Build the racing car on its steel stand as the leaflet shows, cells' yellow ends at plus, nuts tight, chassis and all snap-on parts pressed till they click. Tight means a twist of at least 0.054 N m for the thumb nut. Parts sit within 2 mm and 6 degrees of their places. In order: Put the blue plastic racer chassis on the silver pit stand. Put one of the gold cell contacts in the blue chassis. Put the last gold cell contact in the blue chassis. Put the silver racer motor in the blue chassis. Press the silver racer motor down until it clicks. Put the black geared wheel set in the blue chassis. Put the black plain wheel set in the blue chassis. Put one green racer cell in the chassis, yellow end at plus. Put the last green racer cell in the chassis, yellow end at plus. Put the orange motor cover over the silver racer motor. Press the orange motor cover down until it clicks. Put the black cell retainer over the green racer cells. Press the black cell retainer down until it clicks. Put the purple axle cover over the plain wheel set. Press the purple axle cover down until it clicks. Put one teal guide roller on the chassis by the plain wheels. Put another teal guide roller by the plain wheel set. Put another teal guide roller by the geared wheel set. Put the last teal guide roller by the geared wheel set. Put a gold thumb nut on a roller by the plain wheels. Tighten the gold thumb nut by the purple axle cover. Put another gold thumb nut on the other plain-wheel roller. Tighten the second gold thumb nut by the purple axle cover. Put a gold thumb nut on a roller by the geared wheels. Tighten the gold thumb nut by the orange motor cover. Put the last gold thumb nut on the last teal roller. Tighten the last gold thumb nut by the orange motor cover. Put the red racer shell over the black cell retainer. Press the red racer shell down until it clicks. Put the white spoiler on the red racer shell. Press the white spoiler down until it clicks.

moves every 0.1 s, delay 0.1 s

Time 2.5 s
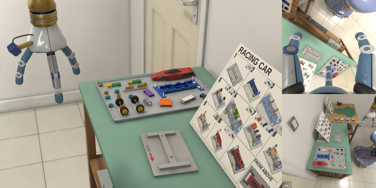C530 R442616469500600500461500592142t500418647i571541647m429541647e371531441

hold
B502501500
B507504498
B514508497
B521513496
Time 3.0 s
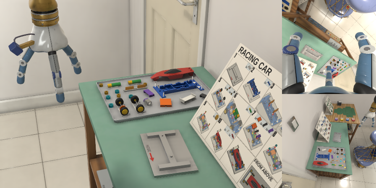C530 R445616472500600500462500592142t500418647i571541647m429541647e373531444

B528517494
B534520492
B538522492
B542525491
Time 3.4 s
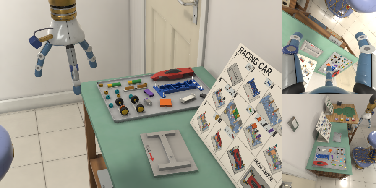C530 R455616482500600500463500593142t500418647i571541647m429541647e382531456

B546527490
B547528490
B548528490
B547528490
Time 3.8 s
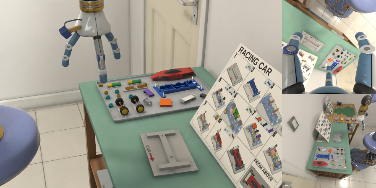C530 R470616497500600500466500594142t500418647i571541647m429541647e397531473

B546527490
B544526490
B540523491
B534520493
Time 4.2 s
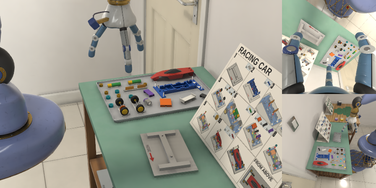C530 R485616511500600500469500595142t500418647i571541647m429541647e411531489

B528516494
B522513495
B516509497
B508505499
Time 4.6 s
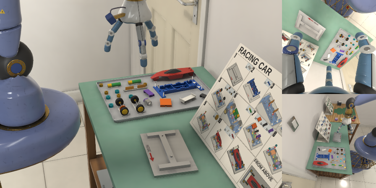C530 R493616518499600500470500595142t500418647i571541647m429541647e419531497

hold
hold
hold
hold
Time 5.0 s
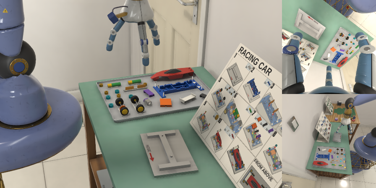C530 R494616519500600500470500595142t500418647i571541647m429541647e419531498

R501500501500501500500
R506500504499504500500
R514501510499508499500
R523502518498514499500
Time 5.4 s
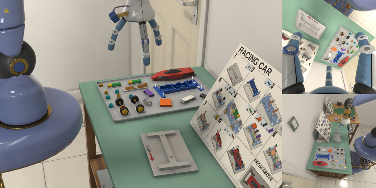C530 R496616520500600499476501597142t500418647i571541647m429541647e422531499

R530504527498519498500
R536508535498524498500
R539513542499528497500
R541519550499531497500e545520532
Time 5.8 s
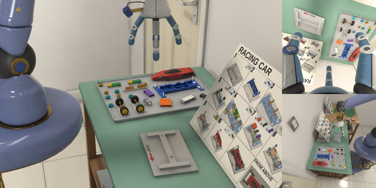C530 R513620537501600495516504599142t500418647i571541647m429541647e437535510

R540525555500533496500e546525533
R537532559501535496500e544531535
R531536560503535497500e540535535
R525539559503533497500e536538533
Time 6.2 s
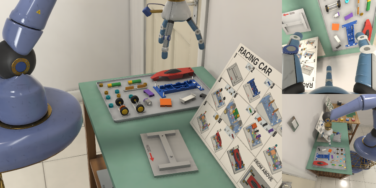C530 R528634562501600495562503578142t500418647i571541647m429541647e457548525

R520541555504532498500e531539530
R514540549504529498500e524537526
R509536541504526499500e519533521
R505530533503521499500e514528516
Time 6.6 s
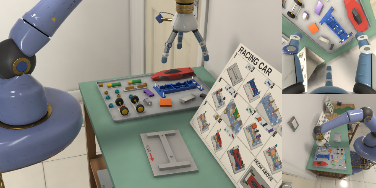C530 R533649581500600498588501547142t500418647i571541647m429541647e468565537

R503523524503516500500e509521511
R502514514502509500500e505512506
R501506506502504499500e502503502
R500501501501501499500
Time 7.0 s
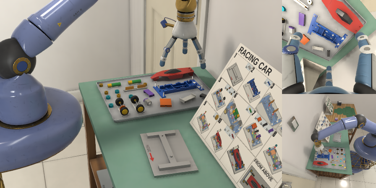C530 R534655587500600500593500536142t500418647i571541647m429541647e471571541

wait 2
Rt500502500i499499500m501499500
R500500500t500507500i494497500m506496500
Rt500512500i490494500m510494500
Rt500511500i490495500m510495500
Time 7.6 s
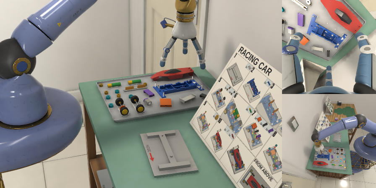C530 R534655586500600500593500536138t500423647i567539647m433538647e471571541

Rt500509500i491495500m509495500
Rt500506500i491495500m509495500
Rt500505500i491494500m509495500
Rt500505500i491495500m509495500
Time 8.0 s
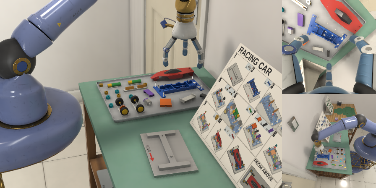C530 R534655586500600500593500536113t500434647i555532647m445532647e471571541

Rt500506500i491495500m509495500
Rt500507500i491495500m509494500
Rt500508500i490494500m510494500
Rt500508500i490494500m510494500
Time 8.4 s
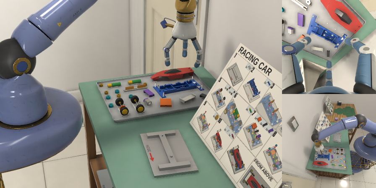C530 R534655586500600500593500536088t500443647i543525647m457525647e471571541

Rt500508500i490494500m510494500
Rt500508500i491495500m509495500
Rt500509500i495497500m505497500
Rt500511500i496498500m504498500
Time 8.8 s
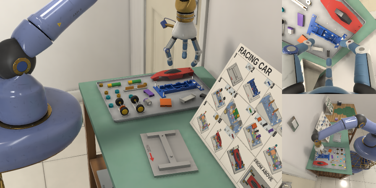C530 R534655586500600500593500536068t500452647i534520647m466519647e471571541

Rt500505499i497498499m503498499
Rt500512497i482490494m518490494
Rt500504500i499500500m501500500
Rt500509499i492495498m508496498
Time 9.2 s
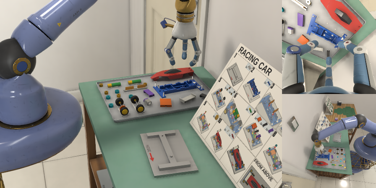C530 R534655586500600500593500536042t500465645i523513644m477513644e471571541

Rt500499501i509505502m491505502
R500501500i506503501
R499502500
R499502500m497502501
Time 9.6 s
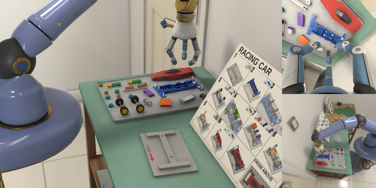C530 R534655586500600500593500536054t500464646i530517646m470517646e471571541

R499503500
R499504500
R499505500
R498505499
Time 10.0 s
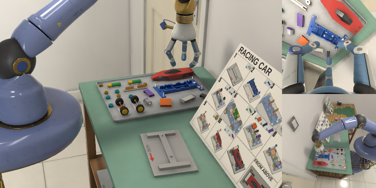C530 R533657587500600500593500536056t500464646i531518646m469518647e471571541

R498506499
R498507500
R498507500
R498507499
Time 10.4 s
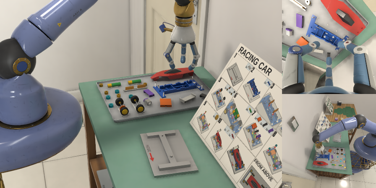C530 R533659587500600500593500536056t500464646i531518646m469518647e471572541

R498507499
R498508500
R498507500
R498507500
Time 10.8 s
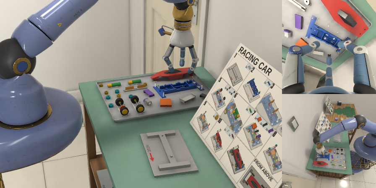C530 R532663586500600500593500536056t500464646i531518646m469518647e471572541

R498507500
R498507500
R498506499
R498506499
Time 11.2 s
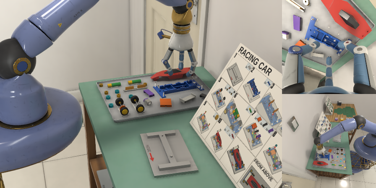C530 R531666586500600500593500536056t500464646i531518646m469518647e471573542

R499506500
R499505500
R499504500
R498504500
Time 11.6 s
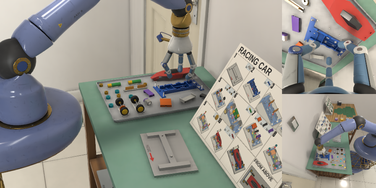C530 R530668586500600500593500536056t500464646i531518646m469518647e471573542

R498504500
R499503500
R500503500
R500502500
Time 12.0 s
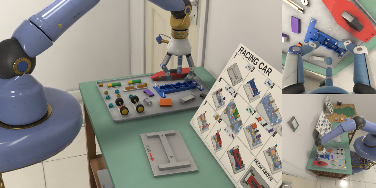C530 R530670586500600500593500536056t500464646i531518646m469518647e471574542

R499501500500499500500
R499501499
hold
hold
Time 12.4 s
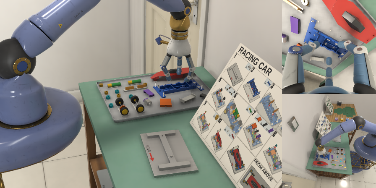C530 R530671586500600500593500537056t500464646i531518646m469518647e471574542

R500500500
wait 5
R500504500501500501500
R501509500
R501512500
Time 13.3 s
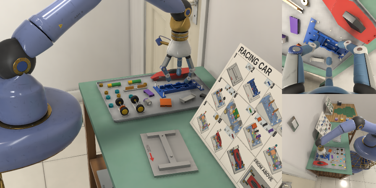C530 R530673586499600501593501537056t500464646i531518646m469518647e472575542

R501512500
R500511500501501500500
R500511499
R500510499500500500500
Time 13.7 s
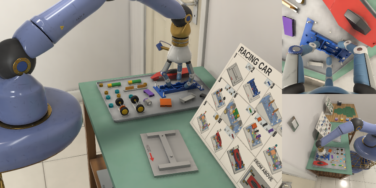C530 R530678586499600501593501536056t500464646i531518646m469518647e474577543

R500507500
R500504500
hold
hold
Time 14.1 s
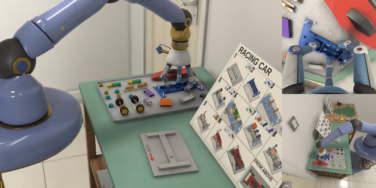C530 R530680586499600501593501536055t500464646i530518646m469518647e474579543

Rt500502500i498499500m503498500
Rt500504500i496498500m505497500
hold
Rt500504500i496498500m502499500
Rt500504500i501500500m500500499
Rt500504501
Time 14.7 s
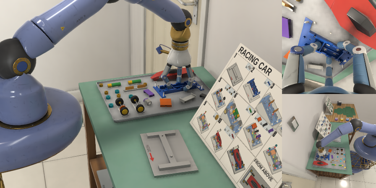C530 R530680586499600501593500536049t500469646i529516647m471516647e474579543

Rt500504501
Rt500504499i491495498m509495498
Rt500510495i483491494m517491494
Rt500515493i477487491m523487491
Ri479489491m521489491
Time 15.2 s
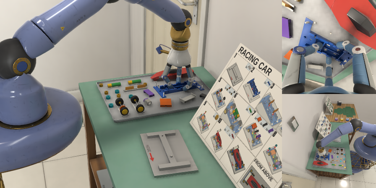C530 R530680586499600501593500536043t500473646i527514646m473514646e474579543

Ri479490491
Rt500513495
hold
Ri479491492m521491492
R500499500
R500495500
R500490500
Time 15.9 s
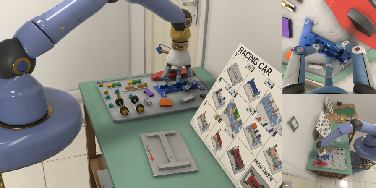C530 R530679586499600501593500536042t500474645i527514646m473514646e474578543

R500487500i478492491
R501486500
R500486500
R500484499500501501500m522492491
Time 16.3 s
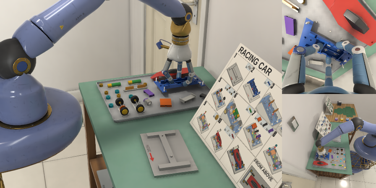C530 R530673586499600501593501536042t500474645i527514646m473514646e473575542

R498478493500504501500
R495473484500509500500
R490475468500517500500
R485478453499525500500
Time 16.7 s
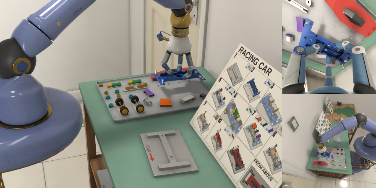C530 R528664579499600502597501523042t500474645i527514646m473514646e469566537

R483482444499529500500
R482486442499531500500
R483489440499532500500
R485491438499533500500
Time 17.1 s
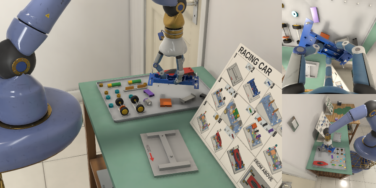C530 R521658555500600501598500479042t500474645i527514646m473514646e459551527

R487495438499533501500
R490499438499533501500i477493491m523492491
R493503436499533500500
R495505436499532500500
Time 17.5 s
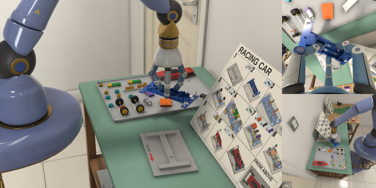C530 R516658525500600500572500431042t500475645i527515646m473514646e454544518

R497508437499532500500
R498511438499531500500t500511496m523493491
R499513443499528499500
R499514450499525499500
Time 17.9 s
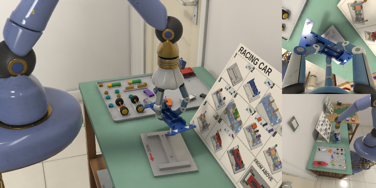C530 R516662503501600500540500408042t500475645i527515646m473515646e457544511

R499517463499519500500
R500520474499513500500
R500518487499506500500
R500513496499502499500
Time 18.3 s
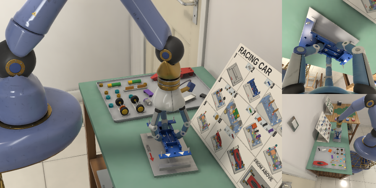C530 R516670491500600499520499402042t500475645i527515646m473515646e463548509

hold
R500501500
hold
Rt500509496m523494491
hold
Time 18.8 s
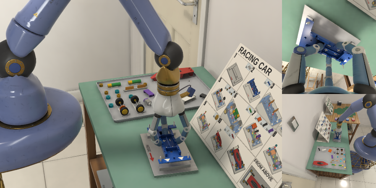C530 R515672491501600499520499402042t500475645i527515646m473515646e464548509

hold
hold
R500503502
R500507504499499501500
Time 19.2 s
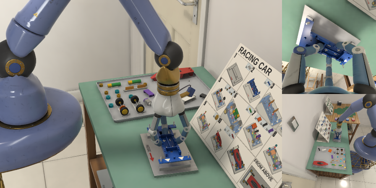C530 R515672491501600499520499402042t500475645i527515646m473515646e464549509

R500509505
R500509505499499501500
R500507504
R501505502
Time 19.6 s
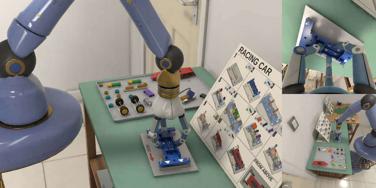C530 R515676493499600497521498402042t500475645i527515646m473515646e467551511

hold
hold
Rt499508497i476492490
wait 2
R500502500t499512495i471489486m531489485
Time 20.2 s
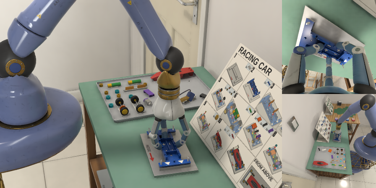C530 R516677493500600497521498402042t500475645i527516646m473516646e467551511

R500505500t499513495m532489485
R500507499i470488485m532489484
R500508499m531490486
R500511499500500500500m530490486
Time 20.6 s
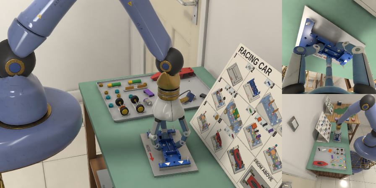C530 R516677493500600498521498402041t500476644i527515646m473515646e468552511

R500512499t500515494i474485487m527485487
R500512499
R500511498
R500507498
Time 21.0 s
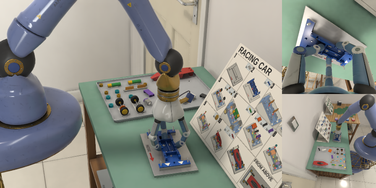C530 R515678494500600499521499402040t500477643i527514646m473515646e468552510

R500503498
R500500499
R500496499
hold
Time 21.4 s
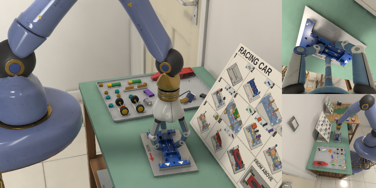C530 R515678494500600499521499402039t500477644i527512646m473512646e468552510

Rt500514493m527490487
hold
R501497499i473490487
Rm527491487
hold
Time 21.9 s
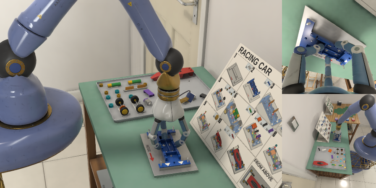C530 R515678494500600498521498402038t500477644i527511646m473511646e468552511

hold
Rt500507497i486495495m514495495
Rt500499500i499500500m501500500
Ri501500500m499500500
R500497499t500499500i501501500m499501500
Rt500499500i501501500m499501500
Rt500498500i502502500m499502500
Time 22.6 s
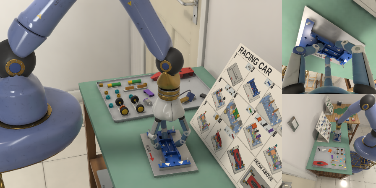C530 R516677493500600498521498402043t500474645i529511646m470512646e467551511

Rt500491501i506506500m495506500
Rt500489501i505506500m496506500
Rt500491501i502505500m498505500
Rt500496501
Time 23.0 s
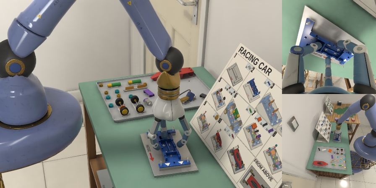C530 R516677493500600498521498402057t500466645i534517646m467517646e467551511

R500499501t500496501
R500497501t500495501
R500493501t500494501
R500488500i500501500
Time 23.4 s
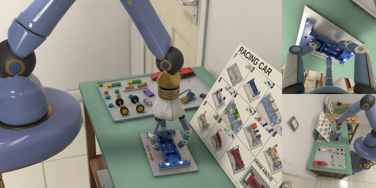C530 R516676493500600498521498402058t500464646i533518646m467518646e466551511

R500487500t500496501
R500489500t500501500
R500494500
hold
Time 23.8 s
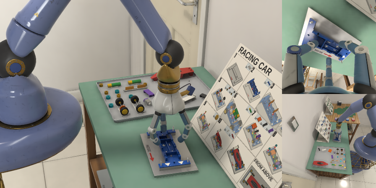C530 R516671493500600498521498402061t500460647i533519646m467518646e464548511

hold
Rt500501500
hold
R500498500
R500497500
R500497500
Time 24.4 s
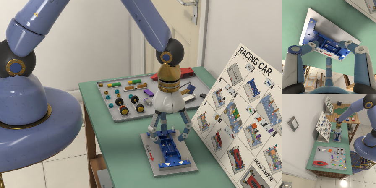C530 R516670493500600498521498402060t500462647i533519646m467518646e463548511

R500498500
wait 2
Rm500501500
Rt500494502i506503502m495504502
Rt500479504i518510504m482511504
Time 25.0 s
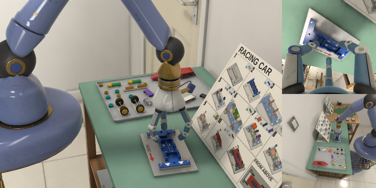C530 R516670493500600498521498402060t500462647i533519646m467519646e463548511

Rt500468502i530517502m470517502
Rt500464498i532518498m468518498
Ri523513496m477513496
Rt500486497
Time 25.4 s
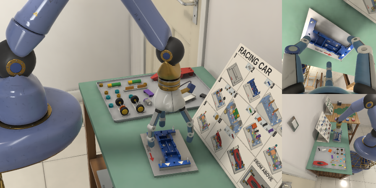C530 R516670493500600498521498402138t500423648i567538648m433538648e463548511

hold
Ri501501500
hold
R500499500t500511500i495497500m504498500
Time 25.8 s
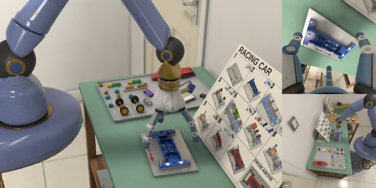C530 R516670493500600498521498402142t500417647i571541646m429541647e463548511

R500498500t500513500i490494500m509495500
R500495500t500511500i490494500m510494500
R500493500t500508500i490495500m509494500
R499493502t500506500i490495500m509495500
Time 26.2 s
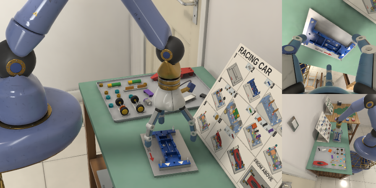C530 R516668493500600498521498402125t500430647i561535647m439535647e462547511

R498494506t500505500i490494500m510495500
R497494510t500505500i491494500m510495500
R495495514t500506500i490494500m509495500
R494497519t500507500i490494500m509494500
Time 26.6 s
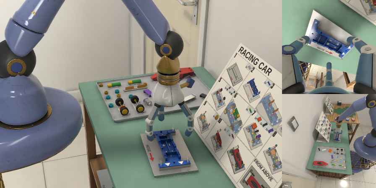C530 R514666497500600498521498402100t500438647i549528647m451529647e459546512

R492498523501499500500t500508500i490494500m510494500
R491499526t500508499i490494496m510494498
R491499527t500508500i490494492m510494494
R491500529500499500500t500508500i490494488m510494490
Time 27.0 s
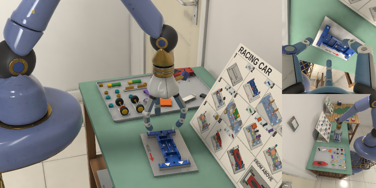C530 R511665506500600498522498403078t500447647i537521645m461523646e455544516

R490500530t500509499i490494489m511494488
R490499530501499500500t500511493i490495493m510494491
R490499529501499500500t500512489i490495497m509495495
R490500529t500512487i491495499m509495498
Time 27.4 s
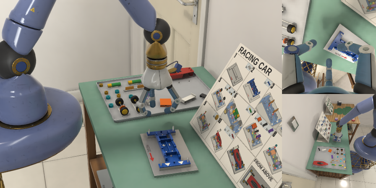C530 R507665519500600498523498403051t500459643i525514633m474515634e451543521

R490501530500498500500t500511492m510494500
R490500530t500509496i496497500m505497500
R490500530501499500500t500507499i496497500m505497500
R490500530501499500500t500505500i497498500
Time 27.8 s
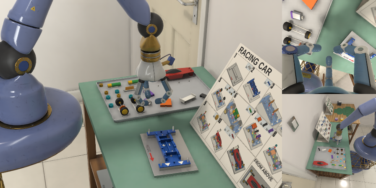C530 R502665531500600498525498403029t500472633i518510633m483510633e448543525

R491500529t500504500
R490500529501499500500t500506500
R490500529501499500500t500506500
R490499530t500505500
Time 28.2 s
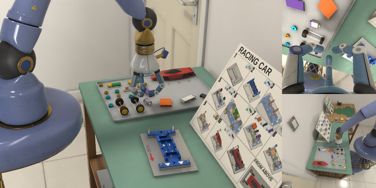C530 R498665545500600499527499404020t500480633i515508633m485509633e444544530

R491499530501499500500t500502499i496498498m504498498
R490500530t500501500i499500500m500500499
R490500530500498500500t500501500m499500500
R490500529i502501501m498501501
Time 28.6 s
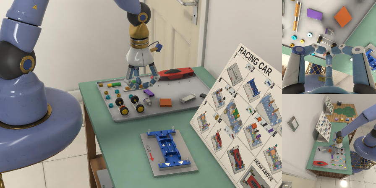C530 R494665557500600499528499404016t500482632i513508632m487508632e442545535

R490500529501499500500
R490500529
R490501529501499500500
R491504528
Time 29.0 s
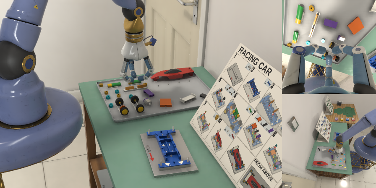C530 R490665569500600500529499404018t500483633i515508633m485508633e439547540

R492506525
R493509520500499500500
R495511516
R496513511501499500500
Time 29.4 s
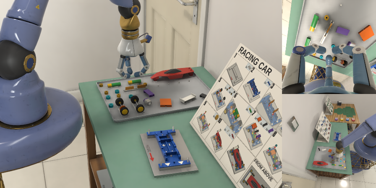C530 R486669580500600499531499405018t500483633i515508633m485508633e439551546

R498513506
R499512502
R500510501
R499508500
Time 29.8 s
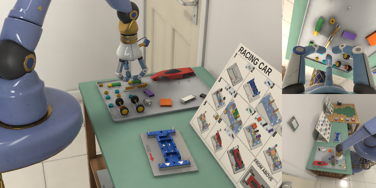C530 R485674582500600500531500405018t500483633i515508633m485508633e440553548

R500505500
R500502500
hold
hold
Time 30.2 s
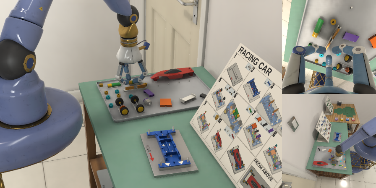C530 R485676582500600500531500405018t500483633i515508633m485508633e441554549

R500500500
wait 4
R499504500
R499509500499499500500
R499512500
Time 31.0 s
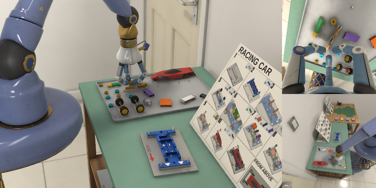C530 R485678582500600500531500405018t500483633i515508633m485508633e441555550

R499512501499499499500
R499510500
R500507500
R500504500
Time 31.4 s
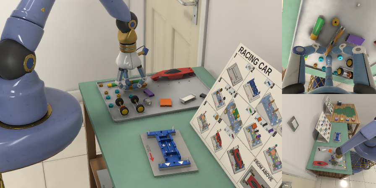C530 R485682582501600499532498405018t500483633i515508633m485508633e442558552

hold
hold
Rt500503500i498499500m502499500
Rt500505500i496498500m504498500
Rt500505500i496498500
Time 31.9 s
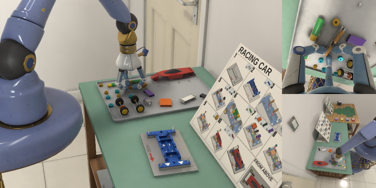C530 R485682582501600499532499405016t500484633i514508633m486508633e442558552

Rt500505500i496498500m504498500
Rt500505500i496497500m504497500
Rt500499500i496497500m504497500
Ri495497500m500500499
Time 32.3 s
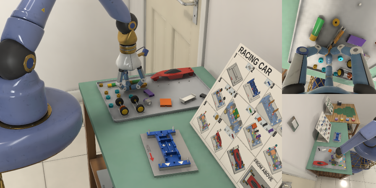C530 R485682582501600499532499405007t500489633i510506633m490506633e442558552

Rt500499499i495497499m499500499
Rt500501499i497498499m501499499
Rt500504498i498498497m504497498
Rt500505497i496496495m507496496
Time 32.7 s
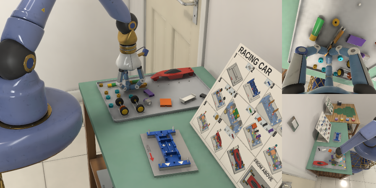C530 R485682582501600499532499405005t500487633i506505634m491505632e442558552

Rt500506496i494495494m508495495
hold
hold
R500495500
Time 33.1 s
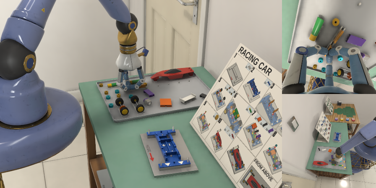C530 R485682582501600499532499405002t500489632i506505632m494505631e442558552

R500490501t500505497
R500487501
R500486500
R500484498
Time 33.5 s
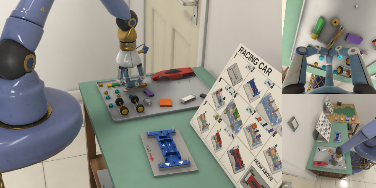C530 R485678582501600499532499405002t500489632i506505632m494505631e440555550

R501481495
R505478484500501501500
R510478470
R515485455499502500500
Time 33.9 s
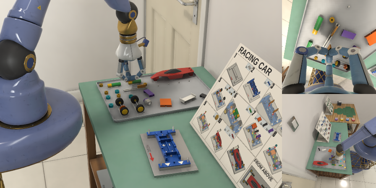C530 R486670577501600499532499405002t500489632i506504632m494505631e439549543

R519493445498502500500
R520498441498502500500
R519499440498502500500
R519499441498502500500
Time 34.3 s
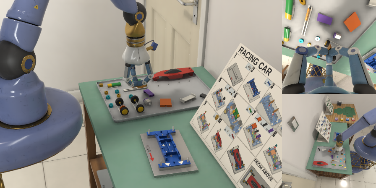C530 R495667551501600498529497404002t500489632i506504632m494505631e443545533

R519499442498502501500
R519500441498502501500
R519500441498502500500
R519500440498502499500
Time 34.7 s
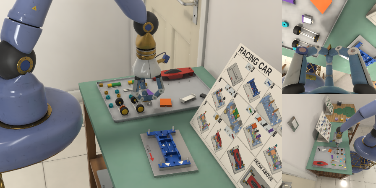C530 R502667529500600496526496404002t500489632i506504632m494505631e450544524

R519500441499502500500
R519499441499502500500
R519500441498502500500
R517501444498502500500
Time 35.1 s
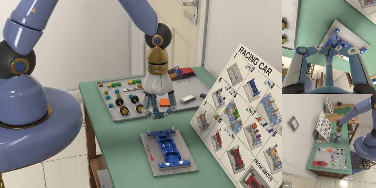C530 R512667501500600495523495403002t500489632i506504632m494505631e458545515

R516504449498502500500
R513509460
R509514473499501499500
R504514486
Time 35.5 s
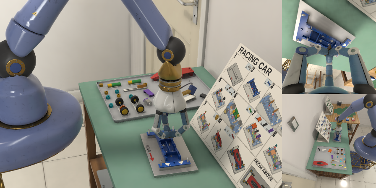C530 R517670485500600494521494402002t500489632i506504632m494505631e466550508

R501511495
R500506499
hold
hold
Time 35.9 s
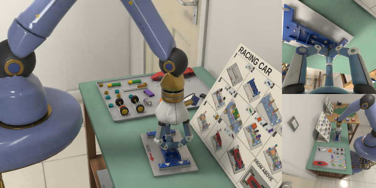C530 R518674482500600493521493402002t500489632i506504632m494505631e468551508

hold
hold
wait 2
R501500501500500503500
R501501501499500506500
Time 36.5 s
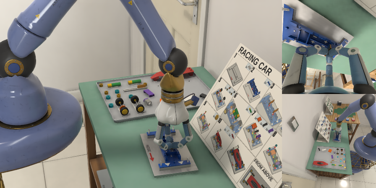C530 R518674483499600493521494402002t500489632i506504632m494505631e468552508

R501501501499500508500
R501501501499500508500
R501502501500500506500
R501503501
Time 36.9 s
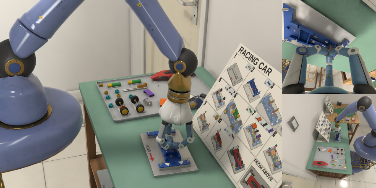C530 R518675483488599492522495402002t500489632i506504632m494505631e472556510

R501502500500500499500
R501502500500500497500
R500502499501500495500
R499501498502500494500
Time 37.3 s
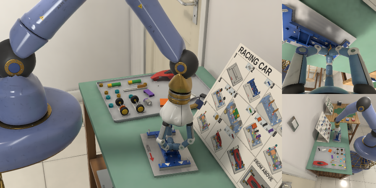C530 R518676483492599493521495402002t500489632i506505632m494505631e472555509

R499501498501500494500
R499502498501500495500
R499503499501500496500
R499504499
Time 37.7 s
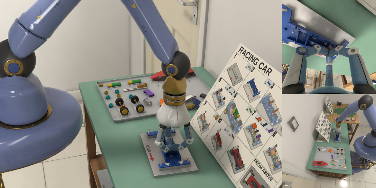C530 R518676482500600495521495402002t500488632i506504632m494505631e470553507

hold
hold
hold
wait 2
R501498500
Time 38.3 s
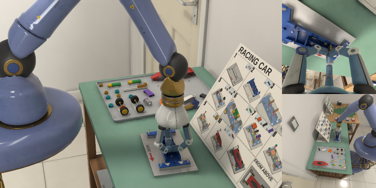C530 R518677482500600495521495402002t500488632i506504632m494505631e470553507

R501495500
R500493500
R500493500
R500495500
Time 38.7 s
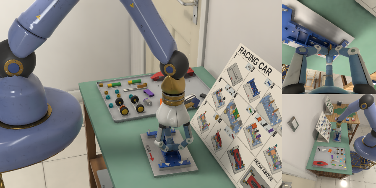C530 R518674482500600495521495402002t500488632i506504632m494505631e468552507

hold
hold
hold
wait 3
R500500500499500503500
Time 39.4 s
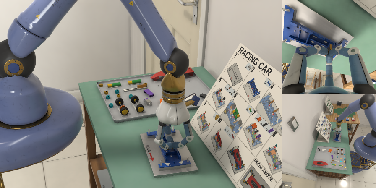C530 R518674482500600495521495402002t500488632i506504632m494505631e468551507

R500500500498500507500
R501501501497500510500
R501501501497500512500
R501501501497500513500
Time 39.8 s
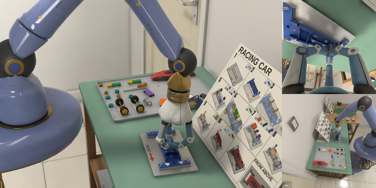C530 R518674482487599491522494403002t500489632i506504632m494505631e472556510

R501501501497499513500
R500502502497500511500
R500502501498500509500
R500502501499500506500
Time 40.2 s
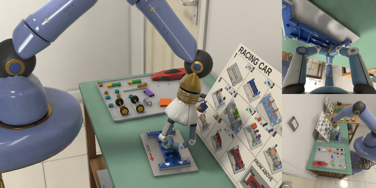C530 R517674483471595487523494403002t500489632i506504632m494505631e478563513

R501503500
R502502500
R502501500
R502501500501500497500
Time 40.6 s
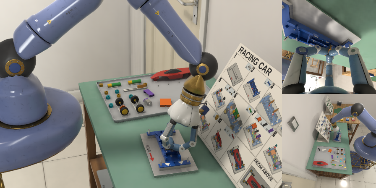C530 R518675483468594487523494403002t500488632i506504632m494505631e479565513

R500501500501500495500
R499501499501500493500
R499500498501500492500
R499500498502500493500
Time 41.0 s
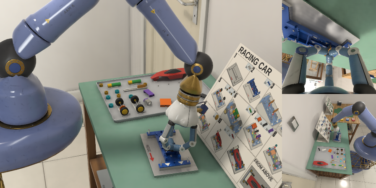C530 R518676483477597489523494403002t500488632i506504632m494504631e477561512

R499501498501500495500
R499503499501500496500
R498503500
hold
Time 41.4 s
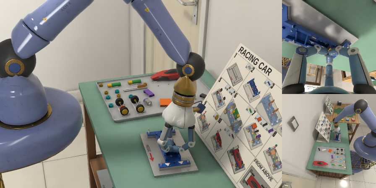C530 R518677482483598490522494403002t500488632i506504632m494504631e475559511

R500500500
hold
hold
hold
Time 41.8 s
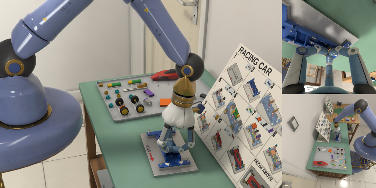C530 R518677482483598490522494403002t500488632i506504632m494504631e475559511

R500497500
R500493500
R500492500
R500493500
R500496500
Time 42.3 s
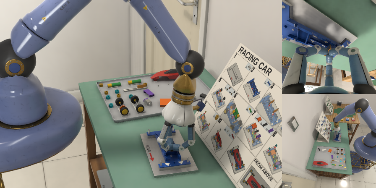C530 R518674482483598490522494403002t500488632i506504632m494504631e474558511

hold
hold
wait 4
R500500500503500501500
R500500500506500503500
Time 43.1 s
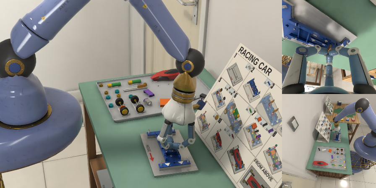C530 R518674482483598492522496403002t500488632i506504632m494504631e474557510

R499501500508500505500
R499502501509501507500
R499503501510501507500
R499503501510500506500
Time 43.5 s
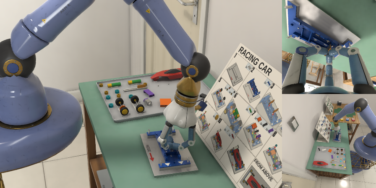C530 R517674483474596504522510403002t500488632i506504632m494504631e478561504

R499503500508500505500
R500502500505501503500
R501502500503501502500
R501502501
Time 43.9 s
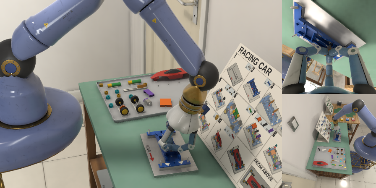C530 R517675483469594512520519404002t500488632i506504632m494504631e480564500

R502501501
R502501500500500498500
R501501499501500496500
R499501499501500494500
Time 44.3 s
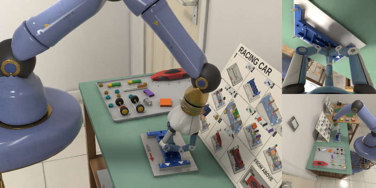C530 R518676484470595513521519404001t500488632i506504632m494504631e480563499

R498501498501500493500
R498500498501500493500
R499501498501500494500
R499502498501500495500
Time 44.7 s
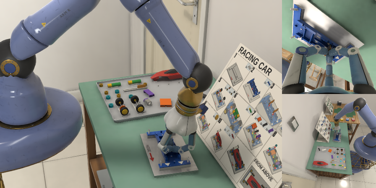C530 R518676483480597514523519404001t500488632i506504632m494504631e477559498

R499503499501500497500
R499504499501500498500
Rt500506497
hold
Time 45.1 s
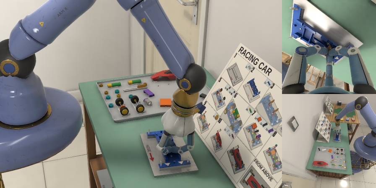C530 R518677483484597516523519405002t500488632i506504631m494504631e476558497

hold
hold
hold
R500500500
R500496500
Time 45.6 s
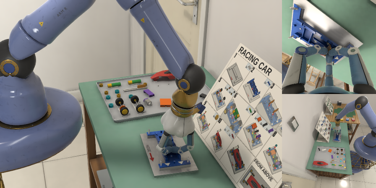C530 R518677483484597516523519405002t500488633i506504631m494504631e476558497

R500494500
R500493500
R500495500
hold
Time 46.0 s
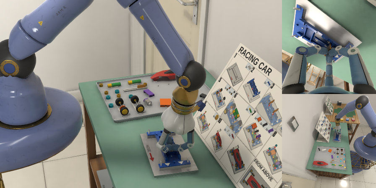C530 R518674483484597516523519405002t500488633i506504632m494504631e475557497

hold
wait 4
R499501502500500503500
R499502504500499506500
R500502505501499507500
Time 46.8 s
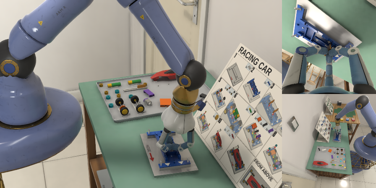C530 R517675483481597516523520405002t500488633i506504632m494504631e476558498

R500502504501499506500
R500503502
R500503501500500502500
R502502501
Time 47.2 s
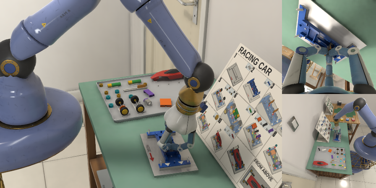C530 R517676485474595516523522405002t500488633i506504632m494504631e479561498

R503500500500500499500
R501500500501500496500
R499501499501500494500
R498501498501500493500
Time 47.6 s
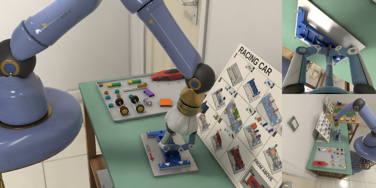C530 R518676485479596517524522405002t500488633i506504632m494504631e478560497

R498500498502500493500
R499500498502500494500
R499502498501500495500
R499503499501500496500
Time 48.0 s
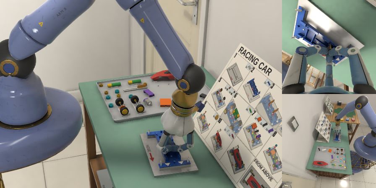C530 R518677484486597519525522406002t500488633i506504632m494504631e475557495

R499504500
hold
hold
hold
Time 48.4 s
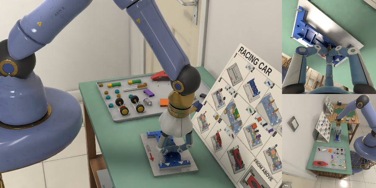C530 R517677484489597520526522406001t500488633i506504631m494504631e474557494

hold
hold
R500499500
R500495500499500500500
R500493499496501500500
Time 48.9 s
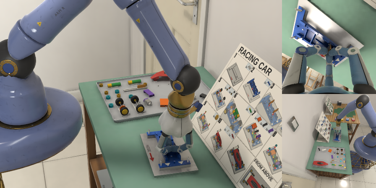C530 R517677484489597520526522406001t500488633i506504632m494504631e474556495

R500493499493501500500
R501495500489502500500
R502497500485502500500
R502498500484502500500
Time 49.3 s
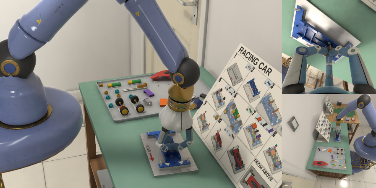C530 R518674483490599508524510403001t500488633i506504632m494504631e472554503

R502498500485503500500
R501498499488502499500
R501499500491501499500
R501499500
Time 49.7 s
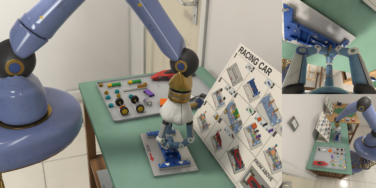C530 R518674482490599488520490403001t500488633i506504632m494504631e471555512

R500499500498500500500
hold
R500500500
hold
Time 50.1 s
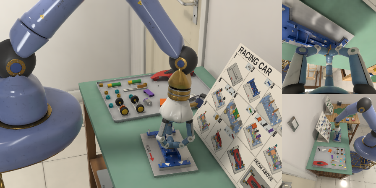C530 R518674482490599486520488403001t500488633i506504632m494504631e471555514

hold
hold
R499501500500500504500
R499502500501500507500
R500503500501500510500
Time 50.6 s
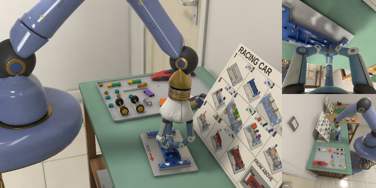C530 R518674482485598487521490403001t500488633i506504632m494504631e473557513

R500504500501500510500
R500505500500500507500
R501504500500500503500
R501502500
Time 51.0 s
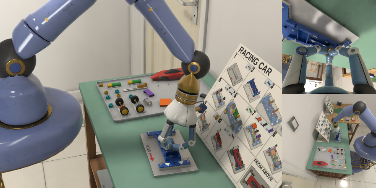C530 R518676482475596487522493403001t500488633i506504632m494504631e477562513

R501501500501500498500
R500501499501500495500
R499501498501500493500
R499501498501500494500
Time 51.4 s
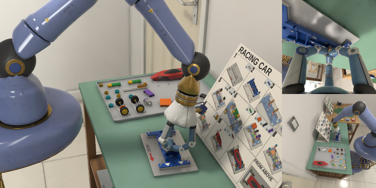C530 R518677482479597488522493403001t500488633i506504632m494504631e476560512

R499501498501500495500
R499502499501500496500
R499503499
hold
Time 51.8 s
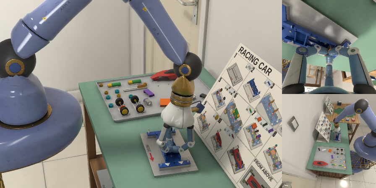C530 R518677482486598490521493403001t500488633i506504632m494504631e474558511

R500501499
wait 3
R500501500
R500501500501500499500t500505497i496497497m504497497
R500501500t500502499i498499499m501499499
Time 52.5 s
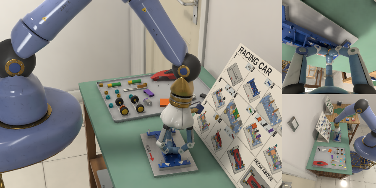C530 R518678482487599490521493403001t500488633i506504632m494504631e474558511

R499501500500500500500t500499500i501500500m499500500
Rt500498500i501501500m499501500
Rt500498500i502501500m498501500
Rt500498499i503501500m498501500
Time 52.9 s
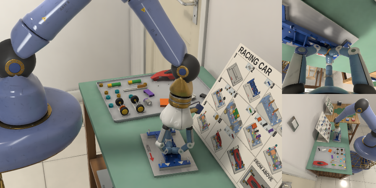C530 R518678482487599490521493403005t500486633i507505631m492505631e474558511

Rt500497499i504502500m497502500
Rt500498500i504502501
R501500500t500500501i504502501
Rt500501500i504501501
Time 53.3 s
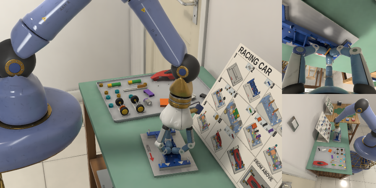C530 R518678482487599490521493403010t500484633i509507631m490507631e474558511

Ri504501501
R500498500i504500502
R500496500
R500494500
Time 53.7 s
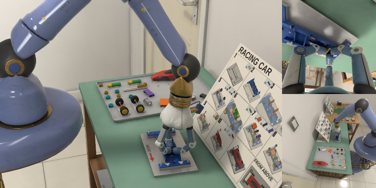C530 R518677482487599490521493403012t500485633i512507632m490507631e474558511

R500493500i501501500m499501500
R500494500m498501501
hold
hold
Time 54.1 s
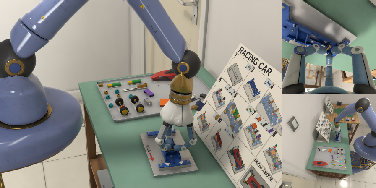C530 R518675482487599490521493403014t500485633i513508632m488508632e473557511

Rm499500501
hold
R500495500
R499489503t500498500i502501500m498501500
R497486514
R494488528501499499500
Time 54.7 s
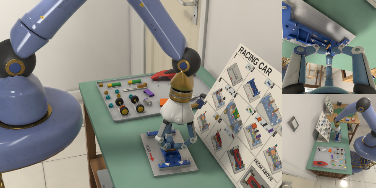C530 R517672484487599490521493403017t500483633i514508632m486508633e470554512

R491493543502499498500
R489496555502499498500
R488499560502498498500
R487500562502498498500
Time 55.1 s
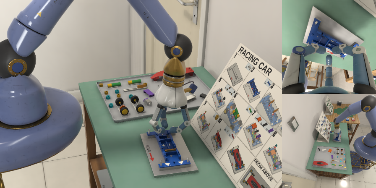C530 R513669503490599492523494403018t500483633i515509632m486509633e462550520

R487500561502498498500
R487499562503498498500
R487500563503498498500
R487500563503498498500
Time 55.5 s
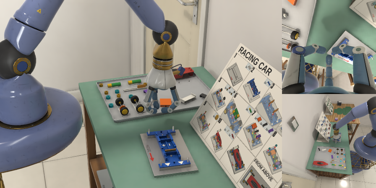C530 R507669532494600495526496403018t500483633i515509632m486509633e455549530

R487500561502498498500
R487500562502498498500
R487500562503498498500
R487500562503498498500
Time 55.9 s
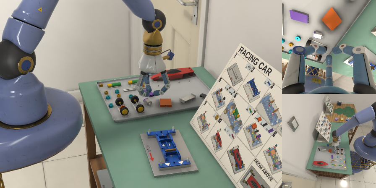C530 R501669559496600497529498404018t500483633i515509632m486509633e449551539

R488502559502498498500
R488504555502498498500
R491509543502499498500
R494513530502499498500
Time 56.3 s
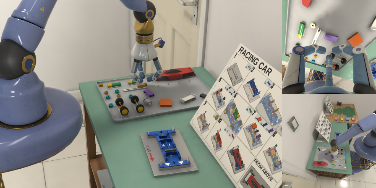C530 R497671580499600498531499405018t500483633i515509632m486509633e445557549

R497514516
R499512505
R500507500
hold
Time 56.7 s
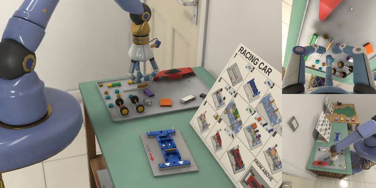C530 R496676585500600499531499405018t500483633i515509632m486509633e446560552

hold
hold
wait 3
R500504500
R500508500501500501500
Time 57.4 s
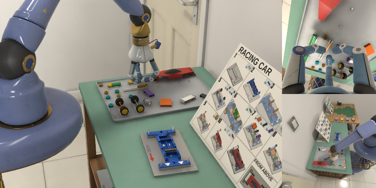C530 R496677585500600500531500405018t500483633i515509632m486509633e446560552

R500511499501499501500
R500512499
R500510500
R500507500
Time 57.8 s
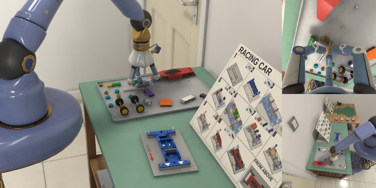C530 R496682585499600501532501405018t500483633i515509632m486509633e448562553

hold
hold
R500500500
Rt500506500i496498500m504497500
hold
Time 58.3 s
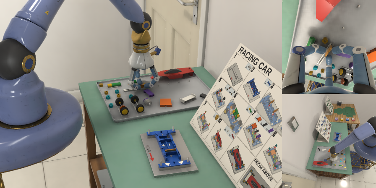C530 R496683585499600501532501405017t500484633i514509632m486508633e448563553

Ri496498500m504497500
Rt500505500i496497500m505498500
Rt500499500i496497500m505498500
Rt500499500m500500499
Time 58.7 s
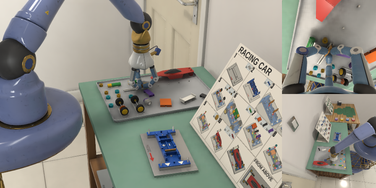C530 R496683585499600501532501405006t500488633i509506633m492506633e448563553

Ri496497500m498500499
Ri496497500
Ri496497500
Rt500502498i498498498m502499499
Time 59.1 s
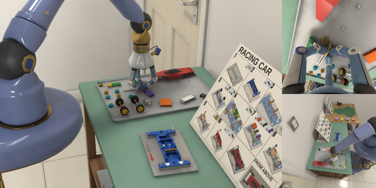C530 R496683585499600501532501405006t500487633i506505634m490506632e448563553

Rt500505497i496497495m505497497
Rt500506496i494495493m508496495
hold
Rt500505497m506496496
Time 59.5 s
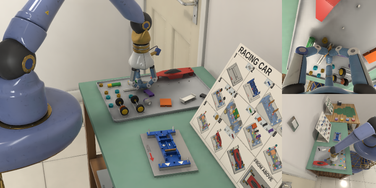C530 R496683585499600501532501405002t500489632i505505632m493505631e448563553

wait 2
R500495500
R500490500
R499487500
R500484499500499501500
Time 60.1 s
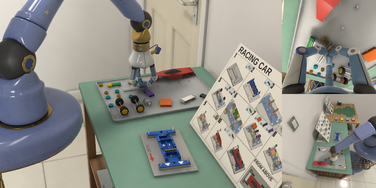C530 R496679585499600501532501405002t500489632i505505632m493505631e447561552

R501477495500495501500
R503472489500489500500
R505475476500477500500
R507484464500466500500
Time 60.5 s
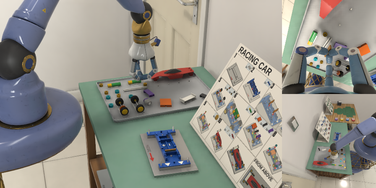C530 R497670582499600501543502410002t500489632i505505632m493505631e446554545

R509493455501457500500
R510498452501452500500
R511499449500449500500
R510500448500449500500
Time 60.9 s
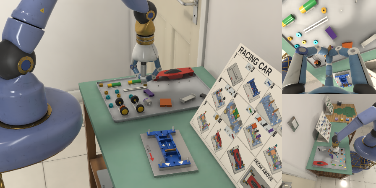C530 R501667560499600503593502463002t500489632i505505632m493505631e452548530

R510500448501449499500
R511500449501450499500
R510500449501450499500
R510500449501449499500
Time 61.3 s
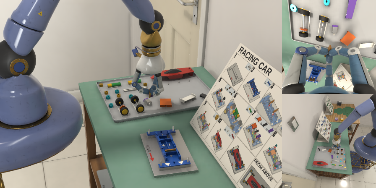C530 R505667541499600504596499527002t500489632i505505632m493505631e457545514

R510500449501449498500
R511500450500450498500
R510500449500450498500
R510500451501451498500
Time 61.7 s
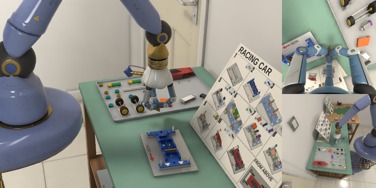C530 R510667520499600505553496585002t500489632i505505632m493505631e460544498

R509501455501455497500
R508504462501462497500
R506510471500470498500
R504515479500479499500
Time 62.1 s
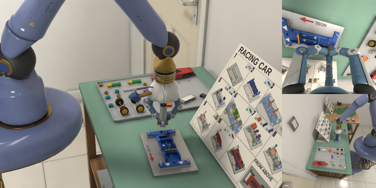C530 R514668502500600507493493600002t500489632i505505632m493505631e462547485

R502515490500489499500
R500511496
R499506500
hold
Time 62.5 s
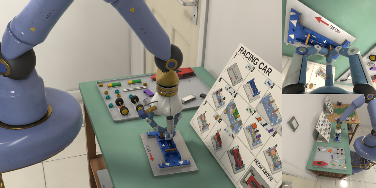C530 R514674498500600507479493598002t500489632i505505632m493505631e465550482

R500500500
hold
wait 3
R500500499500500497500
R500500498501500494500
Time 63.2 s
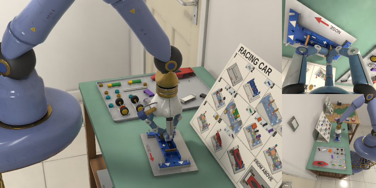C530 R515674497500600507479493598002t500489632i505505632m493505631e464549482

R500500498502500492500
R501500498502500492500t500505497
R500501498501500495500
R499503499
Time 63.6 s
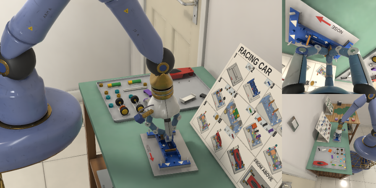C530 R515675497511599509479493597002t500489632i505505632m493505631e462548481

R499503499
R499502500500500502500
R500501501499500505500
R501501502498500507500
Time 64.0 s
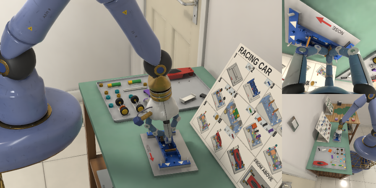C530 R515676497508599509479493597002t500489632i505505632m493505631e463549481

R501501502498500506500
R501502502499500505500
R500503501
R501503500500500502500
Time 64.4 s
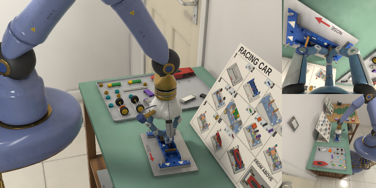C530 R515677497501600507479493598002t500489632i505505632m493505631e466551482

R500502500
hold
hold
hold
hold
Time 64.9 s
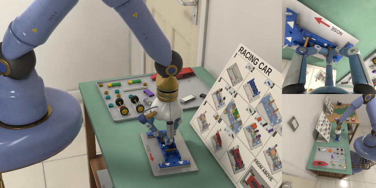C530 R515677497500600507479493598002t500489632i505505632m493505631e467551482

hold
R500501500t500504498i496496497m504497498
Rt500501499i499499499m501499499
Rt500499500i501500500m499500500
Rt500498500i501501500m499501500
Rt500498500i502501500m498501500
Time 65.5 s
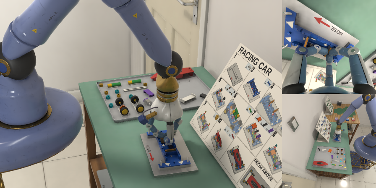C530 R515678497500600507479493598004t500487632i506505632m492505631e467551482

Rt500498500m498501500
Rt500498500i502501500m498501500
Rt500499500i505502500m497501500
Rm497501501
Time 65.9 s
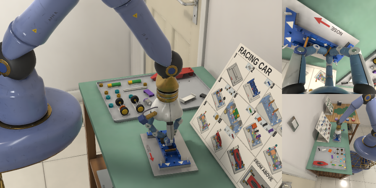C530 R515678497500600507479493598009t500485632i508506632m490506631e467551482

Ri504501500
hold
R500498500
R500495500
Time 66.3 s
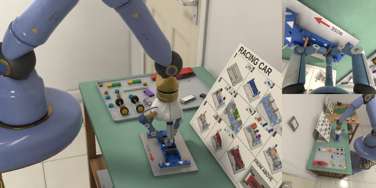C530 R515678497500600507479493598013t500485632i512507632m488507632e467551482

R500493500
R500492500
hold
hold
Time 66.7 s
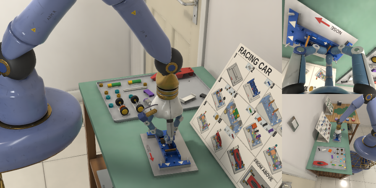C530 R515675497500600507479493598013t500485632i513507632m488507632e465550482

hold
R500494501
R500489502500498500500t500497500i503501500m497502500
R498489509500492499500t500492500i508504500m492504500
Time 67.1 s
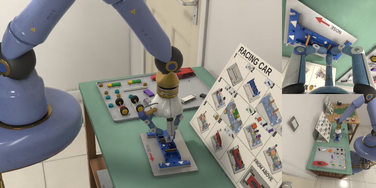C530 R515672498500600507478493597014t500484632i513508632m487508632e464549482

R497491518499485499500t500488501i510506500m489506500
R494493531499474498500t500491500
R492497542499465498500
R491499551499458498500
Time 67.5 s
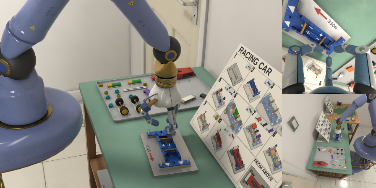C530 R512670510500600505445496584036t500473633i522513632m477513632e463547486

R490500557499453498500e507502521
R489500559499450498500i501500500e509504522
R489500559498451498500e511507520
R489500558498452499500e512510519
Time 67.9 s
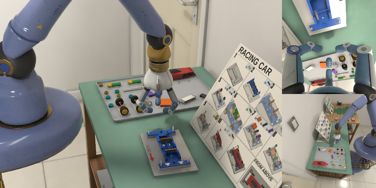C530 R508670534500600502404500527038t500473632i523513632m476513632e466549495

R489500554499454499500e513512519
R490502549500459500500e514513518
R492505541500466500500
R494511531499474500500
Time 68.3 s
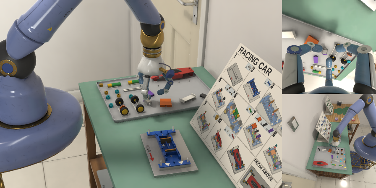C530 R504671555499600500406500467038t500473632i524513632m476513632e472555503

R496515520500482499500
R498515510501491499500
R499511503
R499506500500500500500
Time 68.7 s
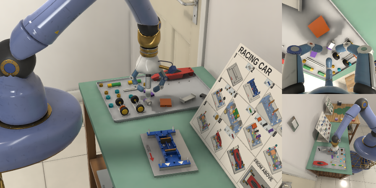C530 R503676560500600500413500451038t500473632i524513632m476513632e476559507

hold
R500500500
hold
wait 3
R502505499
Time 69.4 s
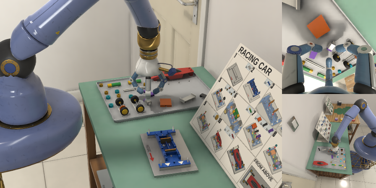C530 R503677560500600500413500451038t500473632i524513632m476513632e476560508

R503510498501501500500
R502511498
R501509498501501499500
R500505499
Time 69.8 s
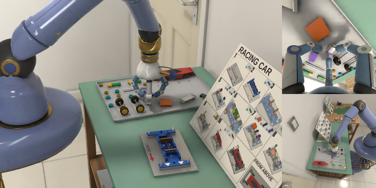C530 R504681560500600501412500452038t500473632i524513632m476513632e478562508

R500502499
hold
hold
Rt500503500i498499500m502499500
Rt500505500i493496500m507496500
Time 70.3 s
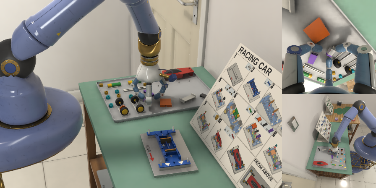C530 R504682560501600501412501453036t500474632i523513632m477513632e478562508

Ri491495500m509495500
Rt500504500i496498500m504498500
Ri501501500m499501500
Rt500503500
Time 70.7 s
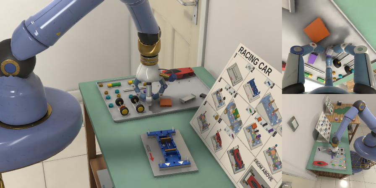C530 R504682560501600501412501453028t500479632i519511633m481511633e478562508

Rt500503500
Rt500501500i499500500m501500500
Rt500500499i496497498m504498498
Rt500501500i498499500m502499500
Rt500500501i498499500m502499500
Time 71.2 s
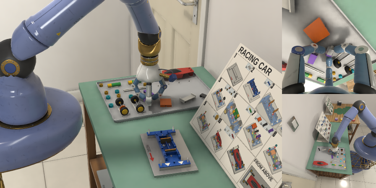C530 R504682560501600501412501453025t500481632i518510632m482511632e478562508

Rt500501500i498499499m502499499
Rt500502498i496498497m504498497
Rt500502498
Rt500503499i496498498m504498498
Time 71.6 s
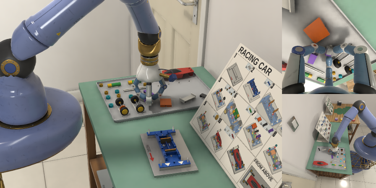C530 R504682560501600501412501453021t500482631i517509631m484510631e478562508

Rm503498499
hold
Rt500502499
R500500500
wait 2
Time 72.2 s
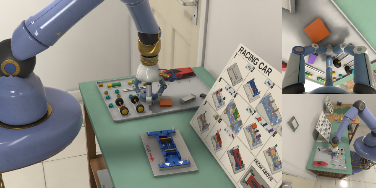C530 R504681560501600501412501453021t500482632i517509632m484510632e478562508

R500496500
R500491500
R500487500t500502499i497499499m503498499
R500486500t500502500i498499500
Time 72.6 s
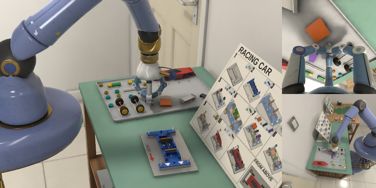C530 R504678560501600501412501453015t500484631i513508630m486508630e477560507

R500485500t500499502i502501502m498501502
R501483500500502501500i502501503m498501503
R501478497500509501500i502501502
R502478494500515500500
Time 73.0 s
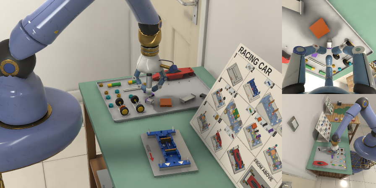C530 R504671559500600501409501458017t500484633i515508632m485508633e474556505

R501487495
hold
R500500500
hold
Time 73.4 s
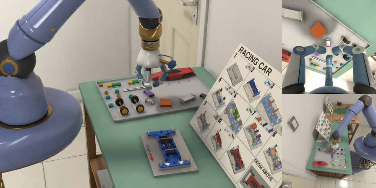C530 R504667558501600501406501466018t500483633i515508632m485508633e471554504

hold
hold
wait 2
R500502501500495500500t500498500i502501500m499501500
R501506502500488500500t500492500i507504500m494504500
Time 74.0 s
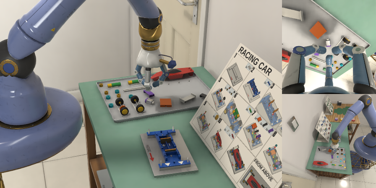C530 R504668558501600501408501461019t500482633i515509632m485509633e472554504

R501511504500478500500t500490500i509505500m492505500
R500515505499470500500i507504500
R500516505499468500500
R500514505500472500500
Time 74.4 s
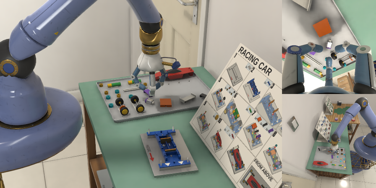C530 R505674560500600500432500427037t500473633i523513632m477513633e477560504

R500510503500480500500
R500506502500488500500
hold
R500500501500499500500
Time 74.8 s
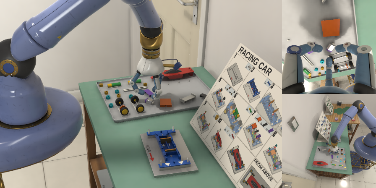C530 R505676561500600500444500417037t500473633i523513632m477513633e480563504

hold
hold
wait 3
R501500498501496497500
R503501497501491495500
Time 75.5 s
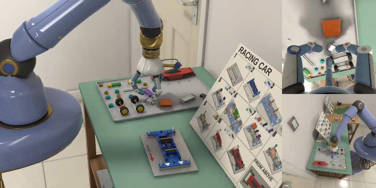C530 R505676561500600500444500417037t500473633i523513632m477513633e479563504

R505501496502486492500
R507502495502483490500
R507502494501483489500
R506502494500485490500
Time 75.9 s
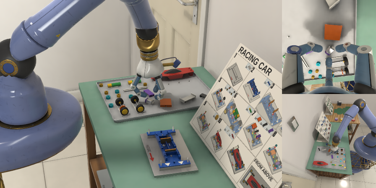C530 R508677559512599503464508407038t500473633i523513632m477513633e477560503

R503503497500489494500
R501505499500495497500
R502505501
R502503502
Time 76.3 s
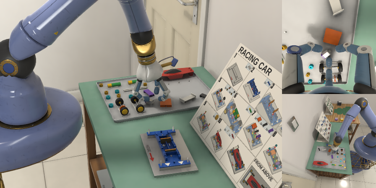C530 R509679559520598505477510403037t500473633i523513632m477513633e476559505

R503502504
R504501505m499500500
R504499506
R504497505
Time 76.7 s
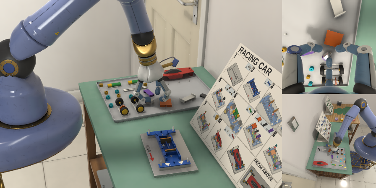C530 R511679560520598505477510403037t500473633i523513632m477514632e477560505

R502494503
R501492501
R500494500
hold
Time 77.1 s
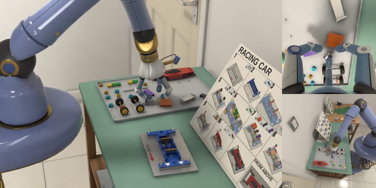C530 R511677561520598505476510403038t500473633i523513632m477513632e476559505

hold
R499499501500503502500
R497499502500506504500
R495499502500512507500
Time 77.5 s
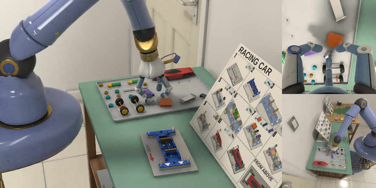C530 R511676561518598505473510404038t500473633i523513632m477513632e477560505

R494499503500518510500
R494499504499519511500
R494500504498516510500
R495500503499511507500
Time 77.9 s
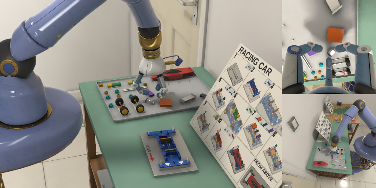C530 R508676563505600501451504413038t500473633i523513632m477513632e480563505

R497500501499507504500
R499499500
hold
hold
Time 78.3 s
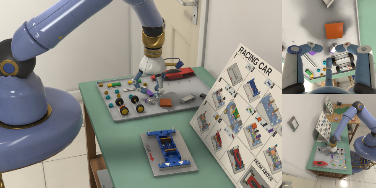C530 R507676563500600500443500418038t500473633i523513632m477513632e480564505

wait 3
R500500500
hold
hold
R501500498501496498500
R502501496501492495500
R503502493501486492500
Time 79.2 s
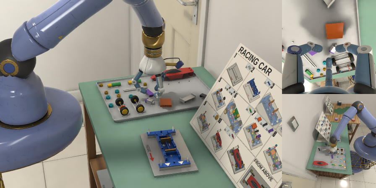C530 R507676563502600501446502416038t500473633i523513632m477513632e480563505

R503502491502483490500
R504502490501483489500
R503502492501485490500
R502504496500489494500
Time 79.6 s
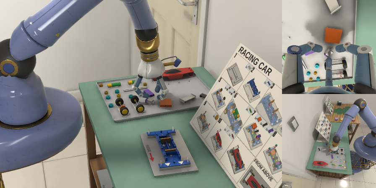C530 R509677559516599504468509406038t500473633i523513632m477513632e476559504

R500505498500495497500
R501505500
R502503502
R503502504
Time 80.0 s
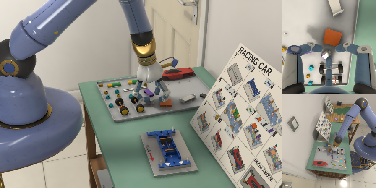C530 R510679559520598506475511404038t500473633i523513632m477513632e476559505

R504501506
R504499506
R503497505
R502494503
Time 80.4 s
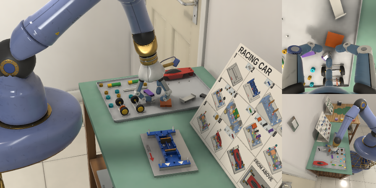C530 R511679561520598506475511404038t500473633i523513632m477514632e477560506

R501492501
R500494500500499500500
hold
R500499500500500500500
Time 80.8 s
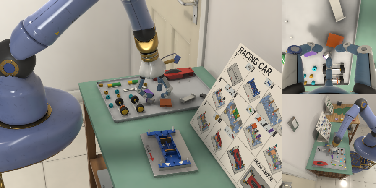C530 R512677561520598506476511404038t500473633i523513632m476513633e476559505

hold
hold
hold
R499500501500503502500
R497500502500506504500
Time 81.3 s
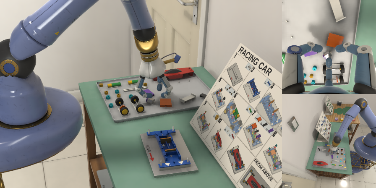C530 R511677562518598505473510404038t500473633i523513632m476513633e476559505

R495500503500512507500
R494499504499516510500
R493499504498517511500
R494499503499515510500
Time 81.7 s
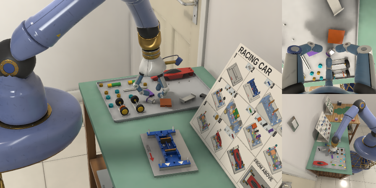C530 R508676563507600502454505411038t500473633i523513632m476513633e479563505

R495499502499511507500
R497500501499506504500
hold
R500499500500501500500
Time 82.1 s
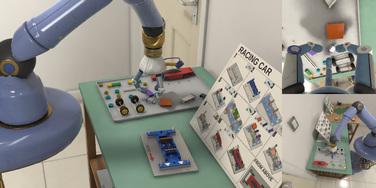C530 R507676564500600500444500417038t500473633i523513632m476513633e481564505

R500499500
hold
hold
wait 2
R499506498500501500500
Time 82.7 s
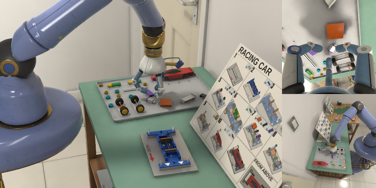C530 R507676564500600500444501417038t500473633i523513632m476513633e480564506

R498511497500502500500
R498512497500502500500
R499510498
R499506499500501499500
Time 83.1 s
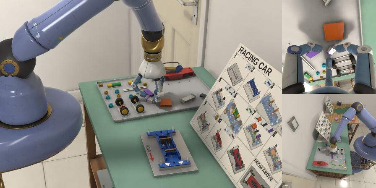C530 R506681562500600500442500419038t500473633i523513632m476513633e482566506

hold
hold
hold
Rt500505500i496498500m505497500
Rm509495500
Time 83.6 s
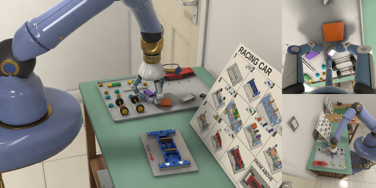C530 R506681562501600500441501419034t500475633i522513633m478512633e481566507

Rt500505500i496498500m504498500
Rt500503500i496498500m505498500
Rt500503500i500500501m499501500
Rt500503500i501500500
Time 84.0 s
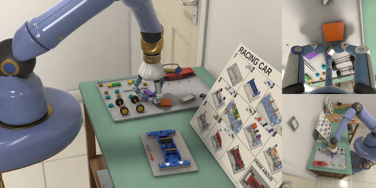C530 R506681562501600500441501419027t500480633i520511633m482510633e481566507

Rt500503500i500500499
Rt500500499i497498498m504498498
Rt500501498i494497497m507496497
Ri494497498
hold
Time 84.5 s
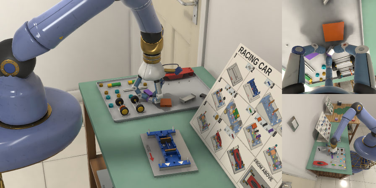C530 R506681562501600500441501419025t500482631i520510632m482509633e481566507

hold
hold
hold
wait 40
R500496500
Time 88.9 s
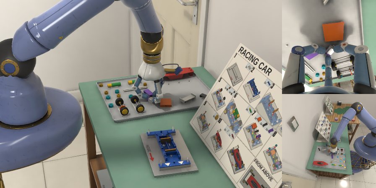C530 R506681562501600500441501419024t500482631i520510633m482508633e481566507

R500491500
R500488500
R500486500
R501483500
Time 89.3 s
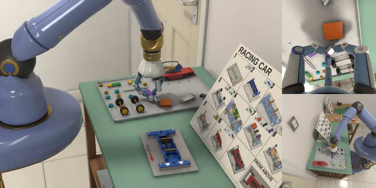C530 R506677562501600500441501419024t500482631i520510633m482508633e480563505

R501482497500499501500
R502479487500495501500e494491482
R502477476500490500500e495493468
R502484466500485501500e504506451
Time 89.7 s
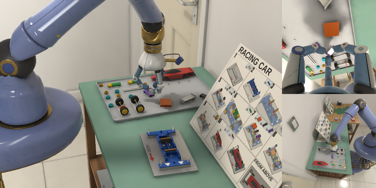C530 R507669559501600500446501416024t500482631i520510633m482508633e477559498

R502494460500482502500e519535429
R503499463500483502500e527567418
R504499472500488500500e523577433
R502500484500491500500e519587455
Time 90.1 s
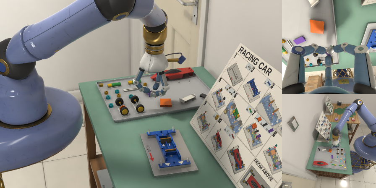C530 R508666543500600500467500406023t500482631i520510633m482507633e485581468

R501501489499493500500i494498497e517607471
R502501491499496500500e511598487
R502502494e504567501
R500502499499500500500e502532506
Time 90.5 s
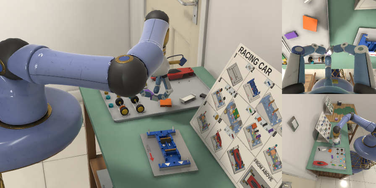C530 R509665537500600501474501403023t500482631i520509633m482507633e489618460

Re501511503
R499501501
hold
hold
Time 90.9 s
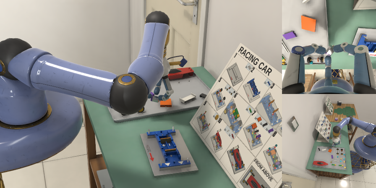C530 R509666537500600500474500403023t500482631i520509633m482507633e490620461

hold
hold
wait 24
R500498498500506500500e499490497
R501497497500513500500e498482494
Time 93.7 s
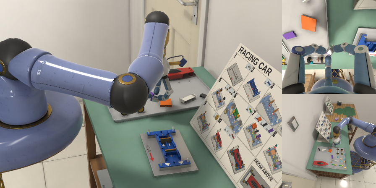C530 R509665537500600500468500405023t500482631i520509633m482507633e490619461

R501497494500525500500
R501498492500537500500
R501499490499545500500e496496492
R501499489499549501500e496499493
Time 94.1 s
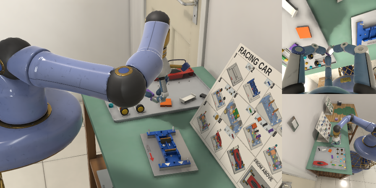C530 R509665533501600500423500437023t500482631i520509633m482507633e488614457

R501499489500549501500e495498492
R501500489500550500500e494496490
R501500489499550500500e495497492
R502499489499550501500e495497492
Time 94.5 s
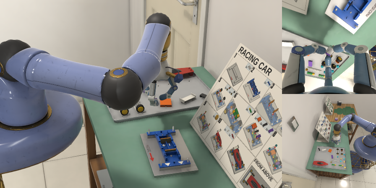C530 R510665529501600500400501496023t500482631i520509633m482507633e486613453

R502500489499550501500e495497492
R501500489499550501500e494497490
R501500489499550500500e494496491
R501500489499549500500e494498491
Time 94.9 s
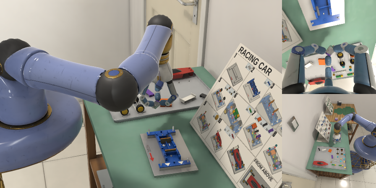C530 R510665524500600500430500571023t500482631i520509633m482507633e483612449

R501500489500550501500e494498492
R502499489500550501500e494494493
R502499489499550501500e494496492
R501499489499551500500e493496491
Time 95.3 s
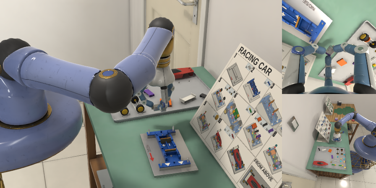C530 R511665520500600500487500599023t500482631i520509633m482507633e480610446

R501500489499550500500e493496491
R501500489500550501500e493496492
R502500489500550501500e492494491
R502500489499550500500e494494494
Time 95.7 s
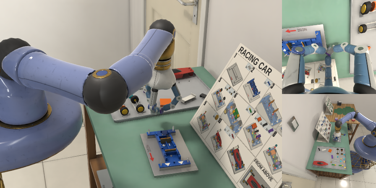C530 R512665515500600501557499582023t500482631i520509633m482507633e477608442

R501499489499550500500e493494493
R501499489500550501500e492494492
R501500489500550501500e492494492
R502500489499549501500e493494493
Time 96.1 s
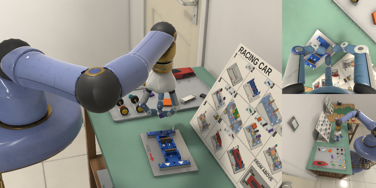C530 R512665510500600500599500513023t500482631i520509633m482507633e474606439

R502500489499550500500e493493494
R501499489499550500500e492493493
R501499488500551500500e491492493
R501500489500550501500e492492494
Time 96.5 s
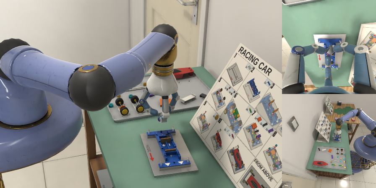C530 R513665506501600500587500450023t500482631i520509633m482507633e471603436

R501502489499549501500e493495494
R501504490499545500500e494497495
R501510492500537500500e496500497
R501515494500526500500e497503497
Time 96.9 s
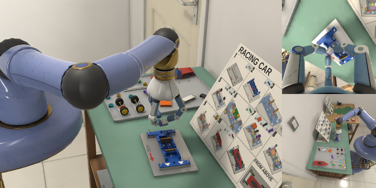C530 R513668501500600500534500406023t500482631i520509633m482507633e469601434

R500515497500514500500e499506498
R499511499
R500506500
hold
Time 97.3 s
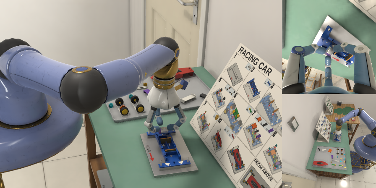C530 R513672501500600500527500404023t500482631i520509633m482507633e469603434

hold
R499500500500500500500
hold
hold
hold
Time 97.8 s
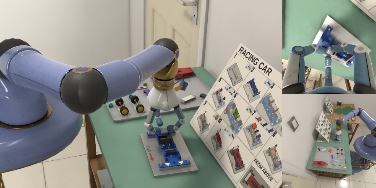C530 R513672501500600500527500404023t500482631i520509633m482507633e468603434

Re499482503
R501499500e498455511
R501499499e497439520
Re495437526
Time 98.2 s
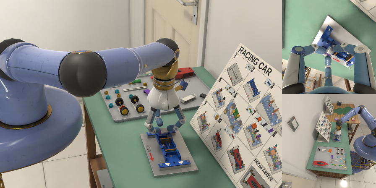C530 R513672501500600500527500404023t500482631i520509633m482507633e468588438

R500498498e495441532
Re494447536
R501498498500501499500e495454539
Re495461541
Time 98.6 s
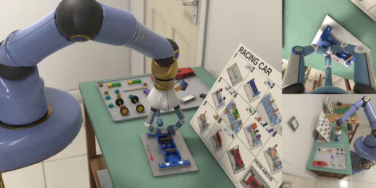C530 R513672501500600500527500404023t500482631i520509633m482507633e466565454

Re496468541
R501499499e497473540
Re497477539
R500499499e497482537
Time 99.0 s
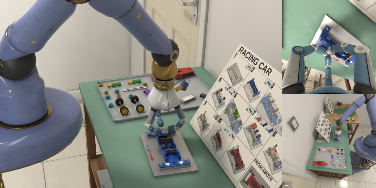C530 R513672501500600500527500404023t500482631i520509633m482507633e465553471

R500499499499500500500e497486536
Re498489534
R501499499e498491532
Re498493531
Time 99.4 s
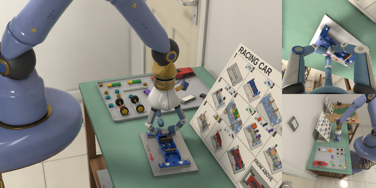C530 R513672501500600500527500404023t500482631i520509633m482507633e464548485

R500499499
R500499500e499498511
Re500499505
hold
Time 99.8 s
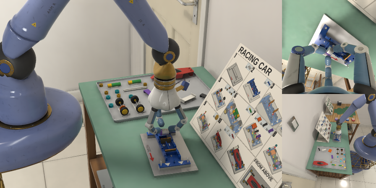C530 R513672501500600500527500404023t500482631i520509633m482507633e463547491

hold
hold
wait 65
R500501499503501499500
R500503499507502498500
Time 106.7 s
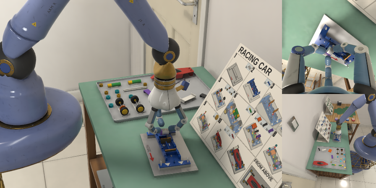C530 R513672501500600502526502404023t500482631i520509633m482507633e463547490

R499504498510502498500
R500504498511502498500
R500504499508501499500
R500504500
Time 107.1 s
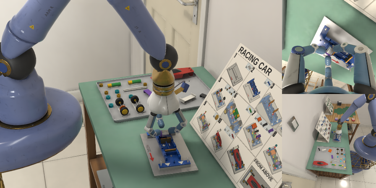C530 R513674500503599515524514404023t500482631i520509633m482507633e463548481

R499503500
R498502500
R499502499
R500503500
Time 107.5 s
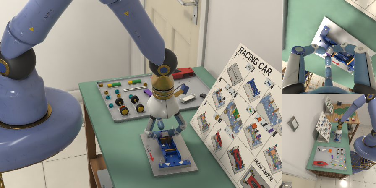C530 R513675500503599515524514404023t500482631i520509633m482507633e464549481

R500503500
hold
hold
hold
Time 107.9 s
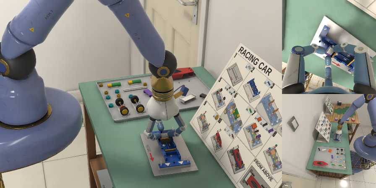C530 R513676500503599515524514404023t500482631i520509633m482507633e464549481

hold
R500501500500500501500
R500502500500500502500
Rt500498501i495500498m504501498
Rt500495501i499502499m499503499
Rt500493502i501503500m496505500
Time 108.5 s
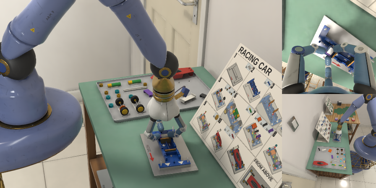C530 R513677500501599515524515404024t500481631i520509633m482508633e465550481

Ri502503500
Ri502503500
hold
hold
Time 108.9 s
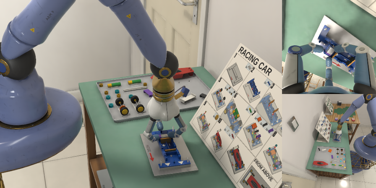C530 R513676501501599515524515404033t500475633i521512632m478512633e465550481

hold
R500498500
R500496500
hold
R500499500
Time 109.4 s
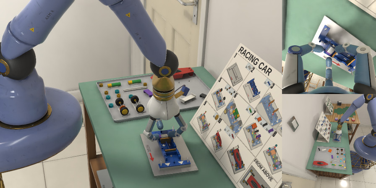C530 R513675500501599515524515404034t500475633i522513632m478512633e464549481

Ri500499500
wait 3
R500499500499500500500t500503500i498499500m503499500
R501499500497500500500t500505500i496498500m504498500
R501500499496500500500t500505500i496498500m504498500
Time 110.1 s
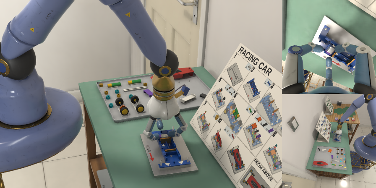C530 R513675500501599514524514404032t500476633i521512632m479512633e464549482

R501500499497500500500t500504500i496498500m504497500
R500499499497500500500t500503500i496498500m504497500
R500499499496500501500t500503500i496498500m504497500
R501500500496500501500t500504500i496498500m505498500
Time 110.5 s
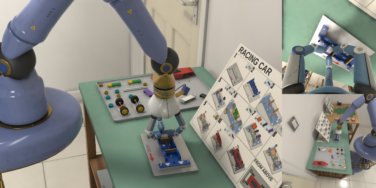C530 R513675500501600509524509403021t500481633i516509632m484509633e465549485

R501500500496500500500t500504500i496498500m505498500
R500500499496500500500t500504500i496498500m505498500
R500500499496500500500t500504500i496497500m505497500
R501500499496500500500t500505500i496497500m504497500
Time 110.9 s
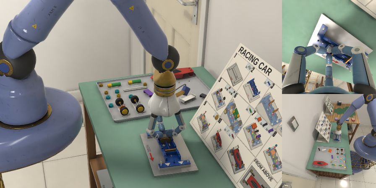C530 R513675500500600504524504403011t500486633i512507633m490506633e465549489

R501501500497500500500t500505500i496497500m505497500
R500503500498500500500t500505500i496498500m505497500
R500506500t500505500i495498500
R500507500t500505499i495498500m503498499
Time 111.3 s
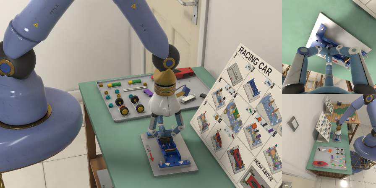C530 R513676499500600500524500403000t500491633i508504633m494504633e466549491

R500510500t500505496i493496494m508495494
R500512500t500510492i487492488m514491488
R500514500t500514489i482490483m519489483
Rt500513491i483490486
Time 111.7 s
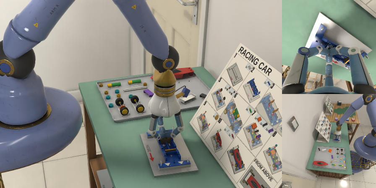C530 R513677499501600500524500403000t500493631i506503631m495503631e467550491

Rm517490486
Rm517490487
hold
Ri484491487
hold
R500511500
R500507500
R500502500
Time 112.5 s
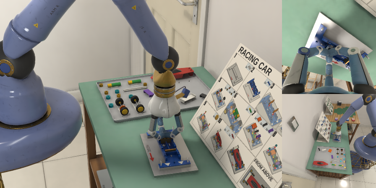C530 R513677499500600500524500403000t500494631i506503631m495503631e467550491

R500498500t500508495i488494491m512492491
R500494500t500501499i496498498m503498498
R500491500t500496501i503502501m496502501
R500491500t500496501m495502501
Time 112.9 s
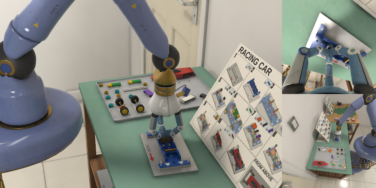C530 R513675499500600500524500403001t500491632i508504632m493504632e465548491

R500494500
hold
Ri501501500
hold
R500499500
R500494500
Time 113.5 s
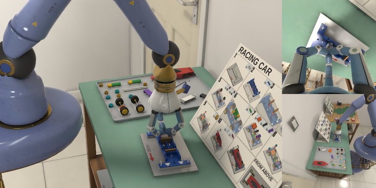C530 R513673499500600500524500403006t500489633i510505632m490505632e464548491

R500488500500498500500t500497500i502501500m498502500
R498482504500489500500t500491500i507504500m493504500
R496480509501477499500t500486500i512507500m488507500
R493486514501464499500t500483500i515509500m485509500e487492493
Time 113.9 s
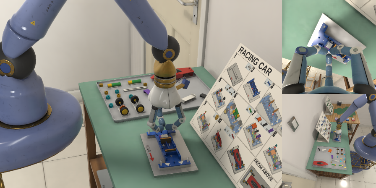C530 R513668501501600500535500406015t500484633i513507632m487508632e459544491

R491493517500455498500t500484504i516510505m484509505e492495492
R490498518500451498500t500485509i517510512m483510512e494497493
R489500519500450498500t500484512i514508512m486508512e496498494
R490500519499449498500t500484509i516509509m484510509e497499495
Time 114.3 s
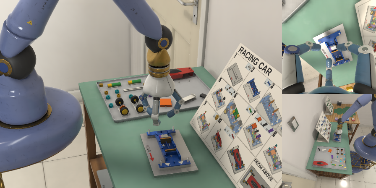C530 R508665508504600501589497455063t500461641i535520642m465520643e456542488

R490500519499449498500t500484505i514508504m486508504
R490500519499450498500
R490500519499450498500
R490500519498450497500t500497500i502501500
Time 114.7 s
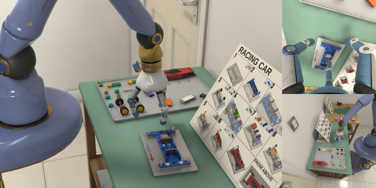C530 R505665515506600502598494519093t500446647i547528647m453527647e455542487

R489500519498449497500
R489500519498449497500e502503493
R489500519497450497500e504504492
R490500518497450497500e505504494
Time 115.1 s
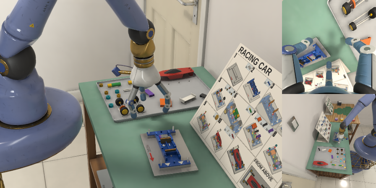C530 R500665524508600503550493586096t500444647i548528647m452528647e456543484

R490500519497450497500e505504496
R490500519496451497500e506505496
R489500519496450496500e507505496
R489500518496450496500
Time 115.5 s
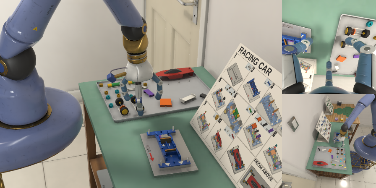C530 R496665531510599504488498599096t500444647i548528647m452528647e458545483

R489500518495450496500
R490500519495450496500
R490500519495451496500
R490500518495451496500e513510498
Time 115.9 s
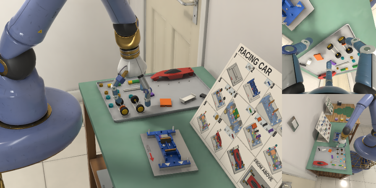C530 R492665540513599504418508557096t500444647i548528647m452528647e462547483

R489500518494451496500e514511499
R490501517494453496500e513511502
R491502516495458496500e512510504
R493504513496467497500
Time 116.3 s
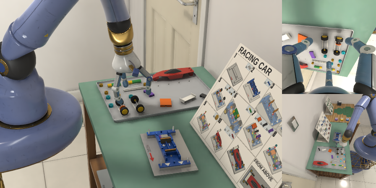C530 R488665547515599505401515499096t500444647i548528647m452528647e468552483

R494507508497476498500
R497508504498487499500
R499508501
R500505500
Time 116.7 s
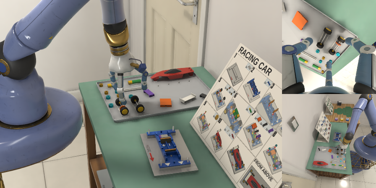C530 R486668550516599505407517468096t500444647i548528647m452528647e471554485

hold
R500500500
hold
hold
hold
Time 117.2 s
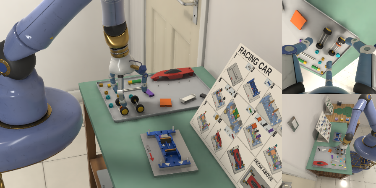C530 R486669550516599505406517469096t500444647i548528647m452528647e472555486

hold
R501506499
R502512499499500500500
R501515499
R500514499499500499500
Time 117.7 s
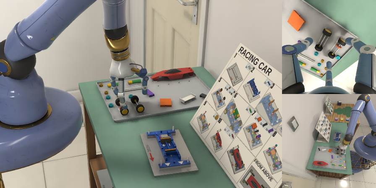C530 R487674550516599504406517469096t500444647i548528647m452528647e474557488

R500512499
R500510500
hold
R499501500
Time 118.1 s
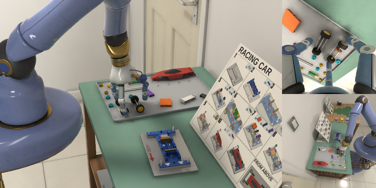C530 R487677550517599504407517469096t500444647i548528647m452528647e476559490

hold
R500500500t500505500i496497500m504498500
hold
Rt500505500i496497500m504497500
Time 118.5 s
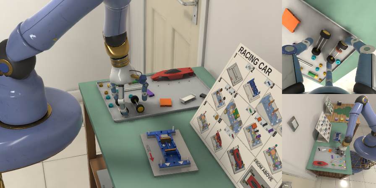C530 R487677550517598504407517469090t500448647i546526647m454527647e476559490

Rt500504500i496498500m504497500
Ri495498500m504498500
Rt500504500i492496500m507496500
Rm507497500
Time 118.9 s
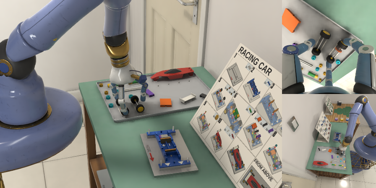C530 R487677550517598504407517469083t500452647i544524647m455524647e476559490

Rt500505499i491496499m509496499
Rt500499500i498501500m503500500
hold
Ri497502500m504501500
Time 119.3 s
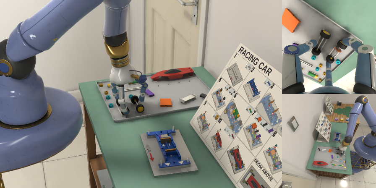C530 R487677550517599504407517469082t500453646i544524647m455524647e476559490

Rt500498500
Ri496500500m505500500
Ri495500500
Rm506500500
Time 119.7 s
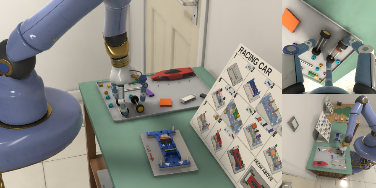C530 R487677550517598504407517469084t500451647i544525647m456525647e476559490

R500497500i494499499
R500493500
R500490500i493499499m507499499
R500488500
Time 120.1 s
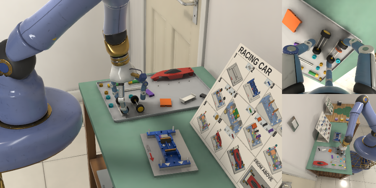C530 R487674550517598504407517469084t500451647i544525646m456525647e475557489

R501484500500501501500i493498500m508498499
R501480499501504501500e490492489
R503478497503512501500i492498500
R506479493505525502500m508498500
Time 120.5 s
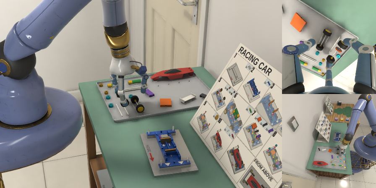C530 R487667549516599504404517477084t500451647i544525646m456525646e470553485

R508484489506536503500i491498500m509498500
R509492486507544505500
R509497486508547505500i490498499
R510499486508548505500m510498499e489493496
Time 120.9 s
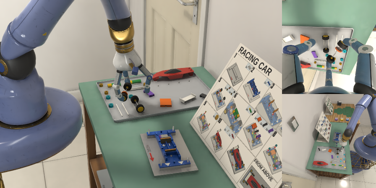C530 R491663544514599506408511537083t500451647i544524647m456525647e463548482

R509500485507548505500e491495497
R510500485507548506500i489498499
R510499485507549506500
R510499485506548506500m511498499
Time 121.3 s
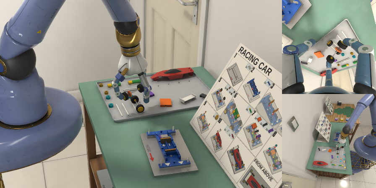C530 R495663537511599509464496593083t500451647i544524647m456525647e458545482

R509500485506548507500
R509500485506548507500i488499499
R510500485505548507500m512498499
R510499486504547507500
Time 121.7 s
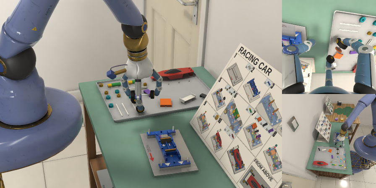C530 R498663531508599511525488596083t500451647i544524647m456525647e456543483

R509500485504548507500i487498499e498498501
R509500485504548507500m513498498
R509500485504548507500
R509500485504548508500
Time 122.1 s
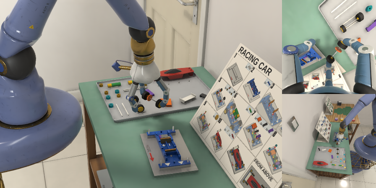C530 R502663525506599512583489555083t500451647i544524647m457524646e455542483

R509500485503548508500i486498498m513498498
R510500484503548508500m514498498
R509500485503547508500
R509500485502548509500i486498499m514497499e502502501
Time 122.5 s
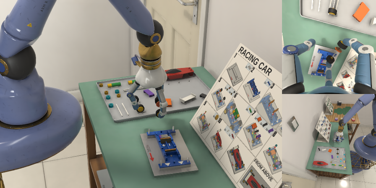C530 R506663519503599515599499486083t500451647i543524646m457524646e455542485

R509500485502548509500i485498499m515497499e503502501
R509500485502547509500e503501503
R508501486501547509500e504502504
R509502486500546509500i484498498
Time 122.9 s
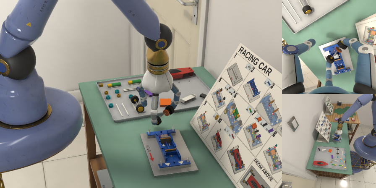C530 R510663512500599516558514420083t500451647i544524647m457524647e457543486

R508506488500539508500m516497498
R505512490500530506500
R503514494500518503500
R501512498500508501500i483498498
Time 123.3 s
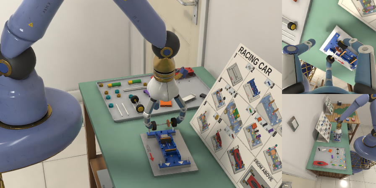C530 R512668509498598517522517404083t500451647i543525647m457524646e461546487

R500508499
Rm517497498
R500501500i483497498
Ri482497498
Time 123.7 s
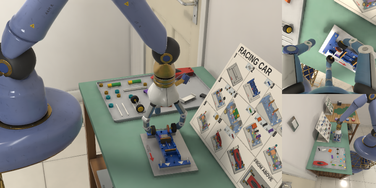C530 R512670509498598517522517404083t500451647i543525647m457524647e462547487

Rm518497498
hold
Ri482497497
hold
Ri481497497
Rm519497498
hold
R500501500
R499504500i481497497m520497498
R499505500
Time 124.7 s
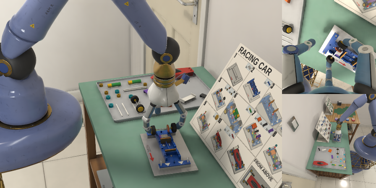C530 R512670509498598517522517404083t500451647i543524646m456524647e463547487

R499504500
R500503500i480497497m521497497
R500503500
R500503500
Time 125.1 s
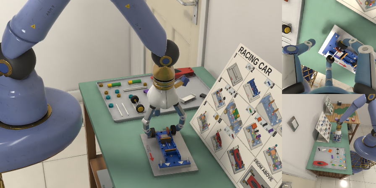C530 R512672509498598517522517404083t500451647i543524646m457524647e464548487

R500504500
R500504500m522497497
R500504500
Ri479496497m522497496
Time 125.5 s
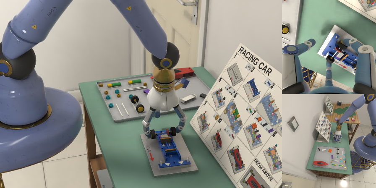C530 R512674509498598517522517404083t500451647i543524646m457525647e465549487

R500501500
hold
Rm522497496
hold
Ri478497497m523497496
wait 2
R500501499
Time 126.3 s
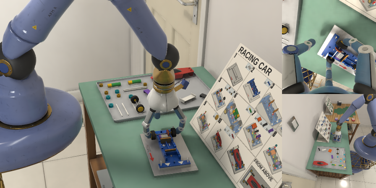C530 R512674509498598517522517404082t500451647i543524647m457524647e465549487

R500503499t500497500i480498497m520499496
Rt500491500i485502499m515502498
R500501500t500491500i487503499m513503499
Ri489503499m512504499
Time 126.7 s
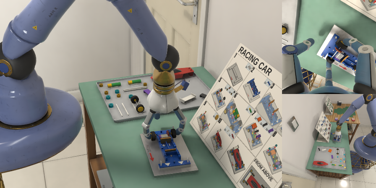C530 R512675509498598517522517404088t500444647i544526647m457525646e465549486

Ri490503499m510504499
Ri491503499m509504499
Ri492504500m508505500
Ri493504500m507505500
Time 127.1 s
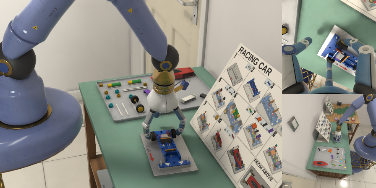C530 R512675509498598518522517404091t500442647i544527647m456527646e466549487

Ri494504500m505505500
Ri495502500m504503500
Ri496502499
Ri497501499m503502499
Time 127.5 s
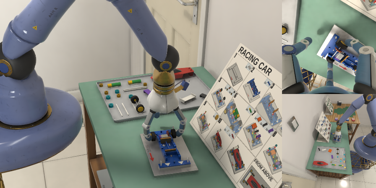C530 R512675509498598517522517404094t500442647i544531647m456531647e466549486

Ri498501499m502502499
Ri499501500m501502500
Ri500501500m500501500
Ri501500500m500501500
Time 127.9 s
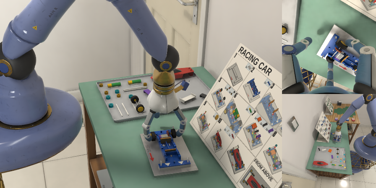C530 R512675509498598517522517404096t500442647i545532646m455533647e466549486

Ri501500500m499500500
Ri502500500
Ri504498500m496497500
Rm496496500
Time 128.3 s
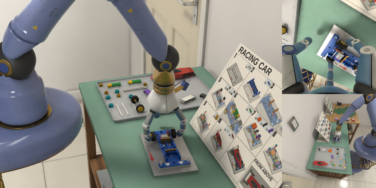C530 R512675509498598517522517404098t500442647i548530646m453531647e466549486

Ri503498500m496497500
R500498500i502499500
R500496500
R500492500
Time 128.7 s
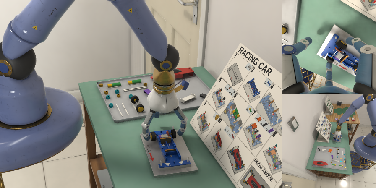C530 R512674509498598517522517404099t500442647i550529646m450529647e465549487

R500489500
R500490500
R500493500
hold
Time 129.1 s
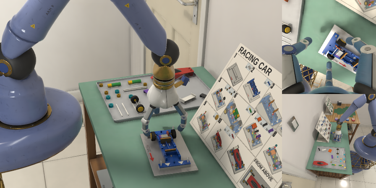C530 R512671509499598517522517404099t500442647i550529646m450529647e463547487

hold
hold
R500495500t500503500i497498500m503498500
R500490501500499500500t500507500i492495500m508495500
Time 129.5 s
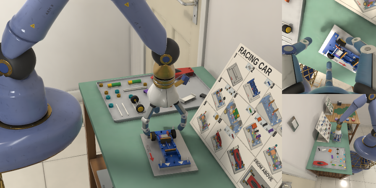C530 R512670509498598517522517404099t500442647i550529646m451529647e462547487

R497488506500493500500t500502500i497499500m502498500
R494490513499486499500t500499500i501501500m499500500
R489493522498476499500
R484496529497468499500e498497509
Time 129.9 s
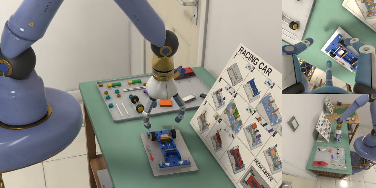C530 R509665514496599515542515410094t500444647i547528647m453527647e459544489

R481499536497461499500e501499511
R479500540497456499500e503500514
R478500541497454500500
R478500540498454502500
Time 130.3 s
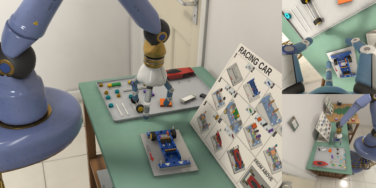C530 R499665532491599505590510459095t500444647i548528646m452528647e460544495

R479500539499457503500
R481500536500460503500
R482501531500465504500
R486502525501472504500
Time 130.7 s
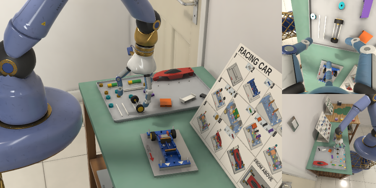C530 R491665546485599497598515513095t500444647i548528646m452528647e464547502

R490505519501479503500
R493507513501485502500
R496508507500492501500
R498507502
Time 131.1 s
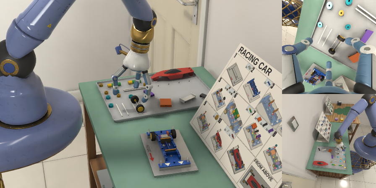C530 R489668551483598494593518531095t500444647i548528646m452528647e467550505

R499505500
hold
hold
hold
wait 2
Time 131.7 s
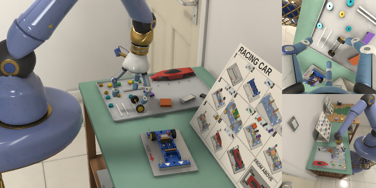C530 R488669550483598495593517531095t500444647i548528646m452528647e468551506

hold
R499505500
R497511500e506506500
R497514500
R498514500
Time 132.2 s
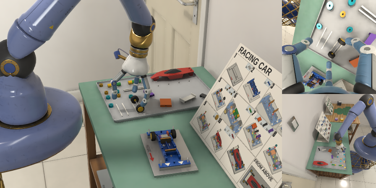C530 R488674550483598494593517531095t500444647i548528646m452528647e470553506

R499512500
R499510500
hold
R500502499
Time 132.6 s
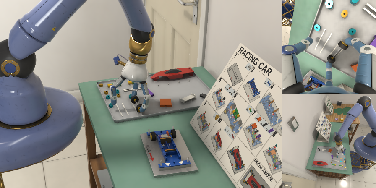C530 R487677551483598495593518531095t500444647i548528646m452528647e472555507

hold
Rt500505500i496497500m504498500
hold
Ri496497500m504497500
Rt500504500i496498500m504498500
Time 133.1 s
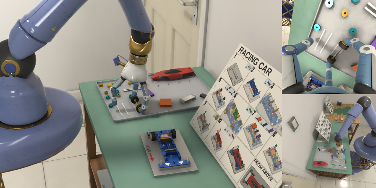C530 R487677550484598495593517531088t500448647i545526646m455526647e472555507

Rt500502500
Rt500504500i492496500m507496500
Rt500503500m507496500
Rt500505499i491496499m509495499
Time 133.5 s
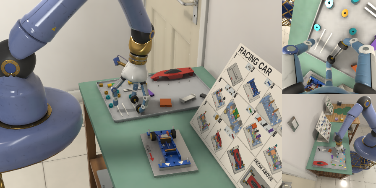C530 R487677550484598495594517531083t500452647i544524647m456524647e472555507

Rt500499500i498500500m502501500
Ri497501500m503501500
hold
Ri496501500m504501500
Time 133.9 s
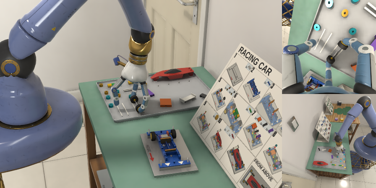C530 R487677550484598495594517531084t500452646i544524647m456524647e472555507

hold
Ri495500500m505500500
hold
R500497500i494499500m506499500
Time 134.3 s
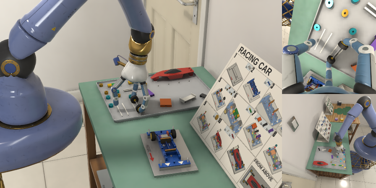C530 R487677550484598495594517531084t500451647i544525647m456525647e472555507

R500493500
R500488500i493499499m506499499
R501482499m507499499
R503477494501496500500
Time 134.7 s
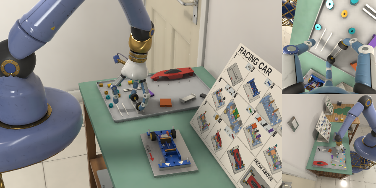C530 R487674550484599495594517531084t500451647i544525647m456525647e469552506

R507473484501491499500i493499499
R512477471501484499500i492498500m508499500
R517486458501477499500
R521494448501472499500i491498500e494496468
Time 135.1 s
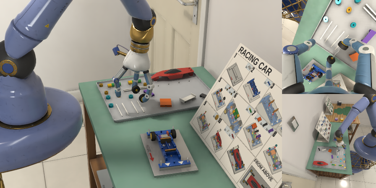C530 R492664539487599493584515552084t500451647i544525646m456525647e463547497

R523498445501471499500m509498499e496499467
R523500444501470499500e496500469
R523500444500470498500i491498499m510498499e495501471
R523500443499469498500i490498499
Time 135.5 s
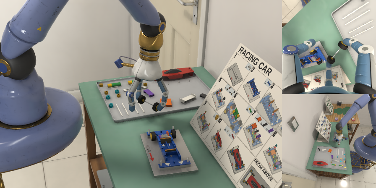C530 R502663515492599490555512583083t500451647i544524647m456525646e461547483

R523500444499469499500m510498499
R523501445498469500500m511498499
R523501444497469499500i489498499
R522502447497472499500
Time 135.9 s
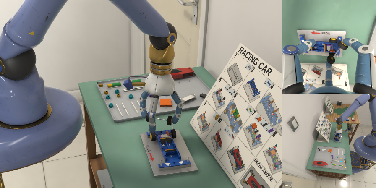C530 R512663491498599486512514598083t500451647i544524647m456525646e459549471

R520504452497474500500m512498499e499511474
R516510462498479500500i488498499
R511517474498486500500
R506518485498492499500
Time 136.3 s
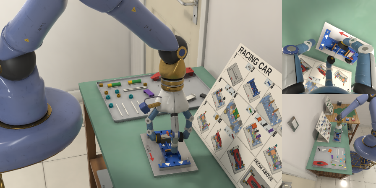C530 R519667474502599484482516597083t500451647i544524647m456525646e460554461

R503515494499496499500i487498499m513497499
R500509500
R500504501
Ri486498499m514498499
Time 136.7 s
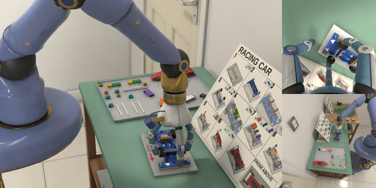C530 R520672473503599483479517596083t500451647i544524647m457524646e462556461

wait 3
Ri485498498m515498499
hold
hold
R500503499499501500500i484498498
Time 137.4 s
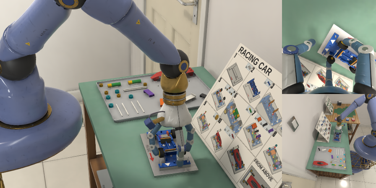C530 R520672472503598483479517596083t500451647i543524647m456524647e462556461

R500505498m516497498
R500506499
R500505499
Rm517497498
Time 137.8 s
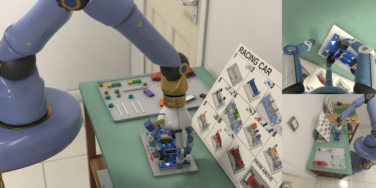C530 R520674472503598482480518596083t500451647i543524647m456524647e464557461

Ri483498498
hold
hold
Rm518497497
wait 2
R500502500500500499500i482498498
R500503500501500498500t500497500i485500498m515499498
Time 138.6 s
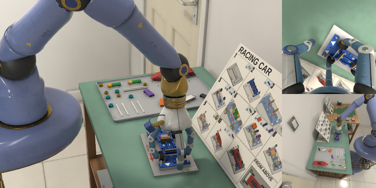C530 R520674472503598482480518596082t500451647i543524647m457524647e464557461

Rt500491500i490503499m510503499
Rt500491500i492504500m508504500
Ri493504500m507504500
R500500501i494504500m506504500
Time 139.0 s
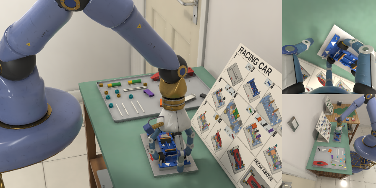C530 R520675472505598483480518596091t500443647i544527647m456527647e464557461

Ri496504500m505503500
Ri497504500m504504500
Ri498503500m502504500
Ri499502500m501503500
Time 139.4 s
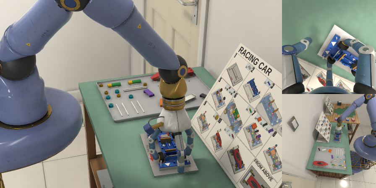C530 R520675472505598483480518596093t500442647i545530647m456529647e464557461

Ri499501500m500502500
Ri500501500m500501500
Ri501501500m499501500
Ri502501499m498501499
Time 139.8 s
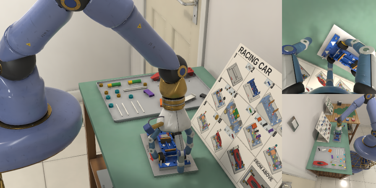C530 R520675472505598483480518596096t500442647i545531647m455531647e464557461

Rm498500499
Ri503498500m496498500
R500498500i504498500
R500496500m497498500
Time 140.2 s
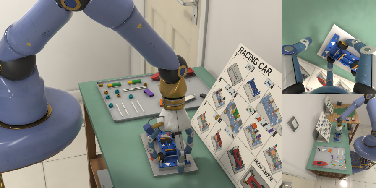C530 R520675472505598483480518596099t500442647i549530647m451530647e463557461

R500492500
R500489500
R500490499
R500493499
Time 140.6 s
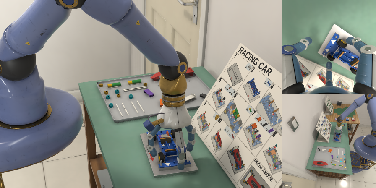C530 R520671472505598483480518596100t500442647i550529646m450529646e461555461

hold
hold
hold
R500495500t500506500i495497500m505497500
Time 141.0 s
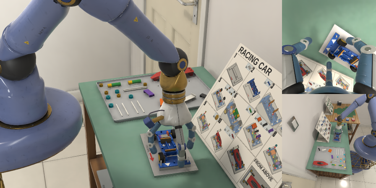C530 R520670472505598483480518596100t500442647i550529646m450529646e461555461

R499490502500501500500t500512500i490494500m510494500
R496488508500506499500t500512500i489494500m511493500
R493490516501513498500i490494497m511494497
R489494529502521497500t500507497i490494492m510494492e497490515
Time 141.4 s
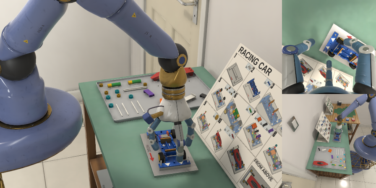C530 R519666475505598483489517598075t500454647i540523646m461523646e459551464

R484497539503529496500t500509492i490494489m511494488
R481498547504535496500t500511488i489494489m510494489
R478498552504539496500t500511489i490494493m510494493
R477499554504540496500t500510493i491495496m508495497
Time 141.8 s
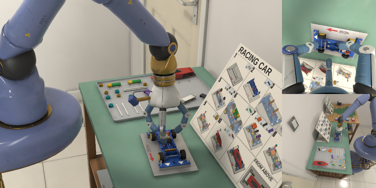C530 R512665492504599485531513594050t500465637i528516635m473516634e458546476

R477500555504541496500i498498499m503498499
R477500555505541496500i496498500m503498500e499494530
R477500556505541496500t500503500e498495529
R477499555504541497500t500494502i498499499m502499499
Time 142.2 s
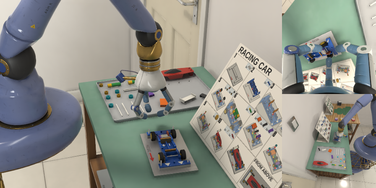C530 R502665515504599489580504560036t500473633i522513633m478512633e457543490

R477499554504541498500t500501499i495497498m506497498
R477500555504541498500t500502499i499499499m501500499
R477500556504541498500t500506498i497498499m503498499
R477500556504541498500t500505499i497498499m503498499
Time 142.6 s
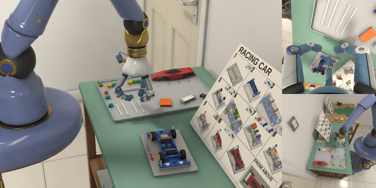C530 R491665542502600492600498497030t500474632i519511632m481511631e456542505

R477500555504542498500t500501500i501500501m499500501e497503530
R477500555503542499500t500501500i503501501m497502501
R478500554503541499500t500500501
R478500554503540499500
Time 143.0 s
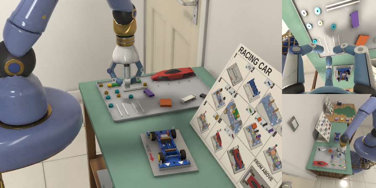C530 R482665562501600495584497446029t500476632i519511632m481511632e454544519

R478501552503539499500
R482507544503534500500
R485513536503528500500
R490520524502519500500e503513522
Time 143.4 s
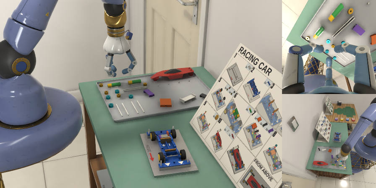C530 R473667583500600498545499410031t500477633i521511632m479512632e451548533

R494523513501510499500e506513517
R498519505
R499513501
R500506500501500500500
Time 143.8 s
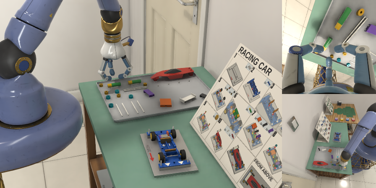C530 R471675588500600499532499405031t500477633i521511632m479512632e453553538

hold
hold
hold
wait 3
R500505500
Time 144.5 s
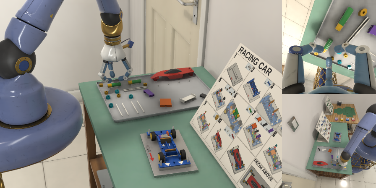C530 R471676588500600500532500405031t500477633i521511632m479512632e454553538

R500510500
R500512500
R499512500500499501500
R499511500
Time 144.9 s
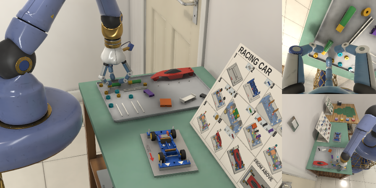C530 R471681589499600500532500405031t500477633i521511632m479512632e455556541

R500508500501500500500
R500504499
hold
hold
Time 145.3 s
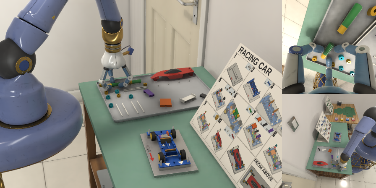C530 R471683588499600501532501405031t500477633i521511632m479512632e456557542

Rt500504500i498499500m502499500
R500500500t500506500i496498500m504498500
Ri496498500
Rt500504500i496498500m504498500
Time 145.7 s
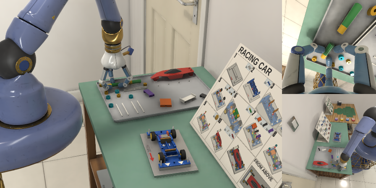C530 R471684589499600501532501405023t500481633i517510632m483510632e456557542

Rt500498500i496498500m504497500
Ri496498500m504497500
Ri496498500m504497500
Ri496498500m504498500
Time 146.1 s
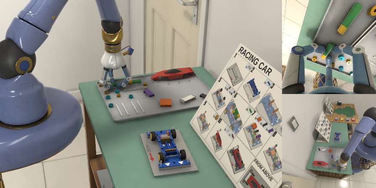C530 R471684588499600501532501405018t500479633i513508633m487507632e456557542

Ri496498500m504498500
Ri496498500m504498500
Ri496497500m504497500
Ri496497500m504497500
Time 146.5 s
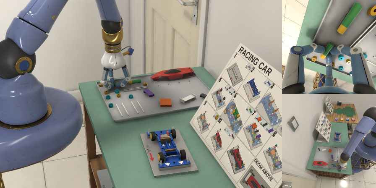C530 R471683588499600501532501405012t500479633i509506633m491506633e456557542

Ri495497500m504497500
Ri495497499m505497499
Rt500503499i499498498m502498498
Rt500505498i497497496m504497496
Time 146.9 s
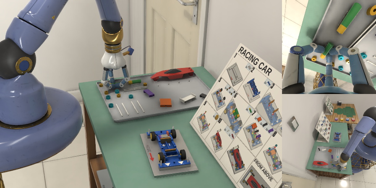C530 R471683588499600501532501405009t500479633i507505634m493505634e456557541

Rt500506497i496497495
Rt500506497i495496496m505496496
hold
Rt500505498
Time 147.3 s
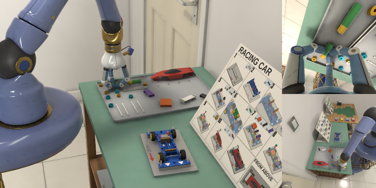C530 R471684588499600501532501405009t500480633i507505633m493505633e456557542

hold
R500499500
R500495500
R500491500
R500485500
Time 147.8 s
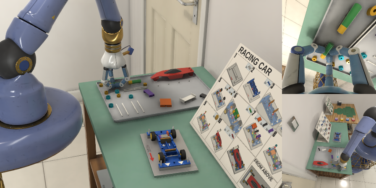C530 R471682588499600501532501405009t500480633i507505633m493505633e455556541

R501480498500499500500
R505473490500496500500
R510471480500492500500
R517477466499485500500
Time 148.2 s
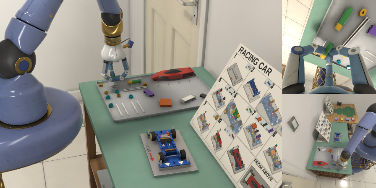C530 R473671584500600501538501408009t500480633i507505633m493505633e453549533

R523488454499480501500
R527495447500478501500
R527498446500478500500e511494462
R526499446499477500500
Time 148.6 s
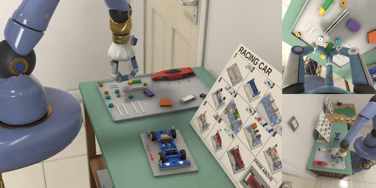C530 R482668566500600501561501421009t500480633i507505633m493505633e456545517

R527500445499477500500
R527500445500477500500
R527500445500477500500
R527500446499477500500
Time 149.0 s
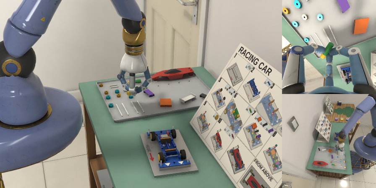C530 R495668540500600501586501450009t500480633i507505633m493505633e459544502

R527500446499477500500
R527500445499476500500
R527500445500476500500e506507463
R527500446500477499500e505509462
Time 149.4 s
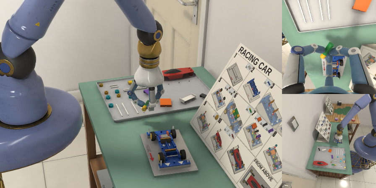C530 R507668517499600500598501482009t500480633i507505633m493505633e461546487

R527501447500478499500e504511464
R524502452499479500500e504512469
R521503458499482500500
R516506467499486499500
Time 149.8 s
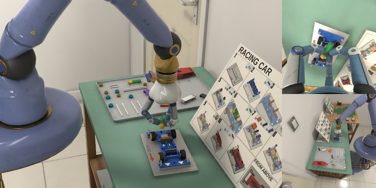C530 R516668498499600501600501509009t500480633i507505633m493505633e463551473

R511509477499490499500
R506511488499494500500
R502510496
R500506500
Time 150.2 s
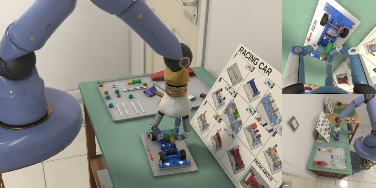C530 R520672489499600500598501522009t500480633i507505633m493505633e466555469

hold
hold
hold
hold
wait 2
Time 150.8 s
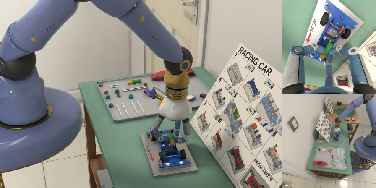C530 R520673490499600500598501522009t500480633i507505633m493505633e466555470

R500502500500500499500
R501505500
R500506500
R500505500
R499504501
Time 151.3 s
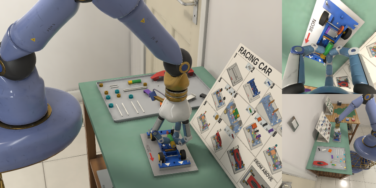C530 R521675490500600500598500522009t500480633i507505633m493505633e467556470

R500503501
R500503501
R500504500
hold
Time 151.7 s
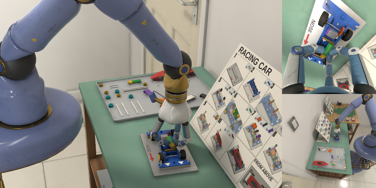C530 R521677490500600500598500522009t500480633i507505633m493505633e468557470

hold
hold
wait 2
R500501500501500500500
R500502500t500504498i496497497m504497497
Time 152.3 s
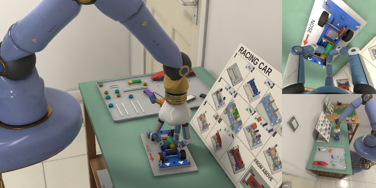C530 R521677490500600500598500522009t500480633i507505633m493505633e468557469

Rt500501499i499499499m501499499
Rt500499500i501500500m499500500
Rt500499500i501501500m499501500
Rt500498500i502501500m498501500
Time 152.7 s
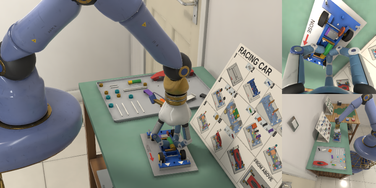C530 R521677490500600500598500522010t500479633i507506632m493506632e468557469

Rt500497500i503502500m497502500
Rt500493500i508504500m492504500
Rt500491501i514507500m486507500
Rt500491502i512505501m488505501
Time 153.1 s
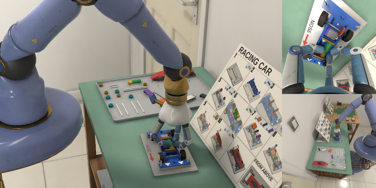C530 R521677490500600500598500522026t500475631i516511632m484510632e468557469

Rt500492502i506502500m494503500
Ri501500500m499500500
Rm501499500
hold
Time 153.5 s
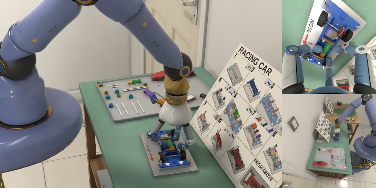C530 R521677490500600500598500522033t500472631i520512632m481511632e469557469

Rt500495503
hold
Rt500496503
Rt500496504
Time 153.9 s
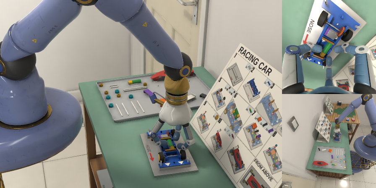C530 R521677490500600500598500522032t500472631i520512632m481511632e469557469

hold
R499502499
Rt500495504
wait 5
Rt500496503
hold
hold
Rt500496503
hold
hold
hold
hold
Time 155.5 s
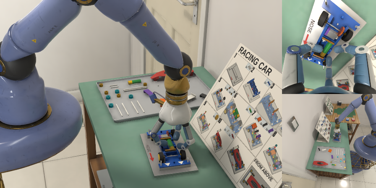C530 R521677490500600500598500522031t500474632i519512632m481511632e468557469

Rt500497502
hold
hold
Rt500497503
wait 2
R500500499
R500497499
R500493500
R500491500
R500494500t500502498
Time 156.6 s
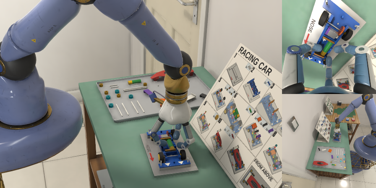C530 R521675490500600500598500522033t500471635i519512632m481511632e467556469

R500498500t500504498
Rt500506498
Rt500505499
R500499500
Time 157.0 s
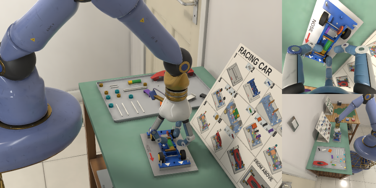C530 R521674490500600500598500522030t500475633i519512632m481511632e467555469

R500495500
R499490502t500499500i501500500m499501500
R497488510500504500500t500499500
R494490521500509500500
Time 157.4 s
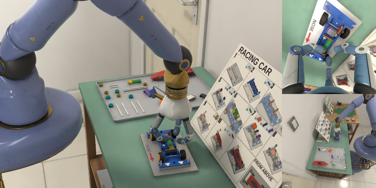C530 R520671491500600500598500520030t500476633i520511632m480511632e465553471

R490493536500514500500e499491520
R486496547500519500500
R484498554500522501500
R483499557500523501500
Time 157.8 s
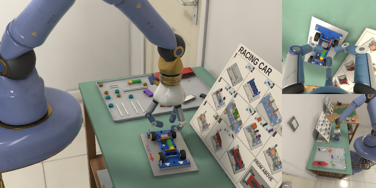C530 R516669507501600500600499498031t500476633i520511632m480512632e465549483

R483500558501523500500
R482500558501523500500e501498535
R483500558500523500500e501500535
R483499558500524500500e500501536
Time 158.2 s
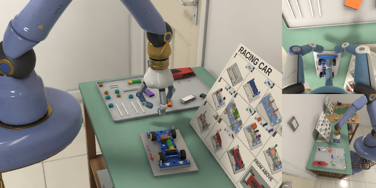C530 R508669532500600500594500465031t500476633i520511632m480512632e465548499

R483500558500524500500
R483500558501523500500
R483500558501523500500
R483500557500523500500
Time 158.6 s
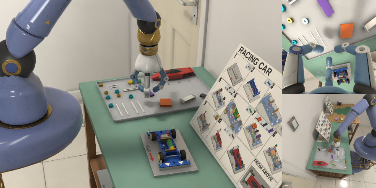C530 R500669560500600500573500432031t500476633i520511632m480512632e464550515

R483500557500523499500
R483500557500523499500e495511535
R484502553501522500500
R486505547501519500500
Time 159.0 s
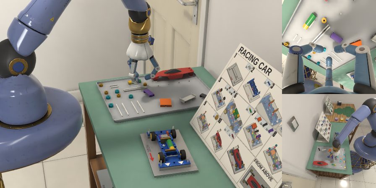C530 R493669583500600499546499411031t500476633i520511632m480512632e462554531

R489511536501514499500
R492516524501510499500
R496515511
R499511503
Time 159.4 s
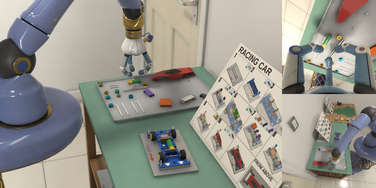C530 R489674594500600500532500405031t500476633i520511632m480512632e461560540

R500506500
R500502500500500500500
hold
hold
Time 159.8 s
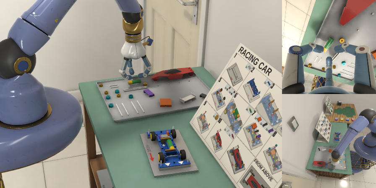C530 R489676595500600500532500405031t500476633i520511632m480512632e461561541

hold
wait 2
R500505499
R500510499
R500513499501499500500
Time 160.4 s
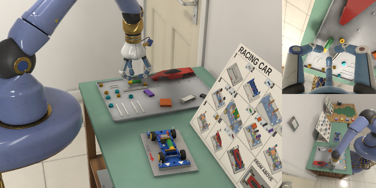C530 R489679595500600500532500405031t500476633i520511632m480512632e462562541

R500512499
R500511499
R500508500
R500504500
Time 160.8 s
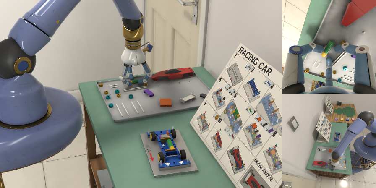C530 R489683594500600501532501405031t500476633i520511632m480512632e463564543

hold
hold
Ri500501501
Rt500505500i496498501m504497500
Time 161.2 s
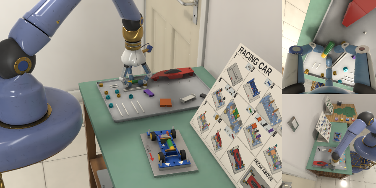C530 R489683594500600501532501405031t500476633i520511632m480512632e463564543

hold
Rt500505500i496498500
Rt500504500i495498500m504498500
Rt500499500i495498500m504498500
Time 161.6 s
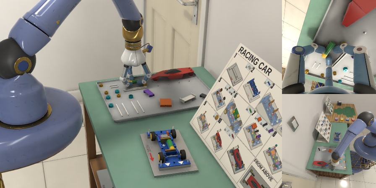C530 R489683595500600501532501405020t500482633i515509633m485509633e463564543

Rt500498500i496498500m504498500
Ri496497500m504498500
Ri496497500m504498500
Ri496497500m504497500
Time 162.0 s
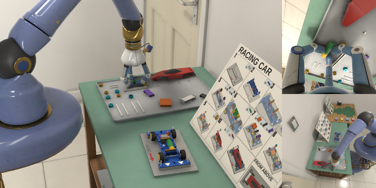C530 R489683594500600501532501405016t500479633i512507633m488507633e463564543

Ri495498500m504497500
Ri495497500m504497500
Ri495497500m505497500
Ri495497499m505497499
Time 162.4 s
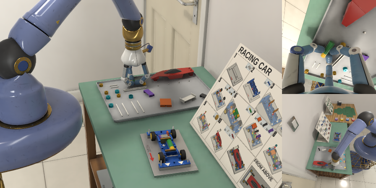C530 R489683594500600501532501405010t500479633i507505634m493505634e463564543

Rt500503499i498498498m502498498
Rt500506497i496497495m504497495
hold
Rt500506498i495496496m505496496
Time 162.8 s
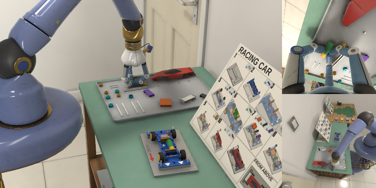C530 R489683594500600501532501405009t500480632i507505633m493505633e463564543

hold
hold
hold
R500496500
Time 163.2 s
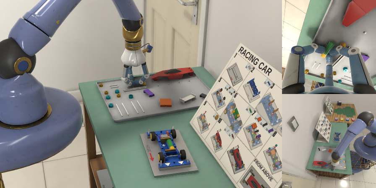C530 R489683594500600501532501405008t500481633i507506633m493505633e463564543

R500492500
R500488500i496496497m504496497
R500484499t500504498m504497497
R501477495500502500500
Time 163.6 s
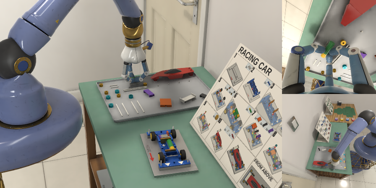C530 R489679594500600501533501405009t500481633i507506633m493505633e462561541

R503472489500506500500
R506475474500512500500e494480477
R510481459500519501500
R512489447499524501500m504496496
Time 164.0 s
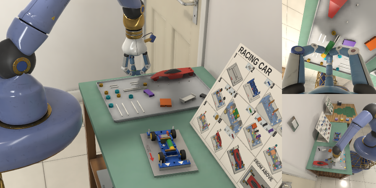C530 R492669584500600501516501401009t500481633i507506633m493505633e459553532

R513496441499526501500t500505498i495496496m505496496
R514499439499528500500
R514500439499528500500
R513500438499528500500
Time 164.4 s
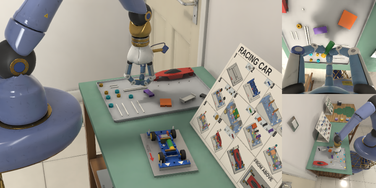C530 R497668559500600501476501403008t500481633i507506633m493505633e456546521

R513499438499528500500e499491474
R514499439499527500500e501493475
R514500438499527501500i496496496m504496496
R513500438499528500500t500504498i496496497m504496497
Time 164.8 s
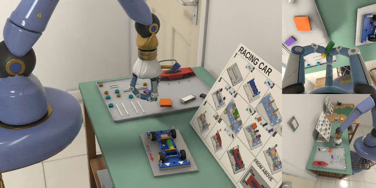C530 R503668532500600500439500420008t500481633i507506633m493505633e456543511

R513499438499528500500
R513499439499528500500
R513500441499526500500i496496496m504496496
R512501445499525500500t500505498m505496496
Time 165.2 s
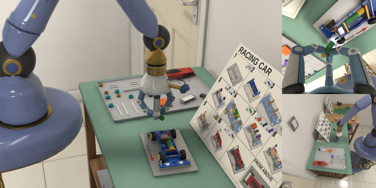C530 R509668507500600500413500451008t500481633i507506633m493505633e458543503

R510502451499522499500i495495496
R508506462499517499500i496496496m504496496
R506509473499512500500t500504498i497496497m504497497
R503511485499506500500
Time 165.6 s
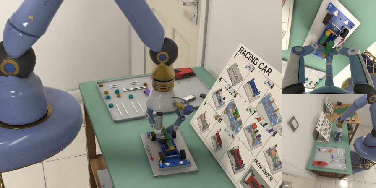C530 R512670490500600500403500476008t500481633i507506633m493505633e462545498

R501510495
R500506500
Re501501497
hold
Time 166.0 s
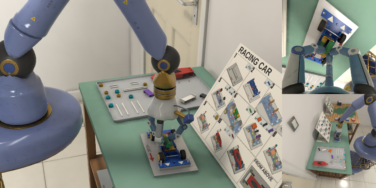C530 R513673489500600499403500477009t500481633i507506633m493505633e464547497

hold
hold
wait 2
R499502502501501500500
R498505504502501501500
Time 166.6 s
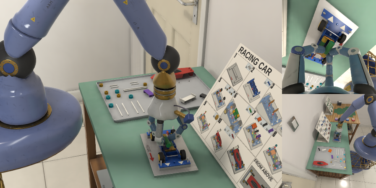C530 R512674489500600500402500478009t500481633i507506633m493505633e464547497

R498506504502501501500
R499505502
R499504500
R500504499
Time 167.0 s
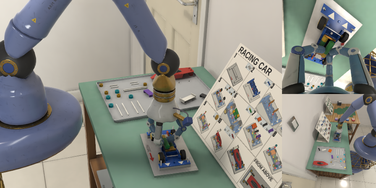C530 R512676490499600502402499478009t500481633i507506633m493505633e465548496

R500504499
R500504500
hold
Ri496496497m504496497
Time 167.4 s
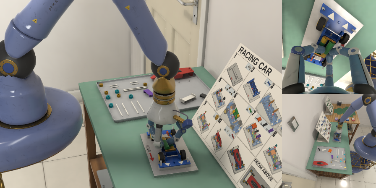C530 R512677490499600502402499478008t500480633i507505633m493505633e466549496

Rt500505497m504496496
Ri495496496m505496496
hold
hold
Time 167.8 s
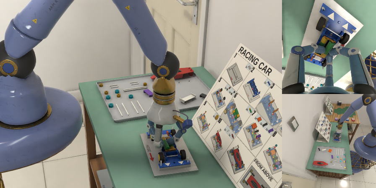C530 R512677490499600502402499478008t500481633i506506632m494505633e466549496

R500502500
R500502500500501500500i496496497m504496496
Rt500503498i500498498m500498497
R500502501t500500499i507502500m493503499
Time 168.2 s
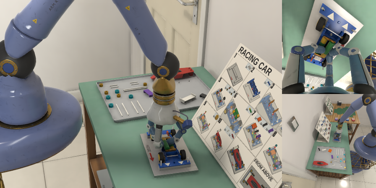C530 R512677490499600502402499479008t500480633i506506632m494505633e466549496

Rt500498500i512505501m488505500
Rt500498500i513506502m487506501
Rt500497500i513505502m489504501
Rt500497501i505502501m496502501
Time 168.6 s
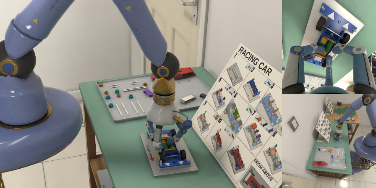C530 R512678490499600502402500479026t500479632i518511633m481511632e466549496

Ri501500500m499500500
Rm501500500
R500498500
R500495500
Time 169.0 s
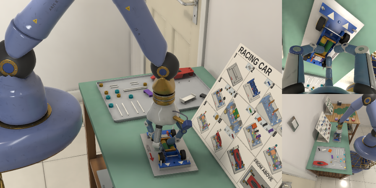C530 R512677490499600502402500479029t500477632i520511633m480511633e466549496

R500492500
R500490500t500501500
hold
R500498500
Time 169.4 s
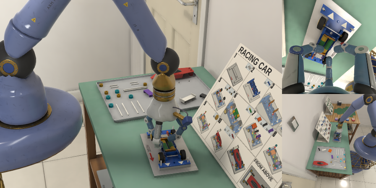C530 R512674490499600502402500479029t500478633i520511633m480511633e464547496

hold
hold
hold
hold
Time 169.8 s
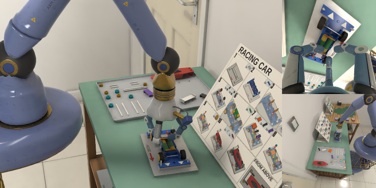C530 R512674490499600502402499479029t500478633i520511633m480511633e464547496

hold
hold
hold
hold
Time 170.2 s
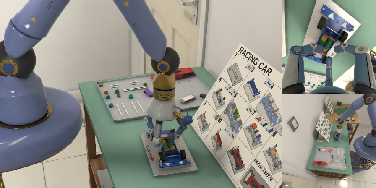C530 R512674490499600502402499479029t500478633i520511633m480511633e464547496

hold
R500494500
R500488502500497500500t500497500i502502500m498501500
R501486509500488500500t500491500i507504500m493504500
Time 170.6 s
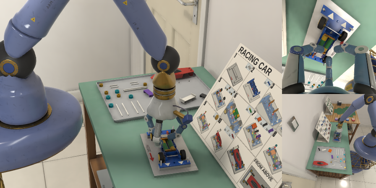C530 R512672490499600501403500478029t500477633i520511633m480511633e463546497

R501488518500478500500t500488503i510506503m490506503
R503492529500466500500
R503497537500456500500
R503500542500450500500
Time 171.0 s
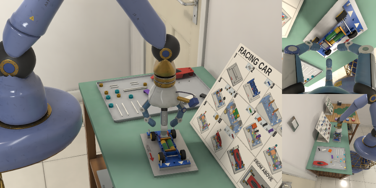C530 R513668504499600500430500429052t500466636i529517636m471517636e461545499

R503500543501449500500
R503500543501448500500
R503500543501448499500
R503500543501449499500
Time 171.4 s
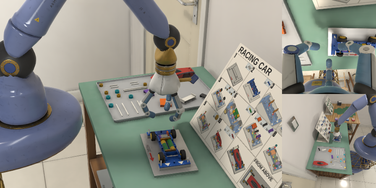C530 R514668520500600500490500401052t500465636i529517636m471517636e463546502

R503500542500449500500
R503500542500448500500e512510503
R503501543501448500500
R504500542501450500500
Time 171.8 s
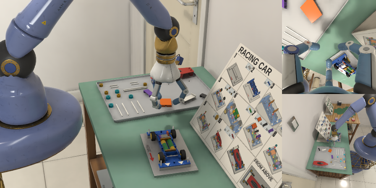C530 R516668540500600500569500428052t500465636i529517636m471517636e467550505

R503501543501449500500
R502503539500452500500
R502506535500456500500
R502513527501467500500
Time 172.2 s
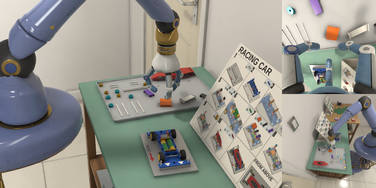C530 R517669554500600499598500480052t500465636i529517636m471517636e473557509

R501519518501478500500
R500519509501489499500
R500513503
R499506499
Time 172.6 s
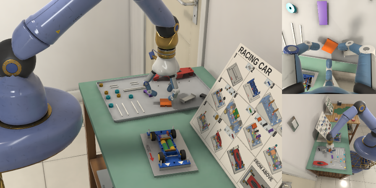C530 R517676559500600500600500501052t500465636i529517636m471517636e477562512

hold
R500500500
hold
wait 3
R500504499e504504498
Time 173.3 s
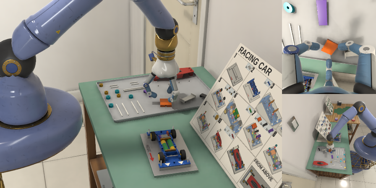C530 R517677559500600500600500501052t500465636i529517636m471517636e478562512

R501509499
R501512499
R501512499
R500510499500499500500
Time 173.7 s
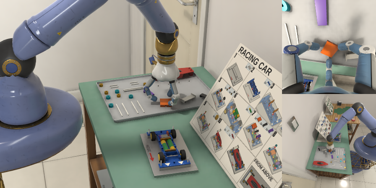C530 R517681559500600500600500500052t500465636i529517636m471517636e480565512

R500507500
hold
R500501500
Rt500503497i498499497m502499497
Rt500510497i493496497m507496497
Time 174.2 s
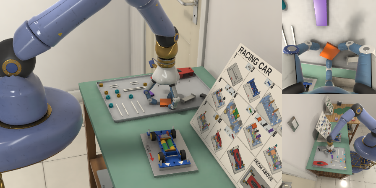C530 R517683559500600500600500501053t500466636i530517636m470517636e481566513

Rt500503499i499500500m501500500
Rt500501499i497499500m503498500
Rt500500499i494498499m506497499
Rt500503498i492496497m508496497
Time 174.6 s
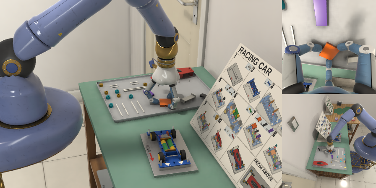C530 R517683559500600500600500501047t500470633i529516635m471516635e481566513

Rt500503499
hold
hold
Ri493499498
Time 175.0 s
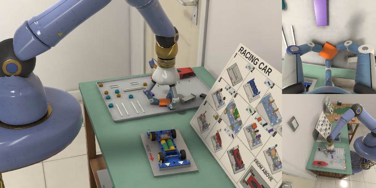C530 R518683559500600500600500501043t500473632i528514634m472514634e481566513

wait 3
R500495500
R500490500
R500486500
R500482499500501500500
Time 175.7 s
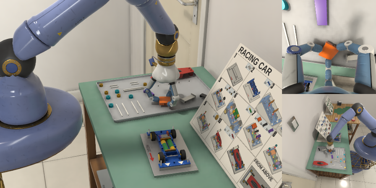C530 R517680559500600500600500501043t500473632i528514634m472514634e479564512

R500475492500506500500
R499470483500512500500
R498476467500522500500
R497485453500532501500
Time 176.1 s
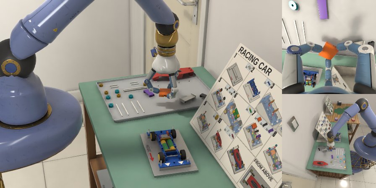C530 R517669549501600500597499477043t500473632i528514634m472514634e473556507

R497493444500539501500e483482477
R496497439500542501500e484485477
R496499437500543501500e485487480
R496500438500542501500e487489482
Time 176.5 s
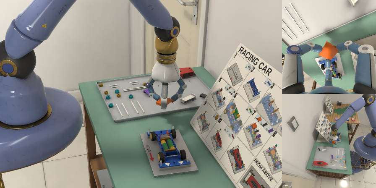C530 R515668526500600501572501430043t500473632i528514634m472514634e465548497

R496501445499538501500e490492485
R496503453499533501500
R497506464499525500500
R498510474499517500500m507499498
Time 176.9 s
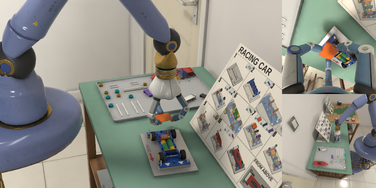C530 R514669506500600501530501405043t500473632i528514634m472514634e462546492

R499513486499509501500
R500511496
R500506500
hold
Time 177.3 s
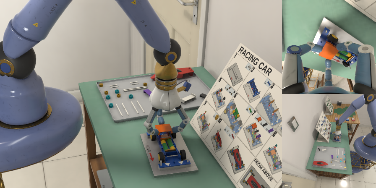C530 R514674502499600501522501402043t500473632i528514634m472514634e465548491

R500500500500500499500
hold
hold
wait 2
R500502499
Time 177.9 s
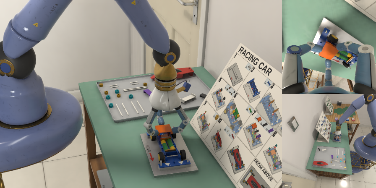C530 R514674502500600501522501402043t500473632i528514634m472514634e465548491

R501505498
R501505498500499501500i492500498
R500503499
R499503500
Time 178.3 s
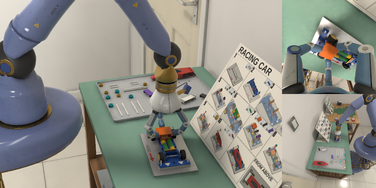C530 R514675502499600501523501403044t500473632i528514635m472514634e466549491

R499503500
Ri493498498
hold
hold
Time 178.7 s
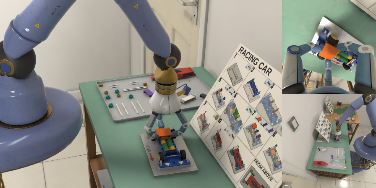C530 R514676502499600501523501403043t500473632i528514635m472514634e467550491

hold
R500500500
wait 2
Ri496499499m504499499
Ri499500500m501500500
Rt500499500i501500501m499500501
Rt500498500i501501502m499501502
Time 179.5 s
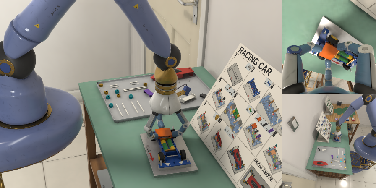C530 R514676502499600501523501403045t500473632i529514635m471514635e467550491

Rt500497500i502501503m498501503
Rt500496500i502502504m498502504
Rt500494505i504503505m496503505
Rt500494506i502503503m498503503
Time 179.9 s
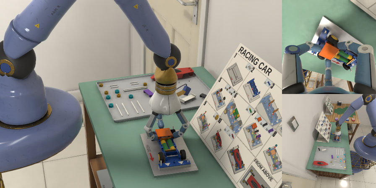C530 R514676502499600501523501403053t500468633i532516640m468516639e467550491

Ri500502499m500502499
hold
R500498500
R500495500
R500492500t500499501
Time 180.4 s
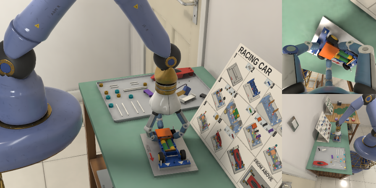C530 R514676502499600501523501403056t500464638i532518639m468518639e466549491

R500490500
R500491500t500499500
hold
hold
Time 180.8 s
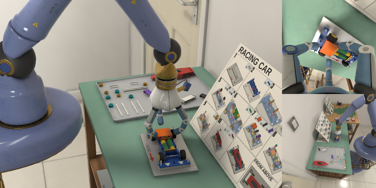C530 R514672502499600500523501403057t500463639i532518639m468518639e464548491

hold
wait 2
Rt500504496i496498494m505498494
Rt500512494i491495494m509495494
Ri490494495m510495495
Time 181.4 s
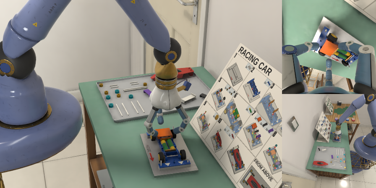C530 R514672502499600501523501403044t500470634i526515634m474515634e464548491

Ri491495498m509495498
Rt500503499i495497499m505497499
R500501500500500499500t500502500i495497500m504497500
Rt500503500i496497500m504498500
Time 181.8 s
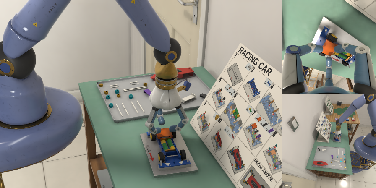C530 R514673502499600501523501403030t500475632i519511633m480511632e464548491

R500501500t500504500i496498500m504498500
R500502500t500502500i498499499m501499499
R500503501t500506498i493496496m506496496
R500503501t500504500i499500500m501499500
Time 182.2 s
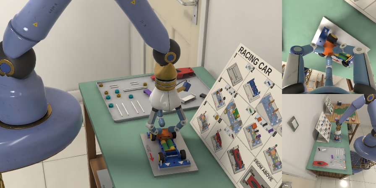C530 R514674502500600501523501403019t500481632i514508631m485508631e465548491

R500504500t500503498i495497497m505497498
R500505500t500500501i502501502m498501502
R500506500t500500501
R500507500i503502502
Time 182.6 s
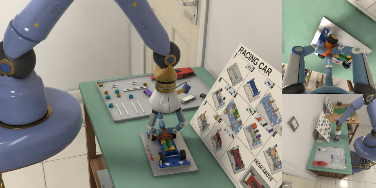C530 R514675502500600501523501403017t500482631i513508631m486508631e466549491

R499508499
R500511499i503501502m498501502
R500512499t500499502
Rt500499503i504501503m498501503
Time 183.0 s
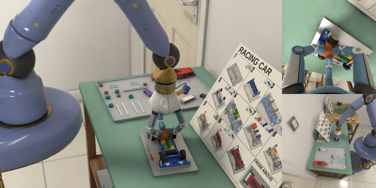C530 R514676502500600501523501403017t500483630i513508630m486508630e467549491

Rt500500501i500499501m500500501
Rt500503499i495497498m505497498
Rt500507497i491494495m509495495
R499511499t500508497i489493494m511494494
Rt500506500i493495497m507496497
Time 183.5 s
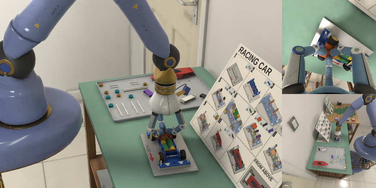C530 R514677502500600501523501403003t500489625i507503625m492504625e467550491

Rt500500504i499500502m502499502
R499509499t500497505i502502504m499501504
R500511499t500496505i504504504m497502504
Rt500495505i505504505m496502505
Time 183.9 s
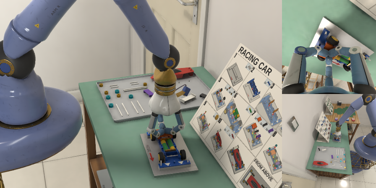C530 R514677502500600501523501403002t500490625i507503625m492504625e467550491

Rt500494506i506505506m495503506
hold
Rt500493507i507505507m494504507
hold
Ri507506507
R499510499
R500505499m493504507
R500498499
R499494500t500492506i507505506
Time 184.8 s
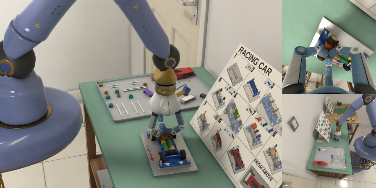C530 R514676502500600501523501403009t500487629i511506629m489506629e467549491

R499492500t500493504i507504504m494504504
R500491500t500495502i505503502m495503502
R501491500
R500495500t500498500
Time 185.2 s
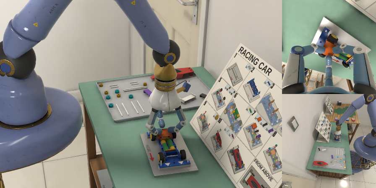C530 R514673502500600501523501403024t500480633i517510633m483510633e464548492

Rm499501500
hold
hold
R500495500
R501491501500499500500t500498500i502501500m498501500
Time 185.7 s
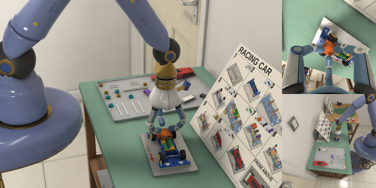C530 R514671502500600501523501403026t500479633i518510633m482511633e464547492

R504489508500494500500t500496500i504502500m496502500
R507489517500486500500e499500500
R511489530500475500500m498501500
R515489540500467500500
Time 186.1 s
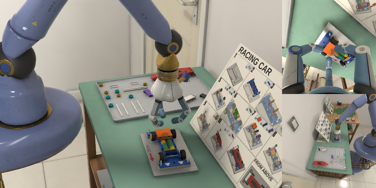C530 R517666511500600500548500412033t500475633i521512633m478512633e463547492

R520488550500459500500
R523488555500454500500
R526491557500451500500
R529496556501450500500
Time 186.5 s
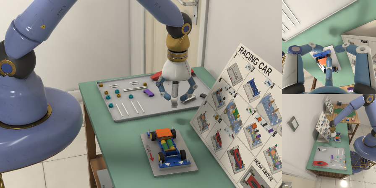C530 R526662531499600499589500454034t500475633i522512633m478512633e470552498

R533501555501449500500e533535514
R536506552500450499500e534542518
R538511550500451499500
R538515546500453499500
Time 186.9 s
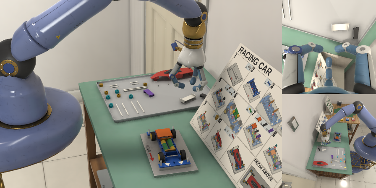C530 R541663554499600499596501527034t500475633i522512633m478512633e484570506

R535517540501459499500
R530518533501465499500
R522522524500475499500
R514525516500484498500
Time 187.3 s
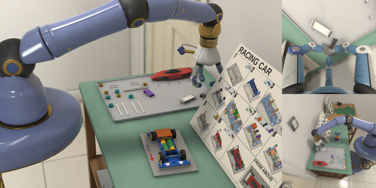C530 R554671568498600500571501571034t500475633i522512633m478512633e491592520

R507521507500492498500
R503514502
R500507500
hold
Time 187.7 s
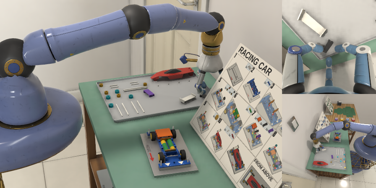C530 R555678570500600500565500576034t500475633i522512633m478512633e492598523

hold
hold
hold
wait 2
R501506499
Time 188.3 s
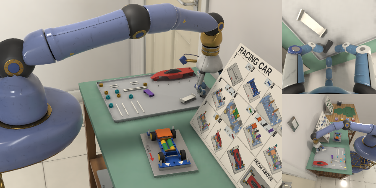C530 R555678570500600500566500576034t500475633i522512633m478512633e492598523

R501511499500501501500
R500513499
R500511500
R500506499
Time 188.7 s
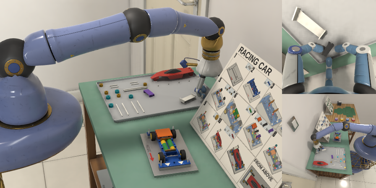C530 R556682569499600500566501575034t500475633i522512633m478512633e492601524

hold
R500501500
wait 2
Rt500504500i497499500m502499501
Rt500506500i495497500m504498501
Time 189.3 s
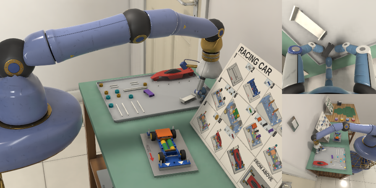C530 R556683569499600500566501575032t500476633i521512633m479511632e492601524

hold
Rt500500499i499499500m501500500
Rt500501499i497498498m503499498
Rt500503498i496497497m505498497
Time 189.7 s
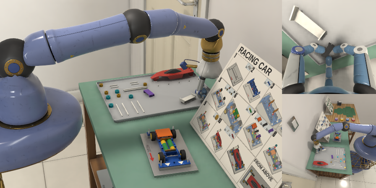C530 R556683569499600500566501575024t500479632i517510633m482510632e492601524

Ri495497496m505497497
R497500499t500504499i495497498m504497498
R494500498t500503499i498498499m502498499
R493500497
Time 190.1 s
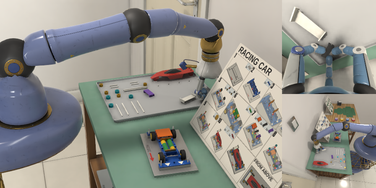C530 R555683569499600500566501575018t500481632i513509630m486509630e492600523

R493500497i499498500
Rt500500499i501499500m499500500
Rt500496500i505502501m495502501
Rt500494501i508503502m492504502
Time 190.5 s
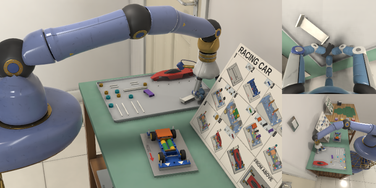C530 R553683569499600500566501575022t500480631i515509631m484509631e492597521

Rt500494501i508504502
hold
hold
hold
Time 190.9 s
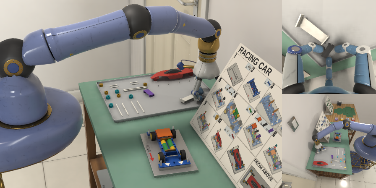C530 R553683569499600500566501575034t500475632i522513632m479513632e492597521

R499499500
R500494500
R500489500
R500487500
R500488500
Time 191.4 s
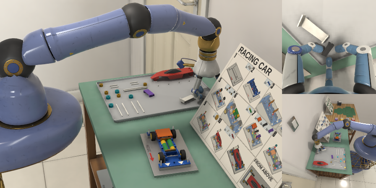C530 R553680569499600500566501575034t500475632i522513632m478513633e492595521

R501492500
hold
hold
hold
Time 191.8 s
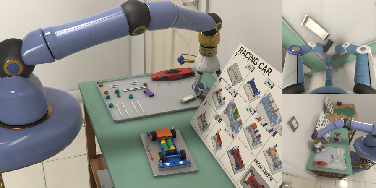C530 R553677569499600500566501575034t500475632i522513632m478513633e492594521

hold
R499500500500500499500
hold
hold
hold
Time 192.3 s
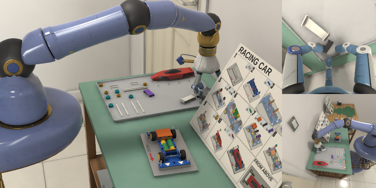C530 R553677569500600500566500575034t500475632i522513632m478513633e492594520

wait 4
R500504499
R501508499500500501500
R501511499
R500512500
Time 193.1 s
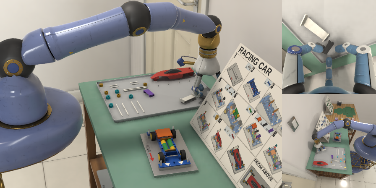C530 R553681568499600500566501575034t500475632i522513632m478513633e492596521

R499510500
R499507500
R500504500
hold
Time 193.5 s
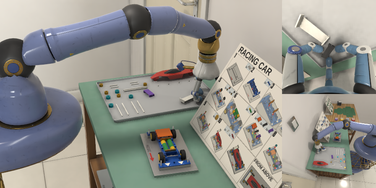C530 R553683568499600500566501575034t500475632i522513632m479512632e492597521

Rt500504500i498499500m502499500
Rt500506500i496497500m504498500
hold
Rt500504500i496497500m504498500
Rt500500501i496498500m504498500
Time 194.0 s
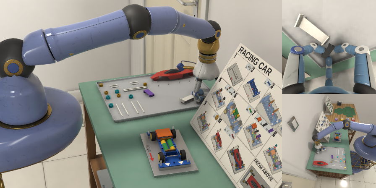C530 R553684568499600500566501575025t500480632i518510633m482510632e492598521

Rt500499500i498499499m502499499
Rt500500498i497499498m502498498
Rt500503498i497498498m503498498
hold
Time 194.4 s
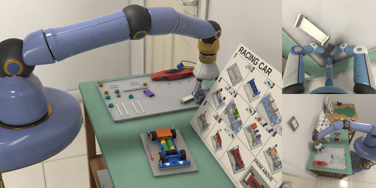C530 R553684568499600500566501575021t500480632i515509631m485509631e492598521

hold
R500495500
R500490500
R500485500
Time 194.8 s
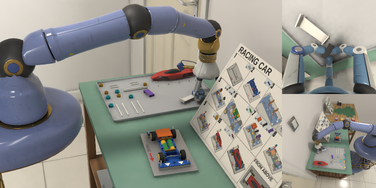C530 R553682568499600500566501575020t500480632i515509631m485509631e492597521

R499481499e499491494
R494472493500498500500
R488464485500494500500
R478463473501489501500
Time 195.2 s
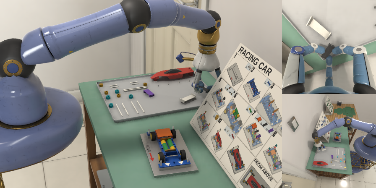C530 R550671566500600500563500578020t500480632i515509631m485509631e491587515

R469468462501485501500
R466478452500483501500
R467487447500481501500
R470496444500480502500e480473451
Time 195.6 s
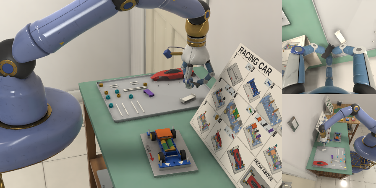C530 R537661547501600500542499591020t500480632i515509631m485509631e483567496

R473501441500480502500e480480452
R476505440500480501500e480485455
R478507440500480501500
R479509440500480501500
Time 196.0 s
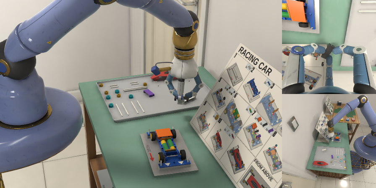C530 R526663519501600500510500599020t500480632i515509631m485509631e474559477

R480510440500480501500t500503499i499498499m501497499
R481511443500482501500
R483511449499484500500
R486515460499487500500i498498499m502499499
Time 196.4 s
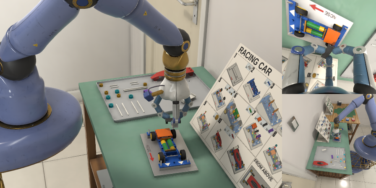C530 R519668498501600500487500599020t500480632i515509631m485509631e464557462

R490518472499491501500e496509481
R495517486500495501500
R498513495500498500500
hold
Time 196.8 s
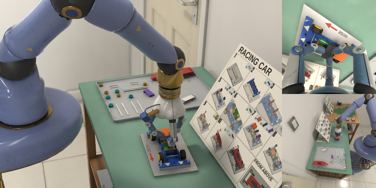C530 R516675490500600500478500597020t500481632i514509631m486510631e464561456

R500502501
R500500500
hold
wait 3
R500502499497501500500
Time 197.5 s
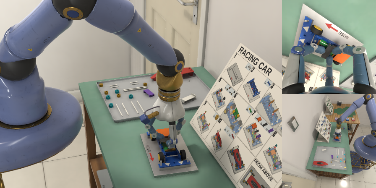C530 R516675490501600500478500598020t500481632i514509631m486510631e464561457

R501503498495502500500
R501504498495502500500
R501504499m501497499
hold
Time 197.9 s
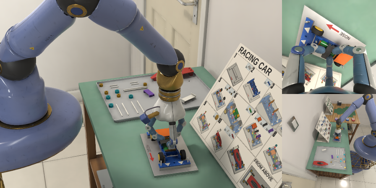C530 R516676489500600494480506598020t500481632i514509631m486510631e466560460

hold
hold
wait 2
Rt500501500i499499500m501499500
Rt500501500i499500500m501500500
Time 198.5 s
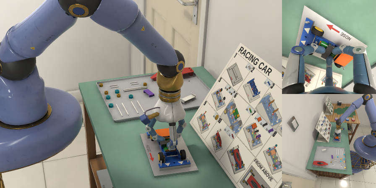C530 R517677490500600494480506598020t500480633i514509632m486509631e466560460

Rt500499500i501500500m499500500
Rt500498500i502501500m498501500
Rt500497500i503501500m497501500
hold
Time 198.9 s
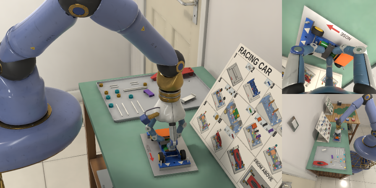C530 R517677490500600494480506598025t500478633i516511632m484511632e466560460

hold
hold
R500499500i501500500m499500500
R500496500i502500500
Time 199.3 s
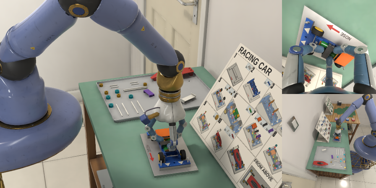C530 R517676490500600494480506598027t500477633i517511632m482511632e466560460

R500494500m498500501
R500492500i501500501
R500493500
Ri501500501
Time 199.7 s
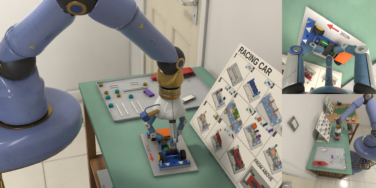C530 R517674490501600494480506598028t500477633i519511632m481511632e465559460

hold
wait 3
R500500499t500506500i495498500m504498500
R500500499501500500500
R500500499502500500500i495498500m504498500
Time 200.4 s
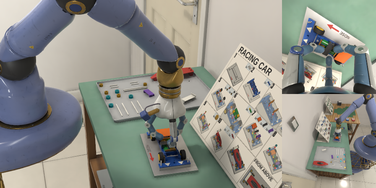C530 R517674489500600495480505598022t500481633i517510633m483510633e465559460

R500500498502500500500t500504500i495497500m504498500
R500500499502500500500t500504500i495497500m504498500
R501500499502500500500t500504500m504497500
R501500499502500500500t500504500i496498500m504497500
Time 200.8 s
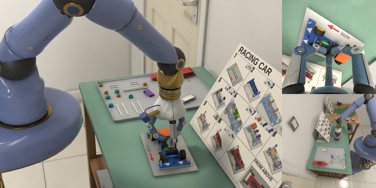C530 R517674489500600498480502598012t500486633i511507633m487507633e464560458

R500501499t500501499i498499499m502499499
R500504499501500500500t500505496i492495494m507496495
R500506500t500501499i498498499m502499499
R500508500t500506497i493496495m507496495
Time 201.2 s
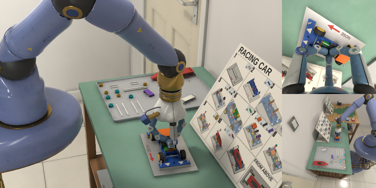C530 R517675488500600499480501598002t500490631i506503630m492504630e464561457

R499508500t500508495i489494492m511494492
R499510500t500509495i488494491m512493491
R499511500
hold
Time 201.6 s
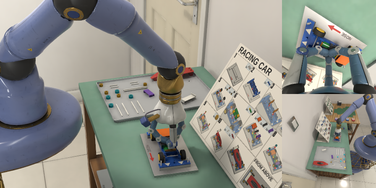C530 R517676488501600499480501598000t500492629i505503628m493503629e465561457

hold
Rt500508496i489494492m512494492
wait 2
R499506500
R499501500
R500496500t500505498i492496495m508496495
R500492501t500499501i500501500m501500500
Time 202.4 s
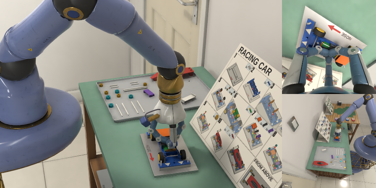C530 R517676488501600499480501598000t500492629i506503629m494503629e464561457

R500490500t500495503i505503503m496503503
R500491500i506504503m495504503
R500495500
hold
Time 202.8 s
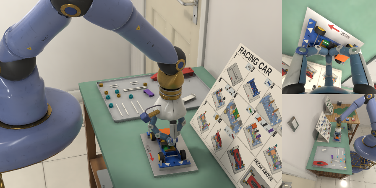C530 R517672489500600499480501598008t500488632i510506632m490506632e463559457

hold
R500496500
R500492501t500497500i502501500m498501500
R499491507500503500500t500492500i507504500m493504500
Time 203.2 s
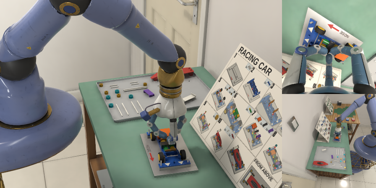C530 R517670489500600499480501598011t500487633i512507632m489507633e462558457

R498494516500507500500t500486500i512507500m488507500
R496496529500512500500e506495515
R495497540500516500500
R494499550500520500500
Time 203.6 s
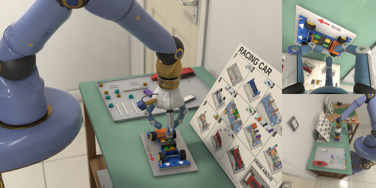C530 R515668503500600499500501600037t500473633i523513632m477513633e464555464

R493500556500522500500
R492500557501523500500
R492499557501523500500
R493499558501524500500e511502537
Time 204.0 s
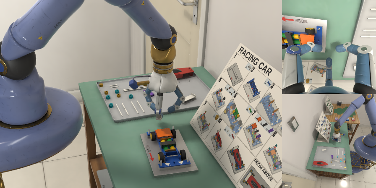C530 R512668527501600499534501594038t500473633i524514632m477514633e469553481

R493500558500524500500e511504537
R492500557500523500500
R492500558501523500500
R493500557501523500500
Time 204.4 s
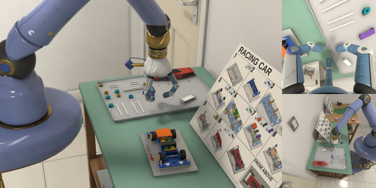C530 R509668549500600499561501579038t500473633i524514632m477514633e473555498

R493501556501523500500
R493504551500521500500
R494508544500518500500
R495514532501513499500
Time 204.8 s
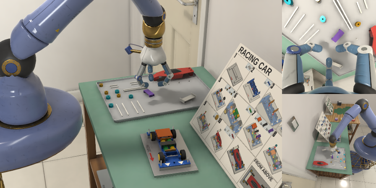C530 R506670571499600499582501557038t500473633i524514632m477514633e475560515

R497519519501508499500e506514516
R498516508e507511508
R500512502
R500506500
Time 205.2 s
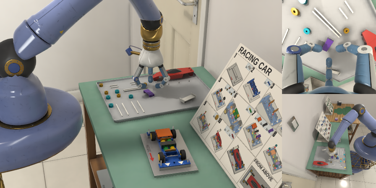C530 R505677576500600500586500551038t500473633i524514632m477514633e477564520

R500502500500500500500
hold
hold
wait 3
R500504499
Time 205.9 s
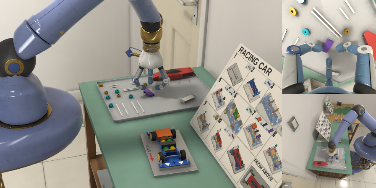C530 R505677576500600500586500551038t500473633i524514632m477514633e477565520

R499508499
R499511500
R499512500500499499500
R500510499
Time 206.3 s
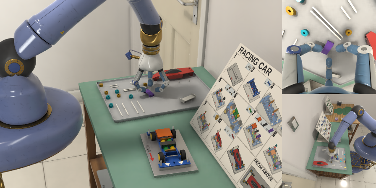C530 R505681576500600500586500551038t500473633i524514632m477514633e478567522

R500507499
R500504500
hold
hold
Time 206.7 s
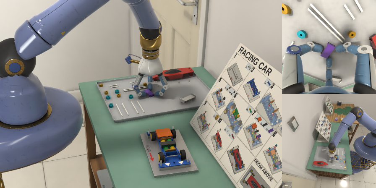C530 R505684576500600500586500552038t500473633i524514632m477514633e479568522

Rt500505500i498499500m502498500
Rt500507500i496498500m504497500
hold
Rt500504500i496498500m505498500
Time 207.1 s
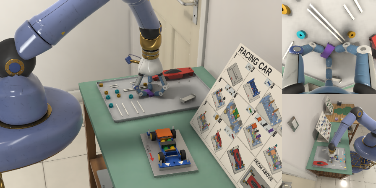C530 R505684576501600500586500552031t500478633i521512633m479512633e479568522

Rt500498500i496497500m500500499
Rt500500498i498498498m503498498
Rt500502497i497497497m504497497
Rt500503498
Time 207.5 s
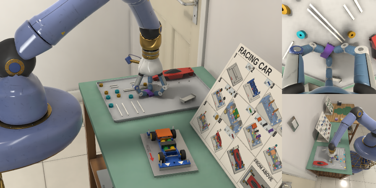C530 R505684576501600500586500552027t500477632i518511631m482511632e479568522

Rt500503499i497498499
hold
Rt500503499
Rt500504499m502497499
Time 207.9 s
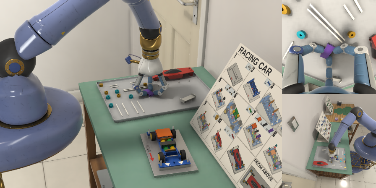C530 R505684576501600500586500552025t500478632i517510631m483511631e479568522

Ri498498499m503497499
R500499500
R500495500
R500490500
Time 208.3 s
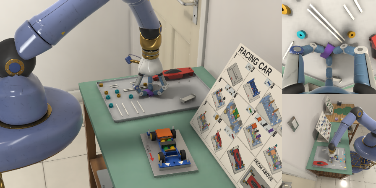C530 R505683576501600500586500552024t500478633i516511631m484510631e478567522

R500484499
R500478497500502501500
R502473488501507501500
R504471476501513500500
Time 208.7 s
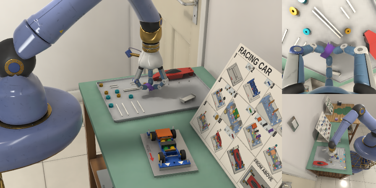C530 R505674574500600500588500548024t500478633i516511631m484510631e475562518

R506478461501521500500
R508488448501528501500e488480468
R509495440502533502500
R509498437502534502500
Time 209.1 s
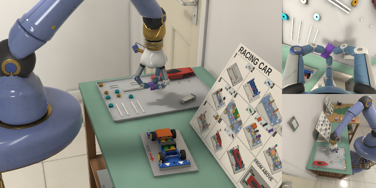C530 R509668550500600503600500505023t500478633i516511631m485510631e470552505

R509499437501534502500
R509500438501533502500
R510500438501534502500
R509500438501534502500
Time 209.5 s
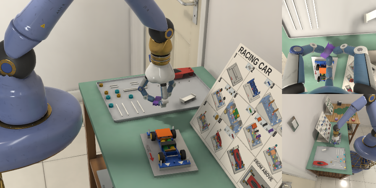C530 R513668524500600506590503456023t500478633i516511631m485510631e465548494

R509500437501534502500e493498474
R509500436500533503500e495500474
R509500437500533503500i499497499
R509500439501533503500
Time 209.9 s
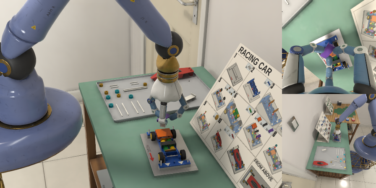C530 R516668498499600508558507419023t500478633i516510631m485510631e462547483

R508501444501530502500
R506503450500526502500
R505508462500520502500
R504512473500515502500t500504498i497498499m502498499
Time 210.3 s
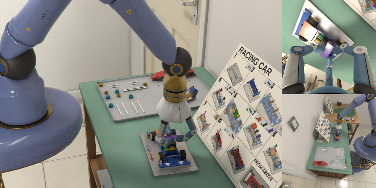C530 R519671479499599510526510404021t500479633i515509631m486509631e463550476

R502513485499508501500m502498499
R500511496
R500506500
Ri500499500m501499500
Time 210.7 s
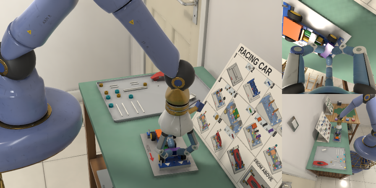C530 R519674476498600510521510403020t500479633i514509630m486509630e466553475

Rt500503498m500499500
Rt500503499i501500501m500499501
Rt500502499m499499501
Ri501500501
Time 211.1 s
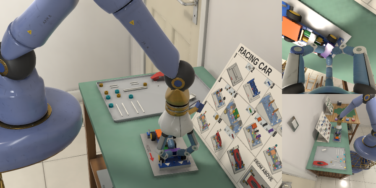C530 R519674476499600510521510403021t500479633i515510631m486509631e466553475

Rm499500500
Ri501500500
Rt500501499m499500500
Ri501500500
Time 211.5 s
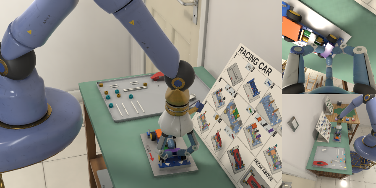C530 R519674476499600510522510403022t500479633i516510632m485510632e466553475

R500500500501500500500
R500500501502500500500t500502499i500499500m500499500
R499500501504500501500t500503499i499499500m501498500
R499501501506501502500i499498499m501498499
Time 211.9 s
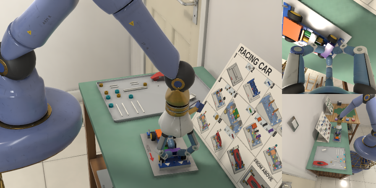C530 R519674477498599512521513403022t500479633i516510632m485510632e466553473

R499501500507500502500i498498499m502498499
R499501500507500502500i499499500m501498500
R500501501507500502500i500499500m500499500
R500502501505500502500t500502499
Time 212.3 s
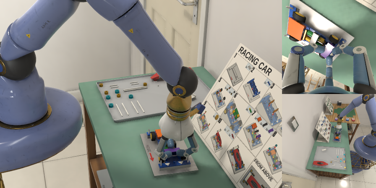C530 R519675477495597522521523405021t500479633i515510631m486509632e466556468

R500502500503500501500i501500500m499499500
hold
hold
Ri501500501m499500501
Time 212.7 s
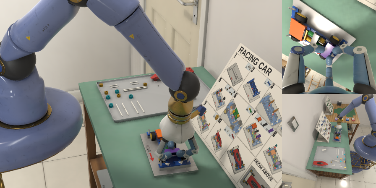C530 R519675477494597525521526406022t500479633i515510632m485509632e467557466

hold
Rt500501499
hold
hold
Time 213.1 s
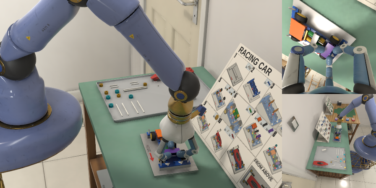C530 R519675477494597525521526406022t500479633i516510632m485510632e467557466

R500500500501500500500
R500501500
R500501500501500499500
R500501500
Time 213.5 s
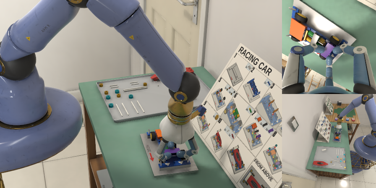C530 R519675478495596526521527406022t500479633i516510632m485510632e467557466

R500501500
R500501500
R500501500
hold
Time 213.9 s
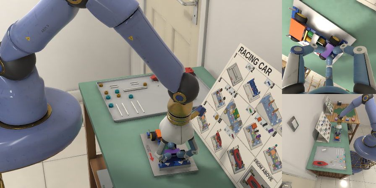C530 R519676477495596526521527406022t500479633i516510632m485510632e467557465

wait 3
Ri501500500m499499500
Rt500499499i503501500m496501500
Rt500496499i505502500m494502500
Ri506502500m493503500
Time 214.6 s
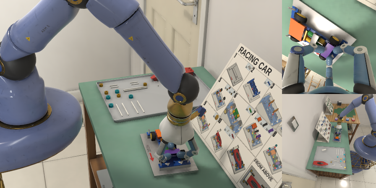C530 R519676477495596526521527406026t500478632i518511632m483511632e467557465

Rt500496500
hold
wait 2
R500499500
R500496500
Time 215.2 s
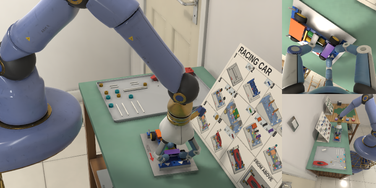C530 R519676478495596526521527406035t500474632i522513632m478513632e467557465

R500493500e496497498
R500492500
R500493500
hold
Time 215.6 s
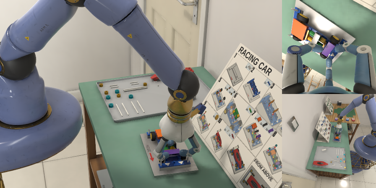C530 R519673477495596526521527406035t500474632i522513632m478513632e465556465

hold
hold
hold
hold
R499500501496500500500t500507500i495498500m504497500
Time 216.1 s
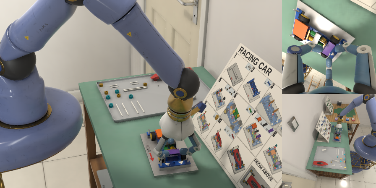C530 R519673477495597526521526406035t500474632i522513632m478513632e465556465

R499500501493500499500t500512500i490495500m509494500
R500499503491500498500t500512500i490494500m510494500
R500500502491500498500t500501500i498499500m503499500
R500500502491500498500t500501498i495497497m505498497
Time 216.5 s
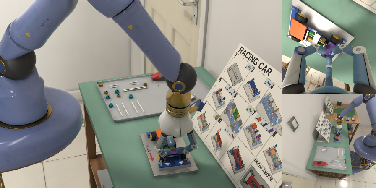C530 R519673478497599513521514403017t500484632i514508632m486508632e465553472

R499501502491500498500t500499500i498499500m502499500
R500502502491500498500t500503501i496498501m504498501
R500503503492500498500t500503501
R500504502495500499500t500502499i497498498m503498498
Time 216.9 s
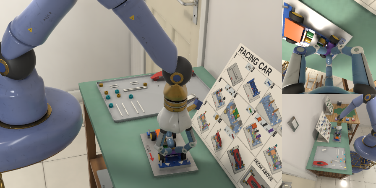C530 R519674478500600503521503402011t500486633i511507633m489507633e466551479

R499506500t500508495i489494492m510494492
R499508500499499500500t500501499i498498498m502498498
R500508500t500504498i495497497m505497497
R500508500t500497504i504503504m497502504
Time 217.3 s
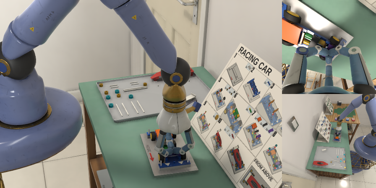C530 R519676478501600501522500402001t500491629i507503629m492504629e467552481

R500510500m496503505
Rt500497503i501502503m499501503
Rt500500501i498500500m502499500
Rt500502500i495498498m505498498
hold
Rt500503500i494497498m506497498
R500509500i494497497m506497497
hold
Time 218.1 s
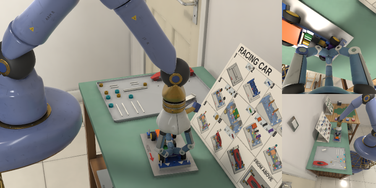C530 R519677478501600501522500402000t500491628i506502628m492504628e467552481

R500510500i494498498
R500511500
hold
R500511500t500503500i493498497m507496497
Rt500504500
hold
Rm508496497
hold
R500510500
R500505500
R500500500m507496497
R500495500t500501500i496499498m504497498
R500491500t500497502i502503501m498501501
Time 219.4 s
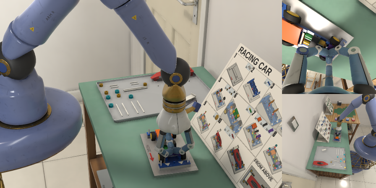C530 R519676479500600501522500402000t500492630i506502629m493504630e467551481

R500490500t500494503i506505503m494503503
R500491500i506505503
hold
Rt500498500
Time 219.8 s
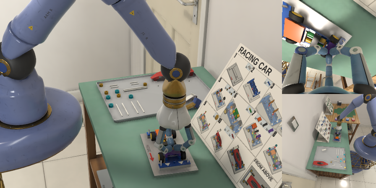C530 R519672479500600501522500402012t500486633i512507632m488507632e465550481

Rt500499500
hold
R500499500
R500496500
R500492501t500497500i503502500m497502500
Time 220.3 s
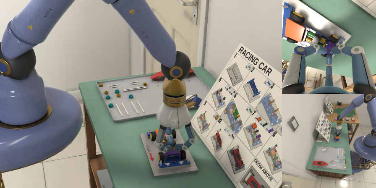C530 R519671479500600501522500402013t500485633i513507632m487507632e464549481

R497492508500502500500t500496500i504502500m496502500
R494494518500503500500
R490496532500504500500e493493513
R485498544500506500500
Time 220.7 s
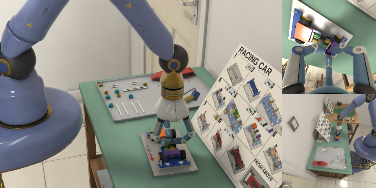C530 R516669486500600500518500402021t500481633i516509632m484509632e462547485

R482499553500507500500
R481499558500507500500
R481500558501507500500
R481500557501508500500
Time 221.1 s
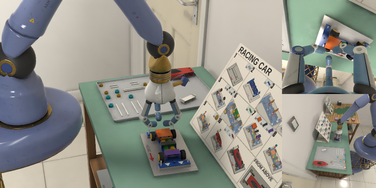C530 R508669509501600500508500400022t500481633i516509632m483509633e458543497

R480500558501508501500
R480500559500508501500e495499526
R481500558500508500500
R481500558500507500500
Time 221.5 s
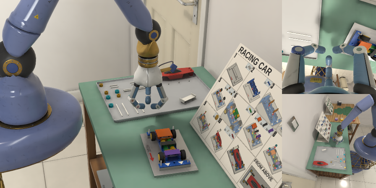C530 R499669537501600499494499400022t500481633i516509632m483509633e456543510

R480500558501507500500
R480500557501507500500
R482503554501507500500
R484507550500507500500
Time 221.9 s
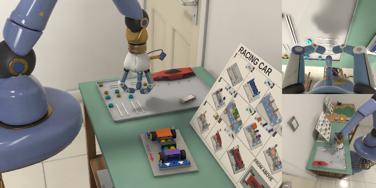C530 R492669558500600500485500401022t500481633i516509632m483509633e453545523

R488514537500505500500
R492519523501503500500e508513517
R496517510
R499512503
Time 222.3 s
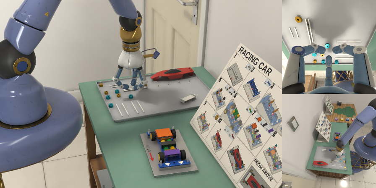C530 R488676569500600500480500402022t500481633i516509632m483509633e455550531

R499506500
hold
R500500499
hold
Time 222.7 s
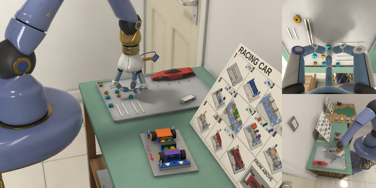C530 R488677569500600500480500402022t500481633i516509632m483509633e456551532

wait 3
R499504500
R498509500
R498513500
R499513500
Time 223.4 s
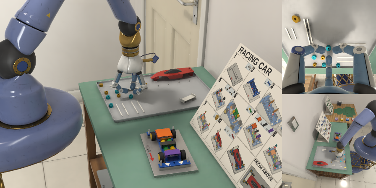C530 R487680569500600500480500402022t500481633i516509632m483509633e457552533

R499511500
R500508500
R500504500
hold
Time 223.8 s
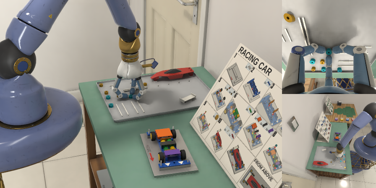C530 R487684569500600500480500402022t500481633i516509632m483509633e458554535

hold
Rt500503500i498499500m502499500
Rt500505500i496498500m504498500
Rt500505500i496498500m504498500
Rt500504500i496498500m504498500
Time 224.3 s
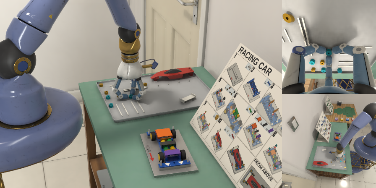C530 R487684569500600500480500402015t500485633i514508633m486508633e458554535

Rt500504500i496498500m504498500
Rt500500499i499499499m501499499
Rt500501498i496498497m504498497
Rt500502497i496497496m505498496
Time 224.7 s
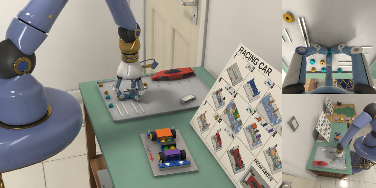C530 R487684569500600500480500402012t500486632i512507633m487507633e458554535

Rt500504498i495497497m505498497
Rt500503499
Ri495498498
hold
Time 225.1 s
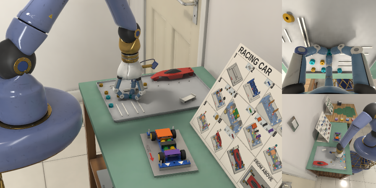C530 R487684569500600500480500402011t500487632i512506632m488507632e458554535

hold
R500495500
R500490500
R500484499
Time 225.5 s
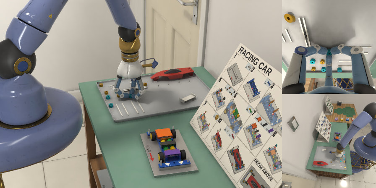C530 R487682569500600500480500402011t500487632i512507633m488507632e457553534

R502479497500501500500
R506472488
R511470476500502500500
R518478461500503500500
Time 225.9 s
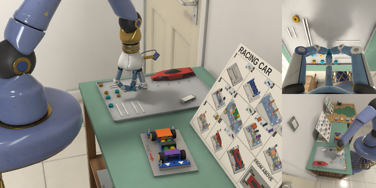C530 R490670562501600501478501403011t500487632i512507633m488507632e453547527

R523489449499504501500
R525496444499504501500e509495471
R525499442499504500500
R526500441500503500500
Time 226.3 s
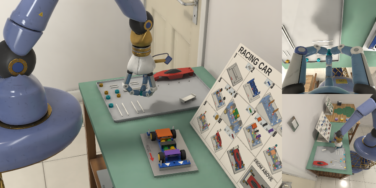C530 R500669541500600500473500404011t500487632i512507633m488507632e456544515

R525500443500503500500
R526500442499504500500i495498497m504497498
R525500443499504500500
R525500443499504500500
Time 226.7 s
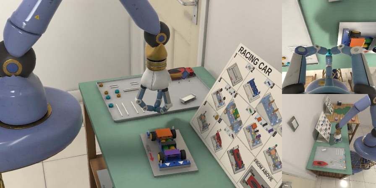C530 R511669517500600500468500405011t500487632i512507632m488506632e460545504

R525500442499504500500e512507472
R526500442499504500500e512509472
R525500442500504500500
R524501446500503499500
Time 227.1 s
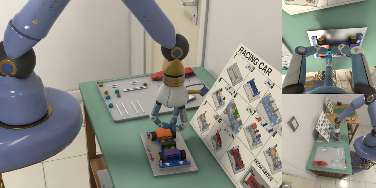C530 R521669493499600500462500407011t500487632i512507632m488506632e465549492

R521503452499503499500
R517507461499503500500
R512509472
R507510485
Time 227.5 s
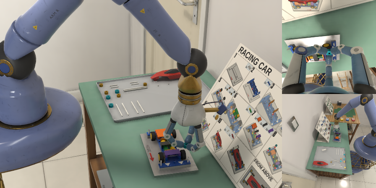C530 R529672475499600500459500409011t500487632i512507632m488506632e471554485

R502510496
R500507500
hold
hold
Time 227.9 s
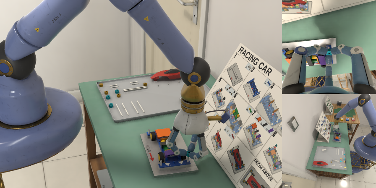C530 R530674474500600500459500409011t500487632i512507632m488506632e472556484

hold
hold
Ri496497497
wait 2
R499502500500501499500
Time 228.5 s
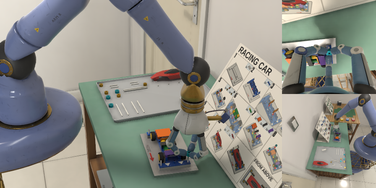C530 R530674474500600500459500409011t500487632i512506632m488506632e472556484

R499505500501501499500
R499505500
R500504500
hold
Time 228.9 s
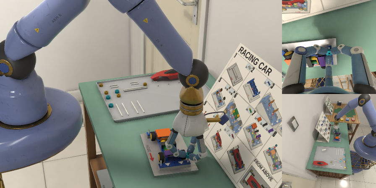C530 R529676474501600501458501409011t500487632i512506632m488506632e473556484

R500501500
hold
hold
hold
R500503500
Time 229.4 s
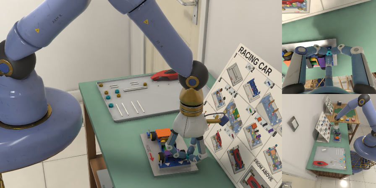C530 R529676474501600501458501409011t500487632i512506632m488506632e473557483

R500506500
R500508500
R500507500t500502499i496498497m503499498
R500504500t500501499i499499499m501500499
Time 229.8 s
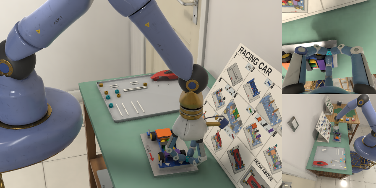C530 R529679474500600501458501409011t500487632i512506632m488506632e475558483

Rt500499500i501500500m499500500
Ri501501500m499500500
Rt500498500i502501500m498501500
Rt500497500i502501500m498501500
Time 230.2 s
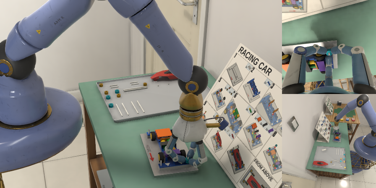C530 R529680475501600501458501409015t500485633i514507632m486507633e475558483

Ri502501500m498501500
Rm499501500
Rt500499500i501501500m499501500
R500498500
R500495500
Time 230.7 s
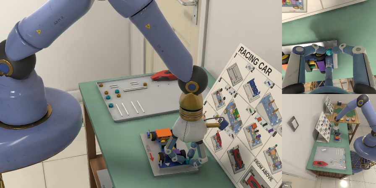C530 R530679474501600501458501409019t500482633i515508633m484508633e475558483

R500493500
R500493500
hold
R500498500
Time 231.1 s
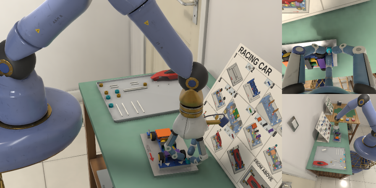C530 R529677474501600501458501409020t500482633i516509633m484508633e473557484

hold
hold
R500494501
R499487503t500499500i501501500m499501500
R493483512500498500500
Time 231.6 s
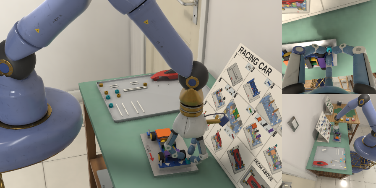C530 R529675475501600501458501409020t500482633i516509633m484508633e472555484

R487482525500496500500
R480487540500494500500e483483515
R474494550500492500500
R471498554500491501500
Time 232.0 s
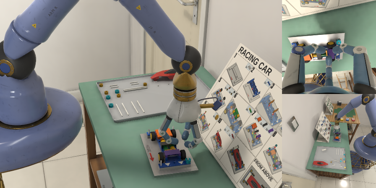C530 R523669487501600501464501407022t500481632i517510633m483509633e465548491

R471499557500491501500
R471499556500492501500
R470500556501492501500
R470500556501491500500
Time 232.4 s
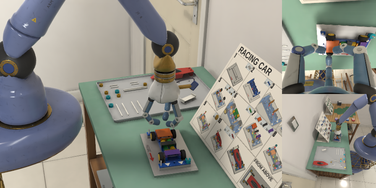C530 R510669511501600500477500403022t500481632i517510633m483509633e459544502

R471500556500491500500e489495521
R470500557500491501500
R471499556501491501500
R470499556501491501500
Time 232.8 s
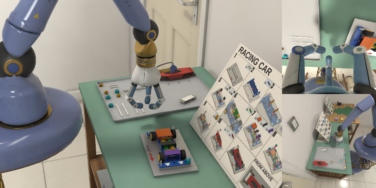C530 R497669535500600500490500401022t500481632i517510633m483509633e454542512

R470500556500491500500
R471501556500491500500
R471501555501492501500
R472502554501492501500e497507524
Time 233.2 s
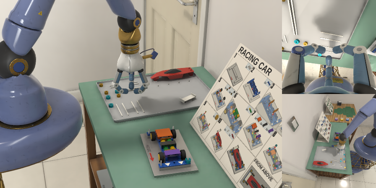C530 R485669559501600499503499400022t500481632i517510633m483509633e450544524

R474506549500492500500e499510524
R480513536501494500500e502512523
R487519523501496500500
R494518512
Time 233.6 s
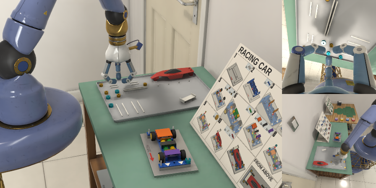C530 R474674578500600500513500401022t500481632i517510633m483509633e450549534

R498513503
R500506500
hold
hold
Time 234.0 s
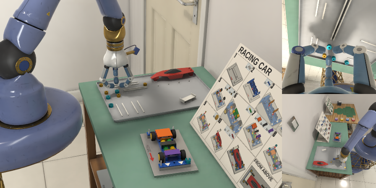C530 R474678579500600500514500401022t500481632i517510633m483509633e452551536

hold
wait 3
R500504499
R500509499
R500512499500499501500
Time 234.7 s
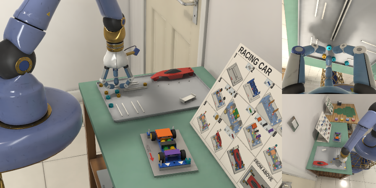C530 R474680579500600500514500401022t500481632i517510633m483509633e452551537

R500512499
R500510499
R500508500
hold
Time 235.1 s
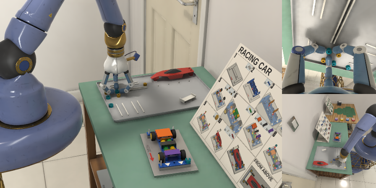C530 R474684578499600500515500401022t500481632i517510633m483509633e454554539

hold
Rt500503500i498499500m503499500
Rt500505500i496497500m505498500
Rt500505500
Rt500504500i496497500m505497500
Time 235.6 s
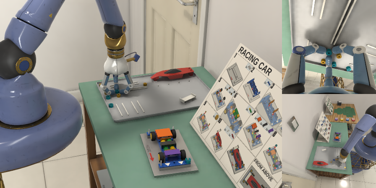C530 R474684578499600500514500401014t500486633i514508633m487508633e454554539

Rt500504500i495498500m505497500
Rt500500499i498499498m502499498
Rt500502498i495498496m504497496
Rt500502497
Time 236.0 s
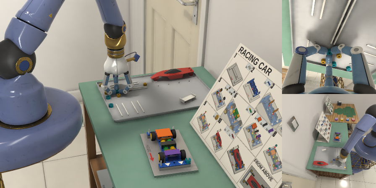C530 R474684578499600500514500401012t500486633i513507633m488507633e454554539

Rm504498497
Ri496498498
Rt500502499
hold
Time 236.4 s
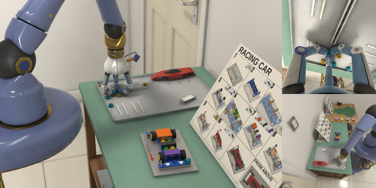C530 R474684578499600500514500401011t500487632i512507632m488507632e454554539

hold
R500496500
R500490500
R500484499
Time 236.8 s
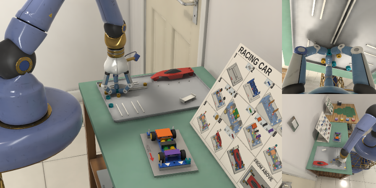C530 R474682578499600500514500401011t500487632i512507632m488507632e454553538

R501479497
R504473489500498500500
R507471478500495500500
R513478462500493500500
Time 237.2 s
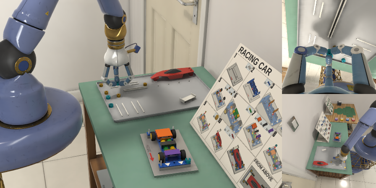C530 R476671572500600501519501402011t500487632i512507632m488507632e450546530

R517488449500491501500
R519495443500489501500e505490464
R520498441499489500500i496497497e506493465
R520499442499489500500e504495469
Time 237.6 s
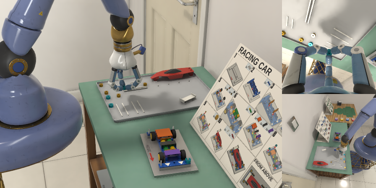C530 R484669547500600501534501406011t500486632i513506632m488507632e451541515

R519500442499489500500e503496471
R520500442499489500500
R520500441499489500500
R520500441500489500500
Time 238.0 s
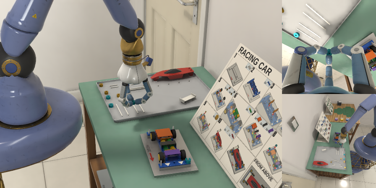C530 R493669523500600501549501413011t500486632i513506632m488507632e452540502

R519500441500489500500
R519500441499489500500
R520500441499489500500
R519500443499489499500
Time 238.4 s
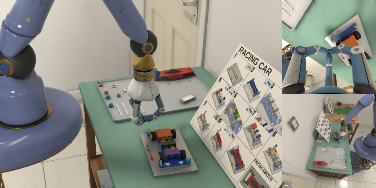C530 R500669501499600501561501420011t500486632i513506632m488507632e454541489

R519500442499489499500
R518501446499489500500e505509470
R516503452499491500500
R513507462499493499500
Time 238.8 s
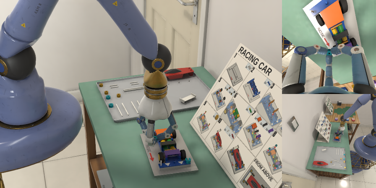C530 R508669478499600501572501431011t500486632i513506632m488507632e456545477

R509510474499495499500
R505511486499497500500
R502510494
hold
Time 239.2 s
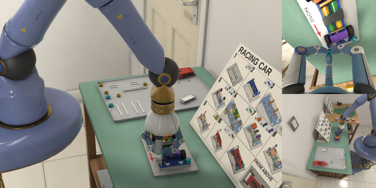C530 R511674470499600500575501434011t500486632i513506632m488507632e460549472

R499501501
hold
hold
hold
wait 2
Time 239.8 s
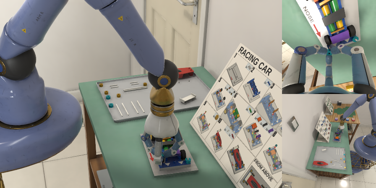C530 R510674471500600500575500434011t500486632i513506632m488507632e460549473

R501503499
R501505499
R500506499
R499504500
R500502500
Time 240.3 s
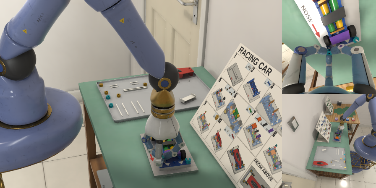C530 R511676470500600500575500434011t500486632i513506632m488507632e461550472

hold
hold
hold
hold
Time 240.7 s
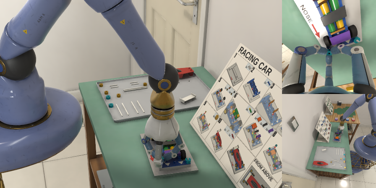C530 R511676470500600500575500434011t500486632i513506632m488507632e462550472

R500503500501500499500
R500507500
R500508500
R500507500i497498498m502499499
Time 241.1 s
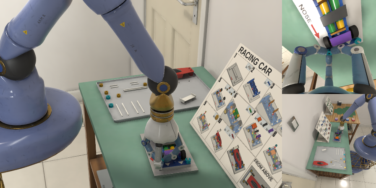C530 R511679470501600501575500434011t500486632i513506632m488507632e463551471

R500504500t500501500i499499500m501500500
Rt500499500i501500500m499500500
Rt500498500i501501500m499501500
Ri502501499m498501499
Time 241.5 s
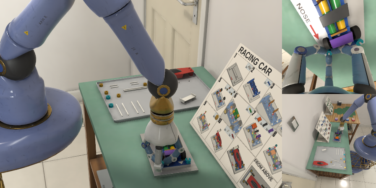C530 R511680470501600501575500434014t500485632i514507633m487507633e463552471

Rt500498500
Rt500498500i502501500
Ri501501500m498501500
hold
R500498500t500499500
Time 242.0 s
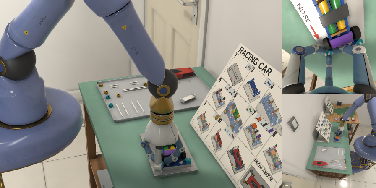C530 R511680470501600501575500434018t500483632i516508632m485508632e463552471

R500495500i500501501m499501501
R500493500
R500493500
R500496500
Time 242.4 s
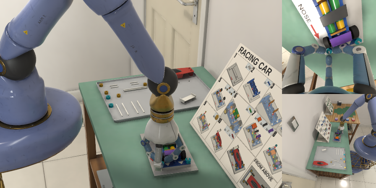C530 R511677470501600501575500434020t500482632i516509633m484509633e462550471

hold
hold
R500494500t500501500i498499499m501499499
R499488502t500503499i495497497m504497498
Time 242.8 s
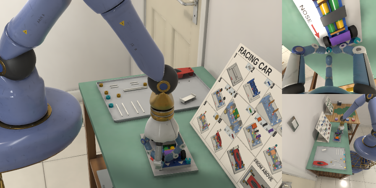C530 R511676470501600501575500434020t500482632i516509633m484509633e461550472

R495483510t500501500i499499499m501499499
R491483521t500502499i497498498m503498498
R485487535t500500501i500500501m500500501
R480493546t500502499i497499499m503499499
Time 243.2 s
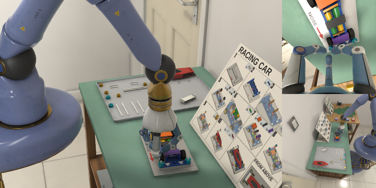C530 R508670476501600501575500434014t500484632i513507631m487507631e456544478

R477497552t500500501i501501502m499501502e491490523
R476499554m499501501
R476500554t500499501
R476500554
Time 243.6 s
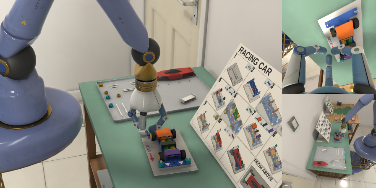C530 R497669501501600500575499434015t500484632i513508633m487508632e452540489

R476500554
R476499554
R476500555501501501500
R476500554
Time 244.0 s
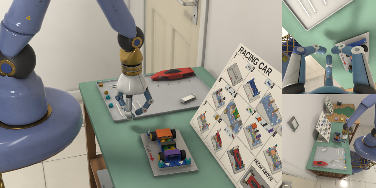C530 R488669521501600500575499434015t500484633i513508633m486508632e449539501

R476500553e499501522
R476500554e500502523
R476500554e500504525
R476501553
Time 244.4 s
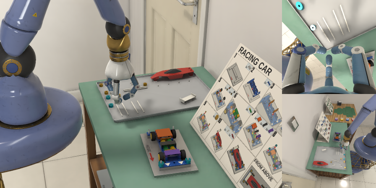C530 R476669547501600500575499434015t500484633i513508633m486508632e449539511

R477504550
R480508544
R485514532
R491518520500500500500
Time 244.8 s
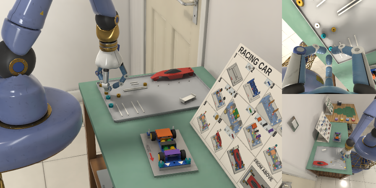C530 R468672564500600500575500434015t500484633i513508633m486508632e449543524

R496517509
R499512502
R500506499
hold
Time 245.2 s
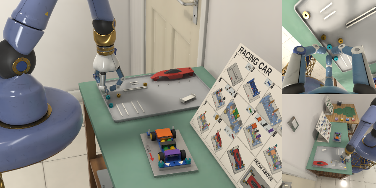C530 R467678568500600500575500434015t500484633i513508633m486508632e452546529

hold
R500499500
hold
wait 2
R500506499
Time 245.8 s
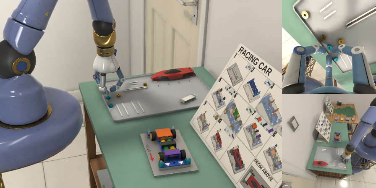C530 R467678568500600500575500434015t500484633i513508633m486508632e451546529

R501512499
R501513500
R501510499
R500505499
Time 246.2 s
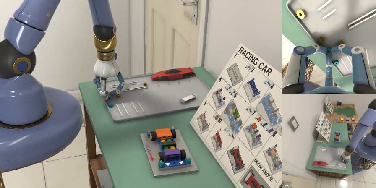C530 R467683567500600500575500433015t500484633i513508633m486508632e453549532

hold
hold
Rt500503500i497498500m502499500
Rt500505500i495497500m504498500
Rt500505500
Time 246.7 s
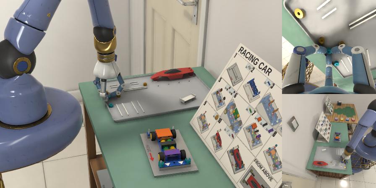C530 R467683567500600500575500434011t500486633i511507633m488507633e453549532

R500500500t500499500i500500499m504497500
Rt500501499i497498498m501499499
Rt500503497i494497495m504497496
hold
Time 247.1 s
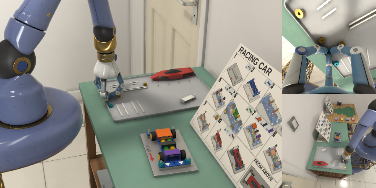C530 R467683567500600500575500434010t500487633i511506633m489506633e453549532

Rt500504498i495497497
Rt500503499i496497498m503499498
Ri497497498
Ri496497498m504498498
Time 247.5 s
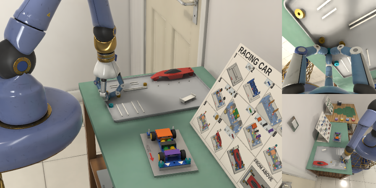C530 R467683567500600500575500434010t500487632i511507633m488507632e453549532

R500500500t500503498i495496497m505498497
R500496500
R500490500
R501483500i496497497m504498497e498492485
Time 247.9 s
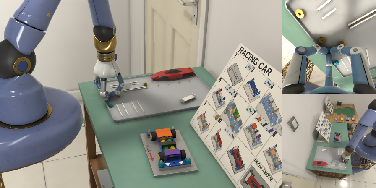C530 R467681567500600500575500434010t500487633i511506633m489507633e453548531

R503477498500499500500e496489480
R510472490500495501500e494486474
R518471481500491501500i495497497m505498497e495486469
R530479469500485500500
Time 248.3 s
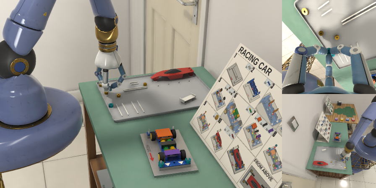C530 R471670563500600500579500439010t500487633i511506633m489507632e450543520

R540490460500480500500
R544497455500478500500i495497496
R545500455500478500500
R544500454499478500500
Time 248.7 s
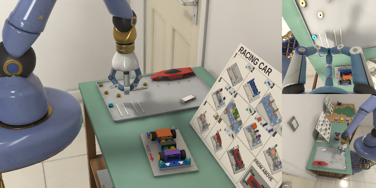C530 R489668545500600501594500466010t500487632i511506633m489507632e456542506

R545500454499477500500
R544501454500477500500
R544501455500478499500e517513466
R541501458499479499500
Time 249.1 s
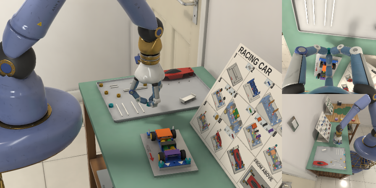C530 R510668524500600501600500502009t500487633i511506633m489507632e463547492

R536502462499481499500
R528506470499485499500
R521510479500489499500
R511512489500494500500
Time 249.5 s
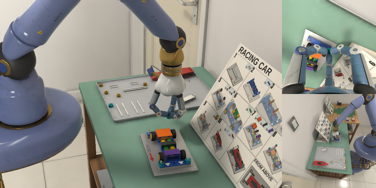C530 R521671512500600501598500522009t500487632i511506633m489507632e469553483

R504511496i496498497m503497497
R500506500t500502499i496498498m503497498
hold
hold
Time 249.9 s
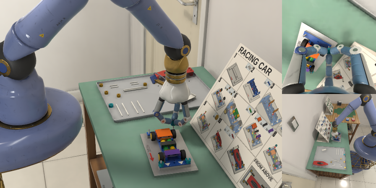C530 R521673512499600500597500523009t500487633i510506633m488506632e471555483

Ri497498498
R500500500
hold
hold
R500502499
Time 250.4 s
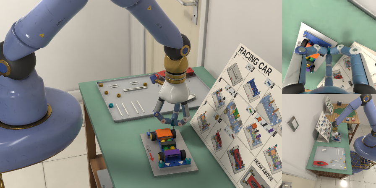C530 R521673512500600500597500522009t500487633i510506633m488506633e471555483

R501504499
R501505499
R500504500499500500500
hold
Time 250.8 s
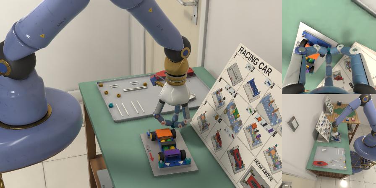C530 R522675512500600500597500522009t500487633i510506633m488506633e472556483

hold
hold
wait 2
R500503500
R500506500
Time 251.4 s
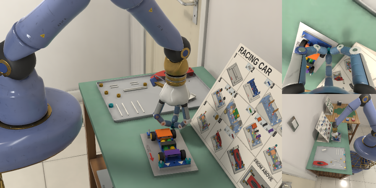C530 R522675512500600500597500522010t500487633i510506633m488506633e472556483

R500507500
R500506500i498499499m503499498
R500504500t500501499i499499499m501500499
Rt500499500i501500500m499500500
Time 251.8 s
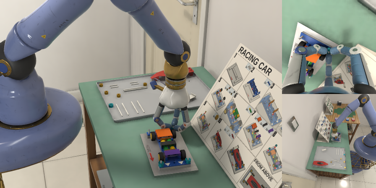C530 R522678512500600500597501522010t500487633i510506633m488506633e474557484

Rt500498500i501501500m499501500
Rt500497500i502501500m498501500
Rt500496500i505503500m496502500
Rm497502500
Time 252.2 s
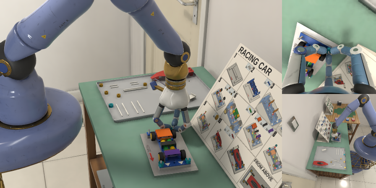C530 R522678512500600500597500522016t500483633i513508633m486508632e474557484

hold
hold
hold
R500499500
R500497500
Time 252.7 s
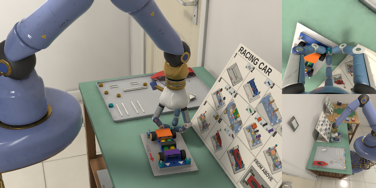C530 R522678512500600500597500522020t500482633i516509633m485509633e474557484

R500495500
hold
hold
hold
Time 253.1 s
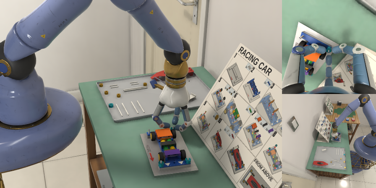C530 R522677512500600500597500522020t500482633i516509633m484509633e473557484

R500494500t500502499i498499499m502499499
R498488501501500500500t500504498i495497497m504498498
R492484506501504500500t500502499i498499499m501500499
R484484513500509500500t500503499i497498498m503499498
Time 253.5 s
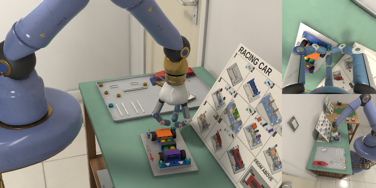C530 R519672513500600500598500518014t500485632i513507631m487508631e470554484

R473488523500515500500t500500501i501501501m500500501
R463493530500520500500t500501500i499499500m501499500e483483521
R458496535500522500500t500499501i501501502m499500502
R456498537500523501500
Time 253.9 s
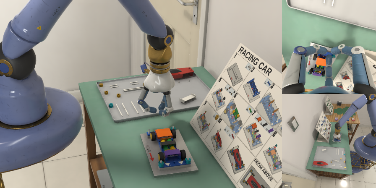C530 R504669526501600500599499490013t500485632i513507632m487507632e462546493

R456499537500524501500i501501501
R455500537500525501500
R456500537501524500500
R456500537501524500500
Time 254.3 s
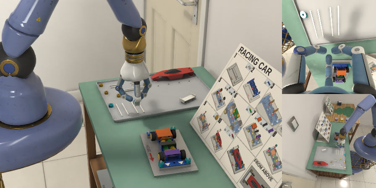C530 R487669540501600500591499459015t500485632i513508633m487507633e454541506

R460503533500522501500
R465508528500519501500
R476514520501513501500e502505519
R485518512501508501500e508509516
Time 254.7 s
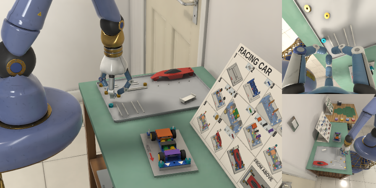C530 R472674553500600500576500435015t500485632i513508633m487507633e450541516

R493517506e509508513
R497512502500501500500e507506509
Re504503503
R501501499
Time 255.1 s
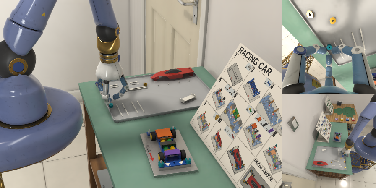C530 R470678554500600500575500434015t500485632i513508633m487507633e453544520

hold
R500500500
hold
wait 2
R500506500
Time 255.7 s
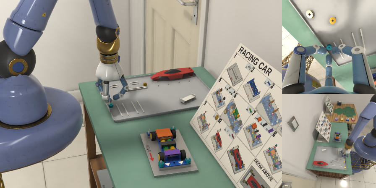C530 R470678554500600500575500434015t500485632i513508633m487507633e453544520

R500511500
R500512500
R500509500
R500506499
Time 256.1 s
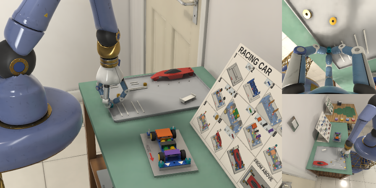C530 R470683554500600500575500434015t500485632i513508633m487507633e455547524

R500502500
hold
Rt500503500i497498499m502499500
Rt500505500i495497499m504498500
Ri496497500
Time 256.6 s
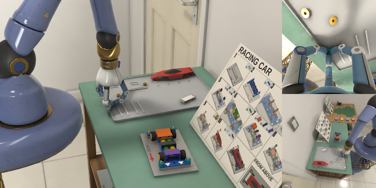C530 R470683554500600500575500434010t500488633i511507633m488506633e456547524

Rt500504500i496498500m504498500
Rt500501499i498498498m503499498
Rt500503497i495497495m505497496
Rt500505495i492495493m508496493
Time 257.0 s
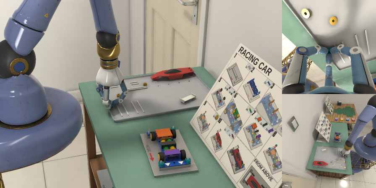C530 R470683554500600500575500434010t500488633i511506633m488506633e455547524

R503501500t500505496i492496494m508496494
R505500500t500504497i494497496m506497496
R504500500t500501499i498499499m502499499
Rt500499500i501500500m499500500
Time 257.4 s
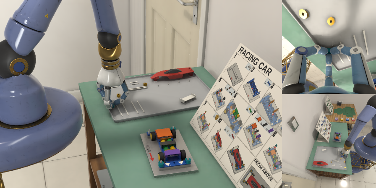C530 R472683554500600500575500434010t500487632i511506633m488506633e456547524

Ri502501500m499501500
Rt500498500m498502500
Rt500498500i502501500
R500499500i501501500m499501500
R500495500
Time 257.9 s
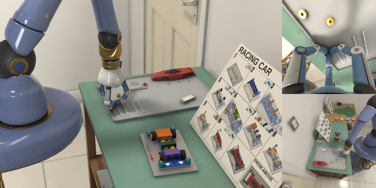C530 R472683554500600500575500434014t500485632i513507633m487508633e456547524

R500490500
R500488500
R500489500
hold
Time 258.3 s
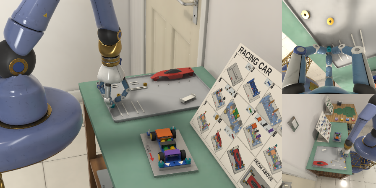C530 R472679554500600500575500434015t500485632i513508633m486508633e454545521

R500498499
hold
hold
hold
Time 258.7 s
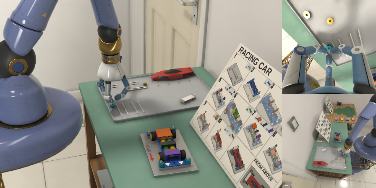C530 R472678553500600500575500434015t500485632i513508633m486508633e454544520

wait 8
R500506500
R500512500
R500513499
R499510499
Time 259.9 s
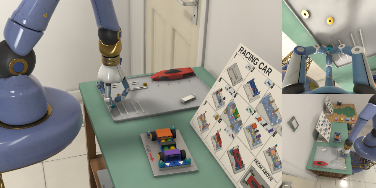C530 R472682553500600500575500434015t500485632i513508633m486508633e456547523

R499505499
hold
hold
Rt500503500i497498500m502499500
Rt500505500i495497500m504498500
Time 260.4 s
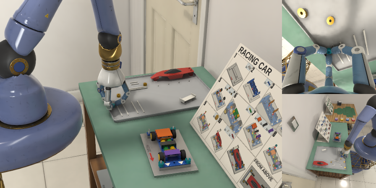C530 R472683553500600500575500434015t500485632i513508633m486508633e456547524

hold
R500500500t500500499i499499499m501500500
Rt500502498i497498497m503498497
Rt500503497i495497495m505497495
Rm505497496
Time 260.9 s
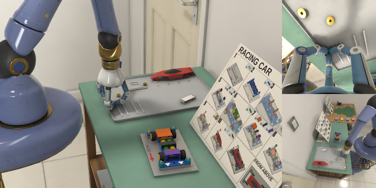C530 R472683553500600500575500434010t500487632i511506633m488507633e456547524

Ri496498497m504497497
hold
Rt500502499i496498498m504498498
Ri497499498m503498498
R500500500
R500496500
R500491500
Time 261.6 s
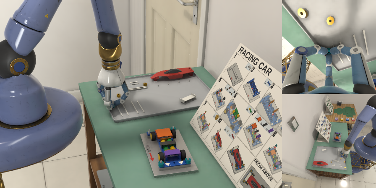C530 R472683553500600500575500434010t500487632i511506632m488507632e456547524

R500486500
R501482499
R506475492500501500500
R511471484
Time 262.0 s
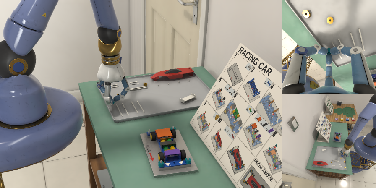C530 R473675552500600500575500433010t500487632i511506632m488507632e452542517

R520476472500502500500
R528485461500504501500t500503498i497498498m504497497
R532494454500504501500i496498498e505498471
R533498451500504500500i497498498
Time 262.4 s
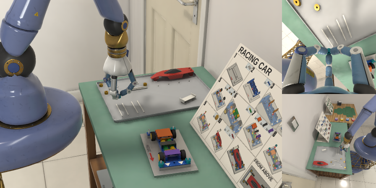C530 R481668539500600500572501431010t500487632i511506632m488507632e450539505

R533500451499504499500
R532501452499504499500
R530502456499503500500
R526503461499503500500
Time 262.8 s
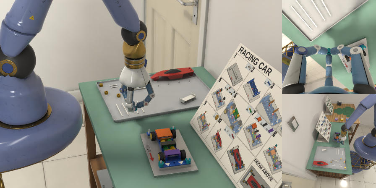C530 R495668519500600501568501427010t500487632i510506632m488507632e454541496

R520506470
R514509479499502499500
R507510489m503498498
R502509496t500502498i498498499
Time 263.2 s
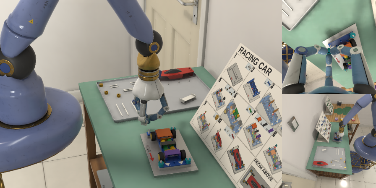C530 R503671508500600500566500425010t500487632i510506632m488507632e458544492

R500505500
hold
hold
hold
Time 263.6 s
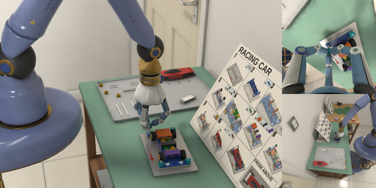C530 R503673508500600500566500425010t500487632i511506633m488507632e459544492

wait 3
R499503501
R499506501
R500506501
R500505501
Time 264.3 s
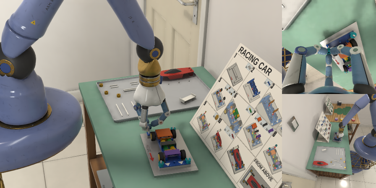C530 R503674508500600500566500425010t500487632i511506633m488507632e461545493

hold
hold
hold
hold
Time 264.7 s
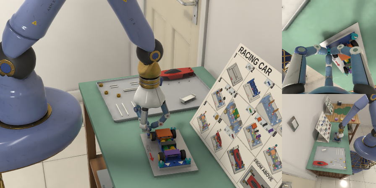C530 R503675508500600500566500425010t500487632i511506633m488507632e461545493

hold
R500503500
R500506500
R500507500
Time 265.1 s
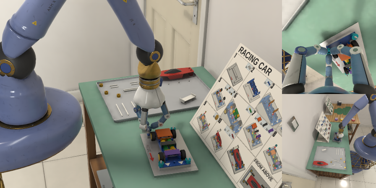C530 R503677508500600500566500425010t500487632i511506633m488506632e462546493

R500507500t500502500i498499499m502499499
Rt500501500i499500500m501500500
Rt500499500i501500500m499500500
Rt500498500i501501500m499501500
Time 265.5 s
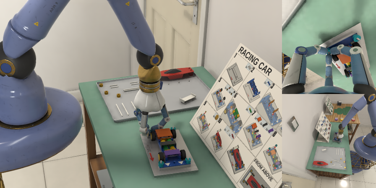C530 R503678508500600500566500425010t500487632i511506633m488507632e464547493

Rt500497500i502501500m498501500
Rt500496500i505503500m497502500
hold
hold
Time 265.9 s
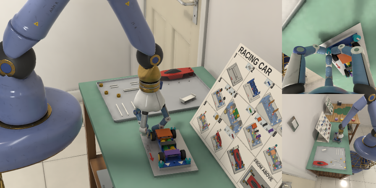C530 R503678508500600500566500425018t500483632i515509633m485508632e464547493

Rt500499500
R500499500
R500498500
R500496500
R500496499
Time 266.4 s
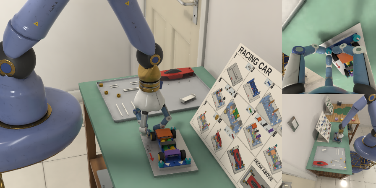C530 R503678508500600500566500425020t500482632i516509633m485509632e463547493

hold
R500499500
hold
hold
R500494500t500502500i498499499m501499500
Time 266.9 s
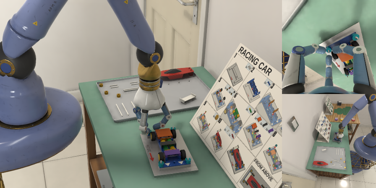C530 R503677508500600500566500425020t500482632i516509633m485509632e462546493

R499487502500498500500t500502499i497498498m503499499
R496483510500492500500t500501500i498499499m501500500e488492496
R492484520500483500500t500501500i498499499m502499499e488492499
R486488533500472501500t500499501i501500501m500500501e491494506
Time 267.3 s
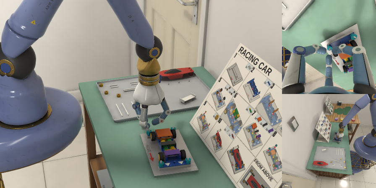C530 R501671512501600500574499433016t500484632i514508632m486508632e458543493

R481494546501462501500t500501499i498499499m502499499
R478498553501456501500t500500501i500500501m499500501
R476500556500453500500
R475500557501452500500t500500501
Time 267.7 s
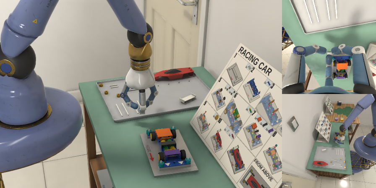C530 R494669530500600500598500481015t500484632i513508632m487507632e457543499

R476500557501452501500
R477500556501453501500
R476501554501454501500e515513519
R478503548501459500500e516514518
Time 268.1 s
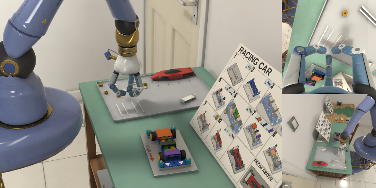C530 R482669557500600499583500556016t500484633i514508633m486508633e462546508

R483507540501466500500
R488514529501475500500
R491519519500484500500
R495517509500492500500
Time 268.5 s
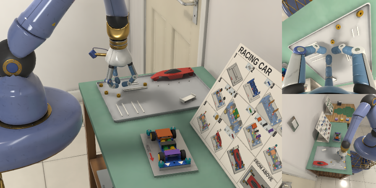C530 R477674569500600500556500583016t500484633i514508633m486508633e468553516

R498512502
R500506499
hold
hold
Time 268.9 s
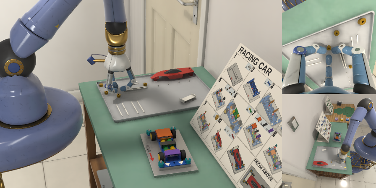C530 R476678571500600500553500585016t500484633i514508633m486508633e469555518

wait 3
R500500500
hold
hold
R501506500
R502512499
R502513499
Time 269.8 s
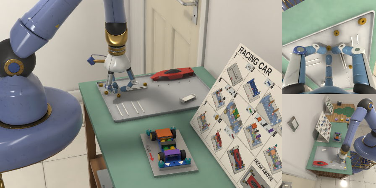C530 R476681571500600500553500585016t500484633i514508633m486508633e470557520

R501509500501500499500
R500505500
R500502500
hold
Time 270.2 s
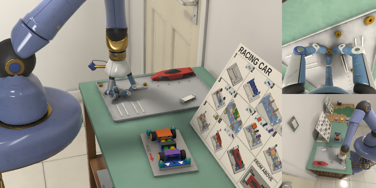C530 R477683571501600500553499585016t500484633i514508633m486508633e471558521

hold
Rt500503500i498499500m503499500
Rt500505500i496497500m505498500
Rt500505500i496497500
Ri495497500m505497500
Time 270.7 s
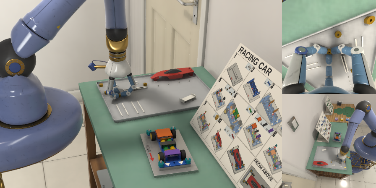C530 R477683571501600500553499585009t500488634i511506634m489506633e471558521

Rt500501498i498499498m502499498
Rt500503497i495498496m504497496
hold
Ri495497496m504498497
Ri496497497
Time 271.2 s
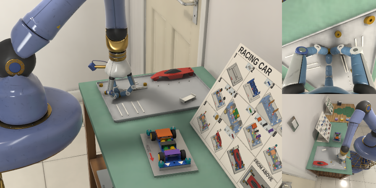C530 R477683571501600500553499585008t500488632i511506633m490506632e471558521

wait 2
R500495500
R500490500
R500485499
R501480497500498500500
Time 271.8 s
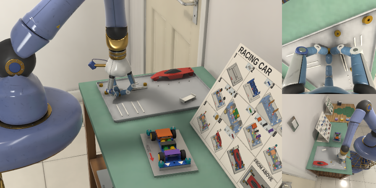C530 R477680571501600500553499585008t500488632i511506633m490506632e469555519

R506473491500494500500
R511470481500490501500
R518478467500483501500e498491460
R525488456500476500500e502496455
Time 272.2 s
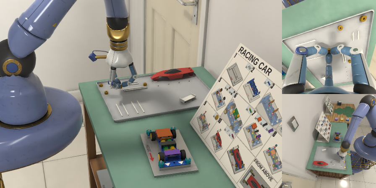C530 R480670565501600501543499590008t500488632i511506632m490506632e466550507

R529495449500472500500
R529499447500471500500
R529500446500471500500
R529500446499471500500
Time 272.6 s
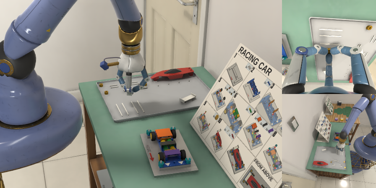C530 R492668544500600501504499600008t500488632i511506632m490506632e467550487

R529500445499470500500e499511454
R529501447500471499500e498514454
R529501447500471499500
R529500447499471499500
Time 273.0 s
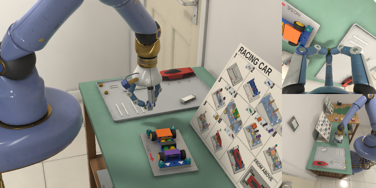C530 R504668520500600501462499592008t500488632i511506632m490506632e466556467

R529500447499470499500
R529501447499470500500
R529501447499471500500e496523466
R529501448500472499500e495524468
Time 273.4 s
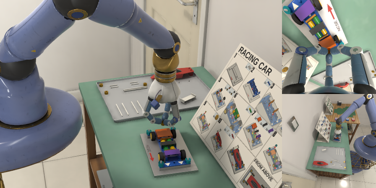C530 R518668495499600500423499564008t500488632i511506632m490506632e464565451

R525502453500474499500e496522475
R522504459499477499500e499520482
R517508469499482499500e502517488
R513510479499488499500e503514492
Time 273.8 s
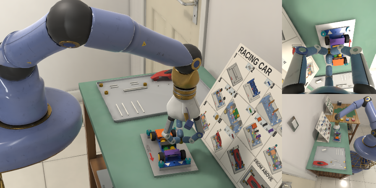C530 R527669478499600501407499538008t500488632i511506632m490506632e463574442

R507511489499493499500
R502510496
R500506500
R500502501
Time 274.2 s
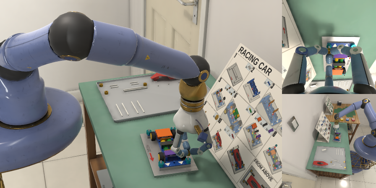C530 R530673474500600500404500529008t500488632i511506632m490506632e464577441

hold
hold
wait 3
R500500499
R501501497499500500500
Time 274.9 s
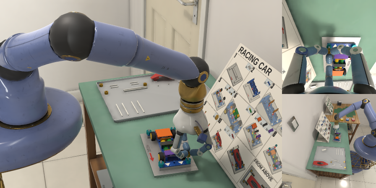C530 R530673474500600500404500530008t500488632i511506632m490506632e464577441

R501503497
R500503499
hold
Ri496496497
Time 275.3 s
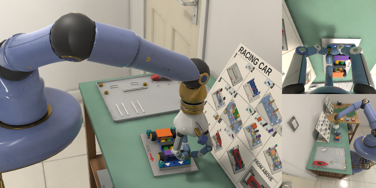C530 R530674473500600499404501530008t500488632i511506632m490506632e465577441

hold
hold
R500500500
hold
hold
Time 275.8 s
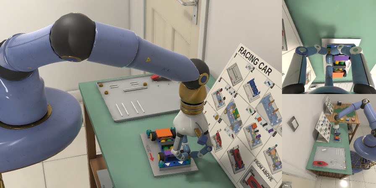C530 R530674473500600499404501530008t500488632i511506633m490506632e465577441

R500501500
R500502500501500500500
hold
hold
R500500500500520500500i495496495m505497496
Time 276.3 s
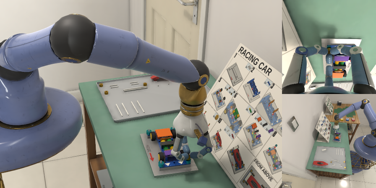C530 R530675473500600500405500532008t500488632i511505632m490506632e465578441

R500500500500539501500t500504498i493496495m506496496
R500501500500547501500i493496494e503491509
R500501500500547500500
R500501500499548500500
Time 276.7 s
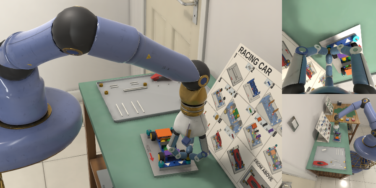C530 R530675473500600500439500580008t500488632i511505632m490506632e465573445

R499501500499545501500
R499501500500528501500
Re500501500
R500501500500501500500
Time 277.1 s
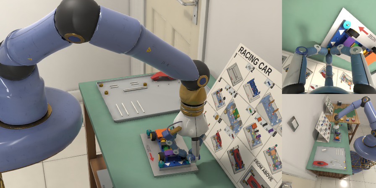C530 R530675473500600500479500598008t500488632i511505632m490506632e466570448

hold
R499501500500503500500
R499501500500520500500
R499501500500537500500
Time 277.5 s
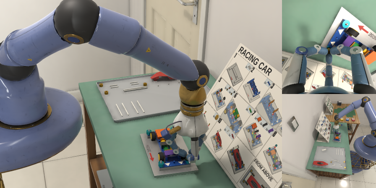C530 R530675473500600500491500600008t500488632i511505632m490506632e466570449

R500501500500546501500
R500501500500549501500e504492512
R500501500500550500500
R499501500500550500500
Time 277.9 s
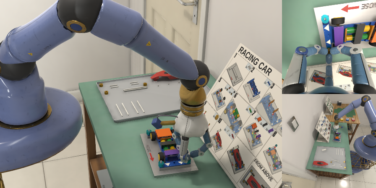C530 R530675473500600500564499576008t500488632i511505632m490506632e467565455

R499501500500550500500
R500501500500549500500e503493514
R500501500499549500500
R500501500500550501500
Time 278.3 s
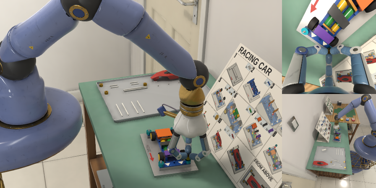C530 R529675474500600500597500523008t500488632i511505632m490506632e469562461

R500501501500549500500
R500501501500545500500e503496513
R500501500500530500500
R500501500
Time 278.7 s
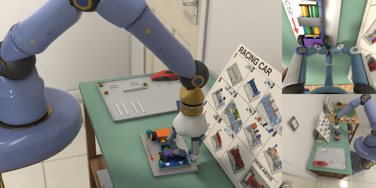C530 R529676474500600500593500463008t500488632i511505632m490506632e470560467

hold
hold
R500501500499521500500
R500501500499543500500
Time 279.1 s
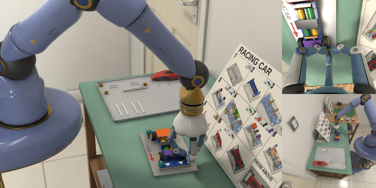C530 R529676474500600500587500451008t500488632i511505632m490506632e470559468

R500501501500552500500
R500501500500553500500e503497515
R500501500500553499500m506495495
R500501500499553499500
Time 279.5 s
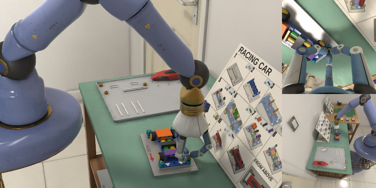C530 R529676474500600500527500404008t500488632i511505632m490506632e471557475

R500501500499553500500
R500501500500553500500e504499516
R500501500500552499500
R500501500499553499500
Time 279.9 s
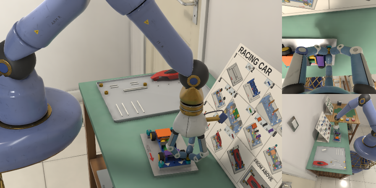C530 R529676474500600500444501417008t500488632i511505632m490506632e473556483

R500501500499553500500e504500517
R500501500500550500500
R500501500500532500500
hold
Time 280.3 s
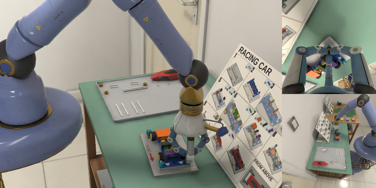C530 R529676475500600500408500462008t500488632i511505632m490506632e474556489

hold
hold
R500500500501501502500t500502499i496498498m503497498
R500499500503498503500t500499500i499500500m501500500
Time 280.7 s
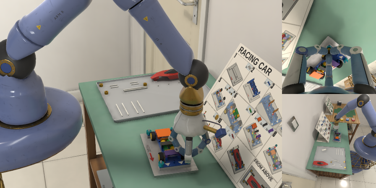C530 R529676475499600501407499463008t500488632i511505632m490506632e474557489

R500499500503479502500i501501500m499501500
R500499500502458500500t500498500i502501500m498501500
R500499500502448499500
R500499500502446499500m498501500e496501480
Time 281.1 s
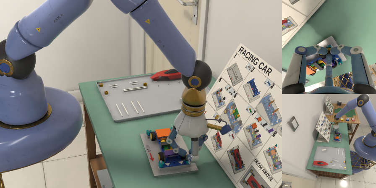C530 R529676475497600503437501422011t500486632i512506632m488506632e474557484

R500499500502446499500t500499500i501501500
R500499499502445499500
R500500499502445499500
R501500499502446499500
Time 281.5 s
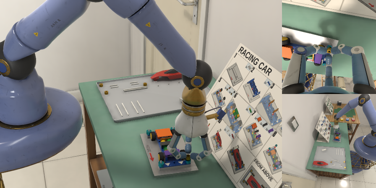C530 R529675474497600503512503401013t500485632i513507632m487507632e472558476

R501500500502446498500e496504479
R500500500502446498500
R499500500502446499500
R500500500502446499500
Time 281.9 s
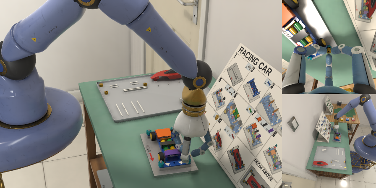C530 R529675474497600503580504440013t500485632i513507632m487507632e471560468

R500500500502447499500
R500500499502447499500
R500500500502446499500e496510479
R500500500502445498500
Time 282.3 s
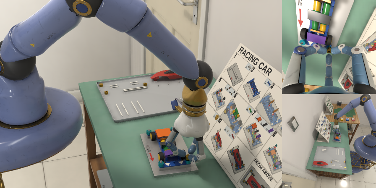C530 R530675474497600503599503515013t500485632i513507632m487507632e469563461

R500500500502446498500
R500500501502446499500
R500500501502446499500
R500500500502446498500
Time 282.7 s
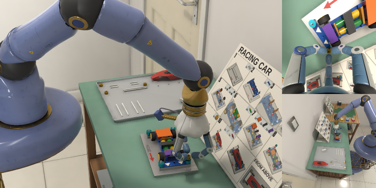C530 R530675474497600503558499581013t500485632i513507632m487507632e468567454

R500500500502445498500e496513482
R499500500502446498500
R500500500502446498500
R500501501502445498500
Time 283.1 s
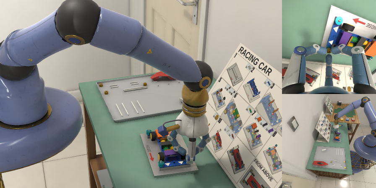C530 R530675473497600503481496598013t500485632i513507632m487507632e466572447

R500502500502446498500e498516485
R500502500502446498500
R500501500502446498500
R500501500501450498500t500503500i498499500m502499500e498514489
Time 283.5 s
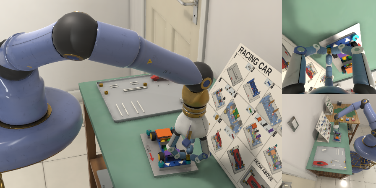C530 R530675473497600503412496547013t500485632i513507632m487507632e466578441

R499501500501470499500t500505500i496498500m504498500
Rm504498500
R500500500500500500500t500499500i496498500m502499500
Rt500501498i498499498m502499498
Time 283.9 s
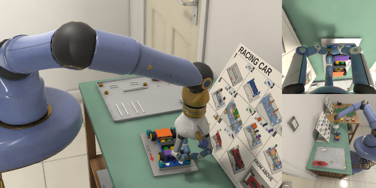C530 R530675473497600503405496531009t500487633i511506633m489506633e465581439

Rt500504497i496498496m505497496
Rt500504498
R500500500500504500500
R500500501499523501500
R500501500498543502500
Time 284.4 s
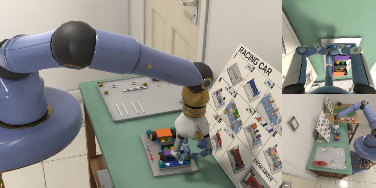C530 R530675473497600503415496552008t500488632i511506632m490506632e465579440

R500501500498552502500
R500501500498554502500e502488511
R500501500498554502500
R500501500498554502500t500504498i494497497
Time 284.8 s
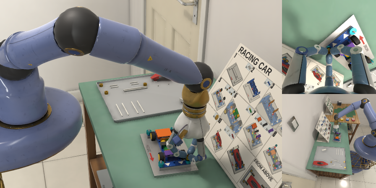C530 R530676473497600503477496597008t500488632i511506632m490506632e466574445

R500501500498554502500i494497496m505496496e503488513
R500501500498554502500
R500501500498554502500t500505497i493496496m506495496
R500501500498554502500
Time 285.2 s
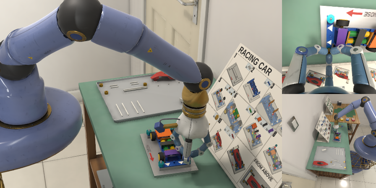C530 R530676473497600503545498589008t500488632i511506632m490506632e468568452

R500501500498554502500e503491515
R500501500498554502500
R500501500498554502500
R500501500498554502500
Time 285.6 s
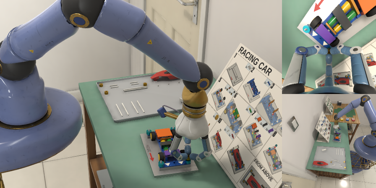C530 R530676474497600503598502521008t500488633i511505632m490506632e469564459

R500501500498554502500e504493516
R500501500498553501500
R500501500498554501500
R500501500498554502500
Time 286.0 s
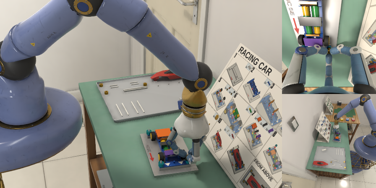C530 R529676474498600503589504454008t500488633i511505632m490506632e471561466

R500501501498555502500e504496516
R500501501498554502500
R500501500498554501500
R500501501498554501500
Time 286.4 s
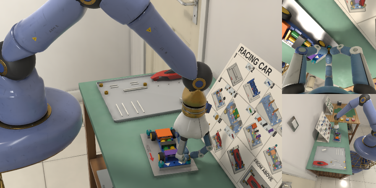C530 R529676474497600503528504404008t500488633i511505632m490505632e472559473

R500501501498554501500
R500501501498554502500
R500501501498554502500e504500516
R500501500498553501500
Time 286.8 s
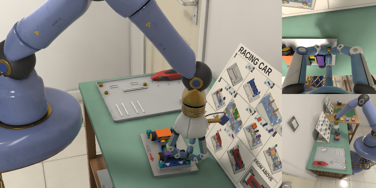C530 R529676474497600503451501413008t500488632i511506632m490506633e474558481

R500501500498554501500
R500501500498549502500
R500501500499532501500
hold
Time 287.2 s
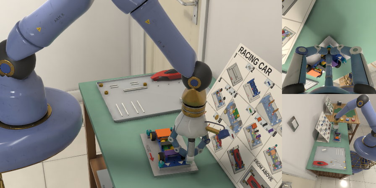C530 R529676475497600503407499464008t500488632i511506632m490506633e475558488

hold
hold
R500500500500501500500t500503498i497498498m503497498
R500500500500498500500t500499500i499500500m501500500
R500499500501479500500i501500500m499501500
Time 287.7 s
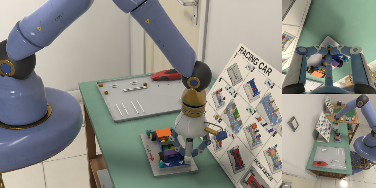C530 R529676475498600503407499465008t500488632i511506632m490506633e475558488

R500499500501458500500t500498500i502501500m498501500e497499484
R500499500502448499500t500498500
R500499500502445499500t500498500m498501500
R500499500502446499500i501501500
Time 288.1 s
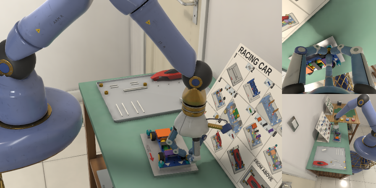C530 R529676474497600503452501412012t500486632i512507632m488507633e473558481

R500499500502446499500m499501500
R500499499502446498500
R500500499502446498500e496503479
R500500500502446499500
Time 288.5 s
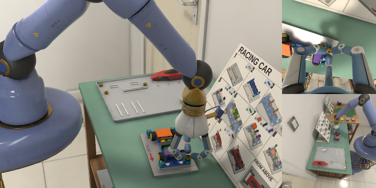C530 R529675474497600503521503402014t500485632i513507632m487507633e472558474

R500500500502446499500
R500500500502446499500
R500500500502446499500
R500500500502446499500e496508480
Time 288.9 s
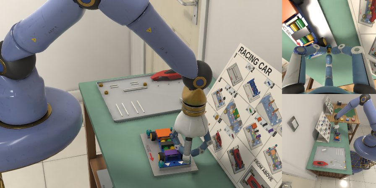C530 R529675474497600503585504447014t500485632i513507632m487507633e470560467

R500500500502446499500
R500500499503446498500
R500500500503446498500
R500500500502446498500
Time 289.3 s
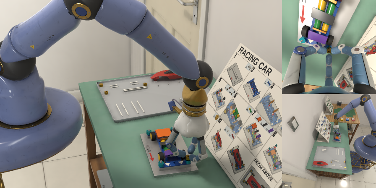C530 R530675474497600504594501534014t500485632i513507632m487507633e469564458

R500500501501446498500e497511483
R500500501502446499500
R500500500502446499500
R500501500502446498500
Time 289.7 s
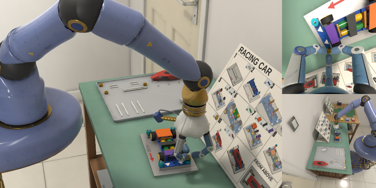C530 R530675474497600504550499587014t500485632i513507632m487507633e467568451

R500500500502445498500
R500500500502445498500e497514484
R500500500502446498500
R500501500502446498500
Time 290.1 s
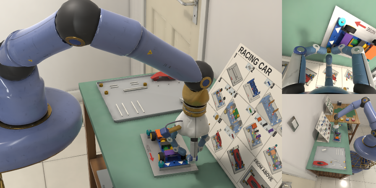C530 R530675473497600503472496596014t500485632i513507632m487507633e466574445

R500502500502445498500e497515486
R499502500502445498500
R500502500502449498500t500503500i498499500m503499500
R500501500501470498500t500505500i496498500m505497500
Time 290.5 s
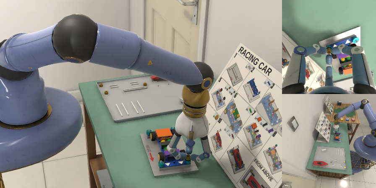C530 R530675473497600503412495547014t500485632i513507632m487507633e465580440

R500501501500494499500
R500500500499522501500t500502500i500500501m502499500e501497503
R500501500499543502500t500501498i497498497m503498497
R500501500498552502500t500503497i495498496m505497495
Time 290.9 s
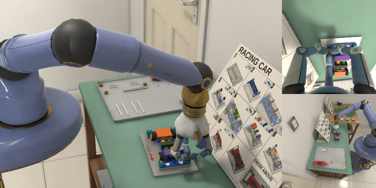C530 R530676473497600503419496559009t500488633i512506633m490507633e466578441

R499501500498553502500m504497496e502487511
R500500500498553502500
R500500500498553502500
R500500500498553502500
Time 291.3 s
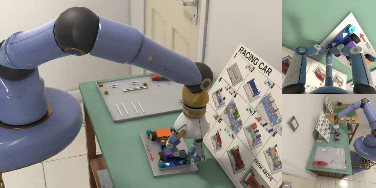C530 R530676473497600503484496599008t500488632i511506632m490506632e467573447

R500500500498554502500e502489512
R500500500498553502500
R500500500498553502500
R500500500498553501500
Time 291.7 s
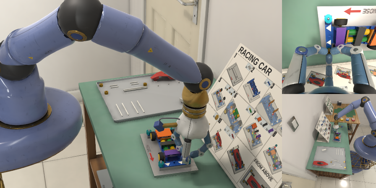C530 R530676473497600503558499581008t500488632i511506632m490506632e468568453

R500500500498553501500
R500500500498553502500e503492515
R500500500498553502500
R500500500498552502500
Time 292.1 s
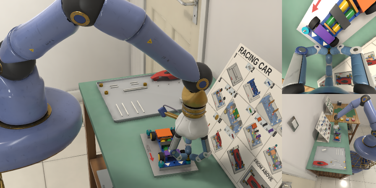C530 R530676474497600503597502526008t500488632i511506632m490506632e469564460

R500501500498553501500
R500501500498553501500
R500500500498553501500m503498498e503495514
R500500500498552502500
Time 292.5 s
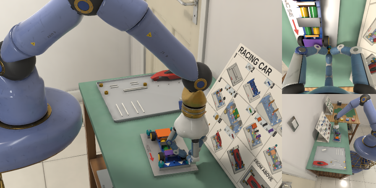C530 R529676474497600503582504442008t500488632i511506632m490506632e471561467

R500501500499553502500
R500501501498552501500
R500501500498553501500t500504497i495497497m505497497
R500501500498553501500
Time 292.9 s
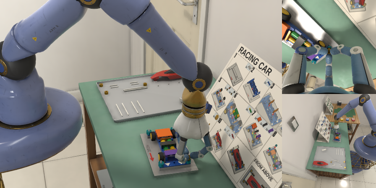C530 R529676474497600503518504402008t500488632i511506632m490506632e472559475

R500501500498553502500t500505497i494497496m506496497e504498516
R500501501498552502500
R500501500498552501500
R500501500498553501500
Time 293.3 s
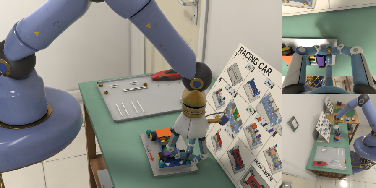C530 R529676474497600504452502413008t500488632i511506632m490506632e474558482

R500501500498549501500e503501514
R500501500499531501500
R500501500499512501500
hold
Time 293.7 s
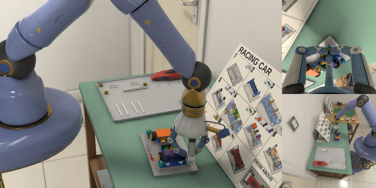C530 R529676475497600503412499453008t500488632i511506632m490506632e475558486

hold
R500500500500500500500t500504497i495497497m504496497
R500500500500498500500t500501499i498499499m501499499
R500499500501480499500t500499500i501500500m499500500
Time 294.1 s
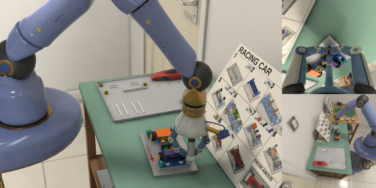C530 R529676475497600503412498453008t500488632i511506632m490506633e475558486

R500499500501459499500t500498500i501501500m499501500
R500498500502449499500i502501500m498502500
R500498500502447499500t500498500m498502500
R500499499502447498500m498501500
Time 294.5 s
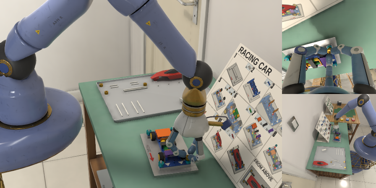C530 R529675474497600503470502405012t500486632i513507632m488508633e473558481

R500500499502448498500e496502480
R500500500502448499500
R500500499502447499500
R500500500502448499500
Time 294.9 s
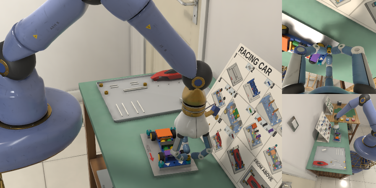C530 R529675474497600503546504411013t500485632i513507632m488508633e472559473

R500500500502448499500
R500500500502447498500e496506480
R500500499502447498500
R500500499502447499500
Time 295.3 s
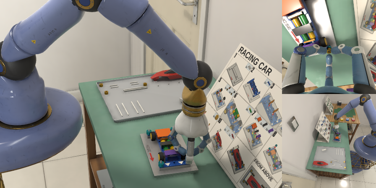C530 R529675474497600503595503469013t500485632i513507632m488508633e470561465

R500500501502448499500
R500500501502448498500
R500500500502447498500e496510480
R500500500502448499500
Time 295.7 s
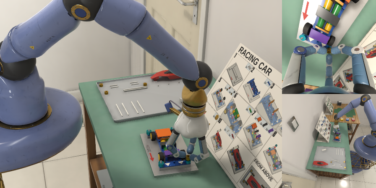C530 R530675474497600503593501536013t500485632i513507632m488508633e469564458

R500500500502448499500
R500500501502448498500
R500500500502447498500
R500500500502447498500e497513483
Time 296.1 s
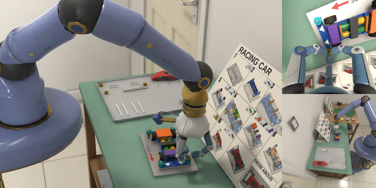C530 R530675474497600504542498591013t500485632i513507632m488508633e467568452

R500500500502447498500
R500500500502448498500
R500501500501448498500
R500501500501448498500e497514486
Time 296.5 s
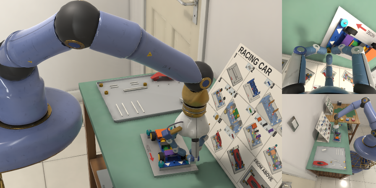C530 R530675473497600503466496594013t500485632i513507632m488508633e466573446

R499502501502448498500
R499502500502447498500
R500502500502451498500t500502500i498499500m502498500
R500501500501471499500t500505500i496498500m504497500
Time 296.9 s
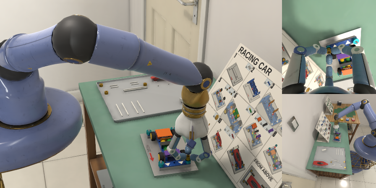C530 R530676473497600503408496539012t500486632i512507632m488507633e465580440

R500500500500496500500i496498500
R500500500499522501500t500499500i496498500m502499500e501496503
R500501500499542501500t500501499i498499498m502498498
R500501500498551502500t500503498i495498496m505497496
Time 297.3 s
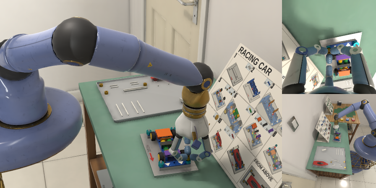C530 R530676473497600504423495564009t500487632i511506633m490506633e466578441

R500501500498553502500e503488512
R500500500498552502500t500503498
R500500500498552502500m504497497
R500501500498552502500e503489513
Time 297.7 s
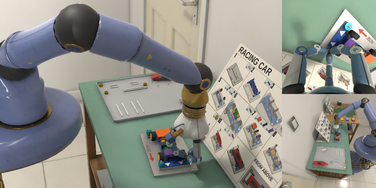C530 R530676473497600503499497600008t500488632i511505632m490507633e467572447

R500500500498553502500m504496497
R500501500498553502500
R501501500498552502500t500503498i494500497m505495496
R500501500498552502500e503491513
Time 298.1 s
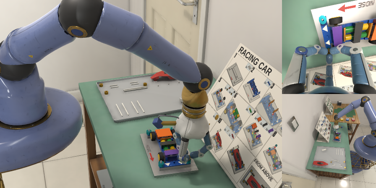C530 R529676474497600503562499578008t500488632i511505632m490507633e468567454

R500501499498552501500t500505498i493499496m506494495
R500501499498552501500
R500501499498552502500
R501501499499552502500
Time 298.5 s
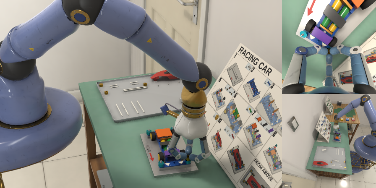C530 R529676474497600503599502513008t500488632i511505632m490507633e470563460

R500501499498552502500e503494514
R500501499498553502500
R500501499498552501500
R500501500498552501500
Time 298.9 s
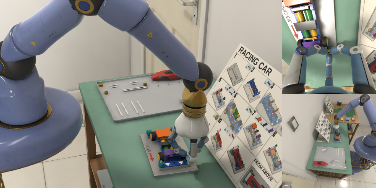C530 R530676474497600503580504440008t500488632i511505632m490507633e471561467

R500501500498552501500
R500501500498552502500e504497515
R499501500498552502500
R499501500498552501500
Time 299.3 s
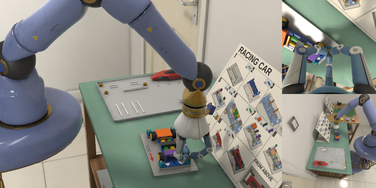C530 R530676474497600503516504401008t500488632i511505632m489506633e473559474

R499501500498552501500
R499501500498552502500t500505496i493499496m507493494
R499501500498552502500e504500516
R499501501498552501500
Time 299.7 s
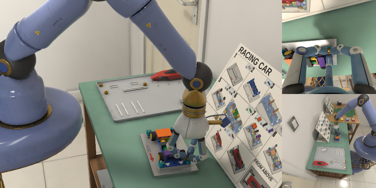C530 R530676474497600503443501418008t500488632i510505632m489506633e474558482

R499501501498548501500
R499501501499531501500
hold
hold
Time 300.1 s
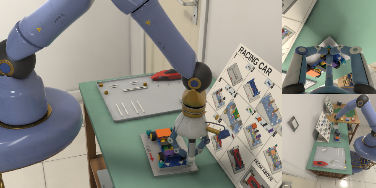C530 R529676474497600504412499453008t500488632i511505632m490507632e475558486

R500501501
Rt500504497i494500497m504494496
R500500501499501500500t500501499i498500499m501498499
R500500501500498500500t500499500i501500500m499500500
R500499501501478499500t500498500i501501500m499501500
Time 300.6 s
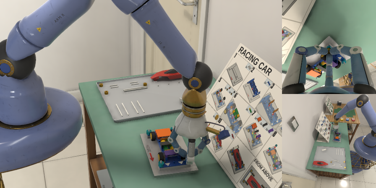C530 R529676474497600503412499452008t500488632i511505632m490507632e475558486

R500499501501457499500i502501500m498501500
R500498500501446498500e495499481
R500499499502444499500t500499500m498501500
R500499499502444499500i501501500
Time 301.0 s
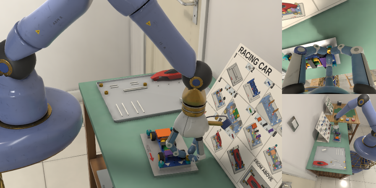C530 R529676474497600503475502403013t500486632i513506632m488508632e473558480

R500500500502444499500m499500500
R500500500503444498500
R500500499503445498500
R500500499502444499500e496505479
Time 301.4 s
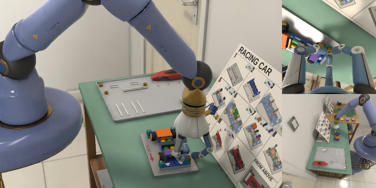C530 R529676474497600503554504416014t500485632i513507632m487508632e472559472

R500500500502445499500
R500499500502445498500
R500500500502444498500
R500500500502444499500e496509480
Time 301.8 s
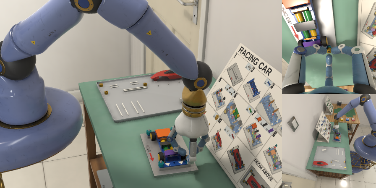C530 R530675474497600503599503484014t500485632i513507632m487508632e470561464

R500500500502444499500
R500500500502445498500
R500500500502445498500
R500500500502444498500e496512481
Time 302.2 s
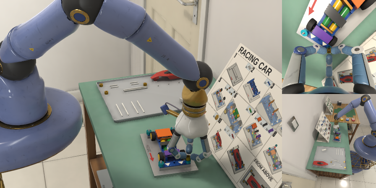C530 R530675474497600503579500561014t500485632i513507632m487508632e468565457

R500500500502444498500
R500500500502445498500
R500500501502444499500
R500501501502444498500e497514483
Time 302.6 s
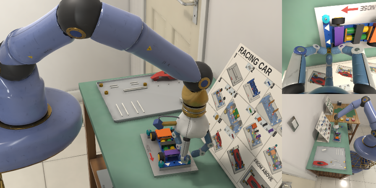C530 R530675474497600503508497600014t500485632i513507632m487508632e467570449

R500501501502444498500
R499501500502444498500
R500502500502444498500e497515486
R500502500502445498500
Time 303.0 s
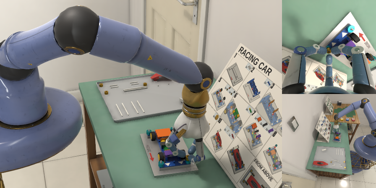C530 R530676473497600504432495573014t500485632i513507632m487508632e466576443

R500501500502449498500t500502500i498499500m502498500
R500501500501468498500t500505500i496498500m504497500
R499501500500495499500e499503497
R500500501499523501500t500504500i500501500m502499500
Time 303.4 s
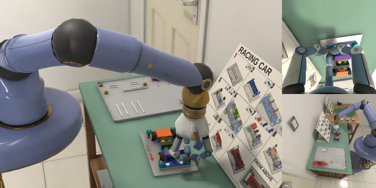C530 R530676473497600503411496545009t500488633i511506633m489506633e465580440

R500501500498544502500t500501499i498499498m502499498
R500501500498554502500t500502497i495498496m505497496e502487511
R499501500498556502500
R499500500498557502500i495498498m504497498
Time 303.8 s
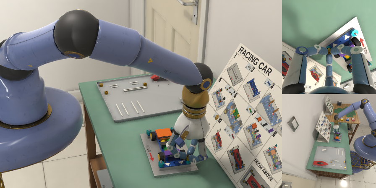C530 R530676473497600503462496592008t500488632i511506632m490506632e466575445

R500500500498556502500e503487513
R500500500498555502500
R500501500498555502500
R500501500498556502500t500504498i495499497m504496496
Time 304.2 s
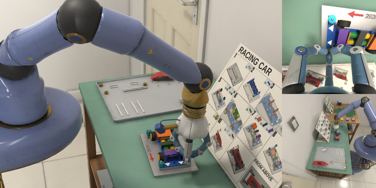C530 R530676473497600503542498591008t500488632i511505632m490506632e468569451

R500501500498556502500i494499497m505496496e503490515
R500501500498555502500t500505498
R500501500498555502500t500505497i493498496m506495495
R500501500498555501500
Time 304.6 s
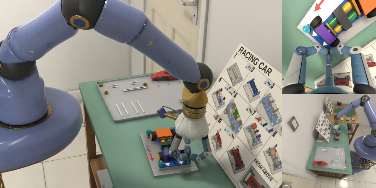C530 R530676474497600503595502531008t500488632i511505632m490506632e469565458

R500501500498555501500e503492517
R500501500498555502500
R500501500498556502500
R500501500498556502500
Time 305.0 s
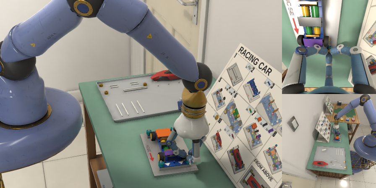C530 R529676474497600503582504443008t500488632i511505632m490506632e471561466

R500501500498555502500e504495516
R500501500498555501500
R500501500498555501500
R500501501498555502500
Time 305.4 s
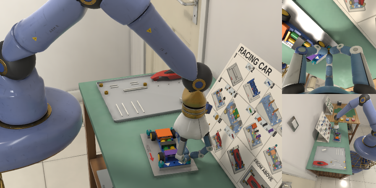C530 R529676474497600504525504403008t500488632i512504632m491507632e472559473

R500501501498552502500i491500496m504493496
R500501501498533501500e502499509
hold
R500501500
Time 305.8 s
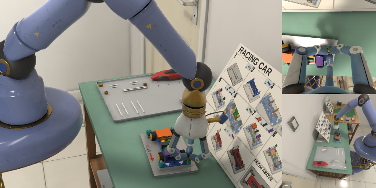C530 R529676474497600503476502403008t500488632i512504632m490508632e473558478

Ri491501496m504491496
Rt500504498i494500497m504495497
Rt500501499i498500499m501498499
Rt500499500i501500500m500501500
Rt500498500i501501500m499501500
Rt500497500i502501500m498501500
R500501500500500500500i502501500m498501500
Ri502501500m498501500
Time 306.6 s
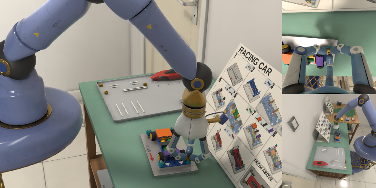C530 R529677474497600503476502403013t500485632i513505632m489509632e473559478

hold
Ri501502500m498500500
R500500500500501500500t500499501m498499501
R500500500500502500500i500502501
R500500501500502500500
R499501500
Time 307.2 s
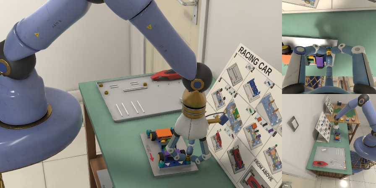C530 R529677474497600503474502404016t500484633i514507633m486508633e474559478

R499502500
hold
hold
Rt500503500i497499500m502498500
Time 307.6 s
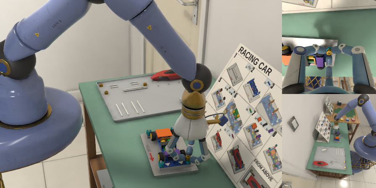C530 R529677474497600503474502404016t500484633i514507633m486508633e474559478

Rt500505500i495498500m504497500
Rt500505500m504497500
Rt500500499i499500500m505497500
Rt500504497i494497495m505497496
Rt500511492i485491487m514492488
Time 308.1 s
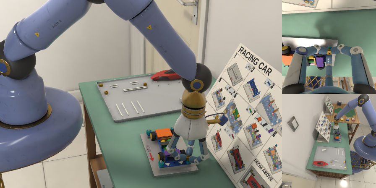C530 R529678474497600503474502404008t500488632i511506632m490505632e474559478

Rt500514490i481489483m518490483
Rm517491485
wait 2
R500500500500514500500
R500500500499525500500
R501500499499519501500
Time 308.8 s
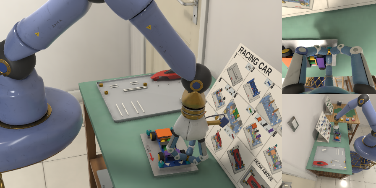C530 R529678475497600503453501411008t500488632i512505633m491506632e474558480

hold
R500500500500501500500t500514490i479490482m518489483
Rt500515488i477489479m520487480
Rt500517486i475488476m521486477
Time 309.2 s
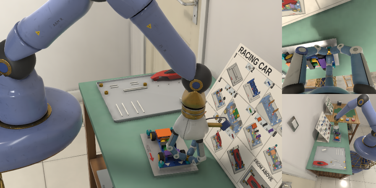C530 R529678475497600503451501413008t500488632i512505632m491506632e474558481

Rm522486477
R500500499500502500500i474488476
R500500499500510500500
R501500499500517500500
R501500499500514500500
hold
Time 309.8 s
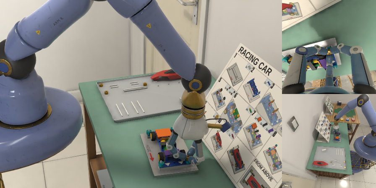C530 R529678475497600503438501422008t500488632i513504633m492508632e475558482

Ri473490475m520484476
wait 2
Rt500509494i485494490m511490490
Rt500500501i499500500m501500500
Rt500499500i501500500m499500500
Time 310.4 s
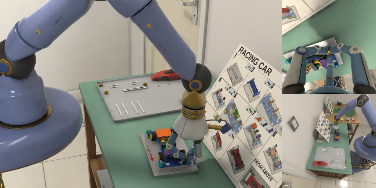C530 R529677474497600504437501422009t500488633i513504633m491508633e475558482

Rt500498500i502501500m499501500
R500500500t500498499m498501499
Rt500498500i502502500
Rt500498500m498501500
Rt500499500
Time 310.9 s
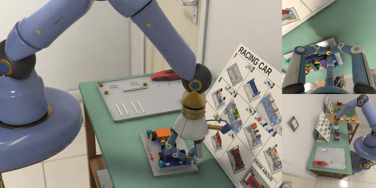C530 R529677474497600503437501423015t500485632i515505633m489510632e475558482

R500500500500494500500i501500500
R500500500500483500500
R500500500501474500500i500501500m498500500
R500500500501472499500i499502500m498499500
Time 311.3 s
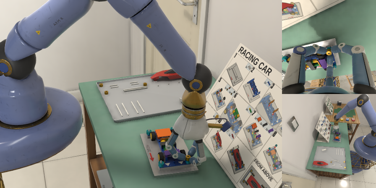C530 R529678474497600503460502409016t500484632i516506633m488510632e474559480

R500500500501478499500
R499500500500489500500m499499500
Ri499501499
Rm500499500
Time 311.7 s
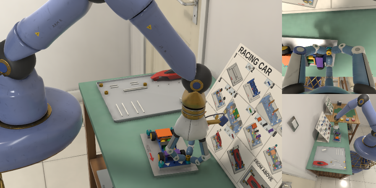C530 R529678474497600503474502404016t500484632i514508633m487509632e474559479

Rt500505500i495498499m504497500
Ri496498500
Ri496498500m504497500
Rt500500499i499500499m501499499
R500500500t500507495i490494492m510494492
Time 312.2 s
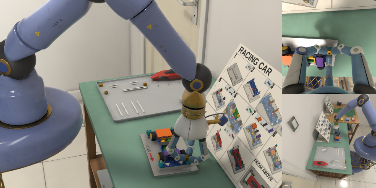C530 R529678474497600503473502404008t500488632i511506632m490506632e474559479

Rt500514489i482489483m518489483
Rt500519485i477487477m523487476
Rt500517486m522487478
R500499500500507500500
R500499500500520500500
R500499499499529500500e501500505
R501499499499531501500
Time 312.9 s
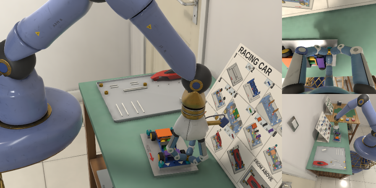C530 R529678474497600503456502410008t500488632i512506632m491507632e474558481

R501499499499523501500
hold
hold
R501500499500501499500
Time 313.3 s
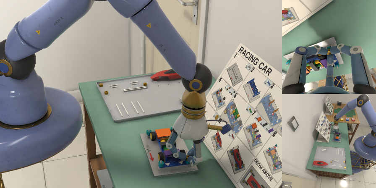C530 R529678475496600503435500424008t500488632i513504632m492509632e475559482

Rt500517486i475490477m519483479
hold
hold
R501500500500498500500t500509493i486494489m511491490
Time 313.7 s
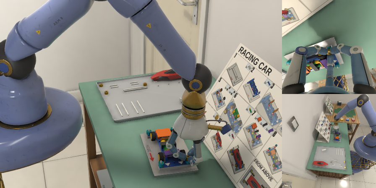C530 R529678474497600503435500424008t500488632i512504632m492509632e475559482

R501500500500493500500t500500499i499500500m501500500
R500499500500489499500t500499500i501500500m500501500
R500498500500488499500t500498500i502501500m499501500
R500495499500492500500t500497500i502501499m499501499
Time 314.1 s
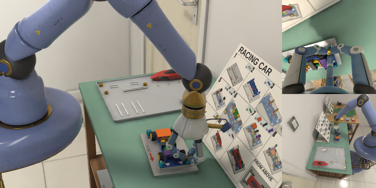C530 R529677474497600503447501415012t500486632i514505633m491510632e474558481

R500491499i502501500
R500490500i501501500m498501500
R500492500i500501500m497500500
R500496500t500500501i499502501m497499501
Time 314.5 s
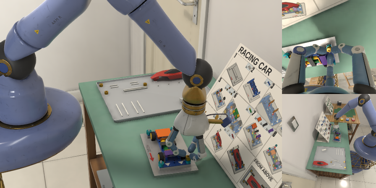C530 R529673474497600503448501415015t500484632i515506632m489510632e473557482

hold
Ri500501500
Rm499499500
R500499500
R500495500
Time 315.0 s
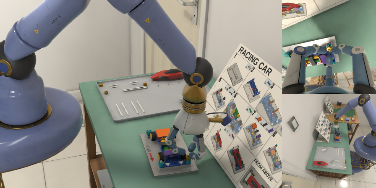C530 R529673474497600503448501415015t500484633i514508632m487508632e472556482

R500491502501499499500
R498491509501494499500
R495492519500488500500
R493495533500480500500
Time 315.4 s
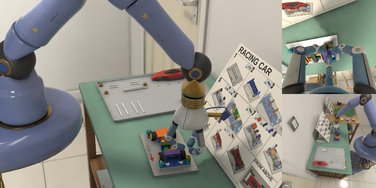C530 R528670478497600503455502411015t500484633i514508632m487508632e470554483

R490497545501472499500
R487499553501466499500
R486499558501463499500e495493515
R485500561501462499500e497496515
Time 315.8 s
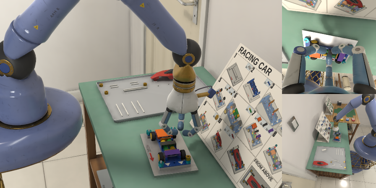C530 R523669499498600502501502400015t500484633i514508632m487508632e468550490

R486500562501462499500e498497516
R485500562501461499500e500499518
R485500560501462499500e502501519
R485500560500462499500e504503519
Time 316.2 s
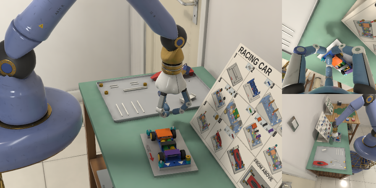C530 R517669525499600502555502417015t500484633i514508632m487508632e467550498

R486500560500462499500
R485500561501462500500
R485500561501462500500
R485500560501462499500
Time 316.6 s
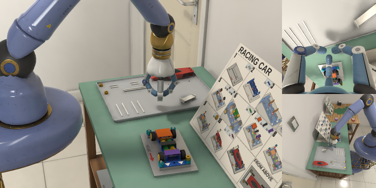C530 R510669554499600501594501466015t500484633i514508632m487508632e470553507

R485500561500462499500
R485500560500462500500
R485501559500463500500e511521526
R486504553501467499500
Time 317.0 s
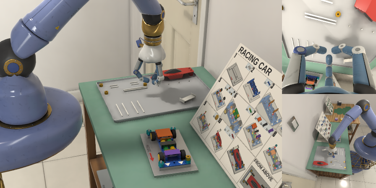C530 R504669577499600500599501515015t500484633i514508632m487508632e474560519

R488507546501471499500
R491513534500478500500
R494519521500486500500
R497518510
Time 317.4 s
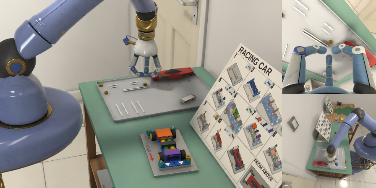C530 R500674592499600499589501546015t500484633i514508632m487508632e477569529

R499513503501498499500
hold
R500502499
hold
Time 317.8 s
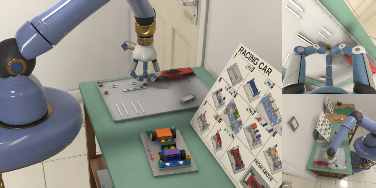C530 R500678593500600500588500548015t500484633i514508632m487508632e477571530

hold
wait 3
R501505499
R501511498
R501512499
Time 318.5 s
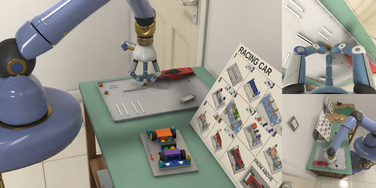C530 R500680592500600500588500548015t500484633i514508632m487508632e478572530

R500509500
R500505500
R500502499
hold
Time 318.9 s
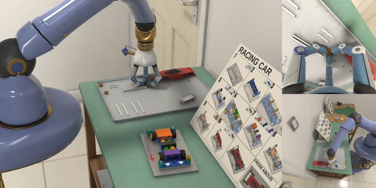C530 R501683592500600500588500548015t500484633i514508632m487508632e478573531

hold
Rt500503500i498499500m502498500
Rt500505500i496498500m504497500
Rt500505500i496498500
Rt500503500i498499500m504498500
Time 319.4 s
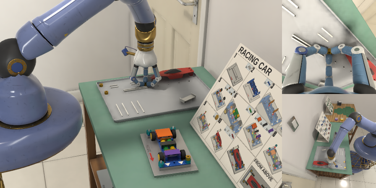C530 R501683592500600500588500548009t500488633i512507633m489506633e478573531

Rt500501499m501500499
Rt500503497i496498497m504498497
hold
Rt500502498m503499498
Ri497498498
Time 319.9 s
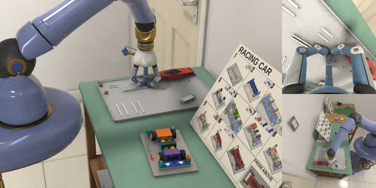C530 R501683592500600500588500548008t500489632i512507632m490506632e478573531

hold
hold
R500496500
R500491500
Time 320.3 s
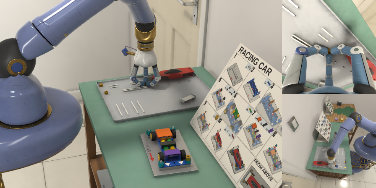C530 R501682592500600500588500548008t500488632i512506632m490506632e478573531

R500488500
R500486500
R500482499
R501479496499498500500
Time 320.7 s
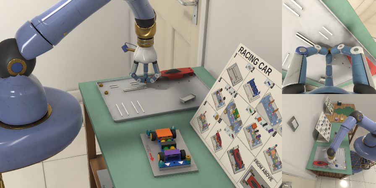C530 R501676592500600500588500548008t500488632i512506632m490506632e477569529

R502477485499492501500m502498498e499487481
R503477472500485501500e500483470
R504484456500477501500t500502499i496498498m503498498e500481460
R504492446500472500500i496497497e500484455
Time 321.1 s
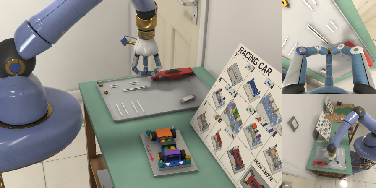C530 R502668583500600500579500561008t500488632i512506632m490506632e476562518

R505498441500469501500t500503499
R505499439500468501500
R505500440500468501500
R505500440499468501500
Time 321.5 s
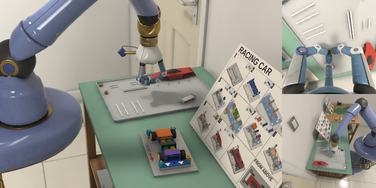C530 R504667555501600500539499592008t500488633i512506632m490506632e475557497

R505500440499468500500e493496452
R505500440500468500500
R505500440500468501500
R505500440499468501500
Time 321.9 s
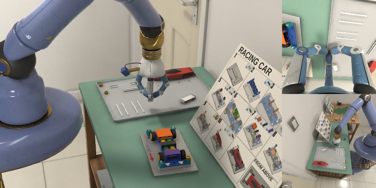C530 R506667533501600500498500600008t500489633i512506632m490506632e470556477

R505500441499468500500
R505500441500469500500e481507455
R505500440500468500500e479510454
R506500440500468500500e478511458
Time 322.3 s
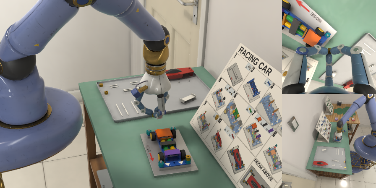C530 R508667504500600500448500585008t500489633i512506632m490506632e462558457

R505500442499468499500e477512462
R505500443499469499500
R504501448499472500500
R504503456499476500500
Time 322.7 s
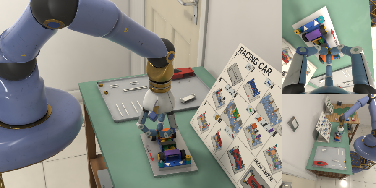C530 R510667480500600500416500555008t500489633i512506632m490506632e452564442

R503507467499482500500
R502510477499487500500
R501511488
R500509496500498499500
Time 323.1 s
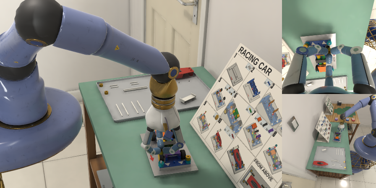C530 R511671469500600499407500537008t500489633i512506632m490506632e450569436

R500505500
R500502500
hold
hold
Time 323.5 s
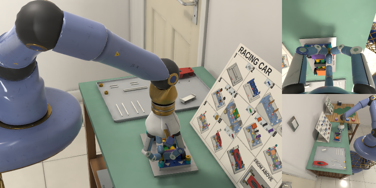C530 R511673469501600500407501537008t500489633i512506632m490506632e450569436

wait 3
R500502500
R500504500499500501500e503504498
R500504501
R500504501
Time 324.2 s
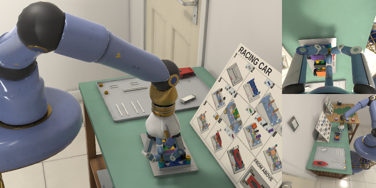C530 R511674469500600499407500537008t500489633i512506632m490506632e451570436

hold
hold
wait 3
R500501500501500500500
R500502500
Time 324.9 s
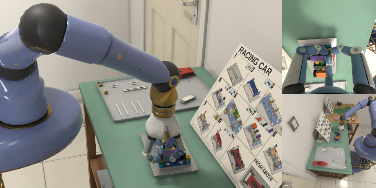C530 R511675469500600499407500537008t500489633i512506632m490506632e452571435

hold
hold
hold
R500500499500520500500t500504497i494496496m505496496
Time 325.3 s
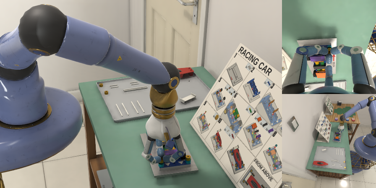C530 R511675469500600500407500537008t500489633i511506632m490506632e452571435

R500501500500540500500t500505496i493496495
R500500500500549500500m506495495e503488512
R500500500500550501500
R500500500500550501500
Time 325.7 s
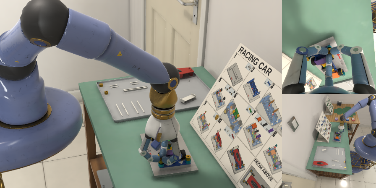C530 R511675469500600500449500586008t500489633i511506632m490506632e453566440

R500500500500549500500e504488514
R500500500499549500500
R500500500499550501500
R500500501500550501500e504490515
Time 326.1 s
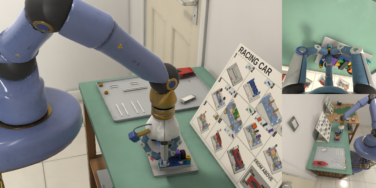C530 R511675469500600500519500598008t500488633i511506632m490505632e455560447

R500501501500549500500
R500501500500549500500
R500501501500549500500
R500501501500550501500e505492515
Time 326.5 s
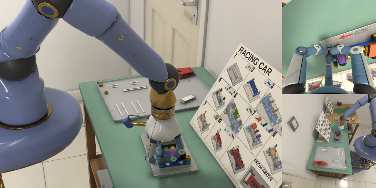C530 R511676469500600500574500567008t500488632i511506632m490505632e456556454

R500501501500546501500
R500501500500529500500
R500501501499510500500
hold
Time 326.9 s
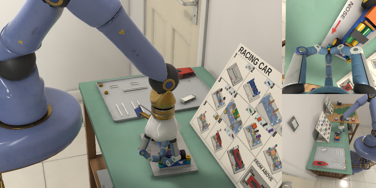C530 R511676470500600500598500520008t500488632i511505632m490505632e457554458

hold
R500501501500521500500
R500501501500543500500e504495512
R500501501500552500500
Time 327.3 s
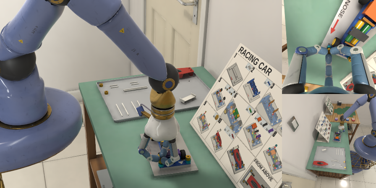C530 R511676470500600500599500490008t500488632i511506632m489505632e458553461

R500501500500553500500
R500501500500552500500
R500501500500553500500
R500501501499553500500e505497516
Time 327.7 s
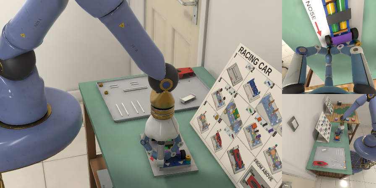C530 R511676470500600500571500429008t500488632i511506632m489505632e460550469

R501501500499553500500i494497496m507496495
R501501500500553500500
R501501500500553500500
R500501500499553500500
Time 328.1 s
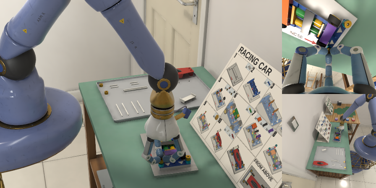C530 R511676470500600501490501400008t500488632i511506632m489505632e462549475

R500501500499553500500
R500501500499554500500e505500514
R500501500500553500500
R500501499500553499500
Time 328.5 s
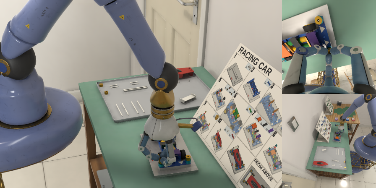C530 R511676471500600500429500429008t500488632i511506632m490505632e464549482

R500501499499549500500
R500501499499531500500
R500501499500512500500
hold
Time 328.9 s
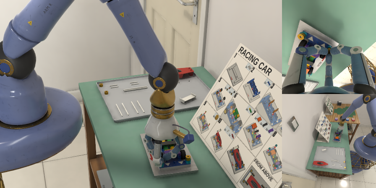C530 R511676471500600500402500479008t500488632i511506632m490505632e465549487

hold
R500500499502500500500t500504498i496497497m505497496
R499500499504498499500t500501499i498499499m502499499
R499499499503478498500t500499500i501500500m499500500
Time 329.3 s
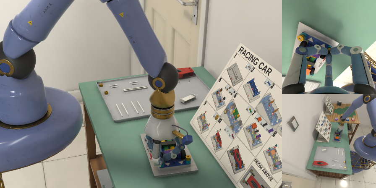C530 R511676471501600503402501480008t500488632i511506632m489505632e465549485

R500499500501456498500t500498500i501501500m499501500
R500498500500446498500t500498500i502501500m498502500
R500498500500444499500t500498500e493500481
R500499500500444498500
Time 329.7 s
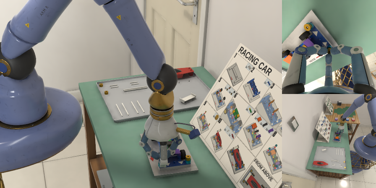C530 R511676471502600504432504427011t500486633i512506632m488506632e462549478

R500500499500445498500t500499500i501501501
R500500500500445498500m500501500
R500500500500446498500
R500500500500445498500e494503480
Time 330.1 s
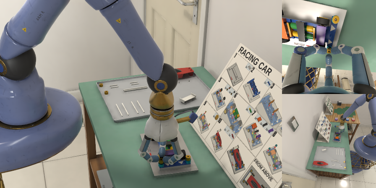C530 R511675470501600504506504400013t500485632i513507632m487507632e460550471

R500500500500444498500
R500500500500446498500
R500500500500445497500
R500500500500445497500e493507480
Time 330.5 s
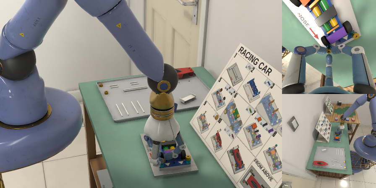C530 R511675470501600504583501444014t500485632i513507633m487508632e458551463

R500500500499445498500
R500500500499445498500
R500500500500445498500e494509478
R500500499500445498500
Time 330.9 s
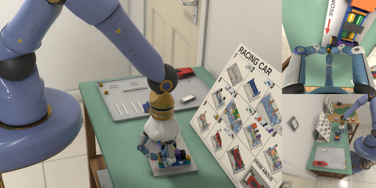C530 R511675470501600504599498513014t500485632i513507633m487508632e455555455

R500500500500445497500
R500500501500444497500
R500499500500445497500e494513480
R500500500499446497500
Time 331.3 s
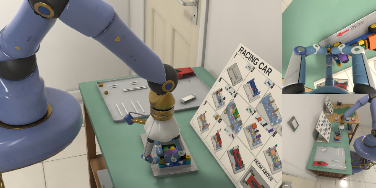C530 R511675470501600504559496581014t500485632i513507633m487508632e453559447

R500500500499444497500e494515480
R500500501499444498500
R500501500500446498500
R500502500500445497500
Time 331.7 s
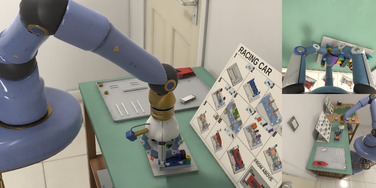C530 R511675469501600504481496598014t500485632i513507633m487508632e451566439

R500502500500445497500e495518483
R499502500499445497500
R500502500499449497500t500503500i497499500m502499500
R500501501500469498500t500505500i496498500m504497500
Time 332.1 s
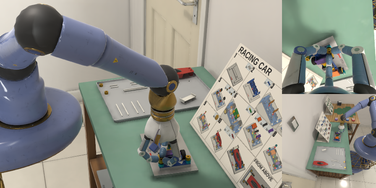C530 R511676469501600504412499547013t500486632i513507633m488507632e449573433

R500500500500494500500i496498500e499504497
R500500500500523501500t500502500i500500499m504497500
R500500500500544502500t500501499i498499498m502499499
R499500500501553503500t500503497i495497496m504497496e504485513
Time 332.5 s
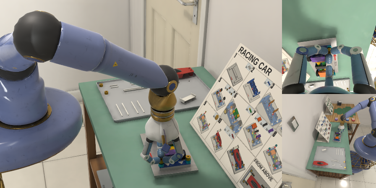C530 R511676469502600504425499566008t500488633i511507633m490506633e450571435

R499501500501555503500
R499501500500555503500t500504497e505486514
R500500500500555503500m504497497
R500500500501555503500t500505497i495496497m505497497
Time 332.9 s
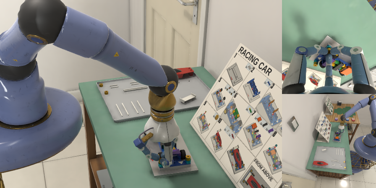C530 R511676469501600504486496599008t500488632i511506632m490506632e452565441

R499500500501555503500t500506497i494496497m506497496
R499500500500555503500i493495496m507496496e505487518
R500500500500555503500
R500501501500555502500
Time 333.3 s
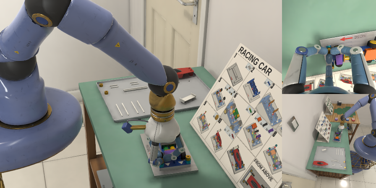C530 R511676469501600504562496578008t500488633i511506633m490506632e454559449

R500501501500555502500
R499501501501554503500e506491516
R500501501501555503500
R500501501500555502500
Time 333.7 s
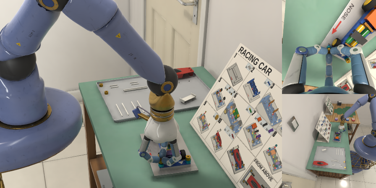C530 R511676469501600505600498509008t500488633i511506633m490506632e457554457

R500501501500554502500e505494518
R500501501501554502500
R500501501501554503500
R500501501500555503500t500507495m506495495
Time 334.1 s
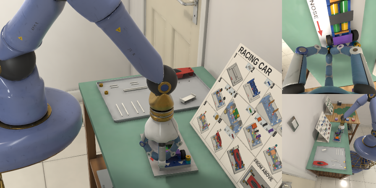C530 R511676470502600504575502434008t500488633i511506633m491506632e459551465

R500501501500555502500
R500501501500555502500e506497516
R501501501501554502500
R501501501501554502500
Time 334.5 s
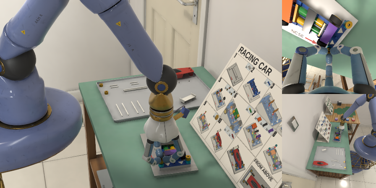C530 R511676470501600504494504400008t500488633i511506633m490506632e461550472

R500501501500554502500
R500501501500555502500
R500501500500555502500e506500515
R500501500500555502500
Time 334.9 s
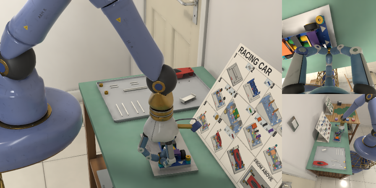C530 R511676471502600504424504435008t500488633i511506633m490506632e463549479

R500501500501551502500
R500501500500532501500
R500501500500511501500
hold
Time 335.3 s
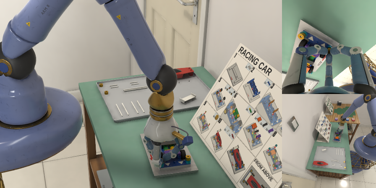C530 R511676471502600504402502479008t500488633i510506633m490506633e464549484

hold
R500501500500501500500t500505496i495497497m505496496
R500500500500498500500t500502499i498499499m502499499
R500499500500479500500t500499500i501500500m499500500
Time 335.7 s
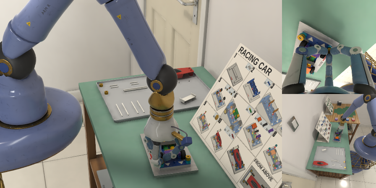C530 R511676471502600504402502480008t500488633i510506633m490506633e464549484

R500499500500458499500t500498500i501501500m499501500
R500498500500449498500t500497500i502501500m498502500
R500498500500447498500i502501500m498502500e493500482
R500499500500447498500m498501500
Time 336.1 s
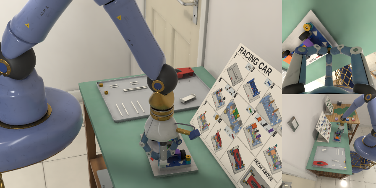C530 R511676471501600504430504429011t500486633i512507633m489507633e462549478

R500500499500447498500
R500500500499447498500
R500500500499447498500e495503482
R500500500500447498500
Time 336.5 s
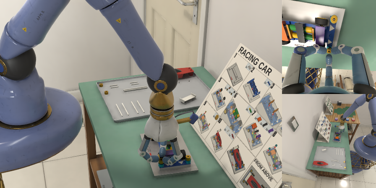C530 R511675470501600503511503401014t500485633i513507633m487507633e460549471

R500500499500446498500
R500500500500447498500
R500500501500447498500
R500500500500447498500
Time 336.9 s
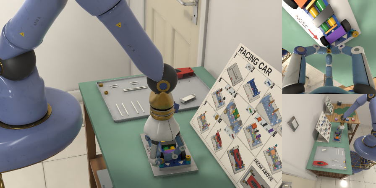C530 R511675470501600504572502431014t500485633i513507633m487507633e458551464

R500500500500447498500e494508479
R500500500500447498500
R500500500500447498500
R500500500500447498500
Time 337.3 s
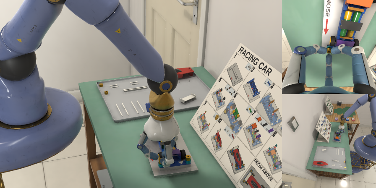C530 R511675470501600504600499502014t500485633i513507633m487507633e456554456

R500500500500446497500e494510480
R500500500500447497500
R500500500499447497500
R500500500499447497500e495513481
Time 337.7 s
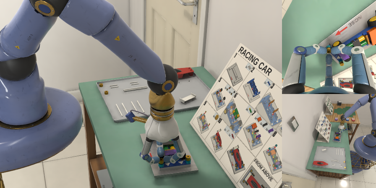C530 R511675470502600504561496579014t500485633i513507633m487507633e453558448

R500500500499448498500
R500500500500447498500
R500501500500447498500e495516482
R500501500500447497500
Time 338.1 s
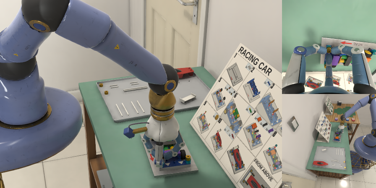C530 R511675470501600504497496600014t500485633i513507633m487507633e451565440

R500501500500448497500
R500502501499447497500e496517485
R500502500499451497500t500503500i497498500m503499500
R499501500500470498500t500506500i496497500m504497500
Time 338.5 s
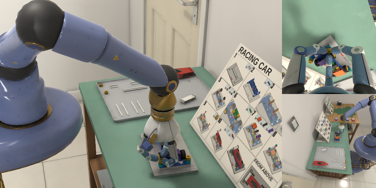C530 R511676469501600504423498563013t500485633i512507633m488507633e450572434

R499500500500495500500i496497500m504497500
R500500500500522501500t500500499i499500500m504497500
R500501500500542502500t500502498i497499498m502499498
R500501500500552503500t500504497i494497496m505497496e505487512
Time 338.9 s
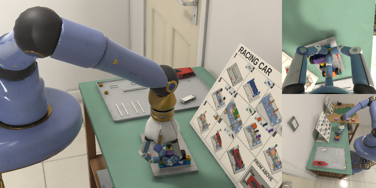C530 R511676469502600504438498579008t500488633i511506633m490506633e450569436

R500501500501554503500i494497496m504497496
R500501500501554503500
R500501501500554503500
R500501501500554503500e506487517
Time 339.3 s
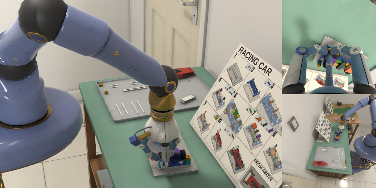C530 R511676469501600504502496600008t500488632i511506633m490506633e452563442

R500501501501554502500
R500501500501553502500
R500501500500553503500
R500501501500553503500e507490518
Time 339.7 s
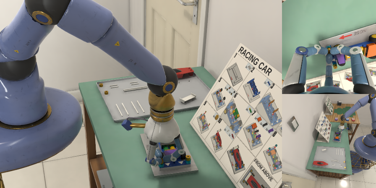C530 R511676469501600504579496562008t500488632i511506633m490506633e455558450

R500501501501553502500
R500501500501552502500
R500501500500553503500
R500501501500552503500
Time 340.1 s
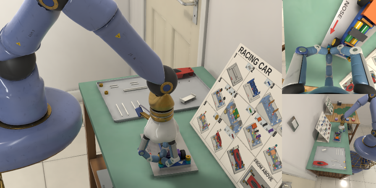C530 R511676470501600504600499498008t500488633i511506633m490506632e457554458

R500501501500553502500e505495516
R500501500501553502500
R500501500501553502500i494496495m506496496
R500501500500553502500
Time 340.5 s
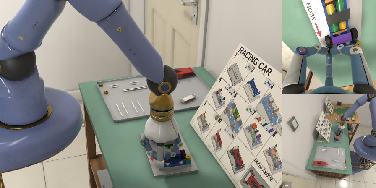C530 R511676470501600505562503422008t500488633i510506633m490506632e459551465

R500501501500553502500
R500501501500552502500t500506497i492496494m507495495
R500501500500552502500e506498515
R500501500500553502500
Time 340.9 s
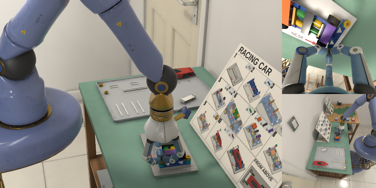C530 R511676470502600504500504400008t500488633i510506633m490506632e461550473

R500502500501553502500
R500502500501553502500
R500501500500552502500
R500501500500552502500e505500516
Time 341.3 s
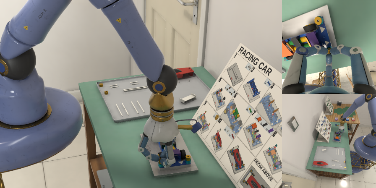C530 R511676471502600504423504437008t500488633i510506633m490506633e463549480

R500501500500549502500
R499501500500531501500
R499501500500512501500
hold
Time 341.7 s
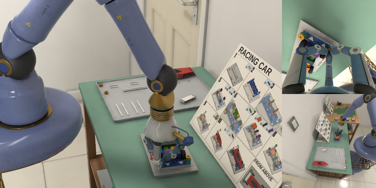C530 R511676471502600504402503479008t500488633i510506633m490506633e464549484

hold
R499501500500500500500t500504498i494496496m506496496
R499500500500498500500t500501499i498499499m502499499
R500499500499478499500t500499500i501500500m499500500
R500499500499457499500t500499500i501501500m499501500
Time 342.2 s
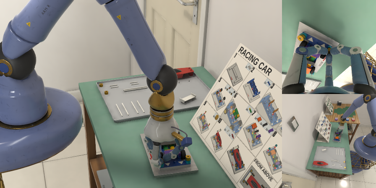C530 R511676471501600504403502475008t500488633i510506633m489506633e464549483

R500498500500447499500t500498500i502501500m498502500e494500482
R500498500500445498500t500497500i502501500m498502500
R500499500500445498500i502501500m498501500
R500500500500445498500
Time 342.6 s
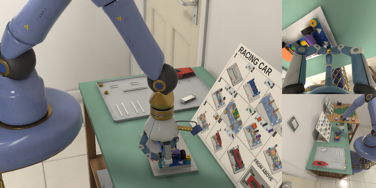C530 R511676470501600504448504415012t500486633i512507633m488507633e462549476

R500500500500445498500
R500500500500444498500e494503480
R500500500500445498500
R501500499500445498500
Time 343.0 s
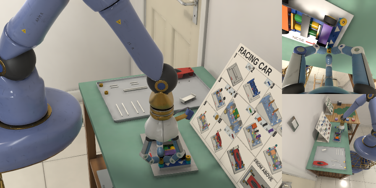C530 R511675470501600504537503407014t500485633i513508633m487507633e460550469

R500500500500445498500
R500500500500445497500e494506479
R500500500500446497500
R500500500500445498500
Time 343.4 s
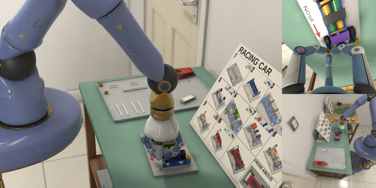C530 R511675470502600504589500454014t500485633i513508633m487507633e457552461

R500500500499445498500
R500500500499446497500e494509480
R499500500500445498500
R500500500500444498500
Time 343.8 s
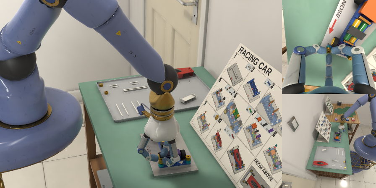C530 R511675470502600504595497532014t500485633i513508633m487507633e455556452

R501500500500444497500
R500500500500445497500e494513480
R499500500499445497500
R500500500499445497500
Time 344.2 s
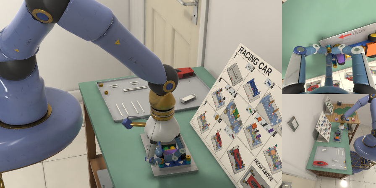C530 R511675469501600505541495591014t500485633i513508633m487507633e452561444

R500501501499445498500e495517482
R500502500500445498500
R500502500500445497500
R500502500500448497500t500503500i497498500m503499500
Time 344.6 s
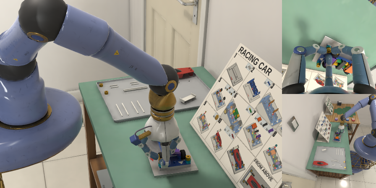C530 R511676469501600504453497588014t500485633i513508633m487507633e450568437

R500502500499469498500t500506500i496497500m505497500
R500501500500495500500i496497500
R500500501500523501500t500505500i500500499m505497500e501495504
R500500500500544502500t500502498i497498497m503499497
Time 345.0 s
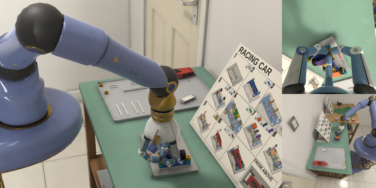C530 R511676469501600504435498576008t500488634i511506634m490506634e450570436

R499501500500554503500t500503496i494497495m504497495
R499501500501555503500e506486515
R500501500501556503500i495498497
R500500500501555503500i494498497m505496496
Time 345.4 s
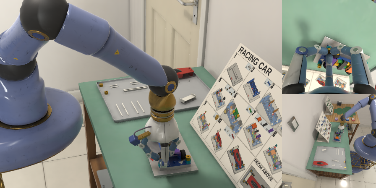C530 R511676469501600504506496600008t500488632i511506632m490506632e453563442

R500500500500555503500e505487518
R500500500500555503500t500505497i493497496m506495495
R500500500500554502500
R500500500500555502500
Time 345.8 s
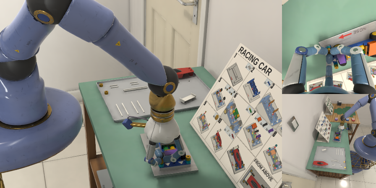C530 R511676470501600504577496564008t500488632i511506632m490506632e455558451

R500500500501555502500e506491517
R500500500501554503500
R500500500501555503500
R500500500500554503500e506493518
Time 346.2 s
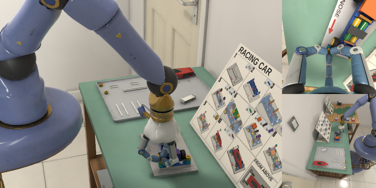C530 R511676470501600505599499489008t500488632i511506632m490506632e457554458

R500501500500555502500
R500501500500554502500
R500500501500555502500
R500500501500555502500e505496517
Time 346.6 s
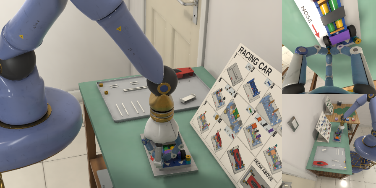C530 R511676470502600504561503420008t500488632i511506632m490506632e460551467

R500501501500554502500
R500501500501554502500
R500501500501555502500
R500501501500555502500
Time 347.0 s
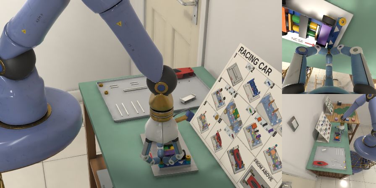C530 R511676470502600505474505403008t500488632i510506632m490506632e462549474

R500501501500555503500e505499517
R500501501501554502500
R500501500501554502500
R500501500500551502500
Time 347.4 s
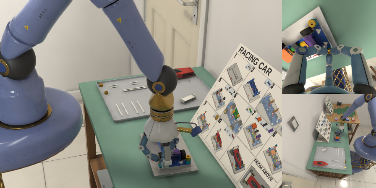C530 R511677471502600505412504452008t500488632i510506632m490506632e464549481

R500501501500532502500
R500501501500511501500i493497496m507494495
hold
hold
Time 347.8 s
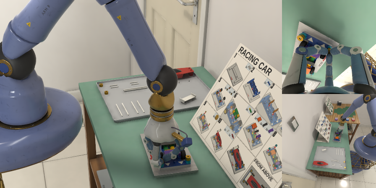C530 R511677471501600504402502480008t500488632i510506632m490506633e465549484

R500500500500500500500t500503498i496498498m503497497
R500499500500497500500t500500499i499500500m500500499
R500499500500479499500t500499500i501501500m499501500
R500498500499458499500t500498500i502501500m498501500e495499486
R500498500499448498500t500498500
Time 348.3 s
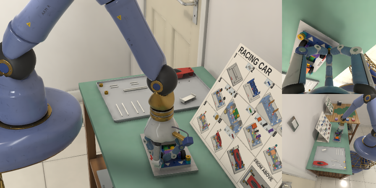C530 R511676471501600504412503452010t500487632i511507632m489507632e464549481

R500498500500446498500t500498500
R500499500500446498500
R500500500500446498500m499500500
R500500500500446498500
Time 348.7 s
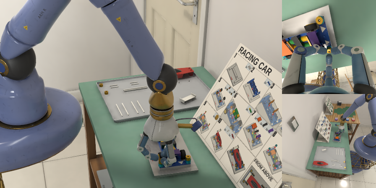C530 R511676470502600504464504407013t500486632i512507632m488507633e461549475

R500500500500446498500e495503481
R500500500499447498500
R500500500499447498500
R500500500500446498500e494506480
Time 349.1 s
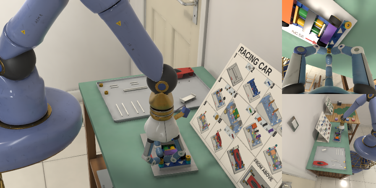C530 R511676470502600504542503409013t500485632i512507632m487507633e459550468

R500500500500447498500
R500500499500446498500
R500500500500447498500
R500500500500447498500e494508479
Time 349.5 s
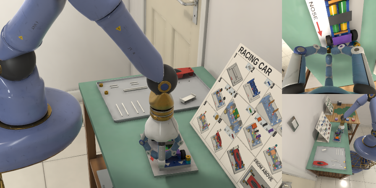C530 R511675470502600504594500466013t500485632i512507632m487507633e457553460

R500500500500446498500
R500500500500446498500
R500500501499446497500e494511480
R500500500499447497500
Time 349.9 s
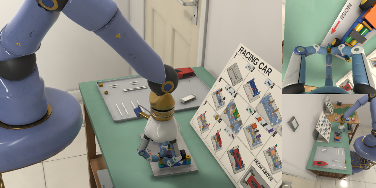C530 R511675470501600504590497543013t500485632i512507632m487507633e455557451

R500500500500446497500
R500501500500447498500
R500502500499446498500
R500502501499446497500e496516482
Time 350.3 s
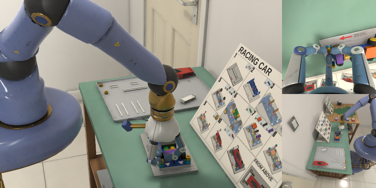C530 R511676469501600504522496597013t500485632i512507632m487507633e453562443

R500502500500451497500t500502501i498499501m502499500
R499501500500470499500t500504501i496498501m504498500
R500500501500495500500t500505500i496498500m504498500
R500500500500523501500t500505500i500500499m504498500
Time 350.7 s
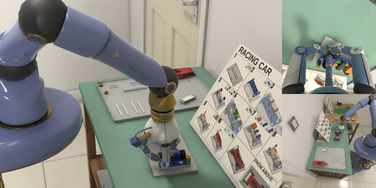C530 R511676469501600504478496598008t500488633i511506633m490506633e451566439

R500501500500544502500t500501499i499499499m501500500
R500501501500553503500t500502498i495497497m503497497e506488516
R500501501501555503500t500503497i494496497m504495496
R500501500501555502500i494498497m504496496
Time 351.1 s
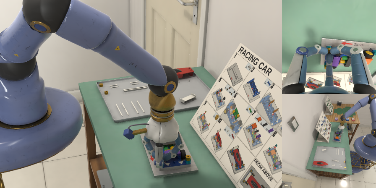C530 R511676469501600504537496593008t500488633i511506633m490506633e453561445

R500501500500555502500
R500501500500555503500t500505497m505496496e507489518
R500501500501554503500i493497496m506496496
R500501500501555503500
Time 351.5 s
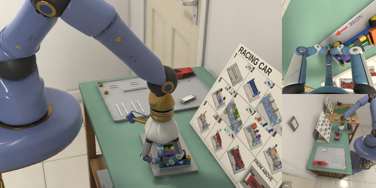C530 R511676470501600504593497537008t500488633i510506633m490506632e456556453

R500501500500555502500t500506496i492496495m507495495
R500501500500554502500
R500501500500555503500e506495517
R500501500501554503500
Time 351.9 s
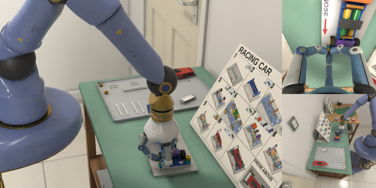C530 R511676470502600504591500459008t500488633i510506633m490506632e458553462

R500501500500554502500
R500501501500554502500
R500501501500554502500
R500501500501555502500e506497516
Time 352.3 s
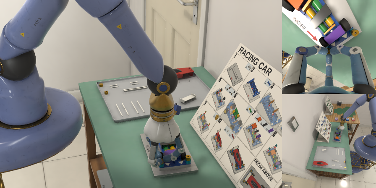C530 R511676470501600504534503406008t500488633i510506633m490506633e461550470

R500501501500555502500
R500501501500555502500
R500501501500554502500i491498495m507493494e505499515
R500501500501554502500
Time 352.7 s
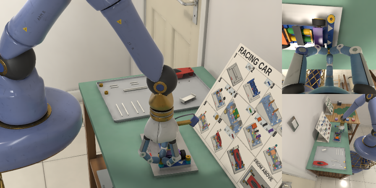C530 R511676471502600504447504415008t500488632i512504633m491508632e463549476

R500502500501551502500i489500495m506491494
R500501500500533501500
Ri489501495m505489495
hold
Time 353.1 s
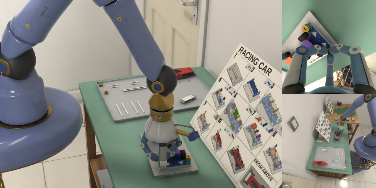C530 R511677471502600504414504450008t500488633i512504633m492509632e464549481

hold
Rt500503498i495500498m503495497
Rt500501500i501499500m500500499
Rt500499500i502499500m499501500
Rt500498500i503500500m498501500
Rt500497500m497501500
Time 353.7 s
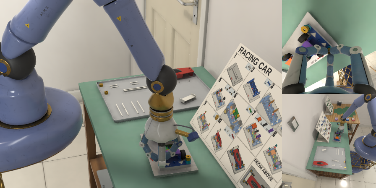C530 R511677471502600504413504450010t500487633i512504633m491510632e464549481

Rt500496500i503501500m497502500
Rt500498500i502502500m497500500
Ri501502500m498499500
R500500500500501500500i500502500m498498500
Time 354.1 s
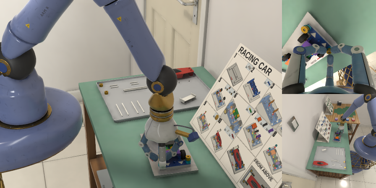C530 R511677471502600504414504450016t500484633i515506633m488510632e464549481

R500501500500502501500
R500501500500502501500i499501500m499499500
R500501501m499499500
R500501501
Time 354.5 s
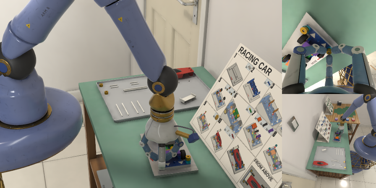C530 R511677471501600504412503452016t500484633i514507633m487509632e464549481

R500502500
hold
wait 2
Rt500505500i495498500m504498500
hold
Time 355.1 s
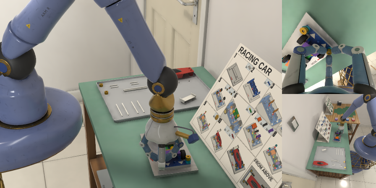C530 R511678471501600504412503452015t500484633i514507633m486508632e465550481

Rt500505500i495498500m504498500
Rt500503498i495497497m504497497
Rt500510492i486492488m513492489
Rt500516486i479487478m521488479
Rt500514489i481489482m518490484
Rt500512491i483489484m516491486
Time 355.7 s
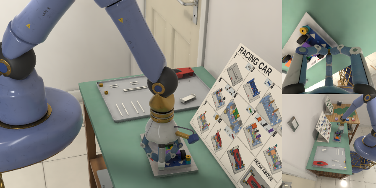C530 R511678471501600504412503452008t500489632i510506633m489506632e465550481

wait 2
R499500500500514500500
R499500500500525500500
R500500500500520500500t500513490i481489483m516490486
Ri480490482m515489486
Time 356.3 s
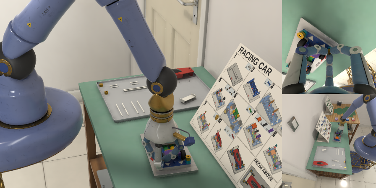C530 R511678471502600504403503475008t500488632i512505633m491508632e465550483

Rt500515488i478489479m517487483
Rt500517487i476488477m519486481
Rt500517485i475488475m520485479
hold
R500500499500502501500
R500500499501510501500
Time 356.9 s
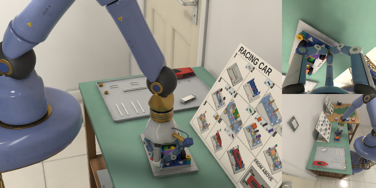C530 R511678471501600504403502475008t500488632i512505633m491508632e466550484

R500500499501517500500
R500500499500514500500
hold
Rt500517486i474490475m518484480
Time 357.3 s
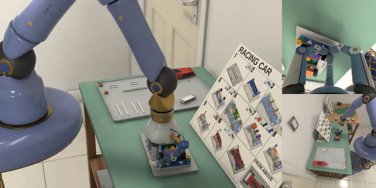C530 R511678471501600504400502492008t500488632i512504633m491508632e466550485

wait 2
Rt500509494i485494489m510491491
Rt500499500i499500500m501500500
Ri501500500m499500500
Rt500498500i502501500m499501500
Rt500498500i502502500m498501500
Rt500498500i502502500
Rt500498500
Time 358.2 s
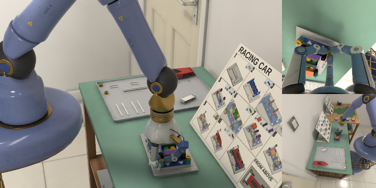C530 R511678471501600504400502492014t500485632i515506633m489510632e466550485

hold
R500500500500494500500
R500500500500483499500
R500500500500475499500i500501500m499499500e496499489
R499500501500472499500
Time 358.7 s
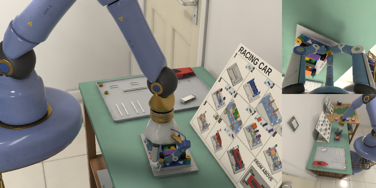C530 R511678471502600504403503476015t500484632i515506633m488510632e465550483

R500500501500478500500m499499500
R500499500500489500500i499501499m499499500
Rm499499500
hold
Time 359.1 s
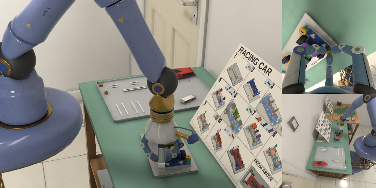C530 R511678470501600504412503452015t500484632i514507633m487508632e465550481

R500500501500500500500t500505500i496498500m504497500
hold
Ri496498500
Rt500502498i496498497m504497497
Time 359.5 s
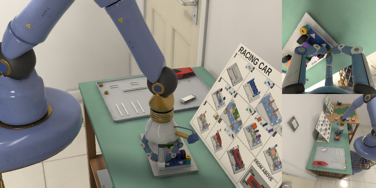C530 R511678471501600504412503452009t500488632i511506632m489507633e465550481

Rt500509493i487493489m513492489
Rt500516487i479488480m521487479
R500500500500507500500t500517486i477487477m522487477
R500500500500520501500
R500500499500529501500
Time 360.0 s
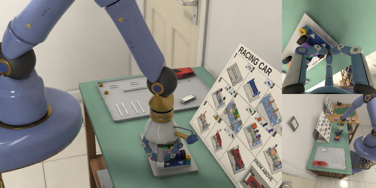C530 R511678471501600504405502469008t500488632i512505632m491507632e465550482

R500500499500530501500m521486478
R500500499500523501500m520485478
R500500499500512500500
hold
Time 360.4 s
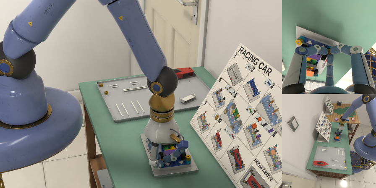C530 R511678471501600504400501495009t500488632i513504632m492508632e466550486

Ri474490477m519483478
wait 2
R500500499501496500500t500509494i485495490m511491491
R500500499500492500500t500500499i499500500m501500500
R500500499500489500500t500499500i501500500m499500500
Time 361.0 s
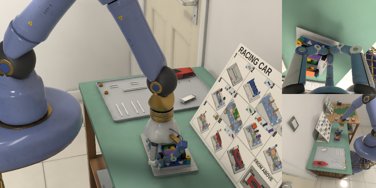C530 R511678471501600504400502492008t500488632i513504632m492508632e466550485

R500499499500488500500t500498500i502501500m499501500
R500495499500491500500t500498500i502501500m498501499e495497493
R500491500t500498500i502501500m499501499e493495496
R500490500i501501500m498501500e493495500
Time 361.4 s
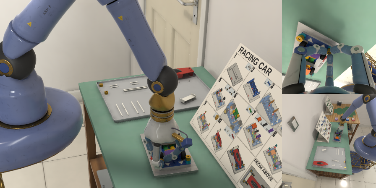C530 R511676471501600504402502478013t500486632i514505632m490509632e464549483

R500492501i500502500m497500500e495496502
R500496500i499502500e497498501
Ri499502500m498499500e499499500
hold
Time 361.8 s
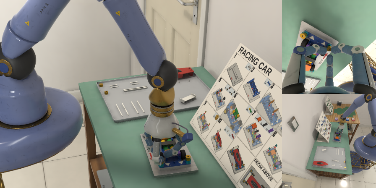C530 R511674471501600504402502478015t500485632i514507632m487509632e463548484

R500499500t500499501m499499501
hold
R500495500
R499490502500499499500
R495488511500494499500
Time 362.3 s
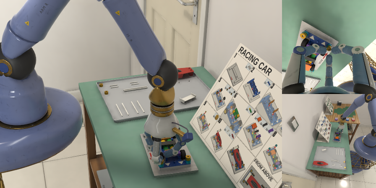C530 R511672471501600504402502478016t500484633i514507632m486508633e461546484

R491490523500487500500
R486494537500479500500
R481497547500472500500
R477499555499468499500
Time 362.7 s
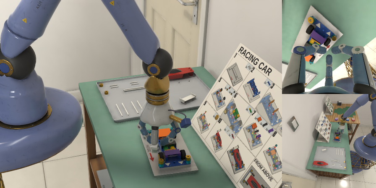C530 R506669482501600503410503456016t500484633i514507632m486508633e456542490

R476500559499465499500
R476500559500465500500
R476499559500466500500
R475499560500465500500
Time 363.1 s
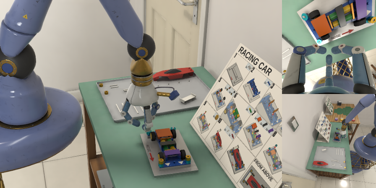C530 R494669510501600502449502414016t500484633i514507632m486508633e450539499

R475500560500465500500e495498516
R475500559500465501500
R475500559500466501500
R475500560500465500500
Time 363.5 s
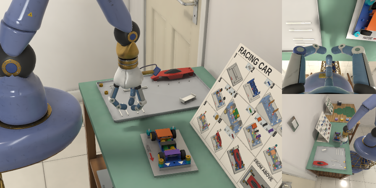C530 R485669532501600501492501400016t500484633i514507632m486508633e448538508

R476501559500465500500
R476501558500465501500
R475501558500466501500e508510522
R477502554500469500500
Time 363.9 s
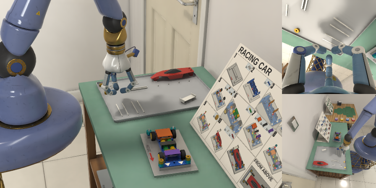C530 R473669560500600500548499412016t500484633i514507632m486508633e449541518

R480506547501472500500
R485514535501479501500
R491519523501487501500
R496518511501494500500
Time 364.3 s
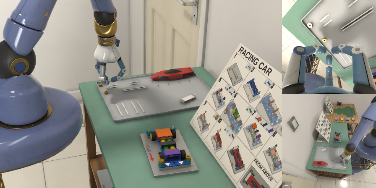C530 R466673575500600500572500431016t500484633i514507632m486508633e453547528

R498513503
R500506499
R501502499500500500500
hold
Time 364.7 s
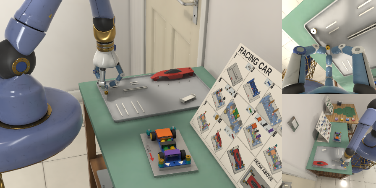C530 R466677576500600500575500433016t500484633i514507632m486508633e454549531

hold
hold
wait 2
R498506500
R496512499
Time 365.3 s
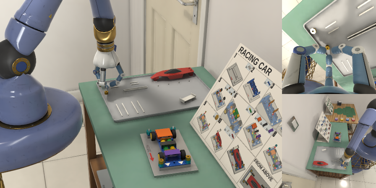C530 R466678576500600500575500433016t500484633i514507632m486508633e455550531

R497513499
R498510499
R499506500
hold
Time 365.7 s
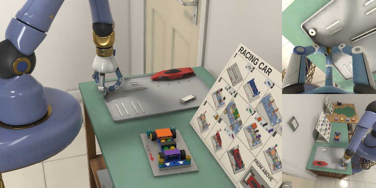C530 R465683576500600500575500433016t500484633i514507632m486508633e455552534

R500500500
Rt500503500i497499500m503498500
Rt500505500i496498500m505497500
Rt500505500i496498500
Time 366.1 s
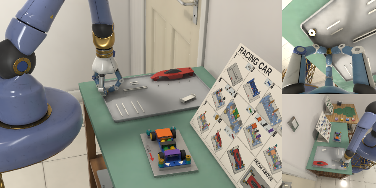C530 R465683576500600500575500433010t500487633i512506633m489507633e455552535

Rt500505500i496498500m505497500
Rt500500499i498499500m500499499
Rt500502498i497499498m503498497
Rt500503497i495497496m505496495
Rt500502498i497498497m504498497
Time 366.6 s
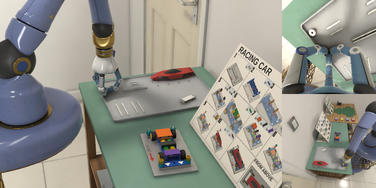C530 R465683576500600500575500433008t500488633i511506633m490506633e455552534

Rm504498498
hold
hold
R500495500
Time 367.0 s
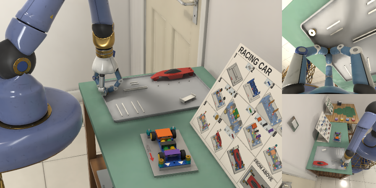C530 R465683576500600500575500433008t500488632i511506633m490506633e455552534

R500490500
R500485500500499500500
R501480499500497500500
R506473495500491500500e499488477
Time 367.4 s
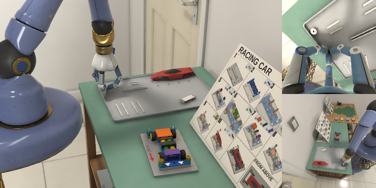C530 R465678576500600500575500434008t500488632i511506632m490506633e453549531

R509471489500482501500
R516478481500469501500i496498497
R522488476500458500500t500503498m504498497
R525495472500452500500i495498497m505498497
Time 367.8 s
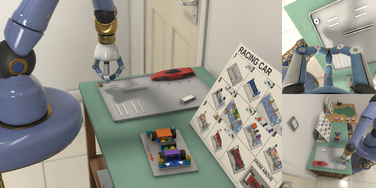C530 R470668570500600500593500463008t500488632i511506632m490506633e455544518

R525499471500450501500
R524500471500451500500
R525500471500450500500e517507468
R525500471500450500500e518509466
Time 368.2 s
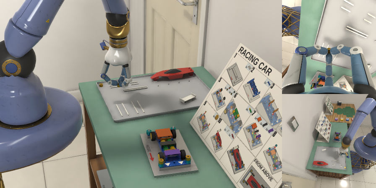C530 R480667558500600500594500535008t500488632i511506632m490506633e462546505

R525501471500450500500e516511466
R525501471500450499500e514512466
R525500472500450499500e513513465
R525500472500451500500e512515465
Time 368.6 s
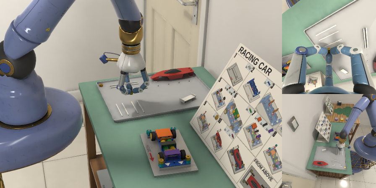C530 R493667544500600500538500593008t500488632i511506632m490506633e468551489

R524501471499450500500e510517465
R524501471500450500500e509518465
R525500471500450500500e507519466
R525500471500450499500e506520467
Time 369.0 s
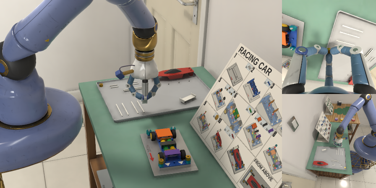C530 R503667532499600500466500594008t500488632i511506632m490506633e472559474

R524501472500450499500e505521469
R525501472500450499500e504522471
R525501472500451499500e503522473
R522502474500454500500e502521477
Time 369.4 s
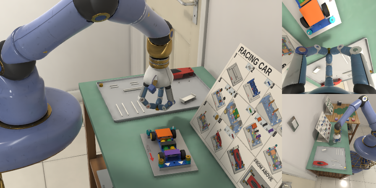C530 R513667521500600500417500555008t500488632i511506632m490506633e474568460

R519503477499460500500e502519482
R515507483499469499500
R511510487500477499500
R506512493500487499500
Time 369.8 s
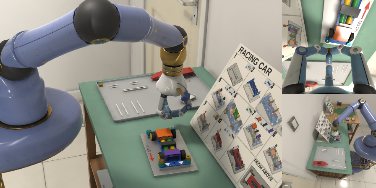C530 R521669512500600499400500505008t500488632i511506632m490506633e475576454

R502510498
R499506501t500502499i496497497m504498497
hold
hold
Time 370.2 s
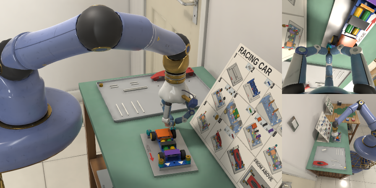C530 R521673511501600499400501497008t500488633i511505632m490506633e476577454

Rt500502499i496498497m503498498
hold
hold
hold
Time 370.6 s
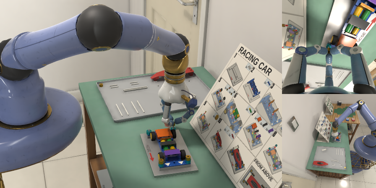C530 R521673511501600499400501497008t500487633i511505632m490506633e476577454

R501501499
R502503499
R501504500
R500504500
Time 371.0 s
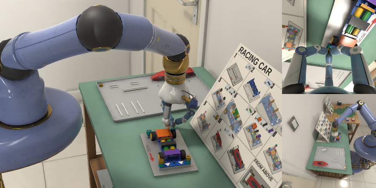C530 R522674511501600499400501498008t500487633i511505632m490506633e476578454

R500502500501501500500
hold
R500500500500500500500
hold
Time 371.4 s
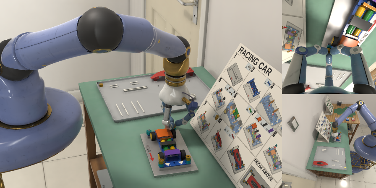C530 R522675511501600500400501498008t500487633i511505632m490505633e476578454

hold
R500501500
R500502500501500501500
R500502500
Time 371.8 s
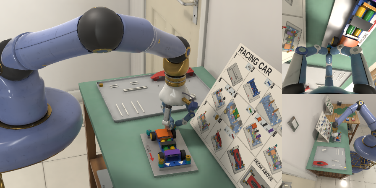C530 R522675511500600500400500498008t500488633i511506632m490506633e476579454

Ri496497497
Rt500503499
Rt500503498i495497496m504497497
R500501500500503500500t500504498i494496496m505497497
R500501500499520500500t500505497i493495494m507496495
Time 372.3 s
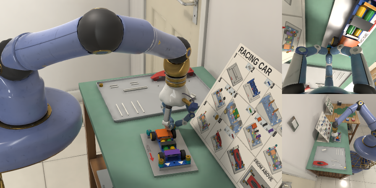C530 R522675511500600500400500500008t500488633i511506632m490506633e476579454

R500502500499539500500e500493506
R500502500500548501500i492495494
R500501499500550501500
R500501499499550501500
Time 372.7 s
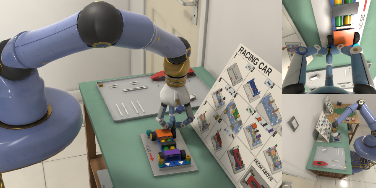C530 R522675511500600500419500559008t500488632i511505632m491506632e476574457

R500502500499550500500e499488511
R500502500499551500500
R499502499500550500500
R499502499500550500500
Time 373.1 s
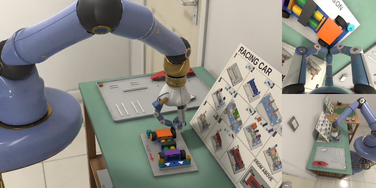C530 R522675511500600500480500598008t500488632i511505632m491506632e475568463

R499502499500550501500e499490513
R499502500500551501500
R499502500500551501500
R499502500499551500500i492496494m506495496e499491515
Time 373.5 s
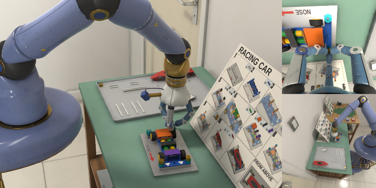C530 R522675511500600500558500581008t500488632i511505632m491506632e474563469

R499502500499547500500
R499502500500530500500
hold
hold
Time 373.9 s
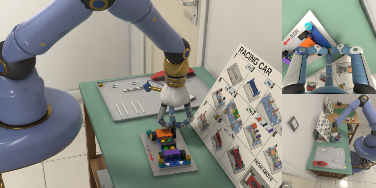C530 R522675511501600500583500556008t500488632i511505632m490506632e474561473

hold
R499502500500522501500
R499502500500544501500
R499502501500554500500
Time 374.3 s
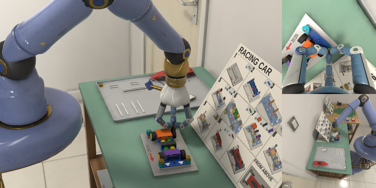C530 R522675511500600500596500528008t500488632i511505632m490506632e473559476

R500502501499554500500e499492518
R500502501499554500500
R500502501500553500500
R500502501500553500500
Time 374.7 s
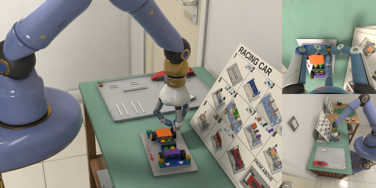C530 R522676511500600500583500444008t500488632i511505632m490506632e472556484

R500502501500554500500m505494496
R500502501499554499500e498496517
R500502501499554499500
R501502500500554500500
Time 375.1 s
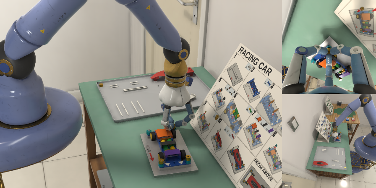C530 R521676512500600500519500402008t500488632i511506632m490506632e471554491

R501502500500554500500
R501502500500554499500
R500502500499553499500
R501502500499554500500e499500517
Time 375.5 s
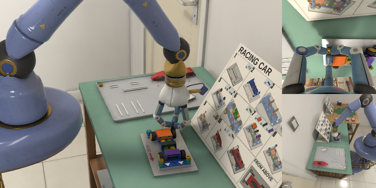C530 R521676512500600500444500417008t500488632i510506632m489505632e470552499

R501502500500550500500
R501502500500532499500
hold
R501502500500502500500
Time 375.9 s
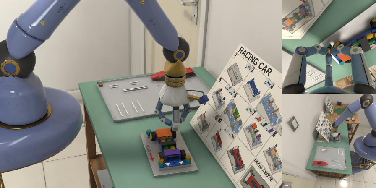C530 R521676512500600500417500444008t500488632i510506632m489505632e470552503

hold
R501502500499500500500t500504497i495496496m505497497
R501501500496501501500t500501499i498499499m502499499
R501500501493498502500t500499500i501500500m499500500e501503520
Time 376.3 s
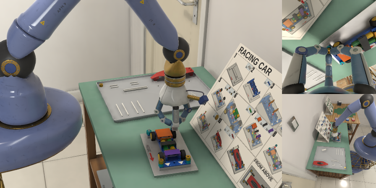C530 R521676512500600498416499445008t500488632i510506632m489505632e470552504

R501499501495479503500t500498500i501501500m499501500
R500499500498457504500i502501500m498501500
R500499499500447504500
R500499500501445504500t500499500
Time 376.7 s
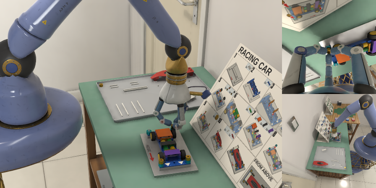C530 R521676512498600493454493411012t500486632i512507632m488506632e470553505

R500499500502445504500m499501500
R500499500502445505500
R500499500501444504500
R500500500501445504500e503503479
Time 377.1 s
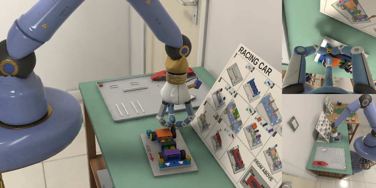C530 R521675512498600493534494406013t500485632i512507632m487507632e471553498

R500500500502445504500i501501500
R501500499502445504500
R500500499502444504500
R500500500501445504500
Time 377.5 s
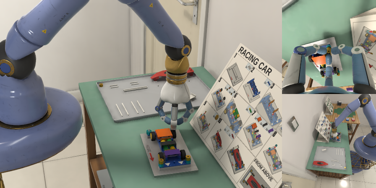C530 R522675511498600493592499461014t500485632i513508632m487507632e473555489

R500500500501445504500
R500500500502445504500e504509479
R500500500502445504500
R500500500502445504500
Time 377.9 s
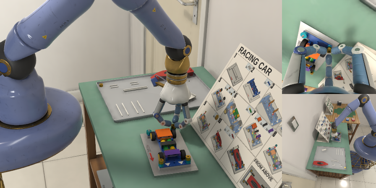C530 R522675511498600494587505549014t500485632i513508632m487507632e474558481

R500500500501445504500
R500500500501444504500e504511481
R500500500501445504500
R500500500502445504500
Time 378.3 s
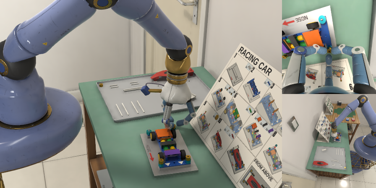C530 R522675511497600493523507597014t500485632i513508632m487507632e476563474

R500500500502446503500
R500500500502445503500e503513483
R499501500501445504500
R500501499501444504500
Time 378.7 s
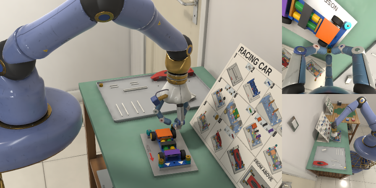C530 R522675511497600493444504583014t500485632i513508632m487507632e477568467

R500501500502445503500e503515485
R499502500502445503500
R499502500502444503500
R500502501501449503500t500502500i498499500m502499500e503514489
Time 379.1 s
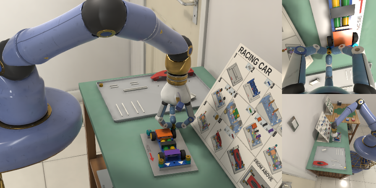C530 R522675511498600493401499517014t500485632i513508632m487507632e478574461

R500501500501469502500t500505500i496498500m504498500
R500501500500494501500
R500500500499522499500t500504500i496498500m500501500
R500500500499543497500t500500499i499499499m501499499
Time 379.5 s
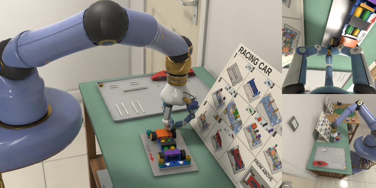C530 R522675511497600493401498512009t500489633i511506633m489507633e479575460

R500501500499553496500t500502498i496498497m504497497e497487511
R500501500498554496500t500502498m505496497
R500500500498554497500
R500500500499553497500e498489512
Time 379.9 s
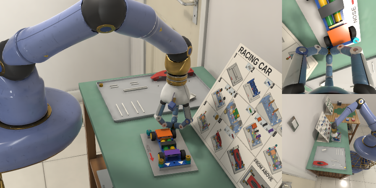C530 R522676511498600493438504578008t500488632i511506632m489507632e477569466

R500500500499553497500
R500501500498553497500i495499497
R500501500498554497500e498489515
R501500500499553496500
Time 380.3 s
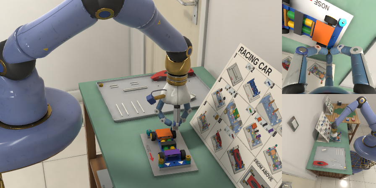C530 R522676511498600494522507597008t500488632i511505632m489507632e476564472

R501501499499554496500
R501501500498553497500e498491516
R501501500498553497500
R501501500498553496500t500504498i493500497m504496497
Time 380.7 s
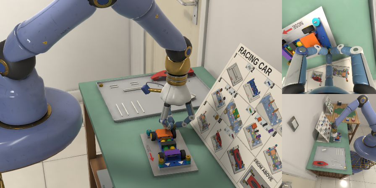C530 R522676511498600493579506561008t500488632i511505632m490506632e475560479

R500501500498553496500t500505497i492499496m505495496e497492516
R500501500499553496500
R501501499499553496500
R501501499499553497500
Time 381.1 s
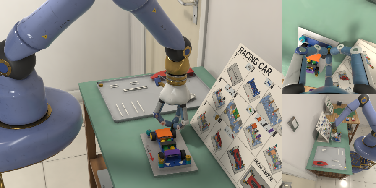C530 R522676511498600493599501487008t500488632i511506632m489506632e474557487

R501501499499553497500
R500501499498553496500e497496516
R500500499498552496500
R500500499498553496500
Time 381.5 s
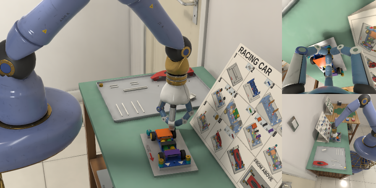C530 R522676512498600494553496415008t500488632i510506632m489505633e472555494

R500501500498553496500
R500501500499553496500
R500500500499553496500e498498515
R500500499498553496500m507496495
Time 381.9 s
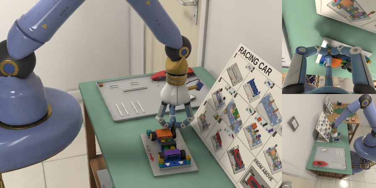C530 R521676512498600494477493403008t500488632i510506632m488505632e471554501

R500500500498553496500
R499500500499552496500
R499500500499553496500
R500500499498550496500e495502528
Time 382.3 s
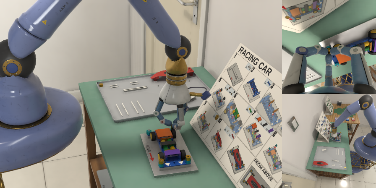C530 R521676512498600494420495440008t500488632i510506632m489505632e470553509

R500500500498531498500
R500500500499511499500
hold
hold
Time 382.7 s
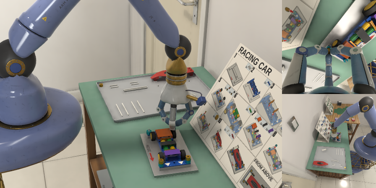C530 R521676512498600493406495465008t500488632i510506632m489505632e469554514

R500499499500500500500t500504498i495498497m505497497e499500505
R500498499500498500500t500501499i498499499m502499499e498500507
R500498500500479501500t500499500i501500500m500501500e499499500
R500497500501459503500t500498500i502501500m499501500
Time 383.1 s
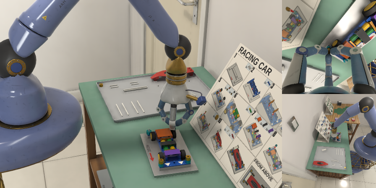C530 R521676512498600493411495454008t500488632i510507633m488505632e468554516

R500498500501448504500t500498500m498502500
R500499500501446504500t500498500i502501500m498501500
R500500500501447504500m499501500
R500500499501447505500t500499500i501500500
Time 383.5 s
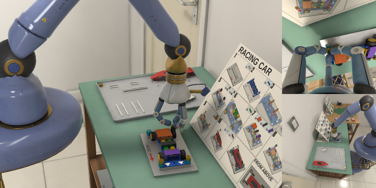C530 R521675512498600493470493405013t500486632i512507632m487507632e469553509

R501500499501447505500i501500500
R501500500502447504500
R500500500502447504500
R499500499502446504500
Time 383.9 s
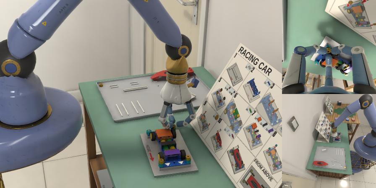C530 R522675512498600493555495417013t500485632i513507632m487507632e471553502

R500500500501446504500e504503479
R500500500501447504500
R500500500502446504500
R500500499502446504500
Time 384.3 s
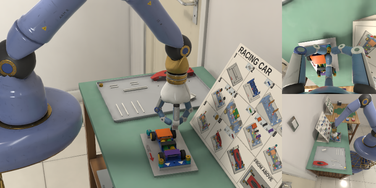C530 R522675511498600494598501481013t500485632i513507632m487507632e472554494

R500500499501447504500
R500500500501447504500
R500500501501447504500
R500500500502446504500
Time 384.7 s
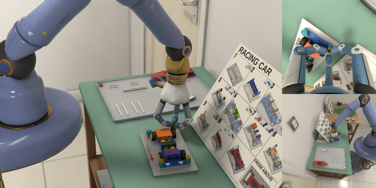C530 R522675511498600493588505548013t500485632i513507632m487507632e473556487

R500501500502446504500e504509479
R500500500501446504500
R500500500501446504500
R500500500502447504500
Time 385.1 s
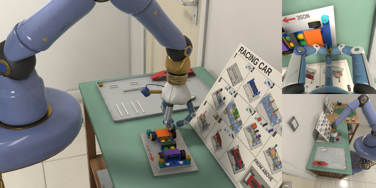C530 R522675511498600493527507596013t500485632i513507632m487507632e475560480

R500500499502447504500
R500500500502447503500e503511481
R500500501502447503500
R500501500501446503500
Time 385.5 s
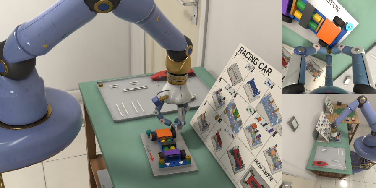C530 R522675511498600494442504582013t500485632i513507632m487507632e476564472

R500501500501446503500
R499502500502446504500
R499502499502446504500e503515483
R500502500502450503500t500503500i498499500m502499500
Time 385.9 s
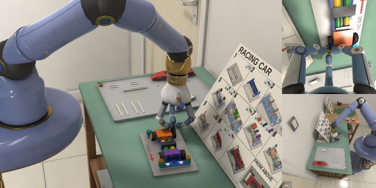C530 R522676511497600493401498516013t500485632i512508632m487507632e477569466

R500501500501470501500t500505500i496498500m504498500
R500501500500495500500m504498500
R500500500499522498500t500499500i496498500m500501500
R500501500499543497500t500501499i499499499m502499499e499491509
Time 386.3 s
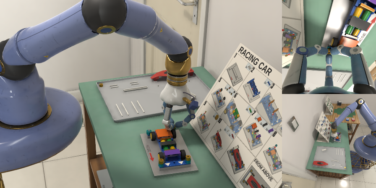C530 R522676511498600493401499512009t500488633i510506633m489507633e478570465

R500501500499553497500t500503498i496498497m504497497
R500501500499554497500t500504498i495499497m506496496
R500501500498555497500i494499497m506495496
R501501500498554497500t500504498i493498496e498490516
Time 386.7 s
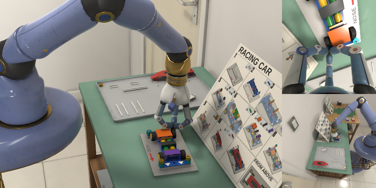C530 R522676511498600493438504578008t500489632i511504632m489508633e477565471

R501501500498554496500t500504497m507495495
R501501500498553496500i492497495m508494495
R501501500499554497500e498492515
R502501500499554497500
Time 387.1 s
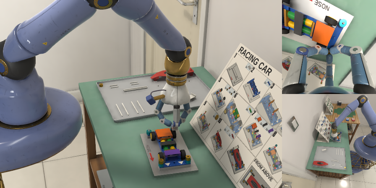C530 R522676511498600494511507599008t500489632i511504632m489508633e475561478

R502501499498554496500
R502501499498553496500
R502501499499554496500e498494515
R501501499499554496500
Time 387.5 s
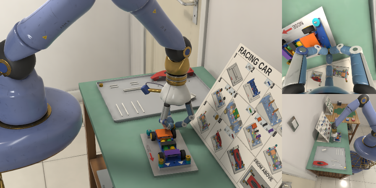C530 R522676511498600494579506562008t500488632i512503632m490507633e474557485

R501501498498554496500
R501501498498554497500t500506497i491499496m506495495
R501501498499554497500
R501501498498554496500e498497515
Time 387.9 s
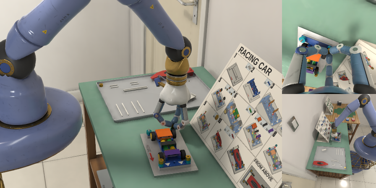C530 R521676512497600494599502488008t500489632i512503632m490507633e473555493

R501501498498554496500
R501501498498554496500
R501501498498554496500
R500501498498554496500
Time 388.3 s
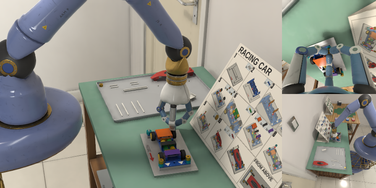C530 R521676512497600493561496421008t500489632i511504632m489507633e472554500

R500501498499554495500
R500501498499554495500
R500501499498554496500e498500516
R500501499498553496500
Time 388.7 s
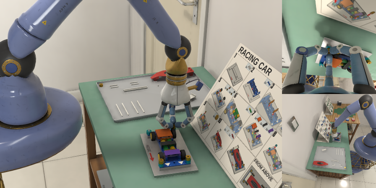C530 R521676512498600494487493401008t500489632i511504633m489507633e470553507

R500501499499553496500
R500501499499553496500
R500501499498554496500
R499500499498551496500
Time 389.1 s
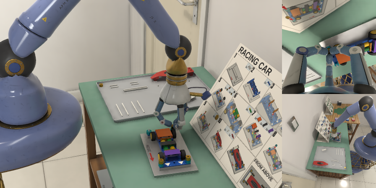C530 R521676512498600494421494439008t500489632i511504633m489507633e469554515

R499500499499532497500
hold
R500500500500502500500
hold
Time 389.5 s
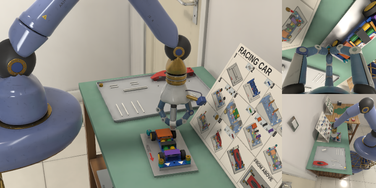C530 R521676512498600494407496465008t500489632i511505633m489507633e468554518

Rt500504497i494498495m505496496
R500500500499501500500t500501499i498499499m502499499
R500499499499498500500t500499500i501500500m499500500e498501506
R500498499500480501500t500498500i501501500m499501500e498499501
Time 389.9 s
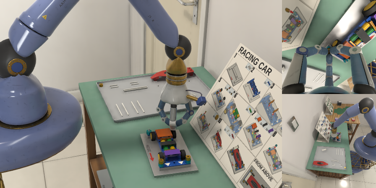C530 R521676512498600493407495464008t500489632i511505633m489507633e468554519

R500498499501460503500t500497500i502501500m498501500
R500498500501449504500t500497500i503502500
R500499500501448504500
R500500500501447504500i501502500
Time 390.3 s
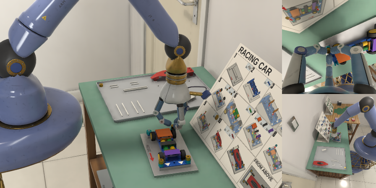C530 R521676512498600493450493414013t500485632i513506633m487508633e468553514

R500500500501448505500
R500500500501448505500
R500500499502448504500m500499500
R500500499502448504500
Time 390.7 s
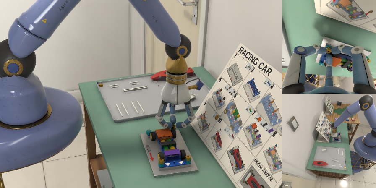C530 R521676512498600493524494403014t500485632i513507633m487508633e470553507

R501500500501448504500
R501500500501448504500
R500500500502448504500e504502479
R499500499502448504500
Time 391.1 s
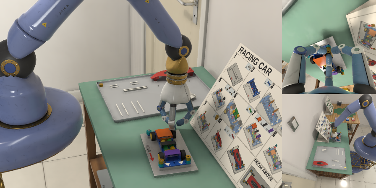C530 R522676511498600493586498448014t500485632i513507633m487507633e471553500

R500500499501448504500
R500500500501448504500
R500500500502448504500
R500500500502448504500
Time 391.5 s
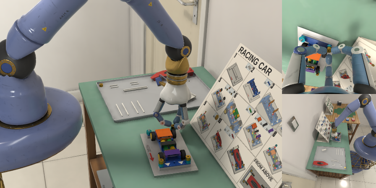C530 R522675511498600494597503522014t500485632i513507633m487507633e472555493

R500500500501448504500
R500500500501448504500e504507481
R500500500501448504500
R500500500502449503500
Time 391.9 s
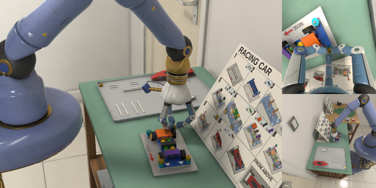C530 R522675511498600493545507589014t500485632i513507633m487507633e474557485

R500500501502449503500
R500501500501448504500
R500501499501447504500
R500501500502448503500e503511481
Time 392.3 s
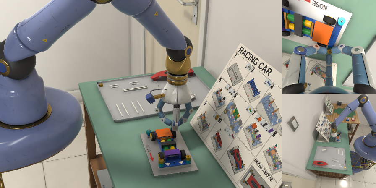C530 R522676511497600493479506598014t500485632i513507633m487507633e475560478

R499501500502448503500
R499502500501448504500
R500502501501452503500t500503501i497498500m503499500
R500501501501471502500t500505501i495497500m505498500
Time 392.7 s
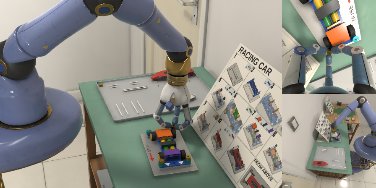C530 R522676511498600493418502558013t500486633i513507633m487507633e477565472

R500500500501495500500t500505500m505497500
R500500499499523498500t500505499i500500499m500500499
R500501499499545497500t500502498i496498497m503498497e499492511
R500501499499555497500t500503497i493497495m506496495
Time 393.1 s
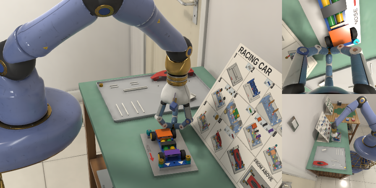C530 R522676511498600493435504576008t500490633i512507633m489507633e476563473

R500501500498557496500
R500501500498556496500
R500501500499556496500e497493516
R501500500499556497500
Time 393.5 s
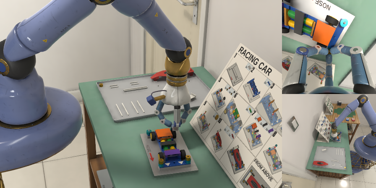C530 R522676511498600494512507599008t500489632i512506633m489506633e475559481

R501500500498556497500
R501501500498556496500
R501501499498556496500
R501501500499556496500
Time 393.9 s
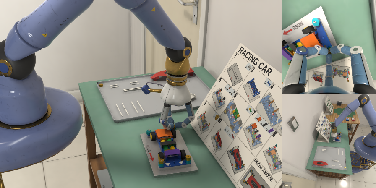C530 R521676511497600493587506550008t500489632i512505633m490505633e474556489

R501501500499556496500i490498494m506497496e498496516
R501501500498556496500
R502501499498556495500t500505498i489498494m508497495
R502501499498555495500
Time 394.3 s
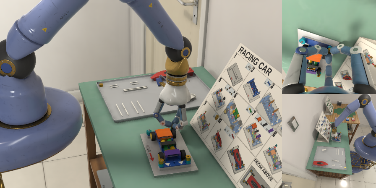C530 R521676512498600493595500470008t500489632i512505633m489505633e472554497

R502501499499555496500
R502501499499556496500e498499515
R502501499498557495500
R501501499498556495500
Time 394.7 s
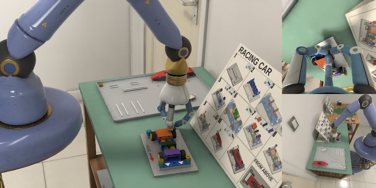C530 R521676512498600494552496414008t500488632i511506633m490505633e471553504

R501501499498556495500
R501502499499556496500
R501501499499555496500e498502515
R501501498498556495500
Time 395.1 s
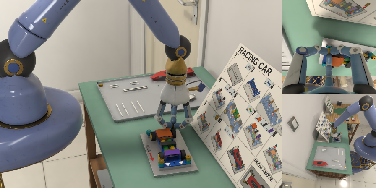C530 R521676512498600494462493408008t500488633i510506633m490506633e469554512

R501501498498556495500
R501501498499556496500
R501501498499553496500
R500501499499533497500
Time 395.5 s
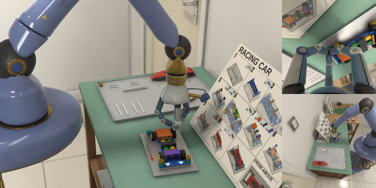C530 R521677512498600494411495455008t500489633i510507633m489506633e468555520

R500501499499512499500i492495493
hold
hold
R500500498500500500500t500504498i493496495m506497496
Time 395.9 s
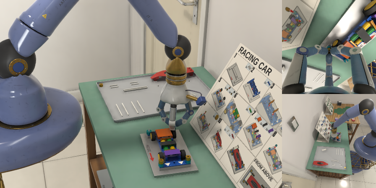C530 R521677512498600494406496465007t500489633i510507634m490506633e468555521

R500499498500497500500t500501499i498499498m502499499
R500499498500479502500t500499500i501500500m499500500
R500499499500460503500i502501500m499501500e503496484
R500498499501449504500t500498500m499502500
R500498499501447504500t500497500i503502500m498502500
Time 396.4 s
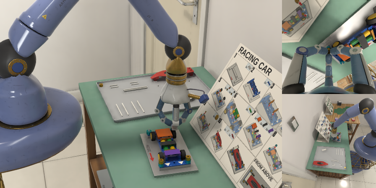C530 R521676512498600493426494433009t500488633i511507633m489506633e468554516

R500499500501447504500
R500500500501447505500i502501500
R500501500501448505500i501500500
R500501500502448504500
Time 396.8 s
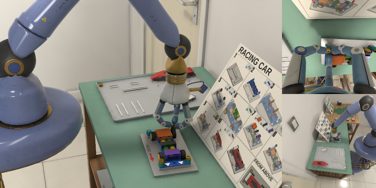C530 R521676512498600493496493400015t500485633i513508633m487508633e470553509

R500500500502448504500
R500499499502448504500
R501500499501449504500
R500500500501448504500
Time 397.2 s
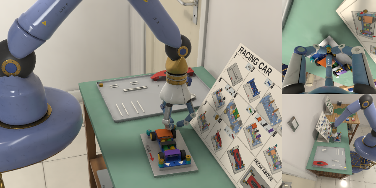C530 R522676511498600493567496425015t500485633i514508633m487508633e471553502

R500500500501448504500i499500499e504503480
R500500500502448504500
R500500499502448504500
R500500500501448504500
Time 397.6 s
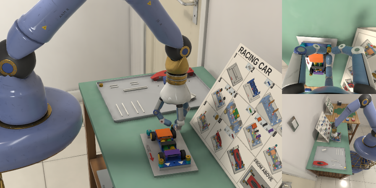C530 R522676511498600494600501493014t500485633i513508633m487508633e472554494

R500500500501448504500
R500500500502448504500
R500500500502448504500
R500500500501448504500
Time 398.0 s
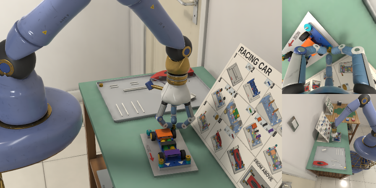C530 R522675511498600494576506565014t500485633i513508633m487508633e473556487

R500501500501447503500e503508481
R500500500502449503500
R500500500502448504500
R500500500501448504500
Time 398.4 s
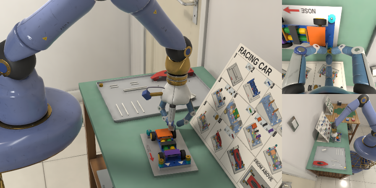C530 R522675511498600494509506599014t500485633i513508633m487508633e475560479

R499502500501447503500
R500502500502447503500
R499502500502448504500
R500502500501452503500t500503500i498498500m503498500e504512484
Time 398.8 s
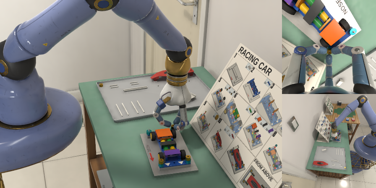C530 R522676511497600494429503570014t500485633i513508633m487508633e476564473

R500501500501472501500t500506500i496497500m505497500
R500500500500496500500
R500500500499522499500t500505499i496497500m500500499
R500501500499542498500t500502498i498498498m504498497
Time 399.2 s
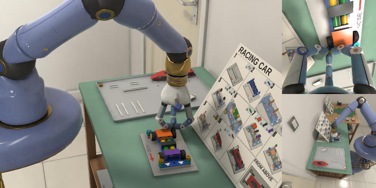C530 R522676511498600493417502556008t500489634i511507633m489507634e477565472

R500501500499551496500t500503496i495497495m506496495
R500501500498553496500i495498496
R500500500498554497500t500502498m505496497e498492515
R501500500499553497500
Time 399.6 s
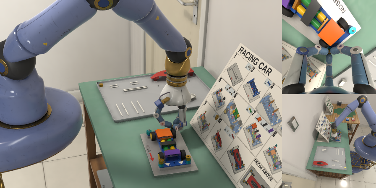C530 R522676511498600493485506599008t500489632i511506632m489507633e476561479

R501500499499553496500
R501500500498553496500
R501501500498552497500t500503498i492499495m505496496
R501501499499553496500
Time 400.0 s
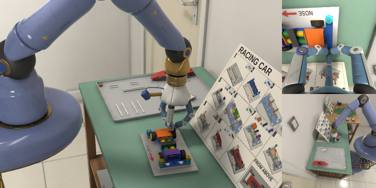C530 R522676511498600493551507586008t500489632i512505633m490506633e474557486

R501501500499553496500
R501502500499553496500t500504498i488498493m505496496e498497515
R501501500499553496500
R501501500499553496500
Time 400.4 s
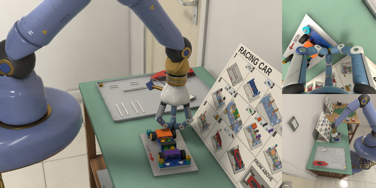C530 R521676511498600494597504525008t500489632i512506633m490505632e473555493

R502501500498553496500
R502501499498553496500
R502501499499552496500e498498515
R501501499499553496500
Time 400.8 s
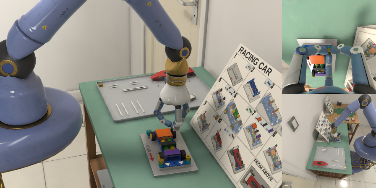C530 R521676512498600493587499450008t500488632i512505632m490506632e472554501

R501501499498553496500
R501501500498553496500
R501501499499553495500e498500515
R501501499499550496500
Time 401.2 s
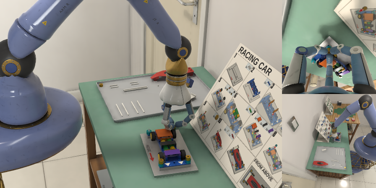C530 R521676512497600494527494404008t500488633i511505632m491508633e470553508

R500502500499531497500i491500495m503492496
R501502499499512499500i497497498m502490496
hold
Ri500499500m505494495
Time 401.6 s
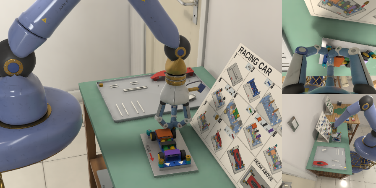C530 R521677512498600493490493401003t500488632i505503628m491507632e470553511

Rt500504498m505497496
Rt500501499m502500499
Rt500499500i500501500m500501500
Rt500498500i501501500m499501500
R501501499500500500500t500498500i502502500m498502500
Rt500497500i503502500m498502500
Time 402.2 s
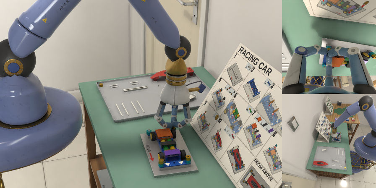C530 R521677512498600493489493401005t500487632i505503628m490507632e470554510

Rt500497500m497502500
Ri502501500m498501500
Rt500499500
R500499500500501500500t500501500
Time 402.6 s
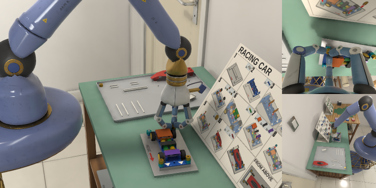C530 R521677512498600493489493401011t500484632i508505628m487508632e470554510

R500499500500503500500
R500500500i502501501
R500502500i504502502
R500502500i504502503m499500500
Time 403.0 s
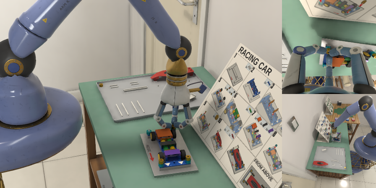C530 R521677512497600493487493401012t500485632i509506629m487508632e470554511

Rt500499500i504502503
R500501500t500503501i502501504m502498501
Rt500505500i498499502m504497500
Rt500505500i497498501
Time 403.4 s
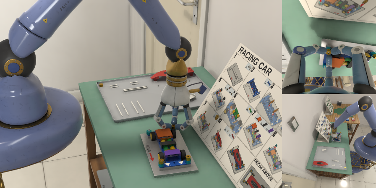C530 R521678512497600493487493401012t500486633i512507633m488507633e470554511

Rt500499500i496497500m501500500
R500500499t500501499i499499499m501499499
Rt500508494i490494492m511494492
Rt500516489i483491484m519489484
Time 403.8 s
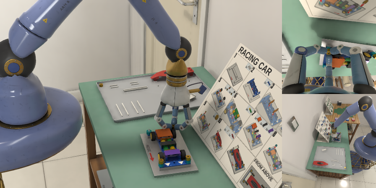C530 R521677512497600493487493401008t500487632i509505632m489506632e470554511

hold
Ri484491486
Rt500516488i482489483m520488482
Rt500517486i480488480m522487479
Rt500519485i478487478m523486477
hold
R500500499500502499500
R500500499500513498500
R500500499499524498500
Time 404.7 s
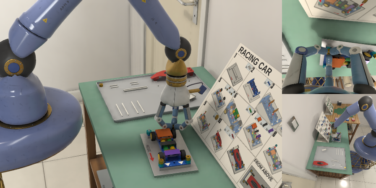C530 R521677512498600494480493402008t500488633i510505632m490507632e470554511

R500500499499519499500
hold
R501500499500502500500t500519484i476489477m521484477
hold
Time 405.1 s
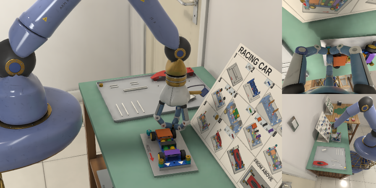C530 R521677512498600493463493407008t500487633i511504632m491507632e470554513

hold
R501500499500510499500
R501500499500518498500
R501500499499514499500
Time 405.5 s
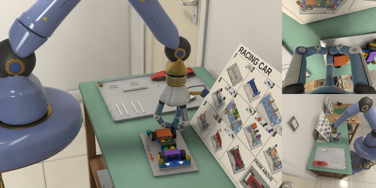C530 R521677512498600494450493414008t500487633i512503632m491508632e469554514

Ri475491477m520483477
R501500499500502500500
hold
Ri474492477m519481477
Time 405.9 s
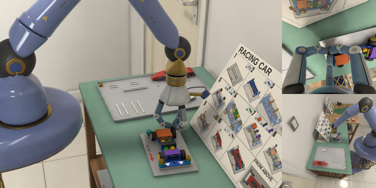C530 R521677512498600493448493415008t500487633i511503632m491508633e469554515

hold
Rt500515488i479493483m517487484
Rt500506496i492498495m506494495
Rt500499500i501500500m500501500
Rt500498500i501501500m499501500
Rt500497500i502501500m498501500
Rt500497500i503502500m498501500
Rt500497500m498501500
Rt500499500i502501500m498501500
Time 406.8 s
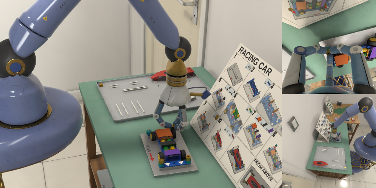C530 R521677512498600493447493415014t500484633i514504632m489509633e470554515

R500500500500498500500i501501500
R500500500500488501500i500502500m498499500
R500500500501478502500i500503500
R500500500501473502500
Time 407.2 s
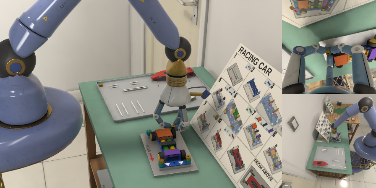C530 R521678512498600493458493410016t500483633i514506632m487509633e470554514

R500500500501474502500i500502500e502499488
R500500500500483501500m500499500
R500500500
R500500500500499500500
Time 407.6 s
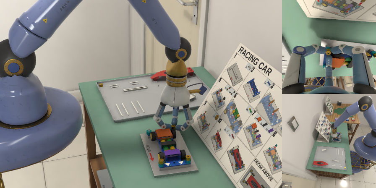C530 R521678512498600493487493401017t500483633i514508632m486508633e470554511

R500500500t500503500i498499500m503499500
Rt500505500i496498500m505498500
Rt500505500m505498500
Rt500500499i496498500m503499499
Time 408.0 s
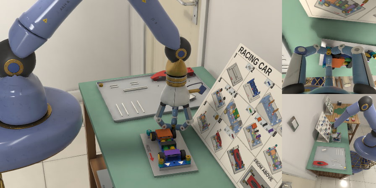C530 R521678512498600493487493401011t500486633i512507632m488507634e470554511

Rt500499499i496498500m500500499
Rt500504497i496498497m506497496
Rt500513492i487493489m515491488
Rt500516490i484491485m520489484
R500500500500502500500t500516489i483490484m520489483
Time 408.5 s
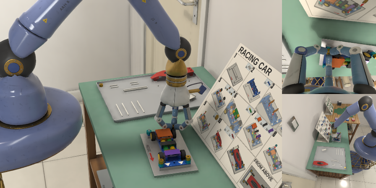C530 R521678512498600493487493401008t500487633i509506632m489506632e470554511

R500500499500513499500
R500500499500525498500t500514490i484490485m519489484
R500500499499530497500t500516488i481490483m520488482
R501500499499528498500t500518486i478489479m520486479
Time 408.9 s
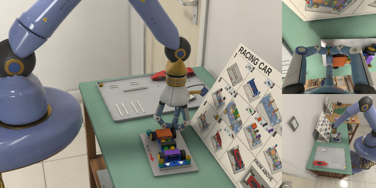C530 R521678512498600493459493409008t500487633i511504632m491507633e470554514

R501500499500518499500t500519485i476489477m522484477
Rm521483476
hold
Ri475491476
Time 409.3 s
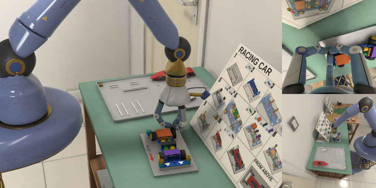C530 R521678512497600494445493417008t500487633i512503632m491508633e469554515

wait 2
R501500499499497500500t500510493i485495490m512490490
R501500499500492500500t500499500i499500500m501500500
R501499499500489501500i501500500m499500500
R501498499500488501500t500498500i502501500m499501500
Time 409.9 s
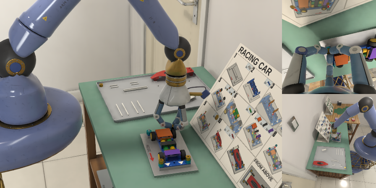C530 R521677512497600493455493411010t500486633i512503632m490508633e469554514

R501495500500492500500t500498500i503501500m498501500
R500492500t500497499i503502500m498502499
R500491500m497502499
R500492500t500499500i501502500m497500500
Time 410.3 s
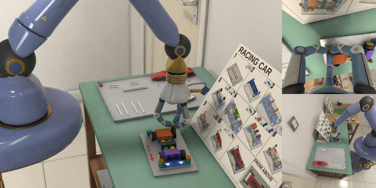C530 R521675512498600493460493409015t500483632i514505632m488510633e468553513

Ri500503500m498499500
Rt500501500
hold
R500499500
Rt500502500i498500500m501498500
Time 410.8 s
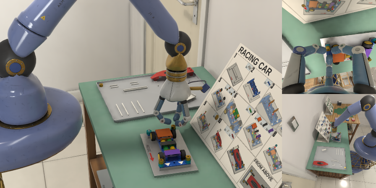C530 R521673512498600493460493409016t500484633i514508632m487509633e467552513

R500495500t500503499i496498498m504497498
R499491501500498501500t500502500i498500500m501499500
R495490506501492501500t500503498i496498497m505497497
R490492513501485501500t500500501i500500501m499500501
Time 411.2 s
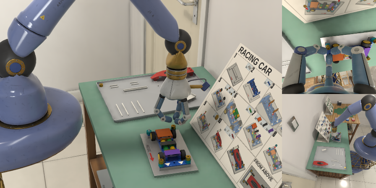C530 R521671512498600493462493408011t500486632i512507631m489507632e466550513

R483495522501474502500
R477497530501465503500t500499501e489491498
R472499536502457503500
R469500539502453503500
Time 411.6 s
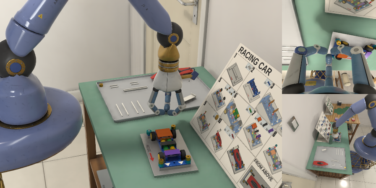C530 R513669522498600494503494400011t500486633i511507632m488507632e461547513

R468500542502451503500
R468500541502451503500
R467500541502451503500
R467500541502451503500
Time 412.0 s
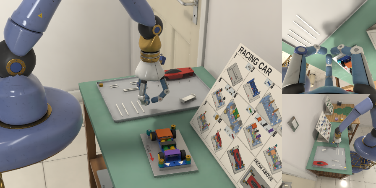C530 R499669539499600495570497428011t500486632i511507632m488507633e456544515

R468500541502451502500
R468500540502451502500
R468500540502451502500
R468500541502451502500
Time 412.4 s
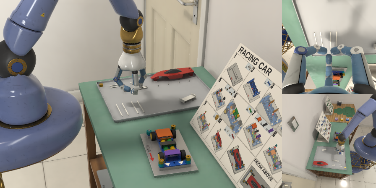C530 R484669559500600497600500502011t500486632i511507632m488507633e454544519

R468500541502451502500e504506508
R467500541502451502500e506508510
R468500540502452501500e506509513
R469501539502453501500
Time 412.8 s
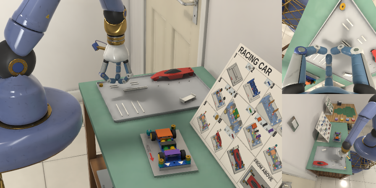C530 R472669574500600498579501562011t500486632i511507632m488507633e456547524

R472503535501457501500
R476507529501463501500
R482514521501473500500
R488519514501483500500
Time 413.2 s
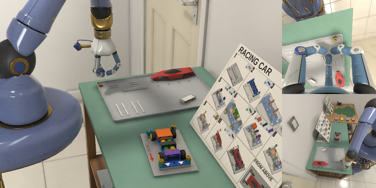C530 R461671588500600499531501595011t500486632i511507632m488507633e458553532

R494518506501492500500
R499512501
R500506500
hold
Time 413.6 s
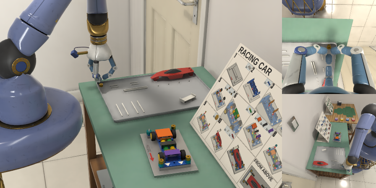C530 R459678590500600500520500598011t500486632i511507632m488507633e460556536

R500500500500500500500
hold
hold
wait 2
R501505500
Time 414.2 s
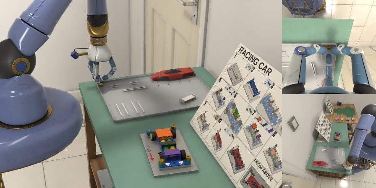C530 R459678591500600500520500598011t500486632i511507632m488507633e460556536

R501510500
R501512500500500501500
R500510500
hold
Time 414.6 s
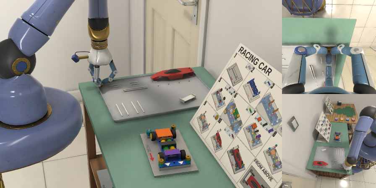C530 R459682591499600500520500598011t500486632i511507632m488507633e461559538

R500501500
Rt500502500i498499500m503499500
Rt500505500i496498500m504498500
Rm505498500
Rt500499500i499500500m501500500
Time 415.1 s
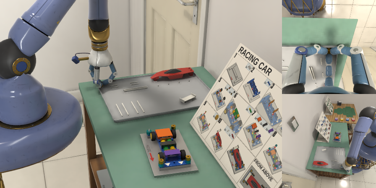C530 R459683591499600500520500598008t500488633i510506633m490506633e461559538

Rt500502498i497498497m503498497
Rt500504497i494496495m506496495
Rt500505496i493496494m508496494
R503500500
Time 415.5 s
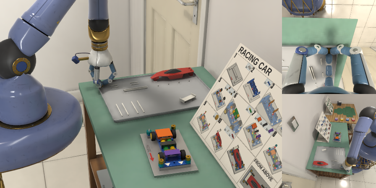C530 R459683591499600500520500598008t500488633i510506633m490506633e461559538

R506500499t500504497i494497496m506497496
Rt500501499i498499499m502499499
Rt500499500i500501500m499500500
R500500500t500498500i501501500m498501500
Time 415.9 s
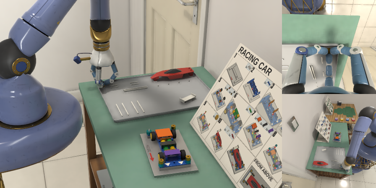C530 R460683590499600500520500598008t500488632i511506633m490506633e462559538

Ri502501500
Rm498501500
hold
R500495500
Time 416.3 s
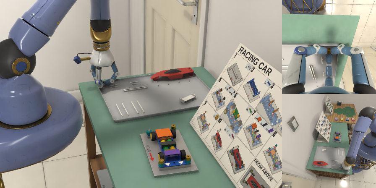C530 R460682590499600500520500598012t500486632i512507633m488507633e462559538

R500490500
R500488500
R500489500
R500494500
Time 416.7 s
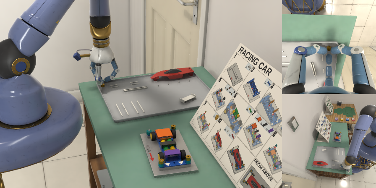C530 R460678590499600500520500598012t500486632i512507633m488507633e461557536

R500497500
hold
hold
hold
R500500500500500499500
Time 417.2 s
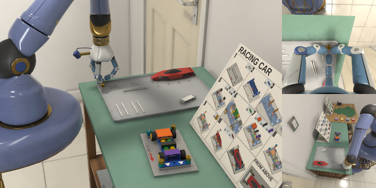C530 R460678591499600500520500598012t500486632i512507633m488507633e461557535

hold
hold
hold
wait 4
R500506499t500498500i501501500m498501500
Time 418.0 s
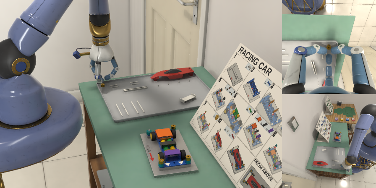C530 R461678591500600500520500598012t500486632i512507633m488507633e460556535

R500512499
R500513499m499501500
R499510500i501501500
R500506499
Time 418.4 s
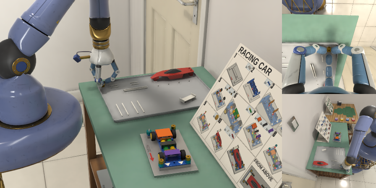C530 R460682590500600500520500598015t500484633i513508633m486508633e461559538

hold
hold
Rt500503500i497498500m503498500
Rt500505500i496497500m504497500
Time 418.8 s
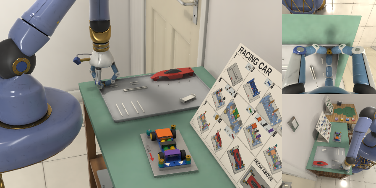C530 R461683590500600500520500598013t500486632i513507633m487508633e461559538

R500499500500500501500i496497500m505497500
Rt500505500i495497500m505497500
R500500500t500501499i498499498m503499498
Rt500502497i495497495m505497495
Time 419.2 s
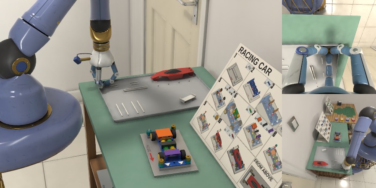C530 R460683590499600500520500598008t500488633i511506634m489506634e462559538

hold
Ri496498497m504497496
hold
hold
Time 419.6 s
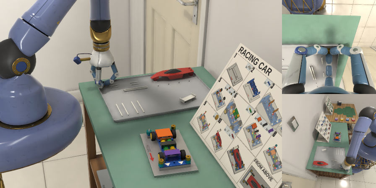C530 R460683590499600500520500598008t500487632i510506632m490506632e462559538

R500496500
R500491500
R500485500
R501480498500499500500
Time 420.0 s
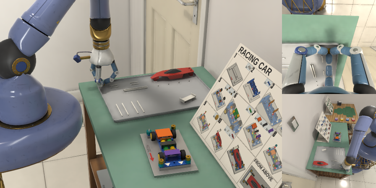C530 R461679590499600500520500598008t500487632i510506632m490506632e461557536

R505474492500495500500
R510470483500489500500
R516477469500481500500e504485462
R522486457500474500500
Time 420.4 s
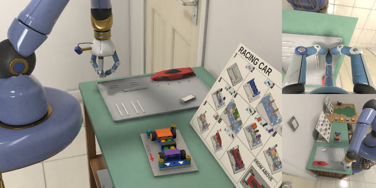C530 R464669583500600500504500600008t500487632i510506632m490506632e460551525

R526494450500469500500
R527498447500468500500
R527500446500467500500
R527500446500466500500
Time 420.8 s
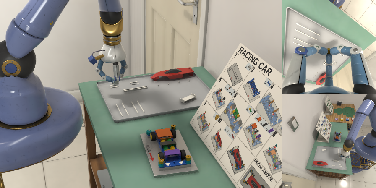C530 R477667558500600501453499588008t500487632i510506632m490506632e463547505

R527500447499467500500
R527500446499467500500e504504452
R527500447500467500500
R528500446500467499500
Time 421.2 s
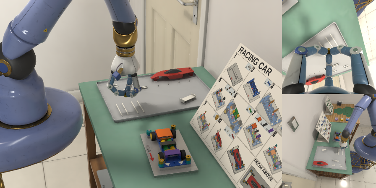C530 R487667538499600500421499561008t500487632i510506632m490506632e464549484

R527500447499468499500
R526500449499469499500
R523501455500472499500
R520503461500476499500
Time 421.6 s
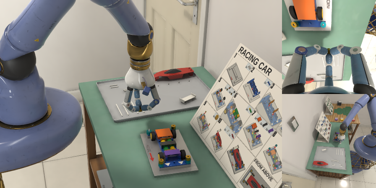C530 R498668516500600500402500520008t500487632i510506632m490506632e462553466

R515507470499481499500i497498498m503497497
R511510479499486500500
R506510489499493500500
R502509496
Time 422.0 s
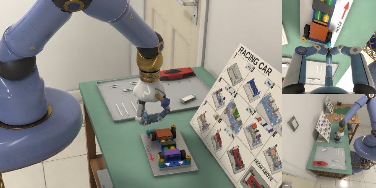C530 R503671507500600500400500499008t500487632i510506632m490506632e463558459

R499506500
hold
hold
hold
hold
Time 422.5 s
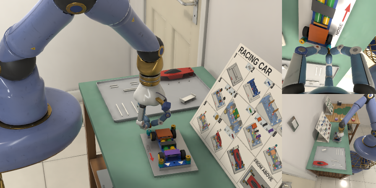C530 R503673507500600499400500499008t500487632i510506632m490506632e464558459

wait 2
R500503500
R500506501500499499500
R500507501
R499505500e503504498
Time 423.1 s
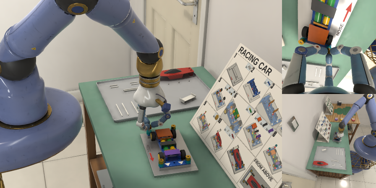C530 R503675507501600499400501499008t500487632i510506632m490506632e465559460

hold
hold
hold
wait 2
R500501500500500501500
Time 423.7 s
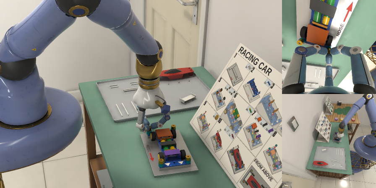C530 R503675507501600499400501499008t500487632i510506632m490506632e465560459

R501502501
R501502501
Rt500504498i498497498m503497498
R500500500
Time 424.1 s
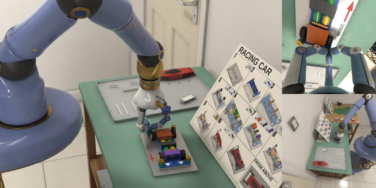C530 R503676507500600499400500499008t500488632i510506632m490506632e466561459

hold
R500500500501504500500t500504497i497496497m504496497
R500500500500523500500t500505497i495495496m505495496
R500500500500543501500
R500500500500553501500
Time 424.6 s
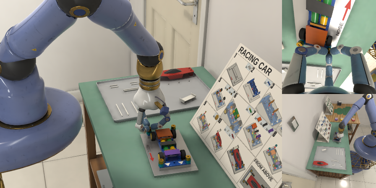C530 R503676507500600500402500521008t500488632i511506632m490506632e465558462

R500500500499555500500e499489518
R500500500499554500500
R500501500500554501500
R500501500500555501500
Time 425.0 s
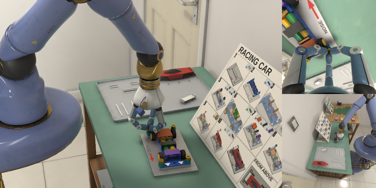C530 R503676507500600500447500585008t500488632i511505632m490506632e465553470

R500501500499555500500
R500501500499555500500
R500501500500554501500
R500501500500555501500
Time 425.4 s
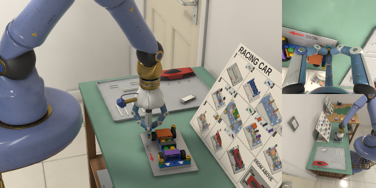C530 R503676507500600500525500597008t500487632i511505632m490506632e464549479

R500501500499552500500
R499501500499532500500
R499501500500512500500
hold
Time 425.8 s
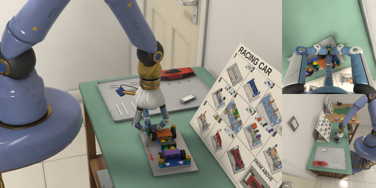C530 R503676508500600500575500566008t500487632i511505632m490506632e463547485

hold
R499501500500520500500e500500503
R499501500500540500500
R499501500500549500500
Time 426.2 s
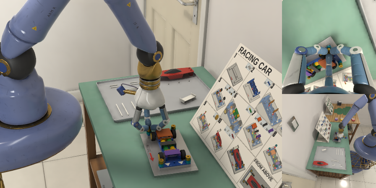C530 R503676508501600500587500550008t500487632i511505632m490506632e463547486

R500501500500550501500
R499501500500551500500
R499501500500550500500
R499501500500550500500
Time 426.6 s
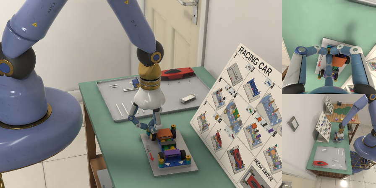C530 R503676508500600500595500469008t500488632i511505632m490506632e462546493

R500501500500550500500
R500501501499550500500e499499514
R500501501499550500500
R500501500500551500500
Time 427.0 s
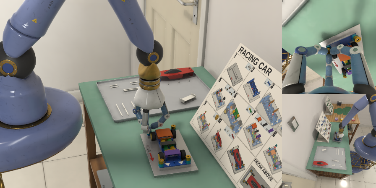C530 R503676508500600500557500418008t500488632i511505632m490506632e461545499

R500501501500550499500
R500501501499549499500
R500501501500550500500
R500501501500550500500
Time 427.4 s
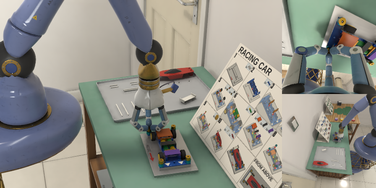C530 R503676508500600500477500403008t500488632i511505632m490506632e460545506

R500501500500547500500
R500501501499530500500
hold
R501501500500501500500
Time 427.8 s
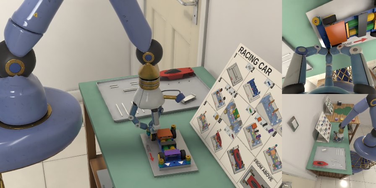C530 R502676508500600500436500423008t500488632i511505632m490506632e460546511

hold
hold
R500500501497500497500t500504497i496497497m503495497
R500499501495498495500t500501499i499499499m501498499
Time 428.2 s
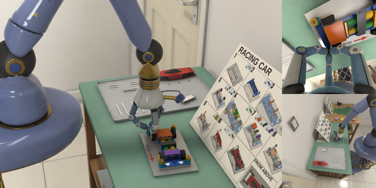C530 R502676508500600500436500423008t500488632i511505632m489506632e459545512

R500499501495479497500t500499500i501500500m500501500e496497501
R500498501496459501500t500498500i501501500m499501500
R500498500497449503500i502501500m498502500
R500499500498447504500
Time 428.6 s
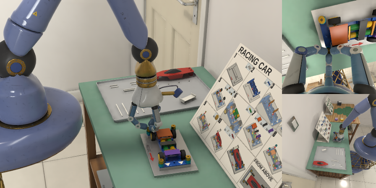C530 R503676508505600494479496402010t500486632i512506632m489506632e458544510

R500499500498447504500
R501499500498448503500i501501500
R500500500498448503500
R500500500498448503500
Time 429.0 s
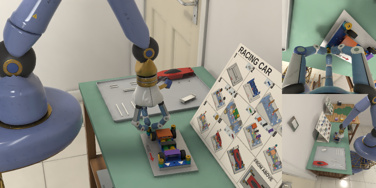C530 R503675508505600495546493411013t500486632i513507632m487507632e459544503

R500500500498448503500t500499501
R500500500498448503500
R500500500498448503500
R500500500498448503500
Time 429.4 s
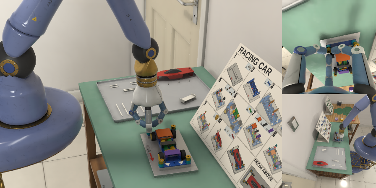C530 R503675508505600495597494478014t500485633i513507632m487507632e460544497

R500500500498448503500
R500500500498448503500
R500500499498448503500e503504481
R500500500498448503500
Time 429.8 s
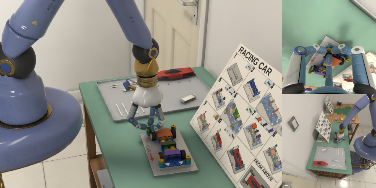C530 R503675508505600495590498544014t500485633i513507632m487507632e461545490

R500500500498448503500
R500500500498449502500
R500500500498448502500
R499500500498447503500
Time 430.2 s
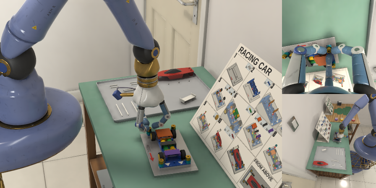C530 R503675507505600495534503594014t500485633i513507632m487507632e462547483

R500500500498448503500e504507480
R500500500498448502500
R500500500498448502500
R499500500498447502500
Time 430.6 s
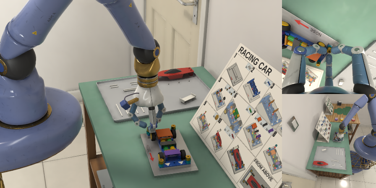C530 R503675507505600495458506591014t500485633i513507632m487507632e463550476

R499501500498448502500
R500502500498448502500e504512481
R500502500498448503500
R500502499498451502500t500503500i497499500m502499500
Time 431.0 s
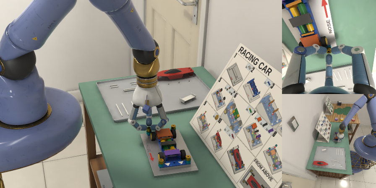C530 R503676507505600495407506535014t500485633i513507632m487507632e465555468

R500501500499471501500t500505500i496498500m504498500
R500500500500496500500t500505500i496498500
R500500500501524499500t500505500i496498500m502499500
R499501500501545498500t500501498i497499498m502498498
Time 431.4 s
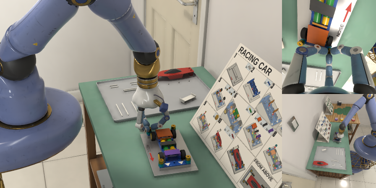C530 R503676507505600495401505515008t500488634i511506633m489507633e465555467

R500501500502554498500t500503497i495497496m505496496e499491517
R500501500502556498500
R500501500502556497500m504497497
R500500500502556497500i495498497
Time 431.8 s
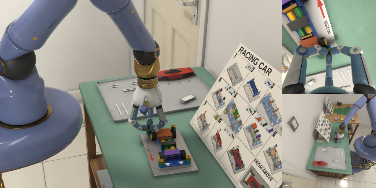C530 R503676507504600495435507576008t500488633i511506633m490506633e464551475

R500500500502556497500e498494516
R500501500502556498500
R500501500502556498500
R500500500502556497500
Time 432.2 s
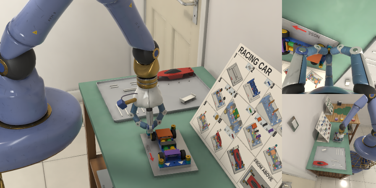C530 R503676507504600495512505599008t500488633i511506632m489506633e463548482

R500500500502556497500
R500501500503556497500
R500501500503556497500
R500501500502556497500
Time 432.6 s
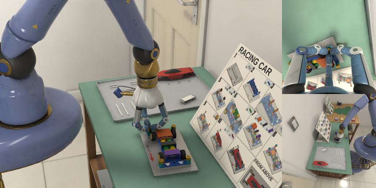C530 R503676507505600495581499559008t500488632i511506632m489506633e462546490

R501501500502556497500
R501501500502556497500e498498515
R501501500502556497500
R500501500502555497500
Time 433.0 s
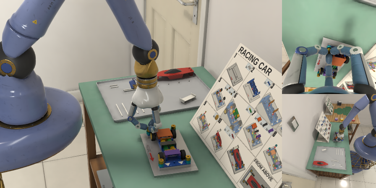C530 R503676508504600495595494470008t500488632i510506632m489506633e461545497

R500501500502555496500
R500501500502556496500i495496496m506497496
R500501500503556497500
R500501500503555497500t500505498i493496495m507496495e499501513
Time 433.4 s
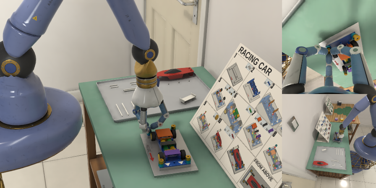C530 R503676508505600495551493414008t500488632i511506633m490506632e459544505

R501501500502556497500
R501501500502556497500
R500501500502555496500
R500501500502552496500
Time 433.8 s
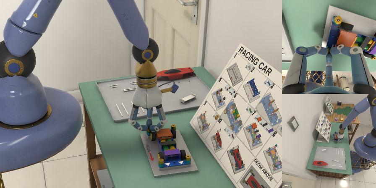C530 R502677508505600495462497407008t500488633i511506633m490507632e458545511

R500501499501533498500
R500501499500513499500
R500501499500502500500
hold
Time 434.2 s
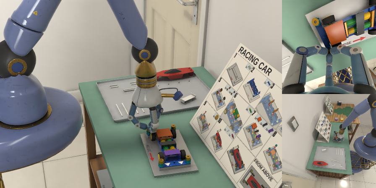C530 R502677508505600495436499423008t500488633i511506633m490507632e458545514

hold
R500500499500500500500t500504498i494497496m505496497
R500499499500498500500t500501499i498499499m502499499
R500499500499480502500t500499500i501500500m499500500e501498491
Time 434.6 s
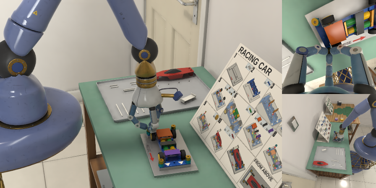C530 R502676508505600495437499423008t500488633i511506633m490506632e457545514

R500498500498459503500t500498500i502501500m499501500
R500498500497448503500t500497500m498502500
R500499500497448503500i502501500
R500500500498448503500i501501500m498501500
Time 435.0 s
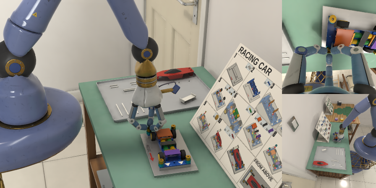C530 R502676508505600494498494400012t500486633i512507633m488508632e458544509

R501500500498447504500m499500500
R500500500498447503500
R500500500498448503500
R500499500498449503500
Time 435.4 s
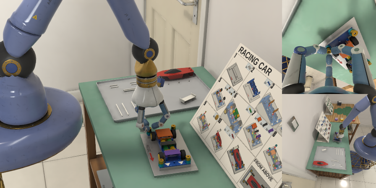C530 R503676508505600495569493428013t500485633i513507633m487508632e459544502

R501499500498448503500
R500500500498447503500
R500500499498447503500e504502481
R500500500498448503500
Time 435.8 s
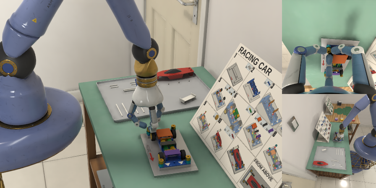C530 R503676508505600495600495497013t500485633i513507633m487508632e460544496

R500500500498448503500
R500500500497449503500
R500500500498448503500
R500500500498449503500
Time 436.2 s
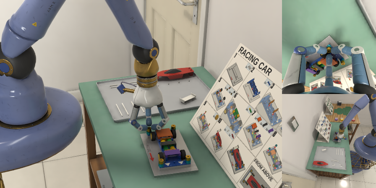C530 R503675507505600495567501574013t500485633i513507633m487508632e462546489

R500500500498448503500
R500500500498448503500e503506481
R499500500498448503500
R499500500498448502500
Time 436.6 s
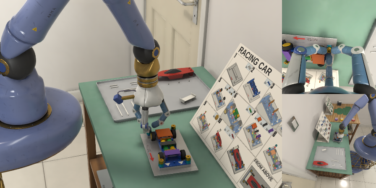C530 R503675507504600495496505600013t500485633i513507633m487508632e463548481

R500500500498448502500
R500500500498447503500
R500501500498448503500e504510480
R500501500498448502500
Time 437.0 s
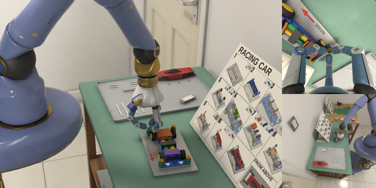C530 R503675507504600495434507575013t500485633i513507633m487508632e464551474

R500502500498448502500
R499502500498448502500
R500502500499452502500t500503500i497498500m502498500
R500501499499471501500t500505500i495497500m504497500
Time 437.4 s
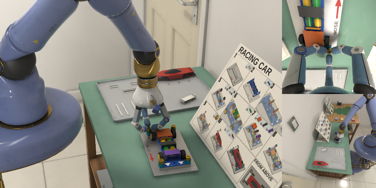C530 R503676507505600495400505503011t500487633i512507633m488507632e466556467

R500500500500496500500t500505500
R499500501501524499500t500500499i499500500m501500500e500497505
R500501500502545498500t500502498i496498497m503499498
R500501500502555498500t500504497i494498495m504498496
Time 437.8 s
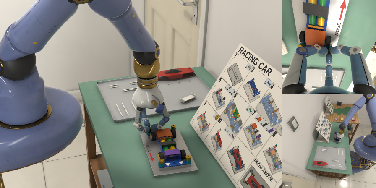C530 R503676507505600495406506533008t500488632i511505633m490507633e465554469

R500500500502557498500m504497497
R500500500502556498500t500503499
R500500500502556497500
R500501501502556497500e498493518
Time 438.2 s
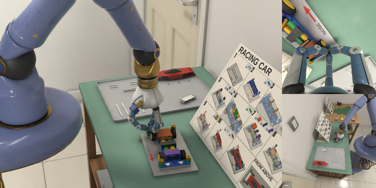C530 R503676507505600495472506596008t500488632i511505633m490506632e464550477

R500501501502556497500
R500501500502556498500
R501501500502556498500
R501500500503556497500
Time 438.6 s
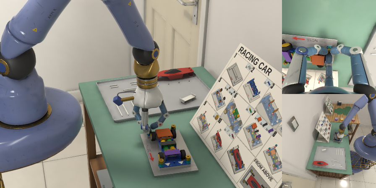C530 R503676507504600495542503591008t500488632i511505633m490506632e463547485

R501501500502555497500t500503498i493498495m505496496
R501501500502556497500t500504498i492498495
R501501500502555497500i491497494m506496495e498498514
R500501500503555497500
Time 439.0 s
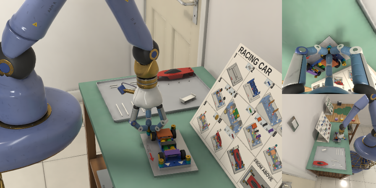C530 R503676507505600495595497531008t500488632i511505633m490506632e462546492

R501501500503556497500
R501501500502556497500
R501501500502556497500
R501501500502556497500
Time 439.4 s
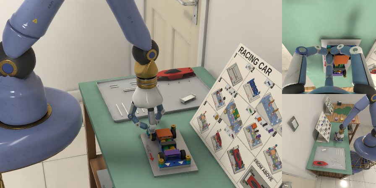C530 R503677508504600495581494442008t500488632i511506633m490506632e460545499

R501501500502555496500
R500501500502556496500
R500501499502556496500e499500514
R500501499502555497500
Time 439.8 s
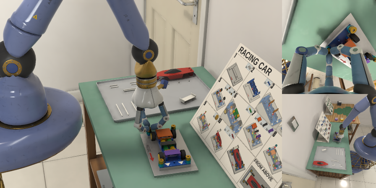C530 R503677508505600495523494403008t500488632i511506633m490507632e459544506

R500501499503556497500
R500501500503556497500
R500501499502552497500i490497493m506495495
R500501499501533498500
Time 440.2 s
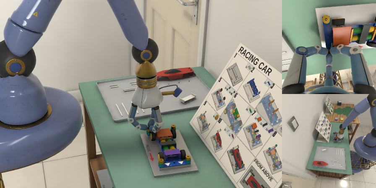C530 R503677508505600495445499416008t500488632i511505633m490506632e458545513

R500501500500512499500
hold
hold
R500500500500500500500t500503498i493498495m505496497
R500499500500498500500t500501499i497499498m502499499
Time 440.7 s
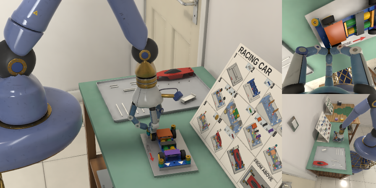C530 R503677508505600495436499423008t500488632i511506633m489506632e458545514

R500499500499479502500t500499500i501500500m499500500
R500499500498459503500t500498500i501501500m499501500
R500498499497450503500t500497500i503501500m498502500
R500498499497448503500t500498500i502501500
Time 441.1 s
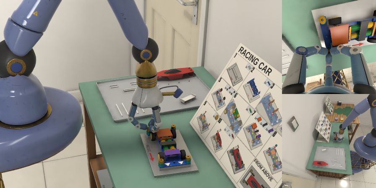C530 R503676508505600495470496405010t500487632i511506633m489506632e458544510

R500499500498448504500i502501500
R500500500498448504500
R500500500498448503500e503500481
R500500500498448503500
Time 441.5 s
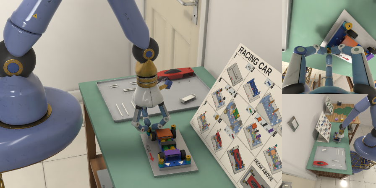C530 R503676508505600494553493416014t500486632i513507633m487508632e459544504

R500499500498447503500
R500500500498448503500
R500500500498449503500
R500500500498449503500
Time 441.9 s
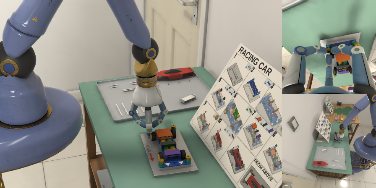C530 R503676508505600495595493469014t500486632i513507633m487508632e460544497

R500500500498448503500
R500500500498448503500
R500500500498448503500
R500500500498448503500
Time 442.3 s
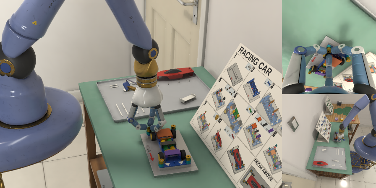C530 R503676508505600495590498544014t500486632i513507633m487508632e461545491

R500500500498448503500
R500500500498447503500
R500500500498448503500e503506481
R500500500498448502500
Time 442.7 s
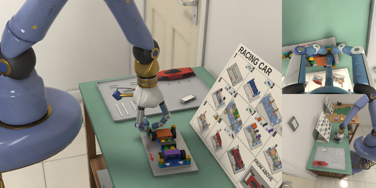C530 R503676507504600495534503594014t500486632i513507633m487508632e462547483

R500500500498448502500
R500500500498448502500
R500500500498448503500
R499500500498448503500e504509480
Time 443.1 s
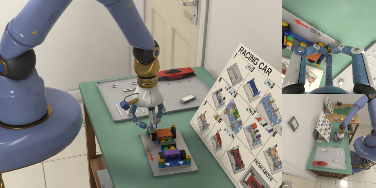C530 R503675507504600495450507586014t500486632i513507633m487508632e464550476

R499501500498447502500
R500502500498448502500
R500502500498448502500
R500502500498451502500t500502501i497499500m502499501
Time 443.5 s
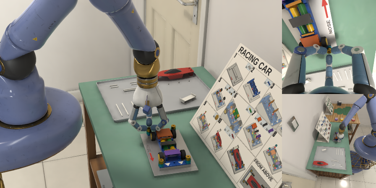C530 R503676507504600495407506536014t500486632i513507633m487508632e465554469

R499501499499470501500t500505501i495498500m504498501
R500500500500496500500t500505500m504497500
R500500500501524499500t500500499i498499500m505497500e499497505
R500501500502545498500t500502498i497498498m502498498
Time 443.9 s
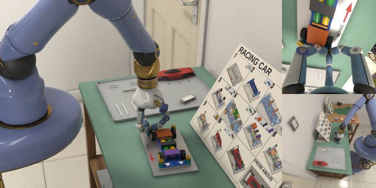C530 R503676507505600495400505507009t500488634i511506634m490507633e466555467

R500501500502555498500t500504497i494497495m504497496
R500501500502557498500
R500501500502558497500e498492519
R500501500502558497500
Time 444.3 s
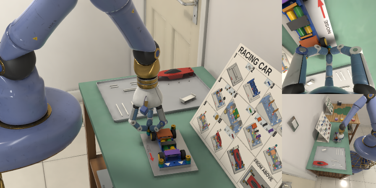C530 R503676507505600495434507575008t500488632i511506633m490507633e464551475

R500501500502557498500t500504498i493497496m505496496
R500500500502556498500i492497495m506496495
R500500500502556497500t500505498i492496495m507495495
R500501500502556497500
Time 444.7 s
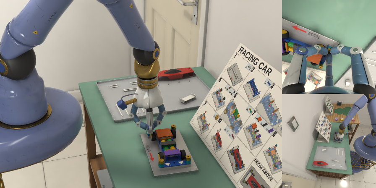C530 R503676507504600495523504597008t500489632i511506633m490507633e463548483

R501501500502555497500
R501501500503556497500
R501501500503556497500e498497514
R500501500502555497500
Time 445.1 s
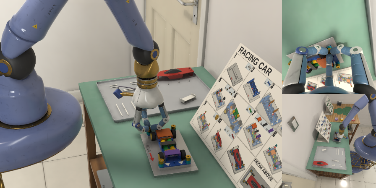C530 R503676507505600495581499559008t500488633i511505633m491507633e462546491

R500502500502556497500
R500501500502557497500
R500501500503557497500
R500502500503555497500
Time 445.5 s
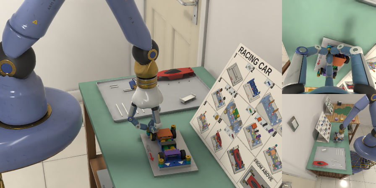C530 R503676508504600495598495480008t500489632i511506633m490507633e460545498

R500502500502556497500e499500514
R501502500502556497500i491496494m506493495
R500502500502556496500
R500502500502555496500
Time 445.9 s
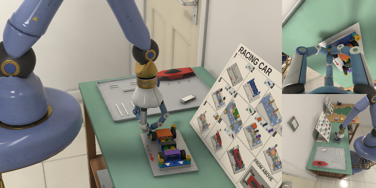C530 R503677508504600495551494414008t500488632i511506633m490507633e459545504

R500502500502556496500
R500502500503556497500
R500502500503556497500
R500502500502552497500e500502514
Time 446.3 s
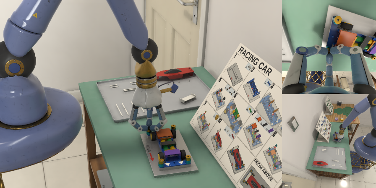C530 R502677508504600495462498408008t500488633i511505633m490507633e458545511

R500502500501533498500
R500502500500512499500t500505497i490497493m505493495
hold
hold
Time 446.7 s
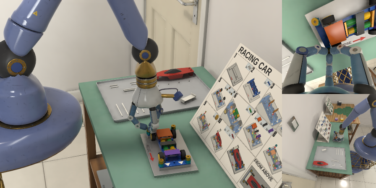C530 R502677508505600495436499423008t500488633i511506633m490507632e458545514

R500501500500501500500t500504498i493498496m504495497
R500500500500498500500t500501499i498499498m502498499
R500499500499479502500t500499500i501500500m500501500
R500499500498459503500i502500500m499501500
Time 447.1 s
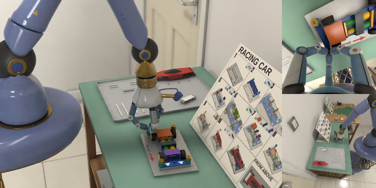C530 R503677508505600495445498416008t500488633i510507633m490506632e458545513

R500499500497449503500t500498500i503500500m498502500
R500499500498448503500t500497500i503501500
R500499500498448503500
R500499499498447503500t500499500i501501500m499500500
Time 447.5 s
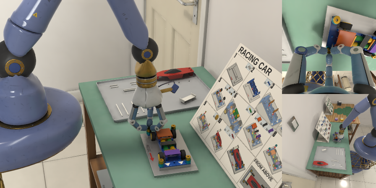C530 R503676508505600495518494402013t500485633i513507633m488508632e459544507

R500499500498448503500
R501499500498448503500
R501500500498448503500
R500500500497448503500
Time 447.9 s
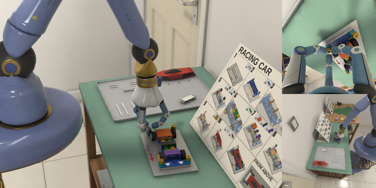C530 R503676508505600495582493443014t500485633i513507633m487507632e460544501

R500500500497448503500
R500500500498449503500
R500500500498449504500
R500500500498448503500e504504480
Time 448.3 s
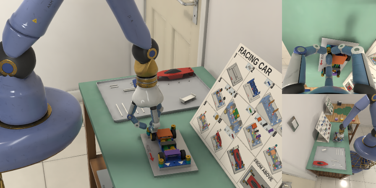C530 R503676508505600495600495507014t500485633i513507633m487507632e461545495

R500500500498448503500
R500500500498447503500
R500500500498448503500
R499500500498448503500
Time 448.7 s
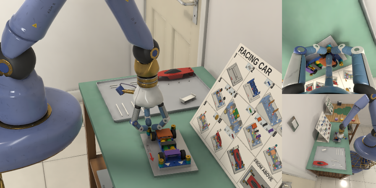C530 R503676507505600495566501575014t500485633i513507633m487507632e462546487

R499500500498449503500
R500500500498449502500
R500500500498448502500
R500500500498447503500
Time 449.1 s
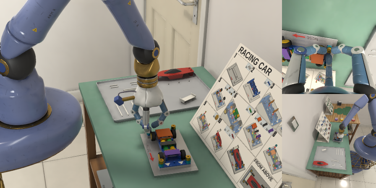C530 R503676507505600495496506600014t500485633i513507633m487507632e463548480

R500500500498448503500e504509480
R500501500498448502500
R499501500498448502500
R499502500498448502500
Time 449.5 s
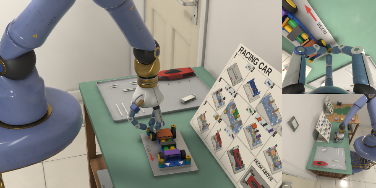C530 R503676507505600495427507568014t500485633i513507633m487507632e464552472

R500502500498448502500
R500502500498452502500t500503500i497499500m502499500e504513482
R500501500499471502500t500505500i495498500m504498500
R500500500500495500500i495497500
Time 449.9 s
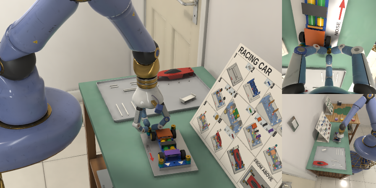C530 R503676507505600495400505504011t500487633i512507633m488507632e466557466

R500500500501523499500t500502500i495497499m504497500
R500501500502544498500t500501498i497498497m502499498
R500501500502553498500t500504497i494497495m504497496
R500501500502556498500
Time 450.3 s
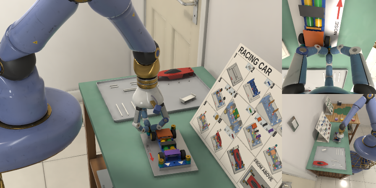C530 R503676507505600495409507541008t500488633i511506634m490506633e465553471

R500501500502556498500
R500501500502556497500m505497496e498492517
R500501500502555497500t500505497i493496495m506496496
R500501500502556497500
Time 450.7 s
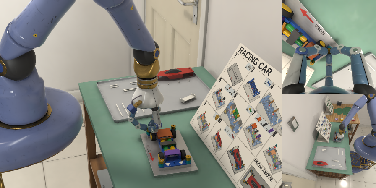C530 R503676507505600495468507594008t500488632i510506633m489506632e464550479

R501501500502556498500m507496495
R501501500503555498500
R501501500502555497500
R500501500502555497500
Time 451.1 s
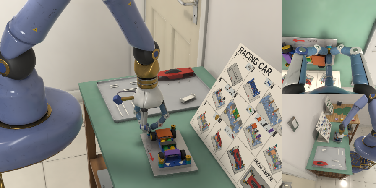C530 R503677507504600495547502588008t500488632i510506633m490506633e463547487

R500501500502555497500
R500501500502555497500e498497515
R500501500502554497500i492496495m505493495
R500501500503555497500
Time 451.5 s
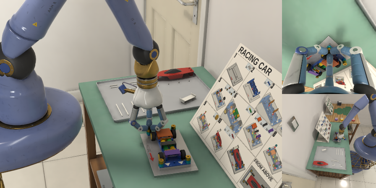C530 R503677508505600495596497528008t500488632i510506633m490508632e461546494

R500501500503555497500
R500501499502555497500
R500501500502555497500
R500501500502555497500
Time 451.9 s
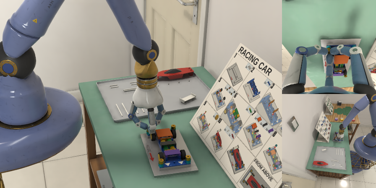C530 R503677508504600495586494449008t500488632i510506633m490507632e460545501

R500501500502554497500
R500501500502555496500e499500514
R500501499502556496500i491498494m505492495
R500501499502555497500
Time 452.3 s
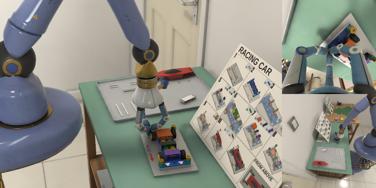C530 R503677508505600495522494403008t500488632i512503633m491508632e459544507

R500501500502554497500i489501494
R500502500502555496500
R500502499503555496500
R500501499503552497500i489503496m505491495
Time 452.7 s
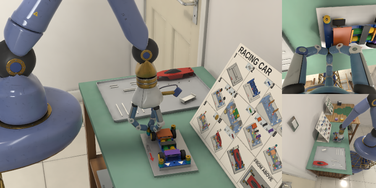C530 R503677508505600495446498416008t500488632i512502632m490507632e458545514

R500501500501533498500
R500501500
R500501500500502500500
hold
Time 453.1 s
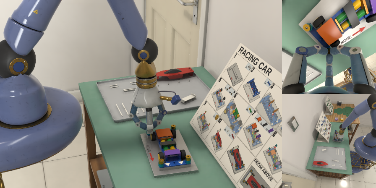C530 R502677508505600495418501443008t500488633i510506633m490507632e458546517

hold
R500500500500501500500t500504497i493499496m504494496
R500500500500498500500t500501499i498500499m501498499
R500499500499481501500t500499500i501500500m500501500
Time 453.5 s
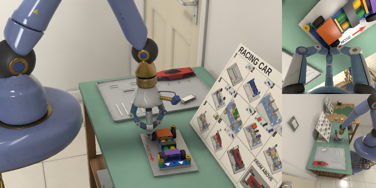C530 R502677508505600495418501443008t500488633i510506633m490507632e458546517

R500498500498461503500t500498500i501501500m499501500
R500498500498451503500t500497500i502501500m498502500e501497482
R500498500498450503500t500497500i503501500m497502500
R500499500498450503500i503501500
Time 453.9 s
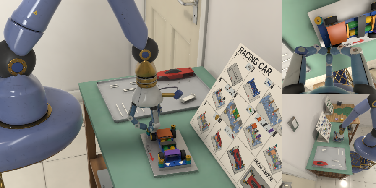C530 R502676508505600495468497405012t500485633i511507633m488508632e458544511

R501500500498449503500m498500500
R501501500498449503500
R500501500498450503500
R500502500497450503500
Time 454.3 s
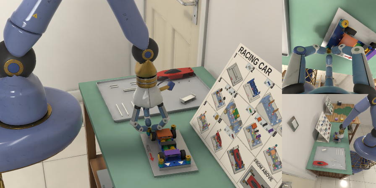C530 R503676508505600495533494406015t500484633i513508633m486508632e459544505

R500502499498454503500
R500502500499471502500
R500503500500489501500
hold
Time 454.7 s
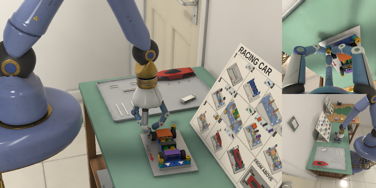C530 R503677508505600495577493436015t500484633i514508633m486508632e461545502

R500502500
hold
Rt500505500i495497499m504498500
hold
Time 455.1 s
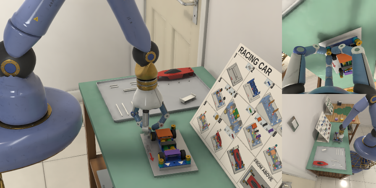C530 R503678508505600495577493436015t500484633i513508633m486508632e461545502

Rt500505500m504498500
Rt500503498i496497497m504498497
Rt500510492i486492488m513492489
Rt500516486i478488479m521488479
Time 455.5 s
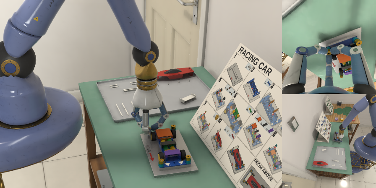C530 R503678508505600495577493436008t500488633i511506632m489507632e461545502

Rt500518484i477487476m522487477
Rt500515488i480489482m519489483
Rt500513490i483490486m516490486
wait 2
R500500499500513499500
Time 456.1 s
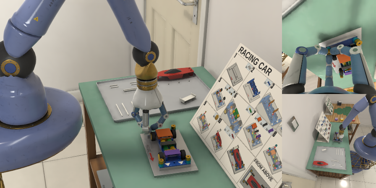C530 R503678508504600495577493436008t500488633i510506632m489507632e461545502

R500500499501525498500e499500504
R500500499501519499500t500514489i481491484m517489485
Rt500513489i482492485m515488486
R501500500500502500500t500515488i479491483m516487484
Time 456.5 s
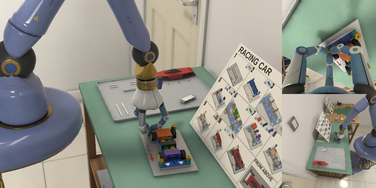C530 R503678508504600495560493420008t500488633i512504632m491508632e461545503

Rt500517486i477490480m518485481
Rt500518484i475490477m520484478
hold
R501500500500501499500
R501499500500509499500
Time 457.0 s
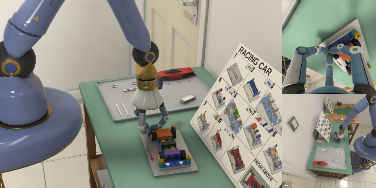C530 R503678508505600495559493419008t500488633i512504632m491508632e461545503

R501499500500517499500
R501500500500514499500
Ri474491477m518482479
hold
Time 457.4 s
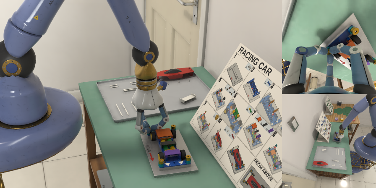C530 R503678508505600494545493411008t500488633i512503632m492509632e461545505

hold
Rt500510493i485495490m511491491
Rt500500499i499500500m501500500
Rt500499500i501500500m499500500
Rt500498500i502501500m498501500
R501500500t500498500
Rt500498500i502502500m498501500
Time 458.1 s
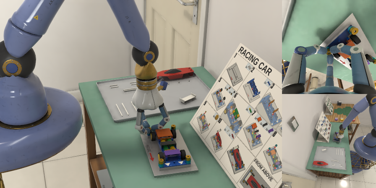C530 R503678508505600494544493411013t500485633i514504632m490510632e460545505

hold
hold
R500500500500494500500
R500500500500483501500i501501500
R500500500499475502500i500501500m499499500
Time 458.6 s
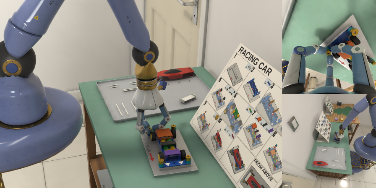C530 R503678508505600495558493419016t500484633i515506632m489510632e461545504

R500500500499472502500i499501500
R499500500499478501500i499501500m499499500
R499500500500489501500i499501500m499499500
Rm499500500
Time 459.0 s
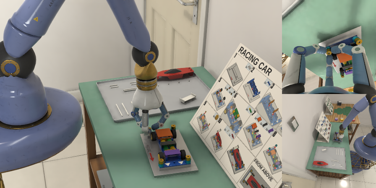C530 R503678508505600495577493436015t500484633i515507632m487509632e461545501

R501500500500500500500
Rt500505500i495499500m504497500
Rm504497500
Rt500505500i495498500
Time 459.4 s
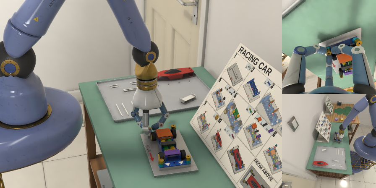C530 R503678508505600495577493437011t500487633i512507633m488507633e461545501

Rt500501499i499500499m501499499
Rt500508494i490494492m510494492
Rt500514488i482490483m519489483
Rt500519484i477487477m524486476
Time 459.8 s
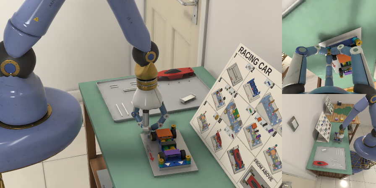C530 R503678508505600495577493436008t500488633i510506632m489507632e461545501

Ri478487478m523486477
R500499499500507500500
R500499499501520499500
R500499499501529498500
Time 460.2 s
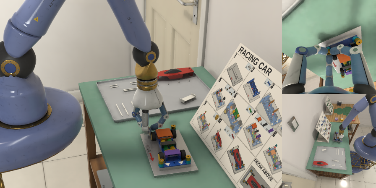C530 R503678508504600495568493427008t500488633i511505632m491507632e461545502

R500499500501530498500
R501499500501523498500
Ri475490477m519483477
hold
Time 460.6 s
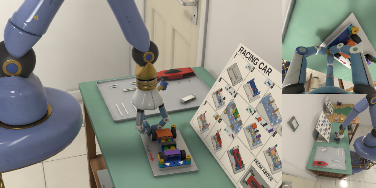C530 R503678508505600495542493410009t500488633i513503632m493509632e460545505

R501500500500501500500
Ri474492477m518482477
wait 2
R501500500500497501500t500510492i485495490m511490490
R501500500500493501500t500499500i499500500m501500500
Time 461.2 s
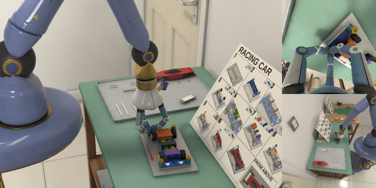C530 R503678508505600495544493410008t500488633i512503632m492509632e460545505

R501499500499490501500i501500500m499500500
R501498500499489501500t500498500i502501500m499501500
R500495500500492500500t500498500i502501500m498501500
R500491500500497500500t500498500i503501500m498502500
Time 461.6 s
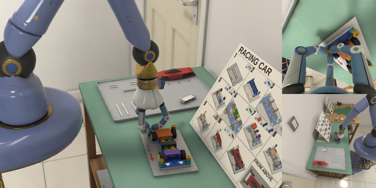C530 R503677508505600495556493417012t500485634i514504632m491510633e460545504

R499491500t500498500i501501500m497502500
R500492501t500499499i500502500m497500500
R500495500i499503500m497498500
hold
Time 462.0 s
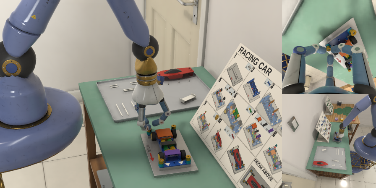C530 R503674508505600495556493418016t500484633i515506633m488510633e457543504

Ri499502500
Rm499499500
R500499500
R500494500
R501488502t500497500i502501500m497501500
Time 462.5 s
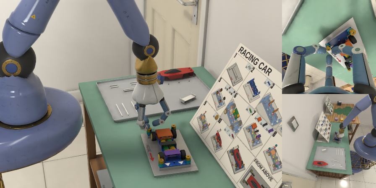C530 R503672508505600495556493418016t500484633i514508633m486508633e457543503

R503483510501501500500t500492500i507504500m492504500
R506481521t500486501i512507500m488507500
R510485536500503501500t500485503i515509504m485509504e499500510
R514492549501504501500t500485508i517510511m484509511
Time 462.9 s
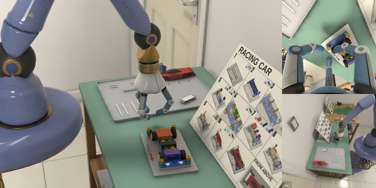C530 R506665519504600495554494416045t500469635i526515635m473516635e453541505

R516498556501505501500t500484512i517510513m483509513
R516500558501504500500t500484510i515508509m485508509
R516501557501504500500i509505504m491505504
R516500557502505500500
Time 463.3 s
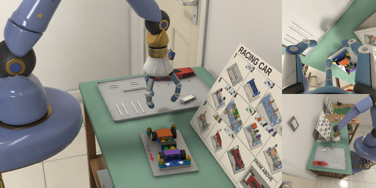C530 R512665541503600496549495413080t500452646i542524646m458524646e459546516

R516500557502505500500
R516501558502504500500t500498500
R515501557502504500500
R516500556501504500500
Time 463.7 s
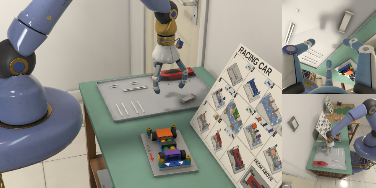C530 R519665568501600498542497409084t500450647i544525646m456525646e465555528

R516500557501504499500
R516501557502504499500
R515501555502505500500
R514501553502504500500
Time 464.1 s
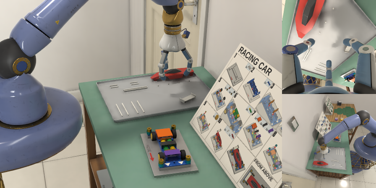C530 R525665589500600498536499407085t500449647i544525646m456525646e469570542

R513501545501503499500
R510501536501503499500
R508502527
R505504518501501500500
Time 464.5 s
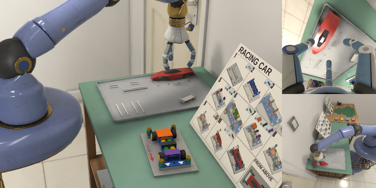C530 R529665605500600499532499405085t500449647i544525646m456525646e472587551

R503505508
R501506502
R501504500
hold
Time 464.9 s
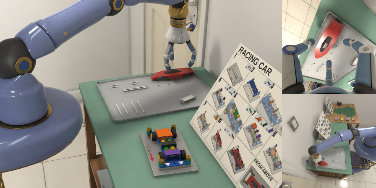C530 R530667607500600500532500405085t500449647i544525646m456525646e472592553

hold
hold
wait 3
R499505499501501500500
R498510498
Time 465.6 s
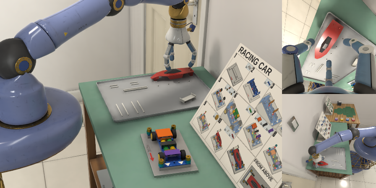C530 R530668607500600500531500405085t500449647i544525646m456525646e472591552

R498512497
R498513498500500501500
R499513499
R500513499
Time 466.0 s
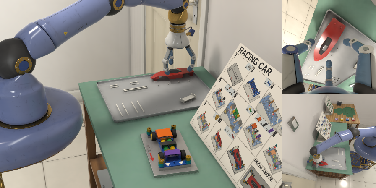C530 R529674607499600500531501405085t500449647i544525646m456525646e473592552

R500510500
R500508500
R500505500
hold
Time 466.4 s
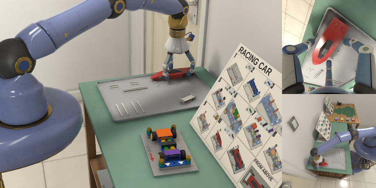C530 R530677607499600500531501405085t500449647i544525646m456525646e473594553

hold
Rt500503500i497499500m503499500
Rt500505500i495498500m505498500
Rt500505500
Rt500505499i496497499m504497499
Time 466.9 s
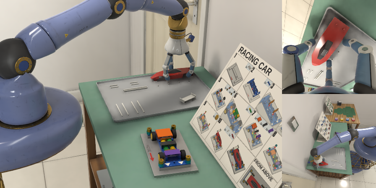C530 R530678607499600501531501405077t500453647i540524646m460523646e473594553

Rt500505497i496497497m504497497
Rt500505496i495497495m504497496
Rt500506494i495497494m505497494
Rt500501500i498499498m501500500
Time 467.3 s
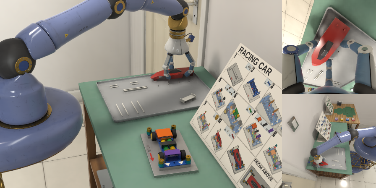C530 R530678607499600500531501405066t500458643i535521642m464521643e473594553

Rt500504501i497497501m504498501
Rt500507501i493495501m507495501
hold
Rt500508498i494495499m506495498
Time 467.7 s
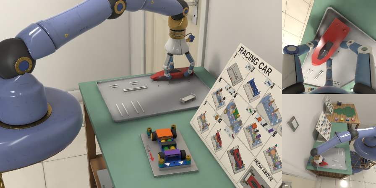C530 R530678607499600500531501405062t500458644i532520643m468519644e473594553

Rm503496498
Ri496494499
Rt500507498
R500499500
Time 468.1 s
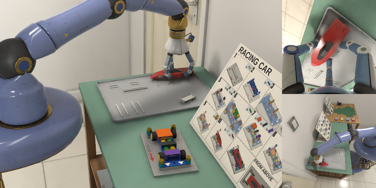C530 R530678607499600500531501405061t500459644i532520643m469519643e473594553

R500495500
R500490500i497494498m502496499
R500484499
R500479497500499500500
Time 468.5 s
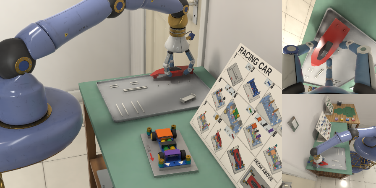C530 R530673606499600501531501405061t500458644i533519642m469519643e473592552

R499472488500496500500e498472487
R497470476500491500500i497494499m501496500e499460478
R496477459500485500500e497452470
R495488447500480500500
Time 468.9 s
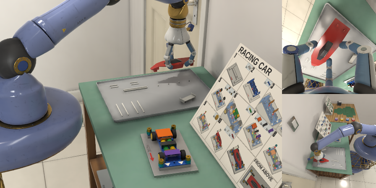C530 R528663597500600501543501410062t500458644i533519642m468519643e472576544

R495495440500478500500
R494497437499477501500
R493499437499477501500
R494499438499477501500
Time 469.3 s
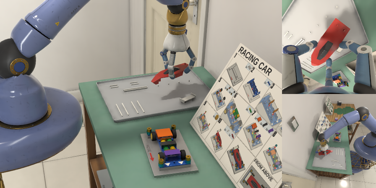C530 R525662568501600501574500432062t500458644i533519642m468519643e470560527

R494499438499477500500
R494499438499477500500i497494499m501495499
R493499438499476501500
R494500437498476501500
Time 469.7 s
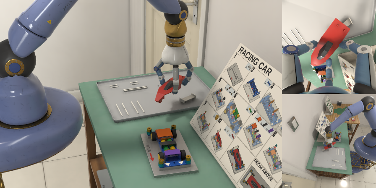C530 R523662542501600501592499462062t500458644i533519642m468518643e467551511

R494500439499477500500e493489464
R494499438499477500500e492490463
R494499438499477501500
R494500439499477501500
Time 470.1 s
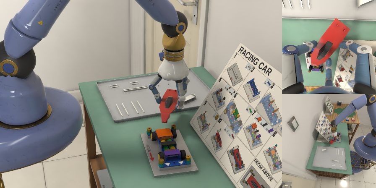C530 R520662515502600500600498495062t500458644i533519642m468518643e463546496

R494501443499479500500
R494504449499481500500
R496509460499485500500
R497514473499490500500
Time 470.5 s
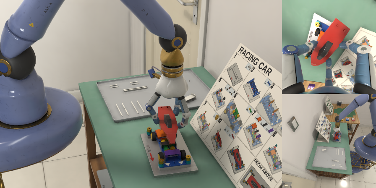C530 R518664497502600500598498519062t500458644i533519642m468518643e460546485

R498515486499495500500
R499511495499498500500
R500506500
hold
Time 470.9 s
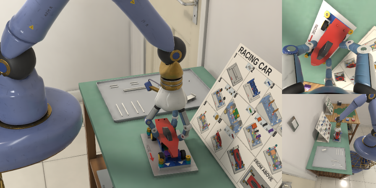C530 R518669494502600499597498524062t500458644i533519642m468518643e463547483

hold
hold
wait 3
R501502499500500501500
R501504499
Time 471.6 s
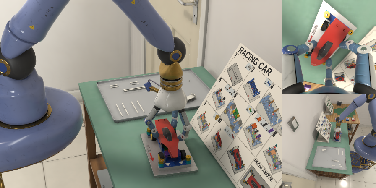C530 R518669493502600499597498524062t500458644i533519642m468518643e463548483

R501505500
R501504500
R501503500
R500502500
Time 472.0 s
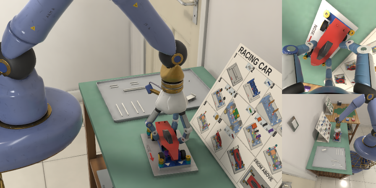C530 R519671493501600499597499524062t500458644i533519642m468518643e465549483

R500501500
hold
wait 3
R500502500
R500503500
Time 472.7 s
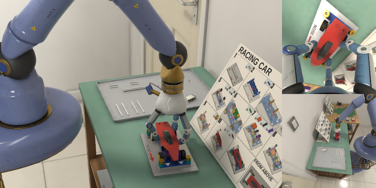C530 R519672493502600499597499524062t500458644i533519642m468518643e465549483

R500504500
R500503500
hold
hold
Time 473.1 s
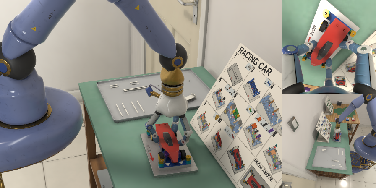C530 R519673493501600499597499524062t500457644i533519642m468518643e466550483

R500500500
hold
hold
hold
Rt500504499i499497500m500498500
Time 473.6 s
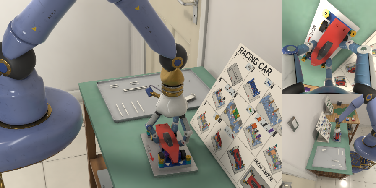C530 R519673493501600499597499524062t500457644i533519642m468518643e466550483

Rt500499500i499500500m501500500
R500499500t500499501i501500501m499500501
Rt500499503i502501503m498501503
Rt500499502i503501503m497501503
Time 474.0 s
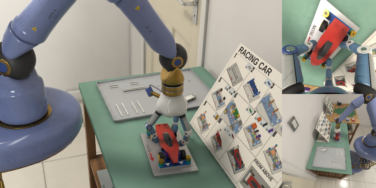C530 R519673493502600499597499524066t500455646i533520644m466519645e466550483

Rt500498501i503501503
Rt500496500i508504502m495503501
Ri511505503m495503501
Rt500499500i513506502m495503500
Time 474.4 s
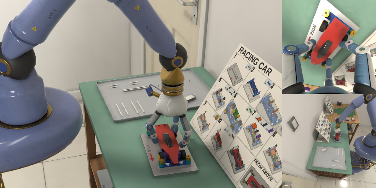C530 R519673493502600499597499524073t500451646i534521646m461522647e466550483

Ri514506502m497502500
Ri515506502m498502500
Ri517507501
R500501502i518507501
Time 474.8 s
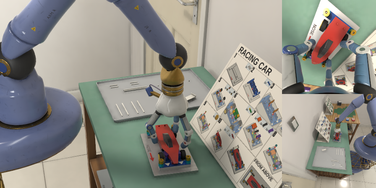C530 R519672493502600499597498523075t500452646i535522646m459524647e465550483

R500500502i519507501
R500498502i519507501
R499496502i518507501
R500494501i503501500
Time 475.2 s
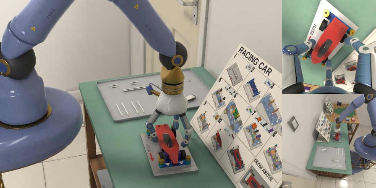C530 R519671494502600499597499524088t500452646i553528647m459524647e465549483

R500492500i491497500
R500492500i488495499
R500492500
R500493500
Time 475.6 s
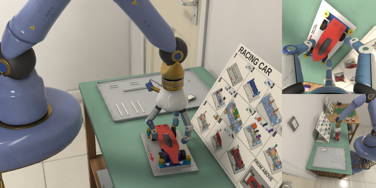C530 R519668494502600499597499524081t500452646i543525647m459524647e463548484

R500495500
R500496500
hold
hold
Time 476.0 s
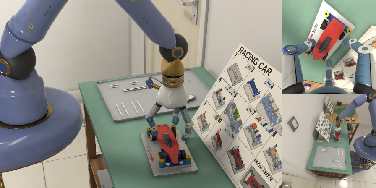C530 R519666494501600499597499524080t500452646i542524646m459524647e462547484

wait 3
R500500499t500505500i496498500m504497499
hold
R499500499t500505499i496498499m504498498
Rt500506494i496498497m505497494
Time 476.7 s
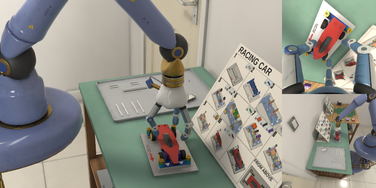C530 R519666493501600499597499524072t500457646i539523646m462521646e462547484

R499500499i495497495m505498494
R499500499t500504494i495497494m504498494
R499500499t500505494i496497494m504498494
R499500499i496498494m504498494
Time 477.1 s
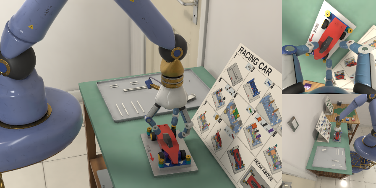C530 R518667493501600499597499524058t500463638i533519640m468518638e462547483

R499500499i496498494m504498494
R499500499i496498495m504498497
R499500499501500501500t500501498i496498496m504497498
R499501499t500502497i496498498m504497499
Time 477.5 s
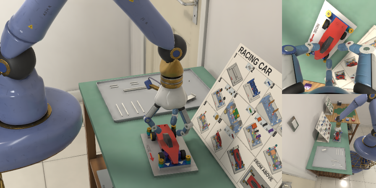C530 R518667492501600500597499524049t500466635i528516633m473516633e461547483

R499501499500500500500t500503497i496498499m505497499
R499501499t500504499i496497500m504498500
R499501499t500504500i496497500m504498500
R499501499t500503500i496497500m504498500
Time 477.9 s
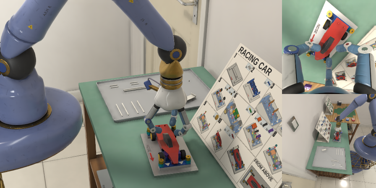C530 R517667492501600500597499524039t500470633i523513633m478513632e462547483

R499501499t500502500i496498500m504498500
R499502499t500506500i496498500m504498500
R499503499i496498500m504498500
Rt500505500i496498500m504498500
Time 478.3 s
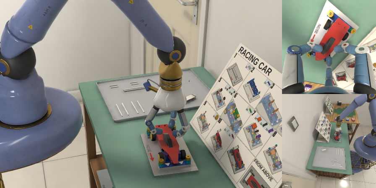C530 R517668492501600500597499524027t500476633i518510633m483510632e462547483

R499502500t500504500i496498500m504497500
R498503499t500504500i496498500m504497500
R498504499501500501500t500504500i496497500m504497500
R499503499t500505500i496497500m504498500
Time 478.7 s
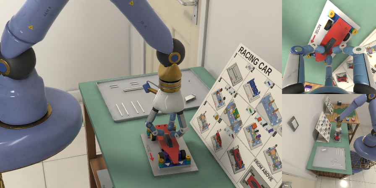C530 R516670491500600500597500524017t500481633i514508633m487507632e462547482

R499504499t500505500i496497500m504498500
R499504499t500505500i495498500
R499505500t500505500m502499500
R500505500t500505500i498499500
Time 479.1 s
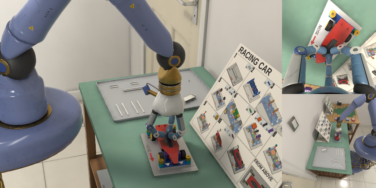C530 R516671491500600500597500524008t500486633i509506633m490505633e463548482

R500506500t500503498i496497497m505497497
R500508499t500507495i490494493m510494493
R500510500t500504497i493496496m507496496
R501511500t500502499i497498499m503499499
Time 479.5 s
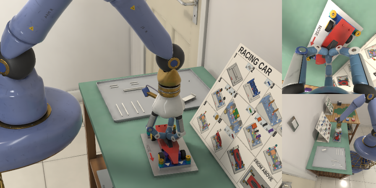C530 R516672491501600500597499524001t500489631i507504629m493501629e464549482

R501512500m503501500
R501513500
R501513499
Rt500502501
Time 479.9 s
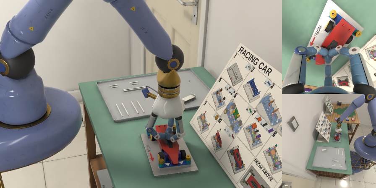C530 R516673491501600500597499524001t500488629i507503628m493501628e465549482

hold
hold
R501507500
R501501500
R501496500i497499501
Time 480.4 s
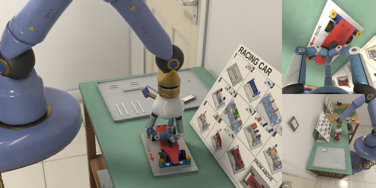C530 R516673491501600500597499524001t500489630i507503629m493501629e464549482

R501493500
R501490500
R500491500t500497502i505503502m495505502
R500495500
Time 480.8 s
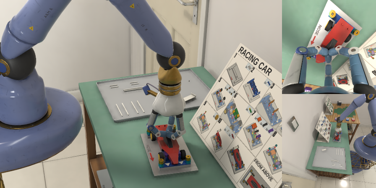C530 R516670491500600500597500524001t500490631i507504631m493502631e462547482

Rt500498501m496504502
hold
hold
R500496500
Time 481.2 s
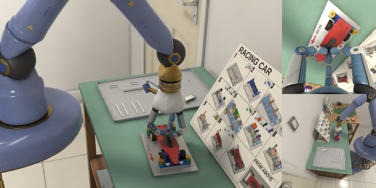C530 R516669491500600500597500524010t500487633i511507633m489506633e462547482

R500492501t500497500i502501500m497501500
R502492508500498500500t500492500i507504500m493504500
R505495518500497500500t500487501i511506500m489506500e502501504
R508498532500494500500t500490500e507504509
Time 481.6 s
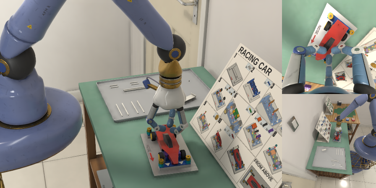C530 R518666496500600500596500527027t500478633i519511633m482510633e461547483

R512499546500492500500e512506516
R514500555500490500500
R515501560500489500500m499501500
R515501561500489500500
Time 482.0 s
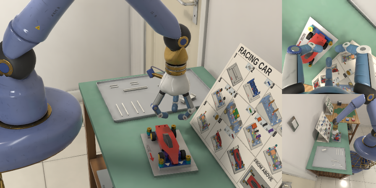C530 R523666520500600500591500541035t500474633i523513633m478513633e468550492

R516500562500489499500
R516500562500489499500
R515501562500489500500
R514504559500489500500
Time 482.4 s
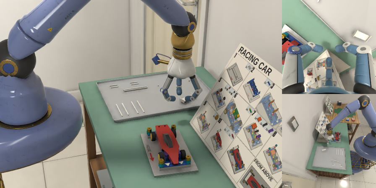C530 R529666543499600499585501553036t500474633i523513633m478513633e475558505

R513508553501490499500
R509516539501493499500
R506522525501496499500
R503520511501498499500
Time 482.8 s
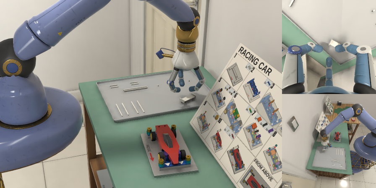C530 R534673561499600500578501562036t500474633i523513633m478513633e482568515

R501514503
R500507499
hold
hold
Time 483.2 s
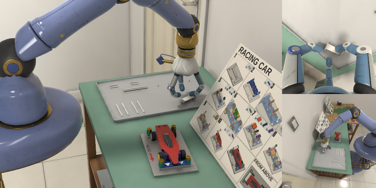C530 R534676561500600500578500563036t500474633i523513633m478513633e483570516

hold
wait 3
R501505500
R502511501
R502514501e506510500
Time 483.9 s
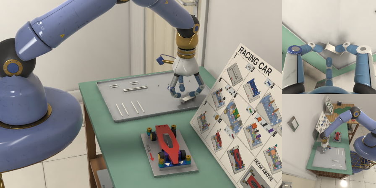C530 R534678561500600501578500563036t500474633i523513633m478513633e483572516

R501514500
R500512500
R499509500
R500505500
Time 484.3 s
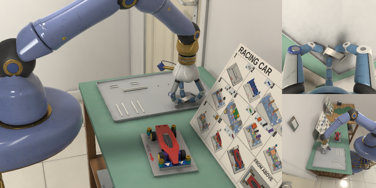C530 R534683561500600500578500563036t500474633i523513633m478513633e485575517

hold
hold
Rt500503500i497499500m503498500
Rt500505500i495498500m504497500
Rt500505500m504497500
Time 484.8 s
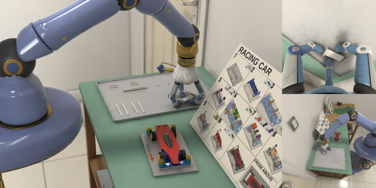C530 R535684561500600501578500563033t500476633i522512633m479512633e485575517

Rt500504500i495497500m505497500
Rt500503500i495497500m505498500
Rt500503500i495497500m505498500
Rt500501500i500500499m500500499
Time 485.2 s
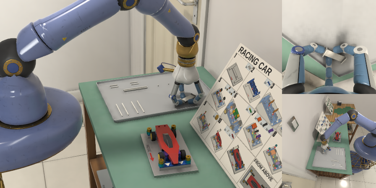C530 R535684561500600501578500563022t500481633i516509634m484509634e485575517

Rt500500498i497498497m503498497
Rt500502498i494497496m506497496
Rm506497497
hold
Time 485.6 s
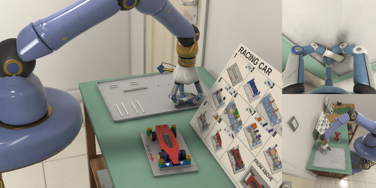C530 R535684561500600501578500563021t500481632i516508632m484508632e485575517

hold
R500495500i495499498
R500490500t500502499i496498498
R499483499
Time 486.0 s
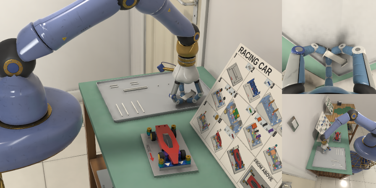C530 R534681561500600500578500563015t500483631i513507631m487507631e485574516

R498478497t500502500i497498499m504499499
R494472487500503501500t500502500i497499499
R489470476500507501500m503499499
R481477462500511500500i496499498m503498498
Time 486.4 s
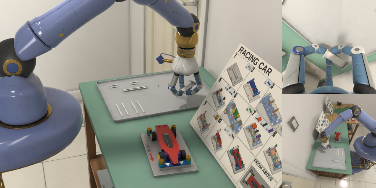C530 R532671556500600501581500559014t500483632i513507631m488507631e480565512

R475488451500513500500
R472495444501515501500
R472498442501516501500
R472499442500516501500
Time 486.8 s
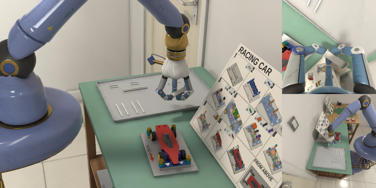C530 R521668534501600502591499541014t500483632i512507631m487506631e470552500

R472500446500514501500
R475500452500513501500
R480500460500511501500
R486502470499508501500
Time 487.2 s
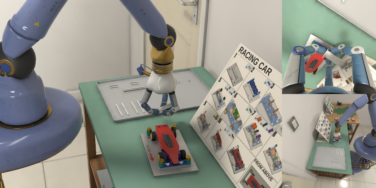C530 R510668513501600502597499523014t500483632i512507631m487506631e461545492

R490503480499505501500
R495505490
R498506496e504503495
R500505500
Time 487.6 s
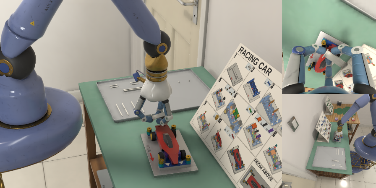C530 R508670508500600501598500518014t500483632i512507631m487506631e460545490

R500502500m504499498
hold
hold
hold
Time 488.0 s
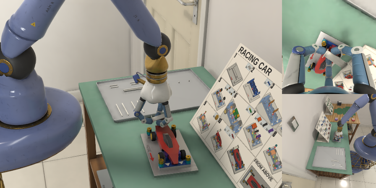C530 R508671508500600501598500518014t500483632i512507631m488507631e461545489

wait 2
R500496500
R500492501
R501493507500501501500
R502495514500501502500t500502499
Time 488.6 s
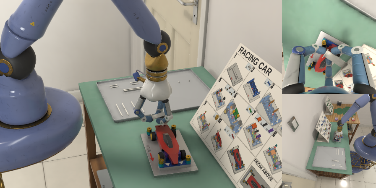C530 R508668510499600501598501518014t500483632i512507631m488507631e459544490

R504498526499500504500
R505499536499500505500
R507500542499500506500
R507500543499500506500
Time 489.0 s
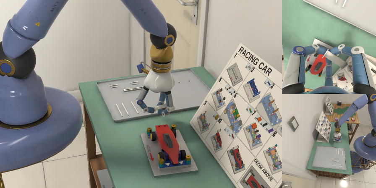C530 R510668523493600500598507518013t500484631i512507631m488507631e465548496

R507500544498500506500
R507501545499500506500
R506501544499500507500
R506501543499499506500
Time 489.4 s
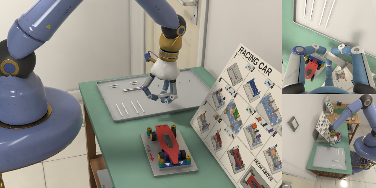C530 R512668541483598497597517517013t500484631i512507631m488507631e473555506

R506502544499499506500
R506504544499500506500
R506512540499500505500
R505521533499500504500
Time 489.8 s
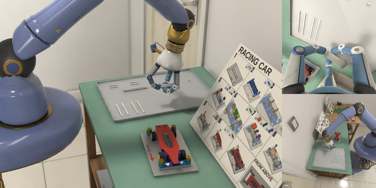C530 R515671561473596495595527518013t500484631i512507631m488507631e480567517

R503527521499500503500
R501528510
R500521503e507514501
R500513500
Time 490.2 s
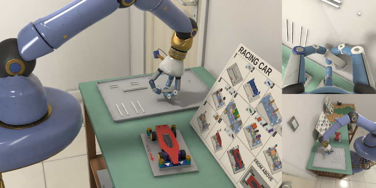C530 R515680565471595494594530517013t500484631i512507631m488507631e484577523

hold
R500501500
hold
hold
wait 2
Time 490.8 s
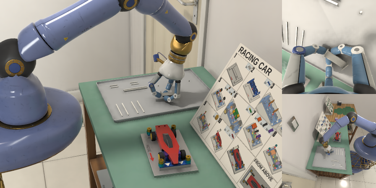C530 R516682565471596495594529517013t500484631i512507631m488507631e485578522

hold
R500502500
R500504500
R500504500
R500504500
hold
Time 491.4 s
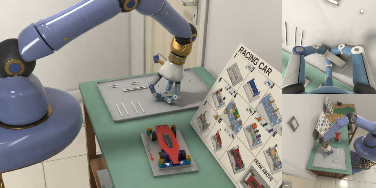C530 R516683565471596495594529517013t500484631i512507631m488507631e485579523

Ri497499499
hold
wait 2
Rt500501499i499500499m502500499
Rt500501500i499500500m501500500
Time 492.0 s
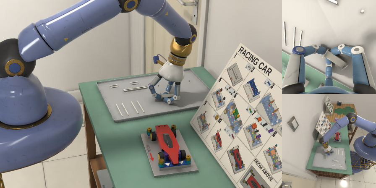C530 R516684565471596495594529517013t500484631i512507631m488507631e485579523

Rt500499500i501500500m499500500
Rt500498500i502501500m498501500
Rt500497500
Rt500498500
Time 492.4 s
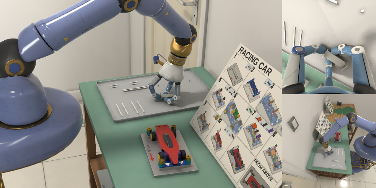C530 R516684565471596495594529517016t500482632i513507630m486507631e485579523

Rt500498500i503502501m497502501
Ri503503501m497503501
R500499500i504503501m496503501
hold
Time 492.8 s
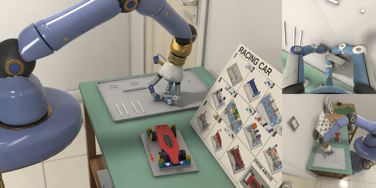C530 R516683565471596495594529517021t500480632i515509631m484509631e485579523

Rt500497500i506504501m494504501
Rt500497501i507504502
Ri507504503m495504502
Ri506504503m496503502
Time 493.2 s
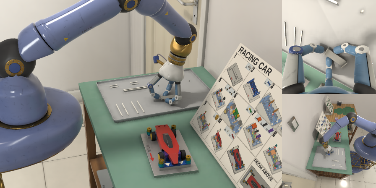C530 R516683565472596495594529517030t500477632i520511631m480512632e485579523

R500500500t500496501i508505503m494504502
R500500500t500497500i508505503m494504502
Rt500497500m494504501
Ri506504502m496503501
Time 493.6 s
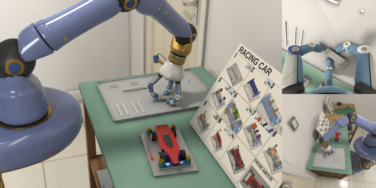C530 R516683565472596495594529517039t500474633i524514632m475514633e485578522

hold
Ri504503502m498501501
R500501500m499501501
Ri503502502m500500501
Ri502502502
Rm501500501
Ri501502502
R499501500500500499500m501499501
R499500500501500496500i500501502m502499501
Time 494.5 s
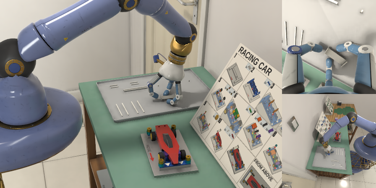C530 R516683565473596495595527517040t500473633i525514633m475514633e485578522

R500499500502500492500
R501498500502500489500i499501502m502499500
R500497500502500487500i499501501m501499499
R500497500503501487500i498499499
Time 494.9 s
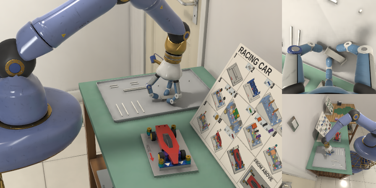C530 R516682566487599498598513518039t500473633i525515635m477513634e480570522

R500497499502501489500i498498498m500500499
R500498500501500492500
R500498501501500495500
hold
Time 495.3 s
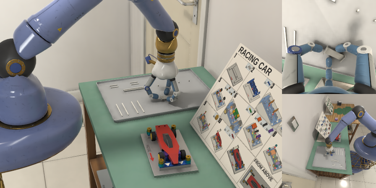C530 R517681566500600500599500517037t500473633i523514633m477513633e476565523

R500500499
hold
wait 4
R500502500
R500503500
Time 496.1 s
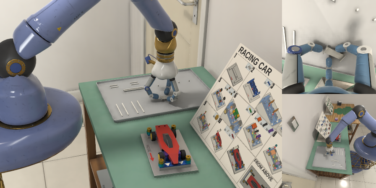C530 R517682565500600500599500517037t500473633i523514633m477513633e476565523

R499504500
R499503500
hold
hold
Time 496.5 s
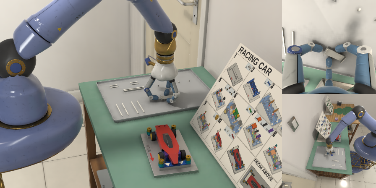C530 R516683565500600500599500517037t500473633i523514633m477513633e476565523

R500500500t500502500i497498500m503499500
Rt500505500i495497500m504497500
Rm504497500
Rt500504500i495497500m504497500
Rt500503500i496497500m505498500
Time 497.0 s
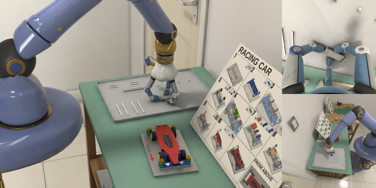C530 R516683565500600500599500517027t500478633i518511633m481511633e476565523

Rt500503500m504498500
Rt500503500i499499500m501500500
Rt500500499i497499498m502499498
Rt500501498i494497496m505497496
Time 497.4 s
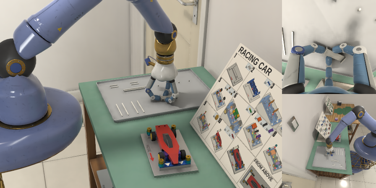C530 R516683565500600500599500517023t500481633i517509633m483510633e476565523

hold
Rt500503499i494497497m506498498
Ri495498498
hold
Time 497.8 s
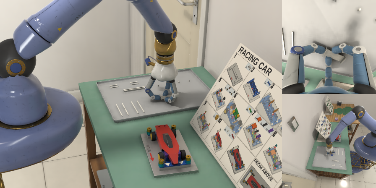C530 R516683565500600500599500517020t500481632i516508632m484508632e476565523

hold
Ri494498497
hold
hold
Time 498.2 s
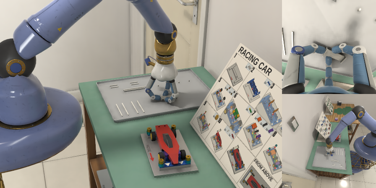C530 R516683565500600500599500517020t500481632i516508633m484509633e476565523

R500496500
R500492500
R500490500
R500491500
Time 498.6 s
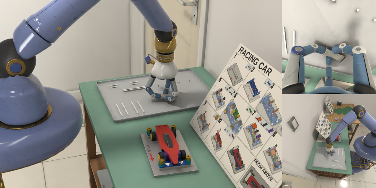C530 R516680566500600500599500517020t500481632i516508633m484509633e476564522

hold
R500498499
hold
hold
hold
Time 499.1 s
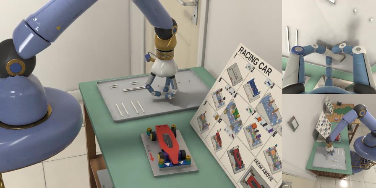C530 R516679565500600500599500517020t500481632i516508633m484509633e475563522

R500495500
R500490500
R500485499
R500482495
R498479483
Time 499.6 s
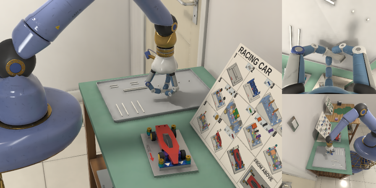C530 R516675565500600500599500517020t500481632i516508633m484509633e473560520

R495479469
R493486455500500500500
R493493446t500501499i494499498m506498497
R492497441500500500500
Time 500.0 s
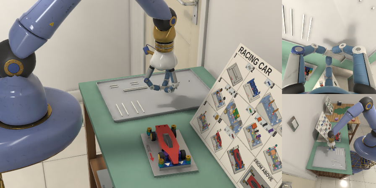C530 R514668550501600500599499517020t500481632i516508633m484509633e467551510

R492499441
R491500442i494499497
R492500444499500500500
R493500450e490493475
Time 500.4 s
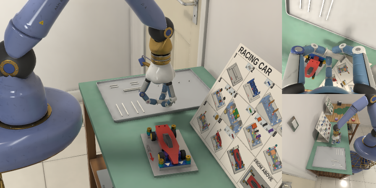C530 R510668522501600501599499517021t500481632i515508633m484509633e461545498

R494501460
R496502471
R497503480
R499505489
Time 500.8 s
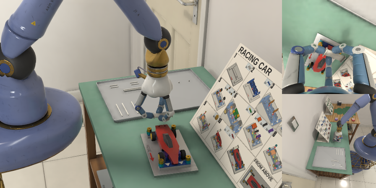C530 R509668510501600500598499517021t500481632i515508633m484509633e459544491

R500507496
R500505500
hold
hold
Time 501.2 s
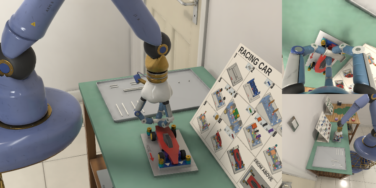C530 R508671508501600500599499517021t500481632i515508633m484509633e460545491

hold
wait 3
R500503500501499498500
R500505500502499497500
R500506500502499498500t500501500i494498497
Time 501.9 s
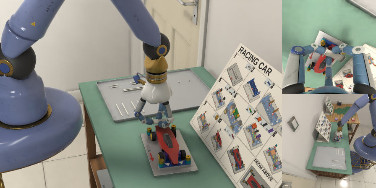C530 R508672508503600501598497518021t500481632i515508633m484508633e460545490

R500505500
hold
hold
hold
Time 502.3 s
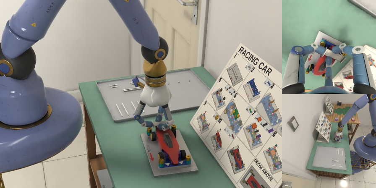C530 R509673508504600502598496519021t500481632i515508633m484508633e461546490

hold
Ri494498496
R500500500
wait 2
R500500500500500501500i495499497
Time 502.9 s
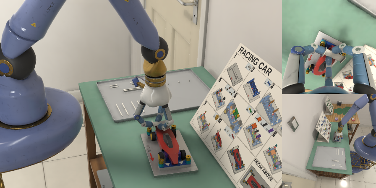C530 R509673508504600502598496519020t500481632i515508632m484508633e461546490

R500500500499500502500i496499498m505499497
Rt500500499i498500499m502500499
Rt500499500i501500500m499500500
Rt500498500i501501500m499501500
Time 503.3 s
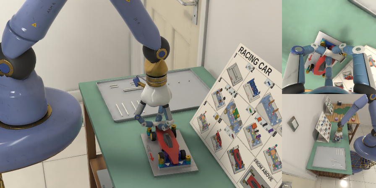C530 R509673508502600501598498519021t500480632i516508633m483509633e462546490

Rt500498500i501501500m498501500
Rt500497500i502501500m498501500
Rt500497500i503502500m497502500
Rm497502500
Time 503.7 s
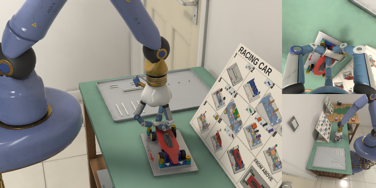C530 R509673508502600501598498519026t500478632i518509633m481510633e462546490

Ri503502500m498502500
hold
Rm500501500
R500497500i500501500
R500493500
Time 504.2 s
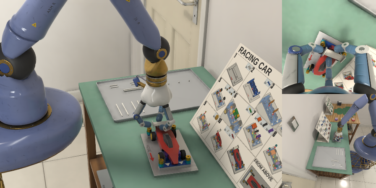C530 R509673508502600501598498519032t500476632i521511633m479512633e462546490

R500490500
R500489500
R500493500
hold
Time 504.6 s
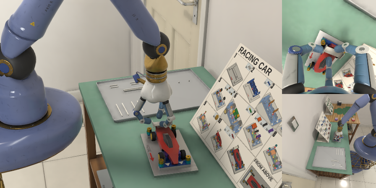C530 R508669508502600501598497519032t500476632i521512633m479512633e459544490

hold
hold
hold
R503500500t500505501i495497500m505497500
R505500500500500501500
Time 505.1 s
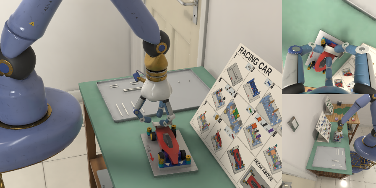C530 R509669508502600501598498519030t500477632i520511633m480512633e459544490

R506500501t500505500
R506500501t500504500i495497500m505497500
R506500501499500501500t500504500i495497500m505497500
R506500501i495497500m505497500
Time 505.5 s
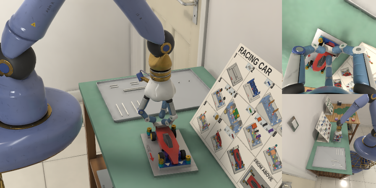C530 R511669508501600501598499519017t500483633i514508633m486508633e461546490

R506500501t500504500i495497500m505497500
R506501501t500505500
R504504501500500501500t500505499
R501506500t500502499i497498498m503498498
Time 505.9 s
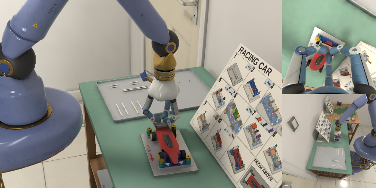C530 R514670509499600500598501519006t500489633i509505633m491505633e463547490

R500507499t500504496i493496494m508496494
R499508500t500501500i500500499m501500500
R500508500i502501501m499501501
R500509500t500498502i500502502
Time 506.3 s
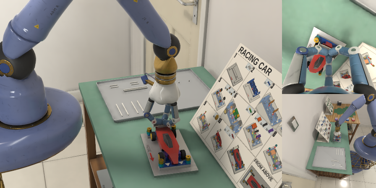C530 R514672508499600500598501518001t500490631i508503631m493504631e465548490

R500511500t500501500i497499499m503499499
R500513500t500503499i494497497m506497497
R500513500500500499500t500504498i493497496m507496496
Ri492496495m507496495
Rt500504498m508495495
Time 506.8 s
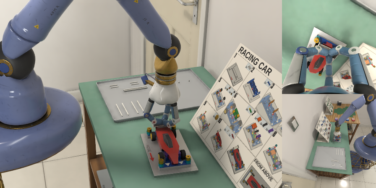C530 R513672508498600500598502518000t500491629i507503630m493504630e466549490

hold
Rt500504499i492497495
Ri491497495m508495495
hold
R501508500
R501503500
R501498501t500502500i494499497m505497497
R500494501t500499502i500502500m500501500
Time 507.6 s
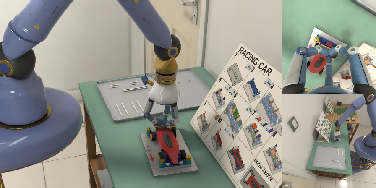C530 R513672508498600500598502518000t500491630i507502630m494503630e465549490

R500492500t500496503i504505502m496503502
R500491500m495503502
hold
R500498500
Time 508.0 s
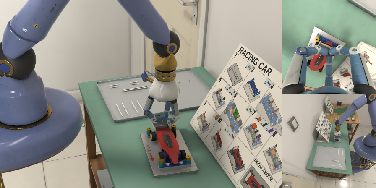C530 R514669509500600500598500519007t500488632i510506632m490506632e463547491

Rt500499500
hold
Rt500497500i502501500m498501500
Rt500492500i507504500m493504500
R500499500t500489500i510505500m491505500
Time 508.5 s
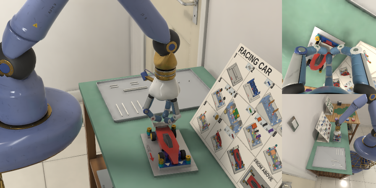C530 R514669509500600500598500519018t500482633i514508632m485508633e463547490

R500498500
R500498500i505503500
R500498500t500499500
hold
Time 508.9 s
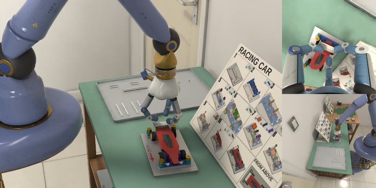C530 R514668509500600500598500518031t500476633i520512632m480512633e462546490

hold
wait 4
R500496500t500495500i504502500m495503500
R500491500t500490502i509505503m490506503
R498483499t500487506i512507507m488507507
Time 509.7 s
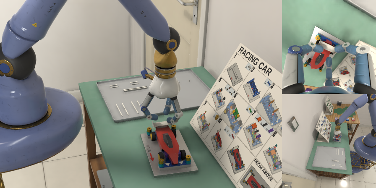C530 R514665509500600500598500519044t500470634i526515634m474515634e461546490

R495476498t500490506
R490472497
R484472495t500498502
R480475494
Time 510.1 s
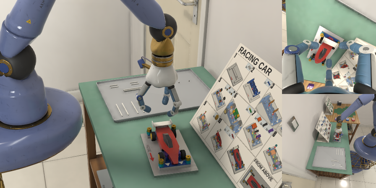C530 R509655507500600500598500519060t500462639i533519639m467519640e451540491

R478479494500500500500
R480484494
R484487495
R490491497
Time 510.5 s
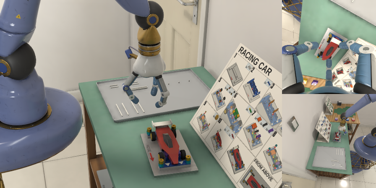C530 R501648505501600500598499519060t500462640i533519639m467519640e439535492

R494495498
R497498499
hold
hold
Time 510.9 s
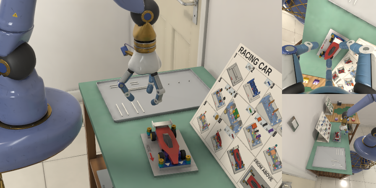C530 R499647504500600500598500519060t500462640i533519639m467519640e437534493

hold
hold
hold
hold
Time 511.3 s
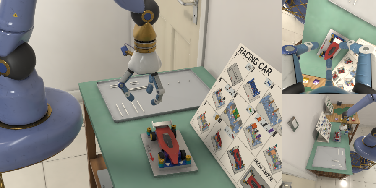C530 R499647504500600500598500519060t500462640i533519639m467519640e437534493

hold
hold
hold
hold
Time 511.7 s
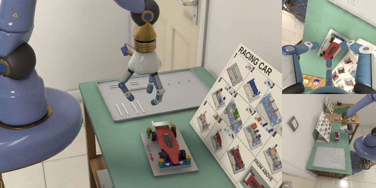C530 R499647504500600500598500519060t500462640i533519639m467519640e437534493

done
